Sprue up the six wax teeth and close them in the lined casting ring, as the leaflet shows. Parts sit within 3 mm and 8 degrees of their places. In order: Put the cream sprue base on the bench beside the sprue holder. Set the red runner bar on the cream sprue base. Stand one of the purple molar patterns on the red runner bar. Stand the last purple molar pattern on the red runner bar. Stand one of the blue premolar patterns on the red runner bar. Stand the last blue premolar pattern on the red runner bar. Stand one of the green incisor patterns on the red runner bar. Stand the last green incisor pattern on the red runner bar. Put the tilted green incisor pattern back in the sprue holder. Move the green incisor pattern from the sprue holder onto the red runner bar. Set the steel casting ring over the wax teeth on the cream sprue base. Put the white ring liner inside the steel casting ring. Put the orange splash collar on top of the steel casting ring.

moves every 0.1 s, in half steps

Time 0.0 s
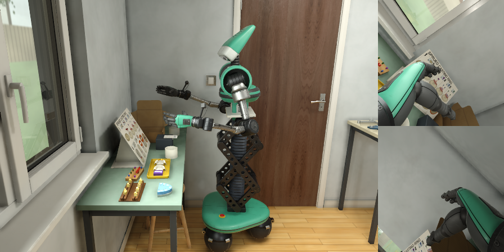C515 R450577800452491413417472549096t515488623i521606624m504606625r487607622l472604602e573617831 L478589647450488586587498550096t515512623i521394624m504394625r487393622l472396602e589617666

hold
R501500502
R502500506 B500501501
R502500512 B500503502
R501500514500502500500 B500505504
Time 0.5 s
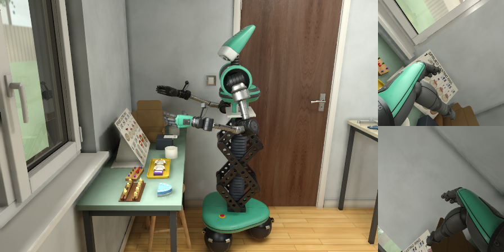C515 R450577800452491413417472548096t515488623i521606624m504606625r487607622l472604602e573617830 L478589646450488586587498550096t515512623i521394624m504394625r487393622l472396602e589617666

R504498517 B500506505
R505498522500502500500 B500507505
R507500528500502500500 B499508506
R508500535500504500500 B499509508
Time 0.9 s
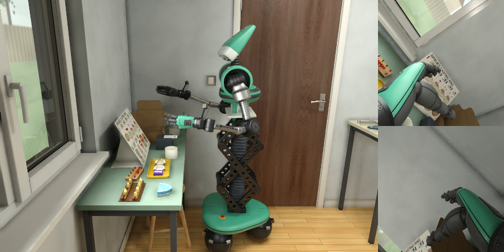C515 R450577800452491413417472549096t515488623i521606624m504606625r487607622l472604602e573617828 L480589641449488585586498551096t515512623i521394624m504394625r487393622l472396602e590617663

R508498538500504500500 B499511509
R509498539500504500500 B500512509
R509500542500504500500 B500513510
R510500546500504500500 B499513511
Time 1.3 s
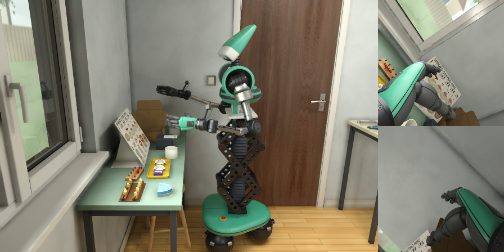C515 R450577800452491413417472549096t515488623i521606624m504606625r487607622l472604602e573617823 L482589634446488584584498554096t515512623i521394624m504394625r487393622l472396602e592617658

R511500551500504500500 B499514511
R513498554500506500500 B499515512
R512498555500506500500 B499516512
R512500555500504500500 B499517513
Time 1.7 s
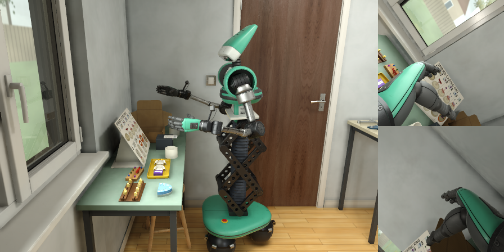C515 R450577801452491413417472549096t515488623i521606624m504606625r487607622l472604602e572616818 L487589624443488582582498557096t515512623i521394624m504394625r487393622l472396602e596617652

R513500557500504500500 B499517513
R511500558500506500500 B499517513
R513498560500506500500 B499517513
R513500560500506500500e510494512 B499517514
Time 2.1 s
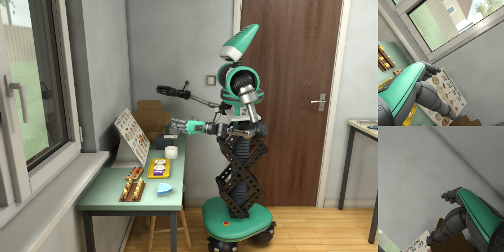C515 R450577801452491413417472549096t515488623i521606624m504606625r487607622l472604602e571616811 L491589613440488579580498560096t515512623i521394624m504394625r487393622l472396602e599617645

R514500558500506500500e509494514 B499517514
R513500557500504500500e506496511 B500516513
R512500555500504500500e504496507 B500516513
R510500556500506500500e504494507 B499516513
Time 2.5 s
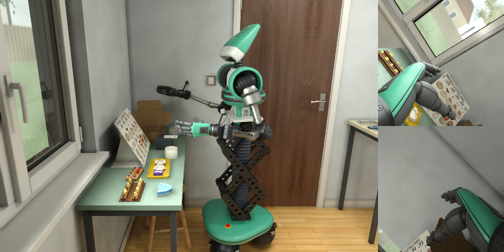C515 R450577801452491413417472548096t515488623i521606624m504606625r487607622l472604602e570614806 L496589602437488577578498563096t515512623i521394624m504394625r487393622l472396602e603617639

R512500555500506500500e505494509 B499516512
R512498550500504500500 B499515511
R510498546500504500500 B499514511
R508500545500504500500 B499513510
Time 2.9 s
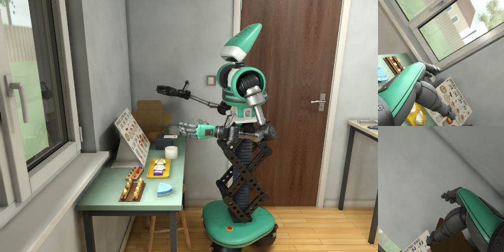C515 R450577801452491413417472549096t515488623i521606624m504606625r487607622l472604602e568613801 L502589593435488575575498566096t515512623i521394624m504394625r487393622l472396602e607617633

R510500544500504500500 B500512510
R509500539500504500500 B500511509
R507498533 B499510508
R506500529500502500500 B499509506
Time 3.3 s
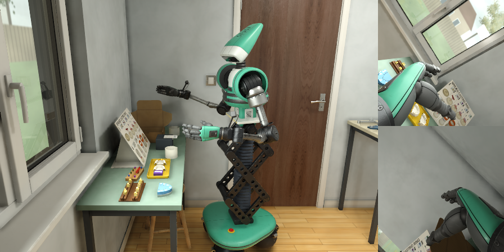C515 R450577801452491413417472548096t515488623i521606624m504606625r487607622l472604602e567613797 L505589586433488573574498568096t515512623i521394624m504394625r487393622l472396602e609617629

R506498526 B500507506
R505500522500502500500 B500506505
R501500517 B500505504
R500500513498502501500
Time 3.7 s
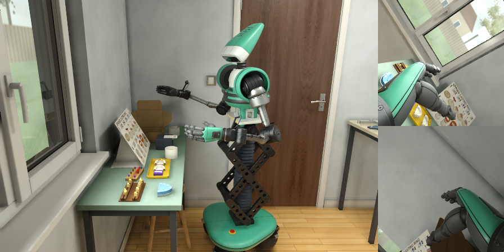C515 R450577801452491413417472548096t515488623i521606624m504606625r487607622l472604602e566612795 L508589582431488572573498569096t515512623i521394624m504394625r487393622l472396602e611617627

B500501501
hold
hold
hold
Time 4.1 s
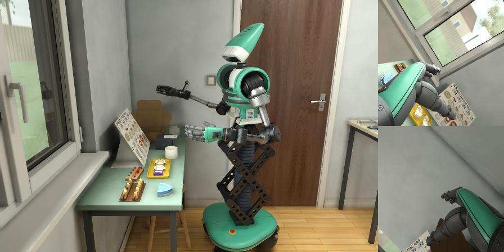C515 R450577801452490413417472549096t515488623i521606624m504606625r487607622l472604602e565612795 L508589582431488572572498569096t515512623i521394624m504394625r487393622l472396602e611617627

R500500500
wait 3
Ri499500500m500496500
Ri497500500m500476497r500484501l500495502
Ri496500500m501449480r500456492l502471507
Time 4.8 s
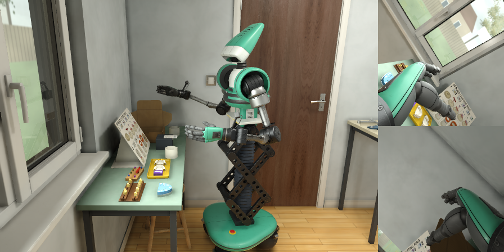C515 R450577801452490413417472549095t515488623i519606624m504590624r487597623l472601604e565612795 L508589582431488572572498569096t515512623i521394624m504394625r487393622l472396602e611617627

Ri495500500m502445456r502438465l506442491
Rm502466456r503452448l507442463
Rm501488473r502478457l505467455
Rr501497480l501493467
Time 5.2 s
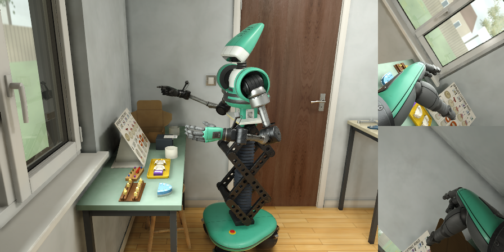C515 R450577801452490413417472549072t515488623i515605624m506544578r490539571l479538568e565612795 L508589582431488572572498569096t515512623i521394624m504394625r487393622l472396602e611617627

Rm500499495r500500495l500500489
Rr500500498l501500498
Rr500501497l500500498
Rr500501497l500500498
Rr500500498
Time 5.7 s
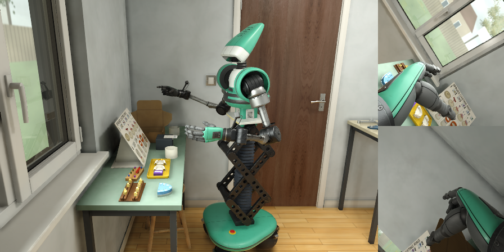C515 R450577801452490413417472549072t515488623i515605624m506544574r490540567l479539561e565612795 L508589582431488572572498569096t515512623i521394624m504394625r487393622l472396602e611617627

Rr500500499l500500499
hold
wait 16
R493514488503500500500t500505502i500489502
R485528476507498499500t500511502i500483502
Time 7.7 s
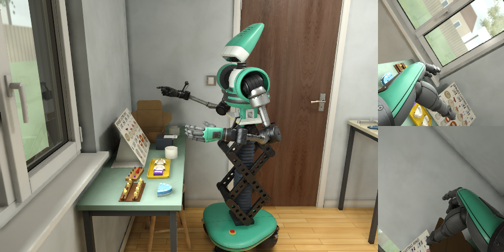C515 R449579800452492413417471548066t515490624i515599625m506544574r490540566l478539560e565612794 L508589582431488572572498569096t515512623i521394624m504394625r487393622l472396602e611617627

R482536466517494499500t500511501i500484501
R481536461528492500500t500512500i500489500
R485534466534492501500t500510500i500489500
R487532475534492498500t500511500i500488500
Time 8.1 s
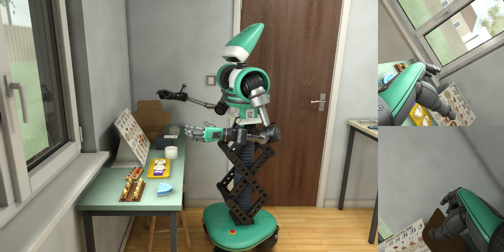C515 R445588792457510410415463537043t515505625i515582626m506544574r490540566l478539560e562612794 L508589582431488572572498569096t515512623i521394624m504394625r487393622l472396602e611617627

R490528482534492498500t500511500i500489500
R491528486536492499500t500510500i500495500
R491530489536492499500t500510500i500497500
R491530492534490498500t500502500i500493499
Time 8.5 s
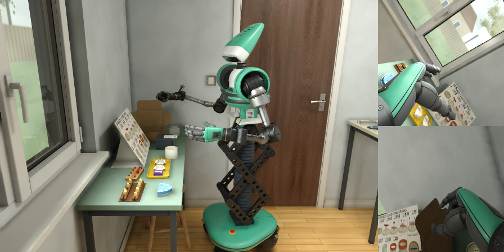C515 R444595789462533413413456521027t515517625i515574626m506544574r490540566l478539560e560609798 L508589582431488572572498569096t515512623i521394624m504394625r487393622l472396602e611617627

R491530495534490498500t501515497i502480495m500500498r500500498l501501498
R490532498534492501500t500502500i500501500m500500501r500499500l501500500
R489530499534492501500i499507501m500500501r500500501
R486530499534492498500t499496501r500500501
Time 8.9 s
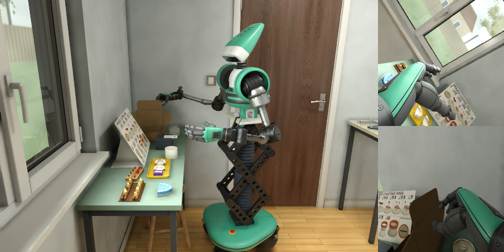C515 R441602789468554422412453504022t515521624i515572625m506544574r490540566l479539560e557605802 L508589582431488572572498569096t515512623i521394624m504394625r487393622l472396602e611617627

R483528501534492498500e481474524
R481526505534492501500e479472522
R479524507534492501500
R477524506534492498500
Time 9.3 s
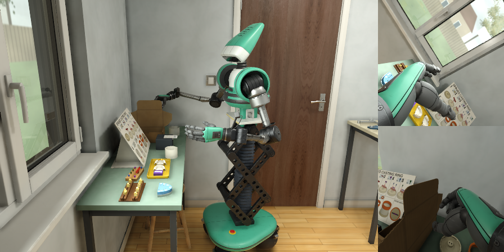C515 R437609791473572436412455487023t515521624i515573625m506544574r490540566l479539560e552600807 L508589582431488572572498569096t515512623i521394624m504394625r487393622l472396602e611616627

R475524507534492498500
R475524507534492501500
R477524506534492501500
R477524506536492499500
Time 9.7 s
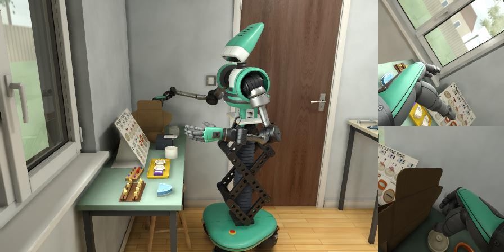C515 R432615793477586455413462470023t515521624i515573625m506544574r490540566l479539560e546595809 L508589582431488572572498569096t515512623i521394624m504394625r487393622l472396602e611617627

R477524506536492499500
R478524505533492499500
R477526503533492499500
R477526503536490499500
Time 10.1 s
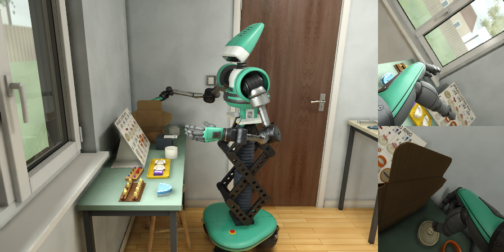C515 R427621795480595477415472456023t515521624i515573625m506544574r490540566l479539560e539591808 L508589582431488572572498569096t515512623i521394624m504394625r487393622l472396602e611617627

R477526503536490499500
R477528503534492501500
R478528502534492501500
R478530502534492501500
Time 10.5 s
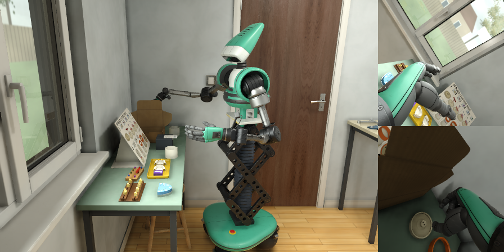C515 R423627797481598501418485445023t515521624i515573625m506544574r490540566l479539560e534589806 L508589582431488572572498569096t515512623i521394624m504394625r487393622l472396602e611617627

R475534505534492501500
R473544504533492499500
R473560504528494500500
R475572505523494499500
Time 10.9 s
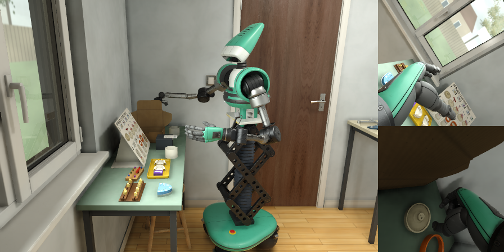C515 R417639799482596521421498439023t515521624i515573625m506544574r490540566l479539560e527588801 L508589582431488572572498569096t515512623i521394624m504394625r487393622l472396602e611616627

R485568504
R494552502
R500528500
R502508499
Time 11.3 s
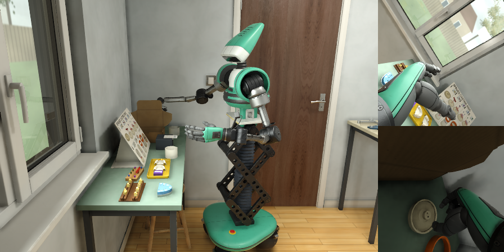C515 R415648799481595524422501438023t515521624i515573625m506544574r490540566l479539560e524590796 L508589582431488572572498569096t515512623i521394624m504394625r487393622l472396602e611617627

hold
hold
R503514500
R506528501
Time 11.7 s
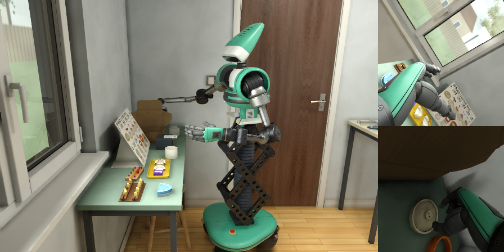C515 R416650799481595524422500438023t515521624i515573625m506544574r490540566l479539560e524590796 L508589582431488572572498569096t515512623i521394624m504394625r487393622l472396602e611616627

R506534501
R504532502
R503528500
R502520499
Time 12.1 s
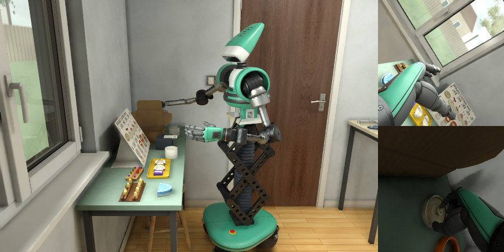C515 R416655799481595524422500438023t515521624i515573625m506544574r490540566l479539560e524592794 L508589582431488572572498569096t515512623i521394624m504394625r487393622l472396602e611616627

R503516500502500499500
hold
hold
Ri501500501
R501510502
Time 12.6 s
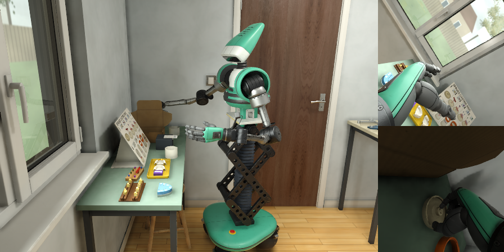C515 R416655799480595524422499438023t515521624i514573625m506544574r490540566l479539560e524592793 L508589581431488572572498569096t515512623i521394624m504394625r487393622l472396602e611616627

R498500501
R494492499
R483494498
R473500496
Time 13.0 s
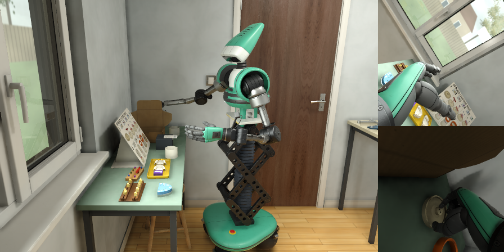C515 R414655799481595524422500438023t515521624i515573626m506544574r490540566l479539560e522591792 L508589582431488572572498569096t515512623i521394624m504394625r487393622l472396602e611617627

R478510495
R492516496
R499512498
hold
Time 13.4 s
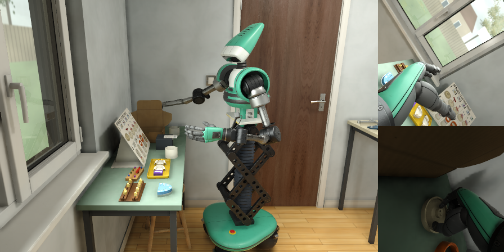C515 R412657798481595524422501438023t515521624i515574626m506544574r490540566l479539560e517589788 L508589582431488572572498569096t515512623i521394624m504394625r487393622l472396602e611617627

hold
R501500502
R498500501
R493500501
R488500502
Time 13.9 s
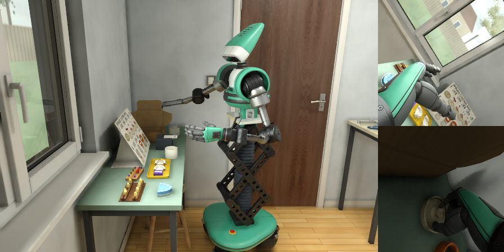C515 R411657799481595525422501438023t515521624i515574626m506544574r490540566l479539560e516588787 L508589582431488572572498569096t515512623i521394624m504394625r487393622l472396602e611617627

R492500499
hold
hold
hold
Rt500505500i500493500
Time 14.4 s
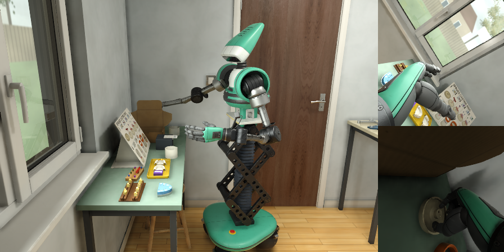C515 R410657798481595524422501438023t515521624i515574626m506544574r490540566l479539560e514586785 L508589582431488572572498569096t515512623i521394624m504394625r487393622l472396602e611617627

hold
Rt500505500i500493499
Rt500505500i500492499
Rt500504500
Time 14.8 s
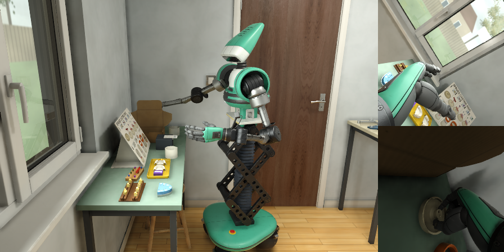C515 R410657798481595525422501438013t515526624i515566625m506544574r490540566l479539560e514586785 L508589582431488572572498569096t515512623i521394624m504394625r487393622l472396602e611617627

Rt500504500i499500500
Rt500503499i500497499
Rt501511497i502490497m500500498r500500498l500500498
Rt501517495i503481494m500500497r500500497l500500497
Rt501519494i503480493m500500497r500500497l501500497
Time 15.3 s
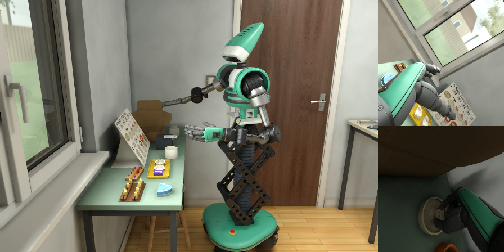C515 R410657798481595525422501438009t515529624i516563625m506544573r490540565l479539558e514586785 L508589582431488572572498569096t515512623i521394624m504394625r487393622l472396602e611617627

R500496500t502519494m500500497r500500497l501500497
R500494500t502520494m500500497r500500497
R500490500m500500497r500500497l500500498
R500486500m500500497r500500497l500500498
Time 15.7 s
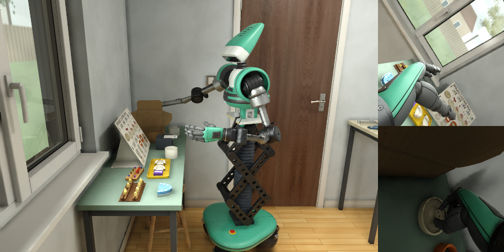C515 R410656798481595525422501438009t515529624i515562625m506544569r490540561l479539555e514586786 L508589582431488572572498569096t515512623i521394624m504394625r487393622l472396602e611617627

R500480500
R500474500m500500497r500501497l500501498
R500470500
R500468500m500500497l500501498
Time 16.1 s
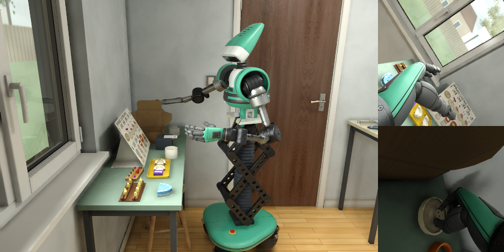C515 R410651799481595525422501438009t515529624i515562625m506544566r490540558l479540553e516587788 L508589582431488572572498569096t515512623i521394624m504394625r487393622l472396602e611617627

R500476500
R500488500m500501497r499501499l500501499
hold
hold
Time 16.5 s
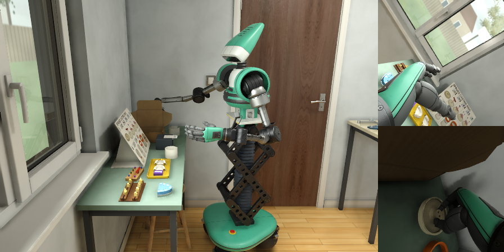C515 R410649798481595525422501438009t515529624i515562625m506545563r490541557l478541551e517587790 L508589582431488572572498569096t515512623i521394624m504394625r487393622l472396602e611617627

R500478500r500502499l500501499
R503452500
R508424501
R517408502
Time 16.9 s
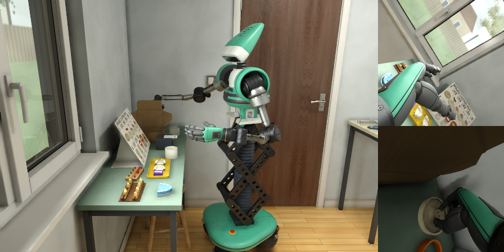C515 R411640799481595525421501438009t515529624i515562625m506545562r490543556l478542551e520587794 L508589582431488572572498569096t515512623i521394624m504394625r487393622l472396602e611617627

R523396502
R527394504e525476549
R528392503
R531392500
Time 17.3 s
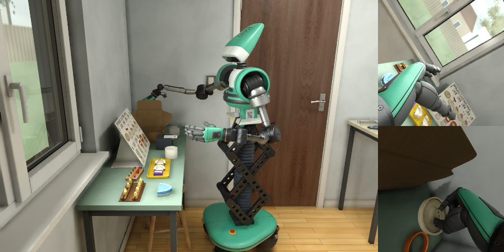C515 R416618799481595525421501438009t515529624i515562625m506545562r490543556l478542551e525582804 L508589582431488572572498569096t515512623i521394624m504394625r487393622l472396602e611617627

R533392499
R535394495
R536394491
R538394490
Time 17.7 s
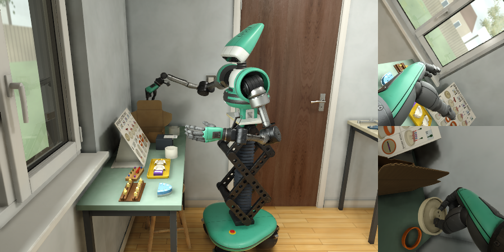C515 R424595798481595525421501438009t515529624i515562625m506545562r490543556l478542551e528576810 L508589582431488572572498569096t515512623i521394624m504394625r487393622l472396602e611617627

R540398488
R537404488
R530422489
R521444491
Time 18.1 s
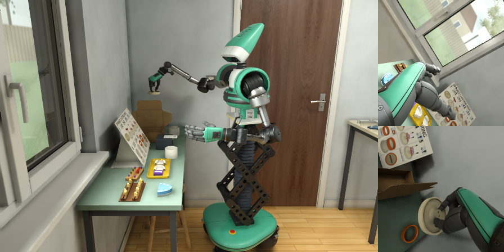C515 R431576796481595525421501438009t515529624i515562625m506545562r490543556l478542551e529571813 L508589582431488572572498569096t515512623i521394624m504394625r487393622l472396602e611617627

R512472495
hold
R500498500
hold
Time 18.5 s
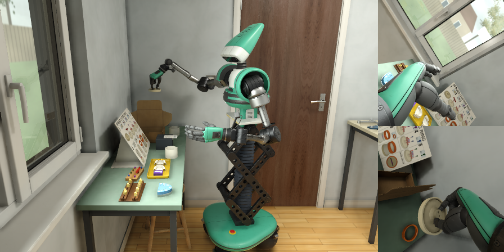C515 R433572795482595525421501438009t515529624i515562625m506545562r490543556l478542551e528569813 L508589582431488572572498569096t515512623i521394624m504394625r487393622l472396602e611617627

hold
R500500500 B501504500
B503510500
B505518501
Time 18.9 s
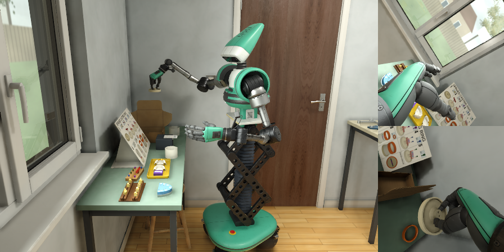C515 R433573794482595524421501438009t515529624i515562625m506545562r490543556l478542551e528569811 L508588581431488572572499569096t515512623i521394624m504394625r487393622l472396602e611617625

B506525501
B508532501
B510539501
B512545501
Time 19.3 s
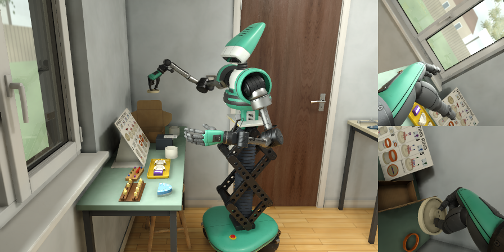C515 R431573780481595524422501438009t515529624i515562625m506545562r490543556l478542551e527569797 L507589566431488571572498569096t515512623i521394624m504394625r487393622l472396602e610617612

B513550502
B514555502
B516560502
B517564502
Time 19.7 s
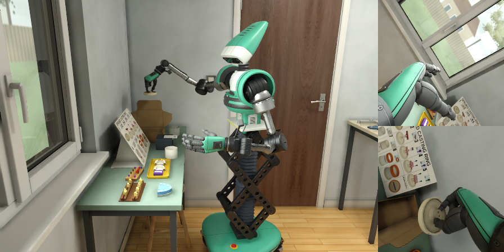C515 R428573755481595524422501437009t515529624i515562625m506545562r490543556l478542551e524569773 L505589542431488571572498570096t515512623i521394624m504394625r487393622l472396602e608617588

B517566502
B517568502
B518570502
B519571502
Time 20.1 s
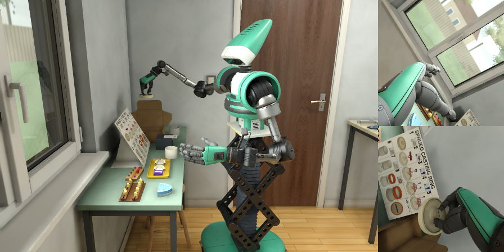C515 R425573724481595524422501437009t515529624i515562625m506545562r490543556l478542551e521569743 L504589511430488571571498570096t515512623i521394624m504394625r487393622l472396602e606617558

B519570502
B518569503
B517568503
B517565502
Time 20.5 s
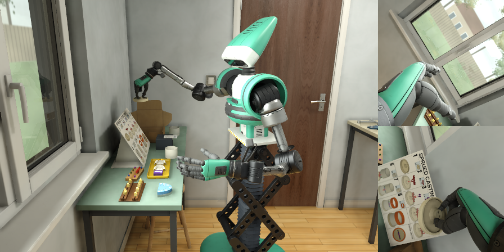C515 R422573691481595524423501436009t515529624i515562625m506545562r490543556l478542551e517569712 L502589480430488570571498571096t515512623i521394624m504394625r487393622l472396602e604617527

B516561501
B515557502
B513553502
B512547502
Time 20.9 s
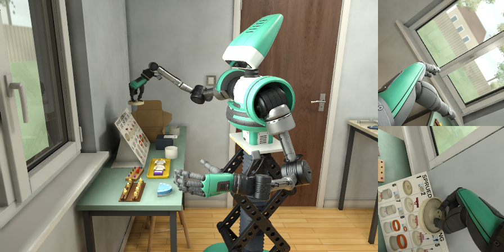C515 R420572665481595524423501436009t515529624i515562625m506545562r490543556l478542551e515569686 L501589453429488570570498571096t515512623i521394624m504394625r487393622l472396602e603617502

B511541501
B509535501
B507528501
B506521501
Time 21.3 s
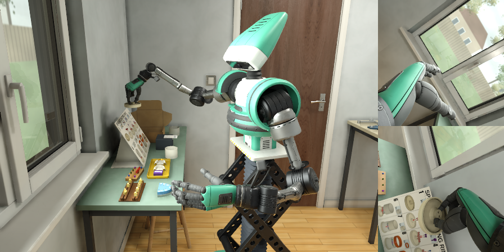C515 R418572648481595525423501436009t515529624i515562625m506545562r490543556l478542551e514569669 L500589437429488570570498571096t515512623i521394624m504394625r487393622l472396602e602617486

B504514500
hold
hold
R502500506498500501500
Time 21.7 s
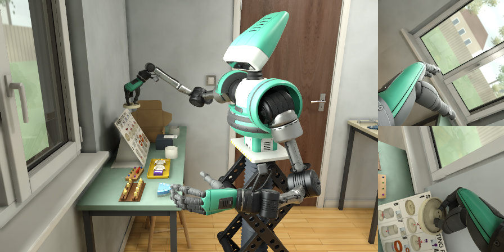C515 R418572644481595524423501436009t515529624i515562625m506545562r490543556l478542551e513569666 L500589433429488570570498571096t515512623i521394624m504394625r487393622l472396602e602617482

hold
hold
hold
R498502478
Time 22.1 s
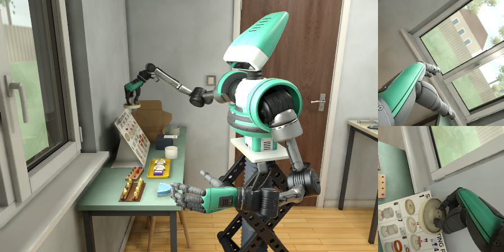C515 R418573645480595524423500436009t515529624i515562625m506545562r490543556l478542551e514570666 L500589434429488570570498571096t515512623i521394624m504394625r487393622l472396602e602617482

R498508460
R494514435
R493518415
R490524402
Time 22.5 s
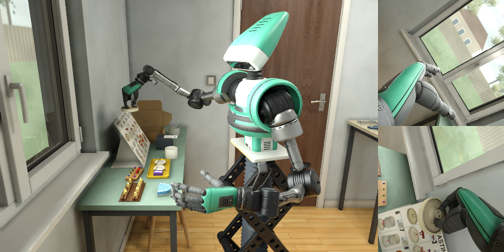C515 R417576632481595524423501436009t515529624i515562625m506545562r490543556l478542551e510572662 L500589434429488570570498571096t515512623i521394624m504394625r487393622l472396602e602617482

R488530401
R487540405
R486552413499502498500
R482564422
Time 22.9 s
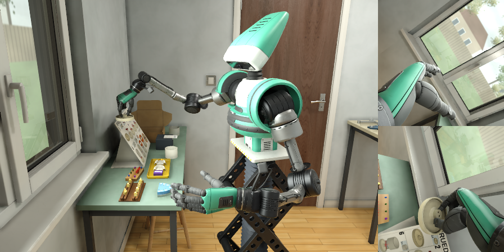C515 R414584612481595524423501436009t515529624i515562625m506545562r490543556l478542551e504577653 L500589434429488570570498571096t515512623i521394624m504394625r487393622l472396602e602617482

R482572427
R483576431
R484576433498502501500
R482578434
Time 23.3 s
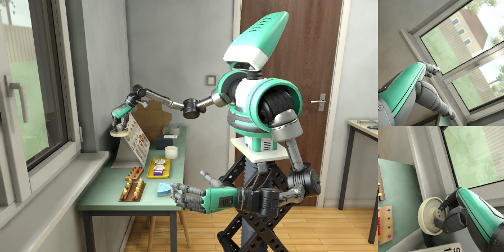C515 R410600597482595524422501437009t515529624i515562625m506545562r490543556l478542551e502584645 L500589434429488570570498571096t515512623i521394624m504394625r487393622l472396602e602617482

R482580437
R483584441500500500500
R484588449
R487592459
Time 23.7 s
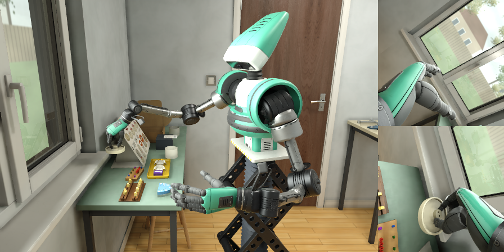C515 R406619584482596524422501437009t515529624i515562625m506545562r490543556l478542551e500589635 L500589434429488570570498571096t515512623i521394624m504394625r487393622l472396602e602617482

R489596468500502500500
R493596475
R493592479
R495572488498500501500
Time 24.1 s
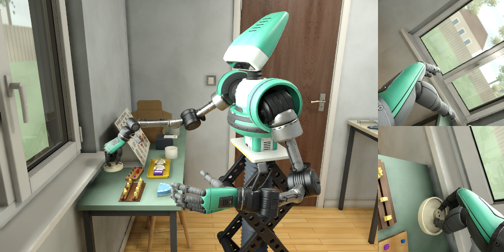C515 R404639578483596524421502438009t515529624i515562625m506545562r490543556l478542551e501594627 L500589434429488570570498571096t515512623i521394624m504394625r487393622l472396602e602617482

R499552496
R500526500
hold
hold
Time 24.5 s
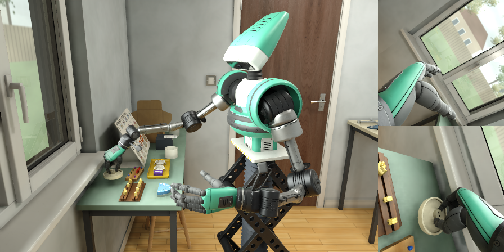C515 R403646578483596523421501438009t515529624i515562625m506545562r490543556l478542551e502596625 L500589434429488570570498571096t515512623i521394624m504394625r487393622l472396602e602617482

R501498502
R500502503
R498512504
R497524505
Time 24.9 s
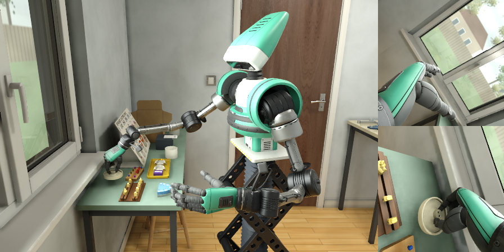C515 R403647578483596523421501438009t515529624i515562625m506545562r490543556l478542551e502596625 L500589434429488570570498571096t515512623i521394624m504394625r487393622l472396602e602617482

R498534504
R500536503499500498500
R501532502
R501524502
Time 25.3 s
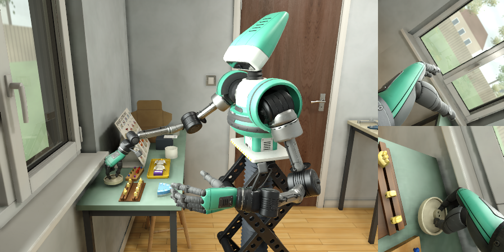C515 R403655579484596523421501438009t515529624i515562625m506545562r490543556l478542551e502597623 L500589434429488570570498571096t515512623i521394624m504394625r487393622l472396602e602617482

R502516499
R502508499
R500502500
R500502500
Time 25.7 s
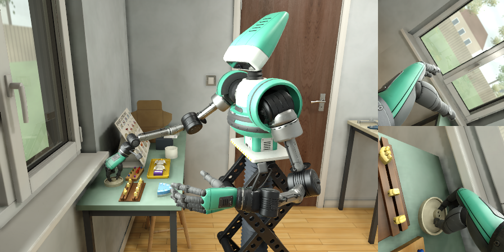C515 R403657579483596523421501438009t515529624i515562625m506545562r490543556l478542551e503598622 L500589434429488570570498571096t515512623i521394624m504394625r487393622l472396602e602617482

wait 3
Rt501510497i501491497
Rt499500500i500499500
Rt500499500i500501500
Rt500498500i500501500
Rt500498500i500502500
Rt500498500i500502500
Rt501495500i500506500m500499504r500499504l500499503
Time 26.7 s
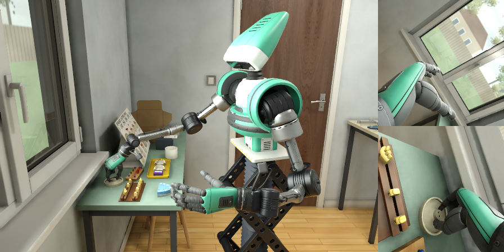C515 R403657579483596523421501438014t514526624i515565625m506545562r490543556l478542551e503598622 L500589434429488570570498571096t515512623i521394624m504394625r487393622l472396602e602617482

hold
Rt500497500m500500506r500498507l501498506
Ri500502500m500500506l501499503
R500490500m500500506r500501503l501498503
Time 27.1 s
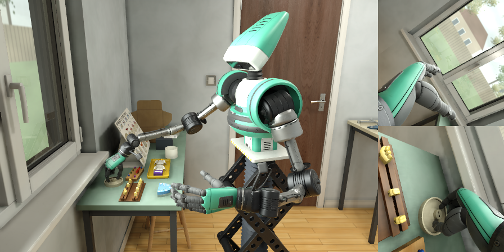C515 R403657579483596523421501438021t515522624i515571625m506544569r490541563l478540556e503598622 L500589434429488570570498571096t515512623i521394624m504394625r487393622l472396602e602617482

R500474500m500500502r500500502l501499503
R500462500m500500502r500500502
R500460500m500500502l500500502
R501470502r500499501
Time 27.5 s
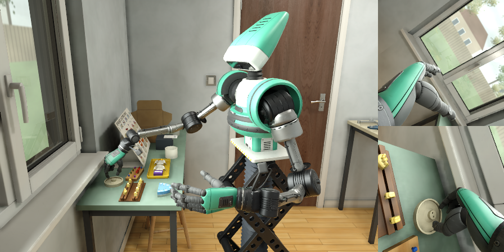C515 R403651579483596523421501438021t515522624i515571625m506544572r490541565l479539559e502597624 L500589434429488570570498571096t515512623i521394624m504394625r487393622l472396602e602617482

R500484500r500499501
Rm500500501
hold
R500500500
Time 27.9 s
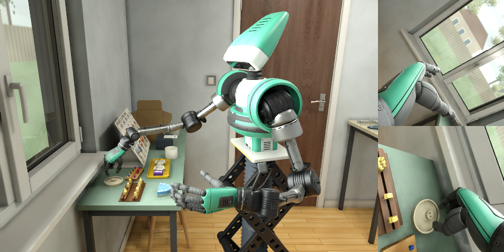C515 R403649579483596523421501438021t515522624i515571625m507544574r490540566l479539559e502596625 L500589434429488570570498571096t515512623i521394624m504394625r487393622l472396602e602617482

R508496506500502500500t500505500i500495500
R521488516500508500500
R532484526500516500500t500505500i500495500e519508539
R533482527500526500500t500502500i500498500
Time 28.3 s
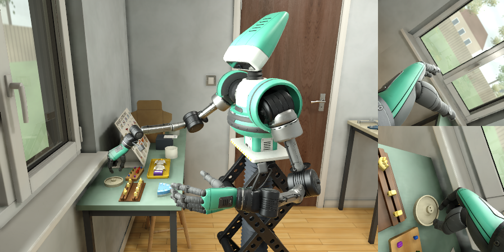C515 R408646583485596524416501445013t515527624i515567625m507544574r490540566l479539559e505598630 L500589434429488570570498571096t515512623i521394624m504394625r487393622l472396602e602617482

R532482526503534500500t501508498i501492498m500500499r500500499l500501499
R530482524503536500500t500501500i500499500m499500500r500500501l500500501
R529480523501536502500t501507498i501493498m500500499r500500499l500500499
R530482524501536502500t499498501i499502501m500500501r500500501l500500501
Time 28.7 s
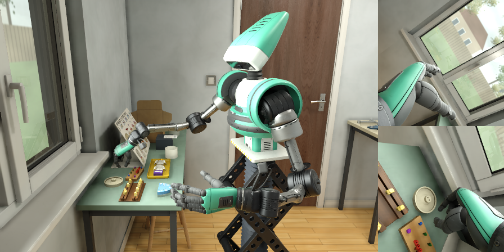C515 R414642588491596528405500469006t516532623i516561624m506544573r490540566l478539559e509600634 L500589434429488570570498571096t515512623i521394624m504394625r487393622l472396602e602617482

R529482526502536499500t500504499i500496499m500499500r500500499l501500500
R529482526502534499500t499497501i499503501m500500501r500500501
R529482523503534500500
R529484523503536500500
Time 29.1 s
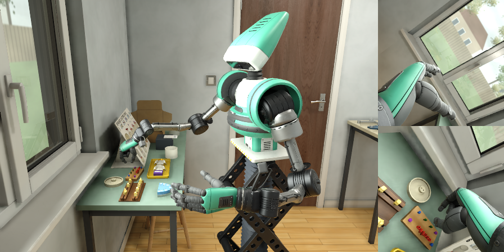C515 R421639593498595530400500494009t515530624i515563625m506544574r490540566l479539559e512602635 L500589434429488570570498571096t515512623i521394624m504394625r487393622l472396602e602617482

R530484524502536499500
R534486529502534499500
R533498527503528500500
R529514523503518500500
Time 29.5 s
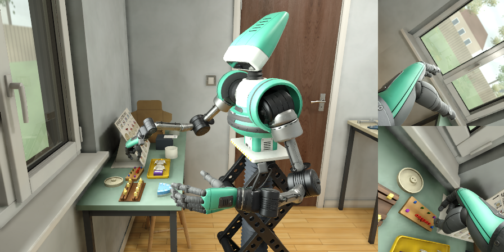C515 R428637599505595530401499517009t515530624i515564625m506544574r490540566l479539559e514604635 L500589434429488570570498571096t515512623i521394624m504394625r487393622l472396602e602617482

R521530516502510499500
R509540508
R501536502
R499518498
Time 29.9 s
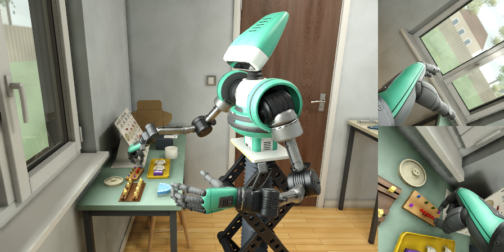C515 R430644600506595531402500520009t515530624i515564625m506544574r490540566l479539559e517606636 L500589434429488570570498571096t515512623i521394624m504394625r487393622l472396602e602617482

hold
hold
R502512499e501498504
R502526499
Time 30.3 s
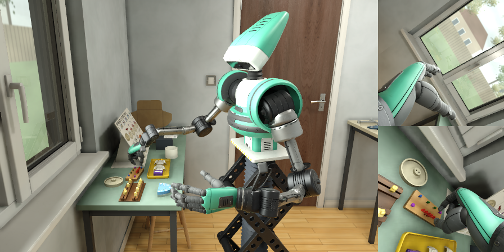C515 R430646600506595531402500520009t515530624i515564625m506544574r490540566l479539559e517606636 L500589434429488570570498571096t515512623i521394624m504394625r487393622l472396602e602617482

R503534500
R504534499
R502528499
R500520500
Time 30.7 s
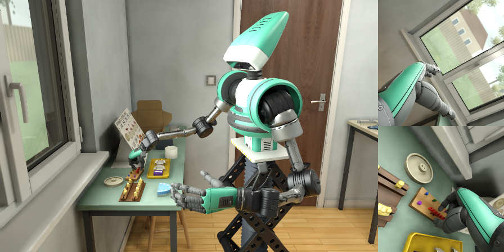C515 R431653600506595531402500520009t515530624i515564625m506544574r490540566l479539559e518607635 L500589434429488570570498571096t515512623i521394624m504394625r487393622l472396602e602617482

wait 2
R500500500
hold
Rt500503500i500498500
Rt500505500i500496500
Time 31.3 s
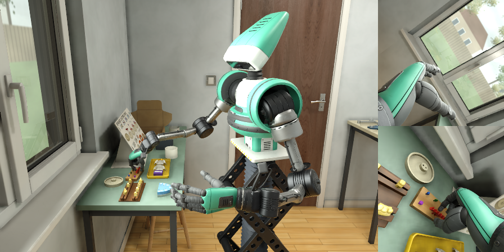C515 R431654600506595531402500520008t515531624i515563625m506544574r490540566l479539559e518607635 L500589434429488570570498571096t515512623i521394624m504394625r487393622l472396602e602617482

Rt500505500
Rt500505500i500496500
Rt500504500i500496500
Rt500504500i500496500
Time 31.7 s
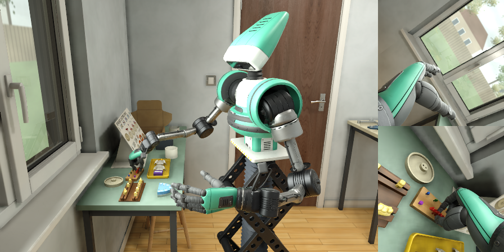C515 R431654600506595531402500520000t515537624i516558625m506544574r490540566l479539559e518607635 L500589434429488570570498571096t515512623i521394624m504394625r487393622l472396602e602617482

Rt500504500i501495500
Rt500504500i501495500
Rt500502499i500498499
Rt501506497i501494497m500500498r500500498l500500499
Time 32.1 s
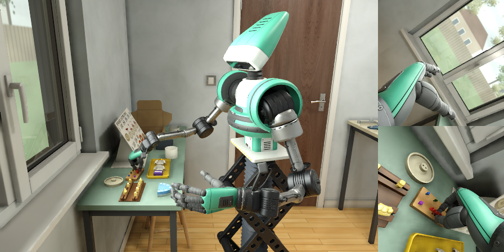C515 R431654600506595531402500520000t515538625i516556626m506544574r490540566l479539559e518607635 L500589434429488570570498571096t515512623i521394624m504394625r487393622l472396602e602617482

Rt501510496i501490496m500500497r500500497l500500497
Rm500500497
Ri501491497m500500497r500500497l501500497
Rm500500497r500500497
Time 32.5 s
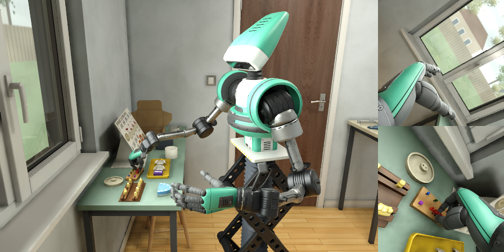C515 R431654600506595531402500520000t515539624i516555625m506544570r490540563l479539556e518607635 L500589434429488570570498571096t515512623i521394624m504394625r487393622l472396602e602617482

Rm500500497r500500497l501501498
Rm500500497r500500497l500500498
hold
Rm500500497r500501497l500500498
R500496500
R500492500
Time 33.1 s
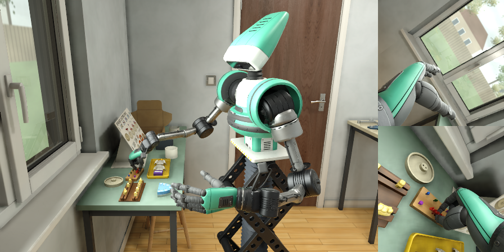C515 R431654600506595531402500520000t515539624i516555625m507544566r491540558l479540553e518607635 L500589434429488570570498571096t515512623i521394624m504394625r487393622l472396602e602617482

R500488500m500500497r499501498l500501499
R500486500
R500482500
R500480500
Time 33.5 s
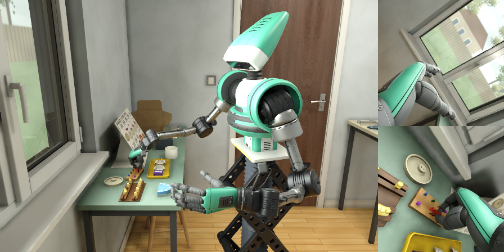C515 R431651600506595531402500520000t515539624i516555625m507544563r490541557l479540552e518607635 L500589434429488570570498571096t515512623i521394624m504394625r487393622l472396602e602617482

R500476500m500501499r500502499l500501499
R500474500
R500482500
hold
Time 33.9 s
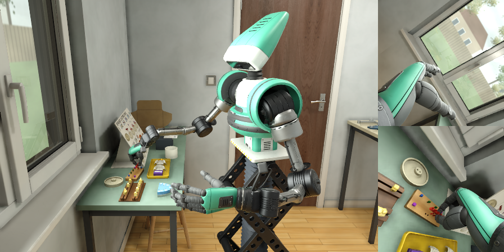C515 R431646600506595531402500520000t515539624i516555625m507545562r490543556l478541551e517606636 L500589434429488570570498571096t515512623i521394624m504394625r487393622l472396602e602617482

hold
R492484494500498500500
R481466487
R467456475498494501500
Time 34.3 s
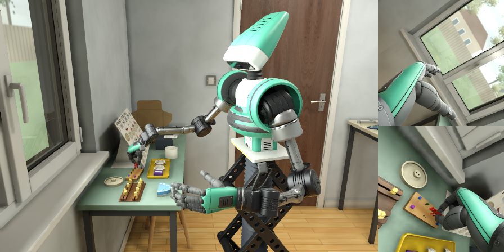C515 R429643599506595531402500519000t515539624i516555625m507545562r490543556l478541551e515605635 L500589434429488570570498571096t515512623i521394624m504394625r487393622l472396602e602617482

R454456463498492501500
R437468448500490503500
R426484442500488503500
R425504440500486503500
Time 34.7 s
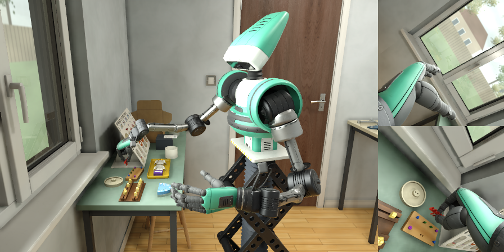C515 R416636589503595531401499512000t515539624i516555625m507545562r490543556l478541551e506601624 L500589434429488570570498571096t515512623i521394624m504394625r487393622l472396602e602617482

R430522443498488504500
R444540458498490504500
R463550471
R480544485
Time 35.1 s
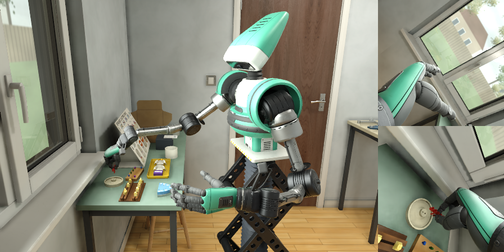C515 R404643579500595530400498505000t515539624i516555625m507545562r490543556l478541551e500596611 L500589434429488570570498571096t515512623i521394624m504394625r487393622l472396602e602617482

R493532495
R500518500
hold
hold
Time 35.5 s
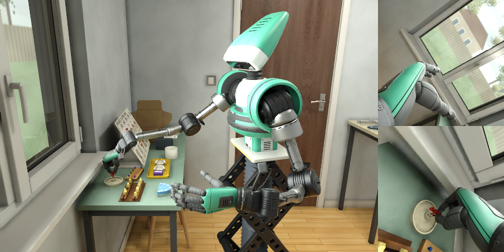C515 R403648579499595530400497505000t515539624i516555625m507545562r490543556l478541551e500596610 L500589434429488570570498571096t515512623i521394624m504394625r487393622l472396602e602617482

hold
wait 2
R501500502t502509497
hold
hold
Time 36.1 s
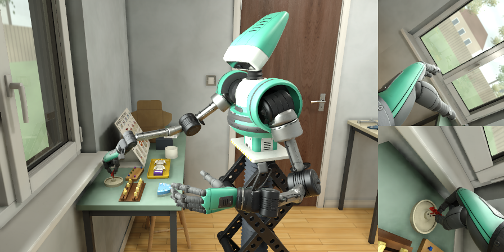C515 R403648579499595530400497505000t515539624i516555625m507545562r490543556l478541551e500596610 L500589434429488570570498571096t515512623i521394624m504394625r487393622l472396602e602617482

hold
R500506500502498499500
R502512499502496499500
R502512499
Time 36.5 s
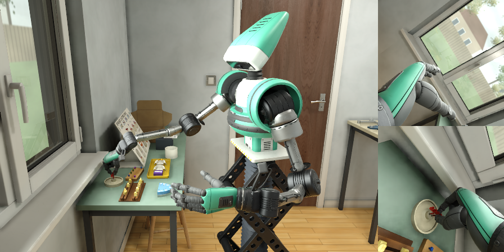C515 R403649579499595531400498503000t515539624i516555625m507545562r490543556l478541551e500596610 L500589434429488570570498571096t515512623i521394624m504394625r487393622l472396602e602617482

R502510499500498500500
R500506500
R500506500
R500506500
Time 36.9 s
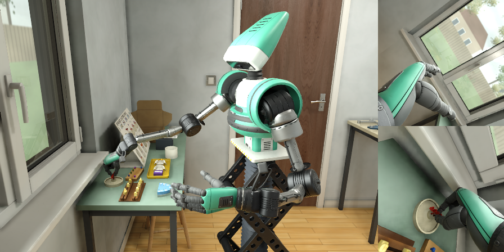C515 R403651579499595531400498503000t515539624i516555625m507545562r490543556l478541551e500596609 L500589434429488570570498571096t515512623i521394624m504394625r487393622l472396602e602617482

R500506500
R500506500
R500506500
hold
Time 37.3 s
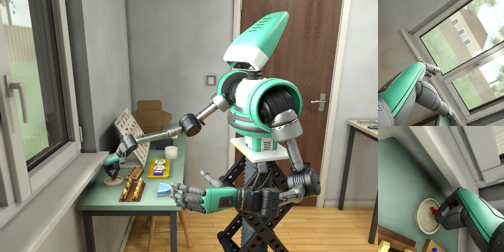C515 R403652579499595531400498503000t515539624i516555625m507545562r490543556l478541551e500596609 L500589434429488570570498571096t515512623i521394624m504394625r487393622l472396602e602617482

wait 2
Rt501504499i501496499
Rt499500500i500499500
Rt500499500i500501500
Rt500498500i500501500
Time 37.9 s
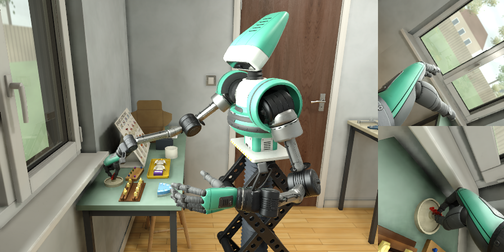C515 R403652579499595531400498503000t515537624i516556626m507545562r490543556l478541551e500596609 L500589434429488570570498571096t515512623i521394624m504394625r487393622l472396602e602617482

Rt501498500i500502500
Rt500497500i499503500
Rt500495500i499505500m500499504r500499504l500499503
Ri499505500
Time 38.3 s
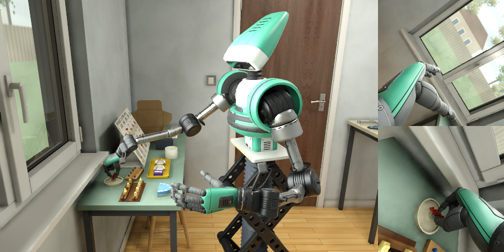C515 R403652579499595531400498503004t515533624i516560625m507545564r490542558l478541552e500596609 L500589434429488570570498571096t515512623i521394624m504394625r487393622l472396602e602617482

Rm500499508r500498507l501498506
Rm500500505l500499504
R500494500t500499500m499501504r500501503l500500503
R500486500m499500502r500500502l500500502
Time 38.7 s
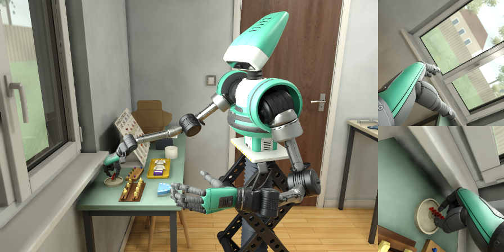C515 R403652579498595531400498503007t515531624i515563626m506544571r490542563l478540557e500596609 L500589434429488570570498571096t515512623i521394624m504394625r487393622l472396602e602617482

R504474502m500500502r500500502l501499502e498498517
R514462504m500500502r500499503l501499502
R529458510500504500500m500500502r500499501
R551462518500510497500r500499501
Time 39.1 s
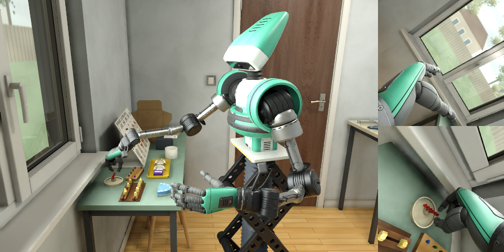C515 R408644580499595531400497505008t515531624i515563626m506544573r490540566l479539559e501598614 L500589434429488570570498571096t515512623i521394624m504394625r487393622l472396602e602617482

R567474522500512497500
R577492525500514497500m500500501
R576514523501514494500
R566532521501512494500
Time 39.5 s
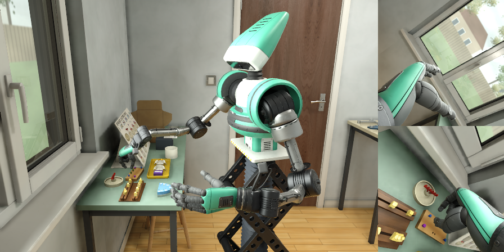C515 R423644585504595530401499514008t515531624i515563626m506544574r490540566l479539559e509604623 L500589434429488570570498571096t515512623i521394624m504394625r487393622l472396602e602617482

R547542516502508496500
R525542508
R511530504
R503514500500502500500
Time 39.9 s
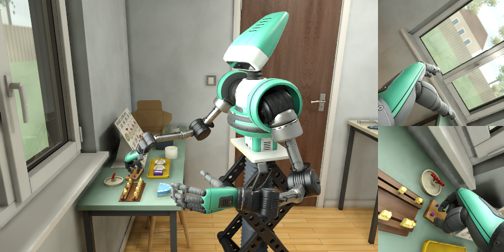C515 R428651586506595531401501517008t515531624i515563626m506544574r490540566l479539559e514607625 L500589434429488570570498571096t515512623i521394624m504394625r487393622l472396602e602617482

hold
hold
hold
R502508499
R502516499
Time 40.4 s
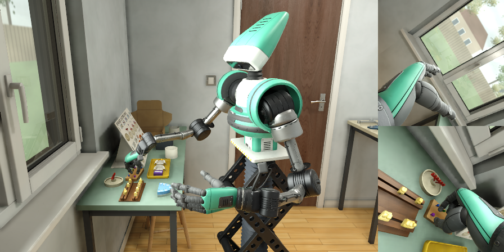C515 R428652586506595531401500517008t515531624i515563626m506544574r490540566l479539559e514608625 L500589434429488570570498571096t515512623i521394624m504394625r487393622l472396602e602617482

R502520499e498498501
R500518500
R500510500
hold
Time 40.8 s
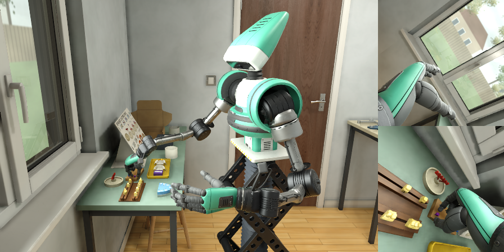C515 R429656586506595531401500517008t515531624i515563626m506544574r490540566l479539559e514607625 L500589434429488570570498571096t515512623i521394624m504394625r487393622l472396602e602617482

hold
hold
Rt500504500i501494500
hold
Rt500504500i501494500
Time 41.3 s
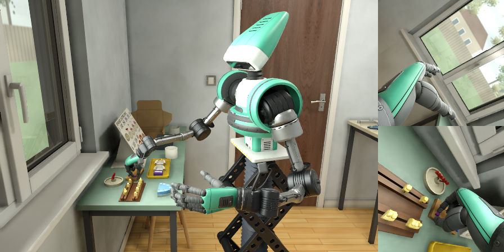C515 R429656586506595531401500517002t515534624i516558626m506544574r490540566l479539559e514607625 L500589434429488570570498571096t515512623i521394624m504394625r487393622l472396602e602617482

Rt500504500i501494500
Rt500504500i501494500
Rt499500500i500497499
Rt500504498i500494497m500500499r500500499
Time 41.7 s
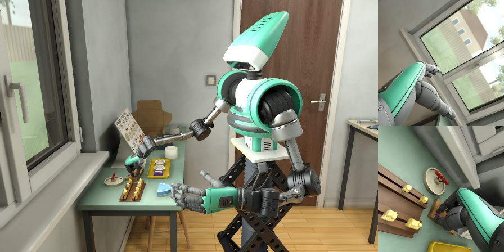C515 R429655586506595531401500517000t515535625i516554626m506544574r490540566l479539559e514607625 L500589434429488570570498571096t515512623i521394624m504394625r487393622l472396602e602617482

Rt501508497i501491496m500500497r500500497l501500497
Rt502511497i501494497
Rt502510497i501496497m500500497r500500497
Ri501497498m500500497r500500497l501500497
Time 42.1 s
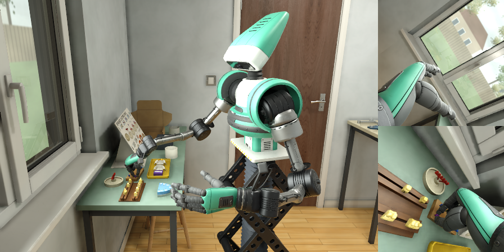C515 R429655586506595531401500517000t514535624i516553626m506544570r490540563l479539556e514607625 L500589434429488570570498571096t515512623i521394624m504394625r487393622l472396602e602617482

Ri501495497m500500497r500500497
hold
Rt502507498i501492497m500500497r500500497l500500498
R498496501
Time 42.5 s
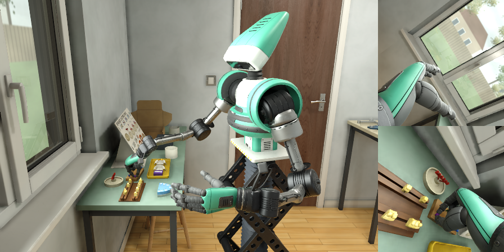C515 R429655586506595531401500517000t515536624i516554625m506544567r491540559l479539554e514607625 L500589434429488570570498571096t515512623i521394624m504394625r487393622l472396602e602617482

R498492501
R500490500t501506498i501494498m500500497r500501498l500501499
R500486500t501503499i501497499m500500498r499502499
R500482500m501500500r499502500l500502500
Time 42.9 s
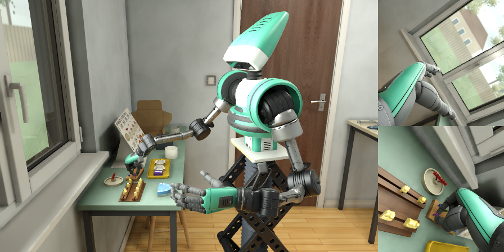C515 R429653586506595531401500517000t515536624i517554625m506544564r490541558l479540552e514607625 L500589434429488570570498571096t515512623i521394624m504394625r487393622l472396602e602617482

R500480500i500497499m500500502r500501502l500501501
R500480500i500497499m500500503l500500502
R500484500
hold
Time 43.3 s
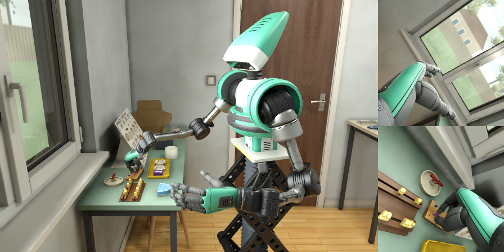C515 R429649586506595531401500517000t516536624i516554625m507544567r490541559l478540554e513607626 L500589434429488570570498571096t515512623i521394624m504394625r487393622l472396602e602617482

hold
hold
R493486498499500498500
R483470496499498498500
R470458491497494497500
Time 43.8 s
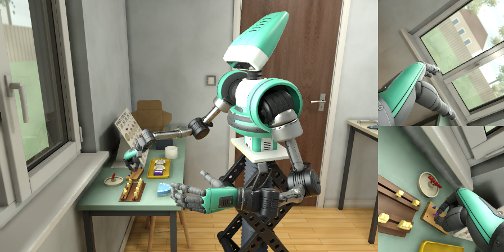C515 R427646586506595530401501517000t516536624i516554625m507544567r490541560l478540554e512606625 L500589434429488570570498571096t515512623i521394624m504394625r487393622l472396602e602617482

R459456487496490493500
R439464480495488491500
R426476476495486491500
R422490474495486491500
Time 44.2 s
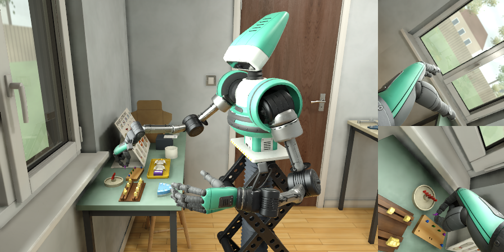C515 R415639582510595528401508508000t516536624i516554625m507544567r490541560l478540554e503599618 L500589434429488570570498571096t515512623i521394624m504394625r487393622l472396602e602617482

R426502476495488494500
R444512482t500505499i501495499
R466518489t500506498i501494498m500500499r499500499l500501499
R485522494t500507498m500500498r499501498
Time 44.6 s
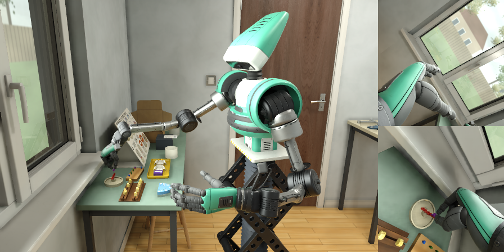C515 R403641578512596527401511503000t516538623i517551625m507544567r490541559l478540554e496590607 L500589434429488570570498571096t515512623i521394624m504394625r487393622l472396602e602617482

R496522498500498500500t500505499i501494498m500500497l500501498
R498514501m500500497r500501498
Rt500500502i500500501m500499509r500498508l501498507
Rt500501501
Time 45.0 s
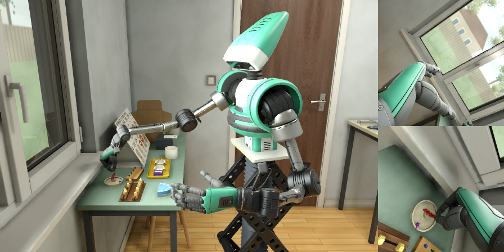C515 R402644578512596527401512502000t515539624i517551625m507544566r490542559l478541554e496590606 L500589434429488570570498571096t515512623i521394624m504394625r487393622l472396602e602617482

Rt500503501
R500500503t500502499i500498499r500500502
R500500510t500507498i501493498m500500499r500500499l500500499 B500501502
R502500519500502500500t501509497i502490497m500500497r500500497l501500497 B501504504
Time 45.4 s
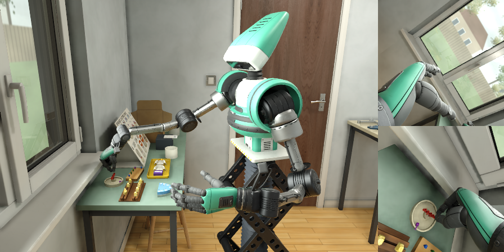C515 R402644578511596527401511502000t515540624i517552626m507543574r490540566l479539560e496590606 L500589434429488569570498571096t515512623i521394624m504394625r487393622l472396602e602617482

R503498529500504500500t500505499i501494499 B501506507
R503498539500504500500m500500497r500500497l501500497 B502508510
R505500547500504500500m500500497r500501498 B502510513
R506500557500506500500t500504499i500499500l500501499 B503512514
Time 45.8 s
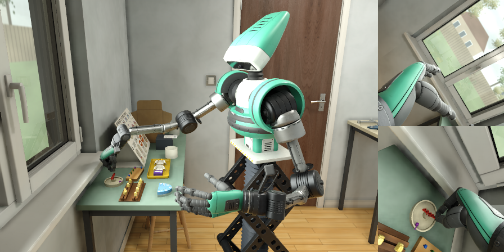C515 R402644578511596527401511502000t515539625i517550625m507543570r490540562l479539556e496592607 L504589428427488567568498573096t515512623i521394624m504394625r487393622l472396602e604617480

R506500565502508499500m500500501r500501501l500501501 B503513516
R506498570502508499500t500505498i500498499r500500502l500500501 B503514517
R507500575500508500500t501506498i501495498m500500501r500500501 B503514519
R508500579500508500500m500500499r500500499l500500499 B503515519
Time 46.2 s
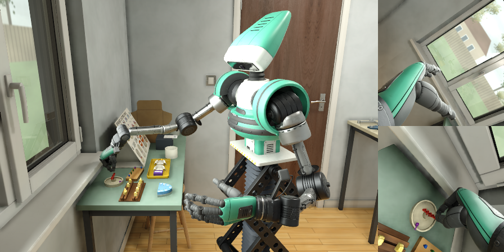C515 R402644578512596527401511502000t515541624i517552626m507543571r490541563l479540557e495595607 L510589419424488564564498577096t515512623i521394624m504394625r487393622l472396602e608617475

R508500579500508500500m500500498r500500498 B503516519
R507498577500508500500 B503516519
R508498573500506500500t500504499 B503515519
R506500570500506500500i500496499m500500499l501500499 B503514518
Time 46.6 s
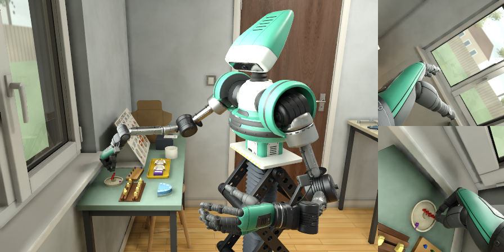C515 R402644578511596527401511502000t515541624i517552625m507543569r490541561l478540556e496597606 L519589409420488559560498580096t515512623i521394624m504394625r487393622l472396602e613617471

R505500566500506500500r500501499 B503513516
R505500560502506499500 B502512515
R505500550502506499500i501496498 B502510513
R505500540500504500500 B502508511
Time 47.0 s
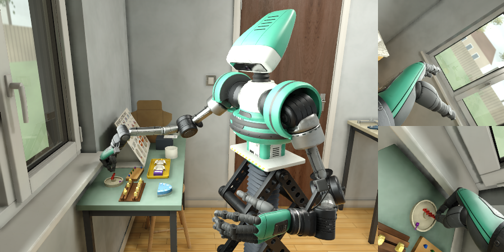C515 R402644577512595527401512502000t514540624i517552626m507543568r490541561l479540555e496597604 L525589401418488556556498583096t515512623i521394624m504394625r487393622l472396602e617617467

R503498532t501504498e503494523 B501506508
R499500521500502500500i501496499e501494517 B501504505
R499500511
R500500503
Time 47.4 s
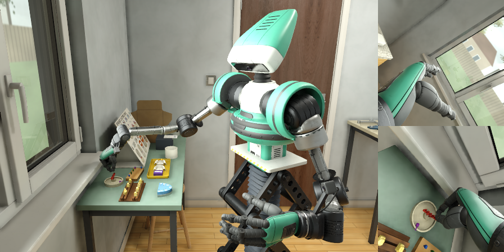C515 R402644577511596527401511502000t515541624i517552626m507543568r490541561l479540555e496596605 L528589398417488554555498584096t515512623i521394624m504394625r487393622l472396602e618617466

hold
hold
hold
R509498498498488501500
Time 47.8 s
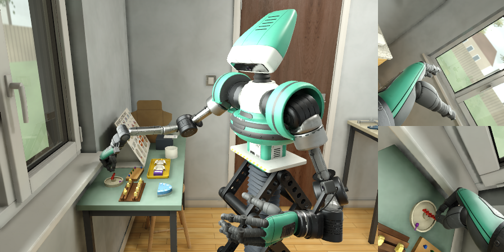C515 R402644578511596527401511502000t515541624i517552626m507543568r490541561l479540555e496596605 L528589399417488554555498584096t515512623i521394624m504394625r487393622l472396602e618617466

R514500499498476501500t500503499
R516500500497470500500
R513500500496466501500
R511500501496464501500
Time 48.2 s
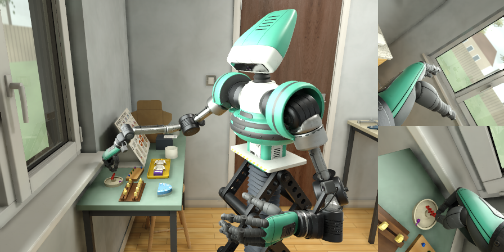C515 R405644577505596527402510481000t515540624i517552626m507543568r490541561l479540555e500597612 L528589399417488554555498584096t515512623i521394624m504394625r487393622l472396602e618617466

R510500500496464501500i500497499
R509498498496464501500
R508498501496464501500
R510500502496464501500i501497499
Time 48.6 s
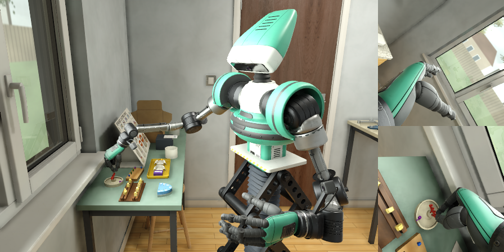C515 R406644577497597525411509455000t515540624i517552626m507543568r490541561l479540555e503595618 L528589399417488554555498584096t515512623i521394624m504394625r487393622l472396602e618617466

R510500500496464501500
R510500500496464501500
R508500501496464501500
R510500502496464501500
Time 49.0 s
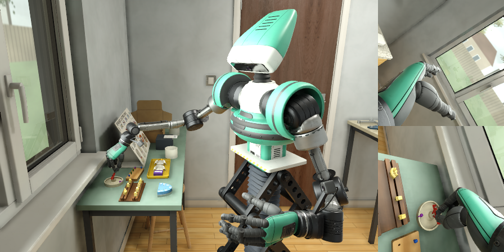C515 R408644577490597520426506433000t515540624i518552626m507543568r490541561l479540555e504593623 L528589399417488554555498584096t515512623i521394624m504394625r487393622l472396602e618617466

R510500502496464501500
R508500501496464501500
R510500500496464501500
R508500501496464501500
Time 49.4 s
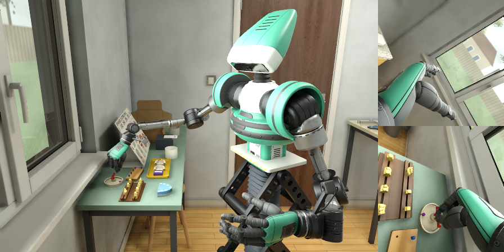C515 R410644577484598514447503415000t515540624i518552626m507543568r490541561l479540555e505592625 L528589399417488554555498584096t515512623i521394624m504394625r487393622l472396602e618617466

R508500501496464501500
R508498501497464503500
R511500501497466503500
R514502501497468500500
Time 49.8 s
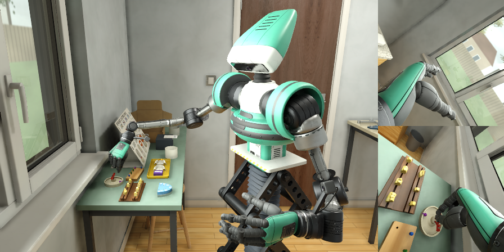C515 R412644576480598507471500404000t515540624i518552626m507543568r490541561l479540555e504591624 L528589399417488554555498584096t515512623i521394624m504394625r487393622l472396602e618617466

R514502501497472500500
R508500501498484501500
R504500499500494500500
R502498499
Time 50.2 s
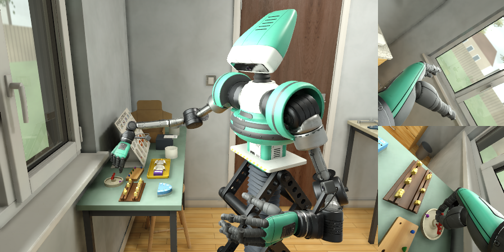C515 R414645576479598503484499401000t515540624i518552626m507543568r490541561l479540555e504591624 L528589399417488554555498584096t515512623i521394624m504394625r487393622l472396602e618617466

hold
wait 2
Rt500501499i500501500
Rt499490502i498515503m500500501
Rt499470503i497530503m500500503r500499502l500500501
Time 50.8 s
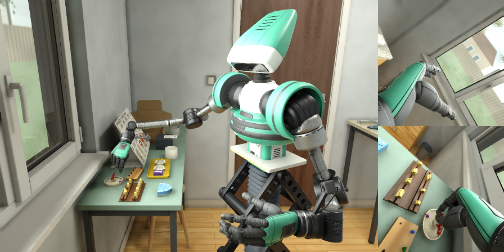C515 R414644576479598503484499401000t514539624i517555626m507543568r490541561l479540555e504591624 L528589399417488554555498584096t515512623i521394624m504394625r487393622l472396602e618617466

R500500500t500458502i498548498m500500505r500500502l500500502
Rt501457497m500500505r500501503
Ri500524495r500500503l500500502
Ri501509497l500500502
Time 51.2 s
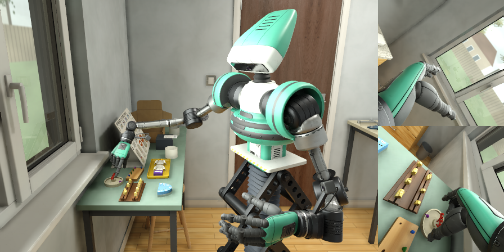C515 R414645576479598503484499401067t515491624i515602625m507543574r490542564l479540557e504591624 L528589399417488554555498584096t515512623i521394624m504394625r487393622l472396602e618617466

Ri500504499
Rr500499501l500500501
R500502500t500505501i499495501r500499501l500499501
R500506500t500511502i499489502
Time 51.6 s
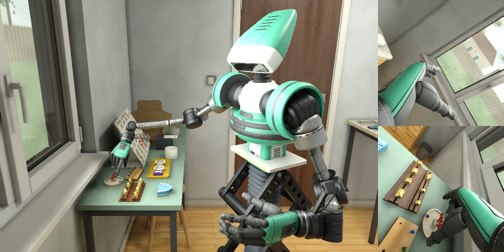C515 R414645576479598503484499401071t515488623i515604624m507543574r490540565l478539559e504591624 L528589399417488554555498584096t515512623i521394624m504394625r487393622l472396602e618617466

R500510500t500513501i500486500
R500510500t500512499i500487495
R500510500t500510493i500489489
R500510500t500511487i501489484
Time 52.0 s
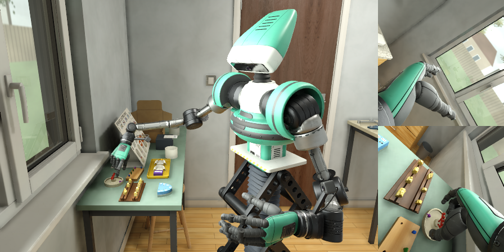C515 R414647576479598503484499401045t515505623i515585620m507543574r490540566l478539559e504592623 L528589399417488554555498584096t515512623i521394624m504394625r487393622l472396602e618617466

R500510500t501511484i502490487
R500510500t501510488i502490493
R500510500t501512493i501490498
R500510500t501510498i501488500
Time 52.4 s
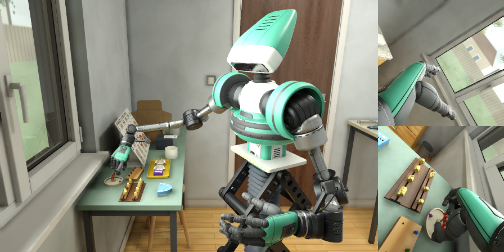C515 R414649576479598503484499401024t516518607i517572608m507543574r490540566l478539559e504593622 L528589399417488554555498584096t515512623i521394624m504394625r487393622l472396602e618617466

R500510500t501511499i501490500
R500510500i501495500
R500510500t501505500i501497500
R500510500t500503500i500499500
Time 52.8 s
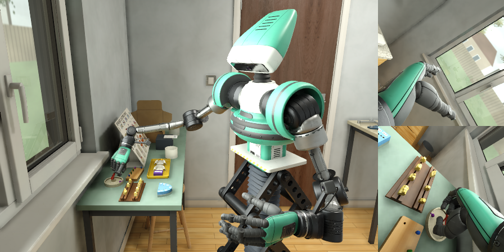C515 R414651576479598503484499401009t517529606i518563608m507543574r490540566l478539559e504594622 L528589399417488554555498584096t515512623i521394624m504394625r487393622l472396602e618617466

R500508500t499496500i500496499m500500499
R500508500t500498500i500499500m499500500
R500508500t500501500
Rt501503499i500499499m500500499r500500499
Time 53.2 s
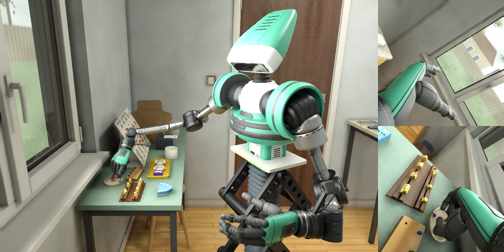C515 R414653576479598503484499401009t517529606i518561608m506543574r490540566l478539559e504594621 L528589399417488554555498584096t515512623i521394624m504394625r487393622l472396602e618617466

Rt500501500i499501500m500501500r500500501
Rt500501500i500499500r500500501
Rt500503499i500498499m500500499r500501499l501500499
Rt500501500i500500501m500500501r500501500l501500500
Rt500501501i500501501
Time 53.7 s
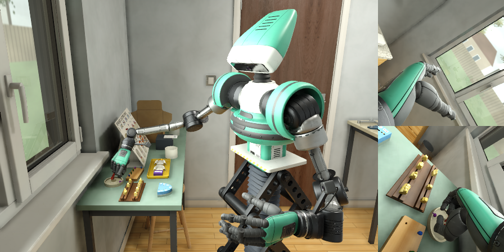C515 R414654576479598503484499401005t517532605i518560607m506544573r490541565l479539559e504594621 L528589399417488554555498584096t515512623i521394624m504394625r487393622l472396602e618617466

R500504500t500500501r500500501l500500501
R500508500i500501500
R499510498
R499510498
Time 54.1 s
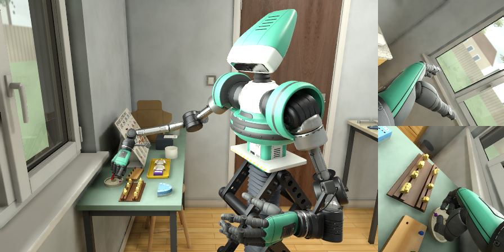C515 R413655576479598503484499401006t517532606i518562608m506544574r490541566l479539560e504595620 L528589399417488554555498584096t515512623i521394624m504394625r487393622l472396602e618617466

R499512498
R499512498
R499510498
R500510500
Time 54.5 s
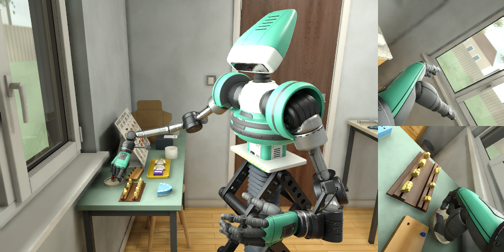C515 R413657576479598503484499401006t517532606i518562608m506544575r490541566l479539560e503595619 L528589399417488554555498584096t515512623i521394624m504394625r487393622l472396602e618617466

R500510500
R500512500
R500510500
R500510500
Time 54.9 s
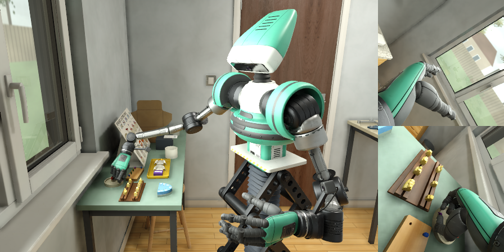C515 R413660576479598503484499401006t517532606i518562608m506544575r490541566l479539560e503596618 L528589399417488554555498584096t515512623i521394624m504394625r487393622l472396602e618617466

hold
R500502500
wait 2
R500500500
R500502500
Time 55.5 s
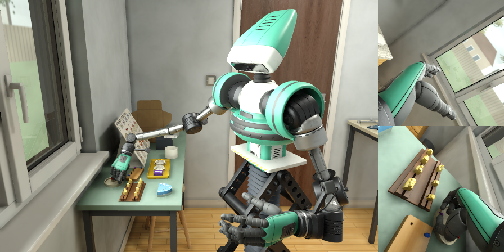C515 R413661576479598503484499401006t517532606i518562608m506544575r490541566l479539560e503596617 L528589399417488554555498584096t515512623i521394624m504394625r487393622l472396602e618617466

hold
hold
Rt500503500i500497500
Rt500505500i500495500
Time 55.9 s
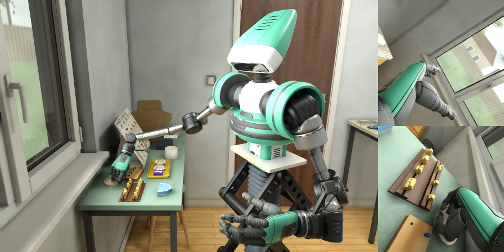C515 R413661576479598503484499401004t517534606i518561608m506544575r490541566l479539560e503596617 L528589399417488554555498584096t515512623i521394624m504394625r487393622l472396602e618617466

hold
Ri500495500
Ri501495500
Rt500501500i501495500
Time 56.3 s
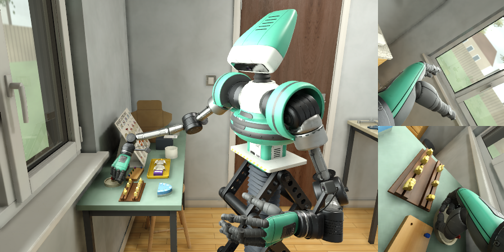C515 R413661576479598503484499401000t517537606i519555608m506544574r490541566l479539560e503596617 L528589399417488554555498584096t515512623i521394624m504394625r487393622l472396602e618617466

Rt500502500i500495500
Rt500502500i500497500
Rt500504500
Rt500501499i500499499m500500499r500500499
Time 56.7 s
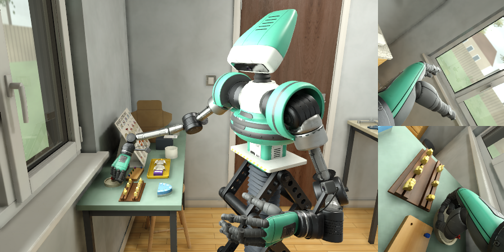C515 R413661576479598503484499401000t517539607i519552608m506544574r490541566l479539560e503596617 L528589399417488554555498584096t515512623i521394624m504394625r487393622l472396602e618617466

Rt501503498i501496498m500500497r500500497l500500498
Rl501500497
Rt501504498m500500497r500500497
Rm500500497r500500497l501501497
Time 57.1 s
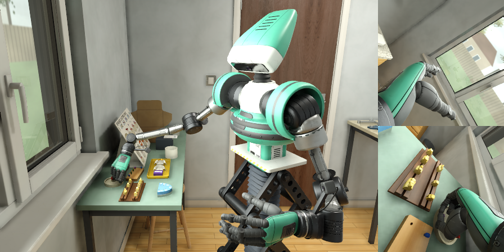C515 R413661576479598503484499401000t517538607i520552607m506544571r491540563l479539557e503596617 L528589399417488554555498584096t515512623i521394624m504394625r487393622l472396602e618617466

Rm500500497
Rm500500497r499500497l500500498
Rm500500497r499500497l500500498
hold
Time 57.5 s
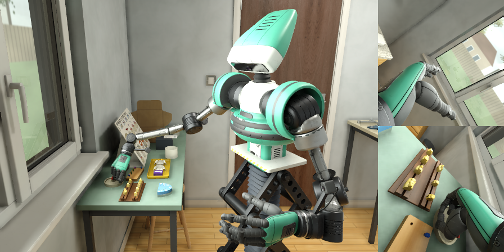C515 R413661576479598503484499401000t517538607i520551607m506544567r490540559l479540554e503596617 L528589399417488554555498584096t515512623i521394624m504394625r487393622l472396602e618617466

Rm500500497r500501498l500501498
hold
R500500500
R500496500
R500492500m500501500r500501499l500501500
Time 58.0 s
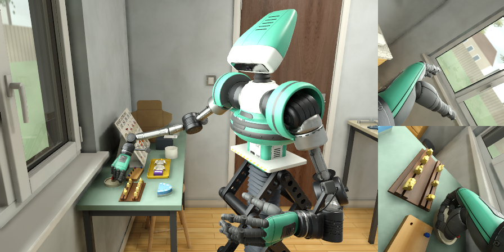C515 R413661576479598503484499401000t518538607i520551607m506544565r490541558l479540553e503596617 L528589399417488554555498584096t515512623i521394624m504394625r487393622l472396602e618617466

R500488500
R500484500i500497498
R500480500
R500480500
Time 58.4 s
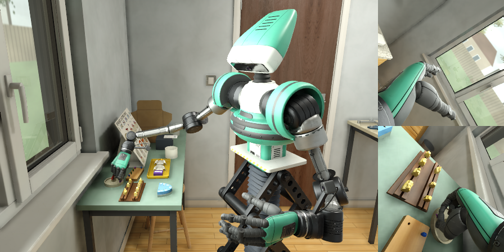C515 R413657576479598503484499401000t518539606i519551607m506545565r490542557l478541552e503596619 L528589399417488554555498584096t515512623i521394624m504394625r487393622l472396602e618617466

R500482500
R500488500
hold
hold
Rt500502499i500498499r500500501
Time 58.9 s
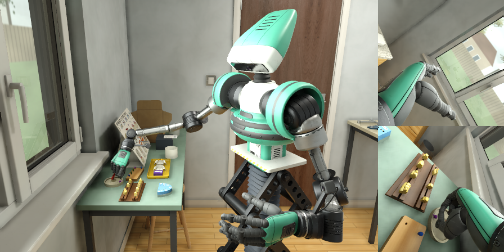C515 R413655576479598503484499401000t518539606i519551607m506545565r490542558l478541552e504595620 L528589399417488554555498584096t515512623i521394624m504394625r487393622l472396602e618617466

Rm500499502l501499501
Rr500500502l501499502
R500498497t500501499i500499499m500499502
Rm500500502
Rr500500501
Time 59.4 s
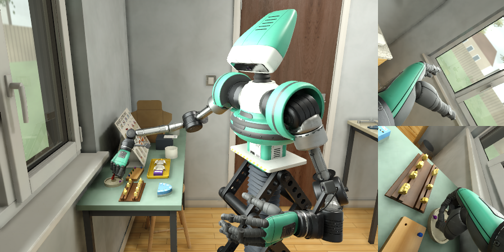C515 R413655575479598503484499401000t517539606i519551607m507544567r490542560l479540554e503595620 L528589399417488554555498584096t515512623i521394624m504394625r487393622l472396602e618617466

hold
hold
R495482504499500496500
R491466508499498493500
R488458507500498490500t500502499i500498499
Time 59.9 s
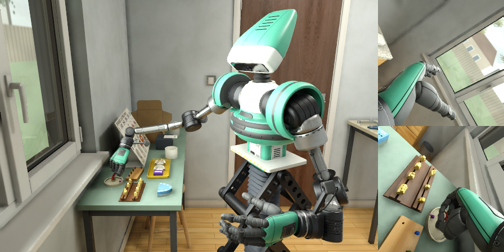C515 R412651576482598502484499401000t517539606i519551607m507544568r490542560l479540554e502593619 L528589399417488554555498584096t515512623i521394624m504394625r487393622l472396602e618617466

R489462506498498491500
R493474504i500498500
R498490501500500497500
hold
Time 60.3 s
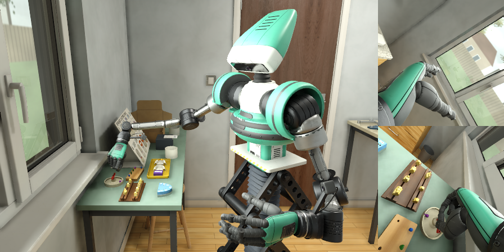C515 R411646577486599502485499401000t517539606i519551608m507544568r490542560l479540554e499591618 L528589399417488554555498584096t515512623i521394624m504394625r487393622l472396602e618617466

R500500500500500500500
hold
Rt501499504i499503505
Rt500486514i496521516m500500502r500499501l500500501
Rt499466519i495542518r500500502l500500502
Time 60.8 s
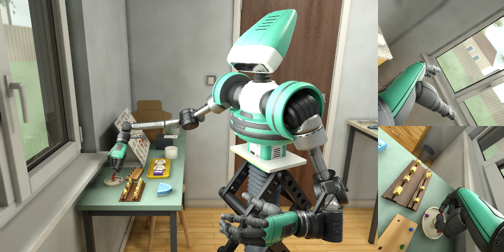C515 R411646577486599502485499401007t518532615i516563620m507544569r490541561l479540555e499591618 L528589399417488554555498584096t515512623i521394624m504394625r487393622l472396602e618617466

Rt498457513i496545509m500500502r500500502l500500502
Rt499467504i500530500m500500505r500500502l500500503
Rt499482499i501514498r500500502l500500502
Rt499491498i501507498l500500502
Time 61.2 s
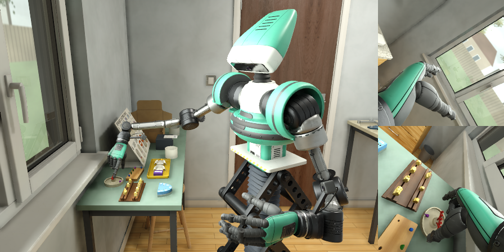C515 R411646577486599502485499401067t516492624i515604624m507544574r490541563l478540558e499591618 L528589399417488554555498584096t515512623i521394624m504394625r487393622l472396602e618617466

Rt499495499r500500502
Rt499502500i500499500r500499502l501499501
R500502500t500510501i500495501
R500504500t500515501i500491500
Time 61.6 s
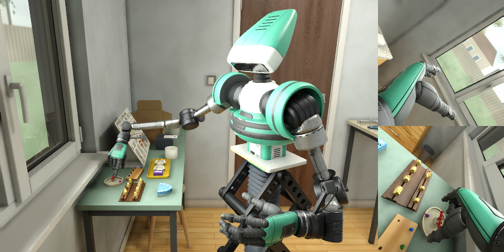C515 R411646577486599502485499401059t515496624i515596627m507544574r490541565l479539559e499591618 L528589399417488554555498584096t515512623i521394624m504394625r487393622l472396602e618617466

R500506500t500513500i500492499
R500508500t500511500
R500508500t500512500i500493499
R500506500t500513500i500489500
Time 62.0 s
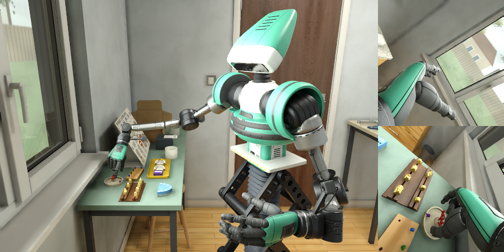C515 R411648577486599501485499401039t515511625i515587625m507544574r490541566l479539559e499592617 L528589399417488554555498584096t515512623i521394624m504394625r487393622l472396602e618617466

R500506500t500511500i500487500
R502506499t500509500i500488500
R500508500t500508500i500488500
R500508500t500508500i500488500
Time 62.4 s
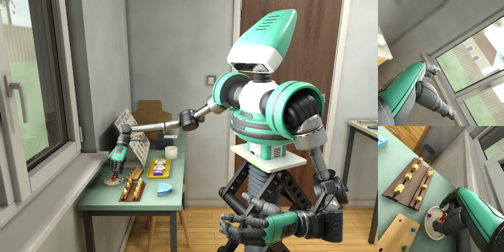C515 R411650577486599501485499401019t515523625i515571625m507544574r490541566l479539559e499592617 L528589399417488554555498584096t515512623i521394624m504394625r487393622l472396602e618617466

R500506500t500510500i500488500
R500506500t500501500i500498500
R500508500t501506498i501494498m500500498r500500498l500500499
R502508499t500502500i500497500m499500500r500500501l500500501
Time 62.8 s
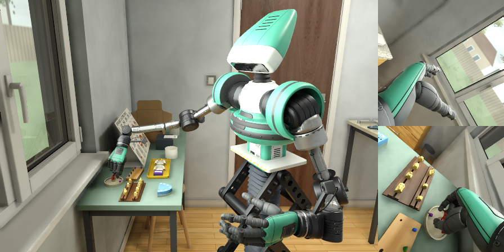C515 R411651577486599501485499401008t515530624i516562624m507544573r490541565l479539559e499592616 L528589399417488554555498584096t515512623i521394624m504394625r487393622l472396602e618617466

R502506499t500502500i500498500r500500501l500500501
R500506500t500504499i500496499m500500499r500500499l500500499
Rt500502500i500499500m500500501r499500500l500499500
R500502500t500502500i500498500m500500501l500500499
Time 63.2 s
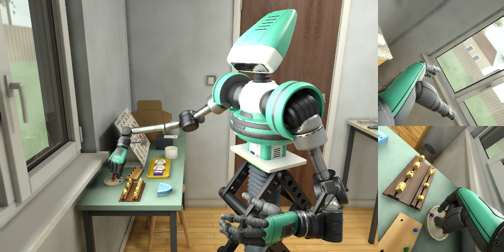C515 R411653577486599501485499401004t515533624i516560625m506544574r490540565l479539559e499593616 L528589399417488554555498584096t515512623i521394624m504394625r487393622l472396602e618617466

Rt500504499i500496499m500500498r500500498l500501498
Rt500499500i500502500m500500501r500500501l500500501
Rt500502500i500499500m501500500r500500501l500500501
R500504500t500500501i500501500m500500501
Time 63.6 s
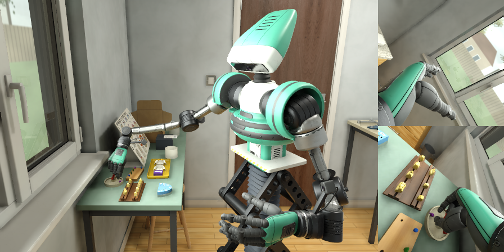C515 R411653577486599501485499401002t515534624i516559625m507544574r490540566l478539559e499593616 L528589399417488554555498584096t515512623i521394624m504394625r487393622l472396602e618617466

R500512500t500499500i500501500
R500516500t500497501i500504501
R500516500i499504501
R500510500
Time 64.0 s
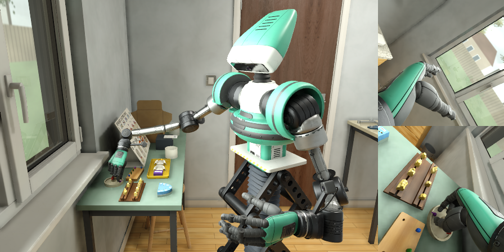C515 R411656577486599501485499401006t515532625i516562625m506544574r490540566l478539559e499594615 L528589399417488554555498584096t515512623i521394624m504394625r487393622l472396602e618617466

R500504500t500499500
hold
hold
R502502499
R502504499
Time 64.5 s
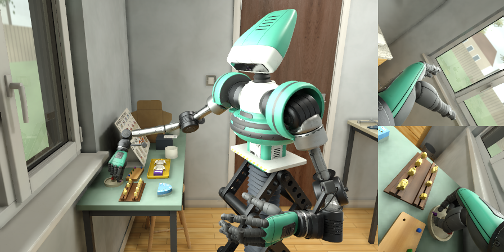C515 R411657577486599501485499401007t515531625i515562625m506544574r490540566l478539559e499594614 L528589399417488554555498584096t515512623i521394624m504394625r487393622l472396602e618617466

R502506499
R500506500
R500506500
R500506500
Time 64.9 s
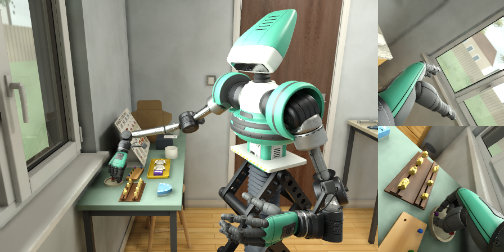C515 R411658577486599501485499401007t515531625i515562625m506544574r490540566l478539559e499594614 L528589399417488554555498584096t515512623i521394624m504394625r487393622l472396602e618617466

hold
R500504500
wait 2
R500502500t500506500i501496500
R502500499
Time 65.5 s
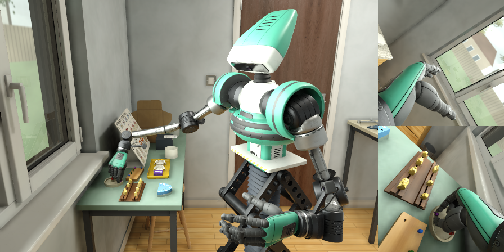C515 R411658577486599502485500401005t515532625i516560625m506544574r490540566l478539559e498594613 L528589399417488554555498584096t515512623i521394624m504394625r487393622l472396602e618617466

Ri500496500
R503502500t500507499i500496500
Ri500496500
R502500499t500506499i500495500
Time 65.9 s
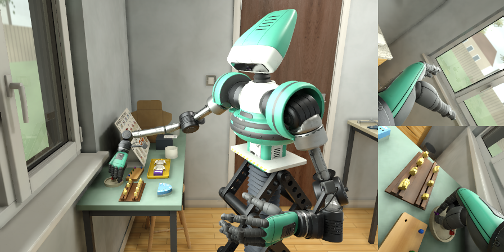C515 R412658577486599502485499401000t514537625i516557626m506544574r490540566l478539559e499594614 L528589399417488554555498584096t515512623i521394624m504394625r487393622l472396602e618617466

Rt501503499i501497499
Rt501507498i501493497m500500498r500500498l501500498
Rt502509497i502492496m500500497r500500497
Rt501510497i501491497m500500497l501501497
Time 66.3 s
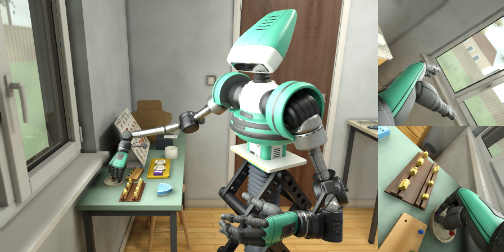C515 R412658576486599501485499401000t515538624i516556625m506544572r490540564l479539558e499594614 L528589399417488554555498584096t515512623i521394624m504394625r487393622l472396602e618617466

R500498500m500500497r500500497
R500496500m500500497r500500497l501500498
R500494500m500500497l500500498
R501492502t502505498i501494498m500500497r500500497l500500498
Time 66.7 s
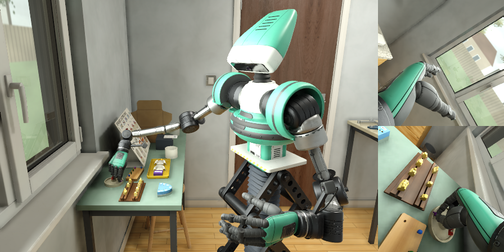C515 R412657576486599501485499401000t514542623i517553625m506544568r490540561l479540555e499594614 L528589399417488554555498584096t515512623i521394624m504394625r487393622l472396602e618617466

R501490502t502505498m500500497l500500498
R500486500t501503499i500497499m500500497r500501498l500501498
R500484500t500501501i500498501m500500508r500500507l500499506
Rr500500507
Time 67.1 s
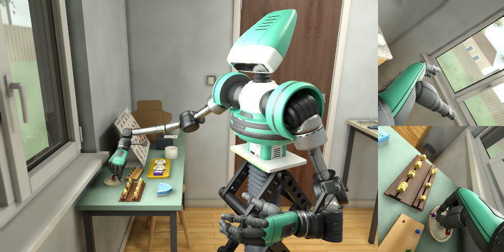C515 R412654576486599502485499401000t514541624i516553626m506543570r490540563l478539556e499594615 L528589399417488554555498584096t515512623i521394624m504394625r487393622l472396602e618617466

R500496500t501499500i500499500m500500507
Rt501507498i501493498m500500501r500500501l501500500
Rt502511497i502490497m500500497r500500497l501500497
R500498500t501510498i501493498
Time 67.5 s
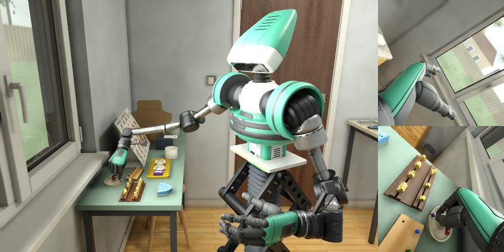C515 R412654576486599501485499401000t514540625i517550625m506544572r490540564l479539558e499594616 L528589399417488554555498584096t515512623i521394624m504394625r487393622l472396602e618617466

R498488501500500510500t501506499i500497499m500500497r500500497l501500497e509496521
R495476504502500519500t501505498i500498499m500500497r500501498l500501498
R497472503503500523500t501504498m500500499r500501499l500501500
R496472501502500522500i501499499m500500501r500500501
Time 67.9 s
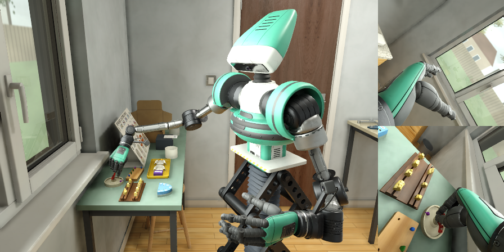C515 R411649577473596504485500401000t514539625i517550625m506544570r490541562l479540556e503593621 L528589399417488554555498584096t515512623i521394624m504394625r487393622l472396602e618617466

R497482500501500514500t501503499i500502500m500500503r500500502l500500502
Rt501504499i500501500m500500503r500500503l500499502
Rl500499502
Ri500501500
Rm500500501
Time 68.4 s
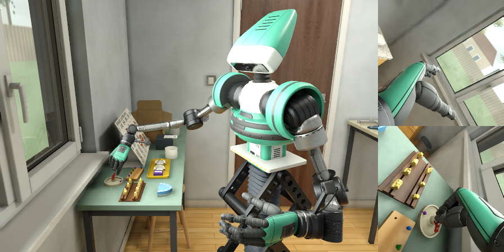C515 R410648577469595504485499401000t514539625i517550625m506544573r490541565l479539559e505593623 L528589399417488554555498584096t515512623i521394624m504394625r487393622l472396602e618617466

Rt500501500i499506502
Rt500487502i499516503
Rt499470502i498536503r500500501
Rt501459500i499546499m500500501l500500501
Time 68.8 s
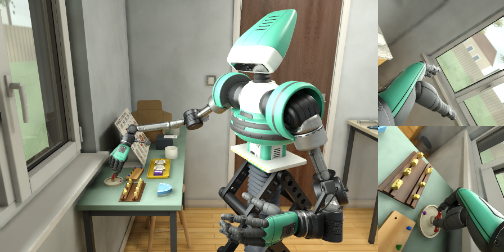C515 R410648577469595504485499401024t514520627i516573629m506544574r490541565l479539559e505593623 L528589399417488554555498584096t515512623i521394624m504394625r487393622l472396602e618617466

Rt501461496i499542495
Rt501474496
hold
Rt500495499
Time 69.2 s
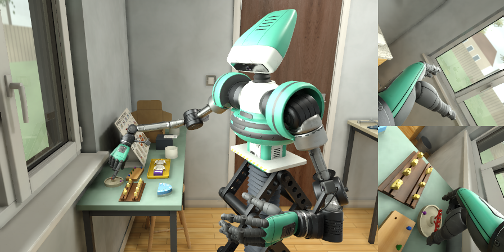C515 R410648577469595504485499401070t515488623i515602625m506544574r490541566l478539559e505593623 L528589399417488554555498584096t515512623i521394624m504394625r487393622l472396602e618617466

Rt500499500
Rt500511502i500495501
R500504500t501516502i500489501
R500508500t501515499i500489500
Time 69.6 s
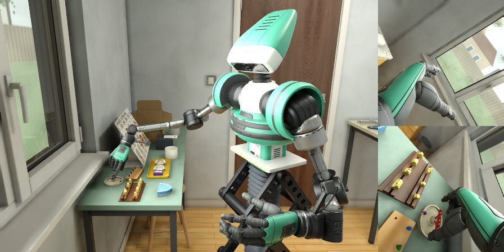C515 R410648577469595504485499401054t515500625i515593627m506544574r490541566l478539559e505593623 L528589399417488554555498584096t515512623i521394624m504394625r487393622l472396602e618617466

R500508500t500511494i500494499
R500506500t500510487i500493490
R500506500t500511484i500489483
R500508500t501510488i501490484
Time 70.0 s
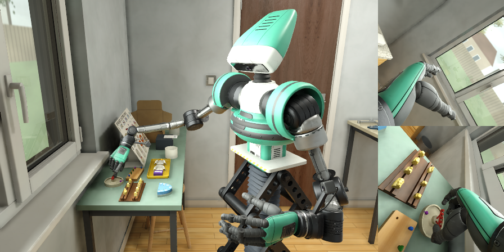C515 R410650577469595504485499401033t516514610i515580613m506544574r490541566l478539559e505593623 L528589399417488554555498584096t515512623i521394624m504394625r487393622l472396602e618617466

R500508500t501512493i501491490
R500508500t501510498i501490497
R500508500t501512499i501490499
R500508500t501508500i502489500
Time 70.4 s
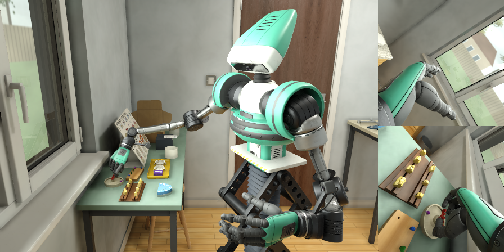C515 R410652577469595504485499401014t517527606i517568608m506544574r490541566l478539559e505594622 L528589399417488554555498584096t515512623i521394624m504394625r487393622l472396602e618617466

R500506500i501495500
R500506500i500495500
R500506500t499494499i500498499
R500508500t500498499i501495499m500500497r500500498l501501498
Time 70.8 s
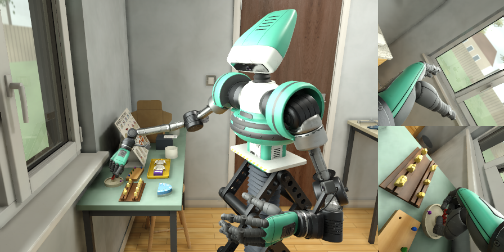C515 R410653577469595504485499401010t517528606i518563607m506544574r490541566l478539559e504594621 L528589399417488554555498584096t515512623i521394624m504394625r487393622l472396602e618617466

R500508500t500501500i500499500m499500500r500499500l501500500
R500508500m500500501
R500506500t500501500r500500501l500500501
R500506500t500501499i500498499m500500499r500500499
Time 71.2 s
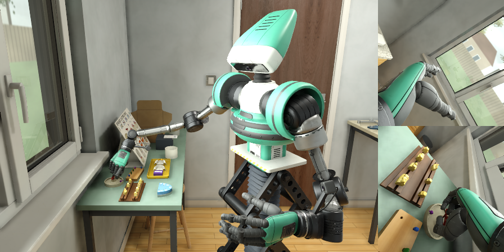C515 R410655577469595504485499401008t518530606i518562608m506543574r490540566l479539559e504595621 L528589399417488554555498584096t515512623i521394624m504394625r487393622l472396602e618617466

R500508500t500501500i500500501m500501500r499500500
R500508500t500501500i500499500m500500499
R502508499t500501501i500501501m500500501r500500501
R500506500i500501500
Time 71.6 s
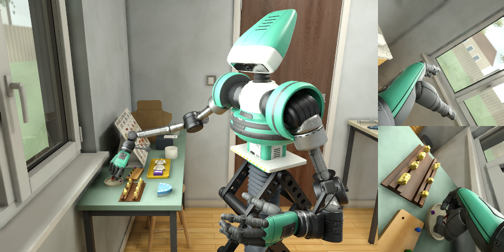C515 R410657577469595504485499401006t517531606i518562608m506543574r490540566l479539559e504596620 L528589399417488554555498584096t515512623i521394624m504394625r487393622l472396602e618617466

R501508502
hold
R500502500
hold
R500500500
hold
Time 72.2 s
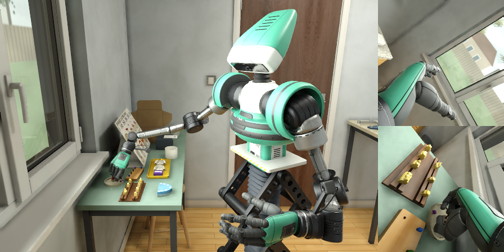C515 R410658577469595504485499401007t517531607i518562608m506543574r490540566l479539559e504596619 L528589399417488554555498584096t515512623i521394624m504394625r487393622l472396602e618617466

R500502500
R500504500
R500506500500500503500
R501508502
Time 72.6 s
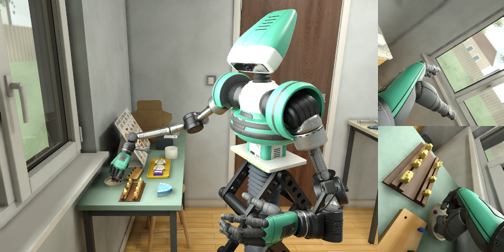C515 R410659577468595504485499401007t517531607i518562608m506543574r490540566l479539559e505596619 L528589399417488554555498584096t515512623i521394624m504394625r487393622l472396602e618617466

R503510500500502503500
R502508499500502503500
R502508499
R500508500500500503500
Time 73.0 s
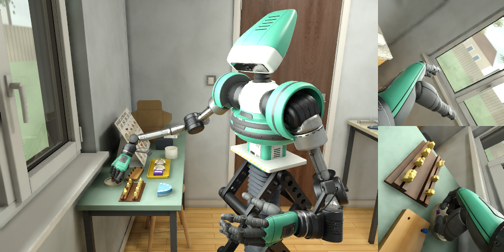C515 R410661577467594504484499401007t517531607i518562608m506543574r490540566l479539559e506597619 L528589399417488554555498584096t515512623i521394624m504394625r487393622l472396602e618617466

R500508500
hold
hold
hold
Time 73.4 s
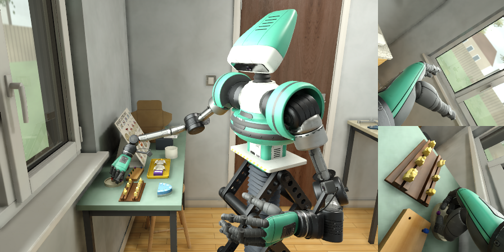C515 R410661577466594504484498401007t517531607i518562608m506543574r490540566l479539559e506598619 L528589399417488554555498584096t515512623i521394624m504394625r487393622l472396602e618617466

R500494500
R503486500
R507484499502500499500
R510486500502498499500
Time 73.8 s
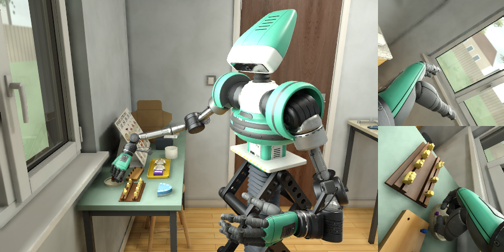C515 R411659577467594504484499401007t517531607i518562608m506543574r490540566l479539559e506597621 L528589399417488554555498584096t515512623i521394624m504394625r487393622l472396602e618617466

R514492499500498497500
R517496496499496496500
R520500496
R517502499500498497500
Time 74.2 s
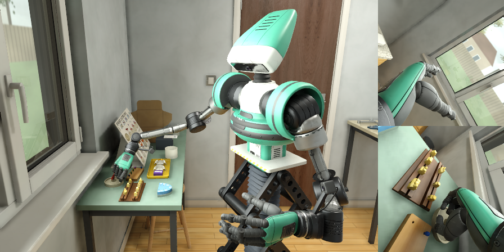C515 R415659576468595503487499401007t517531607i518562608m506543574r490540566l479539559e508596623 L528589399417488554555498584096t515512623i521394624m504394625r487393622l472396602e618617466

R512508498
R506512498
R502510499
hold
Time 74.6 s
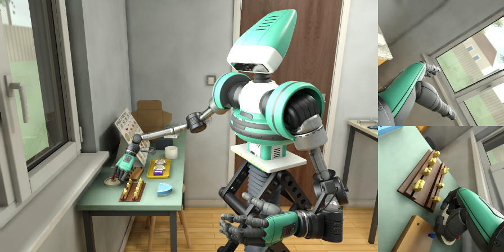C515 R416661576469595503487499401007t517531607i518562608m506543574r490540566l479539559e509597623 L528589399417488554555498584096t515512623i521394624m504394625r487393622l472396602e618617466

R500500500
hold
hold
hold
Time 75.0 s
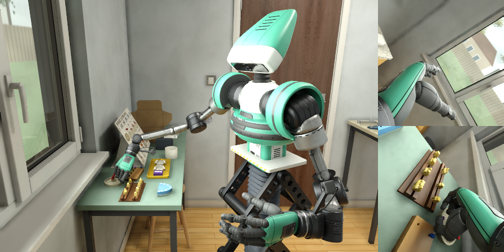C515 R416661576469595503487499401007t517531607i518562608m506543574r490540566l479539559e509597623 L528589399417488554555498584096t515512623i521394624m504394625r487393622l472396602e618617466

hold
hold
hold
hold
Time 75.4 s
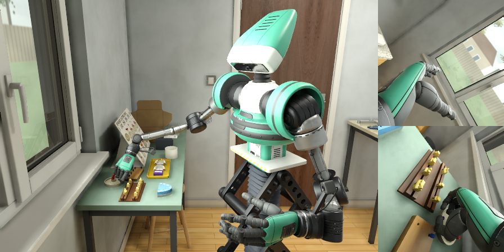C515 R416661576469595503487499401007t517531607i518562608m506543574r490540566l479539559e509597623 L528589399417488554555498584096t515512623i521394624m504394625r487393622l472396602e618617466

R497500500
R493500498
R492500496
R493500498
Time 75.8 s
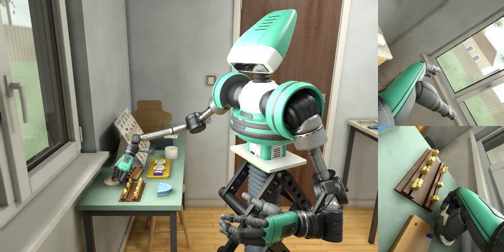C515 R415661576469595503487499401007t517531607i518562608m506543574r490540566l479539559e508597622 L528589399417488554555498584096t515512623i521394624m504394625r487393622l472396602e618617466

R493500498
R495500497
R495500497
R496500498
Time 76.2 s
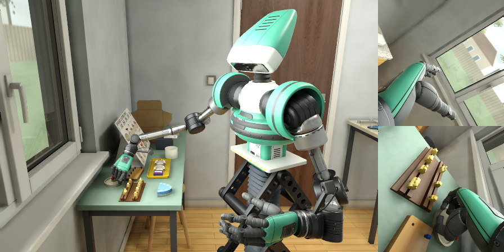C515 R413661575469595503487499401007t518532607i518562608m506543574r490540566l479539559e507597620 L528589399417488554555498584096t515512623i521394624m504394625r487393622l472396602e618617466

R494500499
R496500498
R497498500
R500496500
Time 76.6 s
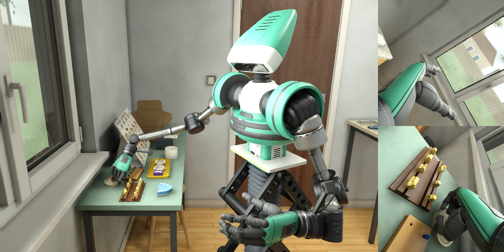C515 R413661575469595503487499401006t518532607i518562608m506543574r490540566l479539559e506597620 L528589399417488554555498584096t515512623i521394624m504394625r487393622l472396602e618617466

R500490500
R501488502
R497488505498498504500
R488492507499498508500
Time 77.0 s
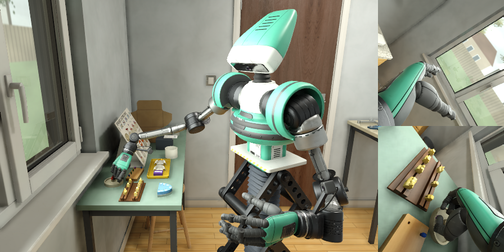C515 R412658575467594503488498401006t518532607i518562608m506543574r490540566l479539559e506597621 L528589399417488554555498584096t515512623i521394624m504394625r487393622l472396602e618617466

R485492510500498510500
R485492510502498509500
hold
R496498501
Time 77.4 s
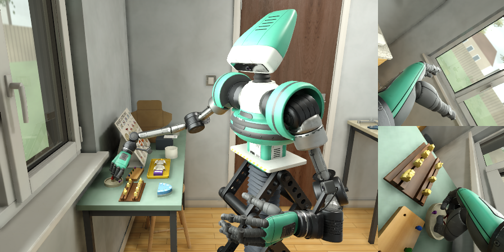C515 R409657577463593503489499401006t518532607i518562608m506543574r490540566l479539559e506597621 L528589399417488554555498584096t515512623i521394624m504394625r487393622l472396602e618617466

hold
hold
R500504500500504503500
R500508500500508503500
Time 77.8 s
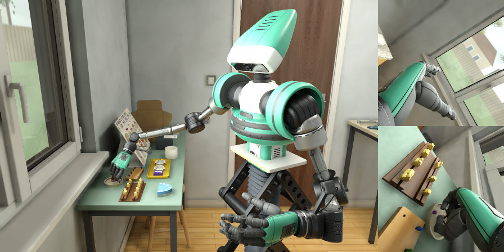C515 R409658577462592504487499401006t518532607i518562608m506543574r490540566l479539559e506597621 L528589399417488554555498584096t515512623i521394624m504394625r487393622l472396602e618617466

R500512500501510504500
R499512498501510504500
R499510498500508503500
R500508500
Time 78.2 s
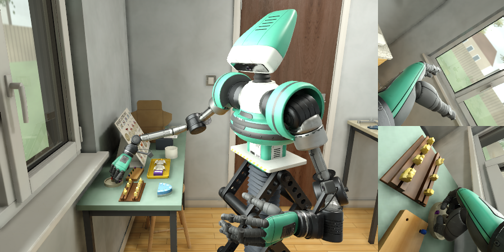C515 R409660577460591506481498402006t518532607i518562608m506543574r490540566l479539559e508598621 L528589399417488554555498584096t515512623i521394624m504394625r487393622l472396602e618617466

R500510500
R500510500
R500506500
hold
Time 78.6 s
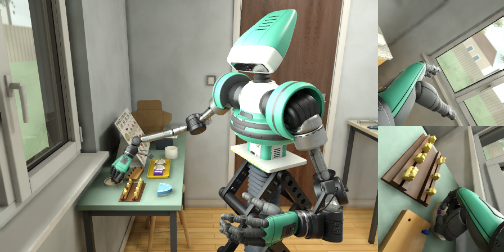C515 R409661577460591506480498402006t517532607i518562608m506543574r490540566l479539559e508599620 L528589399417488554555498584096t515512623i521394624m504394625r487393622l472396602e618617466

hold
R502502499i500499500
R502500499t500503499i500497499m500500499r500500499l500500499
R503500500t501505498i501495498m500500497r500500497l500500497
R504502499l501500497
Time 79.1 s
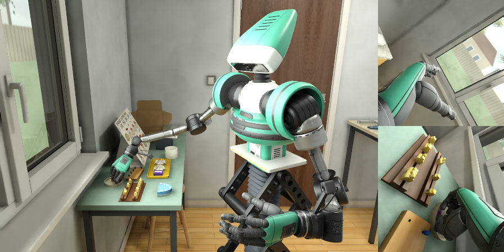C515 R409661577460592506480498402003t518534606i518560607m506543573r490540565l479539558e508599621 L528589399417488554555498584096t515512623i521394624m504394625r487393622l472396602e618617466

Rt500503499m500500497r500500497
R501504502t499498501i499502502m500500502r500500502l500500502
Rt499497501i499503502r500500502l500500502
R500504500
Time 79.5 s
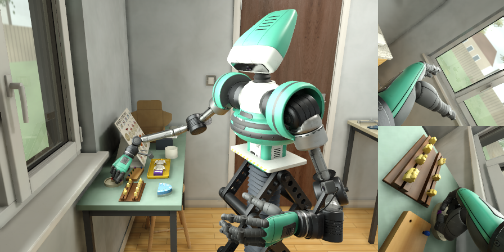C515 R410661577460591506480498402002t517535606i518559607m506543573r490540565l479539558e509599621 L528589399417488554555498584096t515512623i521394624m504394625r487393622l472396602e618617466

Ri499503502m500500502r500500501l500500501
R500500500l500500501
hold
hold
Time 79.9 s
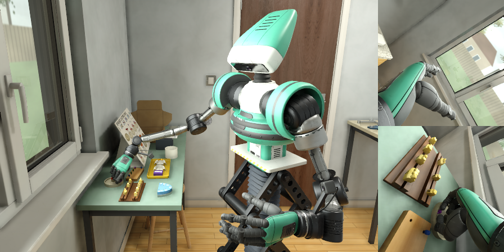C515 R410661577460591506480498402004t517533606i518561609m506543574r490540566l479539559e509599621 L528589399417488554555498584096t515512623i521394624m504394625r487393622l472396602e618617466

hold
Ri500501500
hold
hold
R499500498
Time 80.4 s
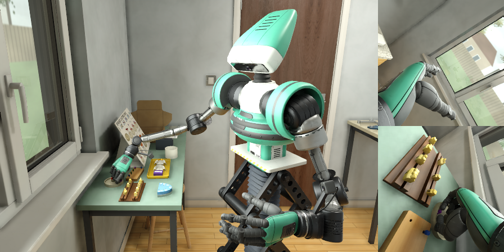C515 R410661577460592506480498402004t517533606i518561608m506543575r490540566l479539559e509599621 L528589399417488554555498584096t515512623i521394624m504394625r487393622l472396602e618617466

R500498497
hold
R503498497i500499500
hold
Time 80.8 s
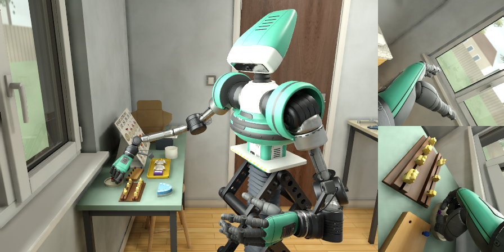C515 R410661576460592506480498402004t517533606i518561608m506543575r490540566l479539559e509599621 L528589399417488554555498584096t515512623i521394624m504394625r487393622l472396602e618617466

hold
hold
Rt501504501i501495500
hold
Rt500504500i500495500
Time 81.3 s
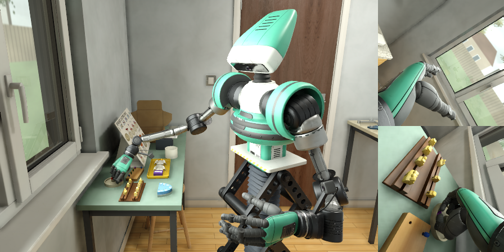C515 R410661576460592506480498402000t518536607i519557608m506543575r490540566l479539559e509599621 L528589399417488554555498584096t515512623i521394624m504394625r487393622l472396602e618617466

hold
Ri500500499
Rt500498499i500497498m500500499
Rt501499499i501496498m500500497r500501498l500500498
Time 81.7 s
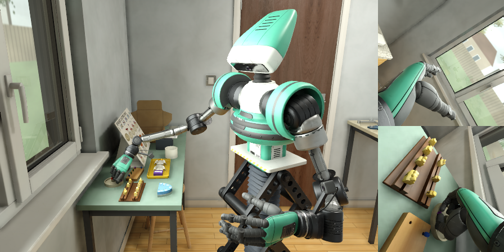C515 R410661576460592506480498402000t517536606i519556608m506543574r490540566l479539559e509599621 L528589399417488554555498584096t515512623i521394624m504394625r487393622l472396602e618617466

Ri501497499r500500497
Rt500501499i500497499m500500497l501500497
Rt500502499m500500497r500500497
Rl500501498
Rm500501498
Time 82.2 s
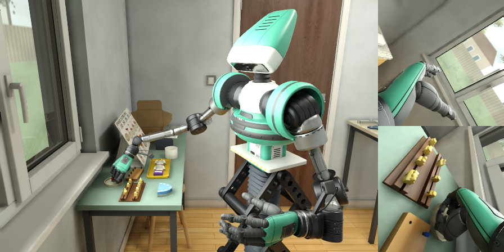C515 R410661576460592506480498402000t518535606i519554607m507543569r490540561l479540555e509599621 L528589399417488554555498584096t515512623i521394624m504394625r487393622l472396602e618617466

Rr499501499
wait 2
R497500500
R496500501
R496500501
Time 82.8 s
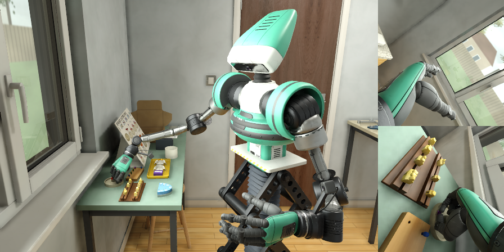C515 R409661576460591506481498402000t518535606i519554607m507544568r490541561l478540555e508599621 L528589399417488554555498584096t515512623i521394624m504394625r487393622l472396602e618617466

R494498499
R494498499
R496496501
R498494501
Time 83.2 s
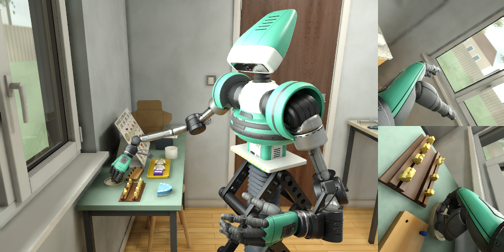C515 R408661576460592506480498402000t518535606i519554607m507544568r490541561l478540555e508598620 L528589399417488554555498584096t515512623i521394624m504394625r487393622l472396602e618617466

hold
R500496500
Rt500501500i500499500
Rt500501501i500499501m500499506r500499505l501499504
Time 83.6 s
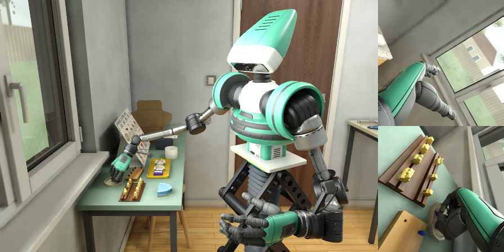C515 R408660576460592506480498402000t518537605i519552607m507544568r490541561l478540555e508598621 L528589399417488554555498584096t515512623i521394624m504394625r487393622l472396602e618617466

Rt499504501i500498501
R500500500
Rt500501500i500503500
R501498502500502503500t500494500i499509500
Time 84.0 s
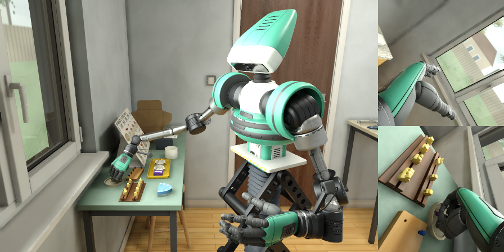C515 R408660576460591506480498402000t517540607i519552608m507543574r490540566l479539559e508598621 L528589399417488554555498584096t515512623i521394624m504394625r487393622l472396602e618617466

R502498506501506507500t500493500
R502498506502506506500t500494500i499506500
R503500503
hold
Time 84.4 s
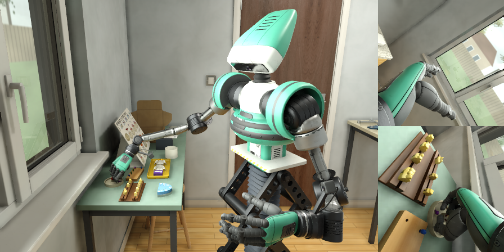C515 R409660577457590509477499403004t517533606i518561608m507543574r490540566l479539559e510598622 L528589399417488554555498584096t515512623i521394624m504394625r487393622l472396602e618617466

hold
hold
R500504500
R500506500
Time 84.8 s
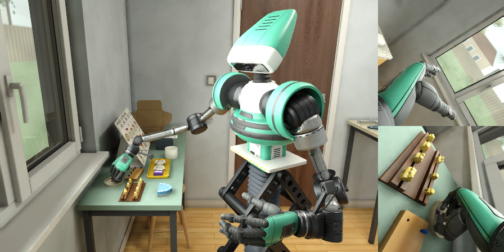C515 R409660577457590509477499403005t517533606i518561608m507543574r490540566l479539559e510598622 L528589399417488554555498584096t515512623i521394624m504394625r487393622l472396602e618617466

R500508500
R500506500
R500504500
R500502500
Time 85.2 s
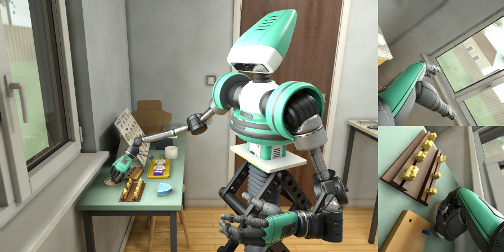C515 R409661577457590509477499403005t517533606i518561608m507543574r490540566l479539559e510599622 L528589399417488554555498584096t515512623i521394624m504394625r487393622l472396602e618617466

R500502500
R500502500
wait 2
R500502500t500505500i500495500
R500504500
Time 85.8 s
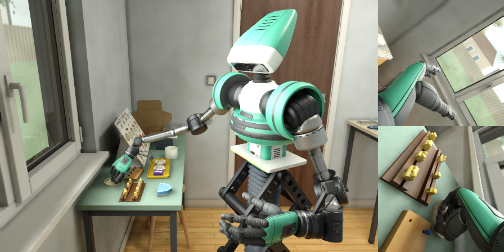C515 R409662577457590508477498403003t517533606i518560608m507543574r490540566l479539559e510599621 L528589399417488554555498584096t515512623i521394624m504394625r487393622l472396602e618617466

Ri500495500
Ri501495500
Rt501498499i501498499
Rt501501498i501496497m500500497r500501498l500500498
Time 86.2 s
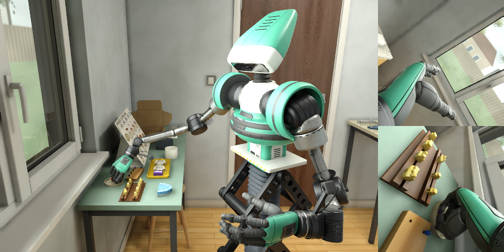C515 R409662577457590508477498403000t517536606i519556609m507543574r490540566l479539559e509599621 L528589399417488554555498584096t515512623i521394624m504394625r487393622l472396602e618617466

Rr500500497
Rt500504499i500497499m500500497l501500497
Rm500500497r500500497
Rm500500497r500500497l501501498
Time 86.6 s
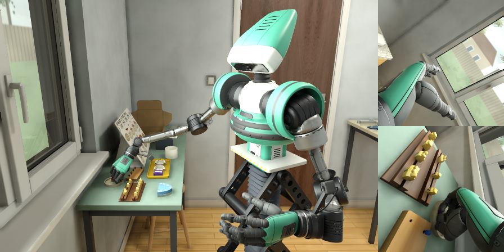C515 R409662577457590508477498403000t517536606i519555608m507543571r490540563l479539556e510599621 L528589399417488554555498584096t515512623i521394624m504394625r487393622l472396602e618617466

Ri501496499m500500497l500500498
Ri501496498m500500497r500500497l500500498
hold
Rm500500497r500501498l500501498
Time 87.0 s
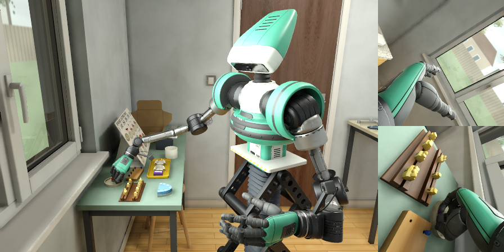C515 R409662577457590508477498403000t517536606i519555608m507543566r490540559l479540553e510599621 L528589399417488554555498584096t515512623i521394624m504394625r487393622l472396602e618617466

hold
R501500502
R501498502m500501499r500501499l500501499
R500494500i500497499
R500492500t501502499i500498499m500501501r500501500l500500501
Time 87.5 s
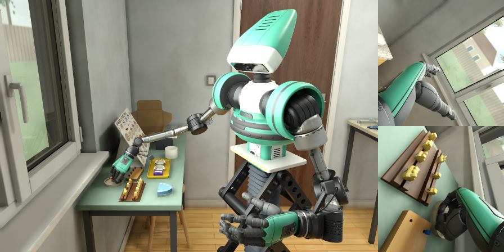C515 R409661577458590509477499403000t517536606i519555608m507544564r490541558l478541552e510599622 L528589399417488554555498584096t515512623i521394624m504394625r487393622l472396602e618617466

R498488501m500500502r500500501
R498486501m500500503r500500502l501499502
R500484500
R500484500
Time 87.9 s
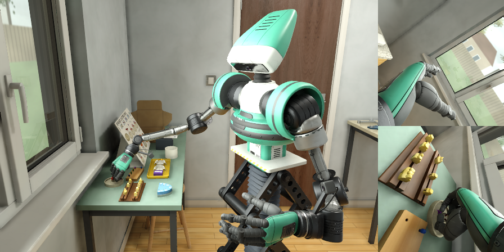C515 R409659578457590509477499403000t518536606i519555608m507544567r490541559l479540554e510598623 L528589399417488554555498584096t515512623i521394624m504394625r487393622l472396602e618617466

R500488500
R500494500
hold
hold
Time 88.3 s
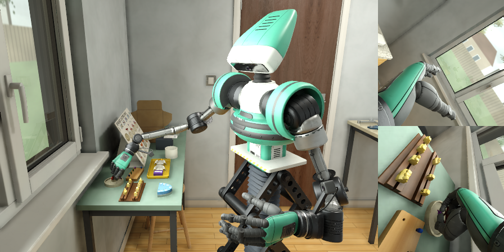C515 R409657577457590509477499403000t518536606i519555608m507544567r490541560l479540554e510597623 L528589399417488554555498584096t515512623i521394624m504394625r487393622l472396602e618617466

hold
hold
hold
hold
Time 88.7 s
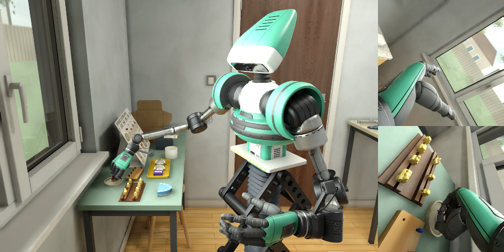C515 R409657578457590509477499403000t518536606i519555608m507544567r490541560l479540554e510597623 L528589399417488554555498584096t515512623i521394624m504394625r487393622l472396602e618617466

hold
hold
hold
hold
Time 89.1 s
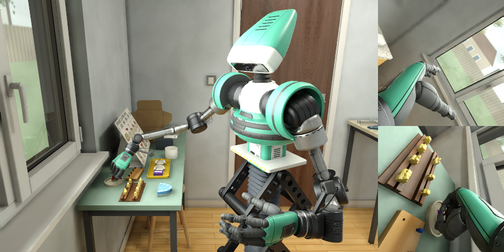C515 R409657577457590509477499403000t518536606i519555608m507544567r490541560l479540554e510597623 L528589399417488554555498584096t515512623i521394624m504394625r487393622l472396602e618617466

R500492500
R500482500
R500474500
R500468497
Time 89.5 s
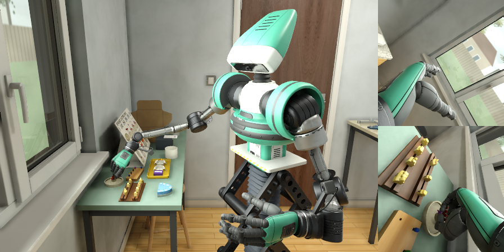C515 R409654577457590509477499403000t518536606i519555608m507544567r490541560l479540554e510596625 L528589399417488554555498584096t515512623i521394624m504394625r487393622l472396602e618617466

R497462487498504501500
R494458477500508500500
R495468468500518500500
R494482464500528500500
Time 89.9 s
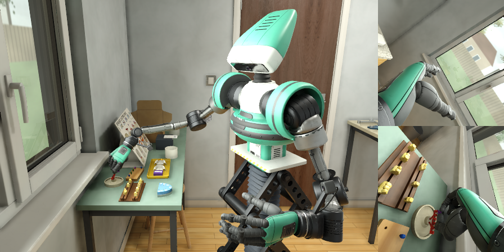C515 R408646573458590512471499404000t518536606i519555608m507544567r490541560l479540554e509595625 L528589399417488554555498584096t515512623i521394624m504394625r487393622l472396602e618617466

R495492465500534500500
R493494469500536500500
R496500473500536500500
R496500473500534500500
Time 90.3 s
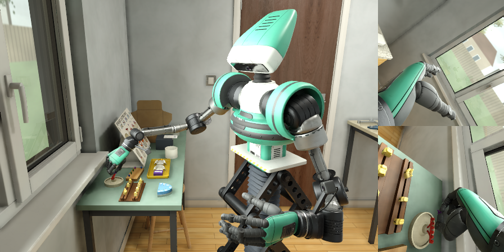C515 R407646567463590522447499415000t518536606i519555608m507544567r490541560l479540554e508599620 L528589399417488554555498584096t515512623i521394624m504394625r487393622l472396602e618617466

R494500474500534500500
R493500472501536502500
R494502474501536502500
R494502474500536500500
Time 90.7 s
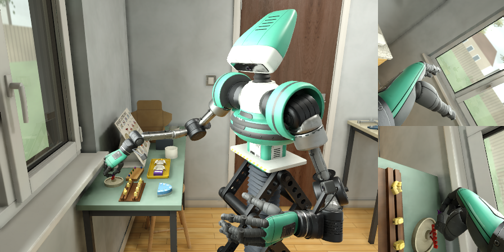C515 R406646562469590531427499432000t518536606i519555608m507544567r490541560l479540554e507604611 L528589399417488554555498584096t515512623i521394624m504394625r487393622l472396602e618617466

R493504475500536500500
R493506475501536502500
R495506475501536502500
R495508475500536500500
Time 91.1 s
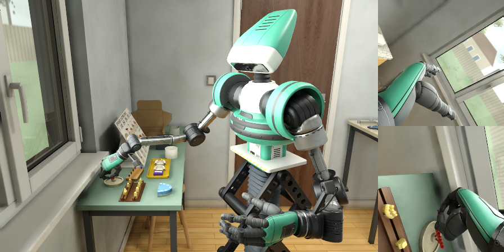C515 R404647557479590538411498454000t518536606i519555608m507544567r490541560l479540554e505607599 L528589399417488554555498584096t515512623i521394624m504394625r487393622l472396602e618617466

R494510477500534500500
R493512479501534502500
R495516481503536500500
R496518483502536499500
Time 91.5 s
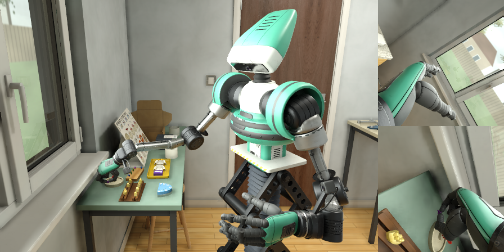C515 R403650553489590542402498478000t518536606i519555608m507544567r490541560l479540554e502607587 L528589399417488554555498584096t515512623i521394624m504394625r487393622l472396602e618617466

R496522485500534500500
R497528487500532500500
R497536487501526502500
R497540487501518502500
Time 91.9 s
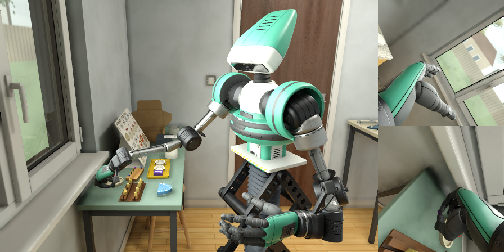C515 R403656550500590544400499502000t518536606i519555608m507544567r490541560l479540554e499604575 L528589399417488554555498584096t515512623i521394624m504394625r487393622l472396602e618617466

R498534491
R499524496500502500500
R500520500
R501518502
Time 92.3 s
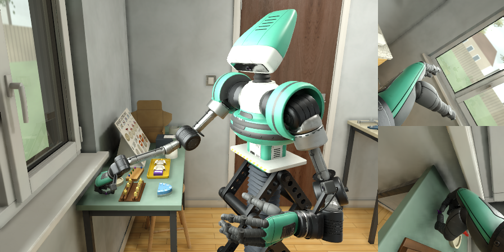C515 R403662548501590544400498506000t518536606i519555608m507544567r490541560l479540554e498602571 L528589399417488554555498584096t515512623i521394624m504394625r487393622l472396602e618617466

R500510500
hold
hold
hold
R501502502
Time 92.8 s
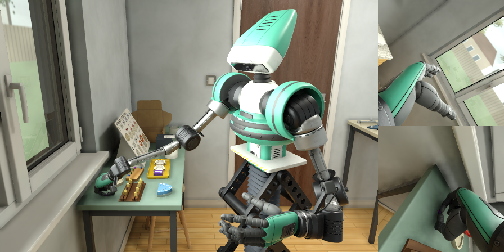C515 R403663548501590544400498505000t518536606i519555608m507544567r490541560l479540554e498602571 L528589399417488554555498584096t515512623i521394624m504394625r487393622l472396602e618617466

R500504500
hold
R500502500
hold
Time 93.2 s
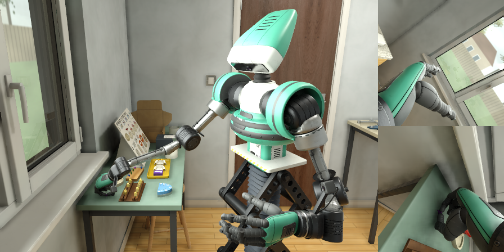C515 R403664548501590544400498506000t518536606i519555608m507544567r490541560l479540554e498602570 L528589399417488554555498584096t515512623i521394624m504394625r487393622l472396602e618617466

hold
R500498497t500503499i501497498
R499496493m500500499
R497496484t499503499r500500499l500500499
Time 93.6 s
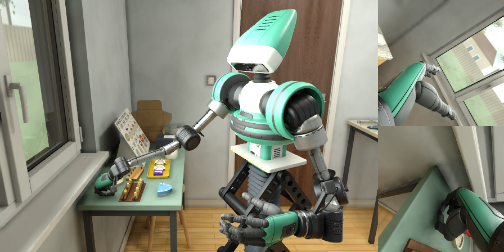C515 R403663548501590544400498505000t518536606i519555608m507544567r490541560l479540554e498601570 L528589399417488554555498584096t515512623i521394624m504394625r487393622l472396602e618617466

R498498481t499502499i500498499
R500500484m500500501r499500500l500500501
R501502492t500502499l500500501
R500502497r500500501
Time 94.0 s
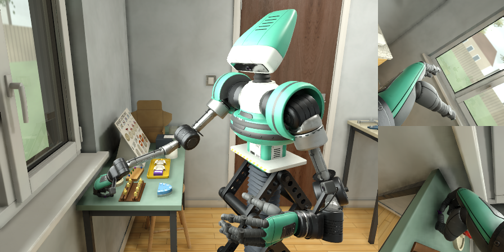C515 R402663544501590544400498506000t517536606i519555608m507544567r490541560l478540554e497600567 L528589399417488554555498584096t515512623i521394624m504394625r487393622l472396602e618617466

hold
hold
Rt500501500i500499500
Rt500500501i500499500
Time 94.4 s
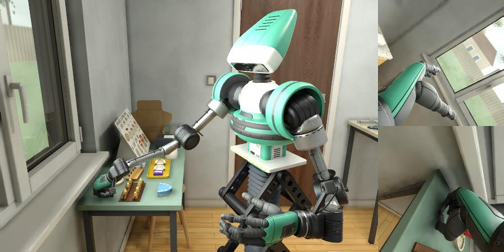C515 R402664544501590544400498505000t517536606i519555608m507544567r490541560l478540554e497600567 L528589399417488554555498584096t515512623i521394624m504394625r487393622l472396602e618617466

Rt500499500i500501500
Rt500498500i500502500
Rt500497500i500503499
Rt500497500i499503500
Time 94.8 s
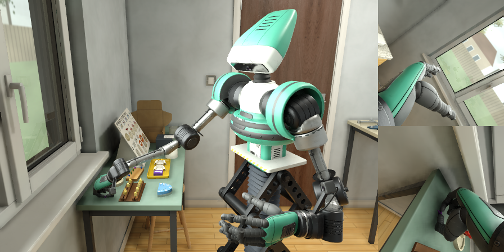C515 R402664544501590544400498506003t516533606i519558608m507544567r490541560l478540554e497600567 L528589399417488554555498584096t515512623i521394624m504394625r487393622l472396602e618617466

Rt500495501i499508500m500500502r500500502l500500502
Rt501497500i499506500m500499504r500499503l501499503
Ri499505500m499499505r500499504
Ri500501500m499500504r500499503l501499503
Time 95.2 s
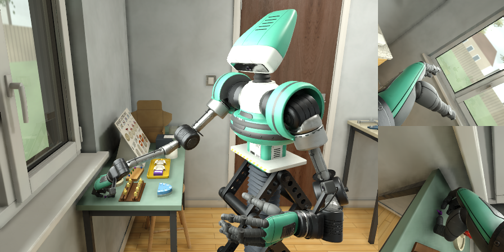C515 R402664544501590544400498506009t517530606i518564608m506543572r490540564l479539557e497600567 L528589399417488554555498584096t515512623i521394624m504394625r487393622l472396602e618617466

Rl500500502
Rm500500502r500500502
R500498500l500500501
R500492500
R500486500
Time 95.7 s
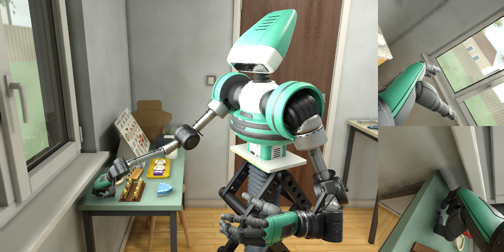C515 R402663544501590544400498505009t517530606i518564608m506543574r490540566l479539560e497600567 L528589399417488554555498584096t515512623i521394624m504394625r487393622l472396602e618617466

R500482500
R500482500497500500500
R500484503490500500500
R500488503482500500500
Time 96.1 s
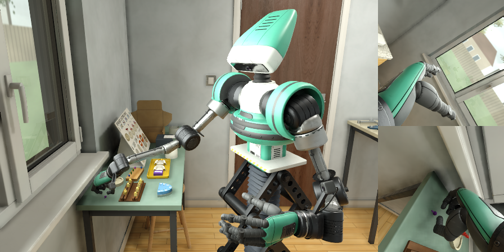C515 R402659544501592539400498506009t517530606i518564608m506543574r490540566l479539560e498601570 L528589399417488554555498584096t515512623i521394624m504394625r487393622l472396602e618617466

R501492504473500499500
R499492506467500501500
R501494507464500501500
R501496507464500501500
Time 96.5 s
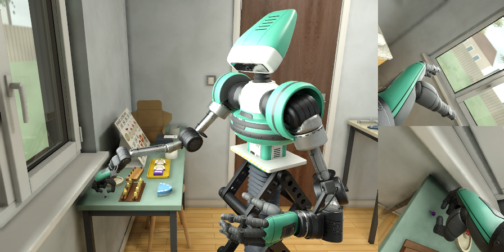C515 R402658544501599516400500505009t517530606i518564608m506543574r490540566l479539560e501606577 L528589399417488554555498584096t515512623i521394624m504394625r487393622l472396602e618617466

R499496506464502501500
R499496508464502501500
R501498507464500501500
R501498507464500501500
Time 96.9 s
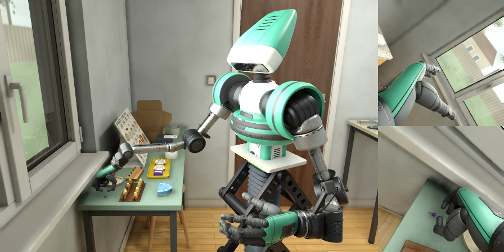C515 R402658545500600490400500506009t517530606i518564608m506543574r490540566l479539560e505609582 L528589399417488554555498584096t515512623i521394624m504394625r487393622l472396602e618617466

R501498507464500501500
R502500509464500501500
R502502509464500501500
R501504507466500502500e512506524
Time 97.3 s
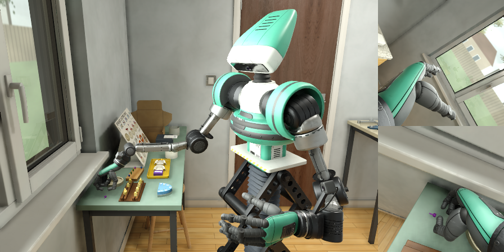C515 R403658545499594465400501506009t517530606i518564608m506543574r490540566l479539560e508612587 L528589399417488554555498584096t515512623i521394624m504394625r487393622l472396602e618617466

R501506507467500501500
R501506507469500500500
R502508506472502500500
R501506504480502501500
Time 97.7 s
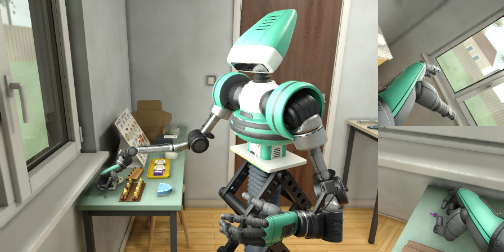C515 R403659546498584445400502506009t517530606i518564608m506543574r490540566l479539560e510612590 L528589399417488554555498584096t515512623i521394624m504394625r487393622l472396602e618617466

hold
hold
hold
R502504496t500501500i500499500
R502508493
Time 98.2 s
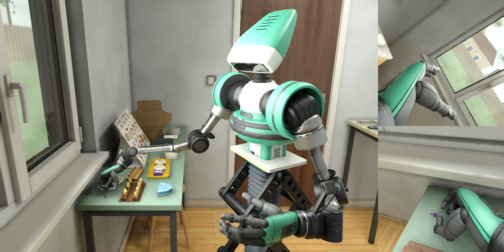C515 R403659546498583444400502506009t517530606i518564608m506543574r490540566l479539560e511613590 L528589399417488554555498584096t515512623i521394624m504394625r487393622l472396602e618617466

R501506494
hold
hold
hold
R500500497
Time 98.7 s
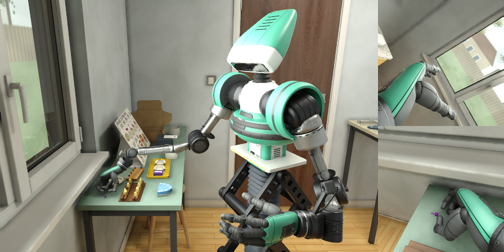C515 R403660545498583444400502506008t517531606i518564608m506543574r490540566l479539560e511613590 L528589399417488554555498584096t515512623i521394624m504394625r487393622l472396602e618617466

R501504494
R501506494
R501506494
R501506494
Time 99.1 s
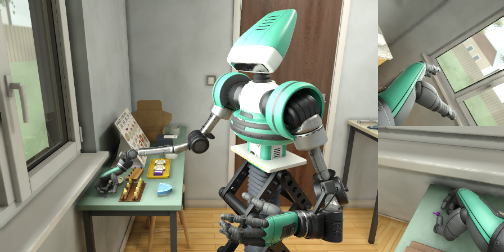C515 R403661544498583444400502506008t517531606i518564608m506543574r490540566l479539560e511613589 L528589399417488554555498584096t515512623i521394624m504394625r487393622l472396602e618617466

R499506493
R499506493
R501506494
R500504497
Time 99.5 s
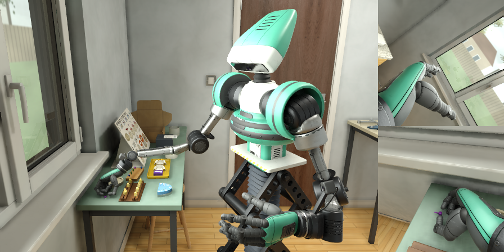C515 R403663542498583444400502506008t517531606i518564608m506543574r490540566l479539560e510613588 L528589399417488554555498584096t515512623i521394624m504394625r487393622l472396602e618617466

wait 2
R500500500
hold
R499502498
R499506498
R500506497
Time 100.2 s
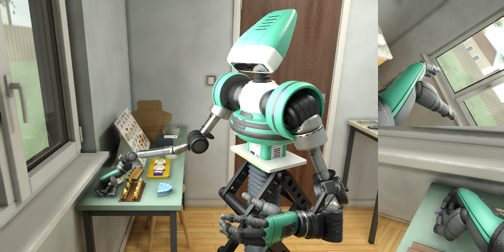C515 R403664542498583444400502506008t517531606i518564608m506543574r490540566l479539560e510612588 L528589399417488554555498584096t515512623i521394624m504394625r487393622l472396602e618617466

R500504497
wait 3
R500502500
hold
Rr499500500
hold
hold
R500502500r500500501
hold
hold
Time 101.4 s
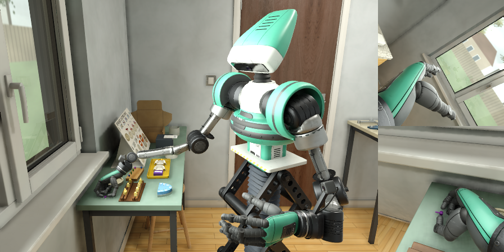C515 R403664542498583444400501506007t517531606i518564608m506543574r490540566l479539560e510612587 L528589399417488554555498584096t515512623i521394624m504394625r487393622l472396602e618617466

R500504500
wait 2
R500506500t500505500i500495500
hold
Rt500504500i500495500
Ri501495500
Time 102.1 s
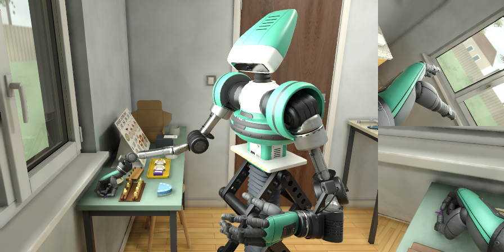C515 R403664542498583444400501506001t517535606i518559608m506543574r490540566l479539560e510612587 L528589399417488554555498584096t515512623i521394624m504394625r487393622l472396602e618617466

Ri501495500
Rt500501500i501495500
Rt500499499i500499499r500500499
Rt500502498i500498498m500500498r500501498l500500498
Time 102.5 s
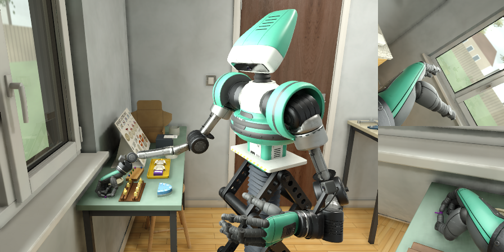C515 R403664542498583444400501506000t517535607i519555608m506543574r490540566l479539560e510612587 L528589399417488554555498584096t515512623i521394624m504394625r487393622l472396602e618617466

Rt501502498m500500497r500500497l501500497
R501506502t501504498i501496498m500500497r500500497
Rm500500497r500500497l501501497
R503506500t500503499m500500497r500500497
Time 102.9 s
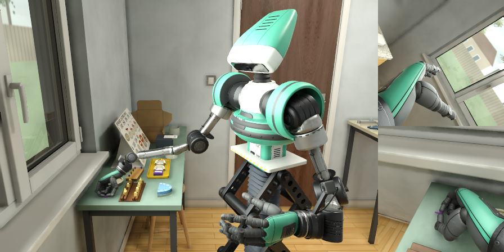C515 R402664542498583444400501506000t518536605i519555607m506543571r490540563l479539556e509612587 L528589399417488554555498584096t515512623i521394624m504394625r487393622l472396602e618617466

Ri500497499m500500497r500500497l500500498
Rm500500497r500500497l500500498
Rm500500497l500500498
hold
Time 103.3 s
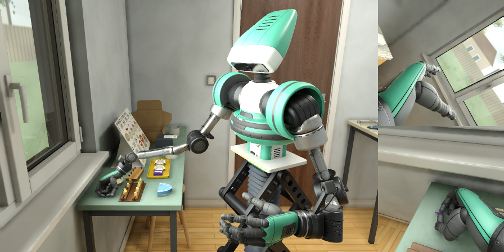C515 R402664542498583444400501506000t518536606i519555608m506543567r490540560l479540553e509612587 L528589399417488554555498584096t515512623i521394624m504394625r487393622l472396602e618617466

Rt500504499m500501498r500501498l500501499
R503504500
R503500500
R502494499
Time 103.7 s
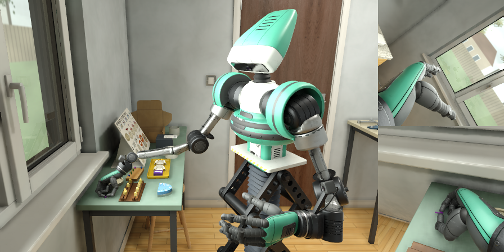C515 R403664542498583444400502506000t517536606i519555608m506544565r490541558l478541553e510612587 L528589399417488554555498584096t515512623i521394624m504394625r487393622l472396602e618617466

R500488500i501496498m500500499r500502499
R500480500t501502499i501497499m500501500r500501500
R500480500i500498499m500500501r500501501l501500501
R500480500m500500502r500500502
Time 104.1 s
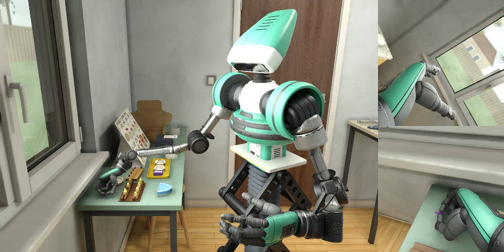C515 R403661542498583444400502506000t518536606i519555608m506545565r490542558l479541553e510612588 L528589399417488554555498584096t515512623i521394624m504394625r487393622l472396602e618617466

R498480501m500499502l501500502
R500484500r500499501
hold
R500498500
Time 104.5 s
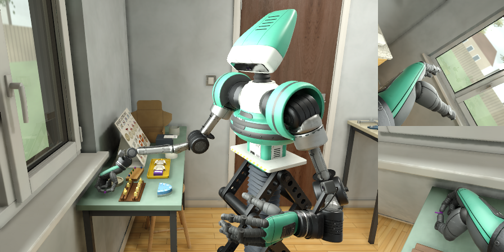C515 R403658542498583444400502506000t518536606i519555608m506544567r490541560l479541555e510613588 L528589399417488554555498584096t515512623i521394624m504394625r487393622l472396602e618617466

hold
hold
R500480503503498500500
R499458506506498501500
R500450510517498499500
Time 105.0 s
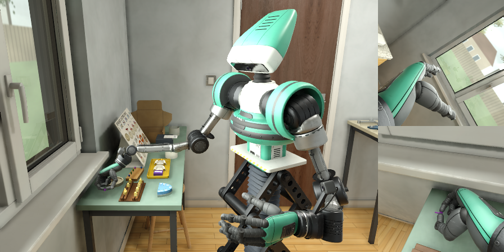C515 R403654542498584446400501505000t518536606i519555608m506544567r490541560l479541555e510612589 L528589399417488554555498584096t515512623i521394624m504394625r487393622l472396602e618617466

R500452513527498498500
R499458514534500501500
R499468514536500499500i501497498m500500501
R500474516537498498500t500503499i501496498
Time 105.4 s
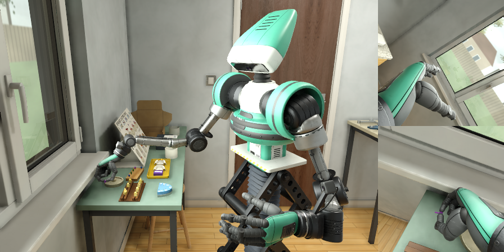C515 R403646546499594466400501505000t518536606i519555608m506544567r490541560l479541555e508611590 L528589399417488554555498584096t515512623i521394624m504394625r487393622l472396602e618617466

R498476517536498499500m500501500r500501499l500500499
R501482520536498499500m500501499
R501484523536498499500i500497499
R499488524536498499500t500502499
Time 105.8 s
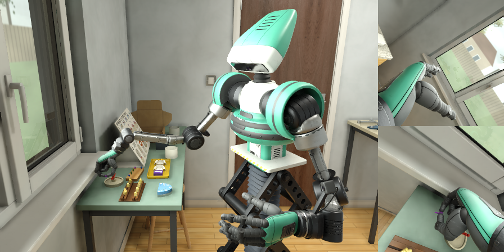C515 R403642552500600492400500504000t518536606i519555608m506545567r490542559l479541554e504608591 L528589399417488554555498584096t515512623i521394624m504394625r487393622l472396602e618617466

R498490525536498499500m500499501r500500501
R499496527537500498500l500499501
R500496526536500499500
R500500526536498499500
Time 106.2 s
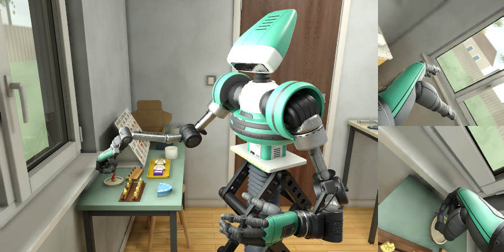C515 R403641558501598519400500504000t518535606i519555608m506544567r490542560l478540555e501605590 L528589399417488554555498584096t515512623i521394624m504394625r487393622l472396602e618617466

R500500526536498499500
R500502526536498499500
R500502526536498499500
R499504527536498499500
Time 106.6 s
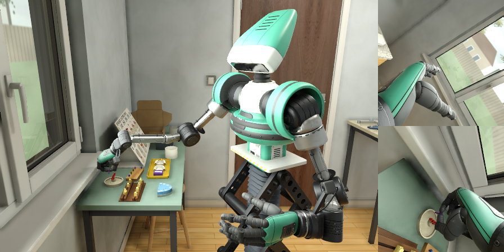C515 R403641565501590544400500502000t518535606i519555608m506543567r490542560l478540555e498603590 L528589399417488554555498584096t515512623i521394624m504394625r487393622l472396602e618617466

R500506528536500499500
R500506528536500499500
R500508531534498498500
R500516538527498498500
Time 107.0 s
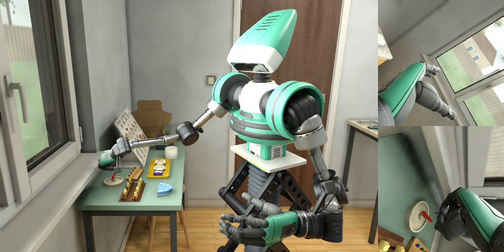C515 R403642572501575566400500502000t518535606i519555608m506543567r490542560l478540555e497602588 L528589399417488554555498584096t515512623i521394624m504394625r487393622l472396602e618617466

R500522544520500499500
R501526530511500501500
R502526512
R501516502
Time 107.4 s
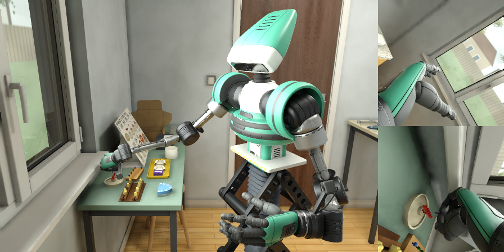C515 R403646579501569573400500502000t518535606i519555608m506543567r490542560l478540555e497602590 L528589399417488554555498584096t515512623i521394624m504394625r487393622l472396602e618617466

hold
hold
R500500500
R500500500502500499500
R500502500507504502500
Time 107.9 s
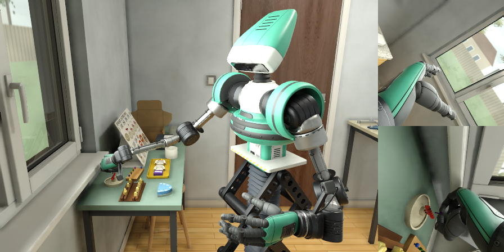C515 R403647579501569573400500502000t518535606i519555608m506543567r490542560l478540555e497602589 L528589399417488554555498584096t515512623i521394624m504394625r487393622l472396602e618617466

R502504499514506507500
R502506499519508508500
R500504500520508509500
R502504499518508509500
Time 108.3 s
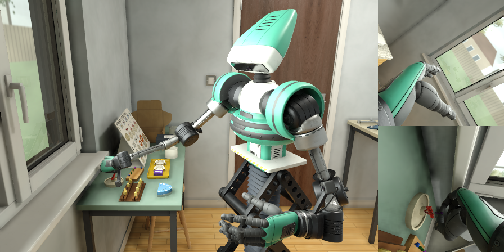C515 R403648579502559581400494507000t518535606i519555608m506543567r490542560l478540555e496601584 L528589399417488554555498584096t515512623i521394624m504394625r487393622l472396602e618617466

R500504500515506506500
hold
hold
hold
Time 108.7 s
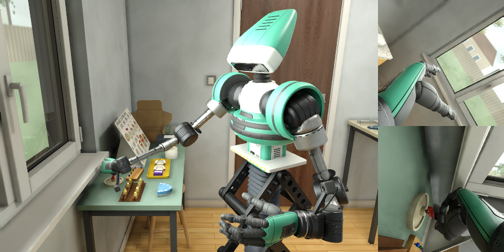C515 R403648579503554584401491509000t518535606i519555608m506543567r490542560l478540555e495600580 L528589399417488554555498584096t515512623i521394624m504394625r487393622l472396602e618617466

R502500499505504503500
R502500499508508506500
R502502499508508506500
R500502500508506504500
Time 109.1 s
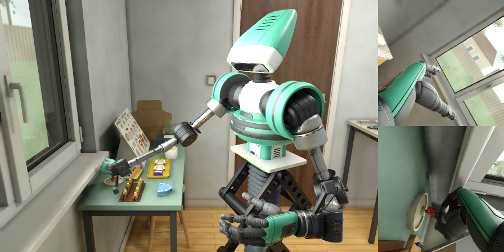C515 R403648579505550586402487513000t518535606i519555608m506543567r490542560l478540555e494599576 L528589399417488554555498584096t515512623i521394624m504394625r487393622l472396602e618617466

hold
hold
hold
R500500503
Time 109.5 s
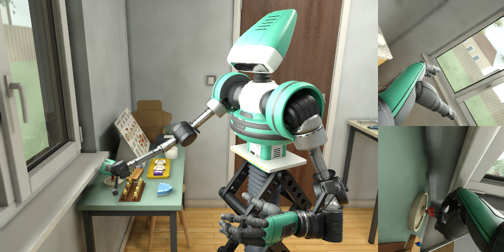C515 R403648579506548587402487514000t518535606i519555608m506543567r490542560l478540555e494598574 L528589399417488554555498584096t515512623i521394624m504394625r487393622l472396602e618617466

hold
R501502502
R501502502
R501502502
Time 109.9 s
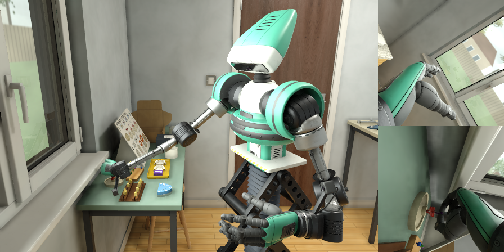C515 R403649579506548587402487514000t518535606i519555608m506543567r490542560l478540555e494598574 L528589399417488554555498584096t515512623i521394624m504394625r487393622l472396602e618617466

R500502500
R500504500
hold
R500502500
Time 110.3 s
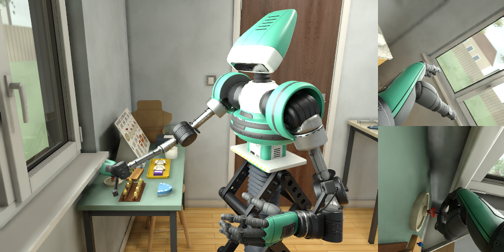C515 R403649579506548587402487514000t518535606i519555608m506543567r490542560l478540555e494598574 L528589399417488554555498584096t515512623i521394624m504394625r487393622l472396602e618617466

R500502500
R500504500
hold
hold
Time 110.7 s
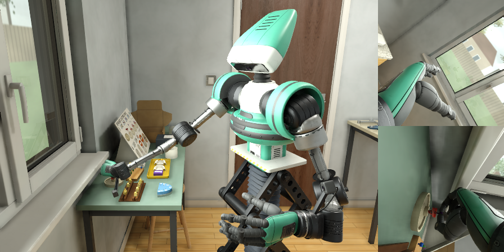C515 R403650579506548587402487514000t518535606i519555608m506543567r490542560l478540555e494598573 L528589399417488554555498584096t515512623i521394624m504394625r487393622l472396602e618617466

hold
Rt500501500i500499499
Rt500500499i500499500
Rt500499500i500501500
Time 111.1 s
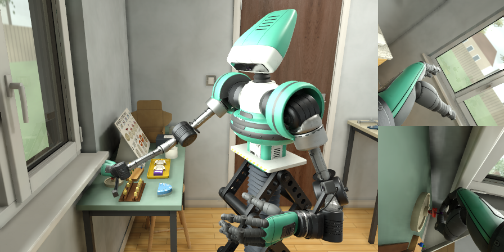C515 R403650579506548587402487514000t517535606i519555609m506543567r490542560l478540555e494598573 L528589399417488554555498584096t515512623i521394624m504394625r487393622l472396602e618617466

Rt500498500i500502500
Rt500497500i500503499
Rt500497500i499503500
Rt500495500i499508500m500500502r500500502l500500502
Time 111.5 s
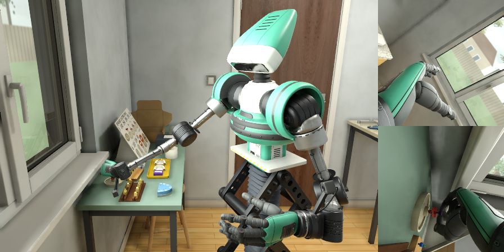C515 R403650579506548587402487514005t517532606i518558608m506544567r490542560l478540555e494598573 L528589399417488554555498584096t515512623i521394624m504394625r487393622l472396602e618617466

Rt500497500i499507500m500500505r500498503
Rm500500505r500498503l500500503
Rm500500504r500499503
hold
Rr500500502l501500501
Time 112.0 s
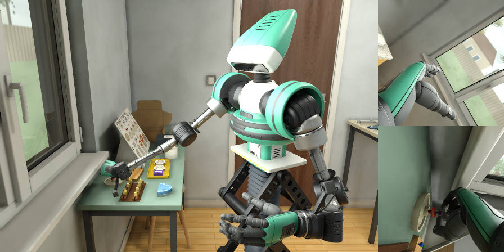C515 R403650579506548587402487514010t517529606i517565608m506543573r490540565l478540558e494598573 L528589399417488554555498584096t515512623i521394624m504394625r487393622l472396602e618617466

R500498500m500500501
R500494500
R501488502l500499501
R501484502
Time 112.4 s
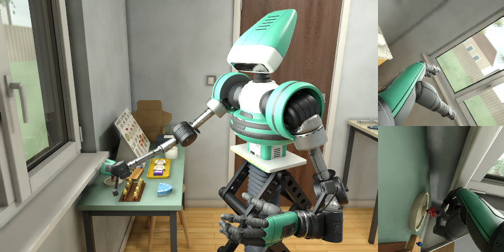C515 R403649579506548587402487514010t517529606i517565608m506543574r490540566l479539559e494598574 L528589399417488554555498584096t515512623i521394624m504394625r487393622l472396602e618617466

R500478500
R499472498498500501500
R500470500490502500500
R501476502477504501500
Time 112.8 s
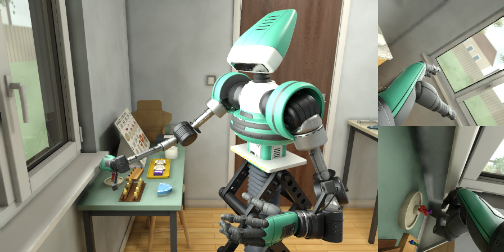C515 R403643579506553585402487515010t517529606i517565608m506543574r490540566l479539559e494599578 L528589399417488554555498584096t515512623i521394624m504394625r487393622l472396602e618617466

R500480503468506503500
R500482503466508502500
R498484501466508502500
R498486501466506502500
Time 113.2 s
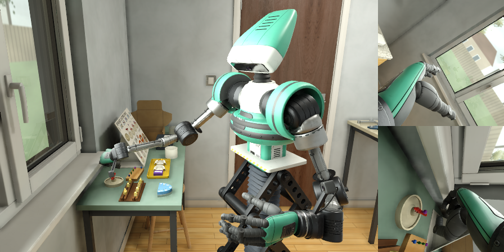C515 R403641579509573568403490523010t517529606i517565608m506543574r490540566l479539559e495600585 L528589399417488554555498584096t515512623i521394624m504394625r487393622l472396602e618617466

R498486501466506502500e503502529
R500486503464506501500
R501486502466506499500
R500486500467506501500
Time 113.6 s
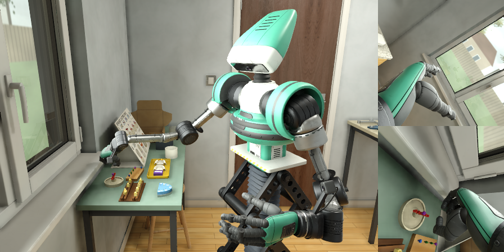C515 R403638578510587547404496529010t517529606i517565608m506543574r490540566l479539559e496601590 L528589399417488554555498584096t515512623i521394624m504394625r487393622l472396602e618617466

R499486498467506501500
R500486500470506501500
R500486500478504502500
R500492500488502502500
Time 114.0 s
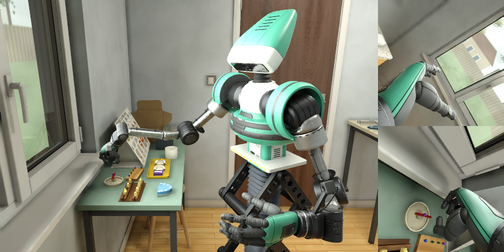C515 R403636577510595529405500532010t517529606i517565608m506543574r490540566l479539559e498602592 L528589399417488554555498584096t515512623i521394624m504394625r487393622l472396602e618617466

hold
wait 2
Rt500498505i499504506
Rt500487514i497516515
Rt501475518i498531516
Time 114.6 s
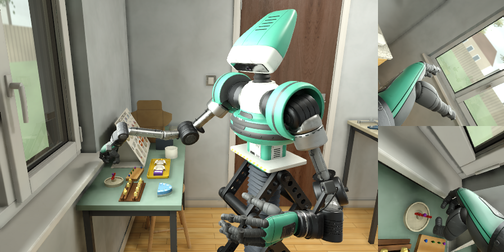C515 R403636577510595529405500532017t518525612i516571616m506543574r490540566l479539559e498602593 L528589399417488554555498584096t515512623i521394624m504394625r487393622l472396602e618617466

Rt499466512i499534508
Rt499471503
Rt497484498
Rt498493498i500502499
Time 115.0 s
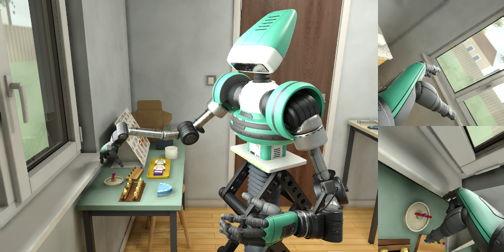C515 R403636577510595529405500532069t516490624i515605624m506543574r490540566l479539559e498602593 L528589399417488554555498584096t515512623i521394624m504394625r487393622l472396602e618617466

hold
Rt499504501i500495502
R500502500t500512502i500489502
R500504500502500499500i500484501
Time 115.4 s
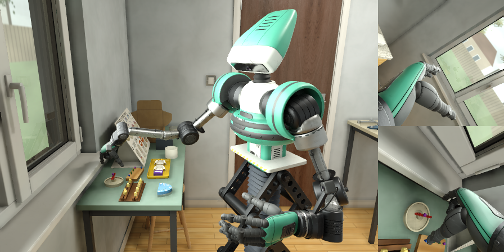C515 R403636577510595529405500532064t515493624i515600625m506543574r490540566l479539559e498602593 L528589399417488554555498584096t515512623i521394624m504394625r487393622l472396602e618617466

R502506499t500512500i500487500
R500506497503498500500t500509500i500490500
R500506497503498500500t500509499i500489500
R500506500504498499500t500511500i500488500
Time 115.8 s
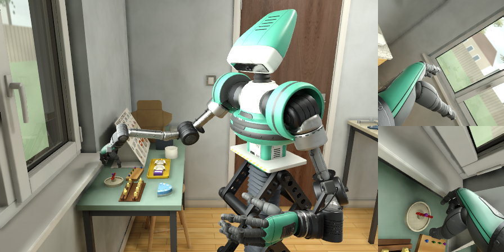C515 R403637577510595531405500531042t515506625i515583626m506543574r490540566l479539559e498602592 L528589399417488554555498584096t515512623i521394624m504394625r487393622l472396602e618617466

R500506500506498501500t500510500i500489500
R499506498506498501500t500511500i500488500
R500506497504498499500t500509500i500488500
R500504497504498499500t500509500i500494500
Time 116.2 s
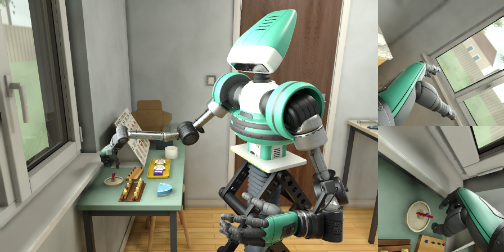C515 R403639577510593534405499530022t515519625i515568626m506543574r490540566l479539559e498602592 L528589399417488554555498584096t515512623i521394624m504394625r487393622l472396602e618617466

R500506497504498499500t500510500i500494500
R500506497506498501500t500501500i500497500
R502506499t500504499i501492498m500500499r500500499l500501499
R502506499504498499500t500503500i500499500m499500500r500500501l501500500
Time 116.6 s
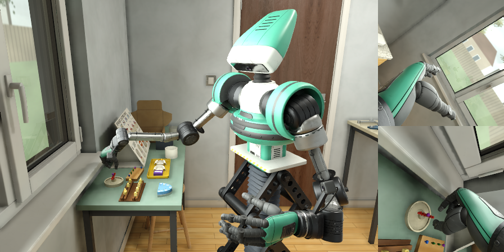C515 R403640576510592538404498529013t515525624i515562625m506543574r490540565l479539559e498603591 L528589399417488554555498584096t515512623i521394624m504394625r487393622l472396602e618617466

R500506497504498499500t500503499i500498499
R500506497506498501500t500506499i500496499m500500498r500501499l500500499
R499506498t500503500i500502500m500500501r499500500l500500501
R500506500504498499500t500502500i500499500m501500500l500501500
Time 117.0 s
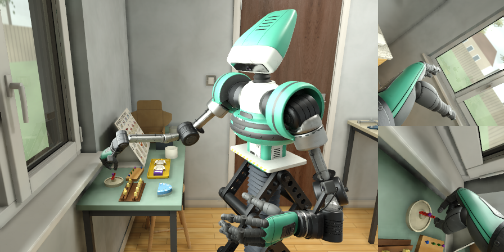C515 R403642576510591541404498528005t515531624i516559624m506543573r490540565l479539559e498603590 L528589399417488554555498584096t515512623i521394624m504394625r487393622l472396602e618617466

R500504500504498499500t500505499i500497499m500500498r500500498l500501498
R500506497506498501500t500499501i500503501m500500501r501500500l501500500
R500506497t500499501m500500501r500500501l500499501
R500506497504500499500i499504501
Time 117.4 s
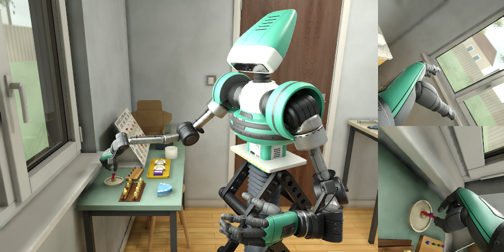C515 R403643576509589544404497526006t515531624i516562625m506543574r490540565l479539559e498603590 L528589399417488554555498584096t515512623i521394624m504394625r487393622l472396602e618617466

R500506500
R500506500
R500504500500498500500
hold
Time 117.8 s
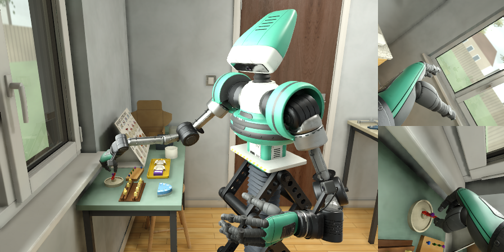C515 R403644576510589545403497526007t515531625i515562625m507543574r490540566l478539560e497602589 L528589399417488554555498584096t515512623i521394624m504394625r487393622l472396602e618617466

hold
R501508502
R501516502
R500520500
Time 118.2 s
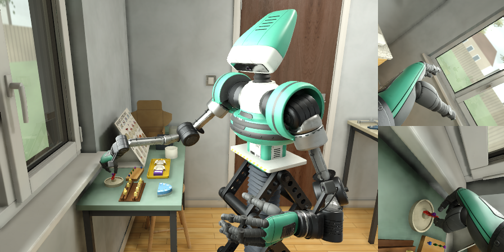C515 R403646576509589546403497526007t515531625i515562625m507543574r490540566l478539560e498603589 L528589399417488554555498584096t515512623i521394624m504394625r487393622l472396602e618617466

R500518500
R500510500
hold
hold
Rt500504500i500498500
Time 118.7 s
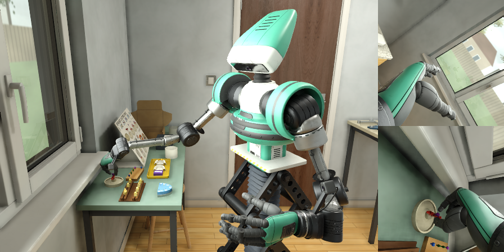C515 R403648576509589546403497526007t515531625i515562625m507543574r490540566l478539560e498603589 L528589399417488554555498584096t515512623i521394624m504394625r487393622l472396602e618617466

Rt500507500i501496500
Ri501496500
Rt500506499i501495500
Rt500506499i500496500
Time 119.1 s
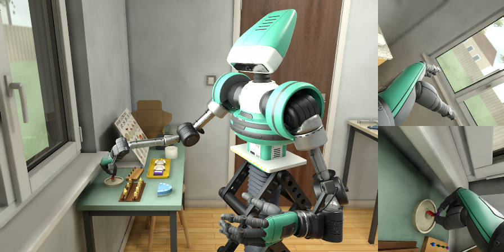C515 R403648576509589546403497526000t515537625i516559626m507543574r490540566l478539560e498603589 L528589399417488554555498584096t515512623i521394624m504394625r487393622l472396602e618617466

Rt500503499i500497499
Rt501507497i501493497m500500498r500501498l501501498
Rt501508497i501492497m500500497r500500497
Rt501509497i501492497m500500497l501501497
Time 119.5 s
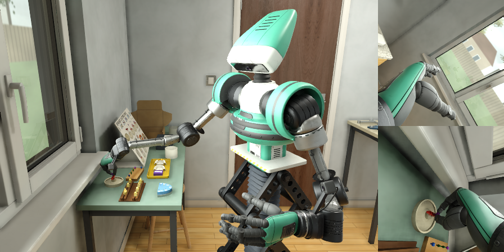C515 R403648576509589546403497526000t515538624i516557625m507543572r490540565l479540558e498603589 L528589399417488554555498584096t515512623i521394624m504394625r487393622l472396602e618617466

Rm500500497r500500497
Rm500500497r500500497l501500498
Rm500500497r500500497l500500498
hold
Rm500500497r500500497l500500498
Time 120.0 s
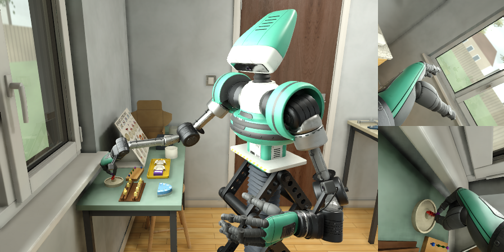C515 R403648576509589546403497526000t515538624i516557625m507544568r490540561l479540555e498603589 L528589399417488554555498584096t515512623i521394624m504394625r487393622l472396602e618617466

R501500502497496503500
R501500502493490504500m500500497r500501497l500501498
R503498503491486505500
R504496505489482506500m500500497r500501498l500501498
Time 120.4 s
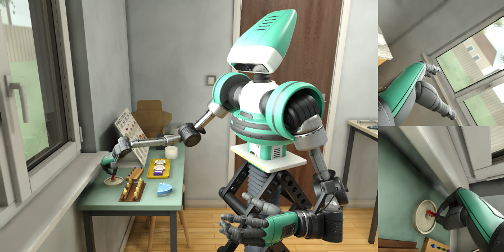C515 R403648576505590542402496520000t515538624i516557625m507544565r490541558l478541553e500605592 L528589399417488554555498584096t515512623i521394624m504394625r487393622l472396602e618617466

R505498503489482506500
R504500505489482506500
R504500505488484505500m500501499r500502499l500501499
R503500503491488505500
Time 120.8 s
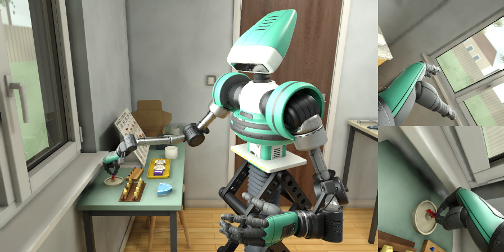C515 R404648577496594535401493507000t515538624i516557625m507544563r490541556l478541551e505607600 L528589399417488554555498584096t515512623i521394624m504394625r487393622l472396602e618617466

R501498502
R501498502498498501500
R500500500
hold
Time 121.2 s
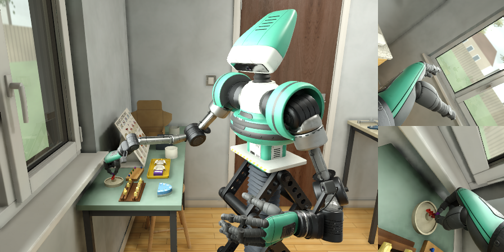C515 R404648577493594533400491504000t515538624i516557625m507545563r490543556l478542551e506607602 L528589399417488554555498584096t515512623i521394624m504394625r487393622l472396602e618617466

hold
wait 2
R500502500
hold
hold
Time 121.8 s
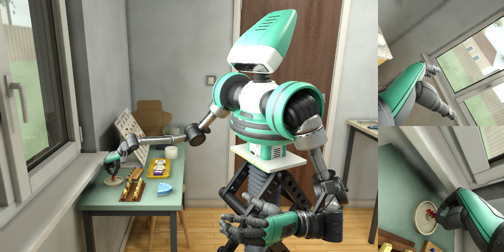C515 R404648577493594533400491504000t515538624i516557625m507545563r490543556l478542551e506607601 L528589399417488554555498584096t515512623i521394624m504394625r487393622l472396602e618617466

hold
Rt501508498
Rt501504499i501496499
Rt500499500i500501500
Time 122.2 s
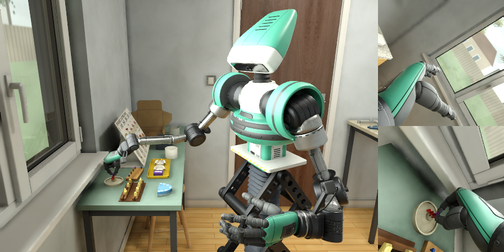C515 R404648577493594533400491504000t515538624i516558625m507545563r490543556l478542551e506607601 L528589399417488554555498584096t515512623i521394624m504394625r487393622l472396602e618617466

hold
Rt500498500i500502500
Rt500498500i499502500
Rt500497500i499503500
Rt500496500m500500501r500500501l500500501
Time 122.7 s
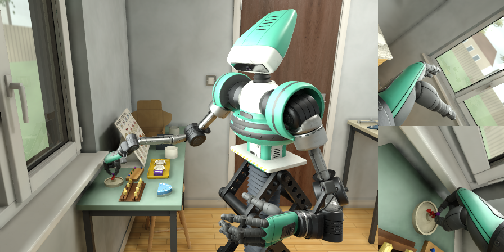C515 R404649577493594533400491504003t515535624i516560625m507545563r490543556l478542551e506607601 L528589399417488554555498584096t515512623i521394624m504394625r487393622l472396602e618617466

Rm500499505r500500503l500498503
Ri500501500m500499504r500499503l501497504
R500498500t501499500m499499507r500498507l501499503
R500492500m499500505r500499504l501500502
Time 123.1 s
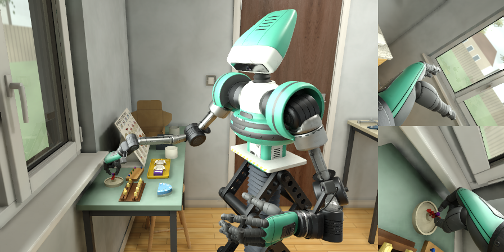C515 R404648577493594533400491504006t515532624i515563625m507543567r490541560l478540554e506607601 L528589399417488554555498584096t515512623i521394624m504394625r487393622l472396602e618617466

R500482500t500499500r499500504l500500502
R505476509m500501503r500500502
R513476523m500500502r500500502l500500502
R523482543500502497500m500500502r500500502
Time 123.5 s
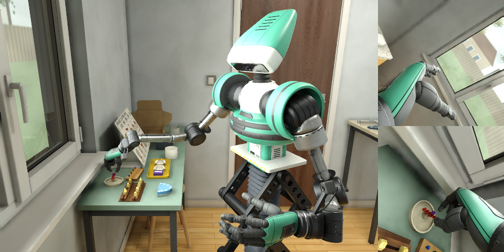C515 R405644579493594533400491504007t515531624i516563625m506544572r490541564l478540557e507607604 L528589399417488554555498584096t515512623i521394624m504394625r487393622l472396602e618617466

R532486564499506496500m500500502r500500502l500500502
R541490578498508494500r500499501
R544494585498508494500e536490563
R543500587498508491500l501500501
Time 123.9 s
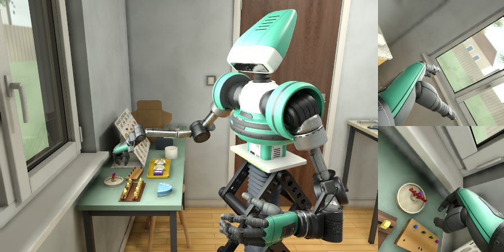C515 R413642594498595532401495509007t515531624i516563625m506544574r490540566l478540558e514606616 L528589399417488554555498584096t515512623i521394624m504394625r487393622l472396602e618617466

R544504585498510491500
R539516576499510493500
R534530563499506496500l500499501
R523536543500504497500
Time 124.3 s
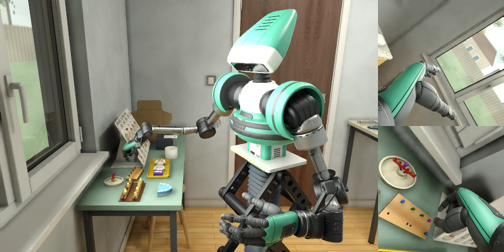C515 R422646610504595530401500515007t515531624i516563625m506544574r490540566l479539559e523605625 L528589399417488554555498584096t515512623i521394624m504394625r487393622l472396602e618617466

R513538525
R505528512
hold
hold
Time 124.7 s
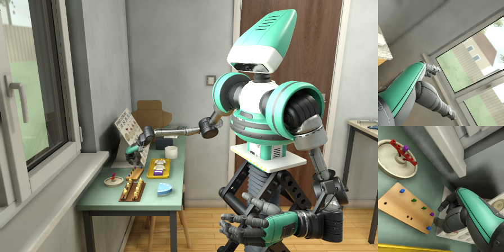C515 R424651614505595531401500516007t515531624i516563625m506544574r490540566l479539560e525605626 L528589399417488554555498584096t515512623i521394624m504394625r487393622l472396602e618617466

hold
R502508496
R502516496499498498500
R502520496
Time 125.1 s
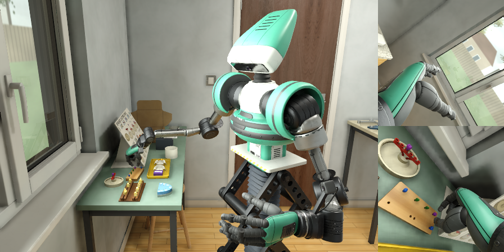C515 R424654613506595530401501515007t515531624i516563625m506544574r490540566l479539560e526606625 L528589399417488554555498584096t515512623i521394624m504394625r487393622l472396602e618617466

R500520497
R500512500
R500504500
hold
hold
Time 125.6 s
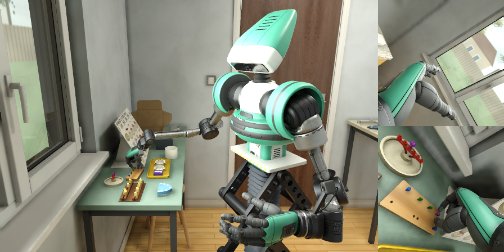C515 R424656613506595530401501515007t515531624i516563625m506544574r490540566l479539560e526606624 L528589399417488554555498584096t515512623i521394624m504394625r487393622l472396602e618617466

Rt500503500i500498500
Rt500505500i500496500
Ri500496500
Rt500504500i500495500
Rt500504500i501495500
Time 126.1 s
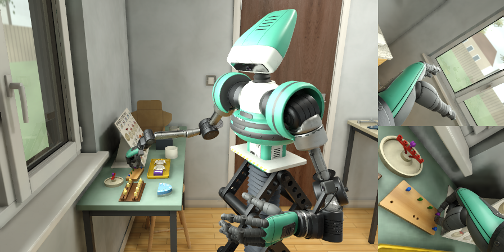C515 R424656613506595530401501515000t515536624i516558625m506544574r490540566l479539560e526606624 L528589399417488554555498584096t515512623i521394624m504394625r487393622l472396602e618617466

Rt500504500i501495500
Rt500502499i500497499
Rt501506497i501494497m500500498r500500498l500501498
Rt501508497i501492497m500500497r500500497l501500497
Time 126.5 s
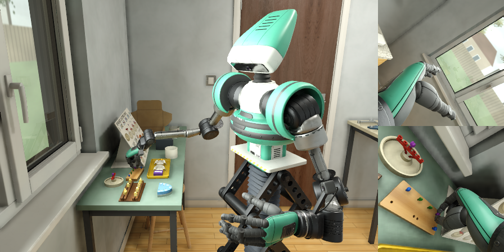C515 R424656613506595530401501515000t515537624i516557625m506544574r490540565l478539560e526606624 L528589399417488554555498584096t515512623i521394624m504394625r487393622l472396602e618617466

Rm500500497l501501497
Rt501508498m500500497r500500497l501501497
Ri501492497m500500497r500500497
Rm500500497l500500498
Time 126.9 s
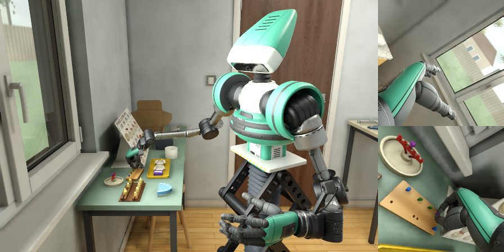C515 R424656613506595530401501515000t515538624i516556625m506544570r490540561l479540556e526606624 L528589399417488554555498584096t515512623i521394624m504394625r487393622l472396602e618617466

Rm500500497r500500497l500500498
R500496500
R500494500m500500497r500501497l500501498
R500490500
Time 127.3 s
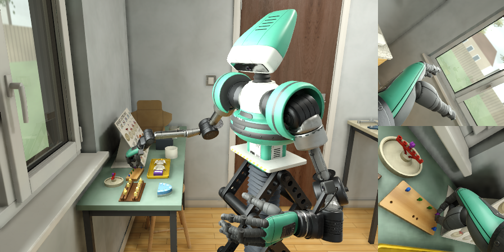C515 R424655613506595530401501515000t515537624i516556625m506544567r490540559l479540553e526606625 L528589399417488554555498584096t515512623i521394624m504394625r487393622l472396602e618617466

R500488500m500500497l500501498
R500484500m500500497r499501499
R500482500
R500480500
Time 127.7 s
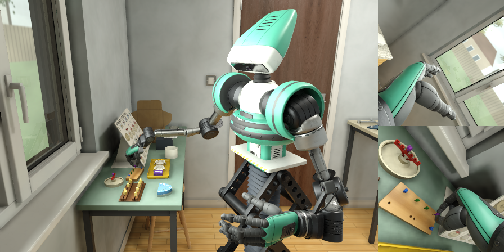C515 R424652613505595530401501515000t515537624i516556625m506544563r490541557l478541552e526606625 L528589399417488554555498584096t515512623i521394624m504394625r487393622l472396602e618617466

R500482500m500501499r500501499
R498488501
hold
hold
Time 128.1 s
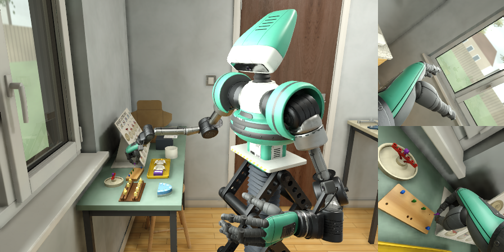C515 R424650613506595530401501515000t515537624i516556625m507545562r490542556l478541551e525605626 L528589399417488554555498584096t515512623i521394624m504394625r487393622l472396602e618617466

hold
R495482491
R488464479500498500500
R478454461500496503500
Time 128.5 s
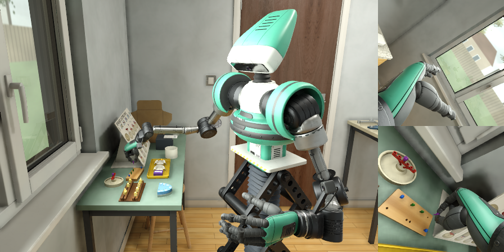C515 R422645610505595530401501514000t515537624i516556625m507545562r490542556l478541551e523605625 L528589399417488554555498584096t515512623i521394624m504394625r487393622l472396602e618617466

R467456444498494501500
R456468425498490501500
R449482413498490501500
R445494408498490501500
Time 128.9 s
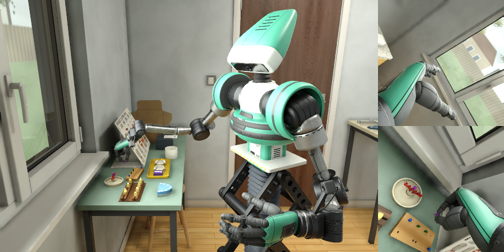C515 R412639594502595530400500508000t515537624i516556625m507545562r490542556l478541551e513605617 L528589399417488554555498584096t515512623i521394624m504394625r487393622l472396602e618617466

R446502409500490503500
R456510425500492503500
R470516447
R486522473
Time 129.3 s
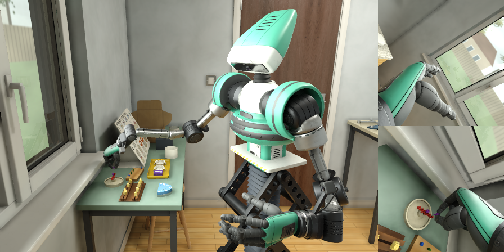C515 R404642580500595530400499504000t515537624i516556625m507545562r490542556l478541551e504604604 L528589399417488554555498584096t515512623i521394624m504394625r487393622l472396602e618617466

R495524491
R500516500
hold
hold
R500500500
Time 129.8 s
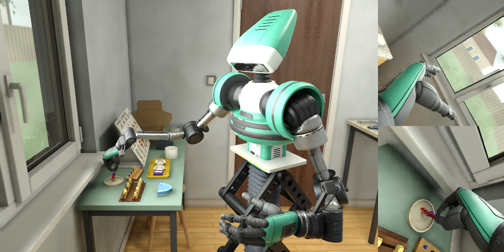C515 R403644579500596530400499504000t515537624i516556625m507545562r490542556l478541551e504605603 L528589399417488554555498584096t515512623i521394624m504394625r487393622l472396602e618617466

hold
R500504500
R501508502
R501508502
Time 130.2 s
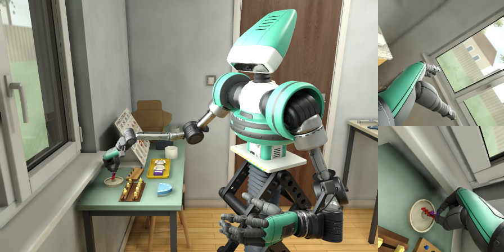C515 R404646579500596530400499504000t515537624i516556625m507545562r490542556l478541551e504605603 L528589399417488554555498584096t515512623i521394624m504394625r487393622l472396602e618617466

R500506500
R500504500
R500504500
hold
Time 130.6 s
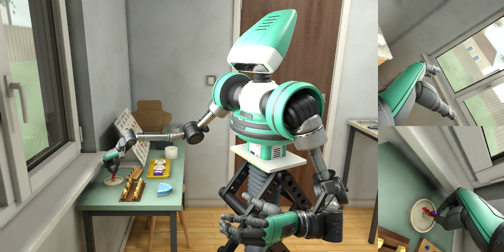C515 R403647579500596530400499504000t515537624i516556625m507545562r490542556l478541551e504605603 L528589399417488554555498584096t515512623i521394624m504394625r487393622l472396602e618617466

R500502500
R500502500
R500502500
R500504500
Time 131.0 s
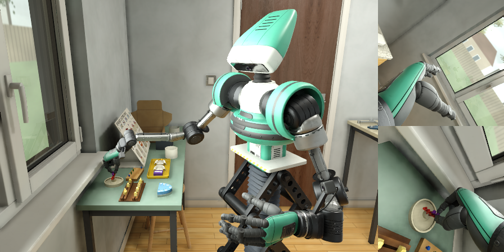C515 R403647579500596530400499504000t515537624i516556625m507545562r490542556l478541551e504605603 L528589399417488554555498584096t515512623i521394624m504394625r487393622l472396602e618617466

hold
R500502500
R500502500
hold
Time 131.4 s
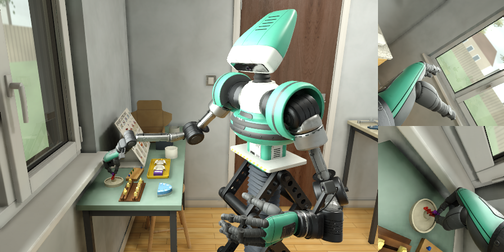C515 R403648579500596530400499504000t515537624i516556625m507545562r490542556l478541551e504605602 L528589399417488554555498584096t515512623i521394624m504394625r487393622l472396602e618617466

hold
hold
hold
Rt502508497i501494498r500501499
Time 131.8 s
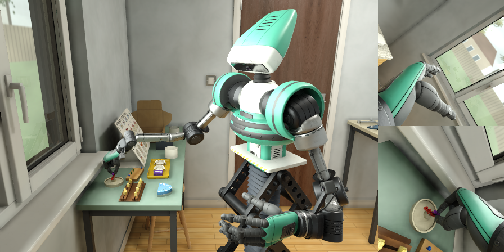C515 R403648579500596530400499504000t515537624i516556625m507545562r490542556l478541551e504606602 L528589399417488554555498584096t515512623i521394624m504394625r487393622l472396602e618617466

Rt501504499i501497499
Rt500499500i500501500r500499500
Rr500499500
Rt500498500i500501500
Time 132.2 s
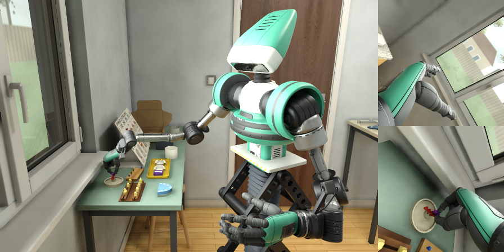C515 R403648579500596530400499504001t515536624i516558625m507545562r490542556l478541551e504606602 L528589399417488554555498584096t515512623i521394624m504394625r487393622l472396602e618617466

Rt500498500i500502500
Rt500496500i499504500
Rm500500501r500500501l500500501
Rt500497500i499503500m500499505r500499502
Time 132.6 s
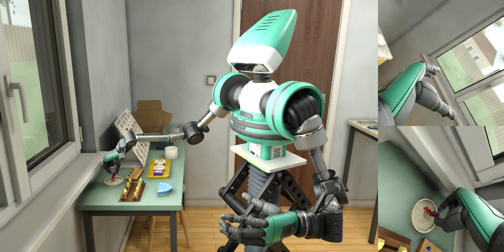C515 R403648579500596530400499504006t515532624i515561625m507545563r490542557l478541552e504606602 L528589399417488554555498584096t515512623i521394624m504394625r487393622l472396602e618617466

Rm500497506r500499506l501498505
Ri500501500m500499505r500499504l500499503
R500492500m500498505l501497504
R501482502r500501504l501498503
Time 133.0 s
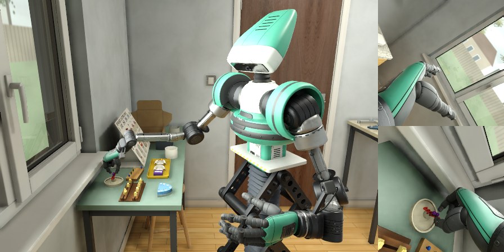C515 R403647579500596530400499504007t515531624i515563625m507542570r490540561l479539556e504605603 L528589399417488554555498584096t515512623i521394624m504394625r487393622l472396602e618617466

R509476511m500499503l501499503
R522476523m500500502
R537482542500502500500r500500502
R551488562502506499500m500501502r500499501l500501501e539500561
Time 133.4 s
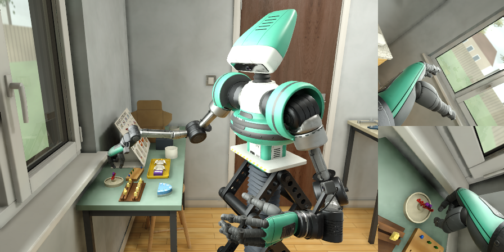C515 R409643586500595530400498505006t515531624i515563625m507542572r490541565l479538559e508606608 L528589399417488554555498584096t515512623i521394624m504394625r487393622l472396602e618617466

R560494573500508497500
R562496576500510497500r500499501
R563500577500510497500m499501501
R562504579502510499500
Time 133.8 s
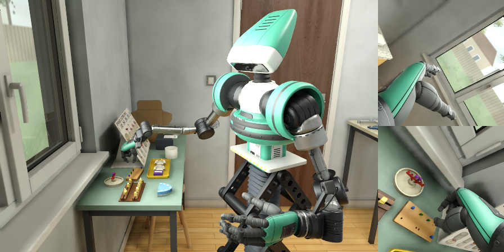C515 R423642602503595530401499511007t515531624i515563625m506543574r490540566l479539559e520605622 L528589399417488554555498584096t515512623i521394624m504394625r487393622l472396602e618617466

R557518570502508499500
R548532559500506497500
R534538542500504497500
R518538522502502499500
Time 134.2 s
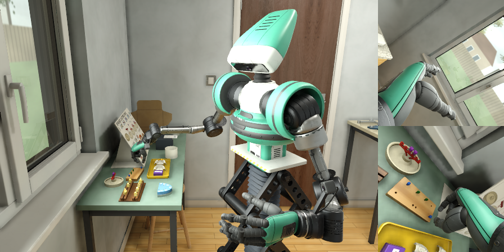C515 R432649613505595530401500515007t515531624i515563625m506543574r490540566l479539559e532604630 L528589399417488554555498584096t515512623i521394624m504394625r487393622l472396602e618617466

R508528509
hold
hold
hold
R500508500
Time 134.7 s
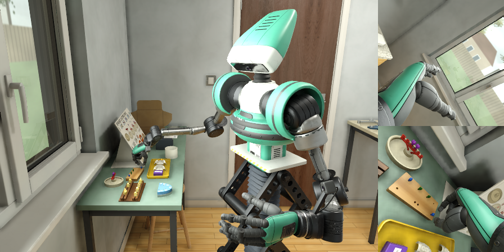C515 R432651614505595530401500515007t515531624i515563625m506543574r490540566l479539559e533605629 L528589399417488554555498584096t515512623i521394624m504394625r487393622l472396602e618617466

R499518498500502500500
R500522497
R502518499
R501510502
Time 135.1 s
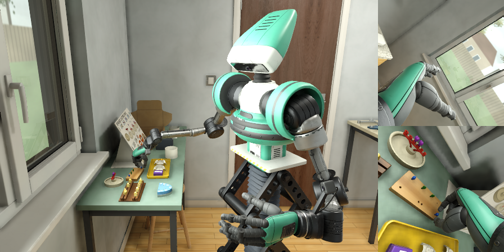C515 R433655613505595530401500516007t515531624i515563625m506543574r490540566l479539559e533606628 L528589399417488554555498584096t515512623i521394624m504394625r487393622l472396602e618617466

R500504500
hold
hold
Rt500502500i500497500
Rt500505500i500495500
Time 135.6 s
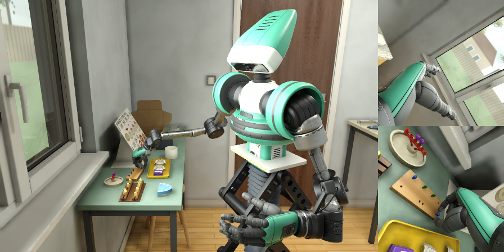C515 R433656613505595530401500516007t515531624i516562626m506543574r490540566l479539559e533606628 L528589399417488554555498584096t515512623i521394624m504394625r487393622l472396602e618617466

Ri500495500
Rt500504500i501495500
Rt500504500i501495500
Rt500504500i501494500
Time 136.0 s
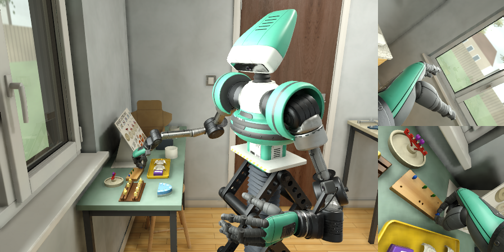C515 R432656613505595530401500516000t515536624i516557626m506543574r490540566l479539559e533606628 L528589399417488554555498584096t515512623i521394624m504394625r487393622l472396602e618617466

Rt500503499i500496499r500500499
Rt501507497i501492496m500500497r500500497l500500498
Rt501508497i501492496
Rt501510497i502490497m501500497r500500497l501500497
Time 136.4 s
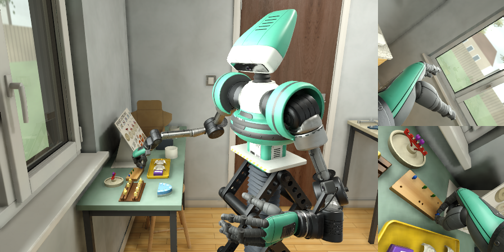C515 R432656613505595530401500516000t515537624i516555625m506544572r490540564l479539558e533606628 L528589399417488554555498584096t515512623i521394624m504394625r487393622l472396602e618617466

Rm501500497r500500497
Rm500500497l501501498
Rm500500497r500500497l500500498
hold
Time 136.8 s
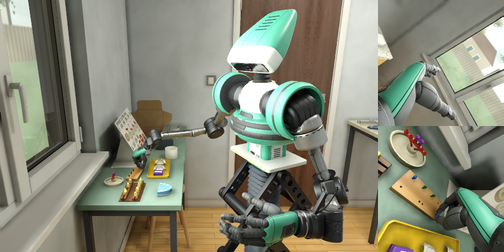C515 R432656613505595530401500516000t515537624i517555626m506544568r491540560l479540555e533606628 L528589399417488554555498584096t515512623i521394624m504394625r487393622l472396602e618617466

R500498500m500500497r500500497l500500498
R500494500
R500490500m500500497r500501498l500501498
R500488500
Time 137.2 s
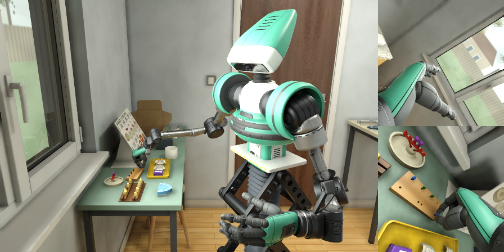C515 R432655613505595530401500516000t515537624i517555626m506544565r491540558l479540553e533606628 L528589399417488554555498584096t515512623i521394624m504394625r487393622l472396602e618617466

R500484500m500501498r499501498l500501498
R501482502
R498480501
R498482501m500501499r500502499l500501499
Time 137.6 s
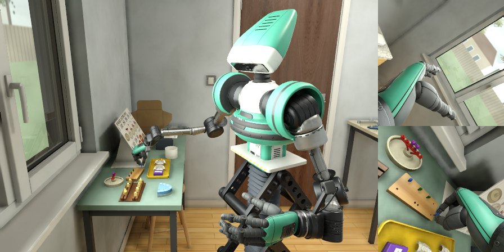C515 R432651613505595530401500516000t515537624i517555626m506545564r490541556l478541551e533605629 L528589399417488554555498584096t515512623i521394624m504394625r487393622l472396602e618617466

R500488500
hold
hold
hold
R494484492
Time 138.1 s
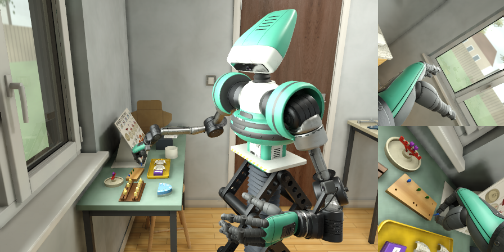C515 R432650613505595530401500516000t515537624i517555626m506545563r490543556l478542551e533605629 L528589399417488554555498584096t515512623i521394624m504394625r487393622l472396602e618617466

R488466482500498500500
R474454465500496503500e465492495
R462454448500494503500
R451466431501494504500
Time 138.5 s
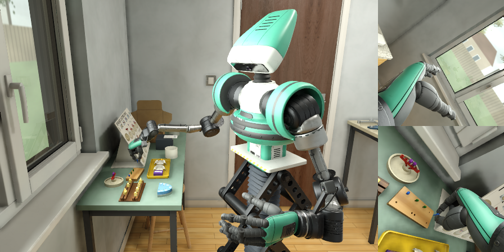C515 R427642607503595531401499514000t515537624i517555626m506545563r490543556l478542551e526604628 L528589399417488554555498584096t515512623i521394624m504394625r487393622l472396602e618617466

R444482419499492506500t502509497
R440492415499490506500
R439498413499490506500
R440500415499492506500
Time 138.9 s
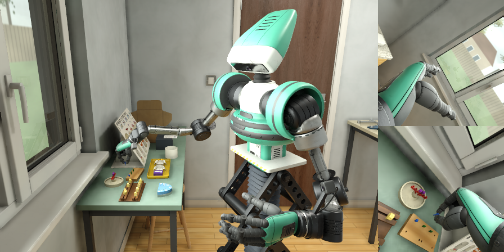C515 R414639589498595531400496507000t516537624i517555626m506545563r490543556l478542551e513606615 L528589399417488554555498584096t515512623i521394624m504394625r487393622l472396602e618617466

R442504420499492506500
R454512434
R466518453500498503500
R483522476
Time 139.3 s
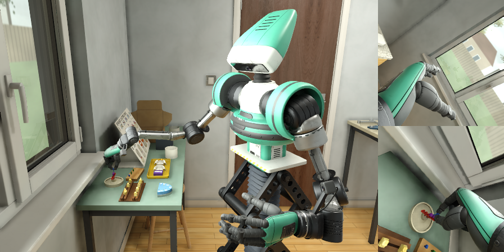C515 R404641575495595531400493504000t516537624i517555626m506545563r490543556l478542551e504605603 L528589399417488554555498584096t515512623i521394624m504394625r487393622l472396602e618617466

R496524493
R501516502
R501506502
hold
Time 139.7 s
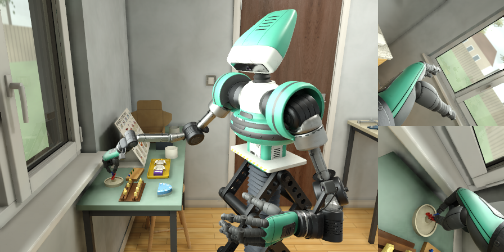C515 R403644574494595531400493504000t516537624i517555626m506545563r490543556l478542551e504606601 L528589399417488554555498584096t515512623i521394624m504394625r487393622l472396602e618617466

hold
R501504502
R500508503
R500508503
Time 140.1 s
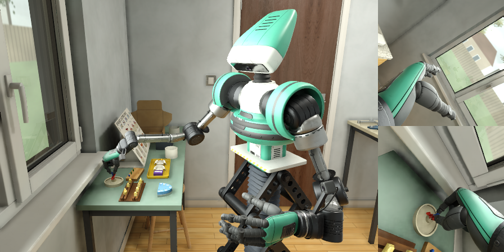C515 R403646574494595531400493504000t516537624i517555626m506545563r490543556l478542551e505606601 L528589399417488554555498584096t515512623i521394624m504394625r487393622l472396602e618617466

R500506500
R502506499
hold
R500502500
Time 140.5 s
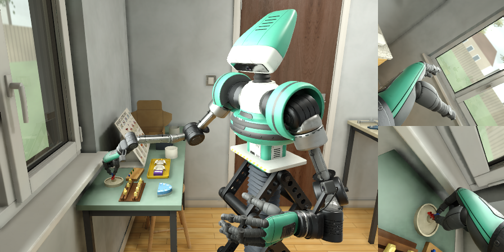C515 R404647574494595531400493504000t516537624i517555626m506545563r490543556l478542551e505606601 L528589399417488554555498584096t515512623i521394624m504394625r487393622l472396602e618617466

R500502500
R500502500
R500502500
R500504500
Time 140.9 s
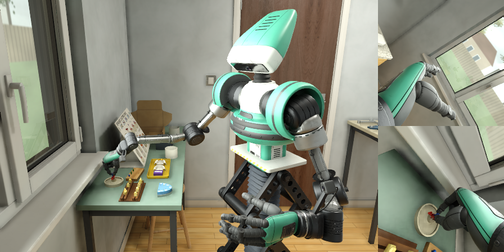C515 R403647574494595531400493504000t516537624i517555626m506545563r490543556l478542551e505606601 L528589399417488554555498584096t515512623i521394624m504394625r487393622l472396602e618617466

hold
R500502500
R500502500
hold
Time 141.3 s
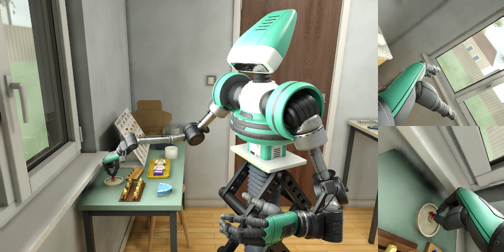C515 R403648574494595531400493504000t516537624i517555626m506545563r490543556l478542551e505606601 L528589399417488554555498584096t515512623i521394624m504394625r487393622l472396602e618617466

hold
hold
Rt501504499i500495498
Rt500499500i500499500
Ri500501500
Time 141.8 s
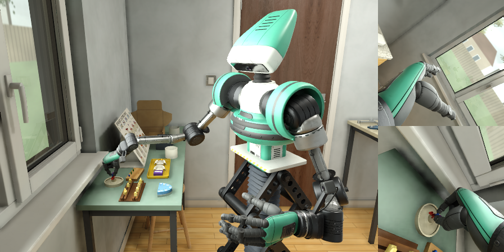C515 R403648574494595531400493504000t516536624i516556626m506545563r490543556l478542551e505606601 L528589399417488554555498584096t515512623i521394624m504394625r487393622l472396602e618617466

Rt500499500i500502500
Rt500499500i500502500
Rt500498500i500503500
Rt500494500i499507500m500498503r500500503l500499503
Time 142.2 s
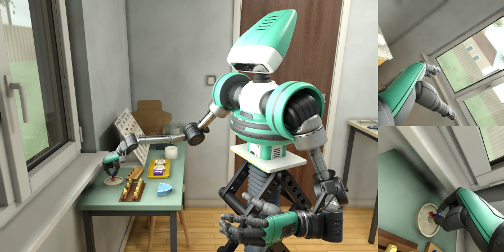C515 R403648574494595531400493504003t516534624i516558626m506545563r490543556l478542551e505606601 L528589399417488554555498584096t515512623i521394624m504394625r487393622l472396602e618617466

Rt500496500i499505499m500499504r500499503
Rm500499507r500498507l501498506
Rm500500504r500499504l500499503
R500494500l501498503
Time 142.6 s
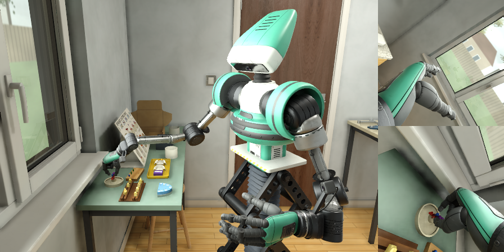C515 R403648574494595531400493504008t516530624i516563625m507544569r490541562l478540556e505606601 L528589399417488554555498584096t515512623i521394624m504394625r487393622l472396602e618617466

R500484500m500500502r500500502l501499503
R508474506
R522472518m500500502r500500502
R539480535500506497500m500500502r500500502l500500501
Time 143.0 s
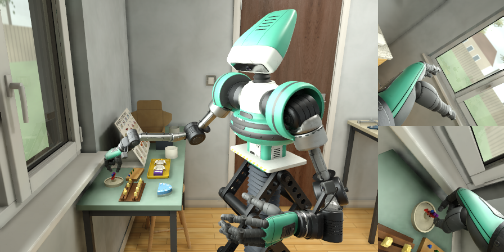C515 R407643576494595531400493504008t516530624i516563625m507544571r490541564l479539559e506606604 L528589399417488554555498584096t515512623i521394624m504394625r487393622l472396602e618617466

R557490551499512493500m500500502
R563506555500516490500m500500502
R554524547500514490500m500500502r500499501
R538538534501510492500
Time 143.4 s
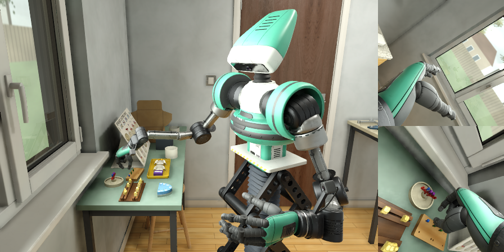C515 R419646587503595530401499514008t516530624i516563625m507544574r490540566l479539559e514608612 L528589399417488554555498584096t515512623i521394624m504394625r487393622l472396602e618617466

R522544518501506494500
R512534508e508502506
R504516502
hold
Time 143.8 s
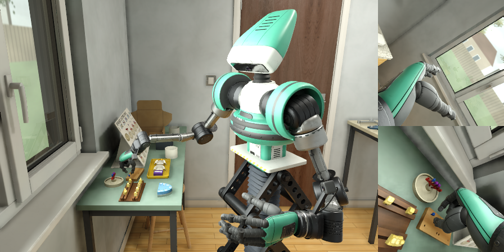C515 R421651588505595530401500516008t516530624i516563625m507544574r490540566l479539559e517609614 L528589399417488554555498584096t515512623i521394624m504394625r487393622l472396602e618617466

R500500500
hold
R500504500
R498512501
R498518501500502500500
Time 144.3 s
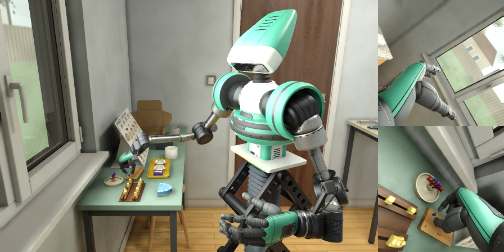C515 R421653588505595530401501516008t516530624i516563625m507544574r490540566l479539559e517609613 L528589399417488554555498584096t515512623i521394624m504394625r487393622l472396602e618617466

R500520500
R500514500
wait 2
R500500500
hold
Rt499505500i500496500
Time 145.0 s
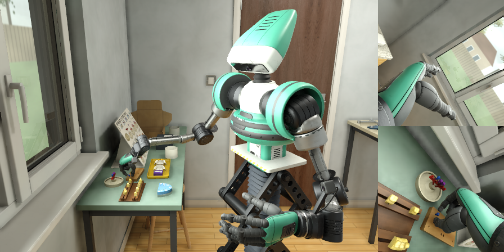C515 R421656588506595530401501517008t516530624i516563625m507544574r490540566l479539559e517610612 L528589399417488554555498584096t515512623i521394624m504394625r487393622l472396602e618617466

hold
Rt499505500i500495500
Rt500505500i500495500
Rt500505500i500495500
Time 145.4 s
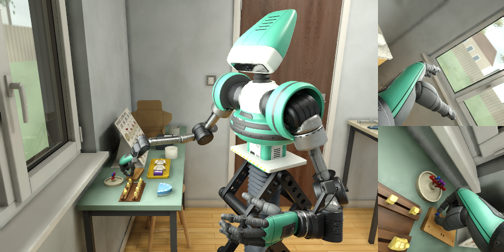C515 R421656588506595530401501517000t515536625i516558626m507544574r490540566l479539559e517610612 L528589399417488554555498584096t515512623i521394624m504394625r487393622l472396602e618617466

Rt500505500i500495500
Rt501503499i501496499
Rt501507497i501492497m500500497r500500498l500501498
Rt502508496i502491496r500500497l501500497
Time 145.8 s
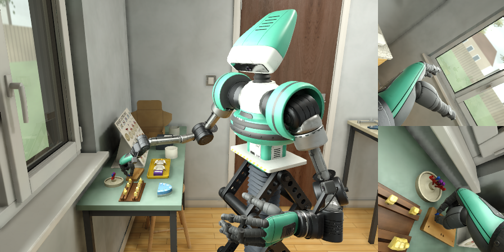C515 R421656588506595530401500517000t515537625i516556626m507544574r490540566l479539559e517610612 L528589399417488554555498584096t515512623i521394624m504394625r487393622l472396602e618617466

Rt501511497i502490497m500500497l501500497
Rm500500497r500500497l501501497
Rm500500497r500500497l501500498
Rt501509497m500500497r500500497l500500498
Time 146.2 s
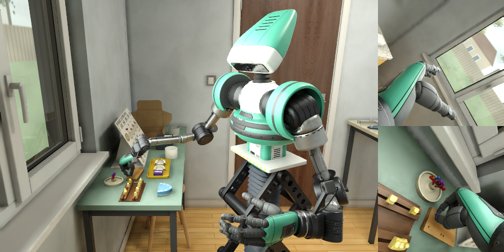C515 R421656588506595530401500517000t515538625i517556626m507544569r490540562l479540555e517610612 L528589399417488554555498584096t515512623i521394624m504394625r487393622l472396602e618617466

R500498500m500500497r500500497l500500498
R500496500
R500492500i501490496m500500497r500501497l500501498
R500490500
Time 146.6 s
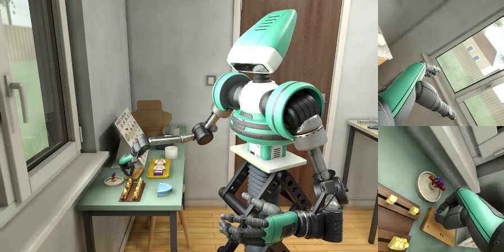C515 R421655588506595530401501517000t515538624i517556626m507544566r491540559l479540553e517610613 L528589399417488554555498584096t515512623i521394624m504394625r487393622l472396602e618617466

R500486500m500500497
R500482500m500501498r499501499l500501499
R500480500
R500480500
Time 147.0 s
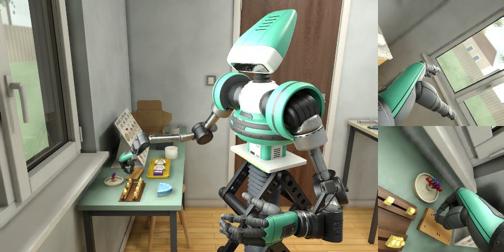C515 R421652588506595530401500517000t515538625i516556626m507545563r490541557l478541551e517609613 L528589399417488554555498584096t515512623i521394624m504394625r487393622l472396602e618617466

R500486500t502510497r500501499
hold
R500498500
hold
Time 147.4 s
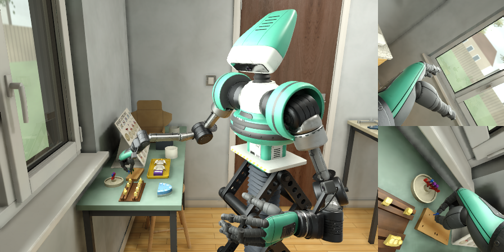C515 R421650588506595530401500517000t515538625i516556626m507545563r490542556l478541551e516609613 L528589399417488554555498584096t515512623i521394624m504394625r487393622l472396602e618617466

hold
R495482497500498500500
R488466495500496503500
R475454492501492504500
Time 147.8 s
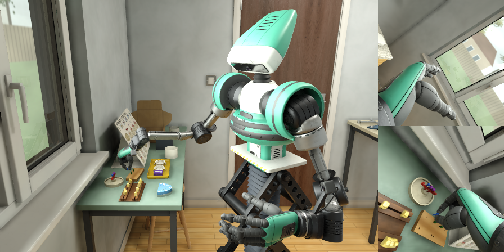C515 R419645588504595530401499515000t515538625i516556626m507545563r490542556l478541551e515608613 L528589399417488554555498584096t515512623i521394624m504394625r487393622l472396602e618617466

R464454488499488506500
R448466481501486507500
R437486477501486507500
R444506479499490506500
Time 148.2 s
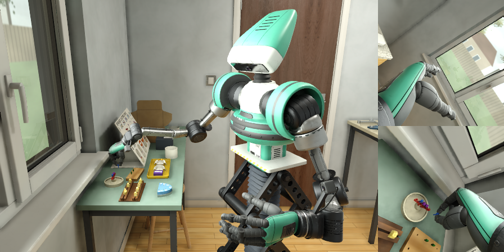C515 R407639584497595531400495505000t515538625i516556626m507545563r490542556l478541551e508605610 L528589399417488554555498584096t515512623i521394624m504394625r487393622l472396602e618617466

R460518486
R481524492500498503500
R496522498
R503516500
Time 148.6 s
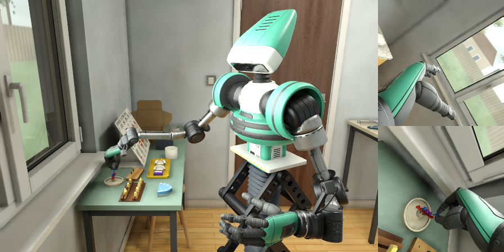C515 R404644582495595531400494504000t515538625i516556626m507545563r490542556l478541551e506605606 L528589399417488554555498584096t515512623i521394624m504394625r487393622l472396602e618617466

hold
R500500500
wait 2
R500504500
R498508501
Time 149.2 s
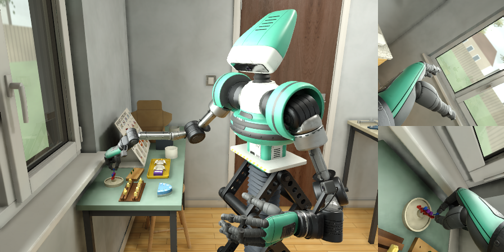C515 R404645582495595531400493504000t515538625i516556626m507545563r490542556l478541551e506605606 L528589399417488554555498584096t515512623i521394624m504394625r487393622l472396602e618617466

R500508500
R500506500
hold
R500502500
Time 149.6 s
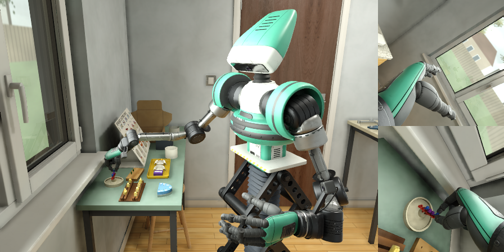C515 R403646583495595531400494504000t515538625i516556626m507545563r490542556l478541551e506606606 L528589399417488554555498584096t515512623i521394624m504394625r487393622l472396602e618617466

R500502500
R500502500
R500502500
R500502500
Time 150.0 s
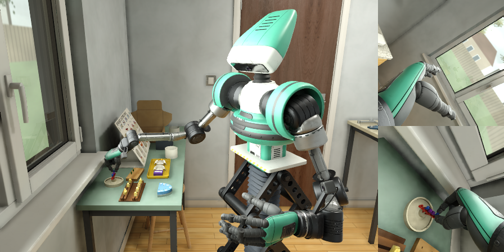C515 R403647582495595531400494503000t515538625i516556626m507545563r490542556l478541551e506606606 L528589399417488554555498584096t515512623i521394624m504394625r487393622l472396602e618617466

R500504500
hold
R500502500
R500502500
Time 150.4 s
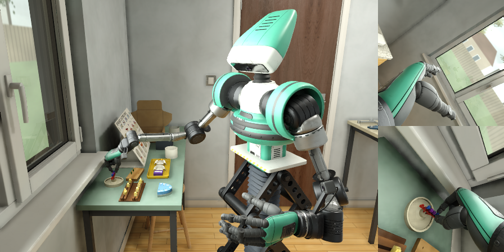C515 R403648582495595531400494503000t515538625i516556626m507545563r490542556l478541551e506606606 L528589399417488554555498584096t515512623i521394624m504394625r487393622l472396602e618617466

hold
hold
hold
hold
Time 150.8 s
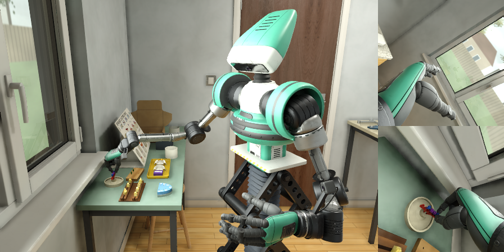C515 R403648582495595531400494503000t515538625i516556626m507545563r490542556l478541551e507606606 L528589399417488554555498584096t515512623i521394624m504394625r487393622l472396602e618617466

Rt501509497i502491497r500501500
Rt500504499i500496499
Rt500499500i500501500r500499500
Rr500499500
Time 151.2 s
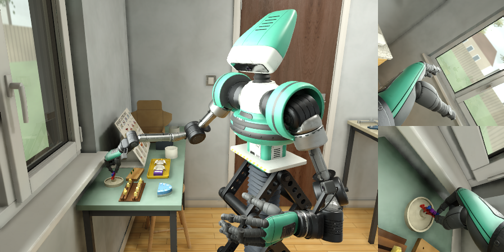C515 R403648582495595531400494503000t515537625i516557626m507545563r490542556l478541551e507606606 L528589399417488554555498584096t515512623i521394624m504394625r487393622l472396602e618617466

Rt500498500i500501500
Rt500498500i499502500
Rt500496500i499504500
Rt500495500i499505500m500498503r500499504l500500503
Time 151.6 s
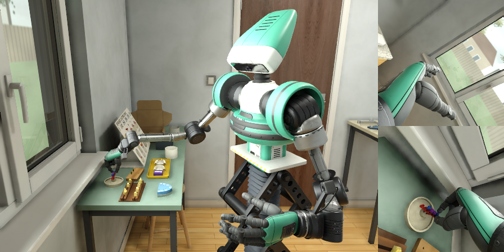C515 R403648582495595531400494504003t515534625i516559626m507545563r490542556l478541551e507606606 L528589399417488554555498584096t515512623i521394624m504394625r487393622l472396602e618617466

Rm500497505l500499503
Rt500498500m500499507r500499507l500499504
Rl500498504
Rm500500504r500500504l500500503
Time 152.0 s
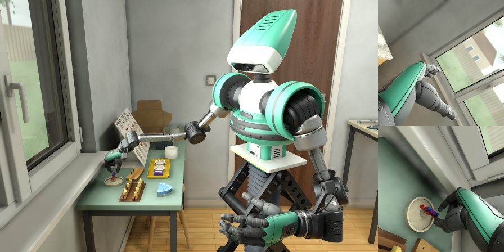C515 R403648582495595531400494504007t515531625i515563626m507543570r490540563l478540556e507606606 L528589399417488554555498584096t515512623i521394624m504394625r487393622l472396602e618617466

Rm499500502l500500502
R500492500m499500502r500500502l501500502
R501484502m500500502l501499502
R506476508m500501502
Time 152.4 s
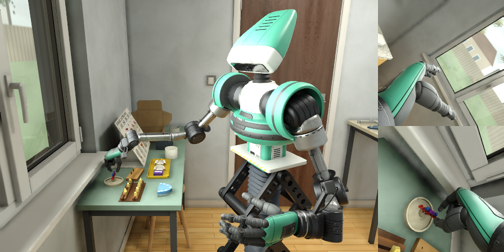C515 R403646583495595531400493504008t515530625i515563626m506543573r490540566l479539559e506606606 L528589399417488554555498584096t515512623i521394624m504394625r487393622l472396602e618617466

R517476517
R532480536500504497500m500501501
R544486554501508494500e531496550
R553496565499512493500e537494555
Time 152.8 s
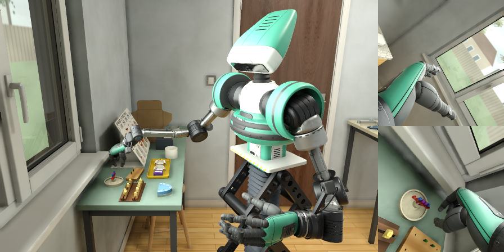C515 R410642590497595531400495506008t515530625i515563626m506544574r490540566l479539559e511605613 L528589399417488554555498584096t515512623i521394624m504394625r487393622l472396602e618617466

R557506570499514493500
R551518562499512493500
R543532550501508494500
R528538534502506496500
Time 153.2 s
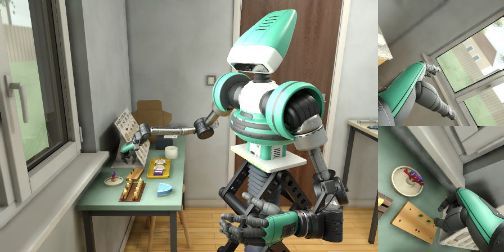C515 R421646602504595530401499514008t515530625i515563626m507544574r490540566l479539559e520605623 L528589399417488554555498584096t515512623i521394624m504394625r487393622l472396602e618617466

R515538519
R505526506
hold
hold
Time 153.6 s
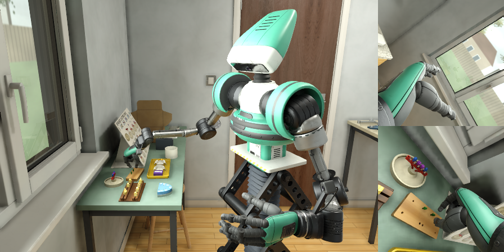C515 R423651605505595531401500516008t515530625i515563626m507544574r490540566l479539559e522606623 L528589399417488554555498584096t515512623i521394624m504394625r487393622l472396602e618617466

hold
R503508500
R503516500
R500522500
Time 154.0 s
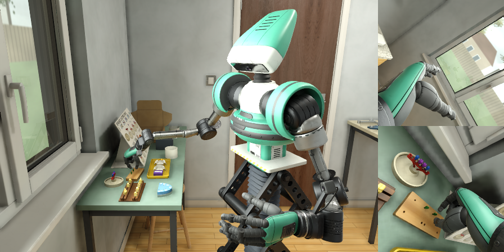C515 R423654605505595531401500516008t515530625i515563626m507544574r490540566l479539559e523606623 L528589399417488554555498584096t515512623i521394624m504394625r487393622l472396602e618617466

R500520500
R500512500
hold
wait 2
Rt500507500i501493500
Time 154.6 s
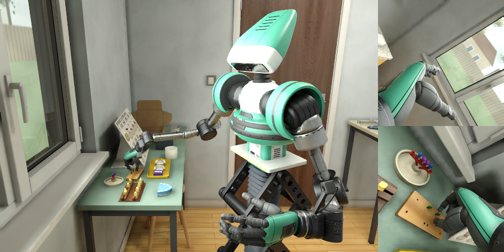C515 R423656605505595531401500516008t515531625i515563626m507544574r490540566l479539559e523607622 L528589399417488554555498584096t515512623i521394624m504394625r487393622l472396602e618617466

hold
Ri501492499
Rt500506499i501493499
Rt500506499
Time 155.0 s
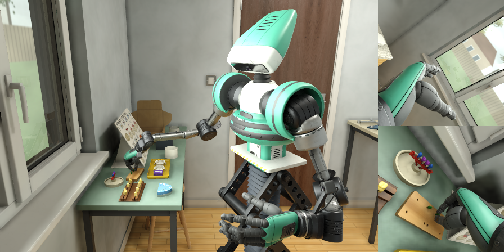C515 R423656605505595531401500516000t515537625i516555626m507544574r490540566l479539559e523607622 L528589399417488554555498584096t515512623i521394624m504394625r487393622l472396602e618617466

Rt501503499i501497499
Rt501507498i501493497m500500498r500500498l500500498
Rm500500497r500500497
Rt501508498i501492498m500500497l501500497
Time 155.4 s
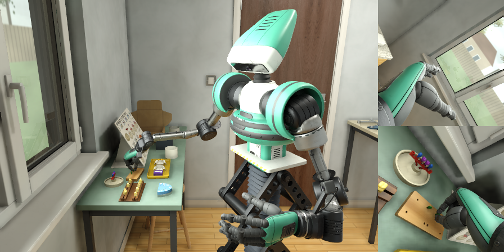C515 R423656605505595531401500516000t515538625i516554625m507544572r490540564l479539557e523607622 L528589399417488554555498584096t515512623i521394624m504394625r487393622l472396602e618617466

Rm500500497r500500497
R500496500t501507498m500500497r500500497l501501498
R500492500m500500497l500501498
R500488500m500500497r500500497
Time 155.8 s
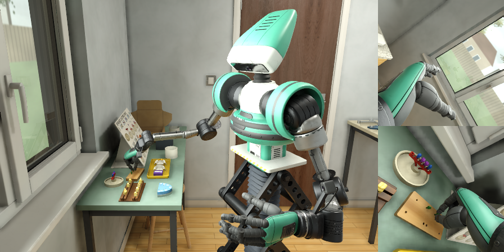C515 R423655605505595531401500516000t515539625i516554626m507544568r491540561l479540555e523607622 L528589399417488554555498584096t515512623i521394624m504394625r487393622l472396602e618617466

R500486500
R501484502m500500498r499501498l500501499
R501482502
R500480500
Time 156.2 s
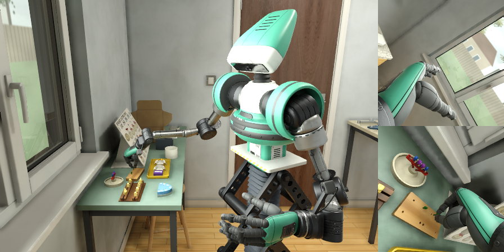C515 R423651605505595531401500516000t515539625i516554626m507544566r490541559l479541553e523606623 L528589399417488554555498584096t515512623i521394624m504394625r487393622l472396602e618617466

R499484498
R500492500
hold
hold
hold
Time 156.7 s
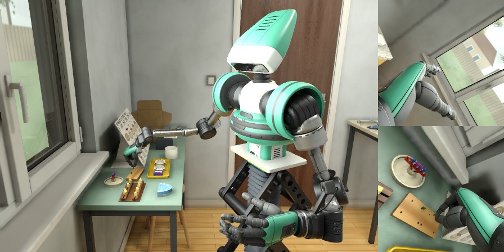C515 R423650605505595531401500516000t515539625i516554626m507544566r490541559l479541553e522606623 L528589399417488554555498584096t515512623i521394624m504394625r487393622l472396602e618617466

R495482491
R488464479498498501500
R477454462496496501500
R468454446496494501500
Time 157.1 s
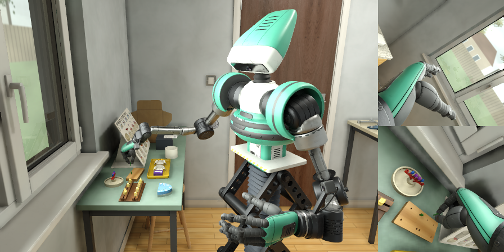C515 R420642599504596529401500514000t515539625i516554626m507544566r490541559l479541553e519605622 L528589399417488554555498584096t515512623i521394624m504394625r487393622l472396602e618617466

R456466427497490503500
R449482413495488504500
R447494407495490504500
R448500411495490504500
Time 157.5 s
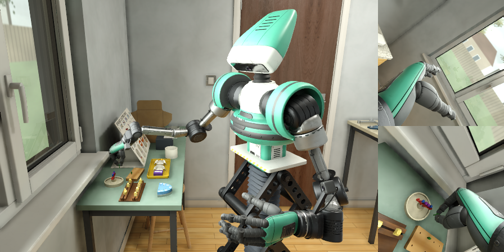C515 R409639581500596527400498506000t515539625i516554626m507544566r490541559l479541553e508605610 L528589399417488554555498584096t515512623i521394624m504394625r487393622l472396602e618617466

R459510428495494504500
R471518449
R486522473498498501500
R495524491
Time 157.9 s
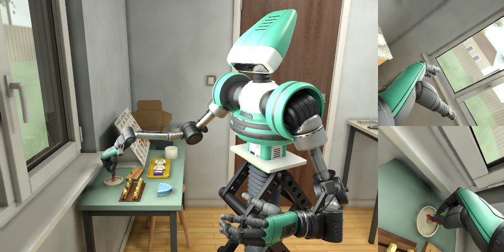C515 R403643571498597525400497504000t515539625i516554626m507544566r490541559l479541553e503605600 L528589399417488554555498584096t515512623i521394624m504394625r487393622l472396602e618617466

hold
R501506502
hold
hold
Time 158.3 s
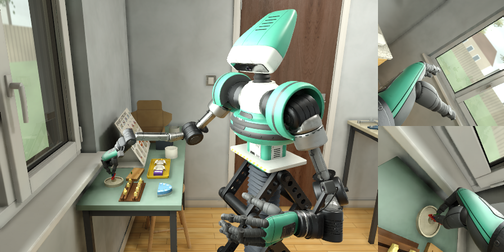C515 R403644571498597525400497504000t515539625i516554626m507544566r490541559l479541553e503605600 L528589399417488554555498584096t515512623i521394624m504394625r487393622l472396602e618617466

R500504500
R500508500
R500508500
R500506500
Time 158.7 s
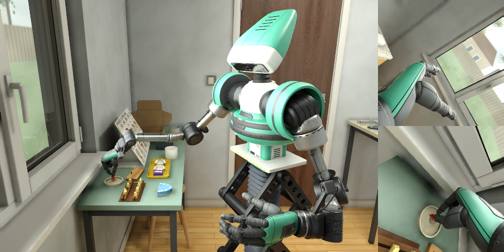C515 R403646571498597525400497504000t515539625i516554626m507544566r490541559l479541553e503605600 L528589399417488554555498584096t515512623i521394624m504394625r487393622l472396602e618617466

R500506500
hold
R500502500
R500502500
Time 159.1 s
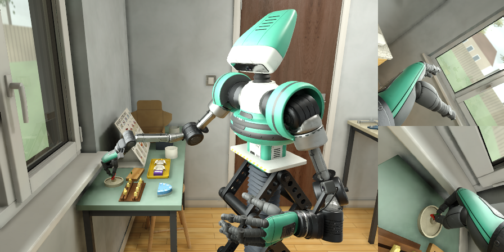C515 R403647571498597525400497504000t515539625i516554626m507544566r490541559l479541553e503606600 L528589399417488554555498584096t515512623i521394624m504394625r487393622l472396602e618617466

hold
R500502500
R500502500
R500504500
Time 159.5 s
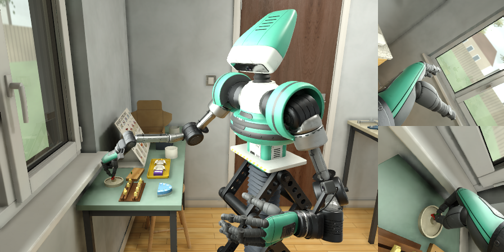C515 R403647571498597525400497504000t515539625i516554626m507544566r490541559l479541553e503606600 L528589399417488554555498584096t515512623i521394624m504394625r487393622l472396602e618617466

hold
R501502502
hold
R500500500
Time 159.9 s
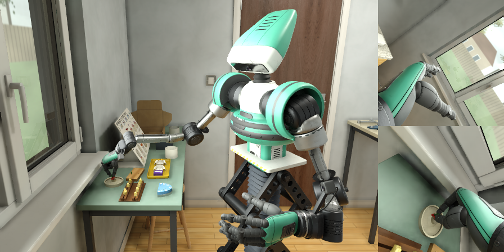C515 R403648572498597525400497504000t515539625i516554626m507544566r490541559l479541553e504606600 L528589399417488554555498584096t515512623i521394624m504394625r487393622l472396602e618617466

hold
hold
hold
Rt501506498r500501499l500500499
Rt501503499i501497499r500501500
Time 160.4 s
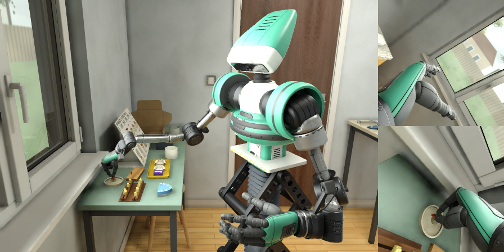C515 R403648571498597525400497504000t515538625i516554626m507544566r490541559l478541553e504606600 L528589399417488554555498584096t515512623i521394624m504394625r487393622l472396602e618617466

Rt500499500i500501500r500499500l500500501
Rr500499500l500500501
Rt500499500i499502500
Rt500498500i499502500
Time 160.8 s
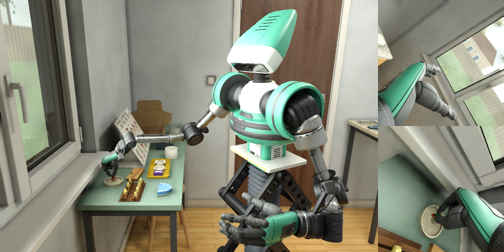C515 R403648571498597525400497504000t515537625i516556626m507544566r490540559l478541554e504606600 L528589399417488554555498584096t515512623i521394624m504394625r487393622l472396602e618617466

Rt500496500i499504500
Rt500493500i499508500m500499503r500500502l500500502
Rt500495499i499506499m500498504
Rm500498504r500501504l501498503
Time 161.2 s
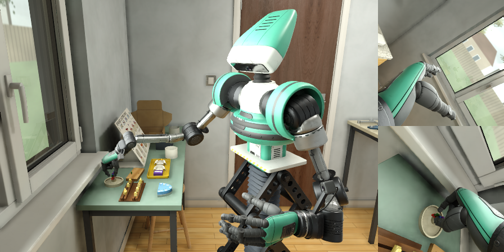C515 R403648571498597525400497504006t515531625i515562626m507543568r490540560l478541555e504606600 L528589399417488554555498584096t515512623i521394624m504394625r487393622l472396602e618617466

Rm500499503r500500504l501498503
Rm500500502r500500504l501499503
Rm500500502r500500502
R500492500m500501502r500500502l500500502
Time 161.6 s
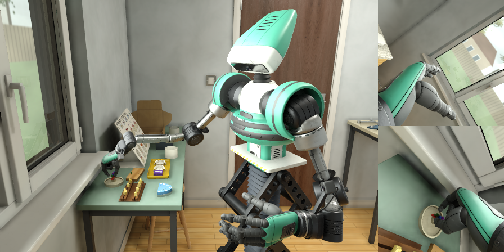C515 R403648571498597525400497504007t515530624i515563625m507542572r490541564l479539559e504606600 L528589399417488554555498584096t515512623i521394624m504394625r487393622l472396602e618617466

R501482502
R508476509
R515476521500502500500m499501501
R529480541502504499500
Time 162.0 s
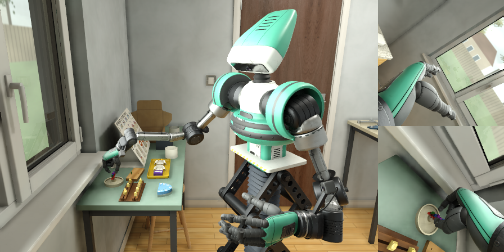C515 R405644573498597525400497504008t515530624i515563625m507543573r490540566l478539560e505606602 L528589399417488554555498584096t515512623i521394624m504394625r487393622l472396602e618617466

R544488560505508496500e529500554
R553498571506512495500
R554506575506512495500
R550518567505512496500
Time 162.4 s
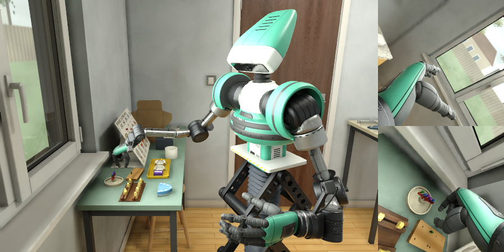C515 R415643588502596528401499511008t515530624i515563625m506543574r490540566l478539560e512606614 L528589399417488554555498584096t515512623i521394624m504394625r487393622l472396602e618617466

R540532555505510496500
R528538537
R515538519
R506526508
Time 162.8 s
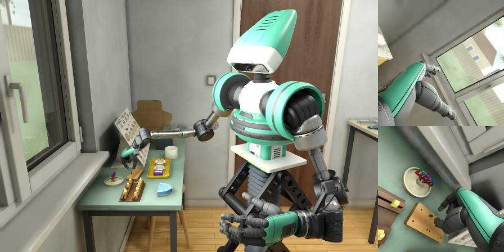C515 R422650596505595530401500516008t515530624i515563625m506543574r490540566l478539560e519607619 L528589399417488554555498584096t515512623i521394624m504394625r487393622l472396602e618617466

R503512503
hold
hold
R500508500500502500500
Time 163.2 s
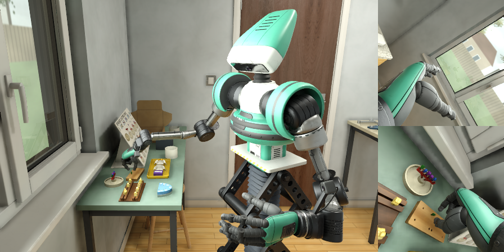C515 R422652597505595530401500516008t515530624i515563625m506543574r490540566l478539560e519607619 L528589399417488554555498584096t515512623i521394624m504394625r487393622l472396602e618617466

R500516500
R500520500
R500518500
hold
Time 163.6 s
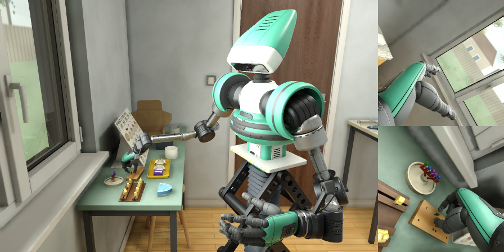C515 R422656597506595530401501517008t515530624i515563625m506543574r490540566l478539560e520608618 L528589399417488554555498584096t515512623i521394624m504394625r487393622l472396602e618617466

R500504500
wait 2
Rt500501500i500498500
Rt500504500i500496500
hold
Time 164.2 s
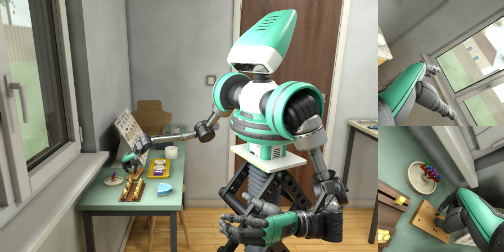C515 R422656597506595530401500517006t515532624i515562625m506543574r490540566l478539560e520608618 L528589399417488554555498584096t515512623i521394624m504394625r487393622l472396602e618617466

Ri500495500
Rt500503500i500495500
Ri500495500
Rt500503501i501495500
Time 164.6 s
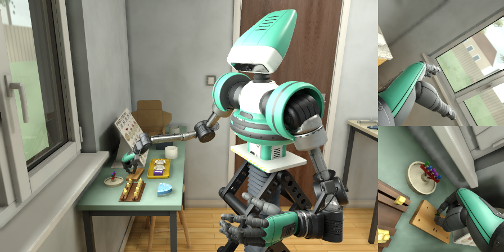C515 R422656597505595530401500517000t515536624i516556626m506543574r490540566l478539560e520608618 L528589399417488554555498584096t515512623i521394624m504394625r487393622l472396602e618617466

Rt500503501i501495500
Rt500504500i500498500
Rt501503498i501495498l501500499
Rt501506498i501492497m500500497r500500497l501500497
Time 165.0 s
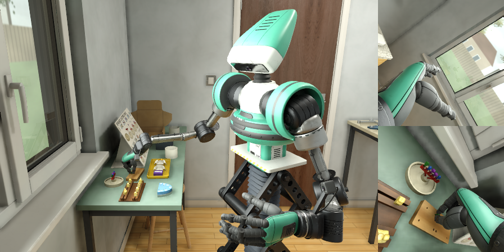C515 R422656596505595530401500517000t515536625i516553626m506543574r490540566l478539560e520608618 L528589399417488554555498584096t515512623i521394624m504394625r487393622l472396602e618617466

Rt501506497i501495497
Rt501508497i501497498m501500497r500500497
Ri501497498m501500497r500500497l501500497
Rt501506498i501495498m500500497
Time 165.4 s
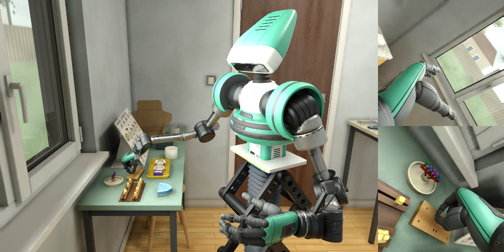C515 R422656597506595530401501517000t515538624i517554625m507543570r490540562l479539556e520608618 L528589399417488554555498584096t515512623i521394624m504394625r487393622l472396602e618617466

hold
R500496500t501504499i501493498m500500497r500501498l500501498
R500492500
R500490500
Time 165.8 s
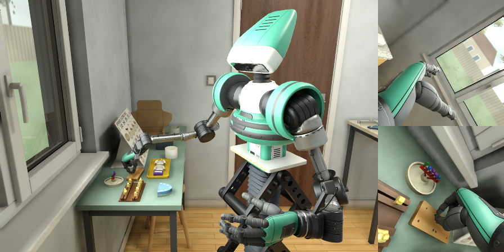C515 R422655597505595530401500517000t515537624i517554626m506544567r490541559l479540554e520608618 L528589399417488554555498584096t515512623i521394624m504394625r487393622l472396602e618617466

R500488500m500501499r499501499l500501499
R500484500
R500482500
R500480500
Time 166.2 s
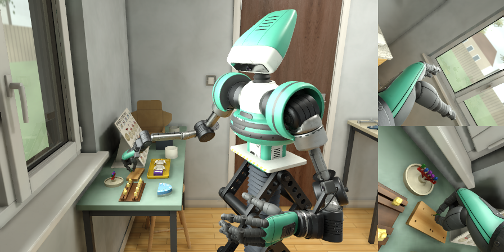C515 R422652597505595530401500517000t515537624i517553626m506544566r490542558l478541553e520607619 L528589399417488554555498584096t515512623i521394624m504394625r487393622l472396602e618617466

R500482500
R500488500
hold
hold
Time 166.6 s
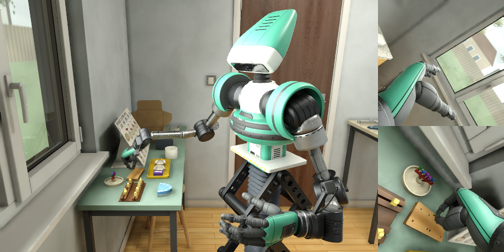C515 R422650597505595530401500517000t515537624i517553626m506544565r490542558l478541553e519607619 L528589399417488554555498584096t515512623i521394624m504394625r487393622l472396602e618617466

hold
R493482495
R484464490501496502500
R472454482504492502500
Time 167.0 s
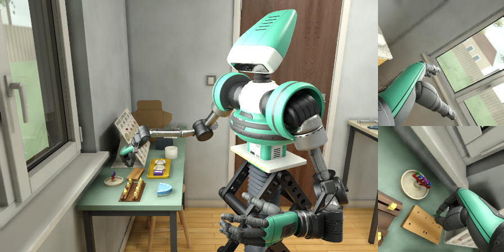C515 R420645595504595531401500515000t515537624i517553626m506544565r490542558l478541553e517606619 L528589399417488554555498584096t515512623i521394624m504394625r487393622l472396602e618617466

R460456473505488503500
R442470464504486505500
R430486456502486506500
R440504461501490504500
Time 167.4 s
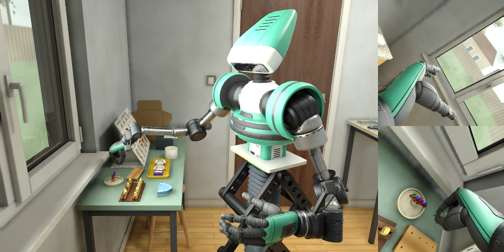C515 R407639587498594534400496505000t515537624i517553626m506544565r490542558l478541553e508604612 L528589399417488554555498584096t515512623i521394624m504394625r487393622l472396602e618617466

R457516473501494502500
R479524487
R495524497
R500516500
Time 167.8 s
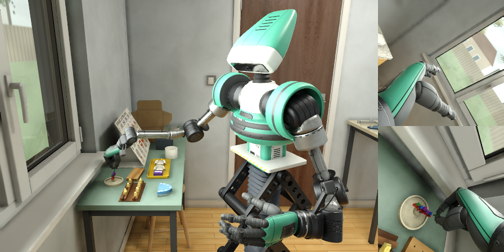C515 R403644585498594534400497504000t515537624i517553626m506544566r490542558l478541553e505604607 L528589399417488554555498584096t515512623i521394624m504394625r487393622l472396602e618617466

hold
R500500500
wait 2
R500504500
R500508500
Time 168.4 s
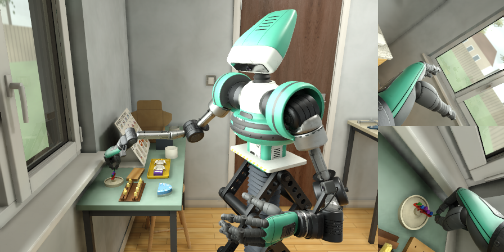C515 R403645585498594534400496504000t515537624i517553626m506544566r490542558l478541553e505604607 L528589399417488554555498584096t515512623i521394624m504394625r487393622l472396602e618617466

R500510500
R500506500
R500504500
hold
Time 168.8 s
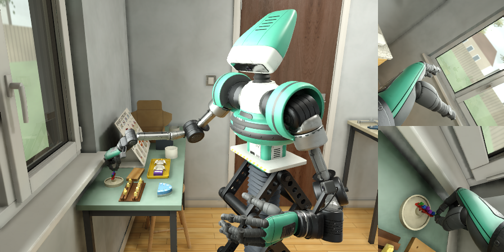C515 R403646585498594534400496504000t515537624i517553626m506544566r490542558l478541553e505604606 L528589399417488554555498584096t515512623i521394624m504394625r487393622l472396602e618617466

R500502500
R500502500
R502502499
R502502499
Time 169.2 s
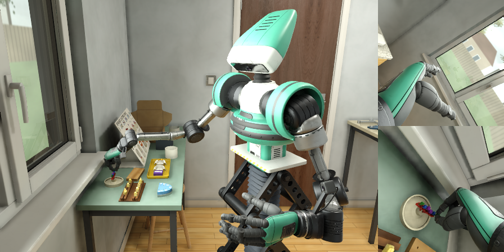C515 R403647585498594534400496504000t515537624i517553626m506544566r490542558l478541553e505605606 L528589399417488554555498584096t515512623i521394624m504394625r487393622l472396602e618617466

R500504500
hold
R500502500
R500502500
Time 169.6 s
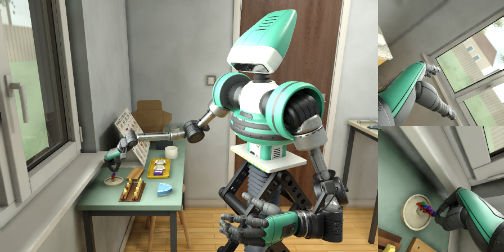C515 R403648585498594534400496504000t515537624i517553626m506544566r490542558l478541553e505605606 L528589399417488554555498584096t515512623i521394624m504394625r487393622l472396602e618617466

hold
Rt502505499
hold
hold
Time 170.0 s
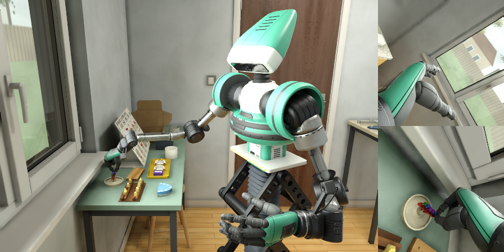C515 R403648585498594534400496504000t516537624i517552625m506544566r490542558l478541553e505605606 L528589399417488554555498584096t515512623i521394624m504394625r487393622l472396602e618617466

hold
Rt501506498i500495498
Rt501504499i500497499
Rt500501500i500499500
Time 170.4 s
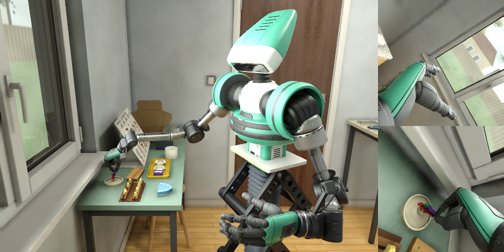C515 R403648585498594534400496504000t516538624i517552625m506544566r490542558l478541553e505605606 L528589399417488554555498584096t515512623i521394624m504394625r487393622l472396602e618617466

Rt500499500i501501500
Rt500498500i500501500
Rt500497500i500502500
Rt500497500i499503500
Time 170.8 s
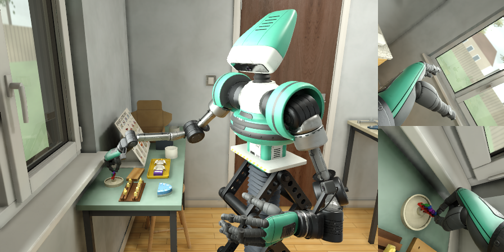C515 R403648585498594534400496504000t516535624i517554626m506544566r490542558l478541553e505605606 L528589399417488554555498584096t515512623i521394624m504394625r487393622l472396602e618617466

Rt500493500i499509500m500500502r500500502l500500502
Rt500495500i499509500r500498503l500500503
Rt499497500i499507500m500498505r501498504l500500503
Rr500498503l501498503
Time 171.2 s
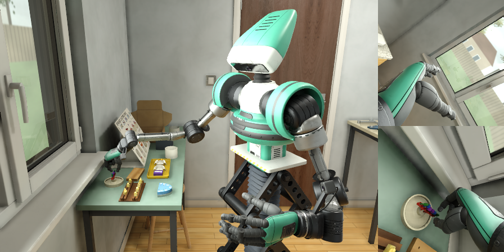C515 R403648585498594534400496504009t516530624i516563625m507544568r490540561l478541555e505605606 L528589399417488554555498584096t515512623i521394624m504394625r487393622l472396602e618617466

Rm500499504r500500502l501498503
Rr500500502l501499503
Rm500500502r500500502l500500502
Rm500500502r500500502
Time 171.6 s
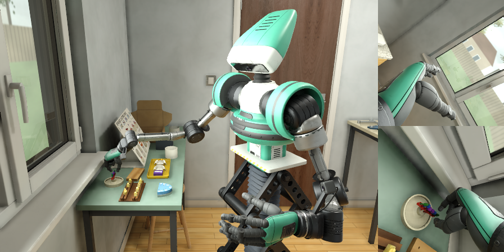C515 R403648585498594534400496504009t515530624i515564625m507543572r490539564l479539559e505605606 L528589399417488554555498584096t515512623i521394624m504394625r487393622l472396602e618617466

Rm500501502
Rr500501501
hold
hold
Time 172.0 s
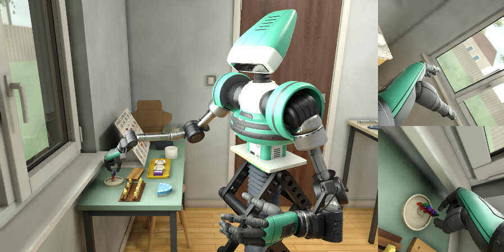C515 R403648585498594534400496504009t515530624i515564625m507544574r490540566l478539559e505605606 L528589399417488554555498584096t515512623i521394624m504394625r487393622l472396602e618617466

hold
hold
hold
hold
R501504502496500495500
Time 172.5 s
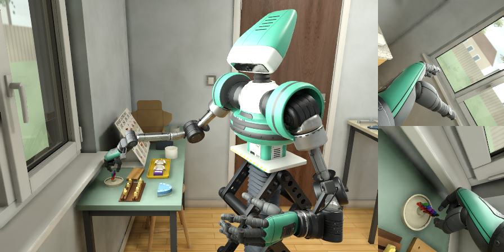C515 R403648585498594534400496504009t515530624i515564625m507544574r490540566l478539559e505605606 L528589399417488554555498584096t515512623i521394624m504394625r487393622l472396602e618617466

R503508500494500492500
R502506490495500494500
R501502479
R496500483
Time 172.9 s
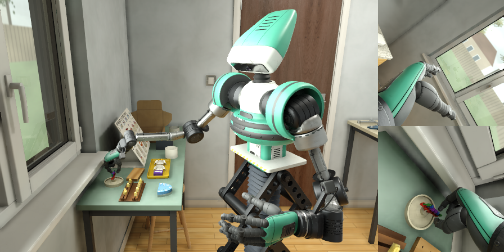C515 R403649583501595531400500504009t515530624i515564625m507544574r490540566l478539559e504605605 L528589399417488554555498584096t515512623i521394624m504394625r487393622l472396602e618617466

R492500494
hold
R497498500
R499500498
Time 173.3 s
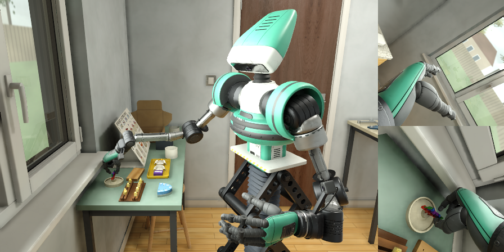C515 R402649582501595531400500504009t515530624i515564625m507544574r490540566l478539559e503604603 L528589399417488554555498584096t515512623i521394624m504394625r487393622l472396602e618617466

R497500497
R497500497
R497500497
R499500496
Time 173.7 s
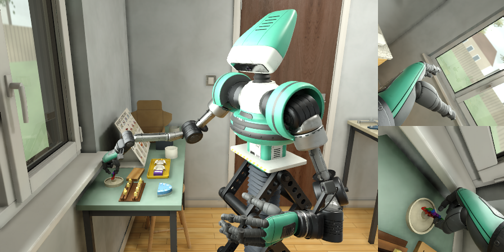C515 R402649581501595531400500504009t515530624i515564625m507544574r490540566l478539559e503604603 L528589399417488554555498584096t515512623i521394624m504394625r487393622l472396602e618617466

R499498496
hold
hold
R507500499
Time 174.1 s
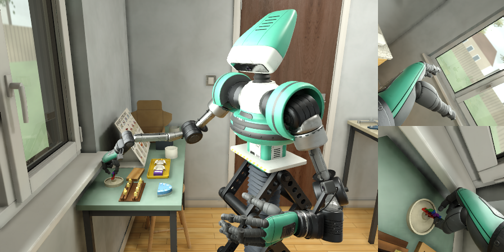C515 R402649581501595531400500504009t515530624i515564625m507544574r490540566l478539559e502604602 L528589399417488554555498584096t515512623i521394624m504394625r487393622l472396602e618617466

R514500501
R511500501
hold
hold
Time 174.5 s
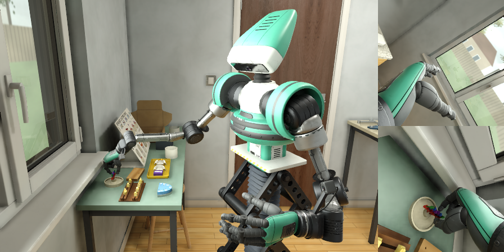C515 R403649581501595531400500504009t515530624i515564625m507544574r490540566l478539559e504605603 L528589399417488554555498584096t515512623i521394624m504394625r487393622l472396602e618617466

R500500500
hold
R503500503
R505500503
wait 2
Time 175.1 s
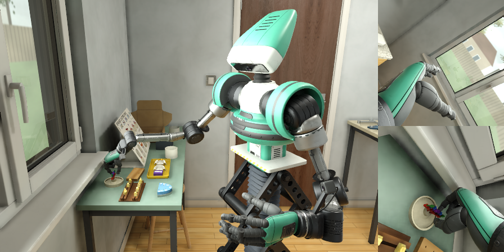C515 R404649581501595531400500504009t515530624i515564625m507544574r490540566l478539559e504605604 L528589399417488554555498584096t515512623i521394624m504394625r487393622l472396602e618617466

R502498499
R504498499
R504500499
R504500499
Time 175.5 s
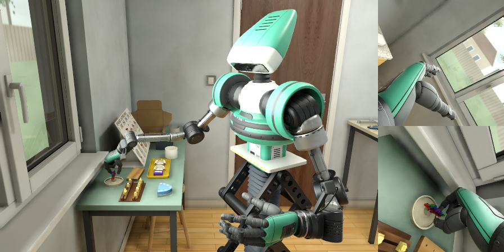C515 R405649581501595531400500504009t515530624i515564625m507544574r490540566l478539559e505605604 L528589399417488554555498584096t515512623i521394624m504394625r487393622l472396602e618617466

hold
hold
R500498500500502500500
hold
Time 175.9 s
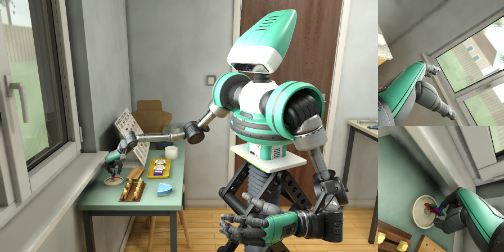C515 R405649581502595531400500504009t515530624i515564625m507544574r490540566l478539559e505605604 L528589399417488554555498584096t515512623i521394624m504394625r487393622l472396602e618617466

R500500500
hold
hold
hold
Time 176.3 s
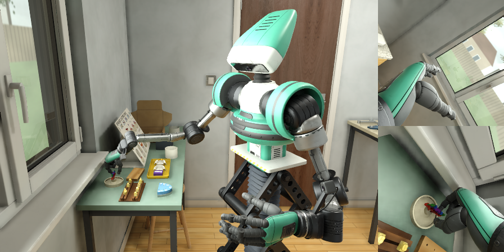C515 R405649581502595531400500504009t515530624i515564625m507544574r490540566l478539559e505605604 L528589399417488554555498584096t515512623i521394624m504394625r487393622l472396602e618617466

R494500499500498500500
R488500502
R490498510
R496498517
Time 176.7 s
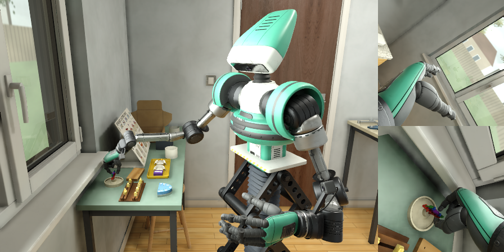C515 R403649582501595531400500504009t515530624i515564625m507544574r490540566l478539559e504605604 L528589399417488554555498584096t515512623i521394624m504394625r487393622l472396602e618617466

R494500515
R492500506
R493500501
hold
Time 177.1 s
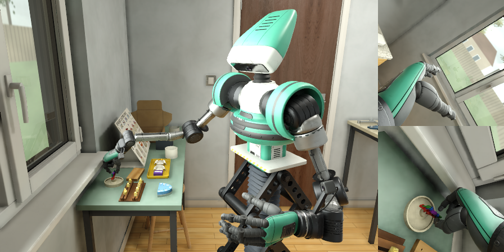C515 R402649583502595531400500504009t515530624i515564625m507544574r490540566l478539559e503604604 L528589399417488554555498584096t515512623i521394624m504394625r487393622l472396602e618617466

R497498503
R497498505
R497500505
R495500504
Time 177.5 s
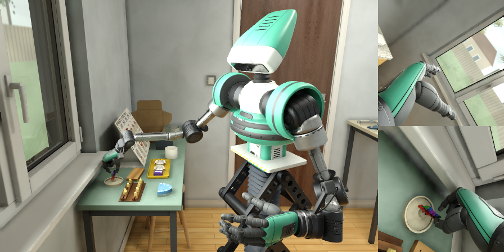C515 R401649584501595531400500504009t515530624i515564625m507544574r490540566l478539559e503604604 L528589399417488554555498584096t515512623i521394624m504394625r487393622l472396602e618617466

hold
R500498500
R510500500e505498512
R517500502
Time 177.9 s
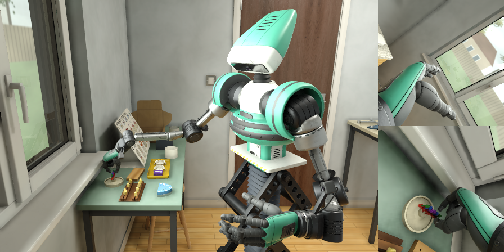C515 R402649584501595531400500504009t515530624i515564625m507544574r490540566l478539559e503604605 L528589399417488554555498584096t515512623i521394624m504394625r487393622l472396602e618617466

R514500501
hold
hold
hold
R497500500
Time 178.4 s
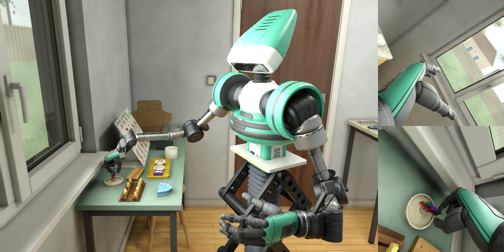C515 R403649584501595531400500504009t515530624i515564625m507544574r490540566l478539559e504604606 L528589399417488554555498584096t515512623i521394624m504394625r487393622l472396602e618617466

R496498501
R498498501
R503500503
hold
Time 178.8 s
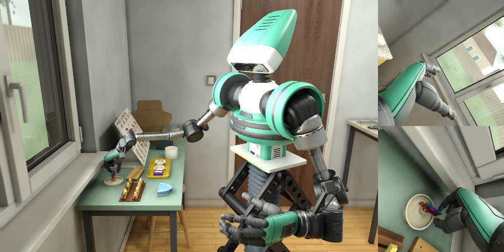C515 R403649585501595531400500504009t515530624i515564625m507544574r490540566l478539559e504604606 L528589399417488554555498584096t515512623i521394624m504394625r487393622l472396602e618617466

hold
R503498500
R506500501
R506500501
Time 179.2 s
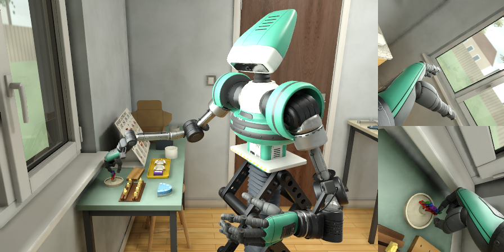C515 R404649585501595531400500504009t515530624i515564625m507544574r490540566l478539559e505604607 L528589399417488554555498584096t515512623i521394624m504394625r487393622l472396602e618617466

R506498501
R506498501
R506500501
hold
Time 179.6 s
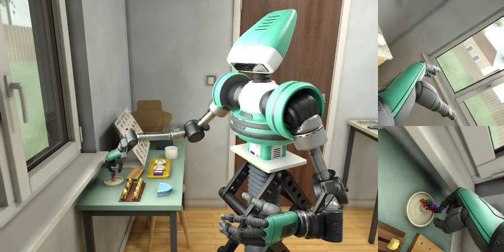C515 R405649585501595531400500504009t515530624i515564625m507544574r490540566l478539559e505604607 L528589399417488554555498584096t515512623i521394624m504394625r487393622l472396602e618617466

hold
hold
hold
hold
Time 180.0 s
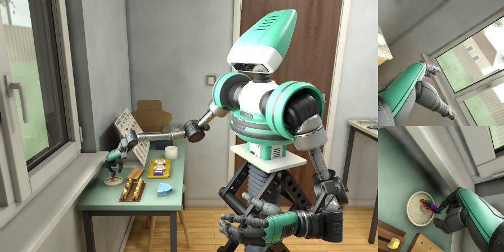C515 R405649585501595531400500504009t515530624i515564625m507544574r490540566l478539559e506604607 L528589399417488554555498584096t515512623i521394624m504394625r487393622l472396602e618617466

hold
hold
hold
R494500499
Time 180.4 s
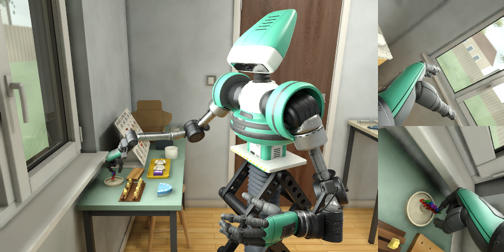C515 R405649585501595531400500504009t515530624i515564625m507544574r490540566l478539559e506604607 L528589399417488554555498584096t515512623i521394624m504394625r487393622l472396602e618617466

R490500498
R491500486
R497498477
R503498482
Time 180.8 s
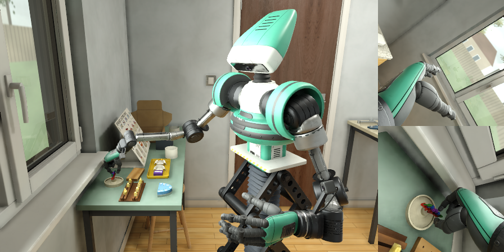C515 R404649582501595531400500504009t515530624i515564625m507544574r490540566l478539559e504604605 L528589399417488554555498584096t515512623i521394624m504394625r487393622l472396602e618617466

R508500494
R506500501
hold
R502498499
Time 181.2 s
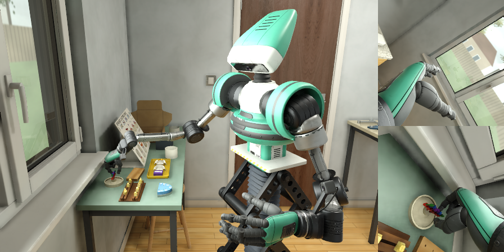C515 R405649582501595531400500504009t515530624i515564625m507544574r490540566l478539559e504605605 L528589399417488554555498584096t515512623i521394624m504394625r487393622l472396602e618617466

R503500497
R506500498
hold
R502498499
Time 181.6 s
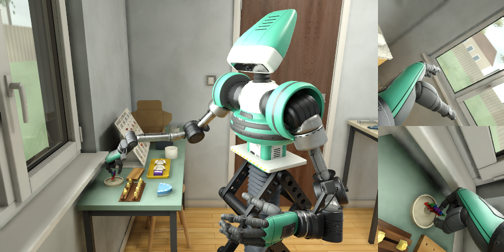C515 R405649581501595531400500504009t515530624i515564625m507544574r490540566l478539559e505605605 L528589399417488554555498584096t515512623i521394624m504394625r487393622l472396602e618617466

hold
hold
R500500500
hold
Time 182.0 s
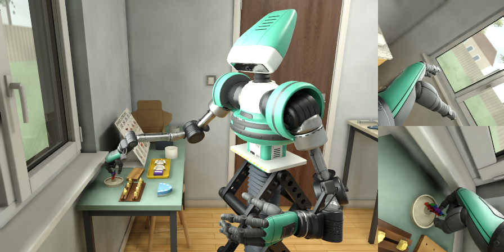C515 R405649581501595531400500504009t515530624i515564625m507544574r490540566l478539559e505605605 L528589399417488554555498584096t515512623i521394624m504394625r487393622l472396602e618617466

hold
hold
hold
hold
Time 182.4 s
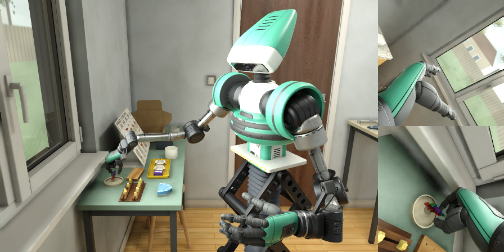C515 R405649581501595531400500504009t515530624i515564625m507544574r490540566l478539559e505605605 L528589399417488554555498584096t515512623i521394624m504394625r487393622l472396602e618617466

R493500501
R488498502
R490498510
R495500519
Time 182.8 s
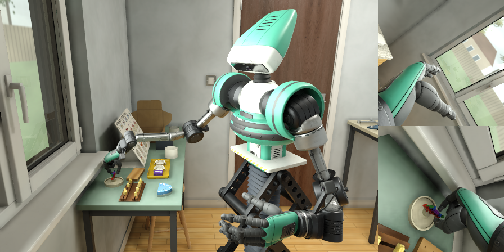C515 R404649582501595531400500504009t515530624i515564625m507544574r490540566l478539559e504604605 L528589399417488554555498584096t515512623i521394624m504394625r487393622l472396602e618617466

R500500526
R502500524
R497500515
R494498505
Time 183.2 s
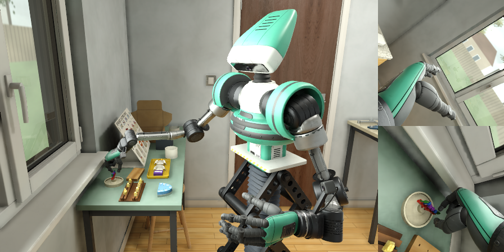C515 R404649587501595531400500504009t515530624i515564625m507544574r490540566l478539559e505604607 L528589399417488554555498584096t515512623i521394624m504394625r487393622l472396602e618617466

R494498499
hold
R497500500
R496500498
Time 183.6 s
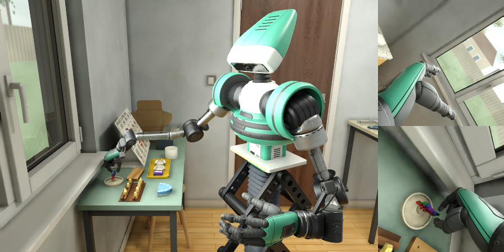C515 R403649586501595531400500504009t515530624i515564625m507544574r490540566l478539559e504604607 L528589399417488554555498584096t515512623i521394624m504394625r487393622l472396602e618617466

R496500498
R496500498
hold
hold
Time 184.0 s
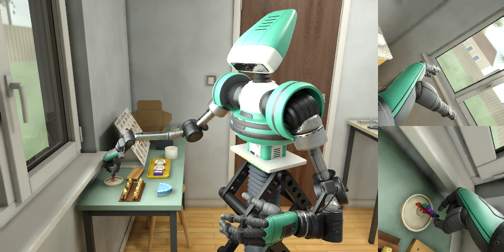C515 R402649586501595531400500504009t515530624i515564625m507544574r490540566l478539559e503603606 L528589399417488554555498584096t515512623i521394624m504394625r487393622l472396602e618617466

hold
hold
R507498499
R513498500
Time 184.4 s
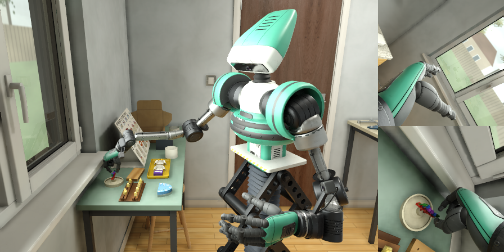C515 R402649586501595531400500504009t515530624i515564625m507544574r490540566l478539559e504603606 L528589399417488554555498584096t515512623i521394624m504394625r487393622l472396602e618617466

R506498495
R495500491
R494500492
R497500497
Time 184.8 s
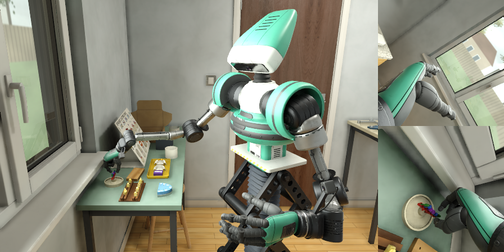C515 R402649585501595531400500504009t515530624i515564625m507544574r490540566l478539559e504604605 L528589399417488554555498584096t515512623i521394624m504394625r487393622l472396602e618617466

R499498498
R497498497
R496500495
hold
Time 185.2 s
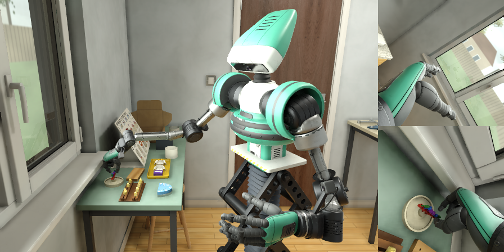C515 R402649584501595531400500504009t515530624i515564625m507544574r490540566l478539559e503603605 L528589399417488554555498584096t515512623i521394624m504394625r487393622l472396602e618617466

R499500498
hold
hold
hold
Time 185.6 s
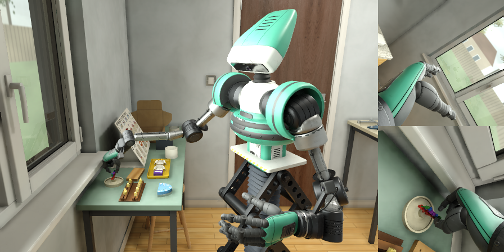C515 R402649584501595531400500504009t515530624i515564625m507544574r490540566l478539559e503603605 L528589399417488554555498584096t515512623i521394624m504394625r487393622l472396602e618617466

hold
hold
R506500501500502500500
R512500498
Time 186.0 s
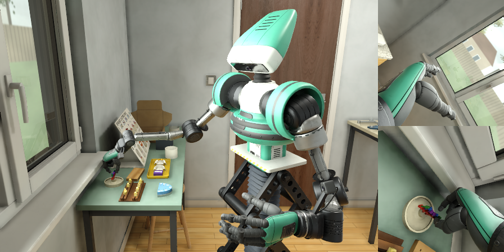C515 R402649584502595531400500504009t515530624i515564625m507544574r490540566l478539559e503604605 L528589399417488554555498584096t515512623i521394624m504394625r487393622l472396602e618617466

R511500491
R504498486
R498500488
R493500495
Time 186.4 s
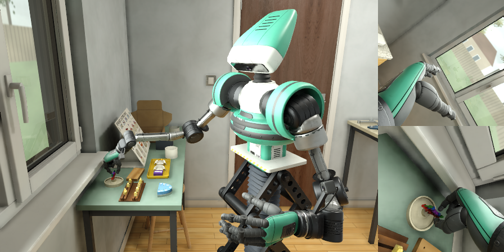C515 R403649582502595531400500504009t515530624i515564625m507544574r490540566l478539559e504604604 L528589399417488554555498584096t515512623i521394624m504394625r487393622l472396602e618617466

hold
R497498500
R497500500
R496500498
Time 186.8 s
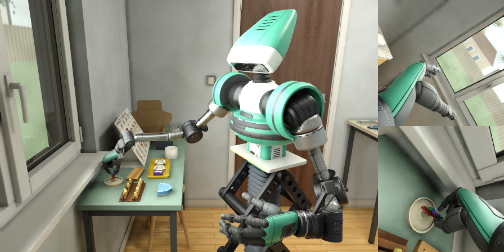C515 R402649582502595531400500505009t515530624i515564625m507544574r490540566l478539559e503604603 L528589399417488554555498584096t515512623i521394624m504394625r487393622l472396602e618617466

R496500498
hold
R499498498
R499498498
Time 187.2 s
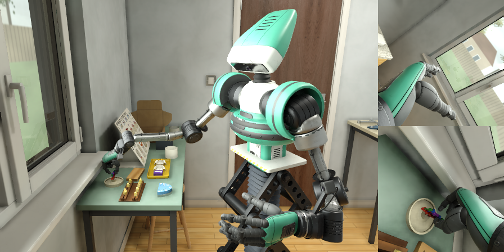C515 R402649581502595531400500505009t515530624i515564625m507544574r490540566l478539559e502604603 L528589399417488554555498584096t515512623i521394624m504394625r487393622l472396602e618617466

hold
hold
R507500499500502500500
R514500501
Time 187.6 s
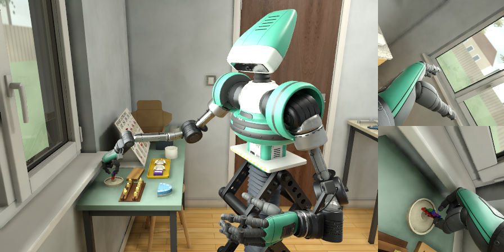C515 R402649581502595531400500505009t515530624i515564625m507544574r490540566l478539559e503604603 L528589399417488554555498584096t515512623i521394624m504394625r487393622l472396602e618617466

R515500509
R510500515
hold
R501500504
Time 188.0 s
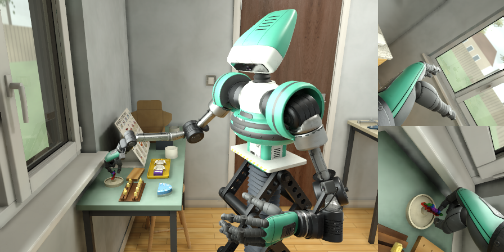C515 R404649583502595531400500505009t515530624i515564625m507544574r490540566l478539559e504604605 L528589399417488554555498584096t515512623i521394624m504394625r487393622l472396602e618617466

hold
R504500499
R506500498
R504500499
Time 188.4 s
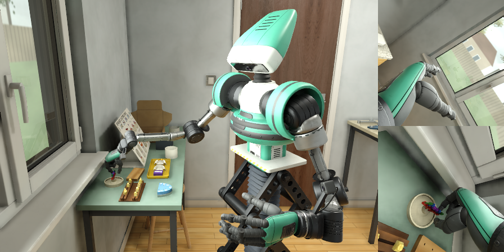C515 R405649583502595531400500505009t515530624i515564625m507544574r490540566l478539559e505605605 L528589399417488554555498584096t515512623i521394624m504394625r487393622l472396602e618617466

R503498500
hold
hold
hold
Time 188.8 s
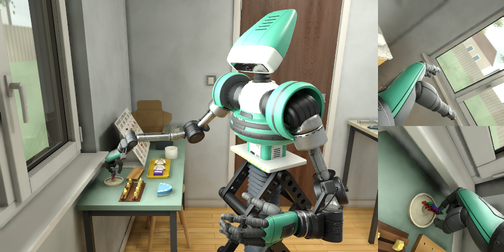C515 R405649583502595531400500505009t515530624i515564625m507544574r490540566l478539559e505605606 L528589399417488554555498584096t515512623i521394624m504394625r487393622l472396602e618617466

R494500499500498500500
R489498499
R490488498500498500500
R497476500
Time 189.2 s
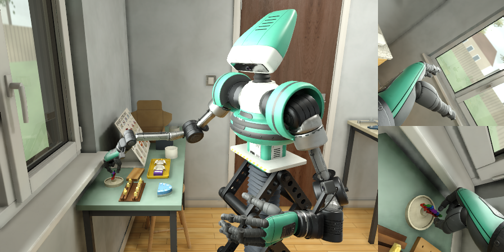C515 R404648583502595531400500504009t515530624i515564625m507544574r490540566l478539559e504604605 L528589399417488554555498584096t515512623i521394624m504394625r487393622l472396602e618617466

R498466501
R500464500
R500476500
R500490500
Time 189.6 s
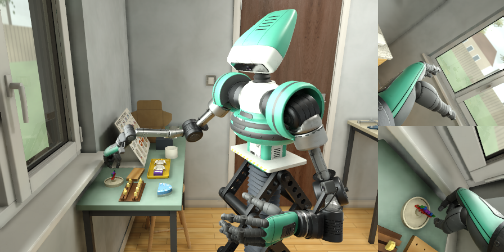C515 R404642583501595531400500504009t515530624i515564625m507544574r490540566l478539559e503603606 L528589399417488554555498584096t515512623i521394624m504394625r487393622l472396602e618617466

hold
hold
R499500493490496500500
R500500484479490499500t500504499i500495499m500500499r500500499
R500500484472486500500t500501500i500499500m499500500r500500501
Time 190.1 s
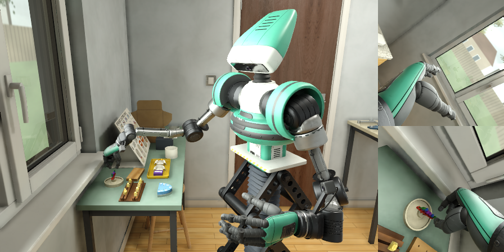C515 R403642581501597524400501500008t515530624i515563625m507544574r490540566l478539559e504603607 L528589399417488554555498584096t515512623i521394624m504394625r487393622l472396602e618617466

R500502484469486500500t500503499i500496499r500500499
R500502484466486499500t500499501i500502501m500500501r500500501
R500504484466486499500i500501500
R499508486469486500500
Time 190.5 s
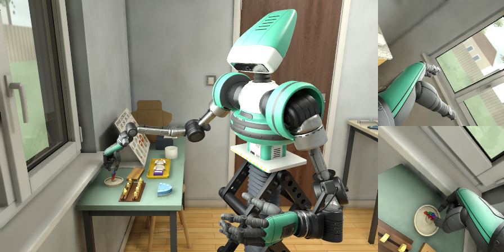C515 R403643577500600500401500490007t515531624i516562626m506544574r490540566l478539559e507604609 L528589399417488554555498584096t515512623i521394624m504394625r487393622l472396602e618617466

R500514487474488500500
R501518492484492500500
R500518497
R499518498
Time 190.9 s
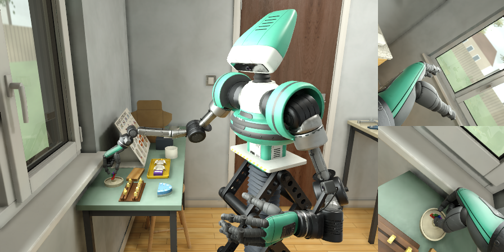C515 R403646574500599488401498484007t515531625i516562625m506544575r490540567l478539559e508605609 L528589399417488554555498584096t515512623i521394624m504394625r487393622l472396602e618617466

R500516500
R500508500
hold
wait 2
Rt500506500i500496501
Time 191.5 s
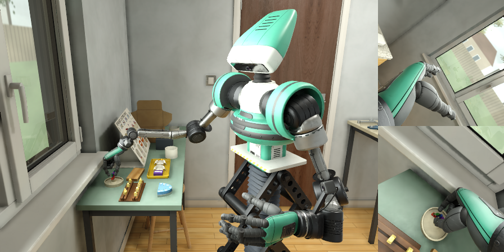C515 R403648574500599488401498484007t515531625i516562625m506544575r490540567l478539559e508606609 L528589399417488554555498584096t515512623i521394624m504394625r487393622l472396602e618617466

hold
Rt500506500i500495500
Rt500506500i501493500
Rt500505500i501493500
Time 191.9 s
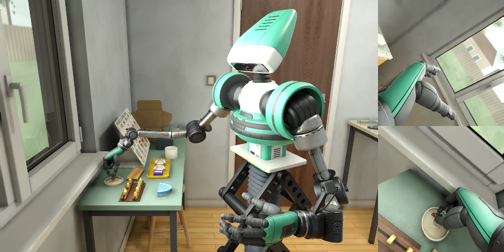C515 R403648574500599488401498484000t515537625i516557626m506544575r490540567l478539559e508606609 L528589399417488554555498584096t515512623i521394624m504394625r487393622l472396602e618617466

Rt500506499i501493499
Rt500505498i501494498m500500499r500500499
Rt500508497i501492497m500500497r500500497l501500498
Rt501507497
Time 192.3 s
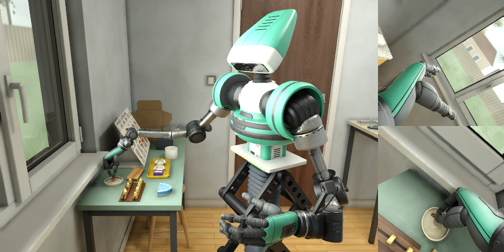C515 R403648574500599488401498484000t515539625i516555626m506544573r490540565l479539559e508606609 L528589399417488554555498584096t515512623i521394624m504394625r487393622l472396602e618617466

Rm500500497r500500497l501500497
Rm500500497r500500497
Rm500500497r500500497l500500498
Rm500500497r500500497l500500498
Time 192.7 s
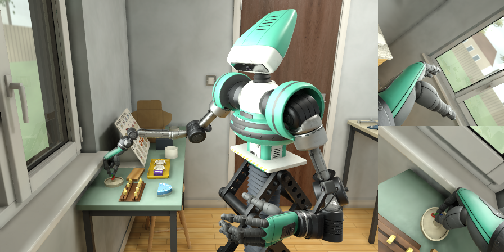C515 R403648574500599488401498484000t515539624i516555626m507544569r490540561l479539555e508606609 L528589399417488554555498584096t515512623i521394624m504394625r487393622l472396602e618617466

hold
Rm500500497r500501498l500501498
R498498501
hold
R498498501r499501499l500501499
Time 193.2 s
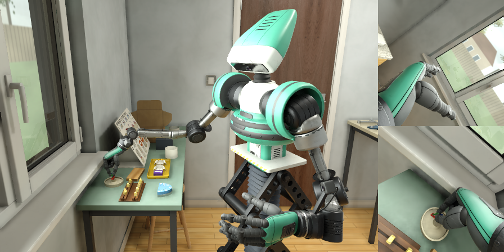C515 R403648574500599488401498484000t515539624i516554626m507544566r490541559l479540553e508605609 L528589399417488554555498584096t515512623i521394624m504394625r487393622l472396602e618617466

hold
R498498501
R498496501
R500496503
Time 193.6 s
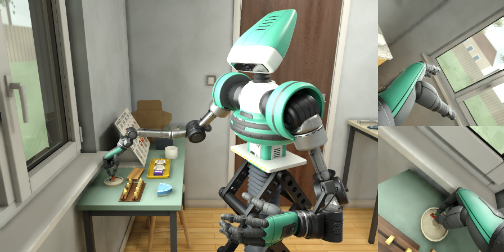C515 R403648574500599488401498484000t515539624i516554626m507544566r490541558l478541553e508605609 L528589399417488554555498584096t515512623i521394624m504394625r487393622l472396602e618617466

R500496503
R502496499506504501500
R502492493517508502500
R502492490525510502500
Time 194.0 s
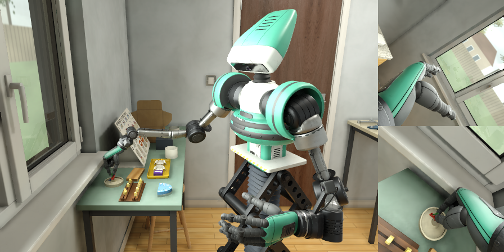C515 R403647575499600493401498486000t515539624i516554626m507544566r490541558l478541553e507605608 L528589399417488554555498584096t515512623i521394624m504394625r487393622l472396602e618617466

R501492489529510504500
R503496487529512504500
R503498487530512502500
R501498489530512502500
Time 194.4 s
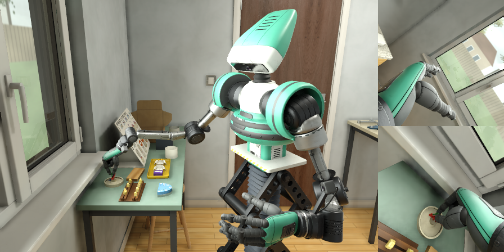C515 R403646573497599515400498495000t515539624i516554626m507544566r490541558l478541553e505606604 L528589399417488554555498584096t515512623i521394624m504394625r487393622l472396602e618617466

R501498489529510504500
R501500489529510504500
R501502489530512502500
R502502490523510502500
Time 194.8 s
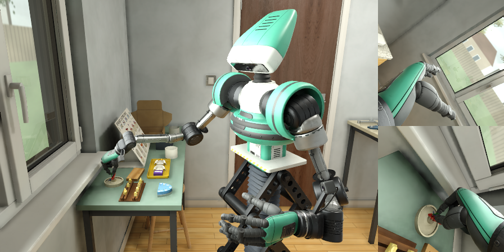C515 R403646572498593536400496503000t515539624i516554626m507544566r490541558l478541553e502605598 L528589399417488554555498584096t515512623i521394624m504394625r487393622l472396602e618617466

hold
R500500500503500500500
hold
hold
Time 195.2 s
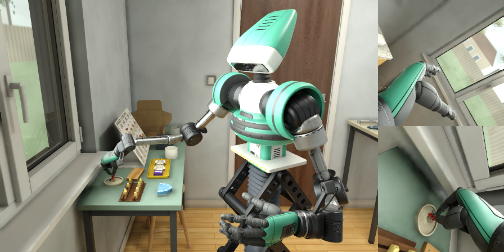C515 R403646571498591541400495504000t515539624i516554626m507544566r490541558l478541553e502605596 L528589399417488554555498584096t515512623i521394624m504394625r487393622l472396602e618617466

R500486500
R503474503
R514470517
R528476537501502502500e517502543
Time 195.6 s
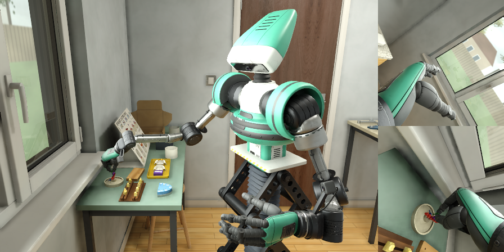C515 R405641572497591541400495504000t515539624i516554626m507544566r490541558l478541553e502605598 L528589399417488554555498584096t515512623i521394624m504394625r487393622l472396602e618617466

R545486561501508504500e535506565
R556498578499512506500
R560512580501512504500
R555524574502512506500
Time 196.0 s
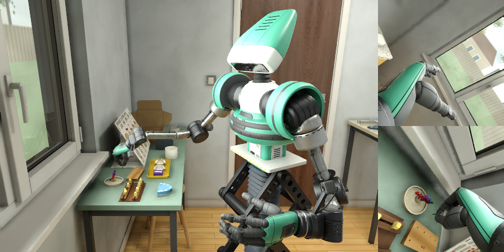C515 R415641587497591541401491511000t515539624i516554626m507544566r490541558l478541553e512607613 L528589399417488554555498584096t515512623i521394624m504394625r487393622l472396602e618617466

R543540558502510506500
R530550543503506503500
R518546522
R508534509500502500500
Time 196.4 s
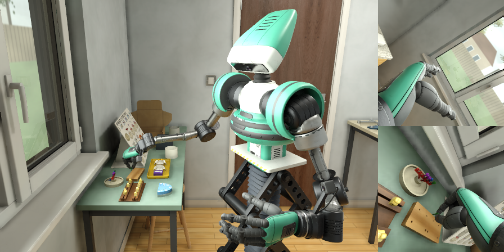C515 R422650597496590543402488515000t515539624i516554626m507544566r490541558l478541553e521608619 L528589399417488554555498584096t515512623i521394624m504394625r487393622l472396602e618617466

R501518502
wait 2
R500500500
hold
R502504499
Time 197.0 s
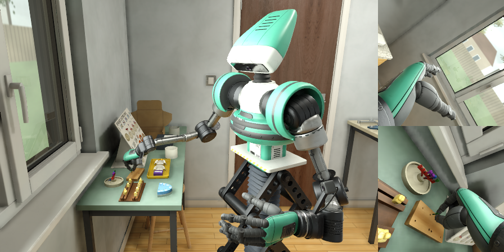C515 R423652597496590542402488516000t515539624i516554626m507544566r490541558l478541553e521608619 L528589399417488554555498584096t515512623i521394624m504394625r487393622l472396602e618617466

R502506499
R500506500
R500504500
R500504500
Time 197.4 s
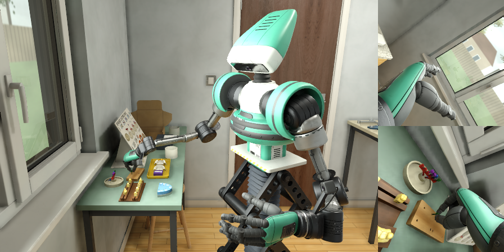C515 R423654597496590542402488516000t515539624i516554626m507544566r490541558l478541553e521608618 L528589399417488554555498584096t515512623i521394624m504394625r487393622l472396602e618617466

hold
R500502500
R500502500
R500504500
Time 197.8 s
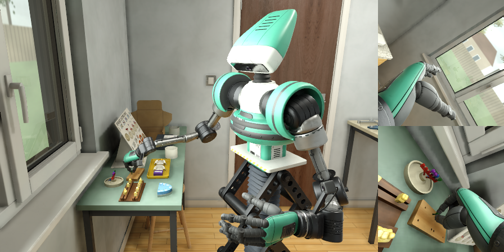C515 R423654597496590542402488516000t515539624i516554626m507544566r490541558l478541553e522609618 L528589399417488554555498584096t515512623i521394624m504394625r487393622l472396602e618617466

R500504500
R500504500
hold
R500502500
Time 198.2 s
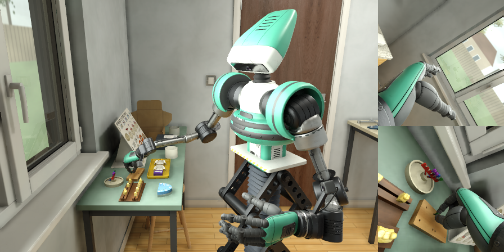C515 R423655597496590542402488516000t515539624i516554626m507544566r490541558l478541553e522609618 L528589399417488554555498584096t515512623i521394624m504394625r487393622l472396602e618617466

hold
hold
hold
Rt501503499i501497499
Rt501500500i500499500
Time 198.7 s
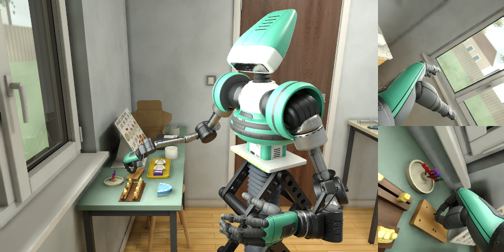C515 R423655597496590542402488516000t515538624i516555626m507544566r490541558l478541553e522609618 L528589399417488554555498584096t515512623i521394624m504394625r487393622l472396602e618617466

Rt500499500i500501500
Rt500498500i500501500
Rt500498500i500502500
Rt500497500i500503500
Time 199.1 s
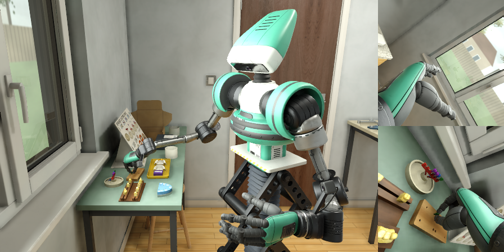C515 R423655597496590542402488516000t515536625i516557626m507544566r490541558l478541553e522609618 L528589399417488554555498584096t515512623i521394624m504394625r487393622l472396602e618617466

Rt500494500i499507500m500500502r500500502l500499502
Ri499506499m500500505r500499504l500499504
Rr500500504
Rm500501504r500500503l500500503
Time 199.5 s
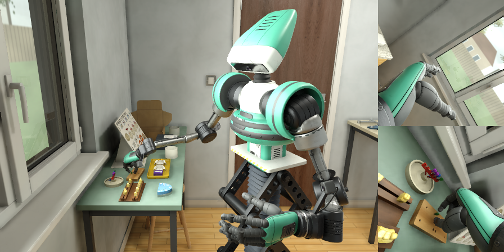C515 R423655597496590542402488516008t515531624i515562625m507544570r490541562l478540556e522609618 L528589399417488554555498584096t515512623i521394624m504394625r487393622l472396602e618617466

Rm500500502r500500502
Rm500500502r500500502l500500502
R500498500r500500502l501500501
R500494500m500500502
R500490500l501499501
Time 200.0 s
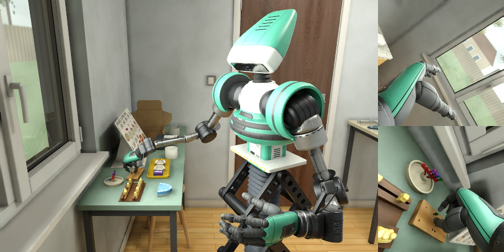C515 R423655597496590542402488516008t515531624i515563625m507544573r490541565l478540558e522609618 L528589399417488554555498584096t515512623i521394624m504394625r487393622l472396602e618617466

R501486502r500499501
R500478500
R500464500
R496458493495496504500
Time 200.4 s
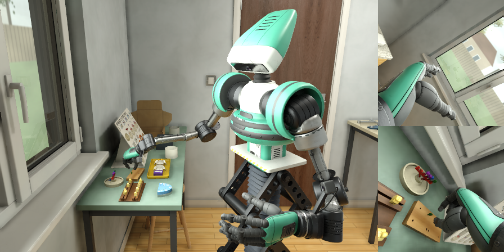C515 R423649597496591542402488516008t515530624i515563625m507544574r490540566l479539559e521608619 L528589399417488554555498584096t515512623i521394624m504394625r487393622l472396602e618617466

R492460484489488512500
R488470476483482517500
R487480472481480518500e518492522
R485490469480480519500e518494519
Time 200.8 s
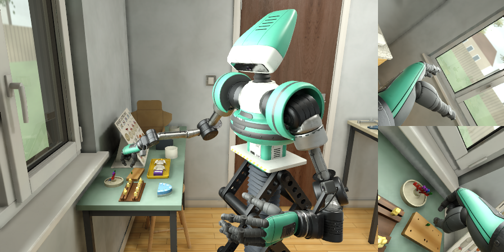C515 R419643591480593529403477505008t515530624i515563625m507544574r490540566l479539559e524607623 L528589399417488554555498584096t515512623i521394624m504394625r487393622l472396602e618617466

R483494467479480522500
R483498467479478522500
R483498467478478521500
R483500470478478521500
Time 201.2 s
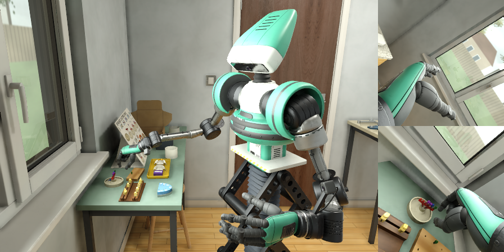C515 R415643583462592510407463495008t515530624i515563625m507544574r490540566l479539559e528606625 L528589399417488554555498584096t515512623i521394624m504394625r487393622l472396602e618617466

R485506469478478521500
R483510467481482518500
R482512466486486514500
R486510473492492509500
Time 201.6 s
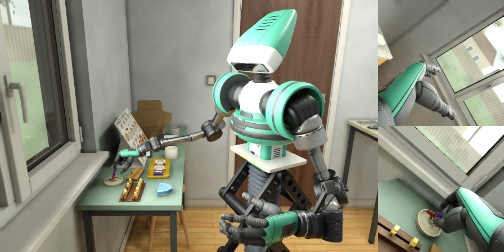C515 R411645576451587494414451489008t515530624i515563625m507544574r490540566l479539559e530608623 L528589399417488554555498584096t515512623i521394624m504394625r487393622l472396602e618617466

R494506487
R499502496
hold
hold
Rt504502500i500504501m499500501
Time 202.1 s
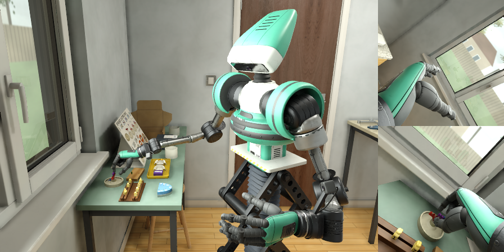C515 R410645574451587494414450489008t515531624i515563625m507544574r490540566l479539559e530609622 L528589399417488554555498584096t515512623i521394624m504394625r487393622l472396602e618617466

Rt527514497i499524501m499502517r500499505l500500501
Rt545532484i503553492m497527545r499509535l500499513
Rt545548469i507567477m496578545r494551554l492521540
Rt521555458i509552474m498599515r493595532l483564538
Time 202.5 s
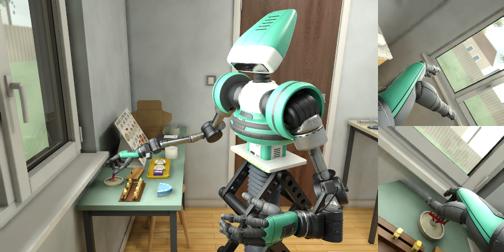C515 R410645574451587494414450489026t567568604i519624613m502593627r487566616l477546589e530610622 L528589399417488554555498584096t515512623i521394624m504394625r487393622l472396602e618617466

Rt497544463i509529479m501582482r494589501l481577514
Rt489525480r497556478l487562486
Rt492507495i502500500m501510491l496526484
Rt498493506i494477519m500482513r500498501l499507494
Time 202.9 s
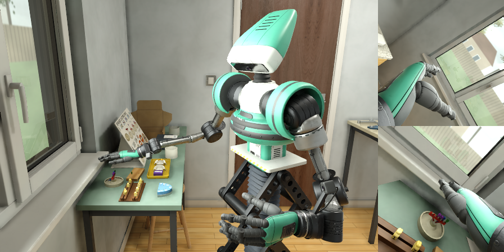C515 R410645574451587494414450489030t559601577i526640601m504651605r482642601l459620588e530609622 L528589399417488554555498584096t515512623i521394624m504394625r487393622l472396602e618617466

Rt493478512i491445529m499433520r503451519l502480513
Rt483465511i492420522m501401489r506409500l511439511
Rt470457500i497431507m502419459r507412462l517423481
Rt472464494i500461498m502460452r505449451l514444459
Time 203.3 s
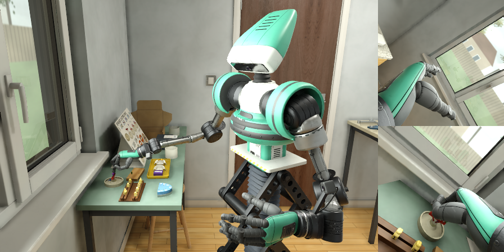C515 R410645574451587494414450489000t537561586i516557627m505548591r489544589l471546588e530609622 L528589399417488554555498584096t515512623i521394624m504394625r487393622l472396602e618617466

Rt482478494l509479465
Rt492491497m501498491l503498486
Rt497498498i500498499r500500494l501500495
R500504500502500496500t498498499i500497499l500500496
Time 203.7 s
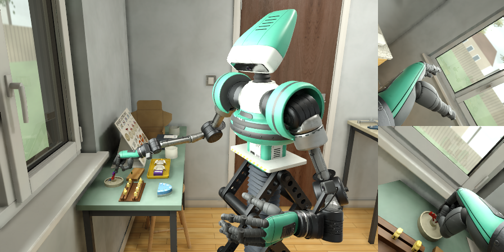C515 R410645574451587494414450489000t524546582i517551625m506544575r490540568l477539562e530609622 L528589399417488554555498584096t515512623i521394624m504394625r487393622l472396602e618617466

R502510499507504486500t497498498i501496499
R500514497512508477500
R499516496513508471500r500500499
R500516497513508471500i500499500
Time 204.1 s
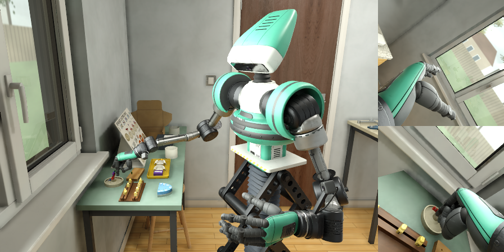C515 R411649574466594503406467490000t521544580i518548625m506544575r490540566l477538560e524608621 L528589399417488554555498584096t515512623i521394624m504394625r487393622l472396602e618617466

R503518497512508474500
R503522497508506481500
R502526499e488498492
R500524500502500499500
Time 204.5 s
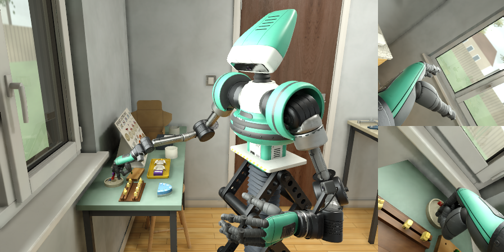C515 R412654574477597509403478492000t521544580i518547624m506544575r490540566l477538560e519607619 L528589399417488554555498584096t515512623i521394624m504394625r487393622l472396602e618617466

R501520502
R500516500
R500514500
R500510500
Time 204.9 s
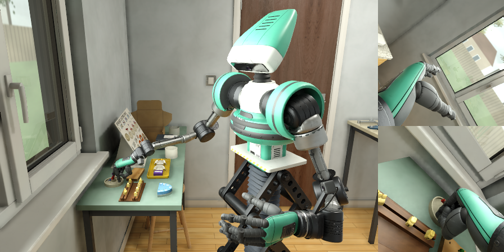C515 R412657574477597509403477492000t521544580i518547624m506544575r490540566l477538560e519608618 L528589399417488554555498584096t515512623i521394624m504394625r487393622l472396602e618617466

hold
hold
hold
R502502499i499502501
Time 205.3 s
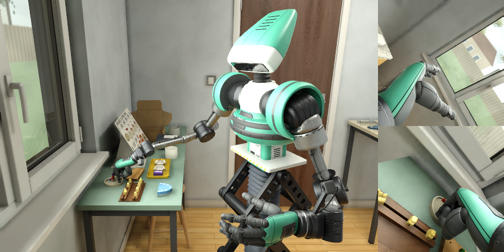C515 R412658574477597509403477492000t521544580i518547624m506544575r490540566l477538560e519608617 L528589399417488554555498584096t515512623i521394624m504394625r487393622l472396602e618617466

R502504499
R503504497
R503502497
R503500497i500499500
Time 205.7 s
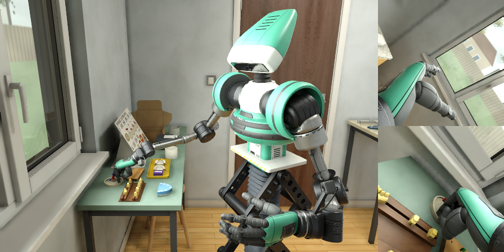C515 R412658574477597509403477492000t521544580i517550625m506544575r490540566l477538560e520608617 L528589399417488554555498584096t515512623i521394624m504394625r487393622l472396602e618617466

R503500497
R505500496
R506500495i500498499
R506502495i500498499
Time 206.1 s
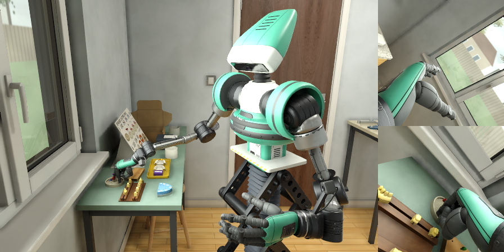C515 R413658573476597509403477492000t521544580i517548625m506544575r490540566l477538560e520608617 L528589399417488554555498584096t515512623i521394624m504394625r487393622l472396602e618617466

R506502495
R507500496i500501500
R509500495i500499500
R508500494i499500500
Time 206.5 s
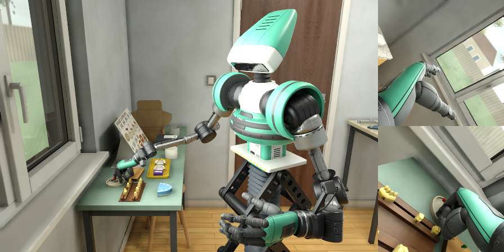C515 R415658572477597509403477492000t521544580i517547624m506544575r490540566l477538560e521609617 L528589399417488554555498584096t515512623i521394624m504394625r487393622l472396602e618617466

R508500494i500501500
R508500494
R506500495
R505500496i500502501
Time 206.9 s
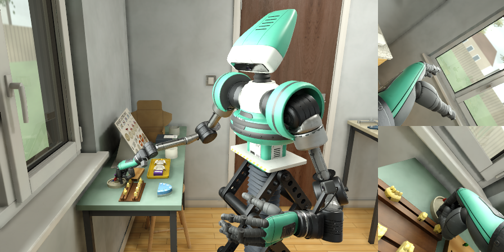C515 R416658571477597509403477492000t521544580i517549625m506544575r490540566l477538560e522609617 L528589399417488554555498584096t515512623i521394624m504394625r487393622l472396602e618617466

R503500497i499502501
R503500497
Ri500497499
R500498500i501495498
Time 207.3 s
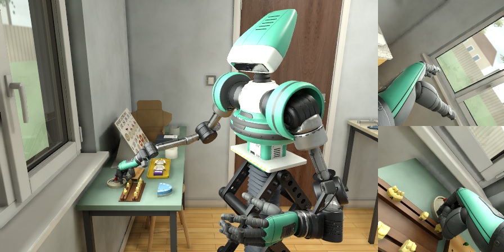C515 R417658570477597509403477492000t521544580i517551625m506544575r490540566l477538560e522609617 L528589399417488554555498584096t515512623i521394624m504394625r487393622l472396602e618617466

R497496503
R497490503i501496499
R497484503i500496499
R497476503i500499500
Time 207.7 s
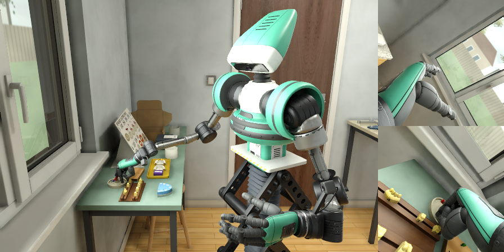C515 R416656571477597509403477492000t521544580i518545624m506544575r490540566l477538560e522609618 L528589399417488554555498584096t515512623i521394624m504394625r487393622l472396602e618617466

R498472501i500502501
R498480501
hold
R500500500
hold
R502498499
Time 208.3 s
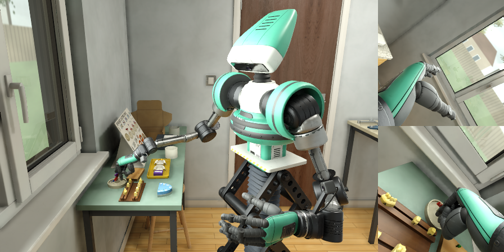C515 R416653571477597509403477492000t521544580i518547624m506544575r490540566l477538560e521608619 L528589399417488554555498584096t515512623i521394624m504394625r487393622l472396602e618617466

R500482500
R500464500
R497450503
R494446505499498498500
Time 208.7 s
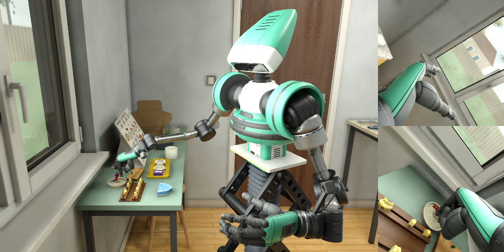C515 R416646571476597509403477492000t521544580i518547624m506544575r490540566l477538560e520607620 L528589399417488554555498584096t515512623i521394624m504394625r487393622l472396602e618617466

R491458505499488496500
R488478507499476493500
R488490510498468491500
R489496509497466490500
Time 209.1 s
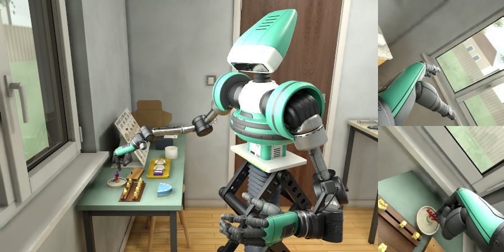C515 R414640572480598505404481477000t521544580i518547624m506544575r490540566l477538560e517601625 L528589399417488554555498584096t515512623i521394624m504394625r487393622l472396602e618617466

R491500508497466490500
R489502509497466490500
R489502509497466490500
R489502509495466491500
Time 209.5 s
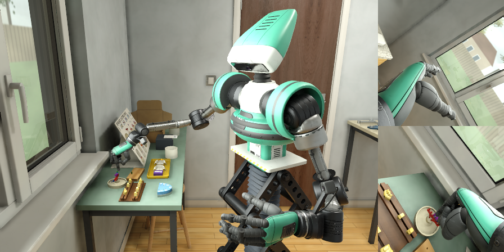C515 R412641574487599499412488454000t521544580i518547624m506544575r490540566l477538560e512593629 L528589399417488554555498584096t515512623i521394624m504394625r487393622l472396602e618617466

R489502509495466491500
R488504507497466490500
R488504507497468490500
R488504507496474493500
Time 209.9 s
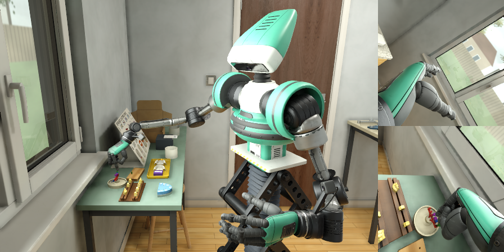C515 R410642576495600494425492434000t521544580i518547624m506544575r490540566l477538560e506591627 L528589399417488554555498584096t515512623i521394624m504394625r487393622l472396602e618617466

R491502505499484496500
hold
hold
hold
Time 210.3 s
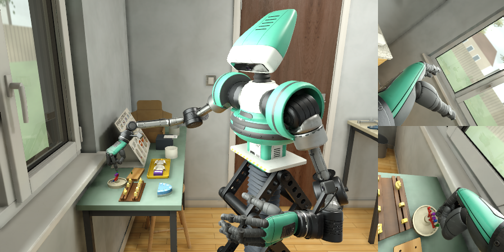C515 R409642576498600493430494429000t521544580i518547624m506544575r490540566l477538560e504591625 L528589399417488554555498584096t515512623i521394624m504394625r487393622l472396602e618617466

hold
R501500504 B500500501
R502500506500502500500 B500499503
R503498510 B499499506
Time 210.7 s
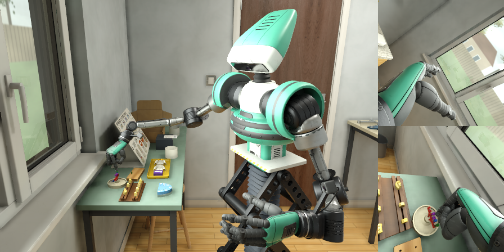C515 R409642576498600493430493429000t521544580i518547624m506544575r490540566l477538560e504591625 L528589398416488554554498584096t515512623i521394624m504394625r487393622l472396602e618617466

R504500515500502500500 B498498508
R505500519500504500500 B498498510
R506498523498506501500 B498497512
R506498526500506500500 B498497514
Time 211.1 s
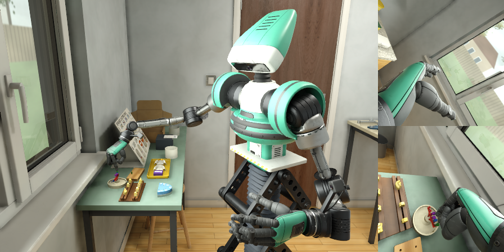C515 R409642577497600493430493429000t521544580i518547624m506544575r490540566l477538560e504590627 L533589398415488551552498586096t515512623i521394624m504394625r487393622l472396602e620617469

R507500528500506500500 B498497515
R510500531500506500500 B498497517
R509500534500508500500 B497496519
R511498535500508500500 B497496521
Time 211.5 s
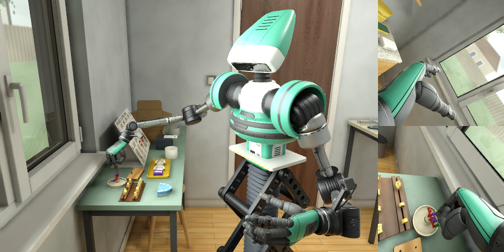C515 R409642576497600493430493429000t521544580i518547624m506544575r490540566l477538560e503588630 L541589398412488546547498588096t515512623i521394624m504394625r487393622l472396602e624617473

R512498540500508500500 B497495521
R510500541500508500500 B497495522
R510502541499510498500 B496495523
R511500542499510498500e517474533 B496495524
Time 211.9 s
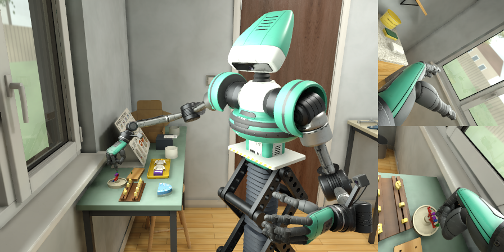C515 R409642576498600492430493429000t521544580i518547624m506544575r490540566l477538560e501585633 L550589399409488540541498591096t515512623i521394624m504394625r487393622l472396602e628617479

R513498544500510500500e517472533 B496495524
R513498544500510500500 B497495524
R511500542500508500500 B497495524
R511500542502508499500 B497495524
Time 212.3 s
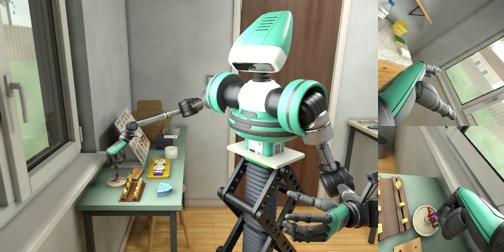C515 R409642576497600492430493429000t521544580i518547624m506544575r490540566l477538560e498580637 L561589400407488534534498594096t515512623i521394624m504394625r487393622l472396602e633617485

R510500541502510499500 B496495524
R512498540500510500500 B496495523
R512498537500508500500 B497495521
R512500537500508500500 B497496520
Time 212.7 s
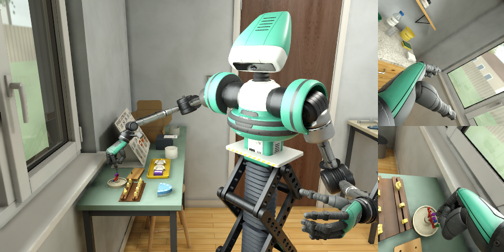C515 R409642576497600493430493429000t521544580i518547624m506544575r490540566l477538560e496576639 L570589402405488527528498596096t515512623i521394624m504394625r487393622l472396602e636617492

R508502532500506500500 B497496519
R507500531500506500500 B497497518
R507498528500506500500 B498497516
R507500525502506499500 B498497514
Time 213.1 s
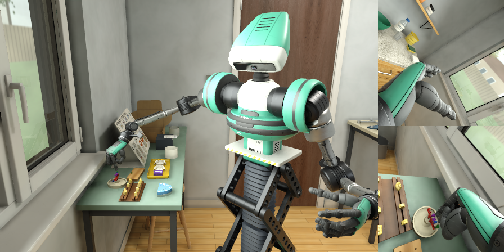C515 R409642575497600492430493429000t521544580i518547624m506544575r490540566l477538560e495577640 L578589403403488522523498597096t515512623i521394624m504394625r487393622l472396602e639617497

R507500521502504499500 B498497512
R504500517500504500500 B498498510
R503500513 B499498508
R503500510500502500500 B499499505
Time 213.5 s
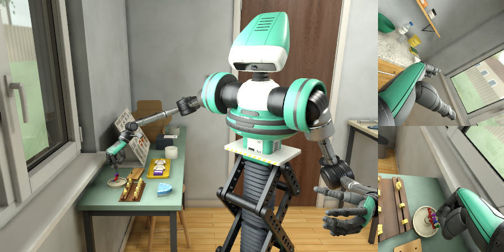C515 R409642575498600492431493428000t521544580i518547624m506544575r490540566l477538560e495578640 L582589405403488520520498598096t515512623i521394624m504394625r487393622l472396602e641617500

B500499503
R501500502
hold
hold
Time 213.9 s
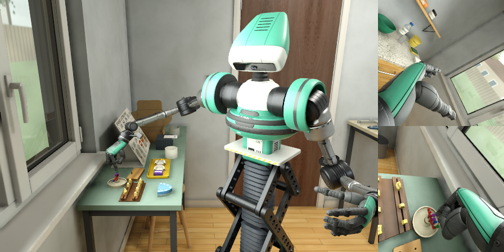C515 R408642575498600493431493428000t521544580i518547624m506544575r490540566l477538560e495578640 L582589405403488519520498598096t515512623i521394624m504394625r487393622l472396602e641617501

hold
hold
Rt500500504i499506502
Rt499496522i497522504
Rt496477540i497542503l501500500
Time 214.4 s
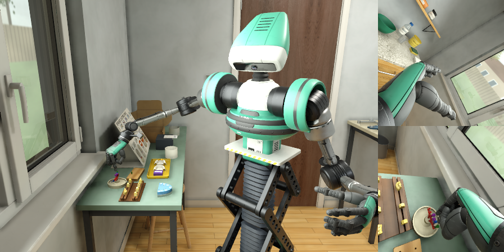C515 R409642575498600493431493428000t521544587i517554626m506544575r490540566l477538560e495578640 L582589405403488519520498598096t515512623i521394624m504394625r487393622l472396602e641617501

Rt495453538i498548499
Rt496451521i500539495
Rt498466504
Rt499484498
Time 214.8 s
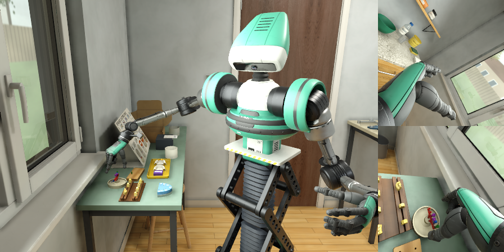C515 R408642575498600493431493428062t516495624i515600626m506544575r490540566l478538560e495578640 L582589405403488519520498598096t515512623i521394624m504394625r487393622l472396602e641617501

Rt499493499i500506498l501501500
hold
Rt500499500
Rt500503501i500499500
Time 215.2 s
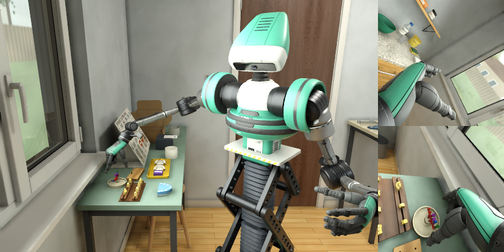C515 R408642575498600493431493428071t515488623i515603624m506544575r490540566l479539560e495578640 L582589405403488519520498598096t515512623i521394624m504394625r487393622l472396602e641617501

R498500501502492499500t500511502i500493501
R498502501502480496500t500511501i500488500
R496502501501470494500t500512500i500492499
R496500501501466494500t500509497
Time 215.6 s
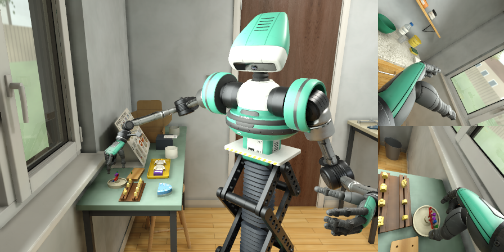C515 R408643576502600493443495418050t515501624i515590626m506544575r490540566l479539560e492578638 L582589405403488519520498598096t515512623i521394624m504394625r487393622l472396602e641617501

R496500501501466494500t500510491i500494490
R497500500501466494500t501512483i501489483
R498500501502466493500t501509485i501490484
R498500501502466493500t501510490i501491491
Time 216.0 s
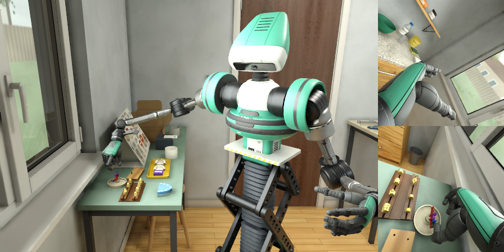C515 R408643576508600495465498406031t516515608i516578609m506544575r490540566l479539560e486578633 L582589405403488519520498598096t515512623i521394624m504394625r487393622l472396602e641617501

R496500501501466494500t501511497i501490498
R496500501501466494500t501511499i501489500
R497500500502466493500t501510500i501489500
R497502500502468493500i501494500
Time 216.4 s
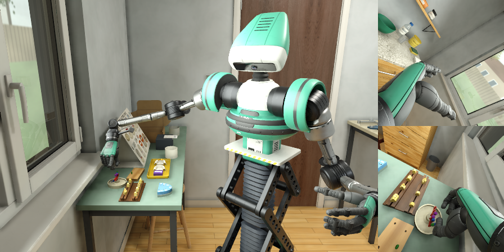C515 R407643576513599499490500401012t517528607i517565608m506544575r490540566l479539560e480580624 L582589405403488519520498598096t515512623i521394624m504394625r487393622l472396602e641617501

R497500500502476496500i500496500
Rt500499500i500499499
Rt499497499i500496498m500500498r500501499l500500499
Rt500499500i500499500m500500499r500501500l500499500
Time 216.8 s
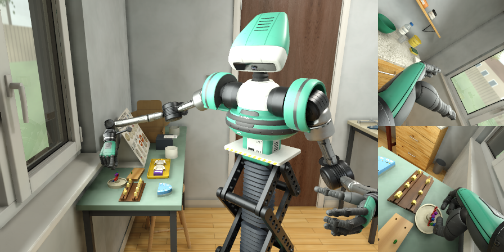C515 R407643576514599500498501400010t517528606i518562607m506544574r490540565l479539559e477581619 L582589405403488519520498598096t515512623i521394624m504394625r487393622l472396602e641617501

Rt500500499l500499500
Rt500503499i500498499m500500499r500500499l500500499
Rt500502500i500501500m500500501r500499500l500501500
Rt500501500i500499499
Rt500501501i500502501r500500501
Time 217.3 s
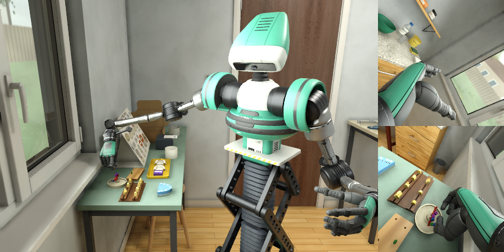C515 R407643576514599500497501400007t517531607i518562608m506543574r490540566l478540559e477581619 L582589405403488519520498598096t515512623i521394624m504394625r487393622l472396602e641617501

hold
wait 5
R494508502500502503500
R487518503499504508500
R485524504500506513500
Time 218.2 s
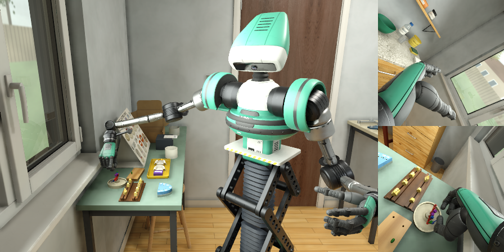C515 R405645577510599500495500400007t517531607i518563608m506544574r490540566l478540560e477582619 L582589405403488519520498598096t515512623i521394624m504394625r487393622l472396602e641617501

R485526504501506514500
R487526506500506516500
R488528505499506514500
R493530504500506510500
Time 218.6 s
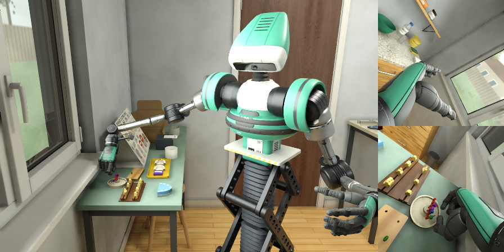C515 R402651578500600500491500400007t517531607i518563608m506544574r490540566l478540560e479584620 L582589405403488519520498598096t515512623i521394624m504394625r487393622l472396602e641617501

R497530503501504507500
R501530502
R504528502
R503522500
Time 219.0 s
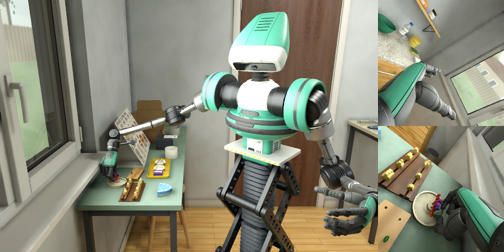C515 R402658578498600500490500401007t517531607i518563608m506544574r490540566l478540560e480587619 L582589405403488519520498598096t515512623i521394624m504394625r487393622l472396602e641617501

R501516502
R500512500
R500512500
hold
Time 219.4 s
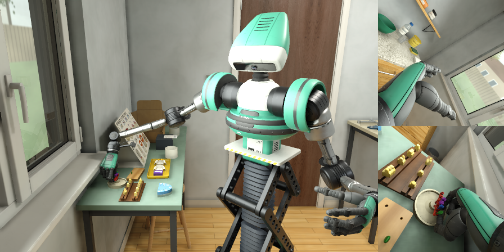C515 R402661578498600500490500401007t517531607i518563608m506544574r490540566l478540560e480588618 L582589405403488519520498598096t515512623i521394624m504394625r487393622l472396602e641617501

hold
hold
R501502502t500502499i500498499
R501506502t500504498i500496498m500500497r500500498l501500498
R501506502t500501499i500499499m499500500r499500500l501500500
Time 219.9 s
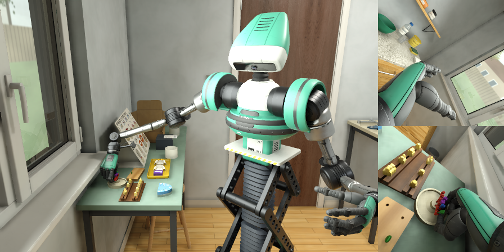C515 R402661578498600500490500401004t517534606i518560607m506544573r490540565l479540559e480588617 L582589405403488519520498598096t515512623i521394624m504394625r487393622l472396602e641617501

R500504500t500503499i500498499m500500498r500500498l500500499
R499502498m500500497r500500497l500500497
R499500496i500498500l500500497
R501500494497500500500t500498501i500501501m500500502r500500502l500500501
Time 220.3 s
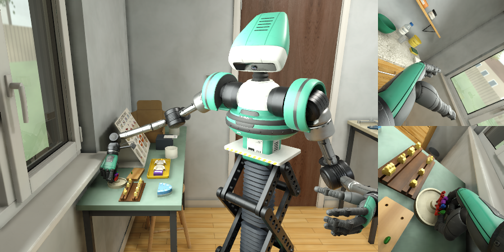C515 R402662578498600500490499401001t517536605i518559607m506544570r490540562l479540556e480589617 L582589405403488519520498598096t515512623i521394624m504394625r487393622l472396602e641617501

R499500493m500500502r500500502l501499503
R498500491496500501500m500500502r500500502
R498498491496500501500m500500502r500500501l500500501
R499498493496500501500r500500501
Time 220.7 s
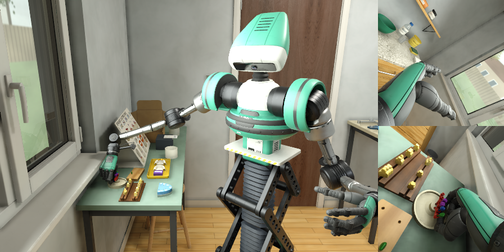C515 R402662576498600497490496401004t517533606i518561607m506543573r490540565l479539559e480589616 L582589405403488519520498598096t515512623i521394624m504394625r487393622l472396602e641617501

R499500493
R499500493497500500500
R498500491497500500500
R499500493496500501500
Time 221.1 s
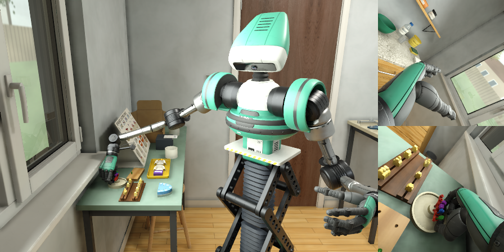C515 R402662574498600494490494401004t517533606i518561607m506543574r490540566l478539559e480590615 L582589405403488519520498598096t515512623i521394624m504394625r487393622l472396602e641617501

R499498496
R499498498
hold
R500500503
R501498504
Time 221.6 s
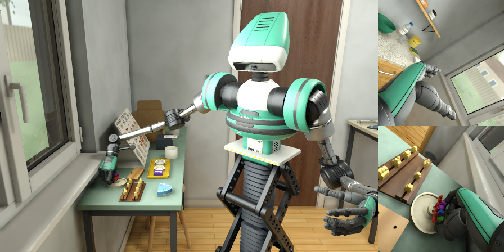C515 R402662574497600493490493401004t517533606i518561607m506543574r490540566l478539559e480590614 L582589405403488519520498598096t515512623i521394624m504394625r487393622l472396602e641617501

hold
hold
hold
R501502502503498497500
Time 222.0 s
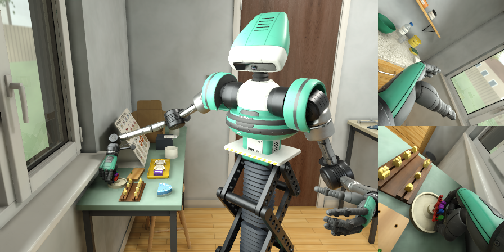C515 R402662574497600494490493401004t517533606i518561607m506543574r490540566l478539559e480590615 L582589405403488519520498598096t515512623i521394624m504394625r487393622l472396602e641617501

R500502503506496495500
R500502503509496495500
R501504502509498498500
hold
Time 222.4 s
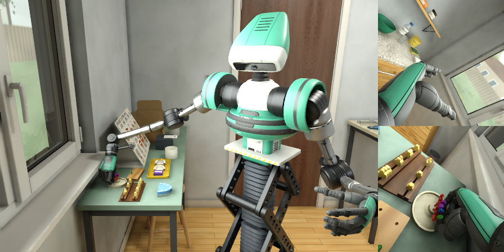C515 R402662575500600499492499400004t517533606i518561607m506543574r490540566l478539559e478589613 L582589405403488519520498598096t515512623i521394624m504394625r487393622l472396602e641617501

R501502502503500500500
hold
Ri499500501
Rt500502501i500498501
R499502498t500505500i500496500
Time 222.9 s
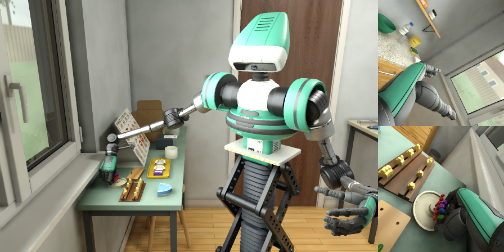C515 R402662575500600500492500400003t517534607i518560608m506543574r490540566l478539559e478589613 L582589405403488519520498598096t515512623i521394624m504394625r487393622l472396602e641617501

Ri500495500
R500502497i500495500
Ri501495500
R500502500t500497499i500499499
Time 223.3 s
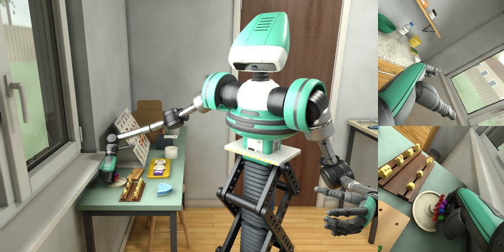C515 R402662575500600500492500400000t517537607i519555608m506543574r490540566l478539559e478589613 L582589405403488519520498598096t515512623i521394624m504394625r487393622l472396602e641617501

Rt501500498i501498498m500500498r500500499l501500499
Rt501502498m500500497r500500497l501500497
R500502500i500497499m500500497
Rt500503499m500500497r500500497
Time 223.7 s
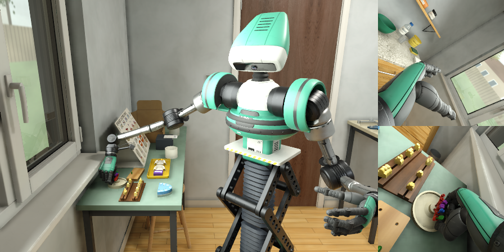C515 R402663575500600500492500400000t518536605i519555607m506543571r490540563l479539557e478589613 L582589405403488519520498598096t515512623i521394624m504394625r487393622l472396602e641617501

Rm500500497r500500497l500500498
Rm500500497l500500498
Rm500500497r500500497l500501498
Rm500500497r500501498l501501498
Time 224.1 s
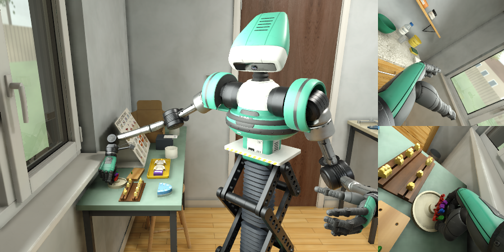C515 R402663575500600500492500400000t518536606i519554607m507543567r490540560l479540554e478589613 L582589405403488519520498598096t515512623i521394624m504394625r487393622l472396602e641617501

hold
Rm500501498r500501499l500501498
R498498501
R500496503
R500494500r499501499
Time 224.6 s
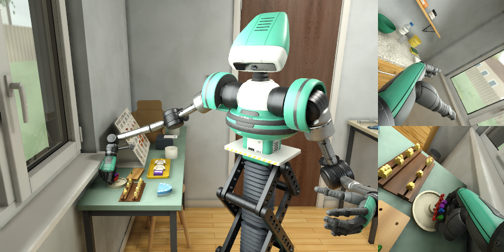C515 R402662575500600500492500400000t518536606i519554607m507544565r490541558l479541552e478589613 L582589405403488519520498598096t515512623i521394624m504394625r487393622l472396602e641617501

R500490500t500502500i500499500m500500501r499501500l500500501
R500486500m500500502r500501501
R500484500i500498499r500500502l500499502e499488511
R500480500t500502499m500500502
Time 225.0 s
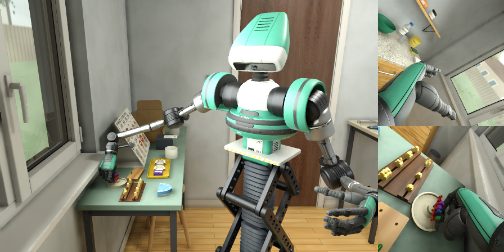C515 R402660575500600500492500400000t518537606i519555608m507544566r490542559l478541553e478588615 L582589405403488519520498598096t515512623i521394624m504394625r487393622l472396602e641617501

R500476500
R502476499
R500472500
R500470500
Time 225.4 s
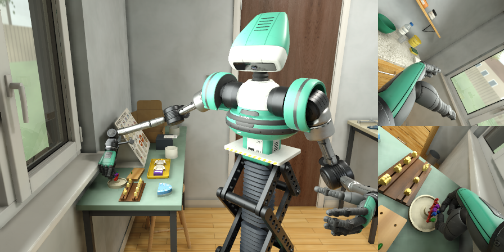C515 R402655575500600500492500400000t518537606i519555608m507544567r490542560l478540554e479586618 L582589405403488519520498598096t515512623i521394624m504394625r487393622l472396602e641617501

R500472500
R500474500
R500476500
R500482500
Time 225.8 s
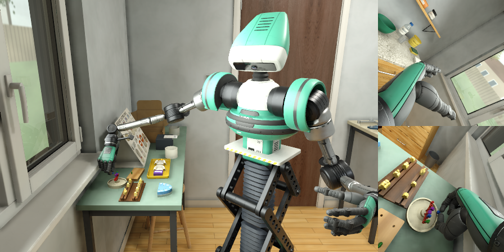C515 R402649575500600500492500400000t518537606i519555608m507544567r490542560l478540554e479583620 L582589405403488519520498598096t515512623i521394624m504394625r487393622l472396602e641617501

R500488500
R500494500
hold
hold
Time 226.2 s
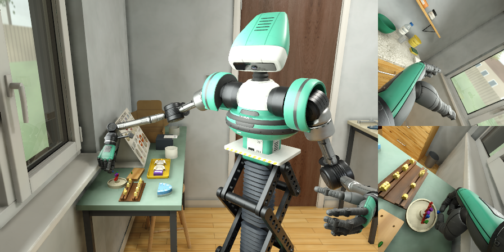C515 R402648575500600500492500400000t518537606i519554608m507544567r490542560l478540554e479583621 L582589405403488519520498598096t515512623i521394624m504394625r487393622l472396602e641617501

R502500483
R502500465
R503500453500494500500
R504500448500490500500
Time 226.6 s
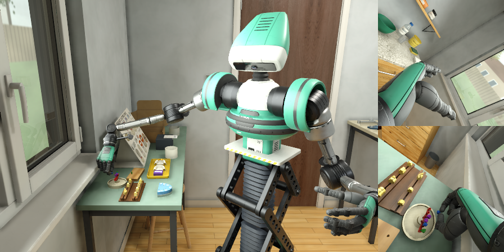C515 R402648569500600500493500400000t518537606i519554608m507544567r490542560l478540554e478584619 L582589405403488519520498598096t515512623i521394624m504394625r487393622l472396602e641617501

R504504448500488500500
R504506448500488500500
R505510449500488500500
R505512449500488500500
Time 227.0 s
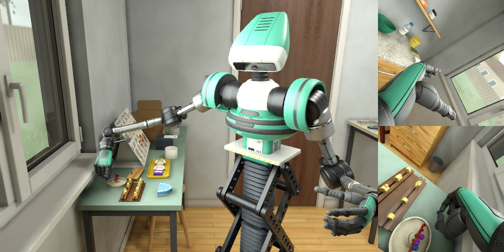C515 R403649558500600500502500400000t518537606i519555608m507544567r490542560l478540554e475587611 L582589405403488519520498598096t515512623i521394624m504394625r487393622l472396602e641617501

R505518452500488500500
R503524456500488500500
R502534465500490500500
R501540473
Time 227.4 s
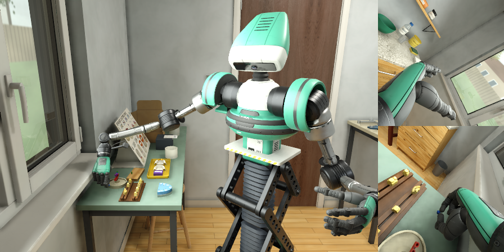C515 R404654549500600500511500401000t518537606i519554608m507544568r490542560l478540554e473589601 L582589405403488519520498598096t515512623i521394624m504394625r487393622l472396602e641617501

R500540484
R501536492
R502528499
R500522500
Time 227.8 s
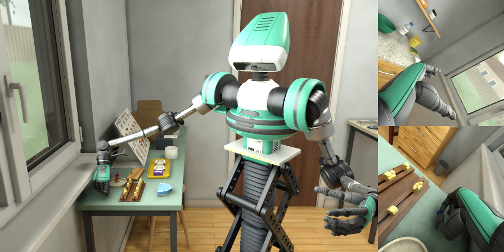C515 R404662546500600500511500401000t518537606i519555608m507544568r490542560l478540554e473591595 L582589405403488519520498598096t515512623i521394624m504394625r487393622l472396602e641617501

R500512500
R500504500
hold
hold
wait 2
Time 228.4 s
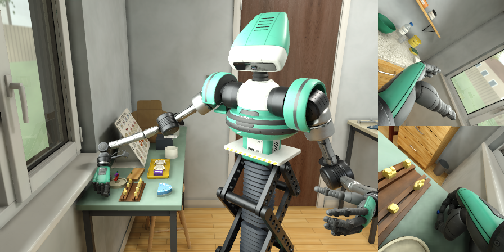C515 R404664546500600500511500401000t518537606i519554608m507544568r490542560l478540554e473591594 L582589405403488519520498598096t515512623i521394624m504394625r487393622l472396602e641617501

R500502500t500501500i500499500
Rt500499500i500499500
R500502500i500501500
Rt500498500i500502500
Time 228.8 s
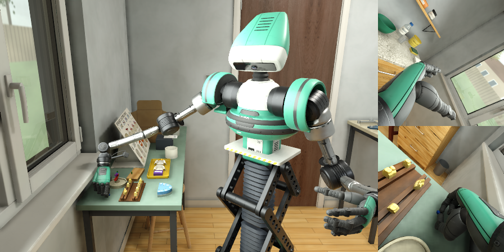C515 R404664546500600500511500401000t518536606i519554608m507544568r490542560l478540554e473591594 L582589405403488519520498598096t515512623i521394624m504394625r487393622l472396602e641617501

Rt500497500i499505500m500500501r500500501
Rt500495501i499507500m500499503r500499503l501499502
R500494500t500497501m500499504r500498503l501499504
R500488500m500499504r500499503
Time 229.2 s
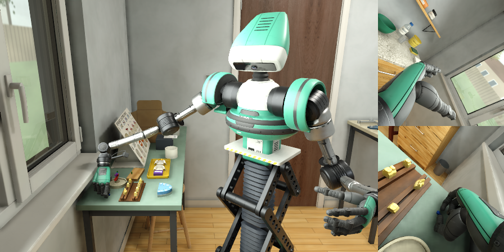C515 R404664546500600500511500401006t517532607i518561608m507543570r490540562l479539556e473591594 L582589405403488519520498598096t515512623i521394624m504394625r487393622l472396602e641617501

R500482500r500500502l500500503
R500476500m500500502r500500502
R500472500r500500502
R500470500m499501502
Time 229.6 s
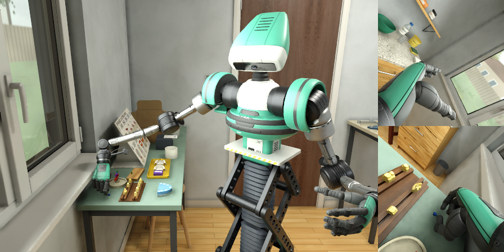C515 R404659546500600500511500401006t517532607i518562608m507543573r490540565l478539559e473590597 L582589405403488519520498598096t515512623i521394624m504394625r487393622l472396602e641617501

R502472499
R503478500
hold
R500496500
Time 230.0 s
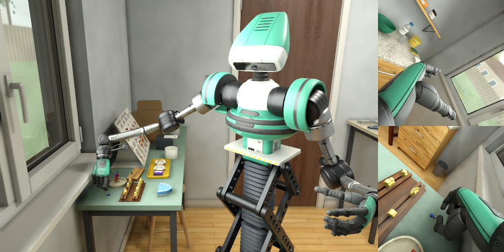C515 R404655546500600500511500401007t517532607i518563608m506544574r490540566l478539559e473589600 L582589405403488519520498598096t515512623i521394624m504394625r487393622l472396602e641617501

hold
hold
R496512498497502503500
R492524499494504508500
R493530501490506510500
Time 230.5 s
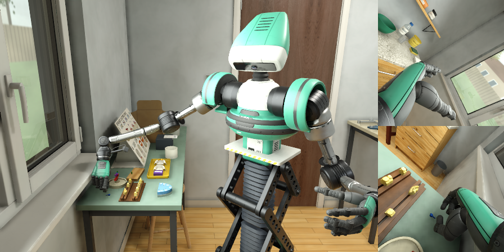C515 R403657546498600498510498400007t517532607i518563608m506544574r490540566l478539559e474591599 L582589405403488519520498598096t515512623i521394624m504394625r487393622l472396602e641617501

R493530501492508512500
R497528500493506511500
R500522500495504507500
R501512502497502503500e504502507
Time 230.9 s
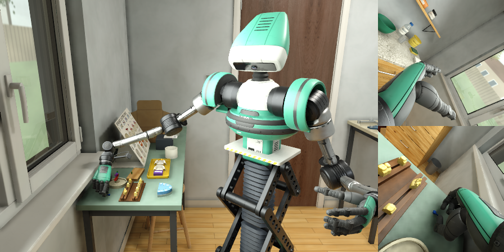C515 R402663546491599493506494400007t517532607i518563608m506544574r490540566l478539559e477594600 L582589405403488519520498598096t515512623i521394624m504394625r487393622l472396602e641617501

R500504500498502501500
hold
hold
R500500500
hold
hold
R500500500
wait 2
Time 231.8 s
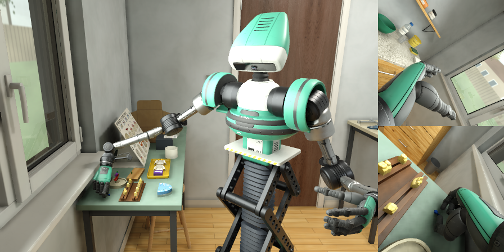C515 R402664546490599492505493400007t517532607i518563608m506544574r490540566l478539559e476594601 L582589405403488519520498598096t515512623i521394624m504394625r487393622l472396602e641617501

R500500500
R500502500
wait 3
R500500500
R500502500
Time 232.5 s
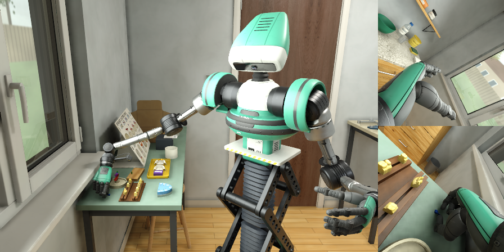C515 R402664546490599492505493400007t517532607i518563608m506544574r490540566l478539559e476594601 L582589405403488519520498598096t515512623i521394624m504394625r487393622l472396602e641617501

hold
hold
R499500496
R498498491t500500499
R498498488
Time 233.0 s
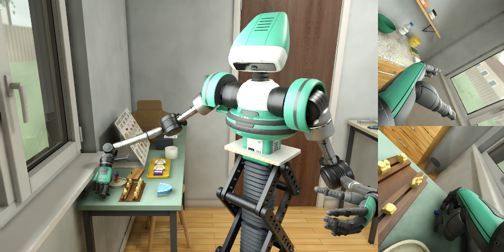C515 R402664545490599492505493400006t517532607i518563608m506544574r490540566l478539559e476594600 L582589405403488519520498598096t515512623i521394624m504394625r487393622l472396602e641617501

R498498491
R501500494
R501500494
R502500493
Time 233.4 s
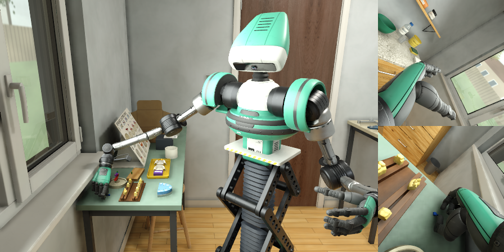C515 R402664543490599492505493400006t517532606i518563608m506544574r490540566l478539559e476594599 L582589405403488519520498598096t515512623i521394624m504394625r487393622l472396602e641617501

R502498493
R503500495
R502500496
R505500496
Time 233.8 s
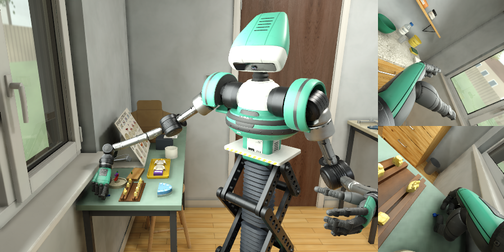C515 R402664542490599492505493400006t517532606i518563608m506544574r490540566l478539559e476594599 L582589405403488519520498598096t515512623i521394624m504394625r487393622l472396602e641617501

R505498496
R503500497
R503500497
R502498499
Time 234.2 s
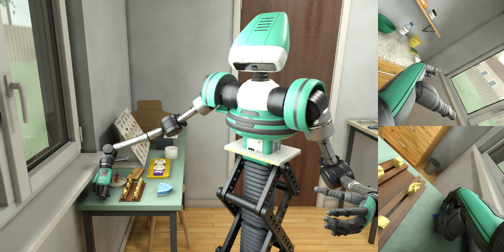C515 R403664541490599492505493400006t517532606i518563608m506544574r490540566l478539559e477594599 L582589405403488519520498598096t515512623i521394624m504394625r487393622l472396602e641617501

R498496501
R498488501
R500482500
R500474500
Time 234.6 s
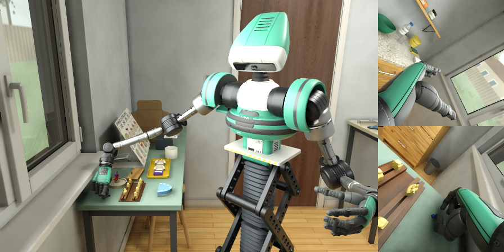C515 R403662541490599493505493400006t517532606i518563608m506544574r490540566l478539559e476594601 L582589405403488519520498598096t515512623i521394624m504394625r487393622l472396602e641617501

R500470500
R500470500
R500476500
R500486500
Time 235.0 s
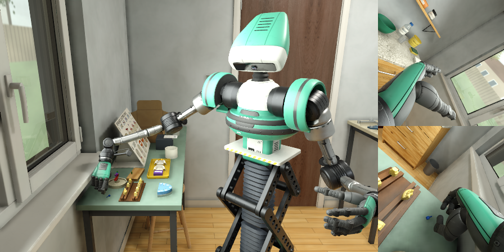C515 R403656541490599493505493400006t517532606i518563608m506544574r490540566l478539559e476592604 L582589405403488519520498598096t515512623i521394624m504394625r487393622l472396602e641617501

hold
hold
hold
R500492500497506500500t500498501i500501500
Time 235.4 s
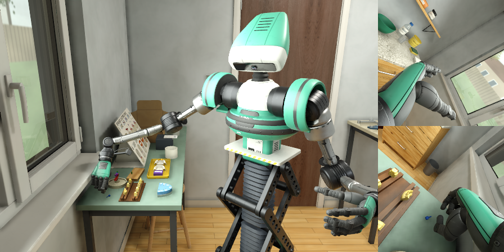C515 R403656541490599492504493400006t517532606i518563608m506544574r490540566l478539559e476592604 L582589405403488519520498598096t515512623i521394624m504394625r487393622l472396602e641617501

R501486502495516497500
R503486503493524495500t500499500
R503490503494530492500
R501492502492532491500
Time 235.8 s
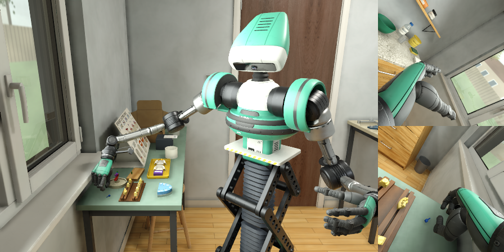C515 R403653542493599489485488402008t517531606i518564608m506544574r490540566l478539559e479593609 L582589405403488519520498598096t515512623i521394624m504394625r487393622l472396602e641617501

R500494500492534494500
R501496502492534494500
R503494503491532492500e513492531
R503494503492532494500
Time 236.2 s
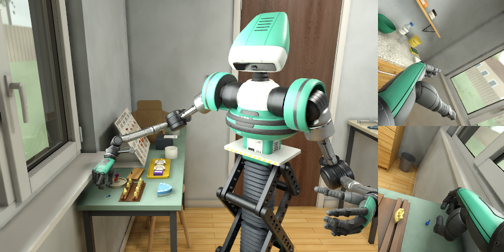C515 R403652542495599485461484409008t517531606i518564608m506544574r490540566l478539559e482592615 L582589405403488519520498598096t515512623i521394624m504394625r487393622l472396602e641617501

R503496503492534494500
R503498503492534494500
R503498503491534492500
R503498503491532492500
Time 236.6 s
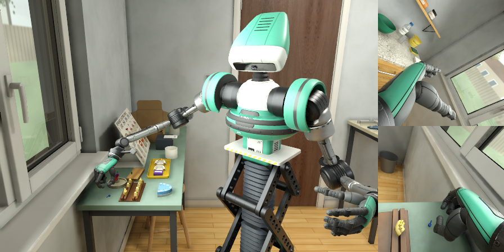C515 R404651542496598480439482423008t517531606i518564608m506544575r490540566l478539559e484591621 L582589405403488519520498598096t515512623i521394624m504394625r487393622l472396602e641617501

R504498502492532494500
R505498503494534492500
R505500503491534492500
R504502502491534492500
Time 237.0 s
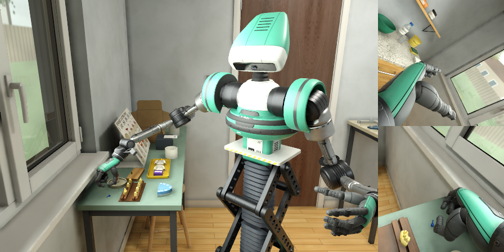C515 R405652543496597475421482441008t517531606i518564608m506544575r490540566l478539559e487590624 L582589405403488519520498598096t515512623i521394624m504394625r487393622l472396602e641617501

R504504502491532492500
R503504503494532492500
R503504503494534492500
R501504502491534492500
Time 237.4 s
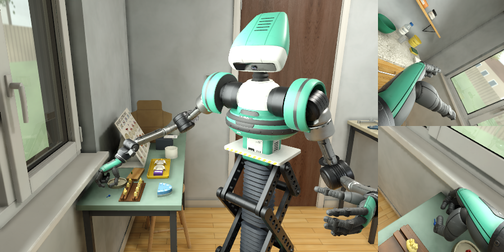C515 R405652543495595471408484463008t517531606i518564608m506544575r490540566l478539559e492597623 L582589405403488519520498598096t515512623i521394624m504394625r487393622l472396602e641617501

R501504502491534492500
R503504503494534492500
R501506504494534492500
R501504502492534494500
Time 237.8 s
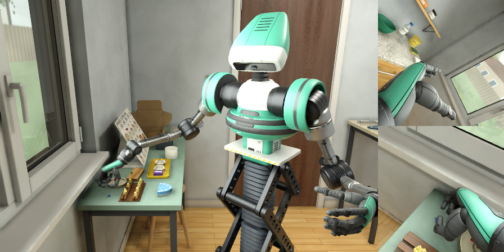C515 R406653544493594467401488488008t517531606i518564608m506544575r490540566l478539559e498605618 L582589405403488519520498598096t515512623i521394624m504394625r487393622l472396602e641617501

R501504502492534494500
R501504502492532494500
R501506502494532492500e517522470
R501506502494534492500
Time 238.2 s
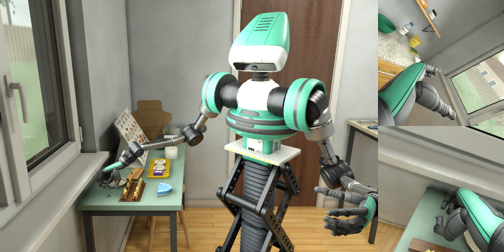C515 R406654544489592463401493514008t517531606i518564608m506544575r490540566l478539559e503611612 L582589405403488519520498598096t515512623i521394624m504394625r487393622l472396602e641617501

R501506502494534492500
R502506499492532494500
R502504499492532494500
R501504502494534492500
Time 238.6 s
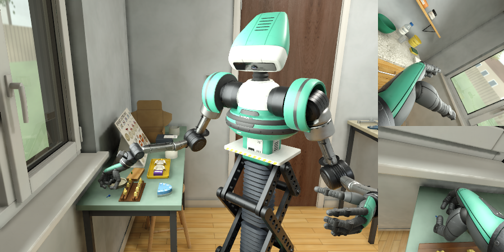C515 R406655544484591461407500538008t517531606i518564608m506544575r490540566l478539559e507615604 L582589405403488519520498598096t515512623i521394624m504394625r487393622l472396602e641617501

R501506502494534492500
R501508502494532492500
R501508502492532494500e502508470
R501512502493526495500
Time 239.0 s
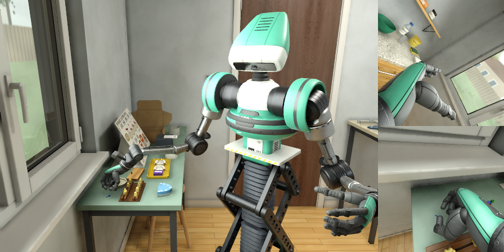C515 R406657544479589460419507558008t517531606i518564608m506544575r490540566l478539559e508618597 L582589405403488519520498598096t515512623i521394624m504394625r487393622l472396602e641617501

R501516502496518495500
R501510502
hold
hold
hold
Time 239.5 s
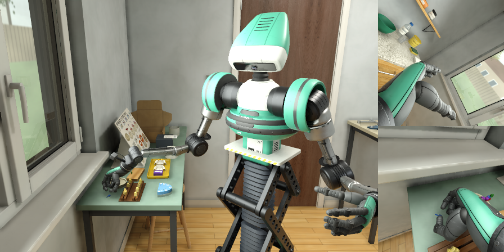C515 R406659545479589461423509563008t517531606i518564608m506544575r490540566l478539559e508619594 L582589405403488519520498598096t515512623i521394624m504394625r487393622l472396602e641617501

R498508501
R500516503
R501520502
R501518502
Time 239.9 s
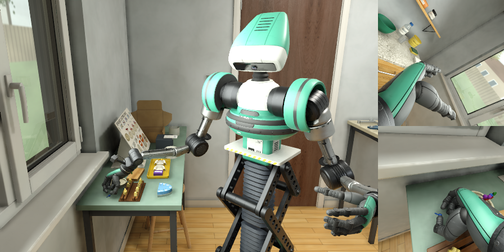C515 R406662545479589461423509563008t517531606i518564608m506544575r490540566l478539559e509619594 L582589405403488519520498598096t515512623i521394624m504394625r487393622l472396602e641617501

R500510500
hold
hold
R502502499
R503506497
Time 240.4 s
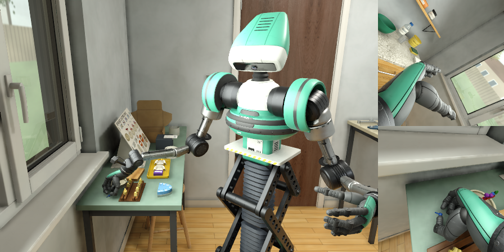C515 R406663545479589461423509563008t517531606i518564608m506544575r490540566l478539559e509619594 L582589405403488519520498598096t515512623i521394624m504394625r487393622l472396602e641617501

R504508499
R503508500
R500504500
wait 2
Rt500505500i500495500
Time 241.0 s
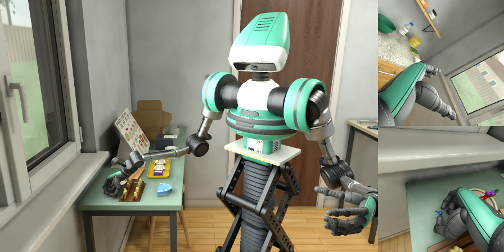C515 R406664545479589461423509563008t517531606i518563608m506544575r490540566l478539559e509619594 L582589405403488519520498598096t515512623i521394624m504394625r487393622l472396602e641617501

R500502500
Ri500495500
Ri501495500
Rt500501500i501495500
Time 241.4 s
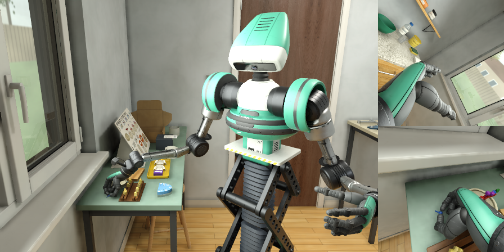C515 R406664545479589461423509563000t517536606i518558608m506544574r490540566l478539559e509619594 L582589405403488519520498598096t515512623i521394624m504394625r487393622l472396602e641617501

Rt500501500i500495500
Rt500502500i500495500
Rt500499500i500499500
Rt501502498i501498498m500500498r500500498l500500499
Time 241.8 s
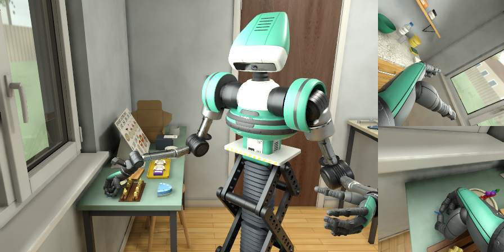C515 R406664545479589461423509563000t517536607i519554609m506544574r490540566l478539559e509619594 L582589405403488519520498598096t515512623i521394624m504394625r487393622l472396602e641617501

Ri501497497m500500497r500500497l501500497
Rt500503499i500497499
R500500500m500500497r500500497
R500502500m500500497r500501498l500501498
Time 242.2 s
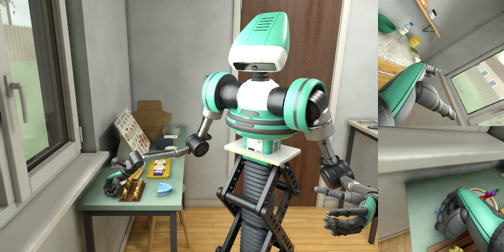C515 R406665545479589461423509563000t518535606i519554608m506544571r490540563l479539556e509619594 L582589405403488519520498598096t515512623i521394624m504394625r487393622l472396602e641617501

Rm500500497r500501498
hold
hold
Rt500504498m500500499r500501499l500500499
Ri501497498m500500498r500501498
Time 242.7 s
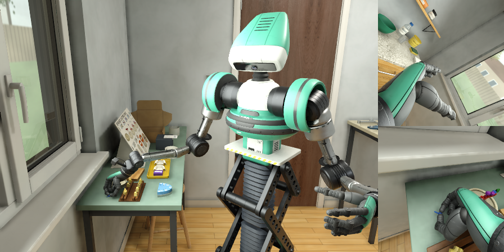C515 R406665545479589461423509563000t517535606i519554608m506544568r490541561l479540555e509619594 L582589405403488519520498598096t515512623i521394624m504394625r487393622l472396602e641617501

Rl500501498
Rm500500498r500501498
hold
R500500500t501504498i500497499
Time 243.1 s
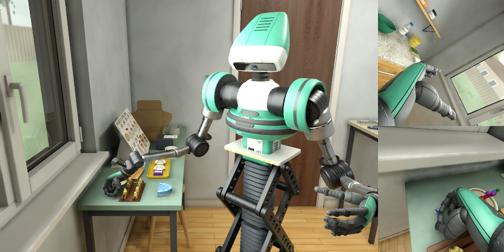C515 R406665545479589461423509563000t517536606i519553607m506544566r490542558l478541553e509619594 L582589405403488519520498598096t515512623i521394624m504394625r487393622l472396602e641617501

R500496500
R500490500i500498499
R499482498t500502499i500499500m500500501r500499501
R500478500t500501500i500499500l501499501
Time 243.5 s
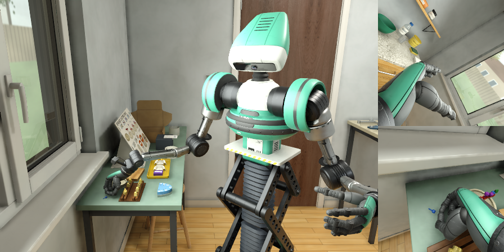C515 R406663545479589461423509563000t518538605i519552607m506544566r490542558l478541553e509619594 L582589405403488519520498598096t515512623i521394624m504394625r487393622l472396602e641617501

R500478500m500500502r500499502
R500482500t500501500i500498499
Rt500502500i500497499r499500500
R498496501t500502499m500501499
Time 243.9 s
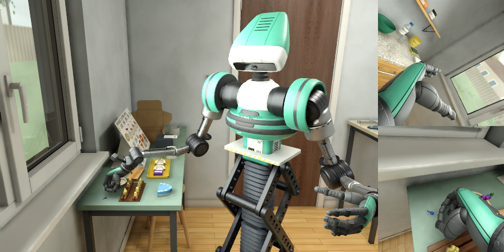C515 R407660545479589461423509563000t518539605i519551607m506544567r490541560l479540554e509619594 L582589405403488519520498598096t515512623i521394624m504394625r487393622l472396602e641617501

Rt500503499r500501498l500501499
R500500497501502502500t500502499
R495502488502508506500t500499500i500502500m500500502r500500501l500500501
R490504482503514510500t500495501i499508500l500500503
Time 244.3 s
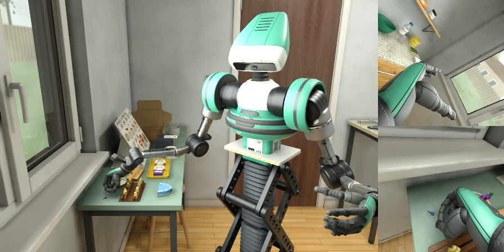C515 R406660544476589462424507565000t518539605i519551607m506544566r490542559l479541553e509619593 L582589405403488519520498598096t515512623i521394624m504394625r487393622l472396602e641617501

R489504480503518513500t500492502i499511500m500498505r500498507l500498505
R490506482504520515500t500493501m500499505l500500503
R494512487504520515500t500496500m500499504l500500502
R498514491505514512500l500500502
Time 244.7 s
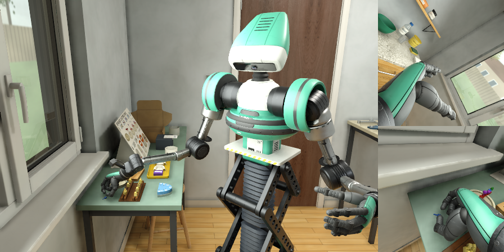C515 R403661541463587469433498575006t517531606i518562607m506543572r490540565l478540557e510620585 L582589405403488519520498598096t515512623i521394624m504394625r487393622l472396602e641617501

R499510496502508506500m500500502l501499502
Rm500501502
R500500500
hold
R501502502
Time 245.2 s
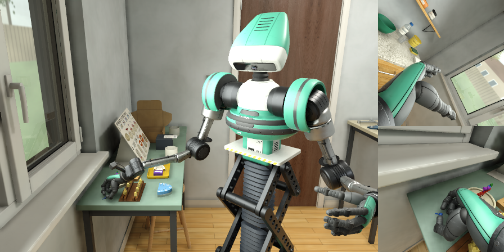C515 R403662540459587471436496577007t518531606i518562607m506544574r490540566l479539559e510620584 L582589405403488519520498598096t515512623i521394624m504394625r487393622l472396602e641617501

R500508503
R498512504
R500510503
R500508500
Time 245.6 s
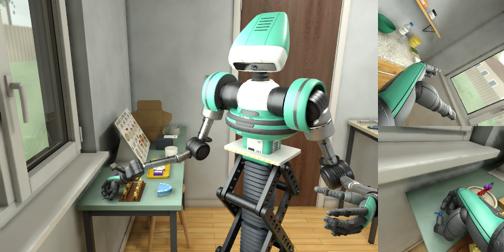C515 R403664541459586471436496577007t518531606i518562607m506544574r490540566l479539559e510620584 L582589405403488519520498598096t515512623i521394624m504394625r487393622l472396602e641617501

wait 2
R500502500
Rt499499501
Rt500503501i500497500
Rt500504501i500496501
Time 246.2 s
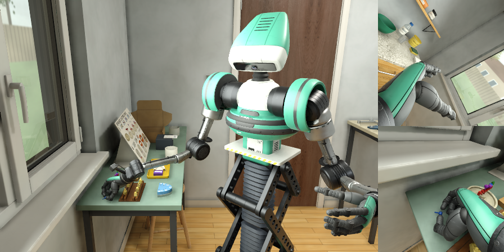C515 R403665541459586471436496577006t518532606i518562607m506544574r490540566l479539559e510620584 L582589405403488519520498598096t515512623i521394624m504394625r487393622l472396602e641617501

R499502498i500496501
Rt499503500i500495500
Ri501494499
R498504501i501494499
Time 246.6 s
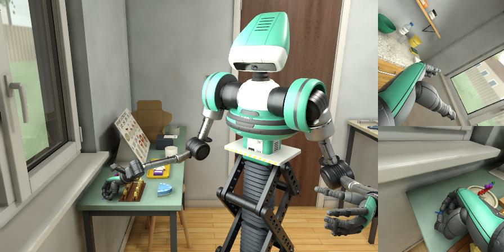C515 R403665540459587471436496577000t518536606i519556608m506544574r490540566l479539559e510620583 L582589405403488519520498598096t515512623i521394624m504394625r487393622l472396602e641617501

Rt499499501i500497500
Rt500499500i500499499m500500499
Rt500501499i501498498m500500497r500500497l500500497
Rt500502499i501497498
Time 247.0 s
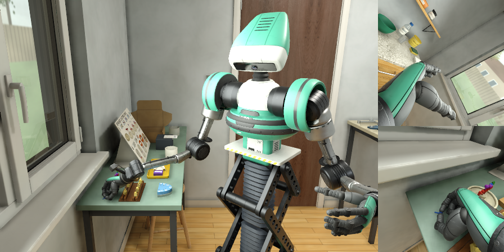C515 R403665541459586471436496577000t518536606i519555608m506544573r490540565l479539559e510620584 L582589405403488519520498598096t515512623i521394624m504394625r487393622l472396602e641617501

Rm500500497r500500497
Rm500500497r500500497l500500498
Rm500500497l500501498
Rm500500497r500501498
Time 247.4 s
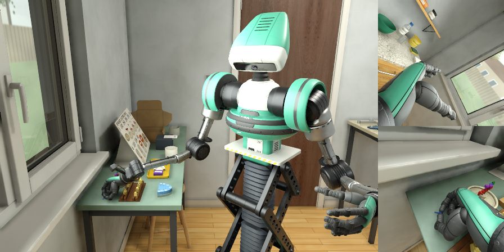C515 R403665541459586471436496577000t519536606i519554608m506544569r490540561l478540555e510620584 L582589405403488519520498598096t515512623i521394624m504394625r487393622l472396602e641617501

R500500500
hold
R500496500m500500499r500501499l500500499
R500494500i500498499
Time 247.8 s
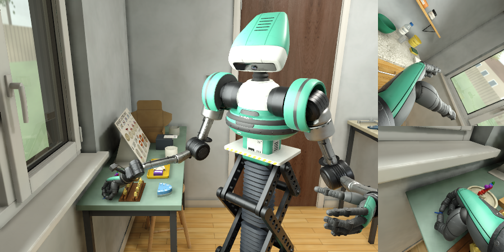C515 R403664541459587471436496577000t518536606i519554608m506544567r490541560l478540554e510620584 L582589405403488519520498598096t515512623i521394624m504394625r487393622l472396602e641617501

R500490500
R500488500m500500501l501500500
R500482500r500500501l501500501
R498478501
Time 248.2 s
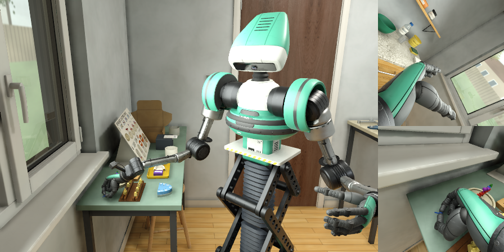C515 R403661540459587471436496577000t518536606i519554608m506544568r490541560l479540554e510620584 L582589405403488519520498598096t515512623i521394624m504394625r487393622l472396602e641617501

R498474501
R500476500
hold
R500496500
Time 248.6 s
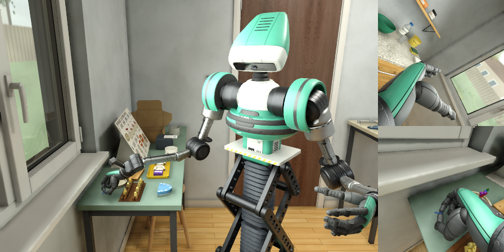C515 R403658541459587471436496577000t518536606i519554608m506544568r490541561l479540555e510620584 L582589405403488519520498598096t515512623i521394624m504394625r487393622l472396602e641617501

hold
hold
R498482501504498499500
R500464503507496496500
R501462507515494493500e481492508
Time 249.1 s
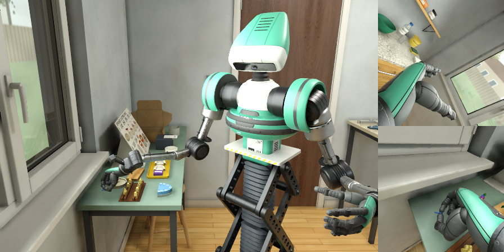C515 R403653541461588473435494575000t518536606i519554608m506544568r490541561l479540555e509620584 L582589405403488519520498598096t515512623i521394624m504394625r487393622l472396602e641617501

R500470513524490488500
R499478514530488486500
R500486513530486486500
R500488513530486486500
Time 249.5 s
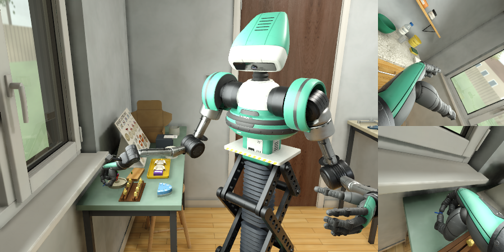C515 R403649545472596490427486567000t518536606i519554608m506544568r490541561l479540555e504617585 L582589405403488519520498598096t515512623i521394624m504394625r487393622l472396602e641617501

R502488512530488486500
R500488513528488487500
R500490513528488487500
R500490513529488484500
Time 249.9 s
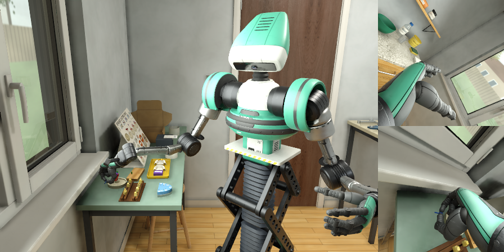C515 R404647548482598509420480556000t518536606i519554608m506544568r490541561l479540555e499615586 L582589405403488519520498598096t515512623i521394624m504394625r487393622l472396602e641617501

R501490514529488484500
R501492514528488487500
R503492513528486487500
R503492513530486486500
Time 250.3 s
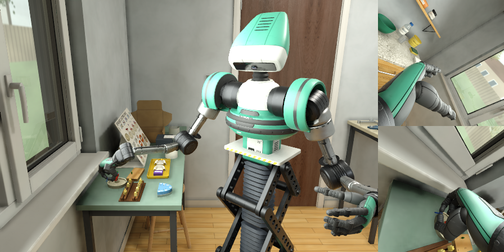C515 R405645552491595528413478544000t518536606i519554608m506544568r490541561l479540555e495613586 L582589405403488519520498598096t515512623i521394624m504394625r487393622l472396602e641617501

R501492514530488486500
R500494513528488487500
R501496514528488487500
R501494514528488487500
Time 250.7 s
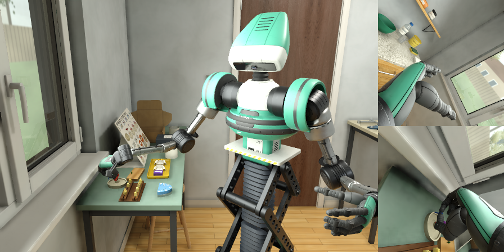C515 R405644556496588548407479531000t518536606i519554608m506544568r490541561l479540555e491611586 L582589405403488519520498598096t515512623i521394624m504394625r487393622l472396602e641617501

R503496516530488486500
R503498516530486486500
R503498516528488487500e485490510
R503498516527488486500
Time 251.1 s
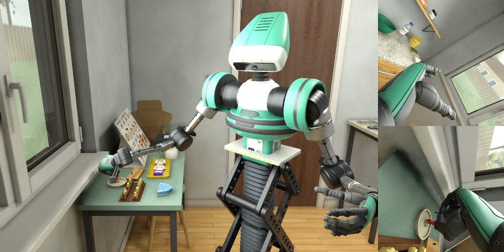C515 R406643560499576565403484518000t518536606i519554608m506544568r490541561l479540555e489609587 L582589405403488519520498598096t515512623i521394624m504394625r487393622l472396602e641617501

R501500517529488484500
R503502523530488486500
R504504530527488488500
R505512540516492492500
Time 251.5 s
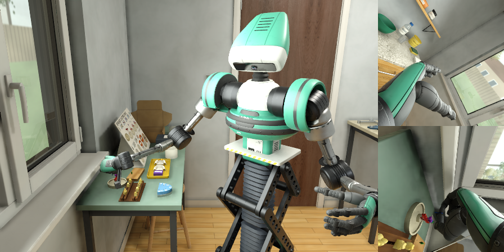C515 R407643566500561579401491507000t518536606i519554608m506544568r490541561l479540555e487607589 L582589405403488519520498598096t515512623i521394624m504394625r487393622l472396602e641617501

R504516546507496496500
R503518539
R502518524
R500510510500500500500
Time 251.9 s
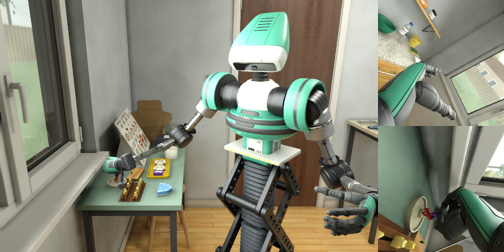C515 R407647573500560580401492506000t518536606i519554608m506544568r490541561l479540555e489608595 L582589405403488519520498598096t515512623i521394624m504394625r487393622l472396602e641617501

hold
hold
hold
R500502500509500498500
R500506497515500496500
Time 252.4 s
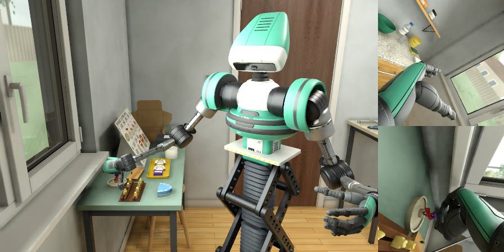C515 R407647573500558582400492506000t518536606i519554608m506544568r490541561l479540555e489608595 L582589405403488519520498598096t515512623i521394624m504394625r487393622l472396602e641617501

R500508497510498497500
R500508500504498499500
R501508502
R501506502
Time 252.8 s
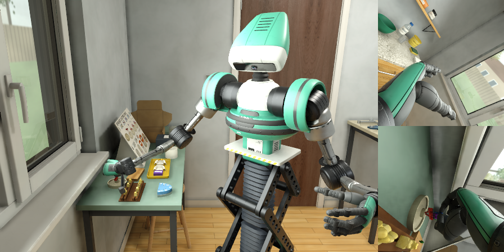C515 R407648573500553585400493504000t518536606i519554608m506544568r490541561l479540555e488608593 L582589405403488519520498598096t515512623i521394624m504394625r487393622l472396602e641617501

R500502500
hold
hold
hold
R500502500
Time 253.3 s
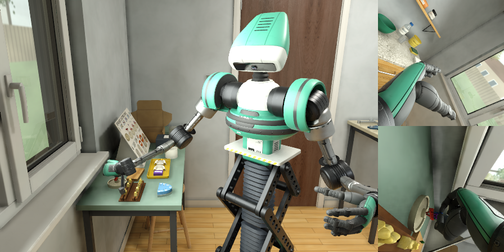C515 R407649573500554584400493504000t518536606i519554608m506544568r490541561l479540555e489608593 L582589405403488519520498598096t515512623i521394624m504394625r487393622l472396602e641617501

hold
R502502499
R502502499
R500502500
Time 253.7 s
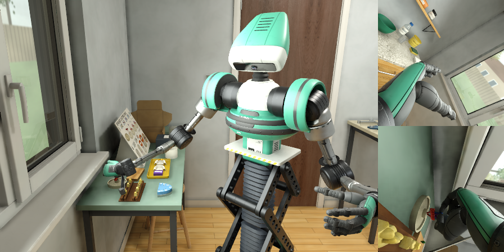C515 R407649573500553584400493504000t518536606i519554608m506544568r490541561l479540555e489608593 L582589405403488519520498598096t515512623i521394624m504394625r487393622l472396602e641617501

R500502500
R500502500
R500504500
hold
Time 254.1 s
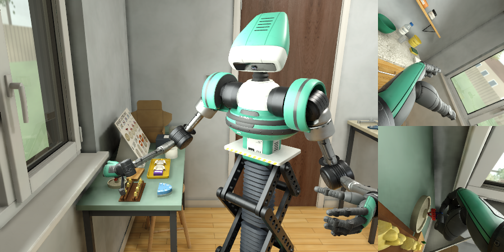C515 R407650573500553584400493504000t518536606i519554608m506544568r490541561l479540555e489608592 L582589405403488519520498598096t515512623i521394624m504394625r487393622l472396602e641617501

R500502500
R500502500
hold
hold
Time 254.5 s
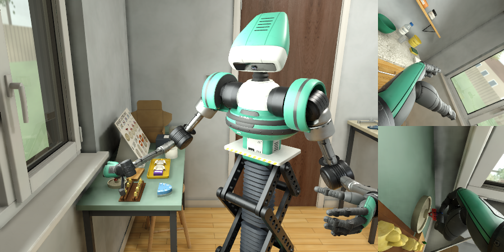C515 R407650573500554584400493504000t518536606i519554608m506544568r490541561l479540555e489608592 L582589405403488519520498598096t515512623i521394624m504394625r487393622l472396602e641617501

hold
Rt500501500i500499500
Rt501500500i500499500
Rt500499500i500501500
Rt500498500i500502500
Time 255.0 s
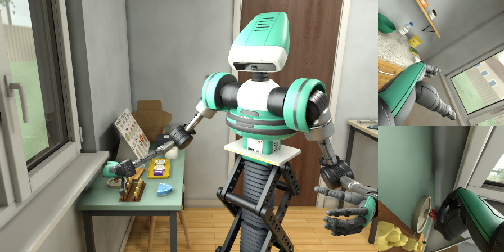C515 R407650573500554584400493504000t519535606i519554608m506544568r490541561l479540555e489608592 L582589405403488519520498598096t515512623i521394624m504394625r487393622l472396602e641617501

Rt500497500i500503500
Rt500493502i499509500m500500502r500500502l500500502
Rt499495500m500500504r500499503l500499502
Rt499497500m500500505l500499503
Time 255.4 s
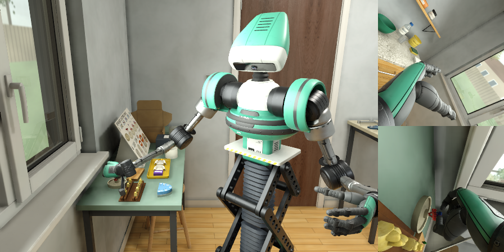C515 R407650573500554584400493504009t518530607i518562608m506544570r491541562l479540556e489608592 L582589405403488519520498598096t515512623i521394624m504394625r487393622l472396602e641617501

Rm500500504r500499503l500499503
Rl500500502
hold
Rm500500501r499500501l500500501
R502496499
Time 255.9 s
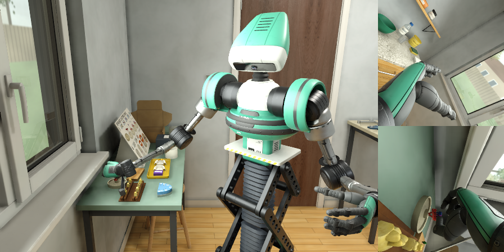C515 R407650573500554584400493504010t518529606i518564608m506544574r490540565l478539559e489608592 L582589405403488519520498598096t515512623i521394624m504394625r487393622l472396602e641617501

R500488497r500500501
R500480497
R500474497
R499470498
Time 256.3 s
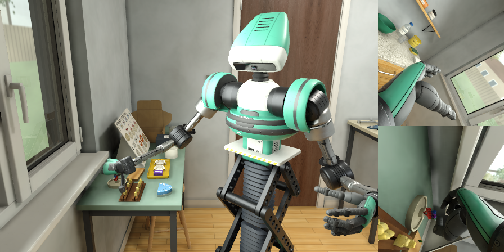C515 R407646572500554584400493504010t518529606i518564608m506544574r490540566l478539560e488608593 L582589405403488519520498598096t515512623i521394624m504394625r487393622l472396602e641617501

R499468498
R499474498
hold
hold
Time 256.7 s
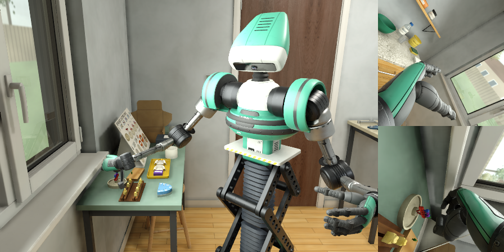C515 R407642572500554584400493504010t518529606i518564608m506544574r490540566l478539560e488607594 L582589405403488519520498598096t515512623i521394624m504394625r487393622l472396602e641617501

hold
Rt500499501i499502502
Rt501493509i498510511
Rt501479517i497525517
Rt500470516i498533513
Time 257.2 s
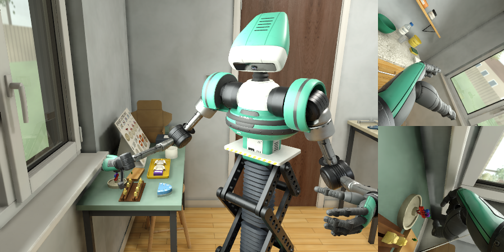C515 R407642572500554584400493504033t519516620i515583624m506544574r490540566l478539560e488607594 L582589405403488519520498598096t515512623i521394624m504394625r487393622l472396602e641617501

Rt498469508i500526505
Rt498479500i501516498
Rt497489498
hold
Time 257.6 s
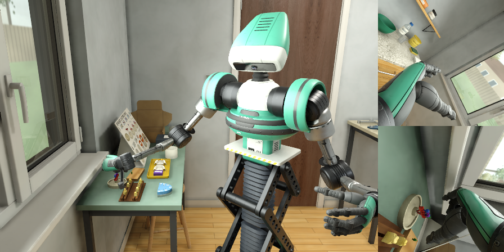C515 R407642572500554584400493504069t515489623i516602625m506544574r490540566l478539560e488607594 L582589405403488519520498598096t515512623i521394624m504394625r487393622l472396602e641617501

hold
Rt500499500
R500498500t500507501i499498500
R500488500t500513501i499492500
R501478502i499490500
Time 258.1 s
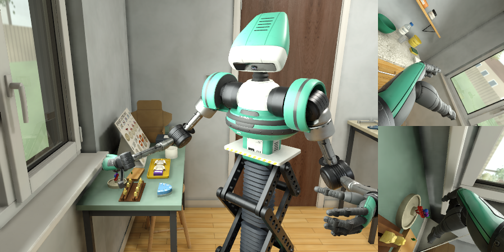C515 R407640572500554584400493504059t515496624i515595626m506544574r490540566l478539560e487607594 L582589405403488519520498598096t515512623i521394624m504394625r487393622l472396602e641617501

R510474515497502500500t500510500i500492499
R519476533492502499500t500505499i500491499
R526482544480502501500t500504498i500488500
R527490545472504500500t500508500i500487500
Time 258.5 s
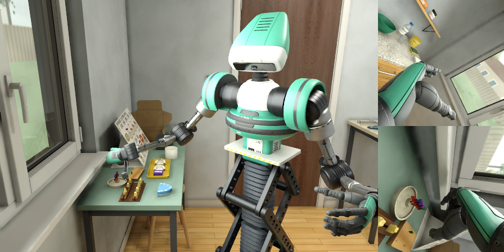C515 R412637578501562578400494506043t515505624i515582625m506544574r490540566l478539560e490607602 L582589405403488520520498598096t515512623i521394624m504394625r487393622l472396602e641617501

R525494547466506499500t500512500i500488500e531496563
R524498545466506499500t500512500i500488500
R524502542466504499500t500510500i500488500
R524508542466504499500t500509500i500490500
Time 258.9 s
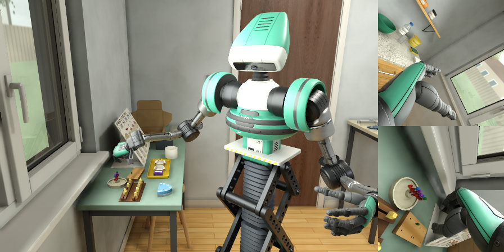C515 R417638587503580560401496511022t515518624i515567625m507544574r490540566l478539560e498606615 L582589405403488520520498598096t515512623i521394624m504394625r487393622l472396602e641617501

R522516539466506499500t500509500i500495500
R519524536466506499500t500510500i500497500
R517532533466504499500t500501499i500496499
R515540531469504500500t501503499i501493499m500500497r500501498l501500498
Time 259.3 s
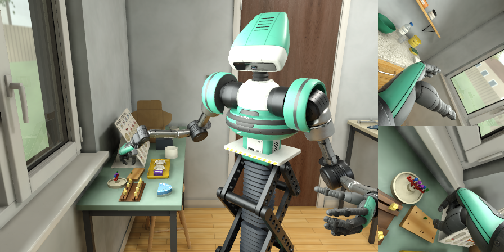C515 R421644594505593538401500515012t515526624i515562625m507544574r490540566l478539560e510608622 L582589405403488519520498598096t515512623i521394624m504394625r487393622l472396602e641617501

R512546524477504501500t500503500i500499500m499500500r500501500l501500500
R510544515t500503500i500499500
R505528506497500500500t500499501i500503501m500500502r500500501l500500501
Rt500499500i500502500
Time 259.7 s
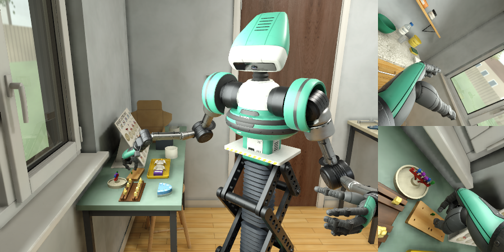C515 R423651596506595530401501516010t515528624i516561625m506544574r490541566l479539560e517610623 L582589405403488519520498598096t515512623i521394624m504394625r487393622l472396602e641617501

Rt500502500
R500500500
hold
R500508500
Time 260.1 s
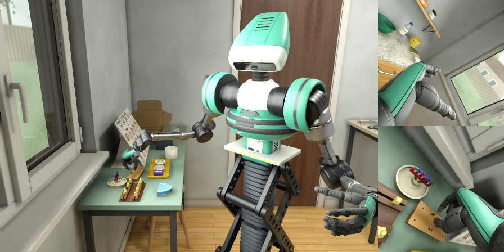C515 R423652596506595530401501516008t515530624i516562625m506544575r490541566l479539560e517610623 L582589405403488519520498598096t515512623i521394624m504394625r487393622l472396602e641617501

R500516500
R500520500
R500520500
R500514500
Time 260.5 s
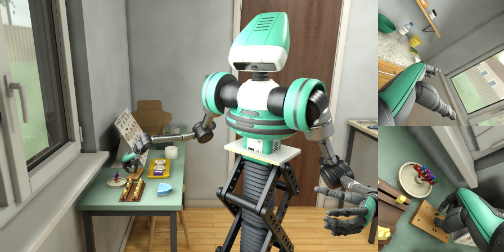C515 R423656596506595530401501516008t515531624i516562625m506544575r490541566l479539560e518611622 L582589405403488519520498598096t515512623i521394624m504394625r487393622l472396602e641617501

hold
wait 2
Rt500504500i500497500
hold
Rt500504500i500497500
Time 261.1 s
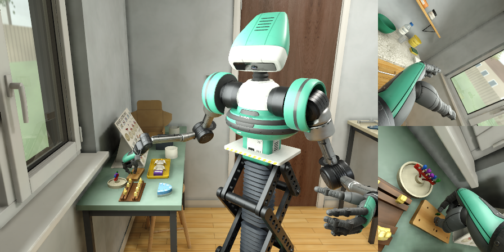C515 R423656596506595530401501516004t515533624i516560625m506544575r490541566l479539560e518611622 L582589405403488519520498598096t515512623i521394624m504394625r487393622l472396602e641617501

Rt500504500i500496500
hold
Rt500504500i501496500
Rt500504500i501496500
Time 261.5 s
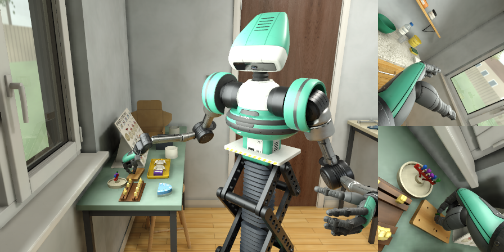C515 R423656596506595530401501516000t515537624i516556625m506544575r490541566l479539560e518611622 L582589405403488519520498598096t515512623i521394624m504394625r487393622l472396602e641617501

Ri500497500
Rt500502499i500497499m500500499l500500499
Rt501505498i501494498m500500497r500500497l500500497
hold
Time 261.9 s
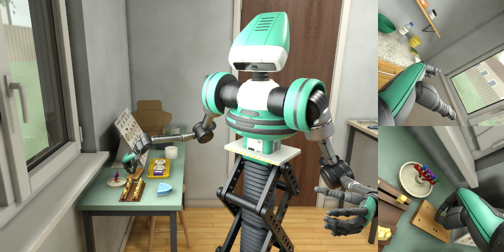C515 R423656596506595530401501516000t515538624i516555626m506544573r490541565l479539559e518611622 L582589405403488519520498598096t515512623i521394624m504394625r487393622l472396602e641617501

Rt500507498i501493498m500500497r500500497
Rm500500497r500500497l501501498
Rm500500497l501501498
Rt501506498m500500497r499500497l500501498
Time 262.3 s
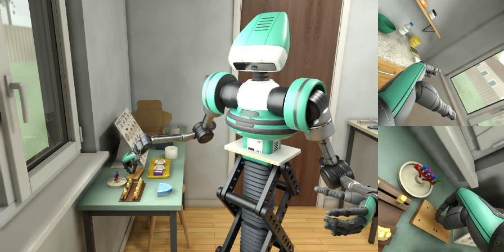C515 R423656596506595530401501516000t515539624i516555626m506544570r491541561l479540556e518611622 L582589405403488519520498598096t515512623i521394624m504394625r487393622l472396602e641617501

R500498500
R500496500m500500497r500501498l500501498
R498492501e494496505
R500488500e495496507
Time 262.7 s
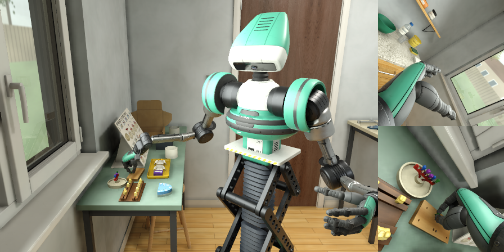C515 R423655596506595530401501516000t515538624i516555626m506544566r490541559l479541553e517610623 L582589405403488519520498598096t515512623i521394624m504394625r487393622l472396602e641617501

R500486500e495496504
R500484500
R500482500
R500482500
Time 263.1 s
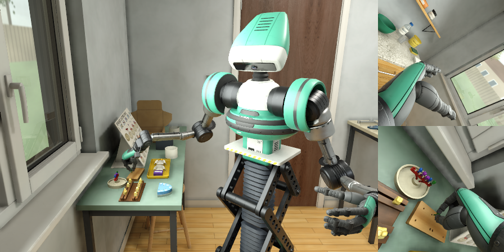C515 R423652596505595530401501516000t515538624i516555626m506544566r490541559l479541553e517610623 L582589405403488519520498598096t515512623i521394624m504394625r487393622l472396602e641617501

R500484500
hold
hold
hold
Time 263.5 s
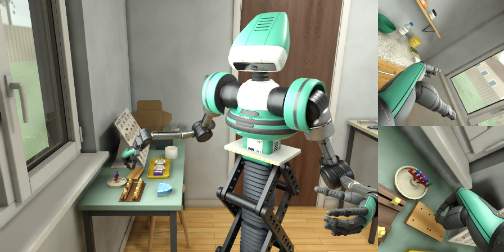C515 R423650596506595530401501516000t515538624i516555626m506544566r490541559l479541553e517609624 L582589405403488519520498598096t515512623i521394624m504394625r487393622l472396602e641617501

R495484491
R490468482
R483458467500498503500
R476458455501494504500
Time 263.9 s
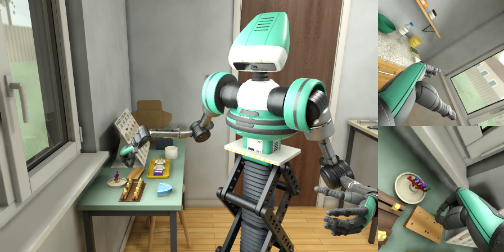C515 R421645592505595530401500515000t515538624i516555626m506544566r490541559l479541553e513609622 L582589405403488519520498598096t515512623i521394624m504394625r487393622l472396602e641617501

R466466437499492506500
R461480424498492507500
R457492416498492507500
R461502421498494504500
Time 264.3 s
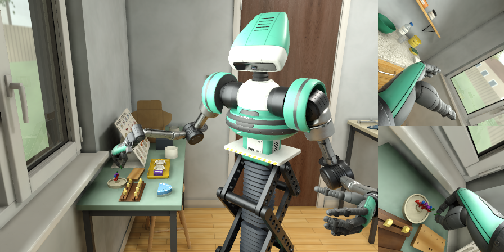C515 R412640577499595530401496509000t515538624i516555626m506544566r490541559l479541553e503610614 L582589405403488519520498598096t515512623i521394624m504394625r487393622l472396602e641617501

R471510439500496503500e464498462
R480518460
R489522480498498501500
R498522494
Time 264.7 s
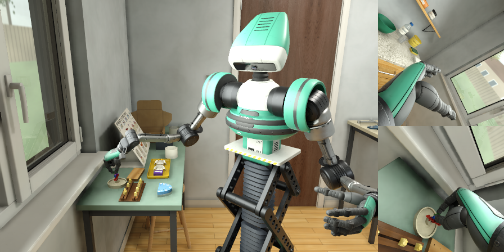C515 R407643568497595530400495508000t515538624i516555626m506544566r490541559l479541553e497610607 L582589405403488519520498598096t515512623i521394624m504394625r487393622l472396602e641617501

R503514500
R501506502
hold
hold
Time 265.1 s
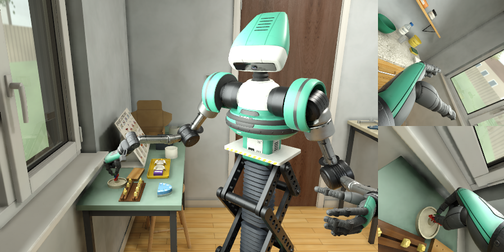C515 R407645568497596529400495507000t515538624i516555626m506544566r490541559l479541553e498610607 L582589405403488519520498598096t515512623i521394624m504394625r487393622l472396602e641617501

R501502502499500496500
R500504503499500493500
R498506501
R500506500
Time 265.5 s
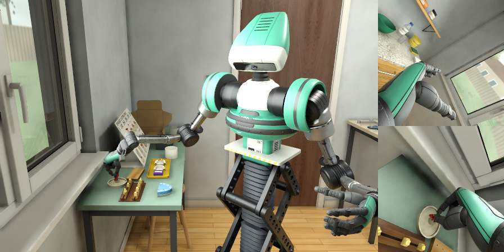C515 R407646568500596529400498507000t515538624i516555626m506544566r490541559l479541553e498610607 L582589405403488519520498598096t515512623i521394624m504394625r487393622l472396602e641617501

hold
hold
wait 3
R500502503
hold
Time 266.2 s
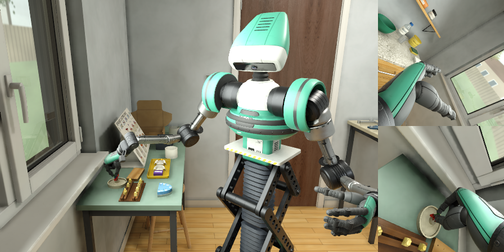C515 R408647568500596529400498507000t515538624i516555626m506544566r490541559l479541553e498610607 L582589405403488519520498598096t515512623i521394624m504394625r487393622l472396602e641617501

R500502500
hold
R500502500
R500502500
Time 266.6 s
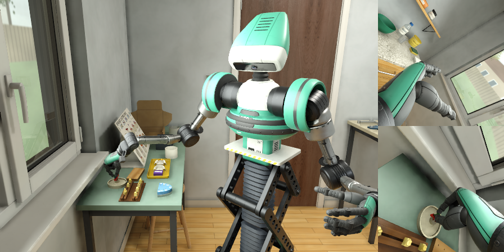C515 R408647568500596529400498507000t515538624i516555626m506544566r490541559l479541553e498610607 L582589405403488519520498598096t515512623i521394624m504394625r487393622l472396602e641617501

R500504500
hold
R500502500
hold
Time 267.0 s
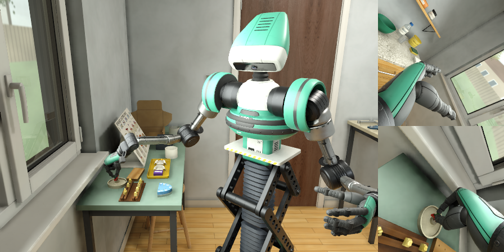C515 R408648568500596529400498507000t515538624i516555626m506544566r490541559l479541553e498610607 L582589405403488519520498598096t515512623i521394624m504394625r487393622l472396602e641617501

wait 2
Rt501503499i501496499
Rt500499500i500499500
Ri500501500
Rt500499500i500502500
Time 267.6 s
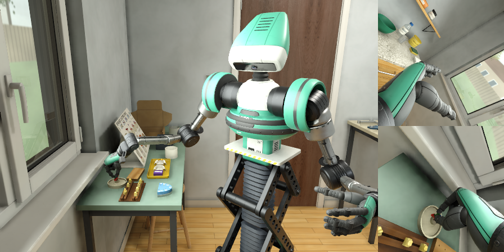C515 R408648568500596529400498507000t515537624i516555626m506544566r490541559l479541553e498610607 L582589405403488519520498598096t515512623i521394624m504394625r487393622l472396602e641617501

Rt500498500i500503500
Rt500497500i499503500
Rt500493500i499508500m500500502r500500502l500499502
Rm500498504r500500503l500500503
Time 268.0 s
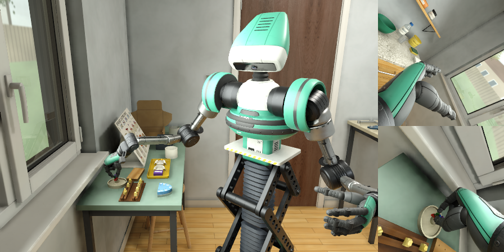C515 R408648568500596529400498507003t515533624i516559626m506544566r490541559l479541553e498610607 L582589405403488519520498598096t515512623i521394624m504394625r487393622l472396602e641617501

Rm500498504r500500504
Rm500499504l500500503
hold
Rm500500502r499500502
Rm500501502l500499501
hold
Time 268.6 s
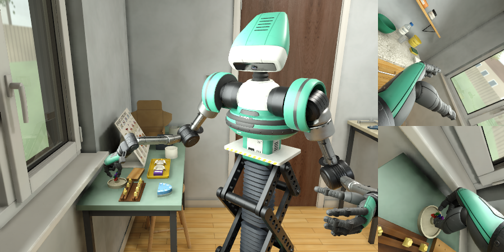C515 R408648568500596529400498507009t515529624i515565626m507542573r490541564l478540558e498610607 L582589405403488519520498598096t515512623i521394624m504394625r487393622l472396602e641617501

Rr500499501l500499501
Rm500501501
Rr500499501l501500501
R503504500500500497500l501500501
R504510499503502495500
R503510497503502495500
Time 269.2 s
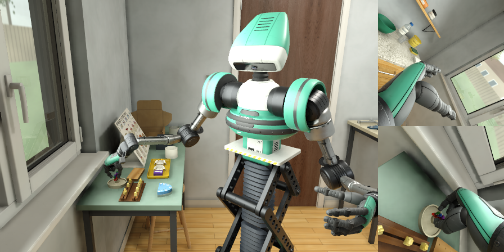C515 R408649568502595530400500508010t515529624i515565626m507544574r490540566l479539560e498610606 L582589405403488519520498598096t515512623i521394624m504394625r487393622l472396602e641617501

hold
R503500500
R504500502
R506500501
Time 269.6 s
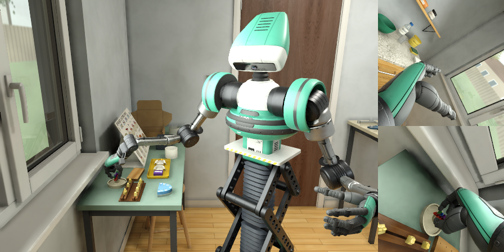C515 R409649568503595530400501508010t515529624i515565626m507544574r490540566l479539560e498611606 L582589405403488519520498598096t515512623i521394624m504394625r487393622l472396602e641617501

R506500501
R506500501
R506498501
hold
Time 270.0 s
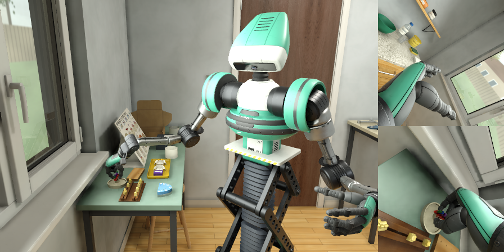C515 R410649568503595530400501508010t515529624i515565626m507544574r490540566l479539560e498611606 L582589405403488519520498598096t515512623i521394624m504394625r487393622l472396602e641617501

hold
hold
hold
R503500500
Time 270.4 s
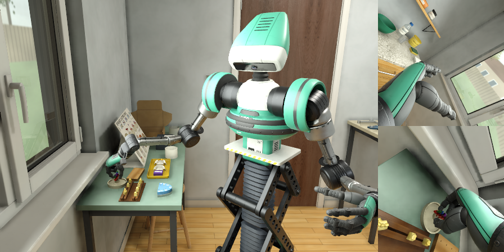C515 R410649568503595530400501508010t515529624i515565626m507544574r490540566l479539560e499611607 L582589405403488519520498598096t515512623i521394624m504394625r487393622l472396602e641617501

hold
hold
hold
hold
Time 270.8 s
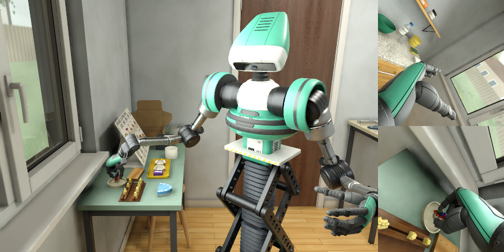C515 R410649568503595530400501508010t515529624i515565626m507544574r490540566l479539560e499611607 L582589405403488519520498598096t515512623i521394624m504394625r487393622l472396602e641617501

hold
hold
hold
hold
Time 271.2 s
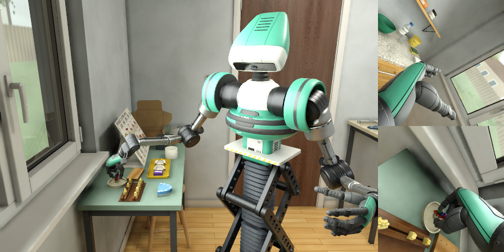C515 R410649568503595530400501508010t515529624i515565626m507544574r490540566l479539560e499611607 L582589405403488519520498598096t515512623i521394624m504394625r487393622l472396602e641617501

hold
R490500500
R484500500
R485498494
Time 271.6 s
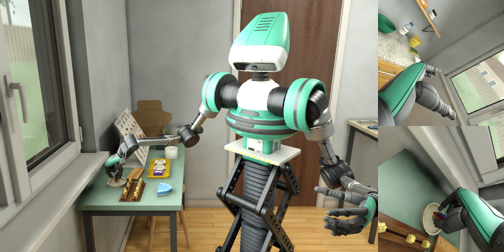C515 R409650568503595530400501508010t515529624i515565626m507544574r490540566l479539560e498611606 L582589405403488519520498598096t515512623i521394624m504394625r487393622l472396602e641617501

R490498488
R494500489
hold
R498500501
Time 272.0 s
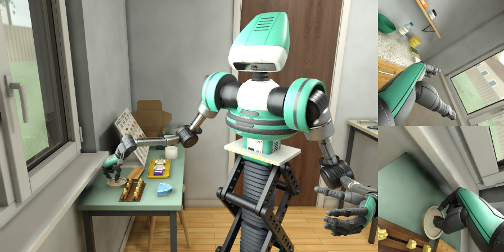C515 R407649566503595530400501508010t515529624i515565626m507544574r490540566l479539560e496610604 L582589405403488519520498598096t515512623i521394624m504394625r487393622l472396602e641617501

R497500503
R495500504
hold
R498498501
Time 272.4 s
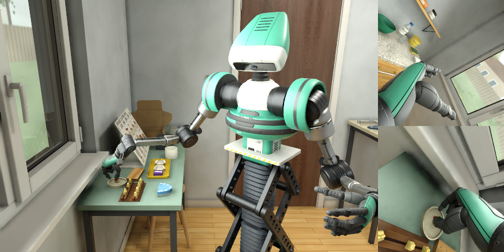C515 R406650567503595530400501508010t515529624i515565626m507544574r490540566l479539560e496610604 L582589405403488519520498598096t515512623i521394624m504394625r487393622l472396602e641617501

hold
hold
hold
R506500501
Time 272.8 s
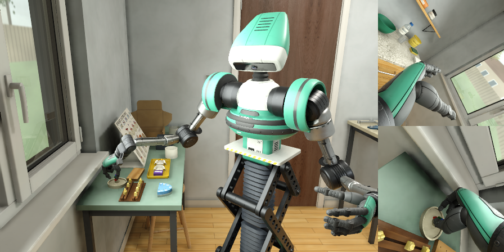C515 R406649567503595530400501508010t515529624i515565626m507544574r490540566l479539560e496610604 L582589405403488519520498598096t515512623i521394624m504394625r487393622l472396602e641617501

R513500503
R511500514
R505498525
R501500530
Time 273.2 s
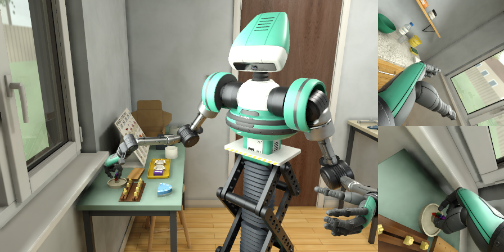C515 R408649569503595530400500508010t515529624i515565626m507544574r490540566l479539560e498610607 L582589405403488519520498598096t515512623i521394624m504394625r487393622l472396602e641617501

R501500530
R501500520
hold
hold
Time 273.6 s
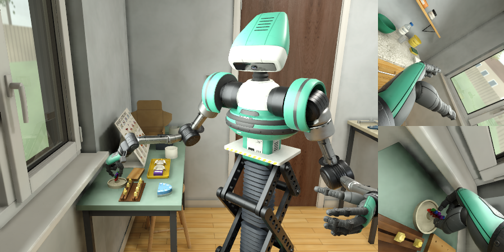C515 R408649574503595530400501508010t515529624i515565626m507544574r490540566l479539560e499610609 L582589405403488519520498598096t515512623i521394624m504394625r487393622l472396602e641617501

hold
R503498503
R504498507
R504500507
hold
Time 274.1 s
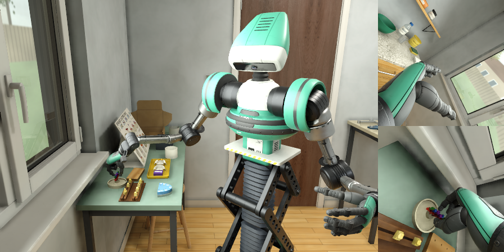C515 R409649575503595530400501508010t515529624i515565626m507544574r490540566l479539560e500610610 L582589405403488519520498598096t515512623i521394624m504394625r487393622l472396602e641617501

hold
R503500497
R506500498
R506500498
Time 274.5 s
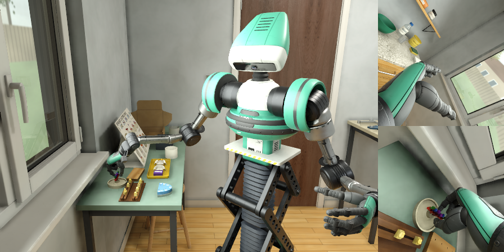C515 R410649574503595530400501508010t515529624i515565626m507544574r490540566l479539560e500610610 L582589405403488519520498598096t515512623i521394624m504394625r487393622l472396602e641617501

hold
hold
hold
hold
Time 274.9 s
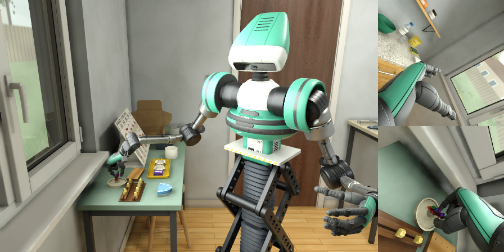C515 R410649574503595530400501508010t515529624i515565626m507544574r490540566l479539560e500610610 L582589405403488519520498598096t515512623i521394624m504394625r487393622l472396602e641617501

R502498499
R504498499
hold
hold
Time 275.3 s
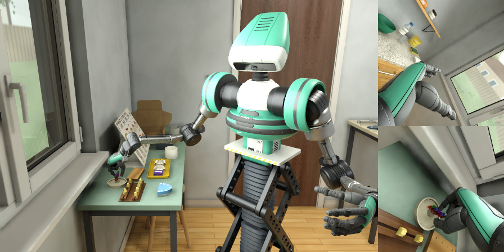C515 R410649574503595530400501508010t515529624i515565626m507544574r490540566l479539560e501610611 L582589405403488519520498598096t515512623i521394624m504394625r487393622l472396602e641617501

hold
hold
R492500499
R486500501
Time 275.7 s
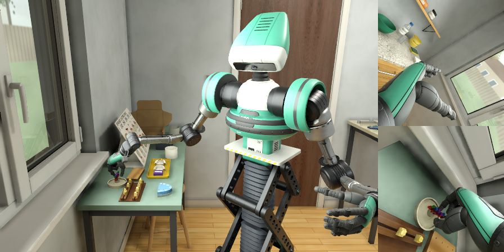C515 R410649574503595530400501508010t515529624i515565626m507544574r490540566l479539560e500610610 L582589405403488519520498598096t515512623i521394624m504394625r487393622l472396602e641617501

R489500509
R496500517500498500500
R501500520
R501498520
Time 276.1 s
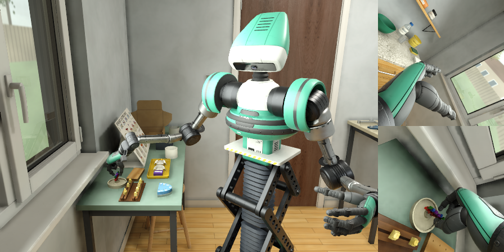C515 R408650577503595530400501507010t515529624i515565626m507544574r490540566l479539560e500610612 L582589405403488519520498598096t515512623i521394624m504394625r487393622l472396602e641617501

R497498513
R494500505
hold
hold
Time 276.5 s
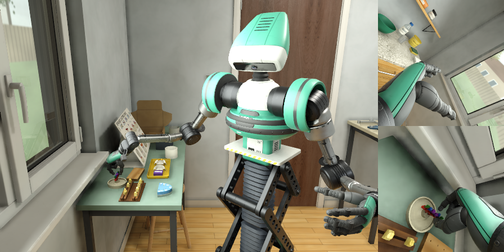C515 R408650579503595530400501507010t515529624i515565626m507544574r490540566l479539560e500609612 L582589405403488519520498598096t515512623i521394624m504394625r487393622l472396602e641617501

R499498498
R496498498
R495500497
hold
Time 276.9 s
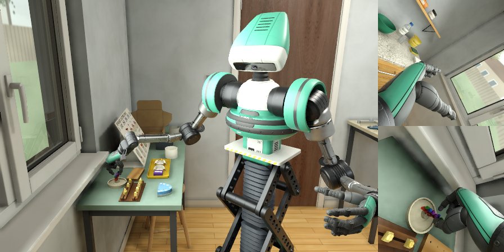C515 R407649578503595531400501507010t515529624i515565626m507544574r490540566l479539560e500609612 L582589405403488519520498598096t515512623i521394624m504394625r487393622l472396602e641617501

R499500498
hold
hold
hold
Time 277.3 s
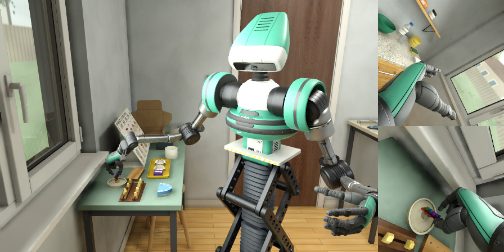C515 R407649578503595530400501507010t515529624i515565626m507544574r490540566l479539560e500609612 L582589405403488519520498598096t515512623i521394624m504394625r487393622l472396602e641617501

R507498499500502500500
R514498499
R513500497
R508500494
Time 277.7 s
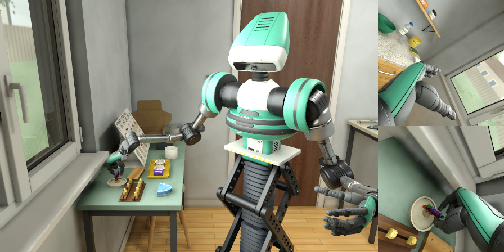C515 R409649578503595530400501508010t515529624i515565626m507544574r490540566l479539560e501610612 L582589405403488519520498598096t515512623i521394624m504394625r487393622l472396602e641617501

hold
hold
R503500500
R504500502
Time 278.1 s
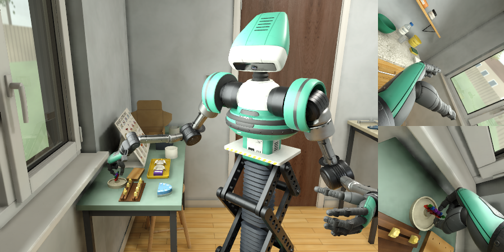C515 R409649577503595530400501508010t515529624i515565626m507544574r490540566l479539560e501610612 L582589405403488519520498598096t515512623i521394624m504394625r487393622l472396602e641617501

R505500503
R505500503
R504500502
hold
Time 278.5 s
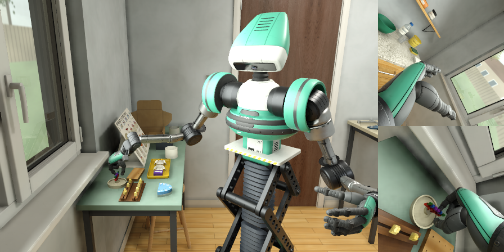C515 R410649578503595530400501508010t515529624i515565626m507544574r490540566l479539560e502610612 L582589405403488519520498598096t515512623i521394624m504394625r487393622l472396602e641617501

hold
hold
R493498501
R487496500
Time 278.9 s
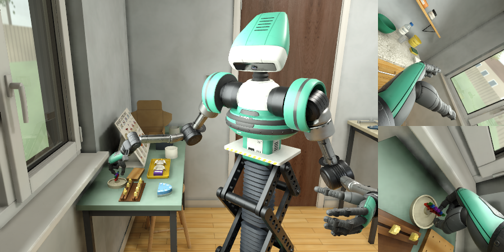C515 R410649578503595530400501508010t515529624i515565626m507544574r490540566l479539560e501610612 L582589405403488519520498598096t515512623i521394624m504394625r487393622l472396602e641617501

R490488500
R497476500
R498464501
R500462503e489490509
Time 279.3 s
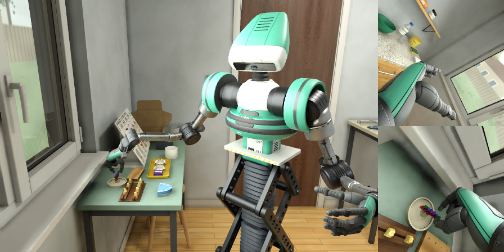C515 R409645578503595530400501508010t515529624i515565626m507544574r490540566l479539560e500609612 L582589405403488519520498598096t515512623i521394624m504394625r487393622l472396602e641617501

R500476503
R501492502
hold
hold
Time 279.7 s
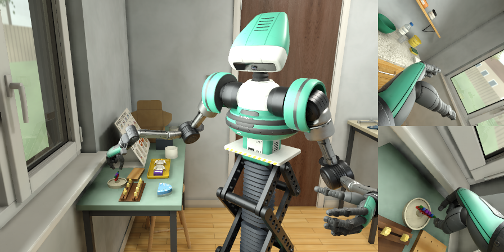C515 R409642578503595530400501508010t515529624i515565626m507544574r490540566l479539560e499608613 L582589405403488519520498598096t515512623i521394624m504394625r487393622l472396602e641617501

R500478500
R500454503
R507434515
R519426533
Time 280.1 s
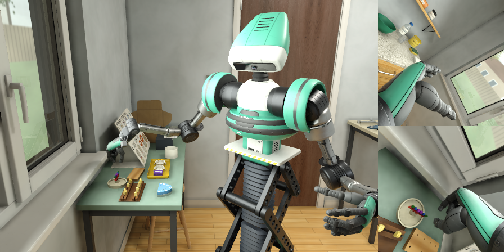C515 R410631580503595530400500508010t515529624i515565626m507544574r490540566l479539560e498607615 L582589405403488519520498598096t515512623i521394624m504394625r487393622l472396602e641617501

R536428556
R545438574502502499500
R549444584
R550448586
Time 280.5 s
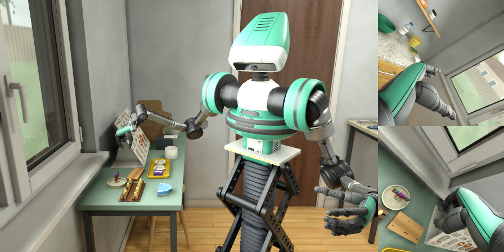C515 R419618596503595531400500509010t515529624i515565626m507544574r490540566l479539560e505605623 L582589405403488520520498598096t515512623i521394624m504394625r487393622l472396602e641617501

R551450587500502500500
R551448587
R551448587502502499500
R548452587e542496520
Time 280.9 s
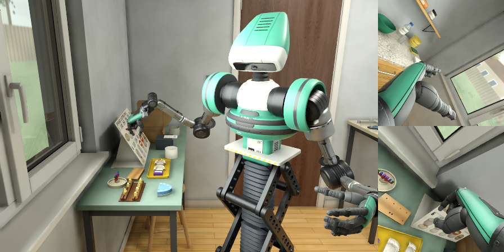C515 R430607614503595530400500510010t515529624i515565626m507544574r490540566l479539560e516606629 L582589405403488519520498598096t515512623i521394624m504394625r487393622l472396602e641617501

R542458592e538494518
R535464590502502499500e534496513
R525474575
R517482556
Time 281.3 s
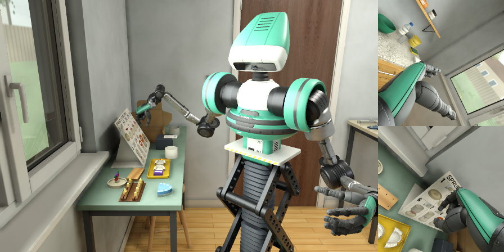C515 R437601631503595530401500510010t515529624i515565626m507544574r490540566l479539560e524605631 L582589405403488519520498598096t515512623i521394624m504394625r487393622l472396602e641617501

R508492529
hold
hold
hold
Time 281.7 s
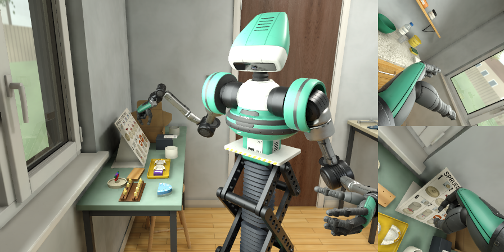C515 R438600634504595531401501510010t515529624i515565626m507544574r490540566l479539560e525605632 L582589405403488519520498598096t515512623i521394624m504394625r487393622l472396602e641617501

B499498497
B496494487
B492487473
B488481460
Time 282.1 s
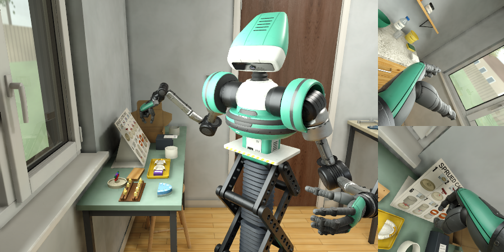C515 R442599644505595531401500516010t515529624i515565626m507544574r490540566l479539560e527605637 L573589408404488525525498597096t515512623i521394624m504394625r487393622l472396602e638617501

B484475448
B481471438
B478467431
B477466427
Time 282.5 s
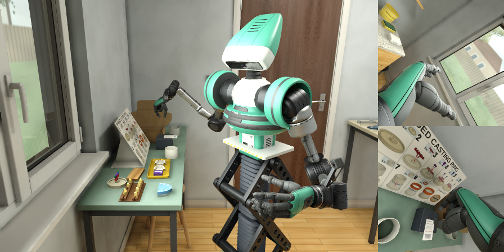C515 R460600684511595529406501534010t515529624i515565626m507544574r490540566l479539560e541605658 L544589427410488542543498590096t515512623i521394624m504394625r487393622l472396602e627617505

B476465425
B477466426
B478468430
B481471438
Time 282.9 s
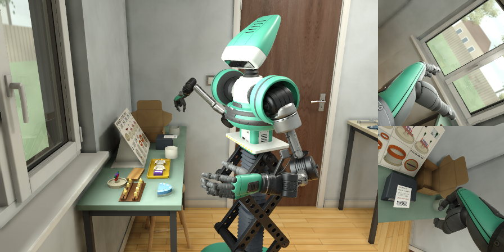C515 R489600723517595526415501553010t515529624i515565626m507544574r490540566l479539560e564605680 L517589454421488561561498579096t515512623i521394624m504394625r487393622l472396602e614617513

R502496496500500500500 B484475447
B487481459
B491487472
B496494486
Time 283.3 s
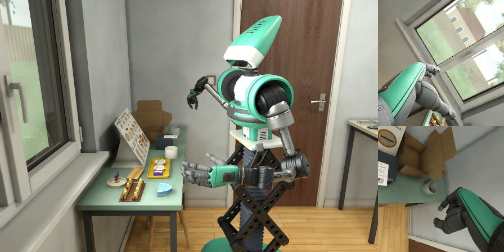C515 R508600740520595523422501562010t515529624i515565626m507544574r490540566l479539560e579605691 L506588470428488569569499572096t515512623i521394624m504394625r487393622l472396602e607617518

hold
hold
hold
hold
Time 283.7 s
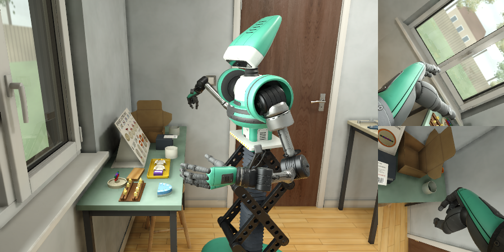C515 R508600739520595524422501562010t515529624i515565626m507544574r490540566l479539560e580605691 L505589469428488569570498572096t515512623i521394624m504394625r487393622l472396602e607617518

hold
hold
Rt500494502i500508502m499500507
Rt499480503i499522502m498504525
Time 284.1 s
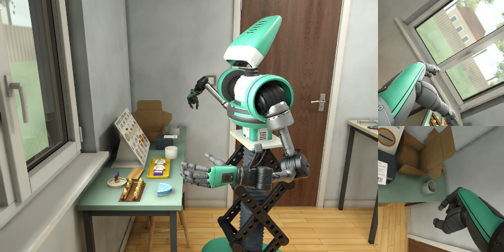C515 R508600740520595524422501562016t515526625i515569627m506543578r490540566l479539560e580605691 L506589469428488569570498572096t515512623i521394624m504394625r487393622l472396602e607617518

Rt500467501i506533500m497534546
Rt500466497i506530497m501558542
Ri504520496m502555524
Ri504509497m501531504
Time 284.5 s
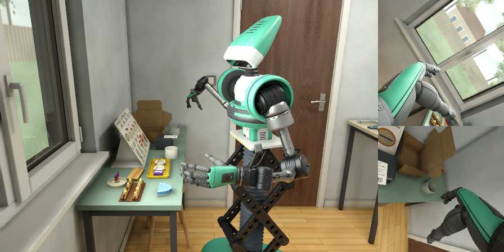C515 R508600740520595524422501562096t515490624i521604625m506599626r490540566l479539560e580605691 L506589469429488569570498572096t515512623i521394624m504394625r487393622l472396602e607617518

Rm500512500
Rm500505500
R497502505i501501500m500499500
R488508520t500502501i500501500m500498500
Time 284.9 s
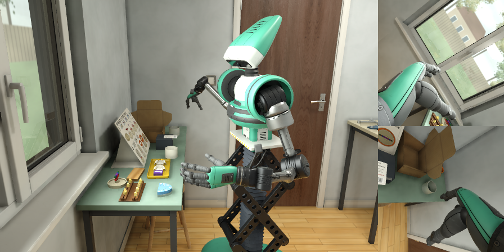C515 R507600740520595524422501562096t515488623i524602625m506604625r490540566l479539560e580605691 L506589469428488569570498572096t515512623i521394624m504394625r487393622l472396602e607617518

R475514539498498501500
R461520563497492503500
R452526581497488503500
R450528590497486503500
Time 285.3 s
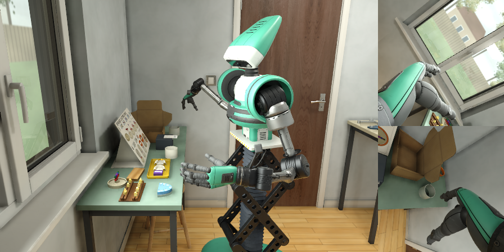C515 R499605754518596522418502558096t515490624i523602625m506604625r490540566l479539560e574603696 L506589469429488569570498572096t515512623i521394624m504394625r487393622l472396602e607617518

R447528593495484504500
R447528593497482505500
R446532591497482505500
R442542584497482505500
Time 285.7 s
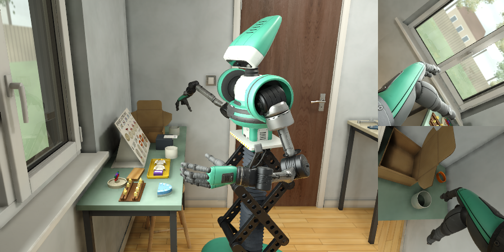C515 R487612774512597520412502547096t515490624i523602625m506604625r490540566l479539560e564596703 L506589469429488569570498572096t515512623i521394624m504394625r487393622l472396602e607617518

R439554574497484505500
R438568556497486505500
R439578539498490504500
R448586525
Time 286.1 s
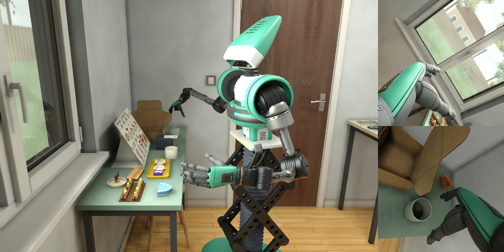C515 R474627785509598518408501539096t515490624i523602625m506604625r490540566l479539560e551588708 L506589469429488569570498572096t515512623i521394624m504394625r487393622l472396602e607617518

R460586515
R474572503
R486552499
R495526497
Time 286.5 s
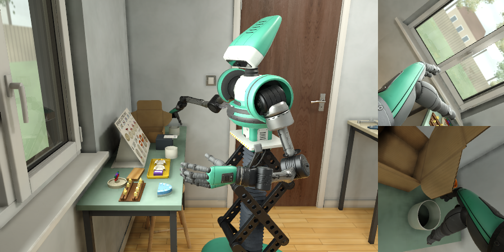C515 R469640786508598518408501539096t515490624i523602625m506603625r490540566l479539560e544587707 L505589469429488569570498572096t515512623i521394624m504394625r487393622l472396602e607617518

hold
R500500500
R500500500
R500504500
R499518498
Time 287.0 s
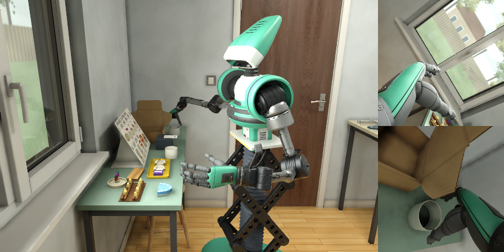C515 R469641786508598519408500539096t515490624i523602625m506603625r490540566l479539560e543588707 L506589469428488569570498572096t515512623i521394624m504394625r487393622l472396602e607617518

R497530497
R497538497
R499538498
R499532498
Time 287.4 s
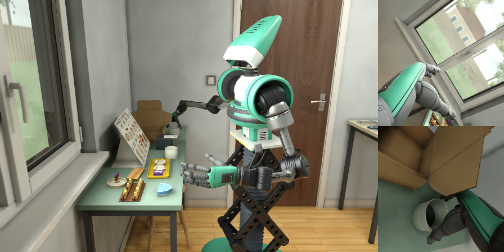C515 R469648785508598518408500539096t515490624i523602625m506603625r490540566l479539560e541589705 L506589469428488569570498572096t515512623i521394624m504394625r487393622l472396602e607617518

R500522500
hold
R500502500
hold
hold
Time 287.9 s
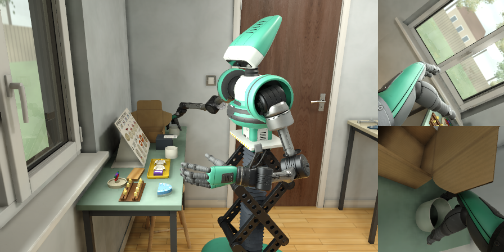C515 R469651785508598519408500539096t515490624i523602625m506603625r490540566l479539560e540589705 L506589469428488569570498572096t515512623i521394624m504394625r487393622l472396602e607617518

Rt500505501i500498500m500496500
Rt500510501i500492500m500491500
Rt500512501i500491500m500488500
Rt500499501i501505499m500488500
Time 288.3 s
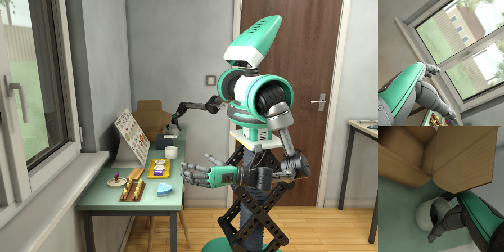C515 R469651785508598519408500539087t514495623i524596626m506596625r490540566l479539560e540589705 L506589469429488569570498572096t515512623i521394624m504394625r487393622l472396602e607617518

Rt501499501i500503500m500499500
Rt501505502i500498501m500496500r500500499l500500499
Rt500507502i499493501r500500497l500500497
R500496500t500509502i500497500m500497500
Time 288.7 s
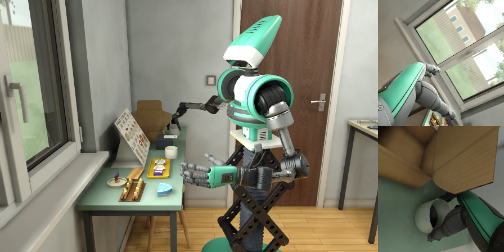C515 R469651785508598519408500539084t515495625i523596627m506592625r490540564l479539558e540589705 L506589469428488569570498572096t515512623i521394624m504394625r487393622l472396602e607617518

R500492500t500510502r500500497
R501486502t501512502i500497500m500497500r500501498l500501498
R500480500t501513502i500497500r500501498
R500476500t500513502i500496500m500496500r500501498l501501498
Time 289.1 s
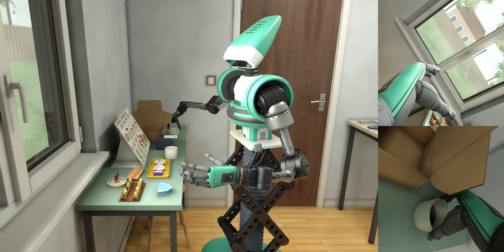C515 R469649785508598519408500539082t515497625i524596627m506591626r490541561l478540555e541589705 L505589469428488569570498572096t515512623i521394624m504394625r487393622l472396602e607617518

R499474498
R500472500t500514502i499495500m500495500r500501498l500500498
R500474500t501516502i499494500r500501498
Rt501518502i499494500m500494499
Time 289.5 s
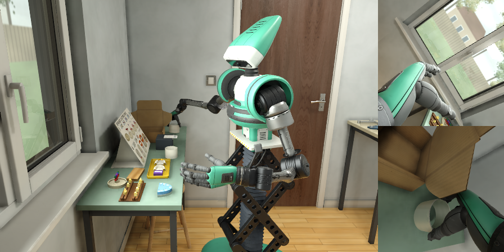C515 R469644785508598519408500539081t515497625i524595627m506591626r490542559l478540553e542588706 L506589469428488569570498572096t515512623i521394624m504394625r487393622l472396602e607617518

R500494500t501519502i499493500r500501499
Rt501520502i499493500m500494499r500501499l501501499
Rt500521502i499492500m500493500r500501498
R504494499t500523502i499492500l500501499
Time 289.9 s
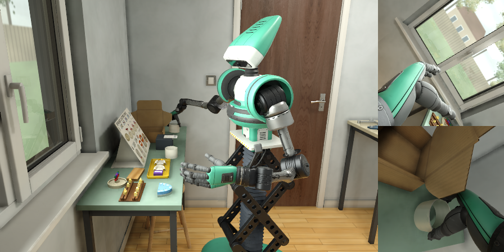C515 R469644785508598519408500539080t515497625i524595627m506590626r490543558l479541552e543588706 L505589469428488569570498572096t515512623i521394624m504394625r487393622l472396602e607617518

R522486498t500524502i499491500m500492500l500500499
R543476493
R566462482i499491500m500490499r500500499l500500499
R577450468m500487498
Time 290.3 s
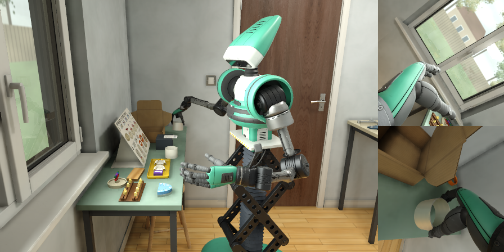C515 R479638783508598519408500539077t515502626i523594627m506593626r490543557l478541551e553593705 L505589469428488569570498572096t515512623i521394624m504394625r487393622l472396602e607617518

R576444451i500490500m500486498
R565444434500500500500
R546450418500498500500
R525458404e559524467
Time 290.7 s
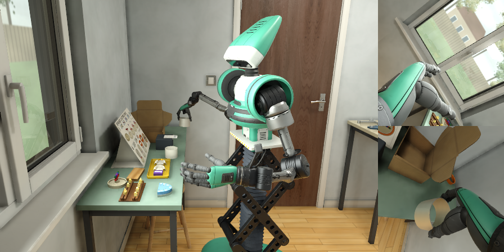C515 R491627768507598520407499538077t515501626i524594626m506593626r490543556l478542551e571600699 L506589469428488569569498572096t515512623i521394624m504394625r487393622l472396602e607617518

R502470395499496498500
R485478391499492498500
R472486391499488498500
R465490394499486498500
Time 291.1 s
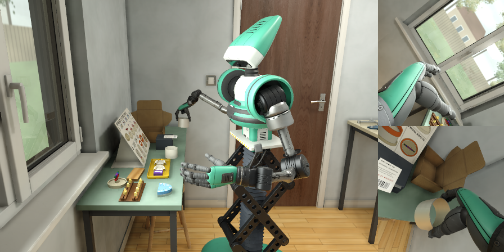C515 R488623745507598521405500532077t515501626i524594626m506593626r490543556l478542551e578604693 L506589469428488569570498572096t515512623i521394624m504394625r487393622l472396602e607617518

R462490394499484498500
R464488393498482501500
R464488393498480501500
R464490393500480500500
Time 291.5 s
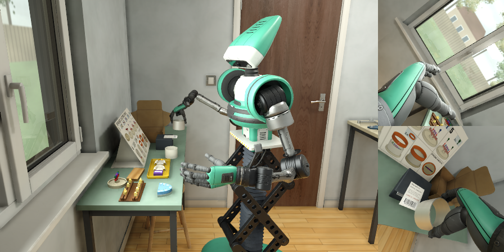C515 R480621723504597522402500519077t515501626i524594626m506593626r490543556l478542551e578606690 L506589469428488569570498572096t515512623i521394624m504394625r487393622l472396602e607617518

R465490394500480500500
R465492394500480500500
R465492394500480500500
R465494394500480500500
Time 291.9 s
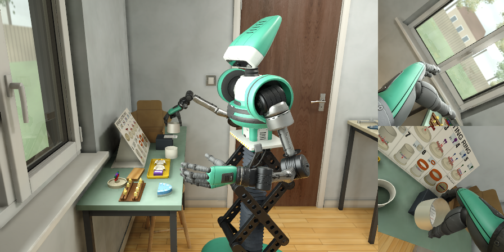C515 R472620700501597524400499504077t515501626i524594626m506593626r490543556l478542551e574607691 L506589469428488569570498572096t515512623i521394624m504394625r487393622l472396602e607617518

R466496396500480500500
R468498395501480502500t499519500i498489501m501486498
R468500395501478502500
R469504393500478500500
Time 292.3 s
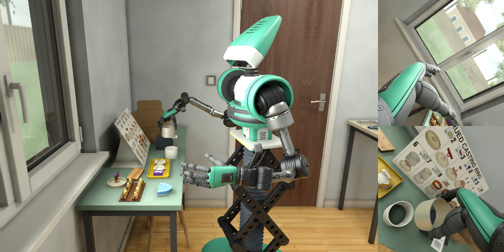C515 R465620678497597525401500489077t515501626i524593626m506592625r490543556l478542551e566608692 L506589469428488569570498572096t515512623i521394624m504394625r487393622l472396602e607617518

R468504395500480500500
R469504396500480500500
R469504396500480500500
R469504393500480500500
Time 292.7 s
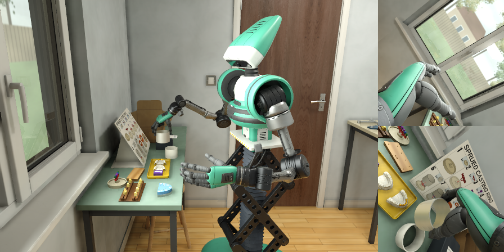C515 R458621655494596526403500475077t514501626i524593626m506592625r490543556l478542551e553608690 L505589469428488569570498572096t515512623i521394624m504394625r487393622l472396602e607617518

R469504393500480500500
R468504395501480502500
R466504396501480502500t501520501i499491501m500487499
R465504394500478500500
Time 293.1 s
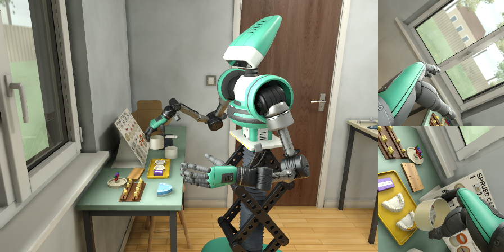C515 R451623633490596526408501461077t515501626i524593626m506592625r490543556l478542551e538610682 L505589469428488569569498572096t515512623i521394624m504394625r487393622l472396602e607617518

R459504396500478500500
R454504400498480501500
R445504405498480501500
R438504409500480500500
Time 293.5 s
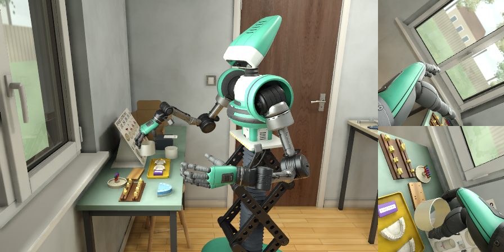C515 R440624612486596525415502447077t515501626i524593626m506592626r490543556l478542551e525610669 L506589469428488569569498572096t515512623i521394624m504394625r487393622l472396602e607617518

R432502411500480500500
R427502415498482501500
R426502419498484501500
R424504420498488501500
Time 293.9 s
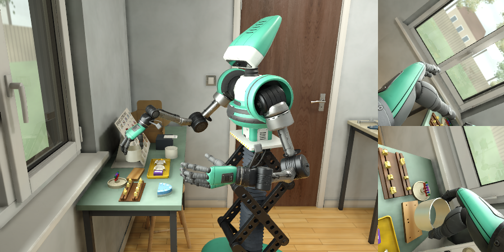C515 R425625595484596525422503437077t515501626i524593626m506592626r490543556l478542551e512604654 L505589469428488569569498572096t515512623i521394624m504394625r487393622l472396602e607617518

R426504416498490501500e446448431
R430504418498492501500e447438432
R441506425
R456510437
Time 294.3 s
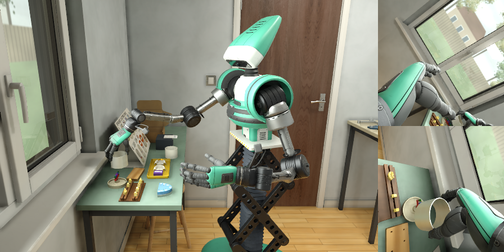C515 R410627578483596524425503434077t515501626i524593626m506592626r490543556l478542551e501592638 L505589469428488569569498572096t515512623i521394624m504394625r487393622l472396602e607617518

R477518462
R493520485
hold
R500502500
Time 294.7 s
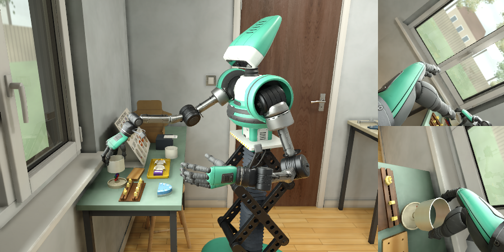C515 R408630575482596524425502434077t515501626i524593626m506592626r490543556l478542551e500589633 L505589469428488569570498572096t515512623i521394624m504394625r487393622l472396602e607617518

hold
hold
R502498499
hold
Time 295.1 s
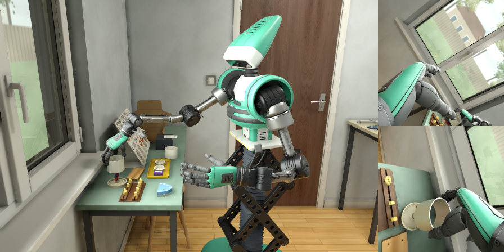C515 R408630575482596523425502434077t515501626i524593626m506592626r490543556l478542551e500589633 L505589469428488569570498572096t515512623i521394624m504394625r487393622l472396602e607617518

R503508500
R503522500498498501500
R503534500
R501538502500500503500
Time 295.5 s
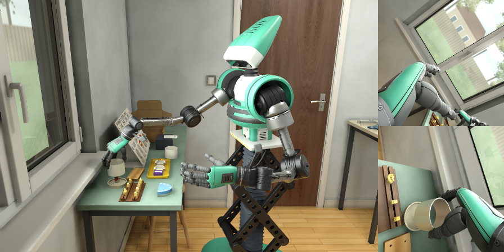C515 R408635575482596523425501433077t515501626i524593626m506592626r490543556l478542551e501591633 L505589469428488569570498572096t515512623i521394624m504394625r487393622l472396602e607617518

R501542502
R503542500
R502534499
R502524499
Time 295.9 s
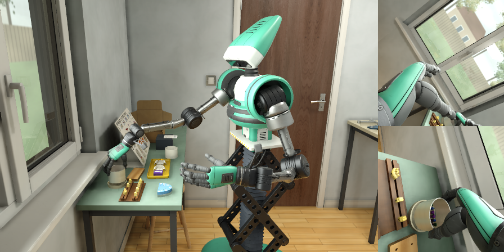C515 R409644575481596523425501434077t515501626i524593626m506592626r490543556l478542551e503592632 L505589469428488569570498572096t515512623i521394624m504394625r487393622l472396602e607617518

R500514500
hold
hold
hold
hold
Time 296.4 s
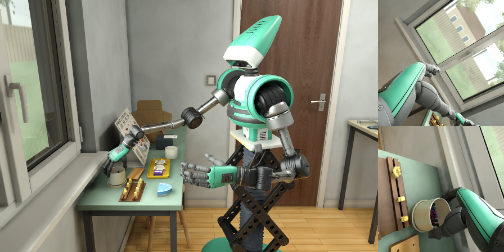C515 R409646575481595523425501434077t515501626i524593626m506592626r490543556l478542551e503592631 L505589469428488569570498572096t515512623i521394624m504394625r487393622l472396602e607617518

hold
R500500500
R500502500
R500502500
R500502500
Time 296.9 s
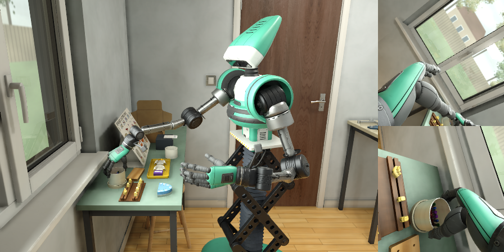C515 R408646575481595523425501434077t515501626i524593626m506592626r490543556l478542551e503592631 L505589469428488569570498572096t515512623i521394624m504394625r487393622l472396602e607617518

R500504500
R500504500
R500502500
R500502500
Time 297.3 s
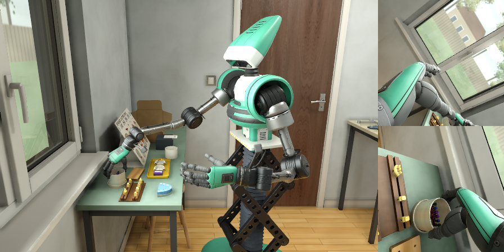C515 R408647575481595523425501434077t515501626i524593626m506592626r490543556l478542551e503592630 L505589469428488569570498572096t515512623i521394624m504394625r487393622l472396602e607617518

R500502500
R500502500
hold
hold
R503500500t500514501i499492501m500490499
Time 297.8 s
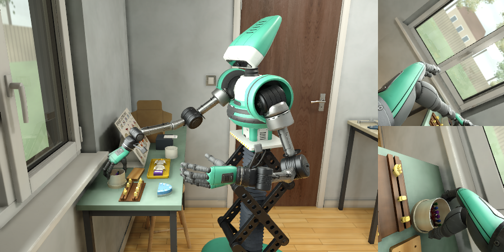C515 R408648575481595523425501434077t515500626i524593626m506592626r490543556l478542551e503592630 L506589469428488569570498572096t515512623i521394624m504394625r487393622l472396602e607617518

Rt500505501i499497501m500497500
Rt500499500i500501500m500501500
Rt500499500i500502500m500501500
Rt500499500i500502500m500502500
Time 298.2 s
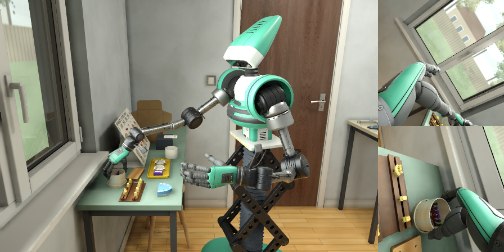C515 R408648575481595523425501434081t515498625i524595626m506593626r490543556l478542551e503592630 L506589469428488569570498572096t515512623i521394624m504394625r487393622l472396602e607617518

Rt500498500i500502500m500502500
Rt500498500i500502500m500503500
Ri500501500m500502500
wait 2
R500496500i500501500m500502500r500499502l500499501
R501480502t500501500
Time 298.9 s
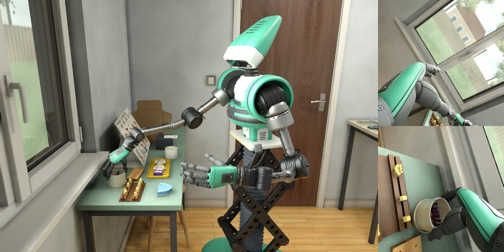C515 R409648575481595523425501434086t515496625i524597627m506597626r490542557l478541551e503592630 L506589469428488569570498572096t515512623i521394624m504394625r487393622l472396602e607617518

R504462507t500499500i500502500m500505500l500500501
R517452530499502498500t500498499i500502499r500500502l501499505
R533452553497504500500t500497499i500502499r500499506
R547466576496508498500l501499503
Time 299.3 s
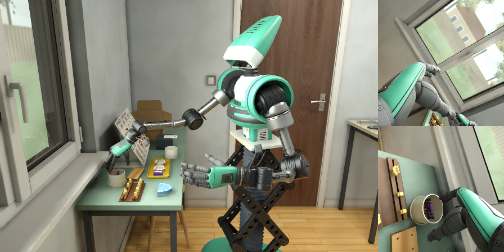C515 R412639581481596522424500435090t515495625i524597627m506601626r490541560l478540556e505597639 L505589469429488569570498572096t515512623i521394624m504394625r487393622l472396602e607617518

R555482586495512497500t500498500r500499505l500500502
R558494592495514497500l500500502
R558498592493516495500t500499500r500500502
R558500592493518495500l500500502e551522585
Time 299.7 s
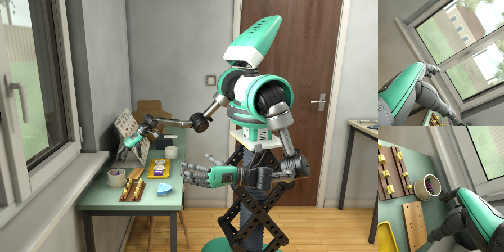C515 R424637600484597519418498442091t515493624i524596627m506602626r490540565l478540558e515606658 L506589469429488569570498572096t515512623i521394624m504394625r487393622l472396602e607617518

R559500594493518495500
R559502594493518495500
R559502594492518494500l501499501
R557500595492518494500
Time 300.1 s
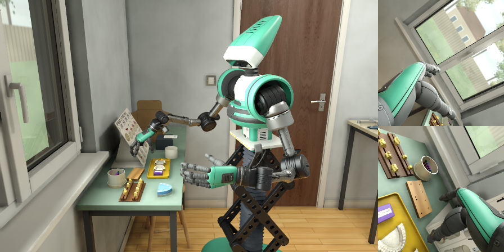C515 R437637619489598515411497454092t515492624i524596627m506602626r490540566l478539559e528609675 L506589469429488569570498572096t515512623i521394624m504394625r487393622l472396602e607617518

R558500592493518495500
R558500592493518495500
R559500594493518495500i500505498
R559500594493518495500
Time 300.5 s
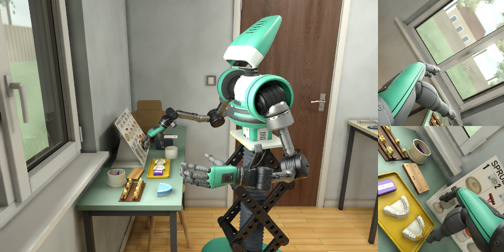C515 R450637638494599511406498465092t515492624i523596627m506602626r490540566l479539560e544606690 L506589469429488569570498572096t515512623i521394624m504394625r487393622l472396602e607617518

R557500595493518495500
R557502595493516495500
R558502592493514495500e588476531
R554502588496512495500e586480517
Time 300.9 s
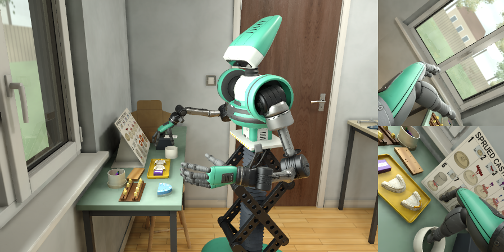C515 R462637658497600506403499476092t515492624i523597627m506602626r490540566l479539560e562600700 L506589469429488569570498572096t515512623i521394624m504394625r487393622l472396602e607617518

R550506580
R535512559502504499500
R522520536
R508514516
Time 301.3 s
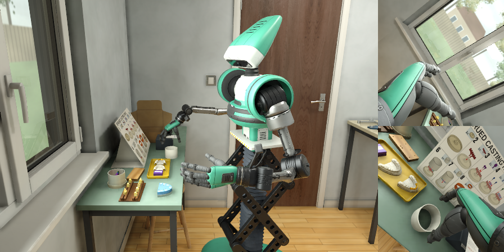C515 R470639670498600505402499480092t515492624i523597627m506602626r490540566l479539560e575597700 L506589469429488569570498572096t515512623i521394624m504394625r487393622l472396602e607617518

hold
hold
hold
R500512497
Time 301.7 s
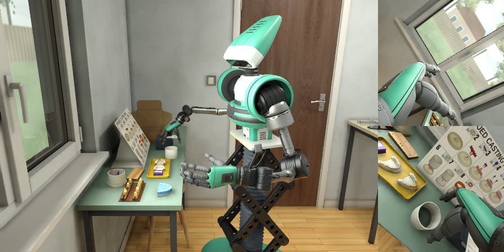C515 R471640671499600506402500480092t515492624i523597627m506602626r490540566l479539560e575597700 L506589469428488569570498572096t515512623i521394624m504394625r487393622l472396602e607617518

R499524493
R500530490
R501530492
R499526496
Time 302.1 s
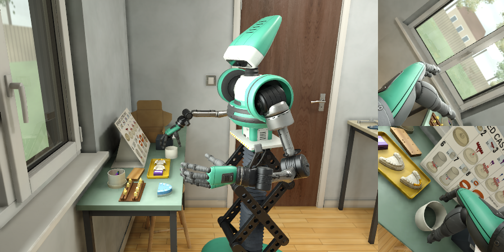C515 R471647669499600506402500480092t515492624i523597627m506602626r490540566l479539560e575599699 L506589469428488569570498572096t515512623i521394624m504394625r487393622l472396602e607617518

R500518500
R500508500
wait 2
Rt500502500m500498500
R500500500t500508500i500499498m500493499
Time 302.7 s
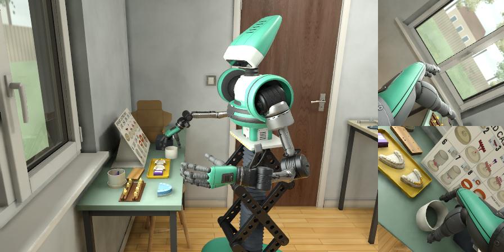C515 R470648669499600506402500480092t515493624i523597627m506601626r490540566l479539560e575599698 L506589469428488569570498572096t515512623i521394624m504394625r487393622l472396602e607617518

Rt500512500i500495499m500489500
Rt500511500m500488500
Rt500511500i501492499m500488500
Rt500499500i501490500m501500500
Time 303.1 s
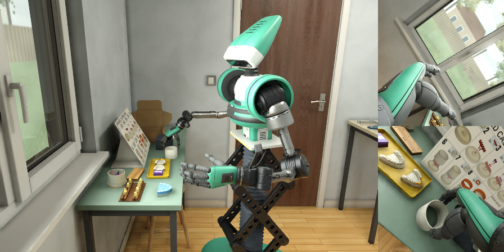C515 R470648669499600506402500480072t515504625i523591626m506590626r490540566l479539560e575599698 L506589469428488569570498572096t515512623i521394624m504394625r487393622l472396602e607617518

Rt500501500i500502500m501500500
Rt500507500i499503500m500499499r500500499l500501499
Rt501511500i499502500m500497499r500500497l500500497
R500496500t501508500i500498500l501500497
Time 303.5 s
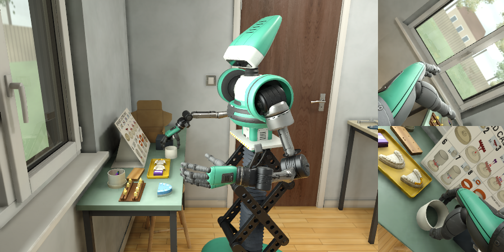C515 R470648669499600506402500480072t515505624i523592626m506591625r490540565l479539559e575599698 L506589469428488569570498572096t515512623i521394624m504394625r487393622l472396602e607617518

R500494500i500496500m500494500r500500497l501500497
R500488500t500506500m500493500r500500497l501500497
R500484500
R500480500t499507500r500500497l500500498
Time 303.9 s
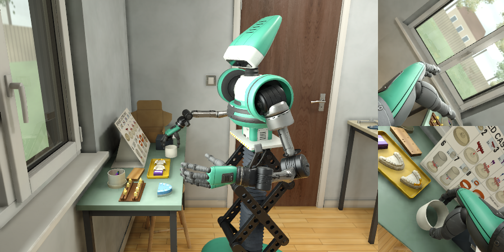C515 R470646669499600506402500480070t516505624i523591625m506589625r491540561l480539555e575599699 L506589469428488569570498572096t515512623i521394624m504394625r487393622l472396602e607617518

R500478500
R500476500
R500478500r499501498l500501499
R500486500
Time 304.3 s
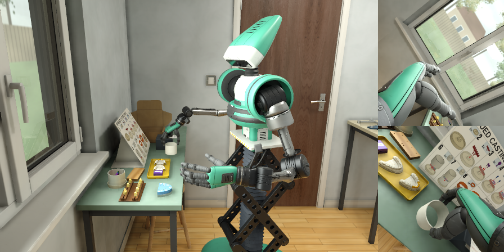C515 R471642669499600506402500480069t515506624i523590625m506589625r490540559l479539554e575598700 L506589469428488569570498572096t515512623i521394624m504394625r487393622l472396602e607617518

R500494500
Rr500501499l500501499
hold
R500496500
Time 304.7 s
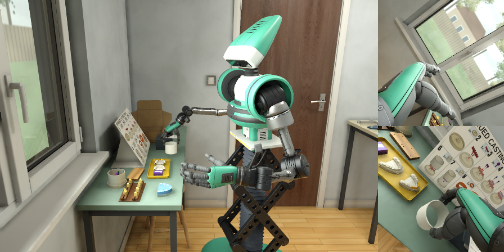C515 R471641669499600506402500480069t515506624i523590625m506589625r490542558l478541552e575598700 L506589469428488569570498572096t515512623i521394624m504394625r487393622l472396602e607617518

R500478500
R496458495
R485440479
R472434456497502500500
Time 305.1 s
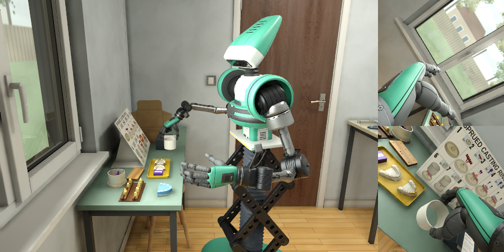C515 R469631666499600505402500480069t515506624i523590625m506589625r490542557l478541552e571597701 L506589469428488569570498572096t515512623i521394624m504394625r487393622l472396602e607617518

R455450433499506498500
R444470416500506500500
R439486410500508500500
R440496407500508500500
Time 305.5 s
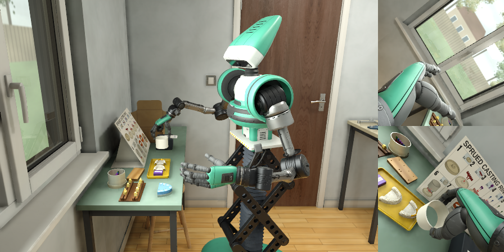C515 R457625649500600506401500486069t515506624i523590625m506589625r490542557l478541552e550599700 L505589469428488569569498572096t515512623i521394624m504394625r487393622l472396602e607617518

R438500406498508501500
R438498406498508501500
R440498405498508501500
R439498403498508501500
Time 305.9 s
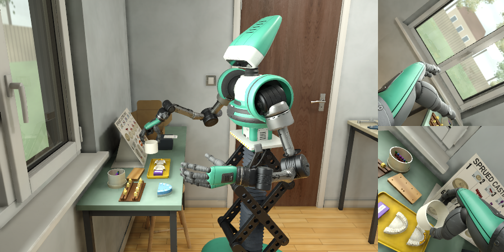C515 R444625629500600505400501492069t515506624i523590625m506589625r490542557l478541552e531605685 L506589469428488569569498572096t515512623i521394624m504394625r487393622l472396602e607617518

R439498403500508503500
R440498405501508502500
R438500406498510501500
R440500407498510501500
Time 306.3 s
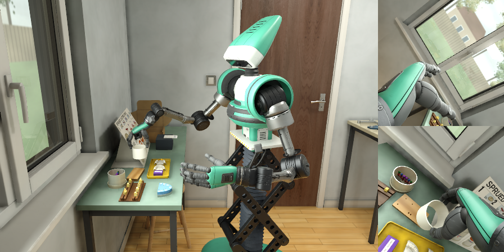C515 R430625609500600506400500499069t515506624i523590625m506589625r490542557l478541552e516605664 L506589469428488569569498572096t515512623i521394624m504394625r487393622l472396602e607617518

R440500407498508501500
R440500405498508501500
R440502405498508501500e449448415
R440502407500506503500e451438418
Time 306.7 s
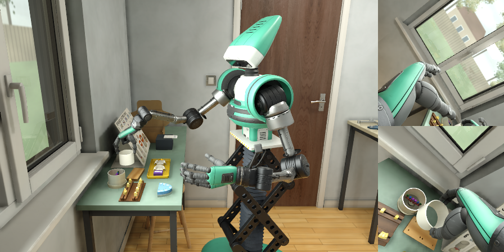C515 R417625589501600506400500505069t515506624i523590625m506589625r490542557l478541552e504597644 L506589469428488569569498572096t515512623i521394624m504394625r487393622l472396602e607617518

R444504419
R454508429498502501500
R473516455
R489522478
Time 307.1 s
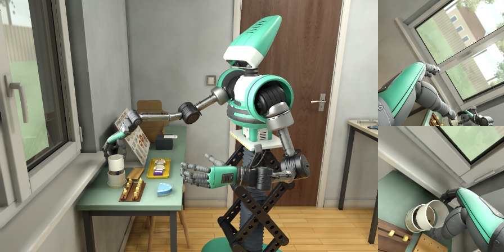C515 R409627576500600506400500506069t515506624i523590625m506589625r490542557l478541552e499585628 L505589469428488569569498572096t515512623i521394624m504394625r487393622l472396602e607617518

R498518494
hold
hold
hold
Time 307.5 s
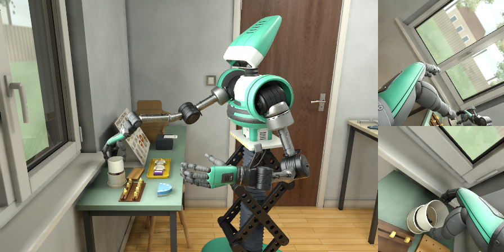C515 R409628576500600506400500506069t515506624i523590625m506589625r490542557l478541552e499585627 L506589469428488569570498572096t515512623i521394624m504394625r487393622l472396602e607617518

R500510500
R500518497
R500516497501500502500
R502510499
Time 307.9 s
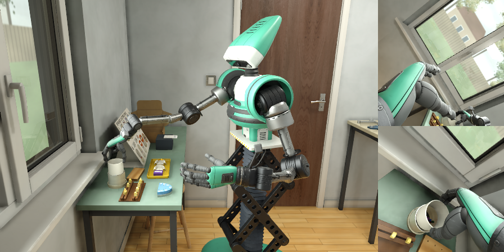C515 R408631576499600506400499506069t515506624i523590625m506589625r490542557l478541552e499585626 L506589469428488569570498572096t515512623i521394624m504394625r487393622l472396602e607617518

R502508499
R500508500
Re495494504
hold
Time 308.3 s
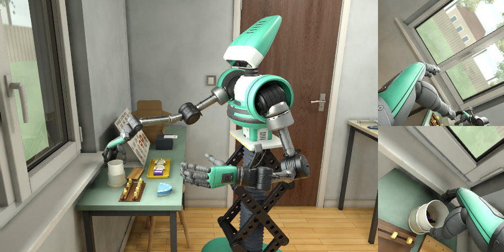C515 R409633575499600506400499506069t515506624i523590625m506589625r490542557l478541552e499585627 L506589469428488569570498572096t515512623i521394624m504394625r487393622l472396602e607617518

hold
hold
R501510502
R501522502
R501528502
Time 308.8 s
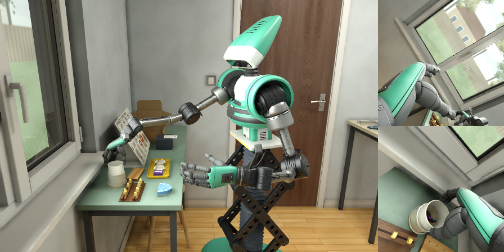C515 R409635576499600506400499506069t515506624i523590625m506589625r490542557l478541552e499585627 L506589469428488569570498572096t515512623i521394624m504394625r487393622l472396602e607617518

R501528502
R501528502e497498500
R500526500e497494500
R498520501e497494497
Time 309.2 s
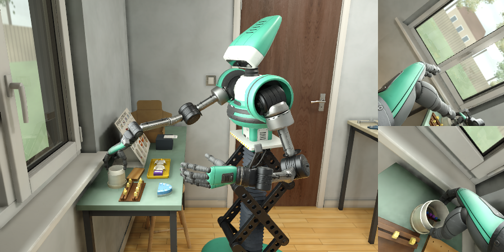C515 R409641576499600506400499506069t515506624i523590625m507589625r490542557l478541552e500585626 L506589469428488569570498572096t515512623i521394624m504394625r487393622l472396602e607617518

R500514500e499496498
hold
R500500500
hold
hold
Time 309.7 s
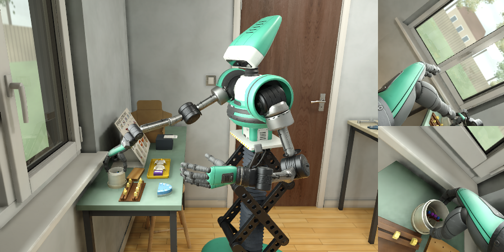C515 R409643576499600506400499506069t515506624i523590625m507589625r490542557l478541552e499585626 L506589469428488569570498572096t515512623i521394624m504394625r487393622l472396602e607617518

Rt500503500i500499500m500498500
Rt499500500i500499500m500499500
Rt500499500i500501500m500501500
Rt500499500i500502500m500502500
Rt500498500i500503500m500503500
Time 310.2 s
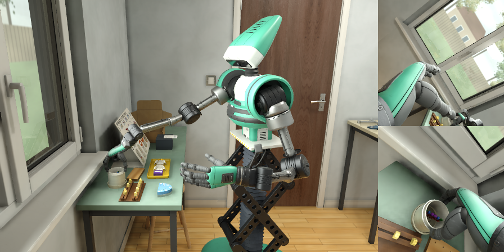C515 R409643576499600506400499506072t515504624i524591625m507590625r490542557l478541552e499585626 L506589469428488569570498572096t515512623i521394624m504394625r487393622l472396602e607617518

Rt500497500i500503500m500503500
Rt500491500i500508500m500508500r500500502l500499502
Rt500489500i500510500m500510500r500500504l501498503
Ri500506500r500499503l500498505
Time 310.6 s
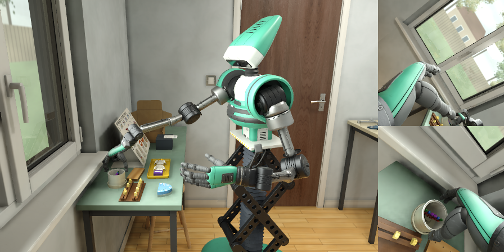C515 R409643576499600506400499506089t514495624i524600626m507598625r490541559l478540554e499585626 L506589469428488569570498572096t515512623i521394624m504394625r487393622l472396602e607617518

Ri500502500
Rr500500502l500500503
Rr500500502
Rl501500502
Rr500500502
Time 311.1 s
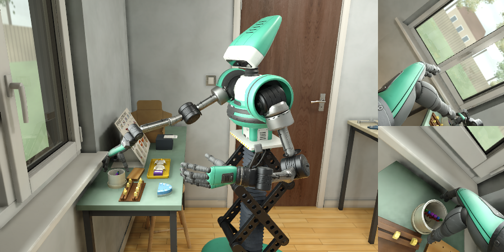C515 R409643576499600506400499506096t514492624i524602626m507602625r490541563l478539558e499585626 L506589469428488569570498572096t515512623i521394624m504394625r487393622l472396602e607617518

R500488500r500500502
R500470500r500500502
R505456509
R515452521r500499501
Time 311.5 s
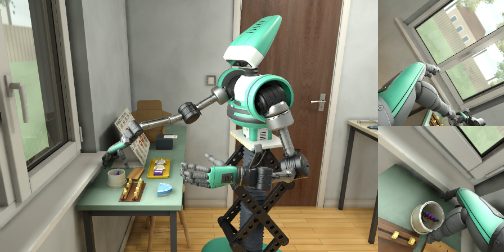C515 R409637576499600506400499506096t514492624i524602626m507602625r490541565l479539559e499585629 L506589469428488569570498572096t515512623i521394624m504394625r487393622l472396602e607617518

R529460541
R545472564
R556484581
R561490587
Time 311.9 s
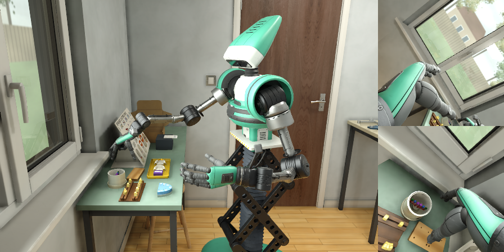C515 R418631588498600506400498506096t514492624i524602626m507602625r490540566l479539559e502593646 L506589469429488569570498572096t515512623i521394624m504394625r487393622l472396602e607617518

R562494589500498497500e533528603
R561496587e537518602
R561496587e540512596
R562496589e546506594
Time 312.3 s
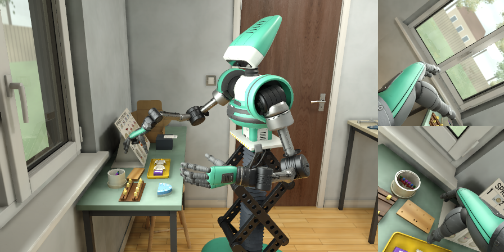C515 R431630607499600506400498505096t514492624i524602626m507602625r490540566l479539559e510598668 L506589469429488569570498572096t515512623i521394624m504394625r487393622l472396602e607617518

R562496589e551498593
R561496587e554488591
R560496585e555478589
R559496584
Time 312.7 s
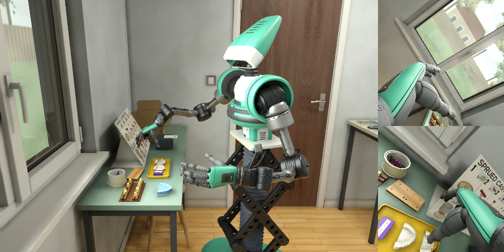C515 R444629625499600506400498505096t514492624i524602626m507602625r490540566l479539559e521596688 L506589469429488569570498572096t515512623i521394624m504394625r487393622l472396602e607617518

R551496572
R537498555
R522500533
R510500515
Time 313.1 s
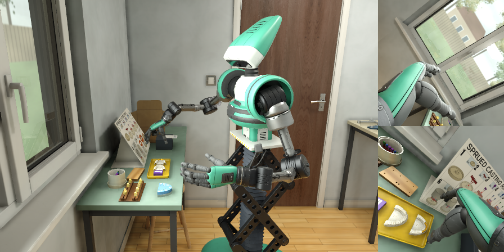C515 R453628637499600506400499505096t514492624i524602626m507602625r490540566l479539559e530589700 L506589469429488569570498572096t515512623i521394624m504394625r487393622l472396602e607617518

hold
hold
hold
B500499501
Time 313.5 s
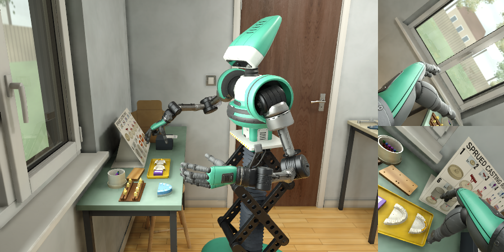C515 R453628637500600506400499505096t514492624i524602626m507602625r490540566l479539559e531589701 L506589469428488569570498572096t515512623i521394624m504394625r487393622l472396602e607617518

B498496503
B495490507
B492484511
B489479515
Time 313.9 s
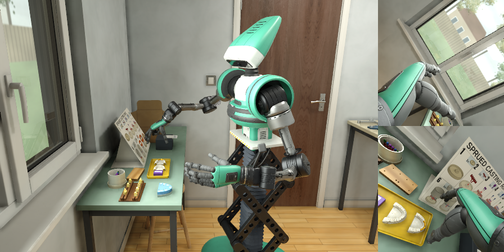C515 R453628639500600506400499503096t514492624i524602626m507602625r490540566l479539559e530589704 L510589472427488567568498574096t515512623i521394624m504394625r487393622l472396602e609617523

B487475518
B485470521
B484466524
B482462527
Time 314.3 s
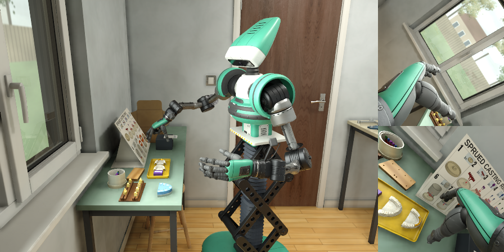C515 R454628645499600506400499496096t514492624i524602626m507602625r490540566l479539559e526589714 L522589482423488562563498578096t515512623i521394624m504394625r487393622l472396602e617617538

B480459529
B479457531
B479456532
B478454532
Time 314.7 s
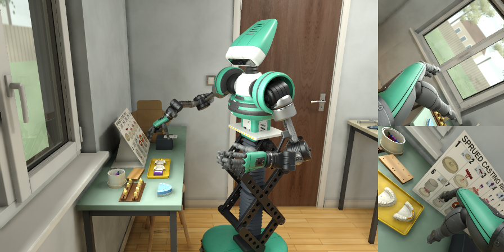C515 R454628654498600506401499487096t514492624i524602626m507602625r490540566l479539559e520589729 L537589498417488555555498583096t515512623i521394624m504394625r487393622l472396602e626617562

B478453533
R498500501 B478454533
B478455532
B478456531
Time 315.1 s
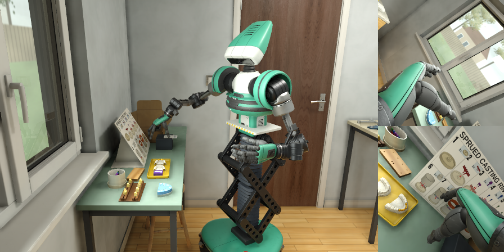C515 R454628664498600506403499478096t514492624i524602626m507602625r490540566l479539559e512589744 L551589516412488546547498588096t515512623i521394624m504394625r487393622l472396602e634617588

B480458530
B481461528
B483464526
B484468523
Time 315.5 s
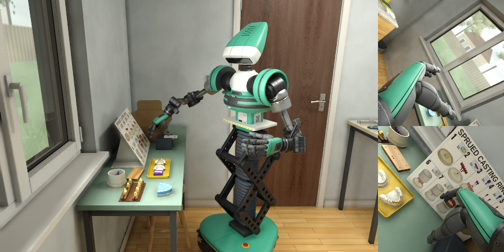C515 R453628671497600506405499470096t514492624i524602626m507602625r490540566l479539559e504589756 L562589532409488539539498592096t515512623i521394624m504394625r487393622l472396602e639617612

B486472520
B488477516
B491482513
B494487510
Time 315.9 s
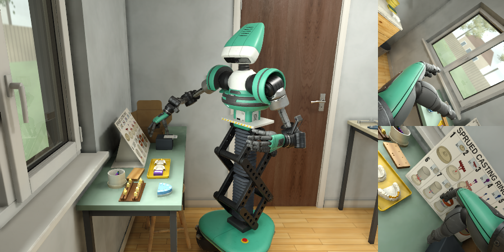C515 R452628675497600505406499465096t514492624i524602626m507602625r490540566l479539559e499589763 L567589542407488535535498594096t515512623i521394624m504394625r487393622l472396602e641617626

B496492506
hold
hold
hold
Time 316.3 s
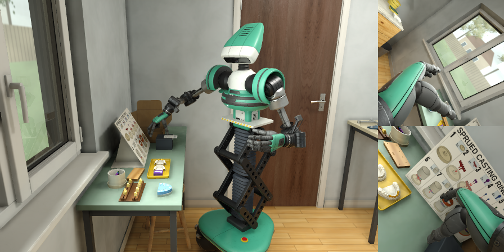C515 R452628675497600505406499465096t514492624i524602626m507602625r490540566l479539559e498589765 L568589543407488534535498594096t515512623i521394624m504394625r487393622l472396602e641617629

hold
hold
R493488516t501499500i500501500m500502500
R487474531t501496499i500504499m500504500
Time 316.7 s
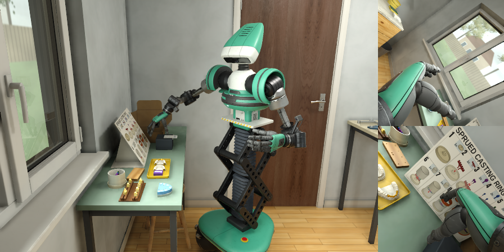C515 R451626678497600505406499465096t515491624i524602625m507603625r490540566l479539559e498588766 L568589543407488534535498594096t515512623i521394624m504394625r487393622l472396602e641617629

R479456553500502500500
R473444568
R470438577503504500500
R468438578503506500500
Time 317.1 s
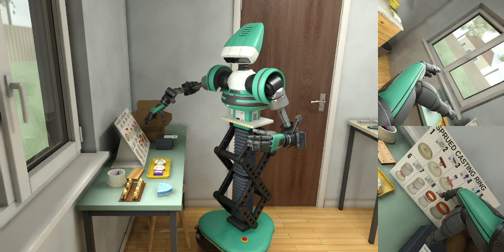C515 R445615692497600506406499467096t515488623i524606624m507606625r490540566l479539559e498572777 L568589543407488534535498594096t515512623i521394624m504394625r487393622l472396602e641617629

R474446566
R481456552502504499500e508316516
R484460547504504499500
R478452562503508500500
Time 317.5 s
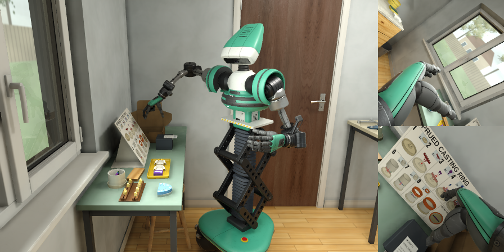C515 R441606704498600508405500470096t515488623i524606624m507606625r490540566l479539559e501538782 L568589543407488534535498594096t515512623i521394624m504394625r487393622l472396602e641618628

R475442577503510500500
R476440587504510499500
R478440590506510501500
R480442589506512501500
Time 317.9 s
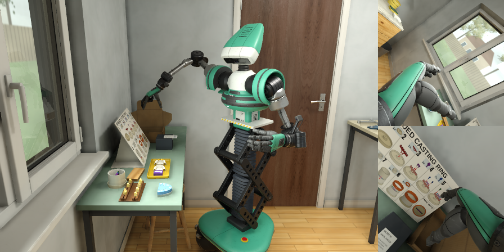C515 R436593723498599511403500478096t515488623i524606624m507606625r490540566l479539559e513519783 L568589543407488534535498594096t515512623i521394624m504394625r487393622l472396602e641618628

R481442588506512501500e552452504
R481444588504510499500
R480444589506510501500
R481452593506510501500
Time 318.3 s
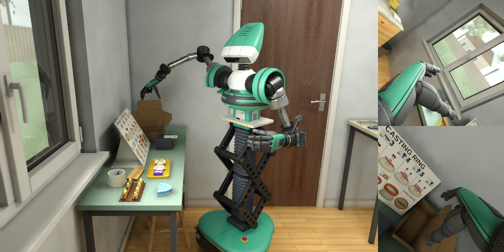C515 R432581742499599514401501486096t515488623i524606624m507606625r490540566l479539559e524511784 L568589543407488534535498594096t515512623i521394624m504394625r487393622l472396602e641617629

R481456596506510501500
R480466599504512499500
R480478602504512499500
R478492603506510501500
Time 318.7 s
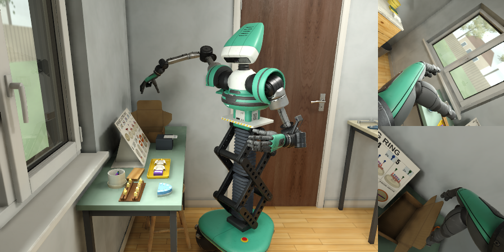C515 R428575763500599517400501494096t515488623i524606624m507606625r490540566l479539559e530511786 L568589543407488534535498594096t515512623i521394624m504394625r487393622l472396602e641617629

R480504605506510501500
R481516603506510501500
R482526600506512501500
R481536596506512501500
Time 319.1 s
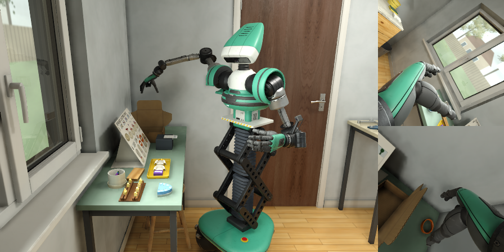C515 R424579785502598520400501502096t515488623i524606624m507606625r490540566l479539559e530514788 L568589543407488534535498594096t515512623i521394624m504394625r487393622l472396602e641617629

R481546593506510501500
R483554589504510502500e476520502
R483564584504510502500
R483572574506512501500
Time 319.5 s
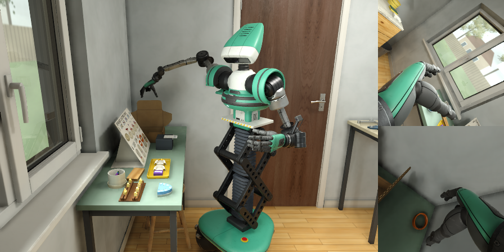C515 R421592804503597522400501509096t515488623i524606624m507606625r490540566l479539559e525519789 L568589543407488534535498594096t515512623i521394624m504394625r487393622l472396602e641617629

R482580566506512501500
R484588560506510501500
R485592554506510501500
R485594551504508502500
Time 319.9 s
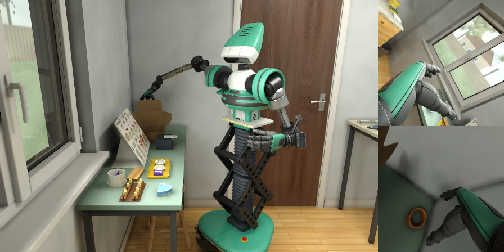C515 R417610817505597525401501517096t515488623i524606624m507606625r490540566l479539559e517528790 L568589543407488534535498594096t515512623i521394624m504394625r487393622l472396602e641617629

R485594548504508502500
R486594545503506500500
R486598543503504500500
R487598534
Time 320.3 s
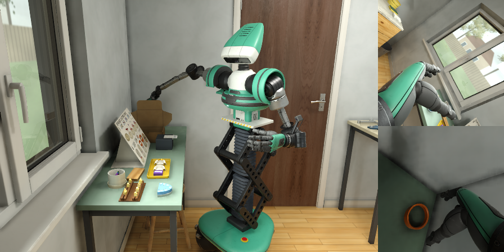C515 R415631827506596526402501521096t515488623i524606624m507606625r490540566l479539559e508542788 L568589543407488534535498594096t515512623i521394624m504394625r487393622l472396602e641617629

R488598523501502502500
R489584512
R493564504
R496536501
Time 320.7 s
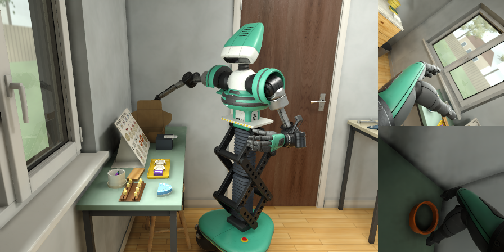C515 R413647829506596526402500521096t515488623i524606624m507606625r490540566l479539559e501557783 L568589543407488534535498594096t515512623i521394624m504394625r487393622l472396602e641617629

hold
hold
hold
R503516500
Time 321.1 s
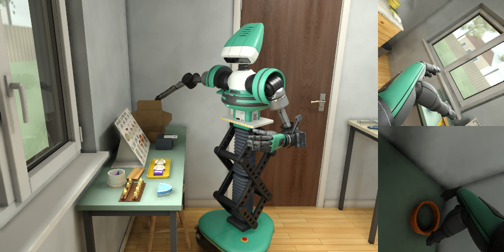C515 R412648829506596527402500521096t515488623i524606624m507606625r490540566l479539559e500559782 L568589543407488534535498594096t515512623i521394624m504394625r487393622l472396602e641617629

R504532499
R506540501
R504540502
R503534500
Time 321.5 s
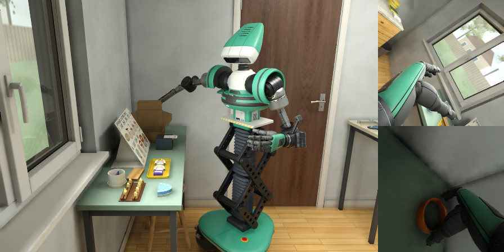C515 R413656829506596526402500521096t515488623i524606624m507606625r490540566l479539559e499565780 L568589543407488534535498594096t515512623i521394624m504394625r487393622l472396602e641617629

R502526499
R500514500
hold
hold
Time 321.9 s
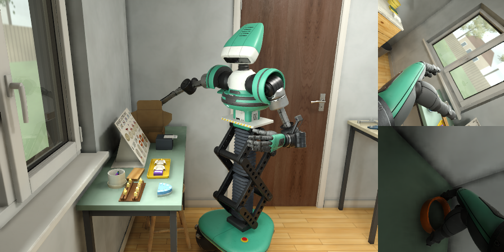C515 R413659829506596526402500521096t515488623i524606624m507606625r490540566l479539559e498569778 L568589543407488534535498594096t515512623i521394624m504394625r487393622l472396602e641617629

hold
Rt500503501i500494501m500497500
Rt500508501i500489501m500491500
Rt500511501i500486501m500488500
Rt500511500i500489500m500488500
Rt500502501i500499500m500501500
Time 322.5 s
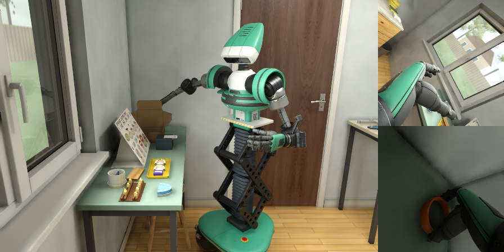C515 R413659829506596526402500521086t516495624i524596625m507596625r490540566l479539559e498569778 L568589543407488534535498594096t515512623i521394624m504394625r487393622l472396602e641617629

Rt500507502i499497501m500501500r500501499l500501499
Rt500513503i499495502m500498501r500500497l501500497
Rt500514502i499493501m500495500
Ri500490501m500493500r500500497l501500497
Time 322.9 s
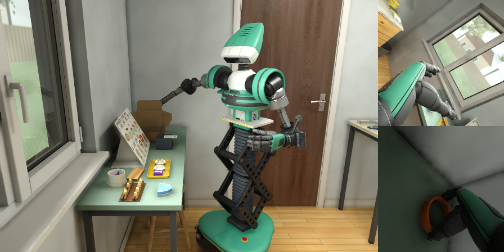C515 R413659829506596526402500521086t515497625i524598625m507598626r490540563l479539557e498569778 L568589543407488534535498594096t515512623i521394624m504394625r487393622l472396602e641617629

R500496500r500500497l500500497
R500492500r500500497
R500488500r500500497l500500498
R502484499r500501497l500501498
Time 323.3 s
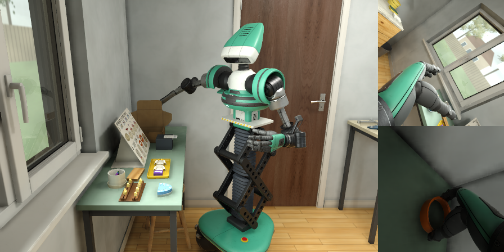C515 R413657829506596526402500521086t515496625i524596625m507597625r491540560l479539554e498567779 L568589543407488534535498594096t515512623i521394624m504394625r487393622l472396602e641617629

R501480502
R500478500
R500476500i499492501r499501498l500501499
R500476500
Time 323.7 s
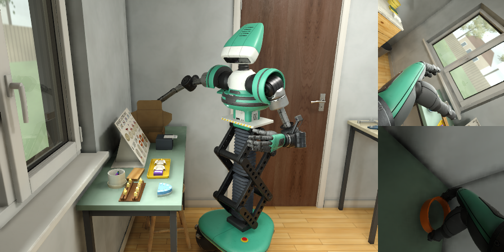C515 R413653829506596527402500521086t515496625i524596625m507597625r490541557l479540552e499563781 L568589543407488534535498594096t515512623i521394624m504394625r487393622l472396602e641617629

R500484500
Rt501513501r500502499l500501499
hold
hold
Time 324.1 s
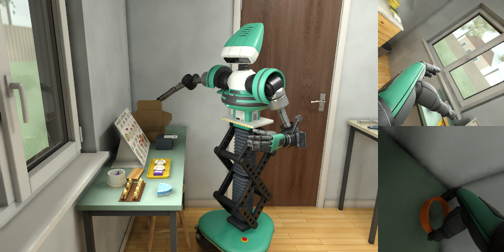C515 R413651829506596527402500521085t515496624i524596625m507597625r490543556l478542551e500561782 L568589543407488534535498594096t515512623i521394624m504394625r487393622l472396602e641617629

R502480499
R504456499
R507430496
R510412490
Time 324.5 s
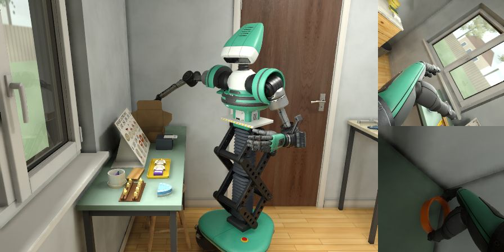C515 R414643829506596527402500521085t515496624i524596625m507597625r490543556l478542551e502553785 L568589543407488534535498594096t515512623i521394624m504394625r487393622l472396602e641617629

R510400481
R511398473
R512398467
R512400464
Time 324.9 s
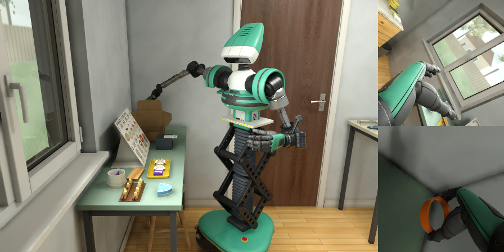C515 R416622824505596527402499521085t515496624i524596625m507597625r490543556l478542551e510536789 L568589543407488534535498594096t515512623i521394624m504394625r487393622l472396602e641617629

R512402461
R513402459
R514402457
R514404455499498498500
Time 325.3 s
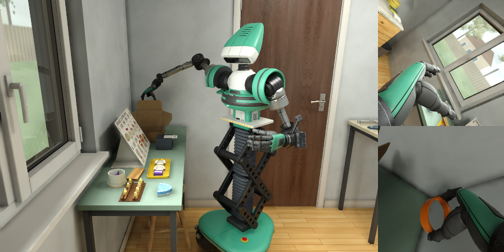C515 R419601816505596527402499521085t515496624i524596625m507597625r490543556l478542551e519523789 L568589543407488534535498594096t515512623i521394624m504394625r487393622l472396602e641617629

R514410447499494498500
R517414439499492498500
R518422431499492498500
R519430422499490498500
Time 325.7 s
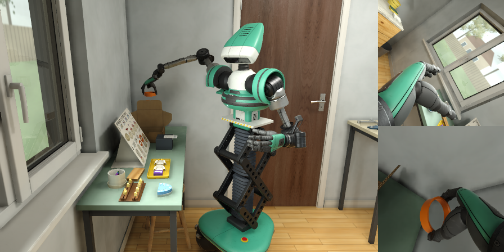C515 R423582803504596527401500517085t515496624i524596625m507597625r490543556l478542551e527514787 L568589543407488534535498594096t515512623i521394624m504394625r487393622l472396602e641617629

R521442413499490498500
R522452407499490498500
R521466403499490498500
R523476399497490500500e513494500
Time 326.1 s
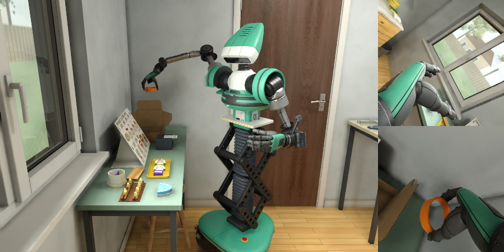C515 R427572784503596528400500509085t515496624i524596625m507597625r490543556l478542551e532509785 L568589543407488534535498594096t515512623i521394624m504394625r487393622l472396602e641617629

R524486397497490500500e507500502
R524494397499490498500
R524506397499490498500
R523516399500490500500
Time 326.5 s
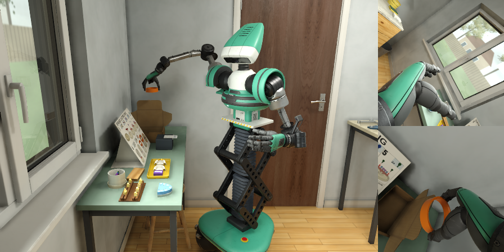C515 R432571762501596528400500502085t515496624i524596625m507597625r490543556l478542551e532508784 L568589543407488534535498594096t515512623i521394624m504394625r487393622l472396602e641617629

R524524400500490500500
R523530401499490498500
R522530404499492498500
R521530413499494498500
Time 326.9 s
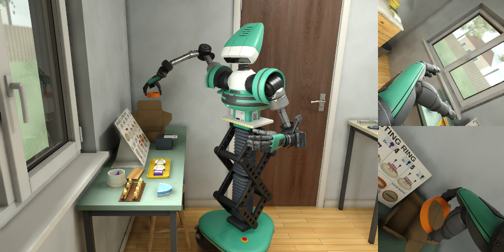C515 R437576741499596528400500495085t515496624i524596625m507597625r490543556l478542551e525508782 L568589543407488534535498594096t515512623i521394624m504394625r487393622l472396602e641617629

R517524429e465502485
R512518449
R507508474498500501500
hold
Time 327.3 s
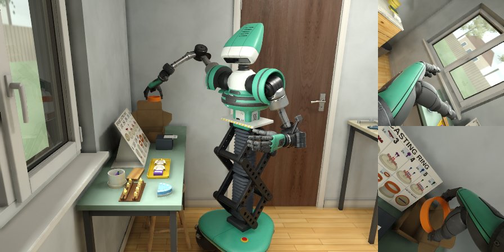C515 R440580729498596528400500494085t515496624i524596625m507597625r490543556l478542551e519508780 L568589543407488534535498594096t515512623i521394624m504394625r487393622l472396602e641617629

hold
hold
B501501501
B505504506
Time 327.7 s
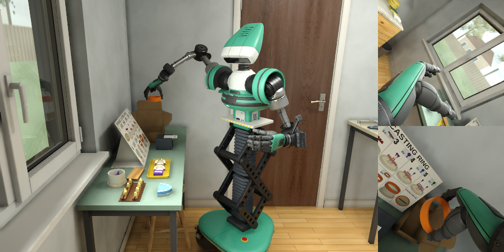C515 R440580729498596527400500494085t515496624i524596625m507597625r490543556l478542551e519508780 L568589543407488534535498594096t515512623i521394624m504394625r487393622l472396602e641617628

B514511516
Rt502512502i499491501 B524519526
B532526535
B537530540
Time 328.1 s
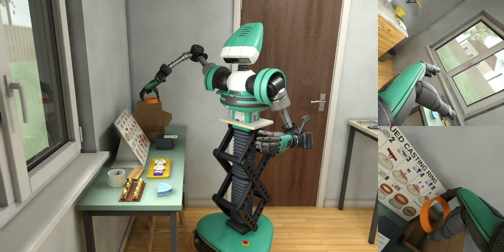C515 R434580709496596526401500487086t516496625i524596625m507596625r490543556l478542551e510508764 L575588532405488527528499596096t515512623i521394624m504394625r487393622l472396602e642617622

B538531542
B536529541
Rt499513502m500495500 B531525536
B524519527
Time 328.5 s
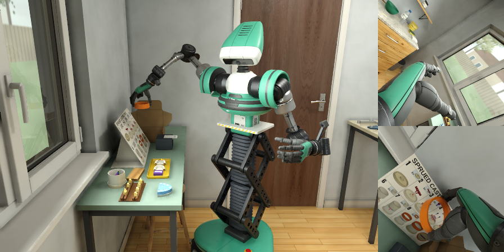C515 R427580670493596527403500475086t517496625i523596625m507596625r490543556l478542551e496508735 L588589511402488516516498599096t515512623i521394624m504394625r487393622l472396602e644617610

B515512517
hold
hold
hold
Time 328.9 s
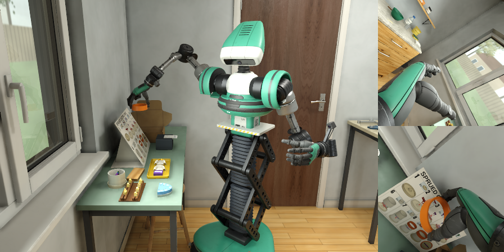C515 R426580661492596527404500472086t516496625i523596625m507596625r490543556l478542551e493508728 L592589506402488513513498599096t515512623i521394624m504394625r487393622l472396602e645617607

hold
hold
hold
hold
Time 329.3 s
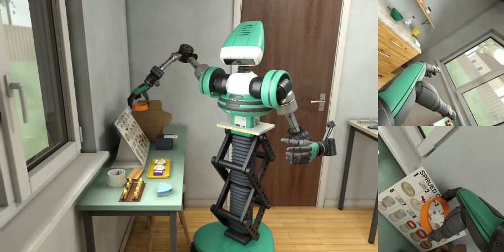C515 R426580661492596526404500472086t516496625i523596625m507596625r490543556l478542551e493508728 L592589507402488513513498599096t515512623i521394624m504394625r487393622l472396602e645617607

hold
hold
Re497508505
Re487536519
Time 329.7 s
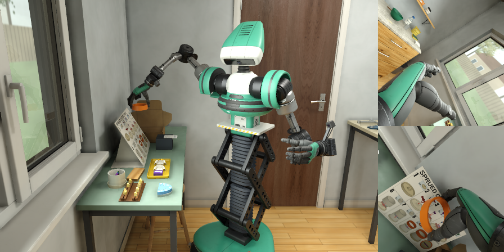C515 R426580662492596526404500472086t516496625i523596625m507596625r490543556l478542551e493509728 L592589507402488513513498599096t515512623i521394624m504394625r487393622l472396602e645617607

Re477562529
Re474574529
Re476572525
Re478566518
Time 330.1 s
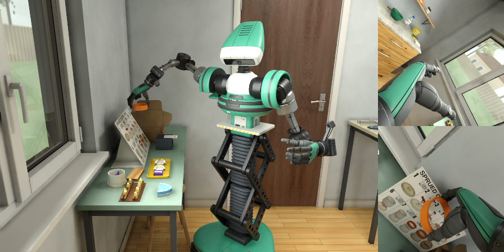C515 R426580661492596526404500472086t516496625i523596625m507596625r490543556l478542551e488523734 L592589507402488513513498599096t515512623i521394624m504394625r487393622l472396602e645617607

Re482560512
Re484556508
Re485550504
Re488542502
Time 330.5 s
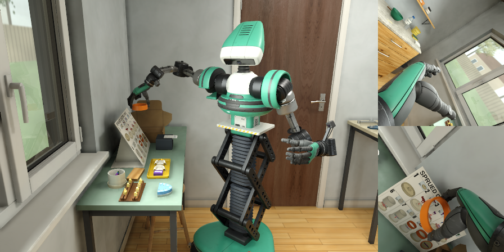C515 R426580661492596526404500472086t516496625i523596625m507596625r490543556l478542551e484535736 L592589507402488513513498599096t515512623i521394624m504394625r487393622l472396602e645617607

Re491538502
hold
hold
hold
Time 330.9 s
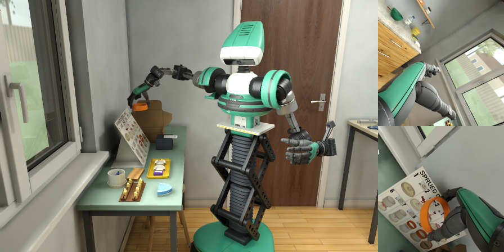C515 R426580661492596526404500472086t516496625i523596625m507596625r490543556l478542551e483540736 L592589507402488513513498599096t515512623i521394624m504394625r487393622l472396602e645617607

hold
R502510483
R504524463
R506540441500496500500
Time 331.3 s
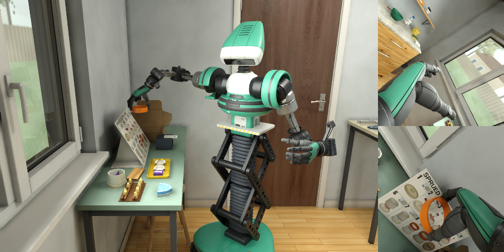C515 R427584656492596526404500472086t516496625i523596625m507596625r490543556l478542551e480542734 L592589507402488513513498599096t515512623i521394624m504394625r487393622l472396602e645617607

R509552423500494500500
R511558413500490500500
R510560411500488500500
R510560411498486501500
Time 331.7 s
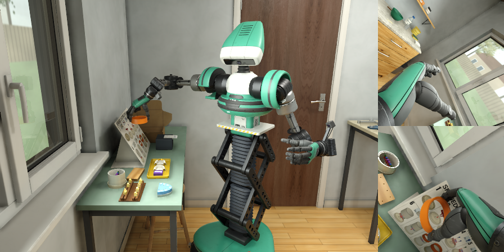C515 R429596638491596526406500465086t516496625i523596625m507596625r490543556l478542551e470555721 L592589507402488513513498599096t515512623i521394624m504394625r487393622l472396602e645617607

R510560411498486501500
R506558410498486501500e476554427
R499560408500486500500e480548426
R489558408500486503500
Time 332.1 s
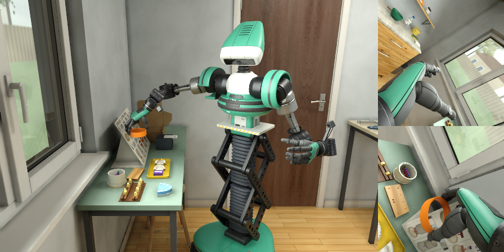C515 R429609618488596525410500455086t516496625i523596625m507596625r490543556l478542551e464567705 L592589507402488513513498599096t515512623i521394624m504394625r487393622l472396602e645617607

R482558412500486503500
R473556413498486501500t499512501
R464556415498486501500
R460554416498486501500
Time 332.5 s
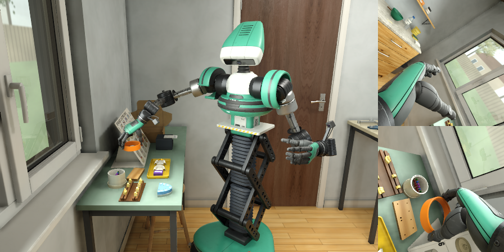C515 R423621600485596524415500447086t515496624i523596625m507596625r490543556l478542551e463576689 L592589507402488513513498599096t515512623i521394624m504394625r487393622l472396602e645617607

R460552416498486501500
R456550415497488503500
R453548417497490503500
R455540426
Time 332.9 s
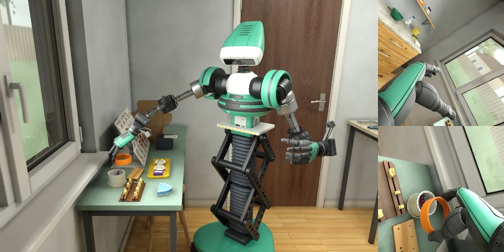C515 R414632581483596522420500440086t514496624i523596625m507596625r490543556l478542551e466581670 L592589507402488513513498599096t515512623i521394624m504394625r487393622l472396602e645617607

R459534441498496501500t501512502
R471528464
R487524487
R494512499
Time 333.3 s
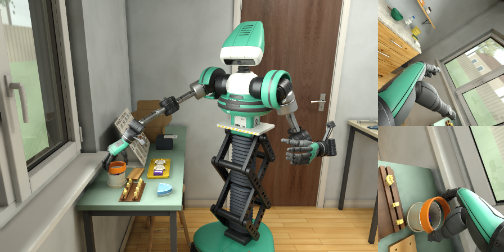C515 R409638575483596522421500439086t515496624i523596625m507596625r490543556l478542551e470581658 L592589507402488513513498599096t515512623i521394624m504394625r487393622l472396602e645617607

R497504503e497496503
hold
hold
R498506501498500501500
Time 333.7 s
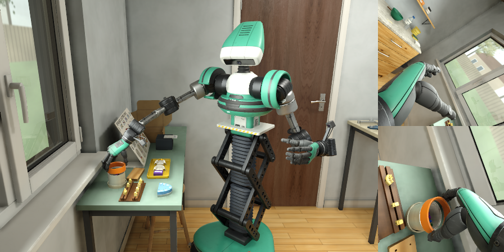C515 R409638575482596521421499439086t515496624i523596625m507596625r490543556l478542551e470581658 L592589507402488513513498599096t515512623i521394624m504394625r487393622l472396602e645617607

R497514503
R497516503
R500510500
R500508500t502512502
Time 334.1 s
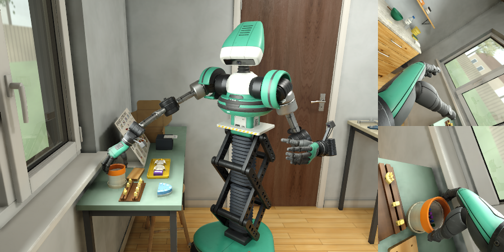C515 R408641575482596521421498439086t515496624i523596625m507596625r490543556l478542551e470582658 L592589507402488513513498599096t515512623i521394624m504394625r487393622l472396602e645617607

R500508500
R500506500
R502506499
hold
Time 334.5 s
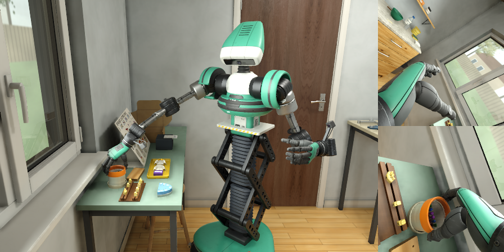C515 R408643575482596521421498439086t516495625i523596625m507596625r490543556l478542551e471582657 L592589507402488513513498599096t515512623i521394624m504394625r487393622l472396602e645617607

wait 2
Rt500506501i500495501m500498500
Rt499500500i500499500m500499500
Rt500499500i500501500m500501500
Rt500499500i500502500m500502500
Rt500499500i500503500m500503500
Rt500498500i500503500m500503500
Rt500495499i500505500m500508500r500498504l501498502
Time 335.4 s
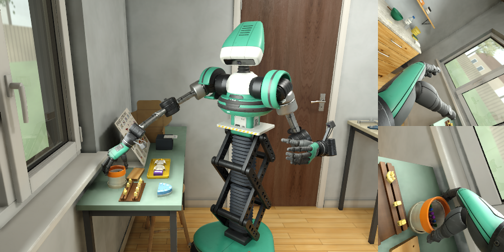C515 R408643575482596521421498439094t516491624i524601625m507600625r490543556l478542551e471582657 L592589507402488513513498599096t515512623i521394624m504394625r487393622l472396602e645617607

Ri500505499r500499503l501497503
Ri500504499r500498507l500498505
Rl500499504
Rr500500504
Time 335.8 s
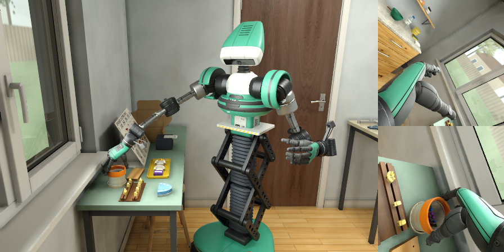C515 R408643575482596520421498439096t516488623i524603625m507606625r490541563l478539556e471582657 L592589507402488513513498599096t515512623i521394624m504394625r487393622l472396602e645617607

Rr500500502l501500502
R500490500r500500502
R500476500l500500502
R501456502r500500502l500500502
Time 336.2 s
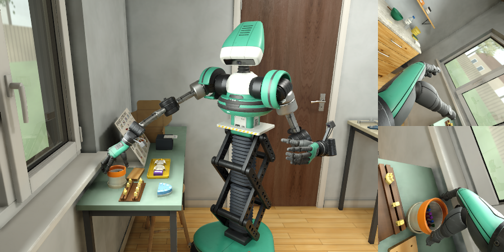C515 R408640575482596520421498439096t516488623i524603625m507606625r490541565l479539558e470582658 L592589507402488513513498599096t515512623i521394624m504394625r487393622l472396602e645617607

R504440505
R509430514t499500500
R520432528
R527438540r500499500e479482556
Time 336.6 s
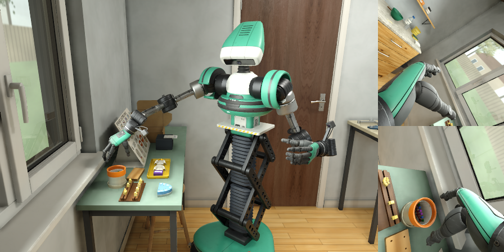C515 R411626579481596520421498439096t515488623i524603625m507606625r490541566l479539559e466579664 L592589507402488513513498599096t515512623i521394624m504394625r487393622l472396602e645617607

R531442544
R530450540
R524464529
R515478519
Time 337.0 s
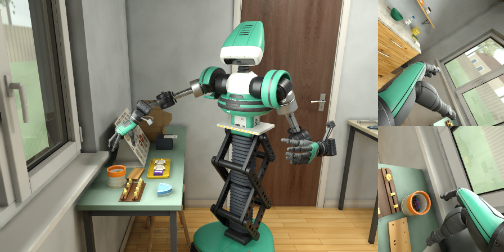C515 R417616586481596520421497439096t515488623i524603625m507606625r490540566l479539559e463576675 L592589507402488513513498599096t515512623i521394624m504394625r487393622l472396602e645617607

R506490508
hold
hold
hold
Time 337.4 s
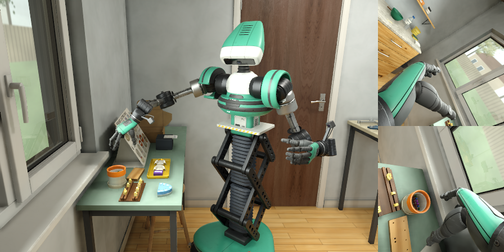C515 R417616587482596520421498439096t515488623i524603625m507606625r490540566l479539559e463575676 L592589507402488513513498599096t515512623i521394624m504394625r487393622l472396602e645617607

hold
hold
hold
hold
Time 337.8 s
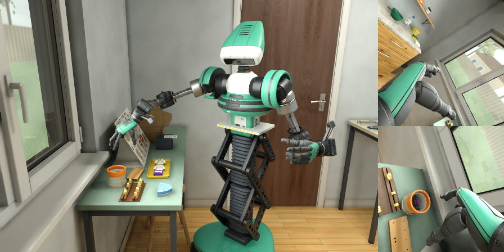C515 R417616587482596521421498439096t515488623i524603625m507606625r490540566l479539559e463575676 L592589507402488513513498599096t515512623i521394624m504394625r487393622l472396602e645617607

hold
hold
hold
hold
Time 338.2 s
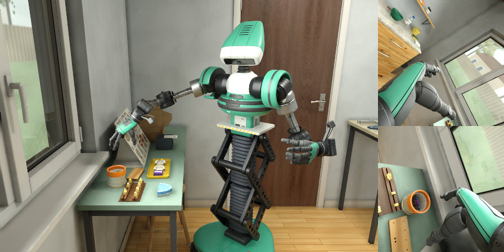C515 R417616587482596521421498439096t515488623i524603625m507606625r490540566l479539559e463575676 L592589507402488513513498599096t515512623i521394624m504394625r487393622l472396602e645617607

done
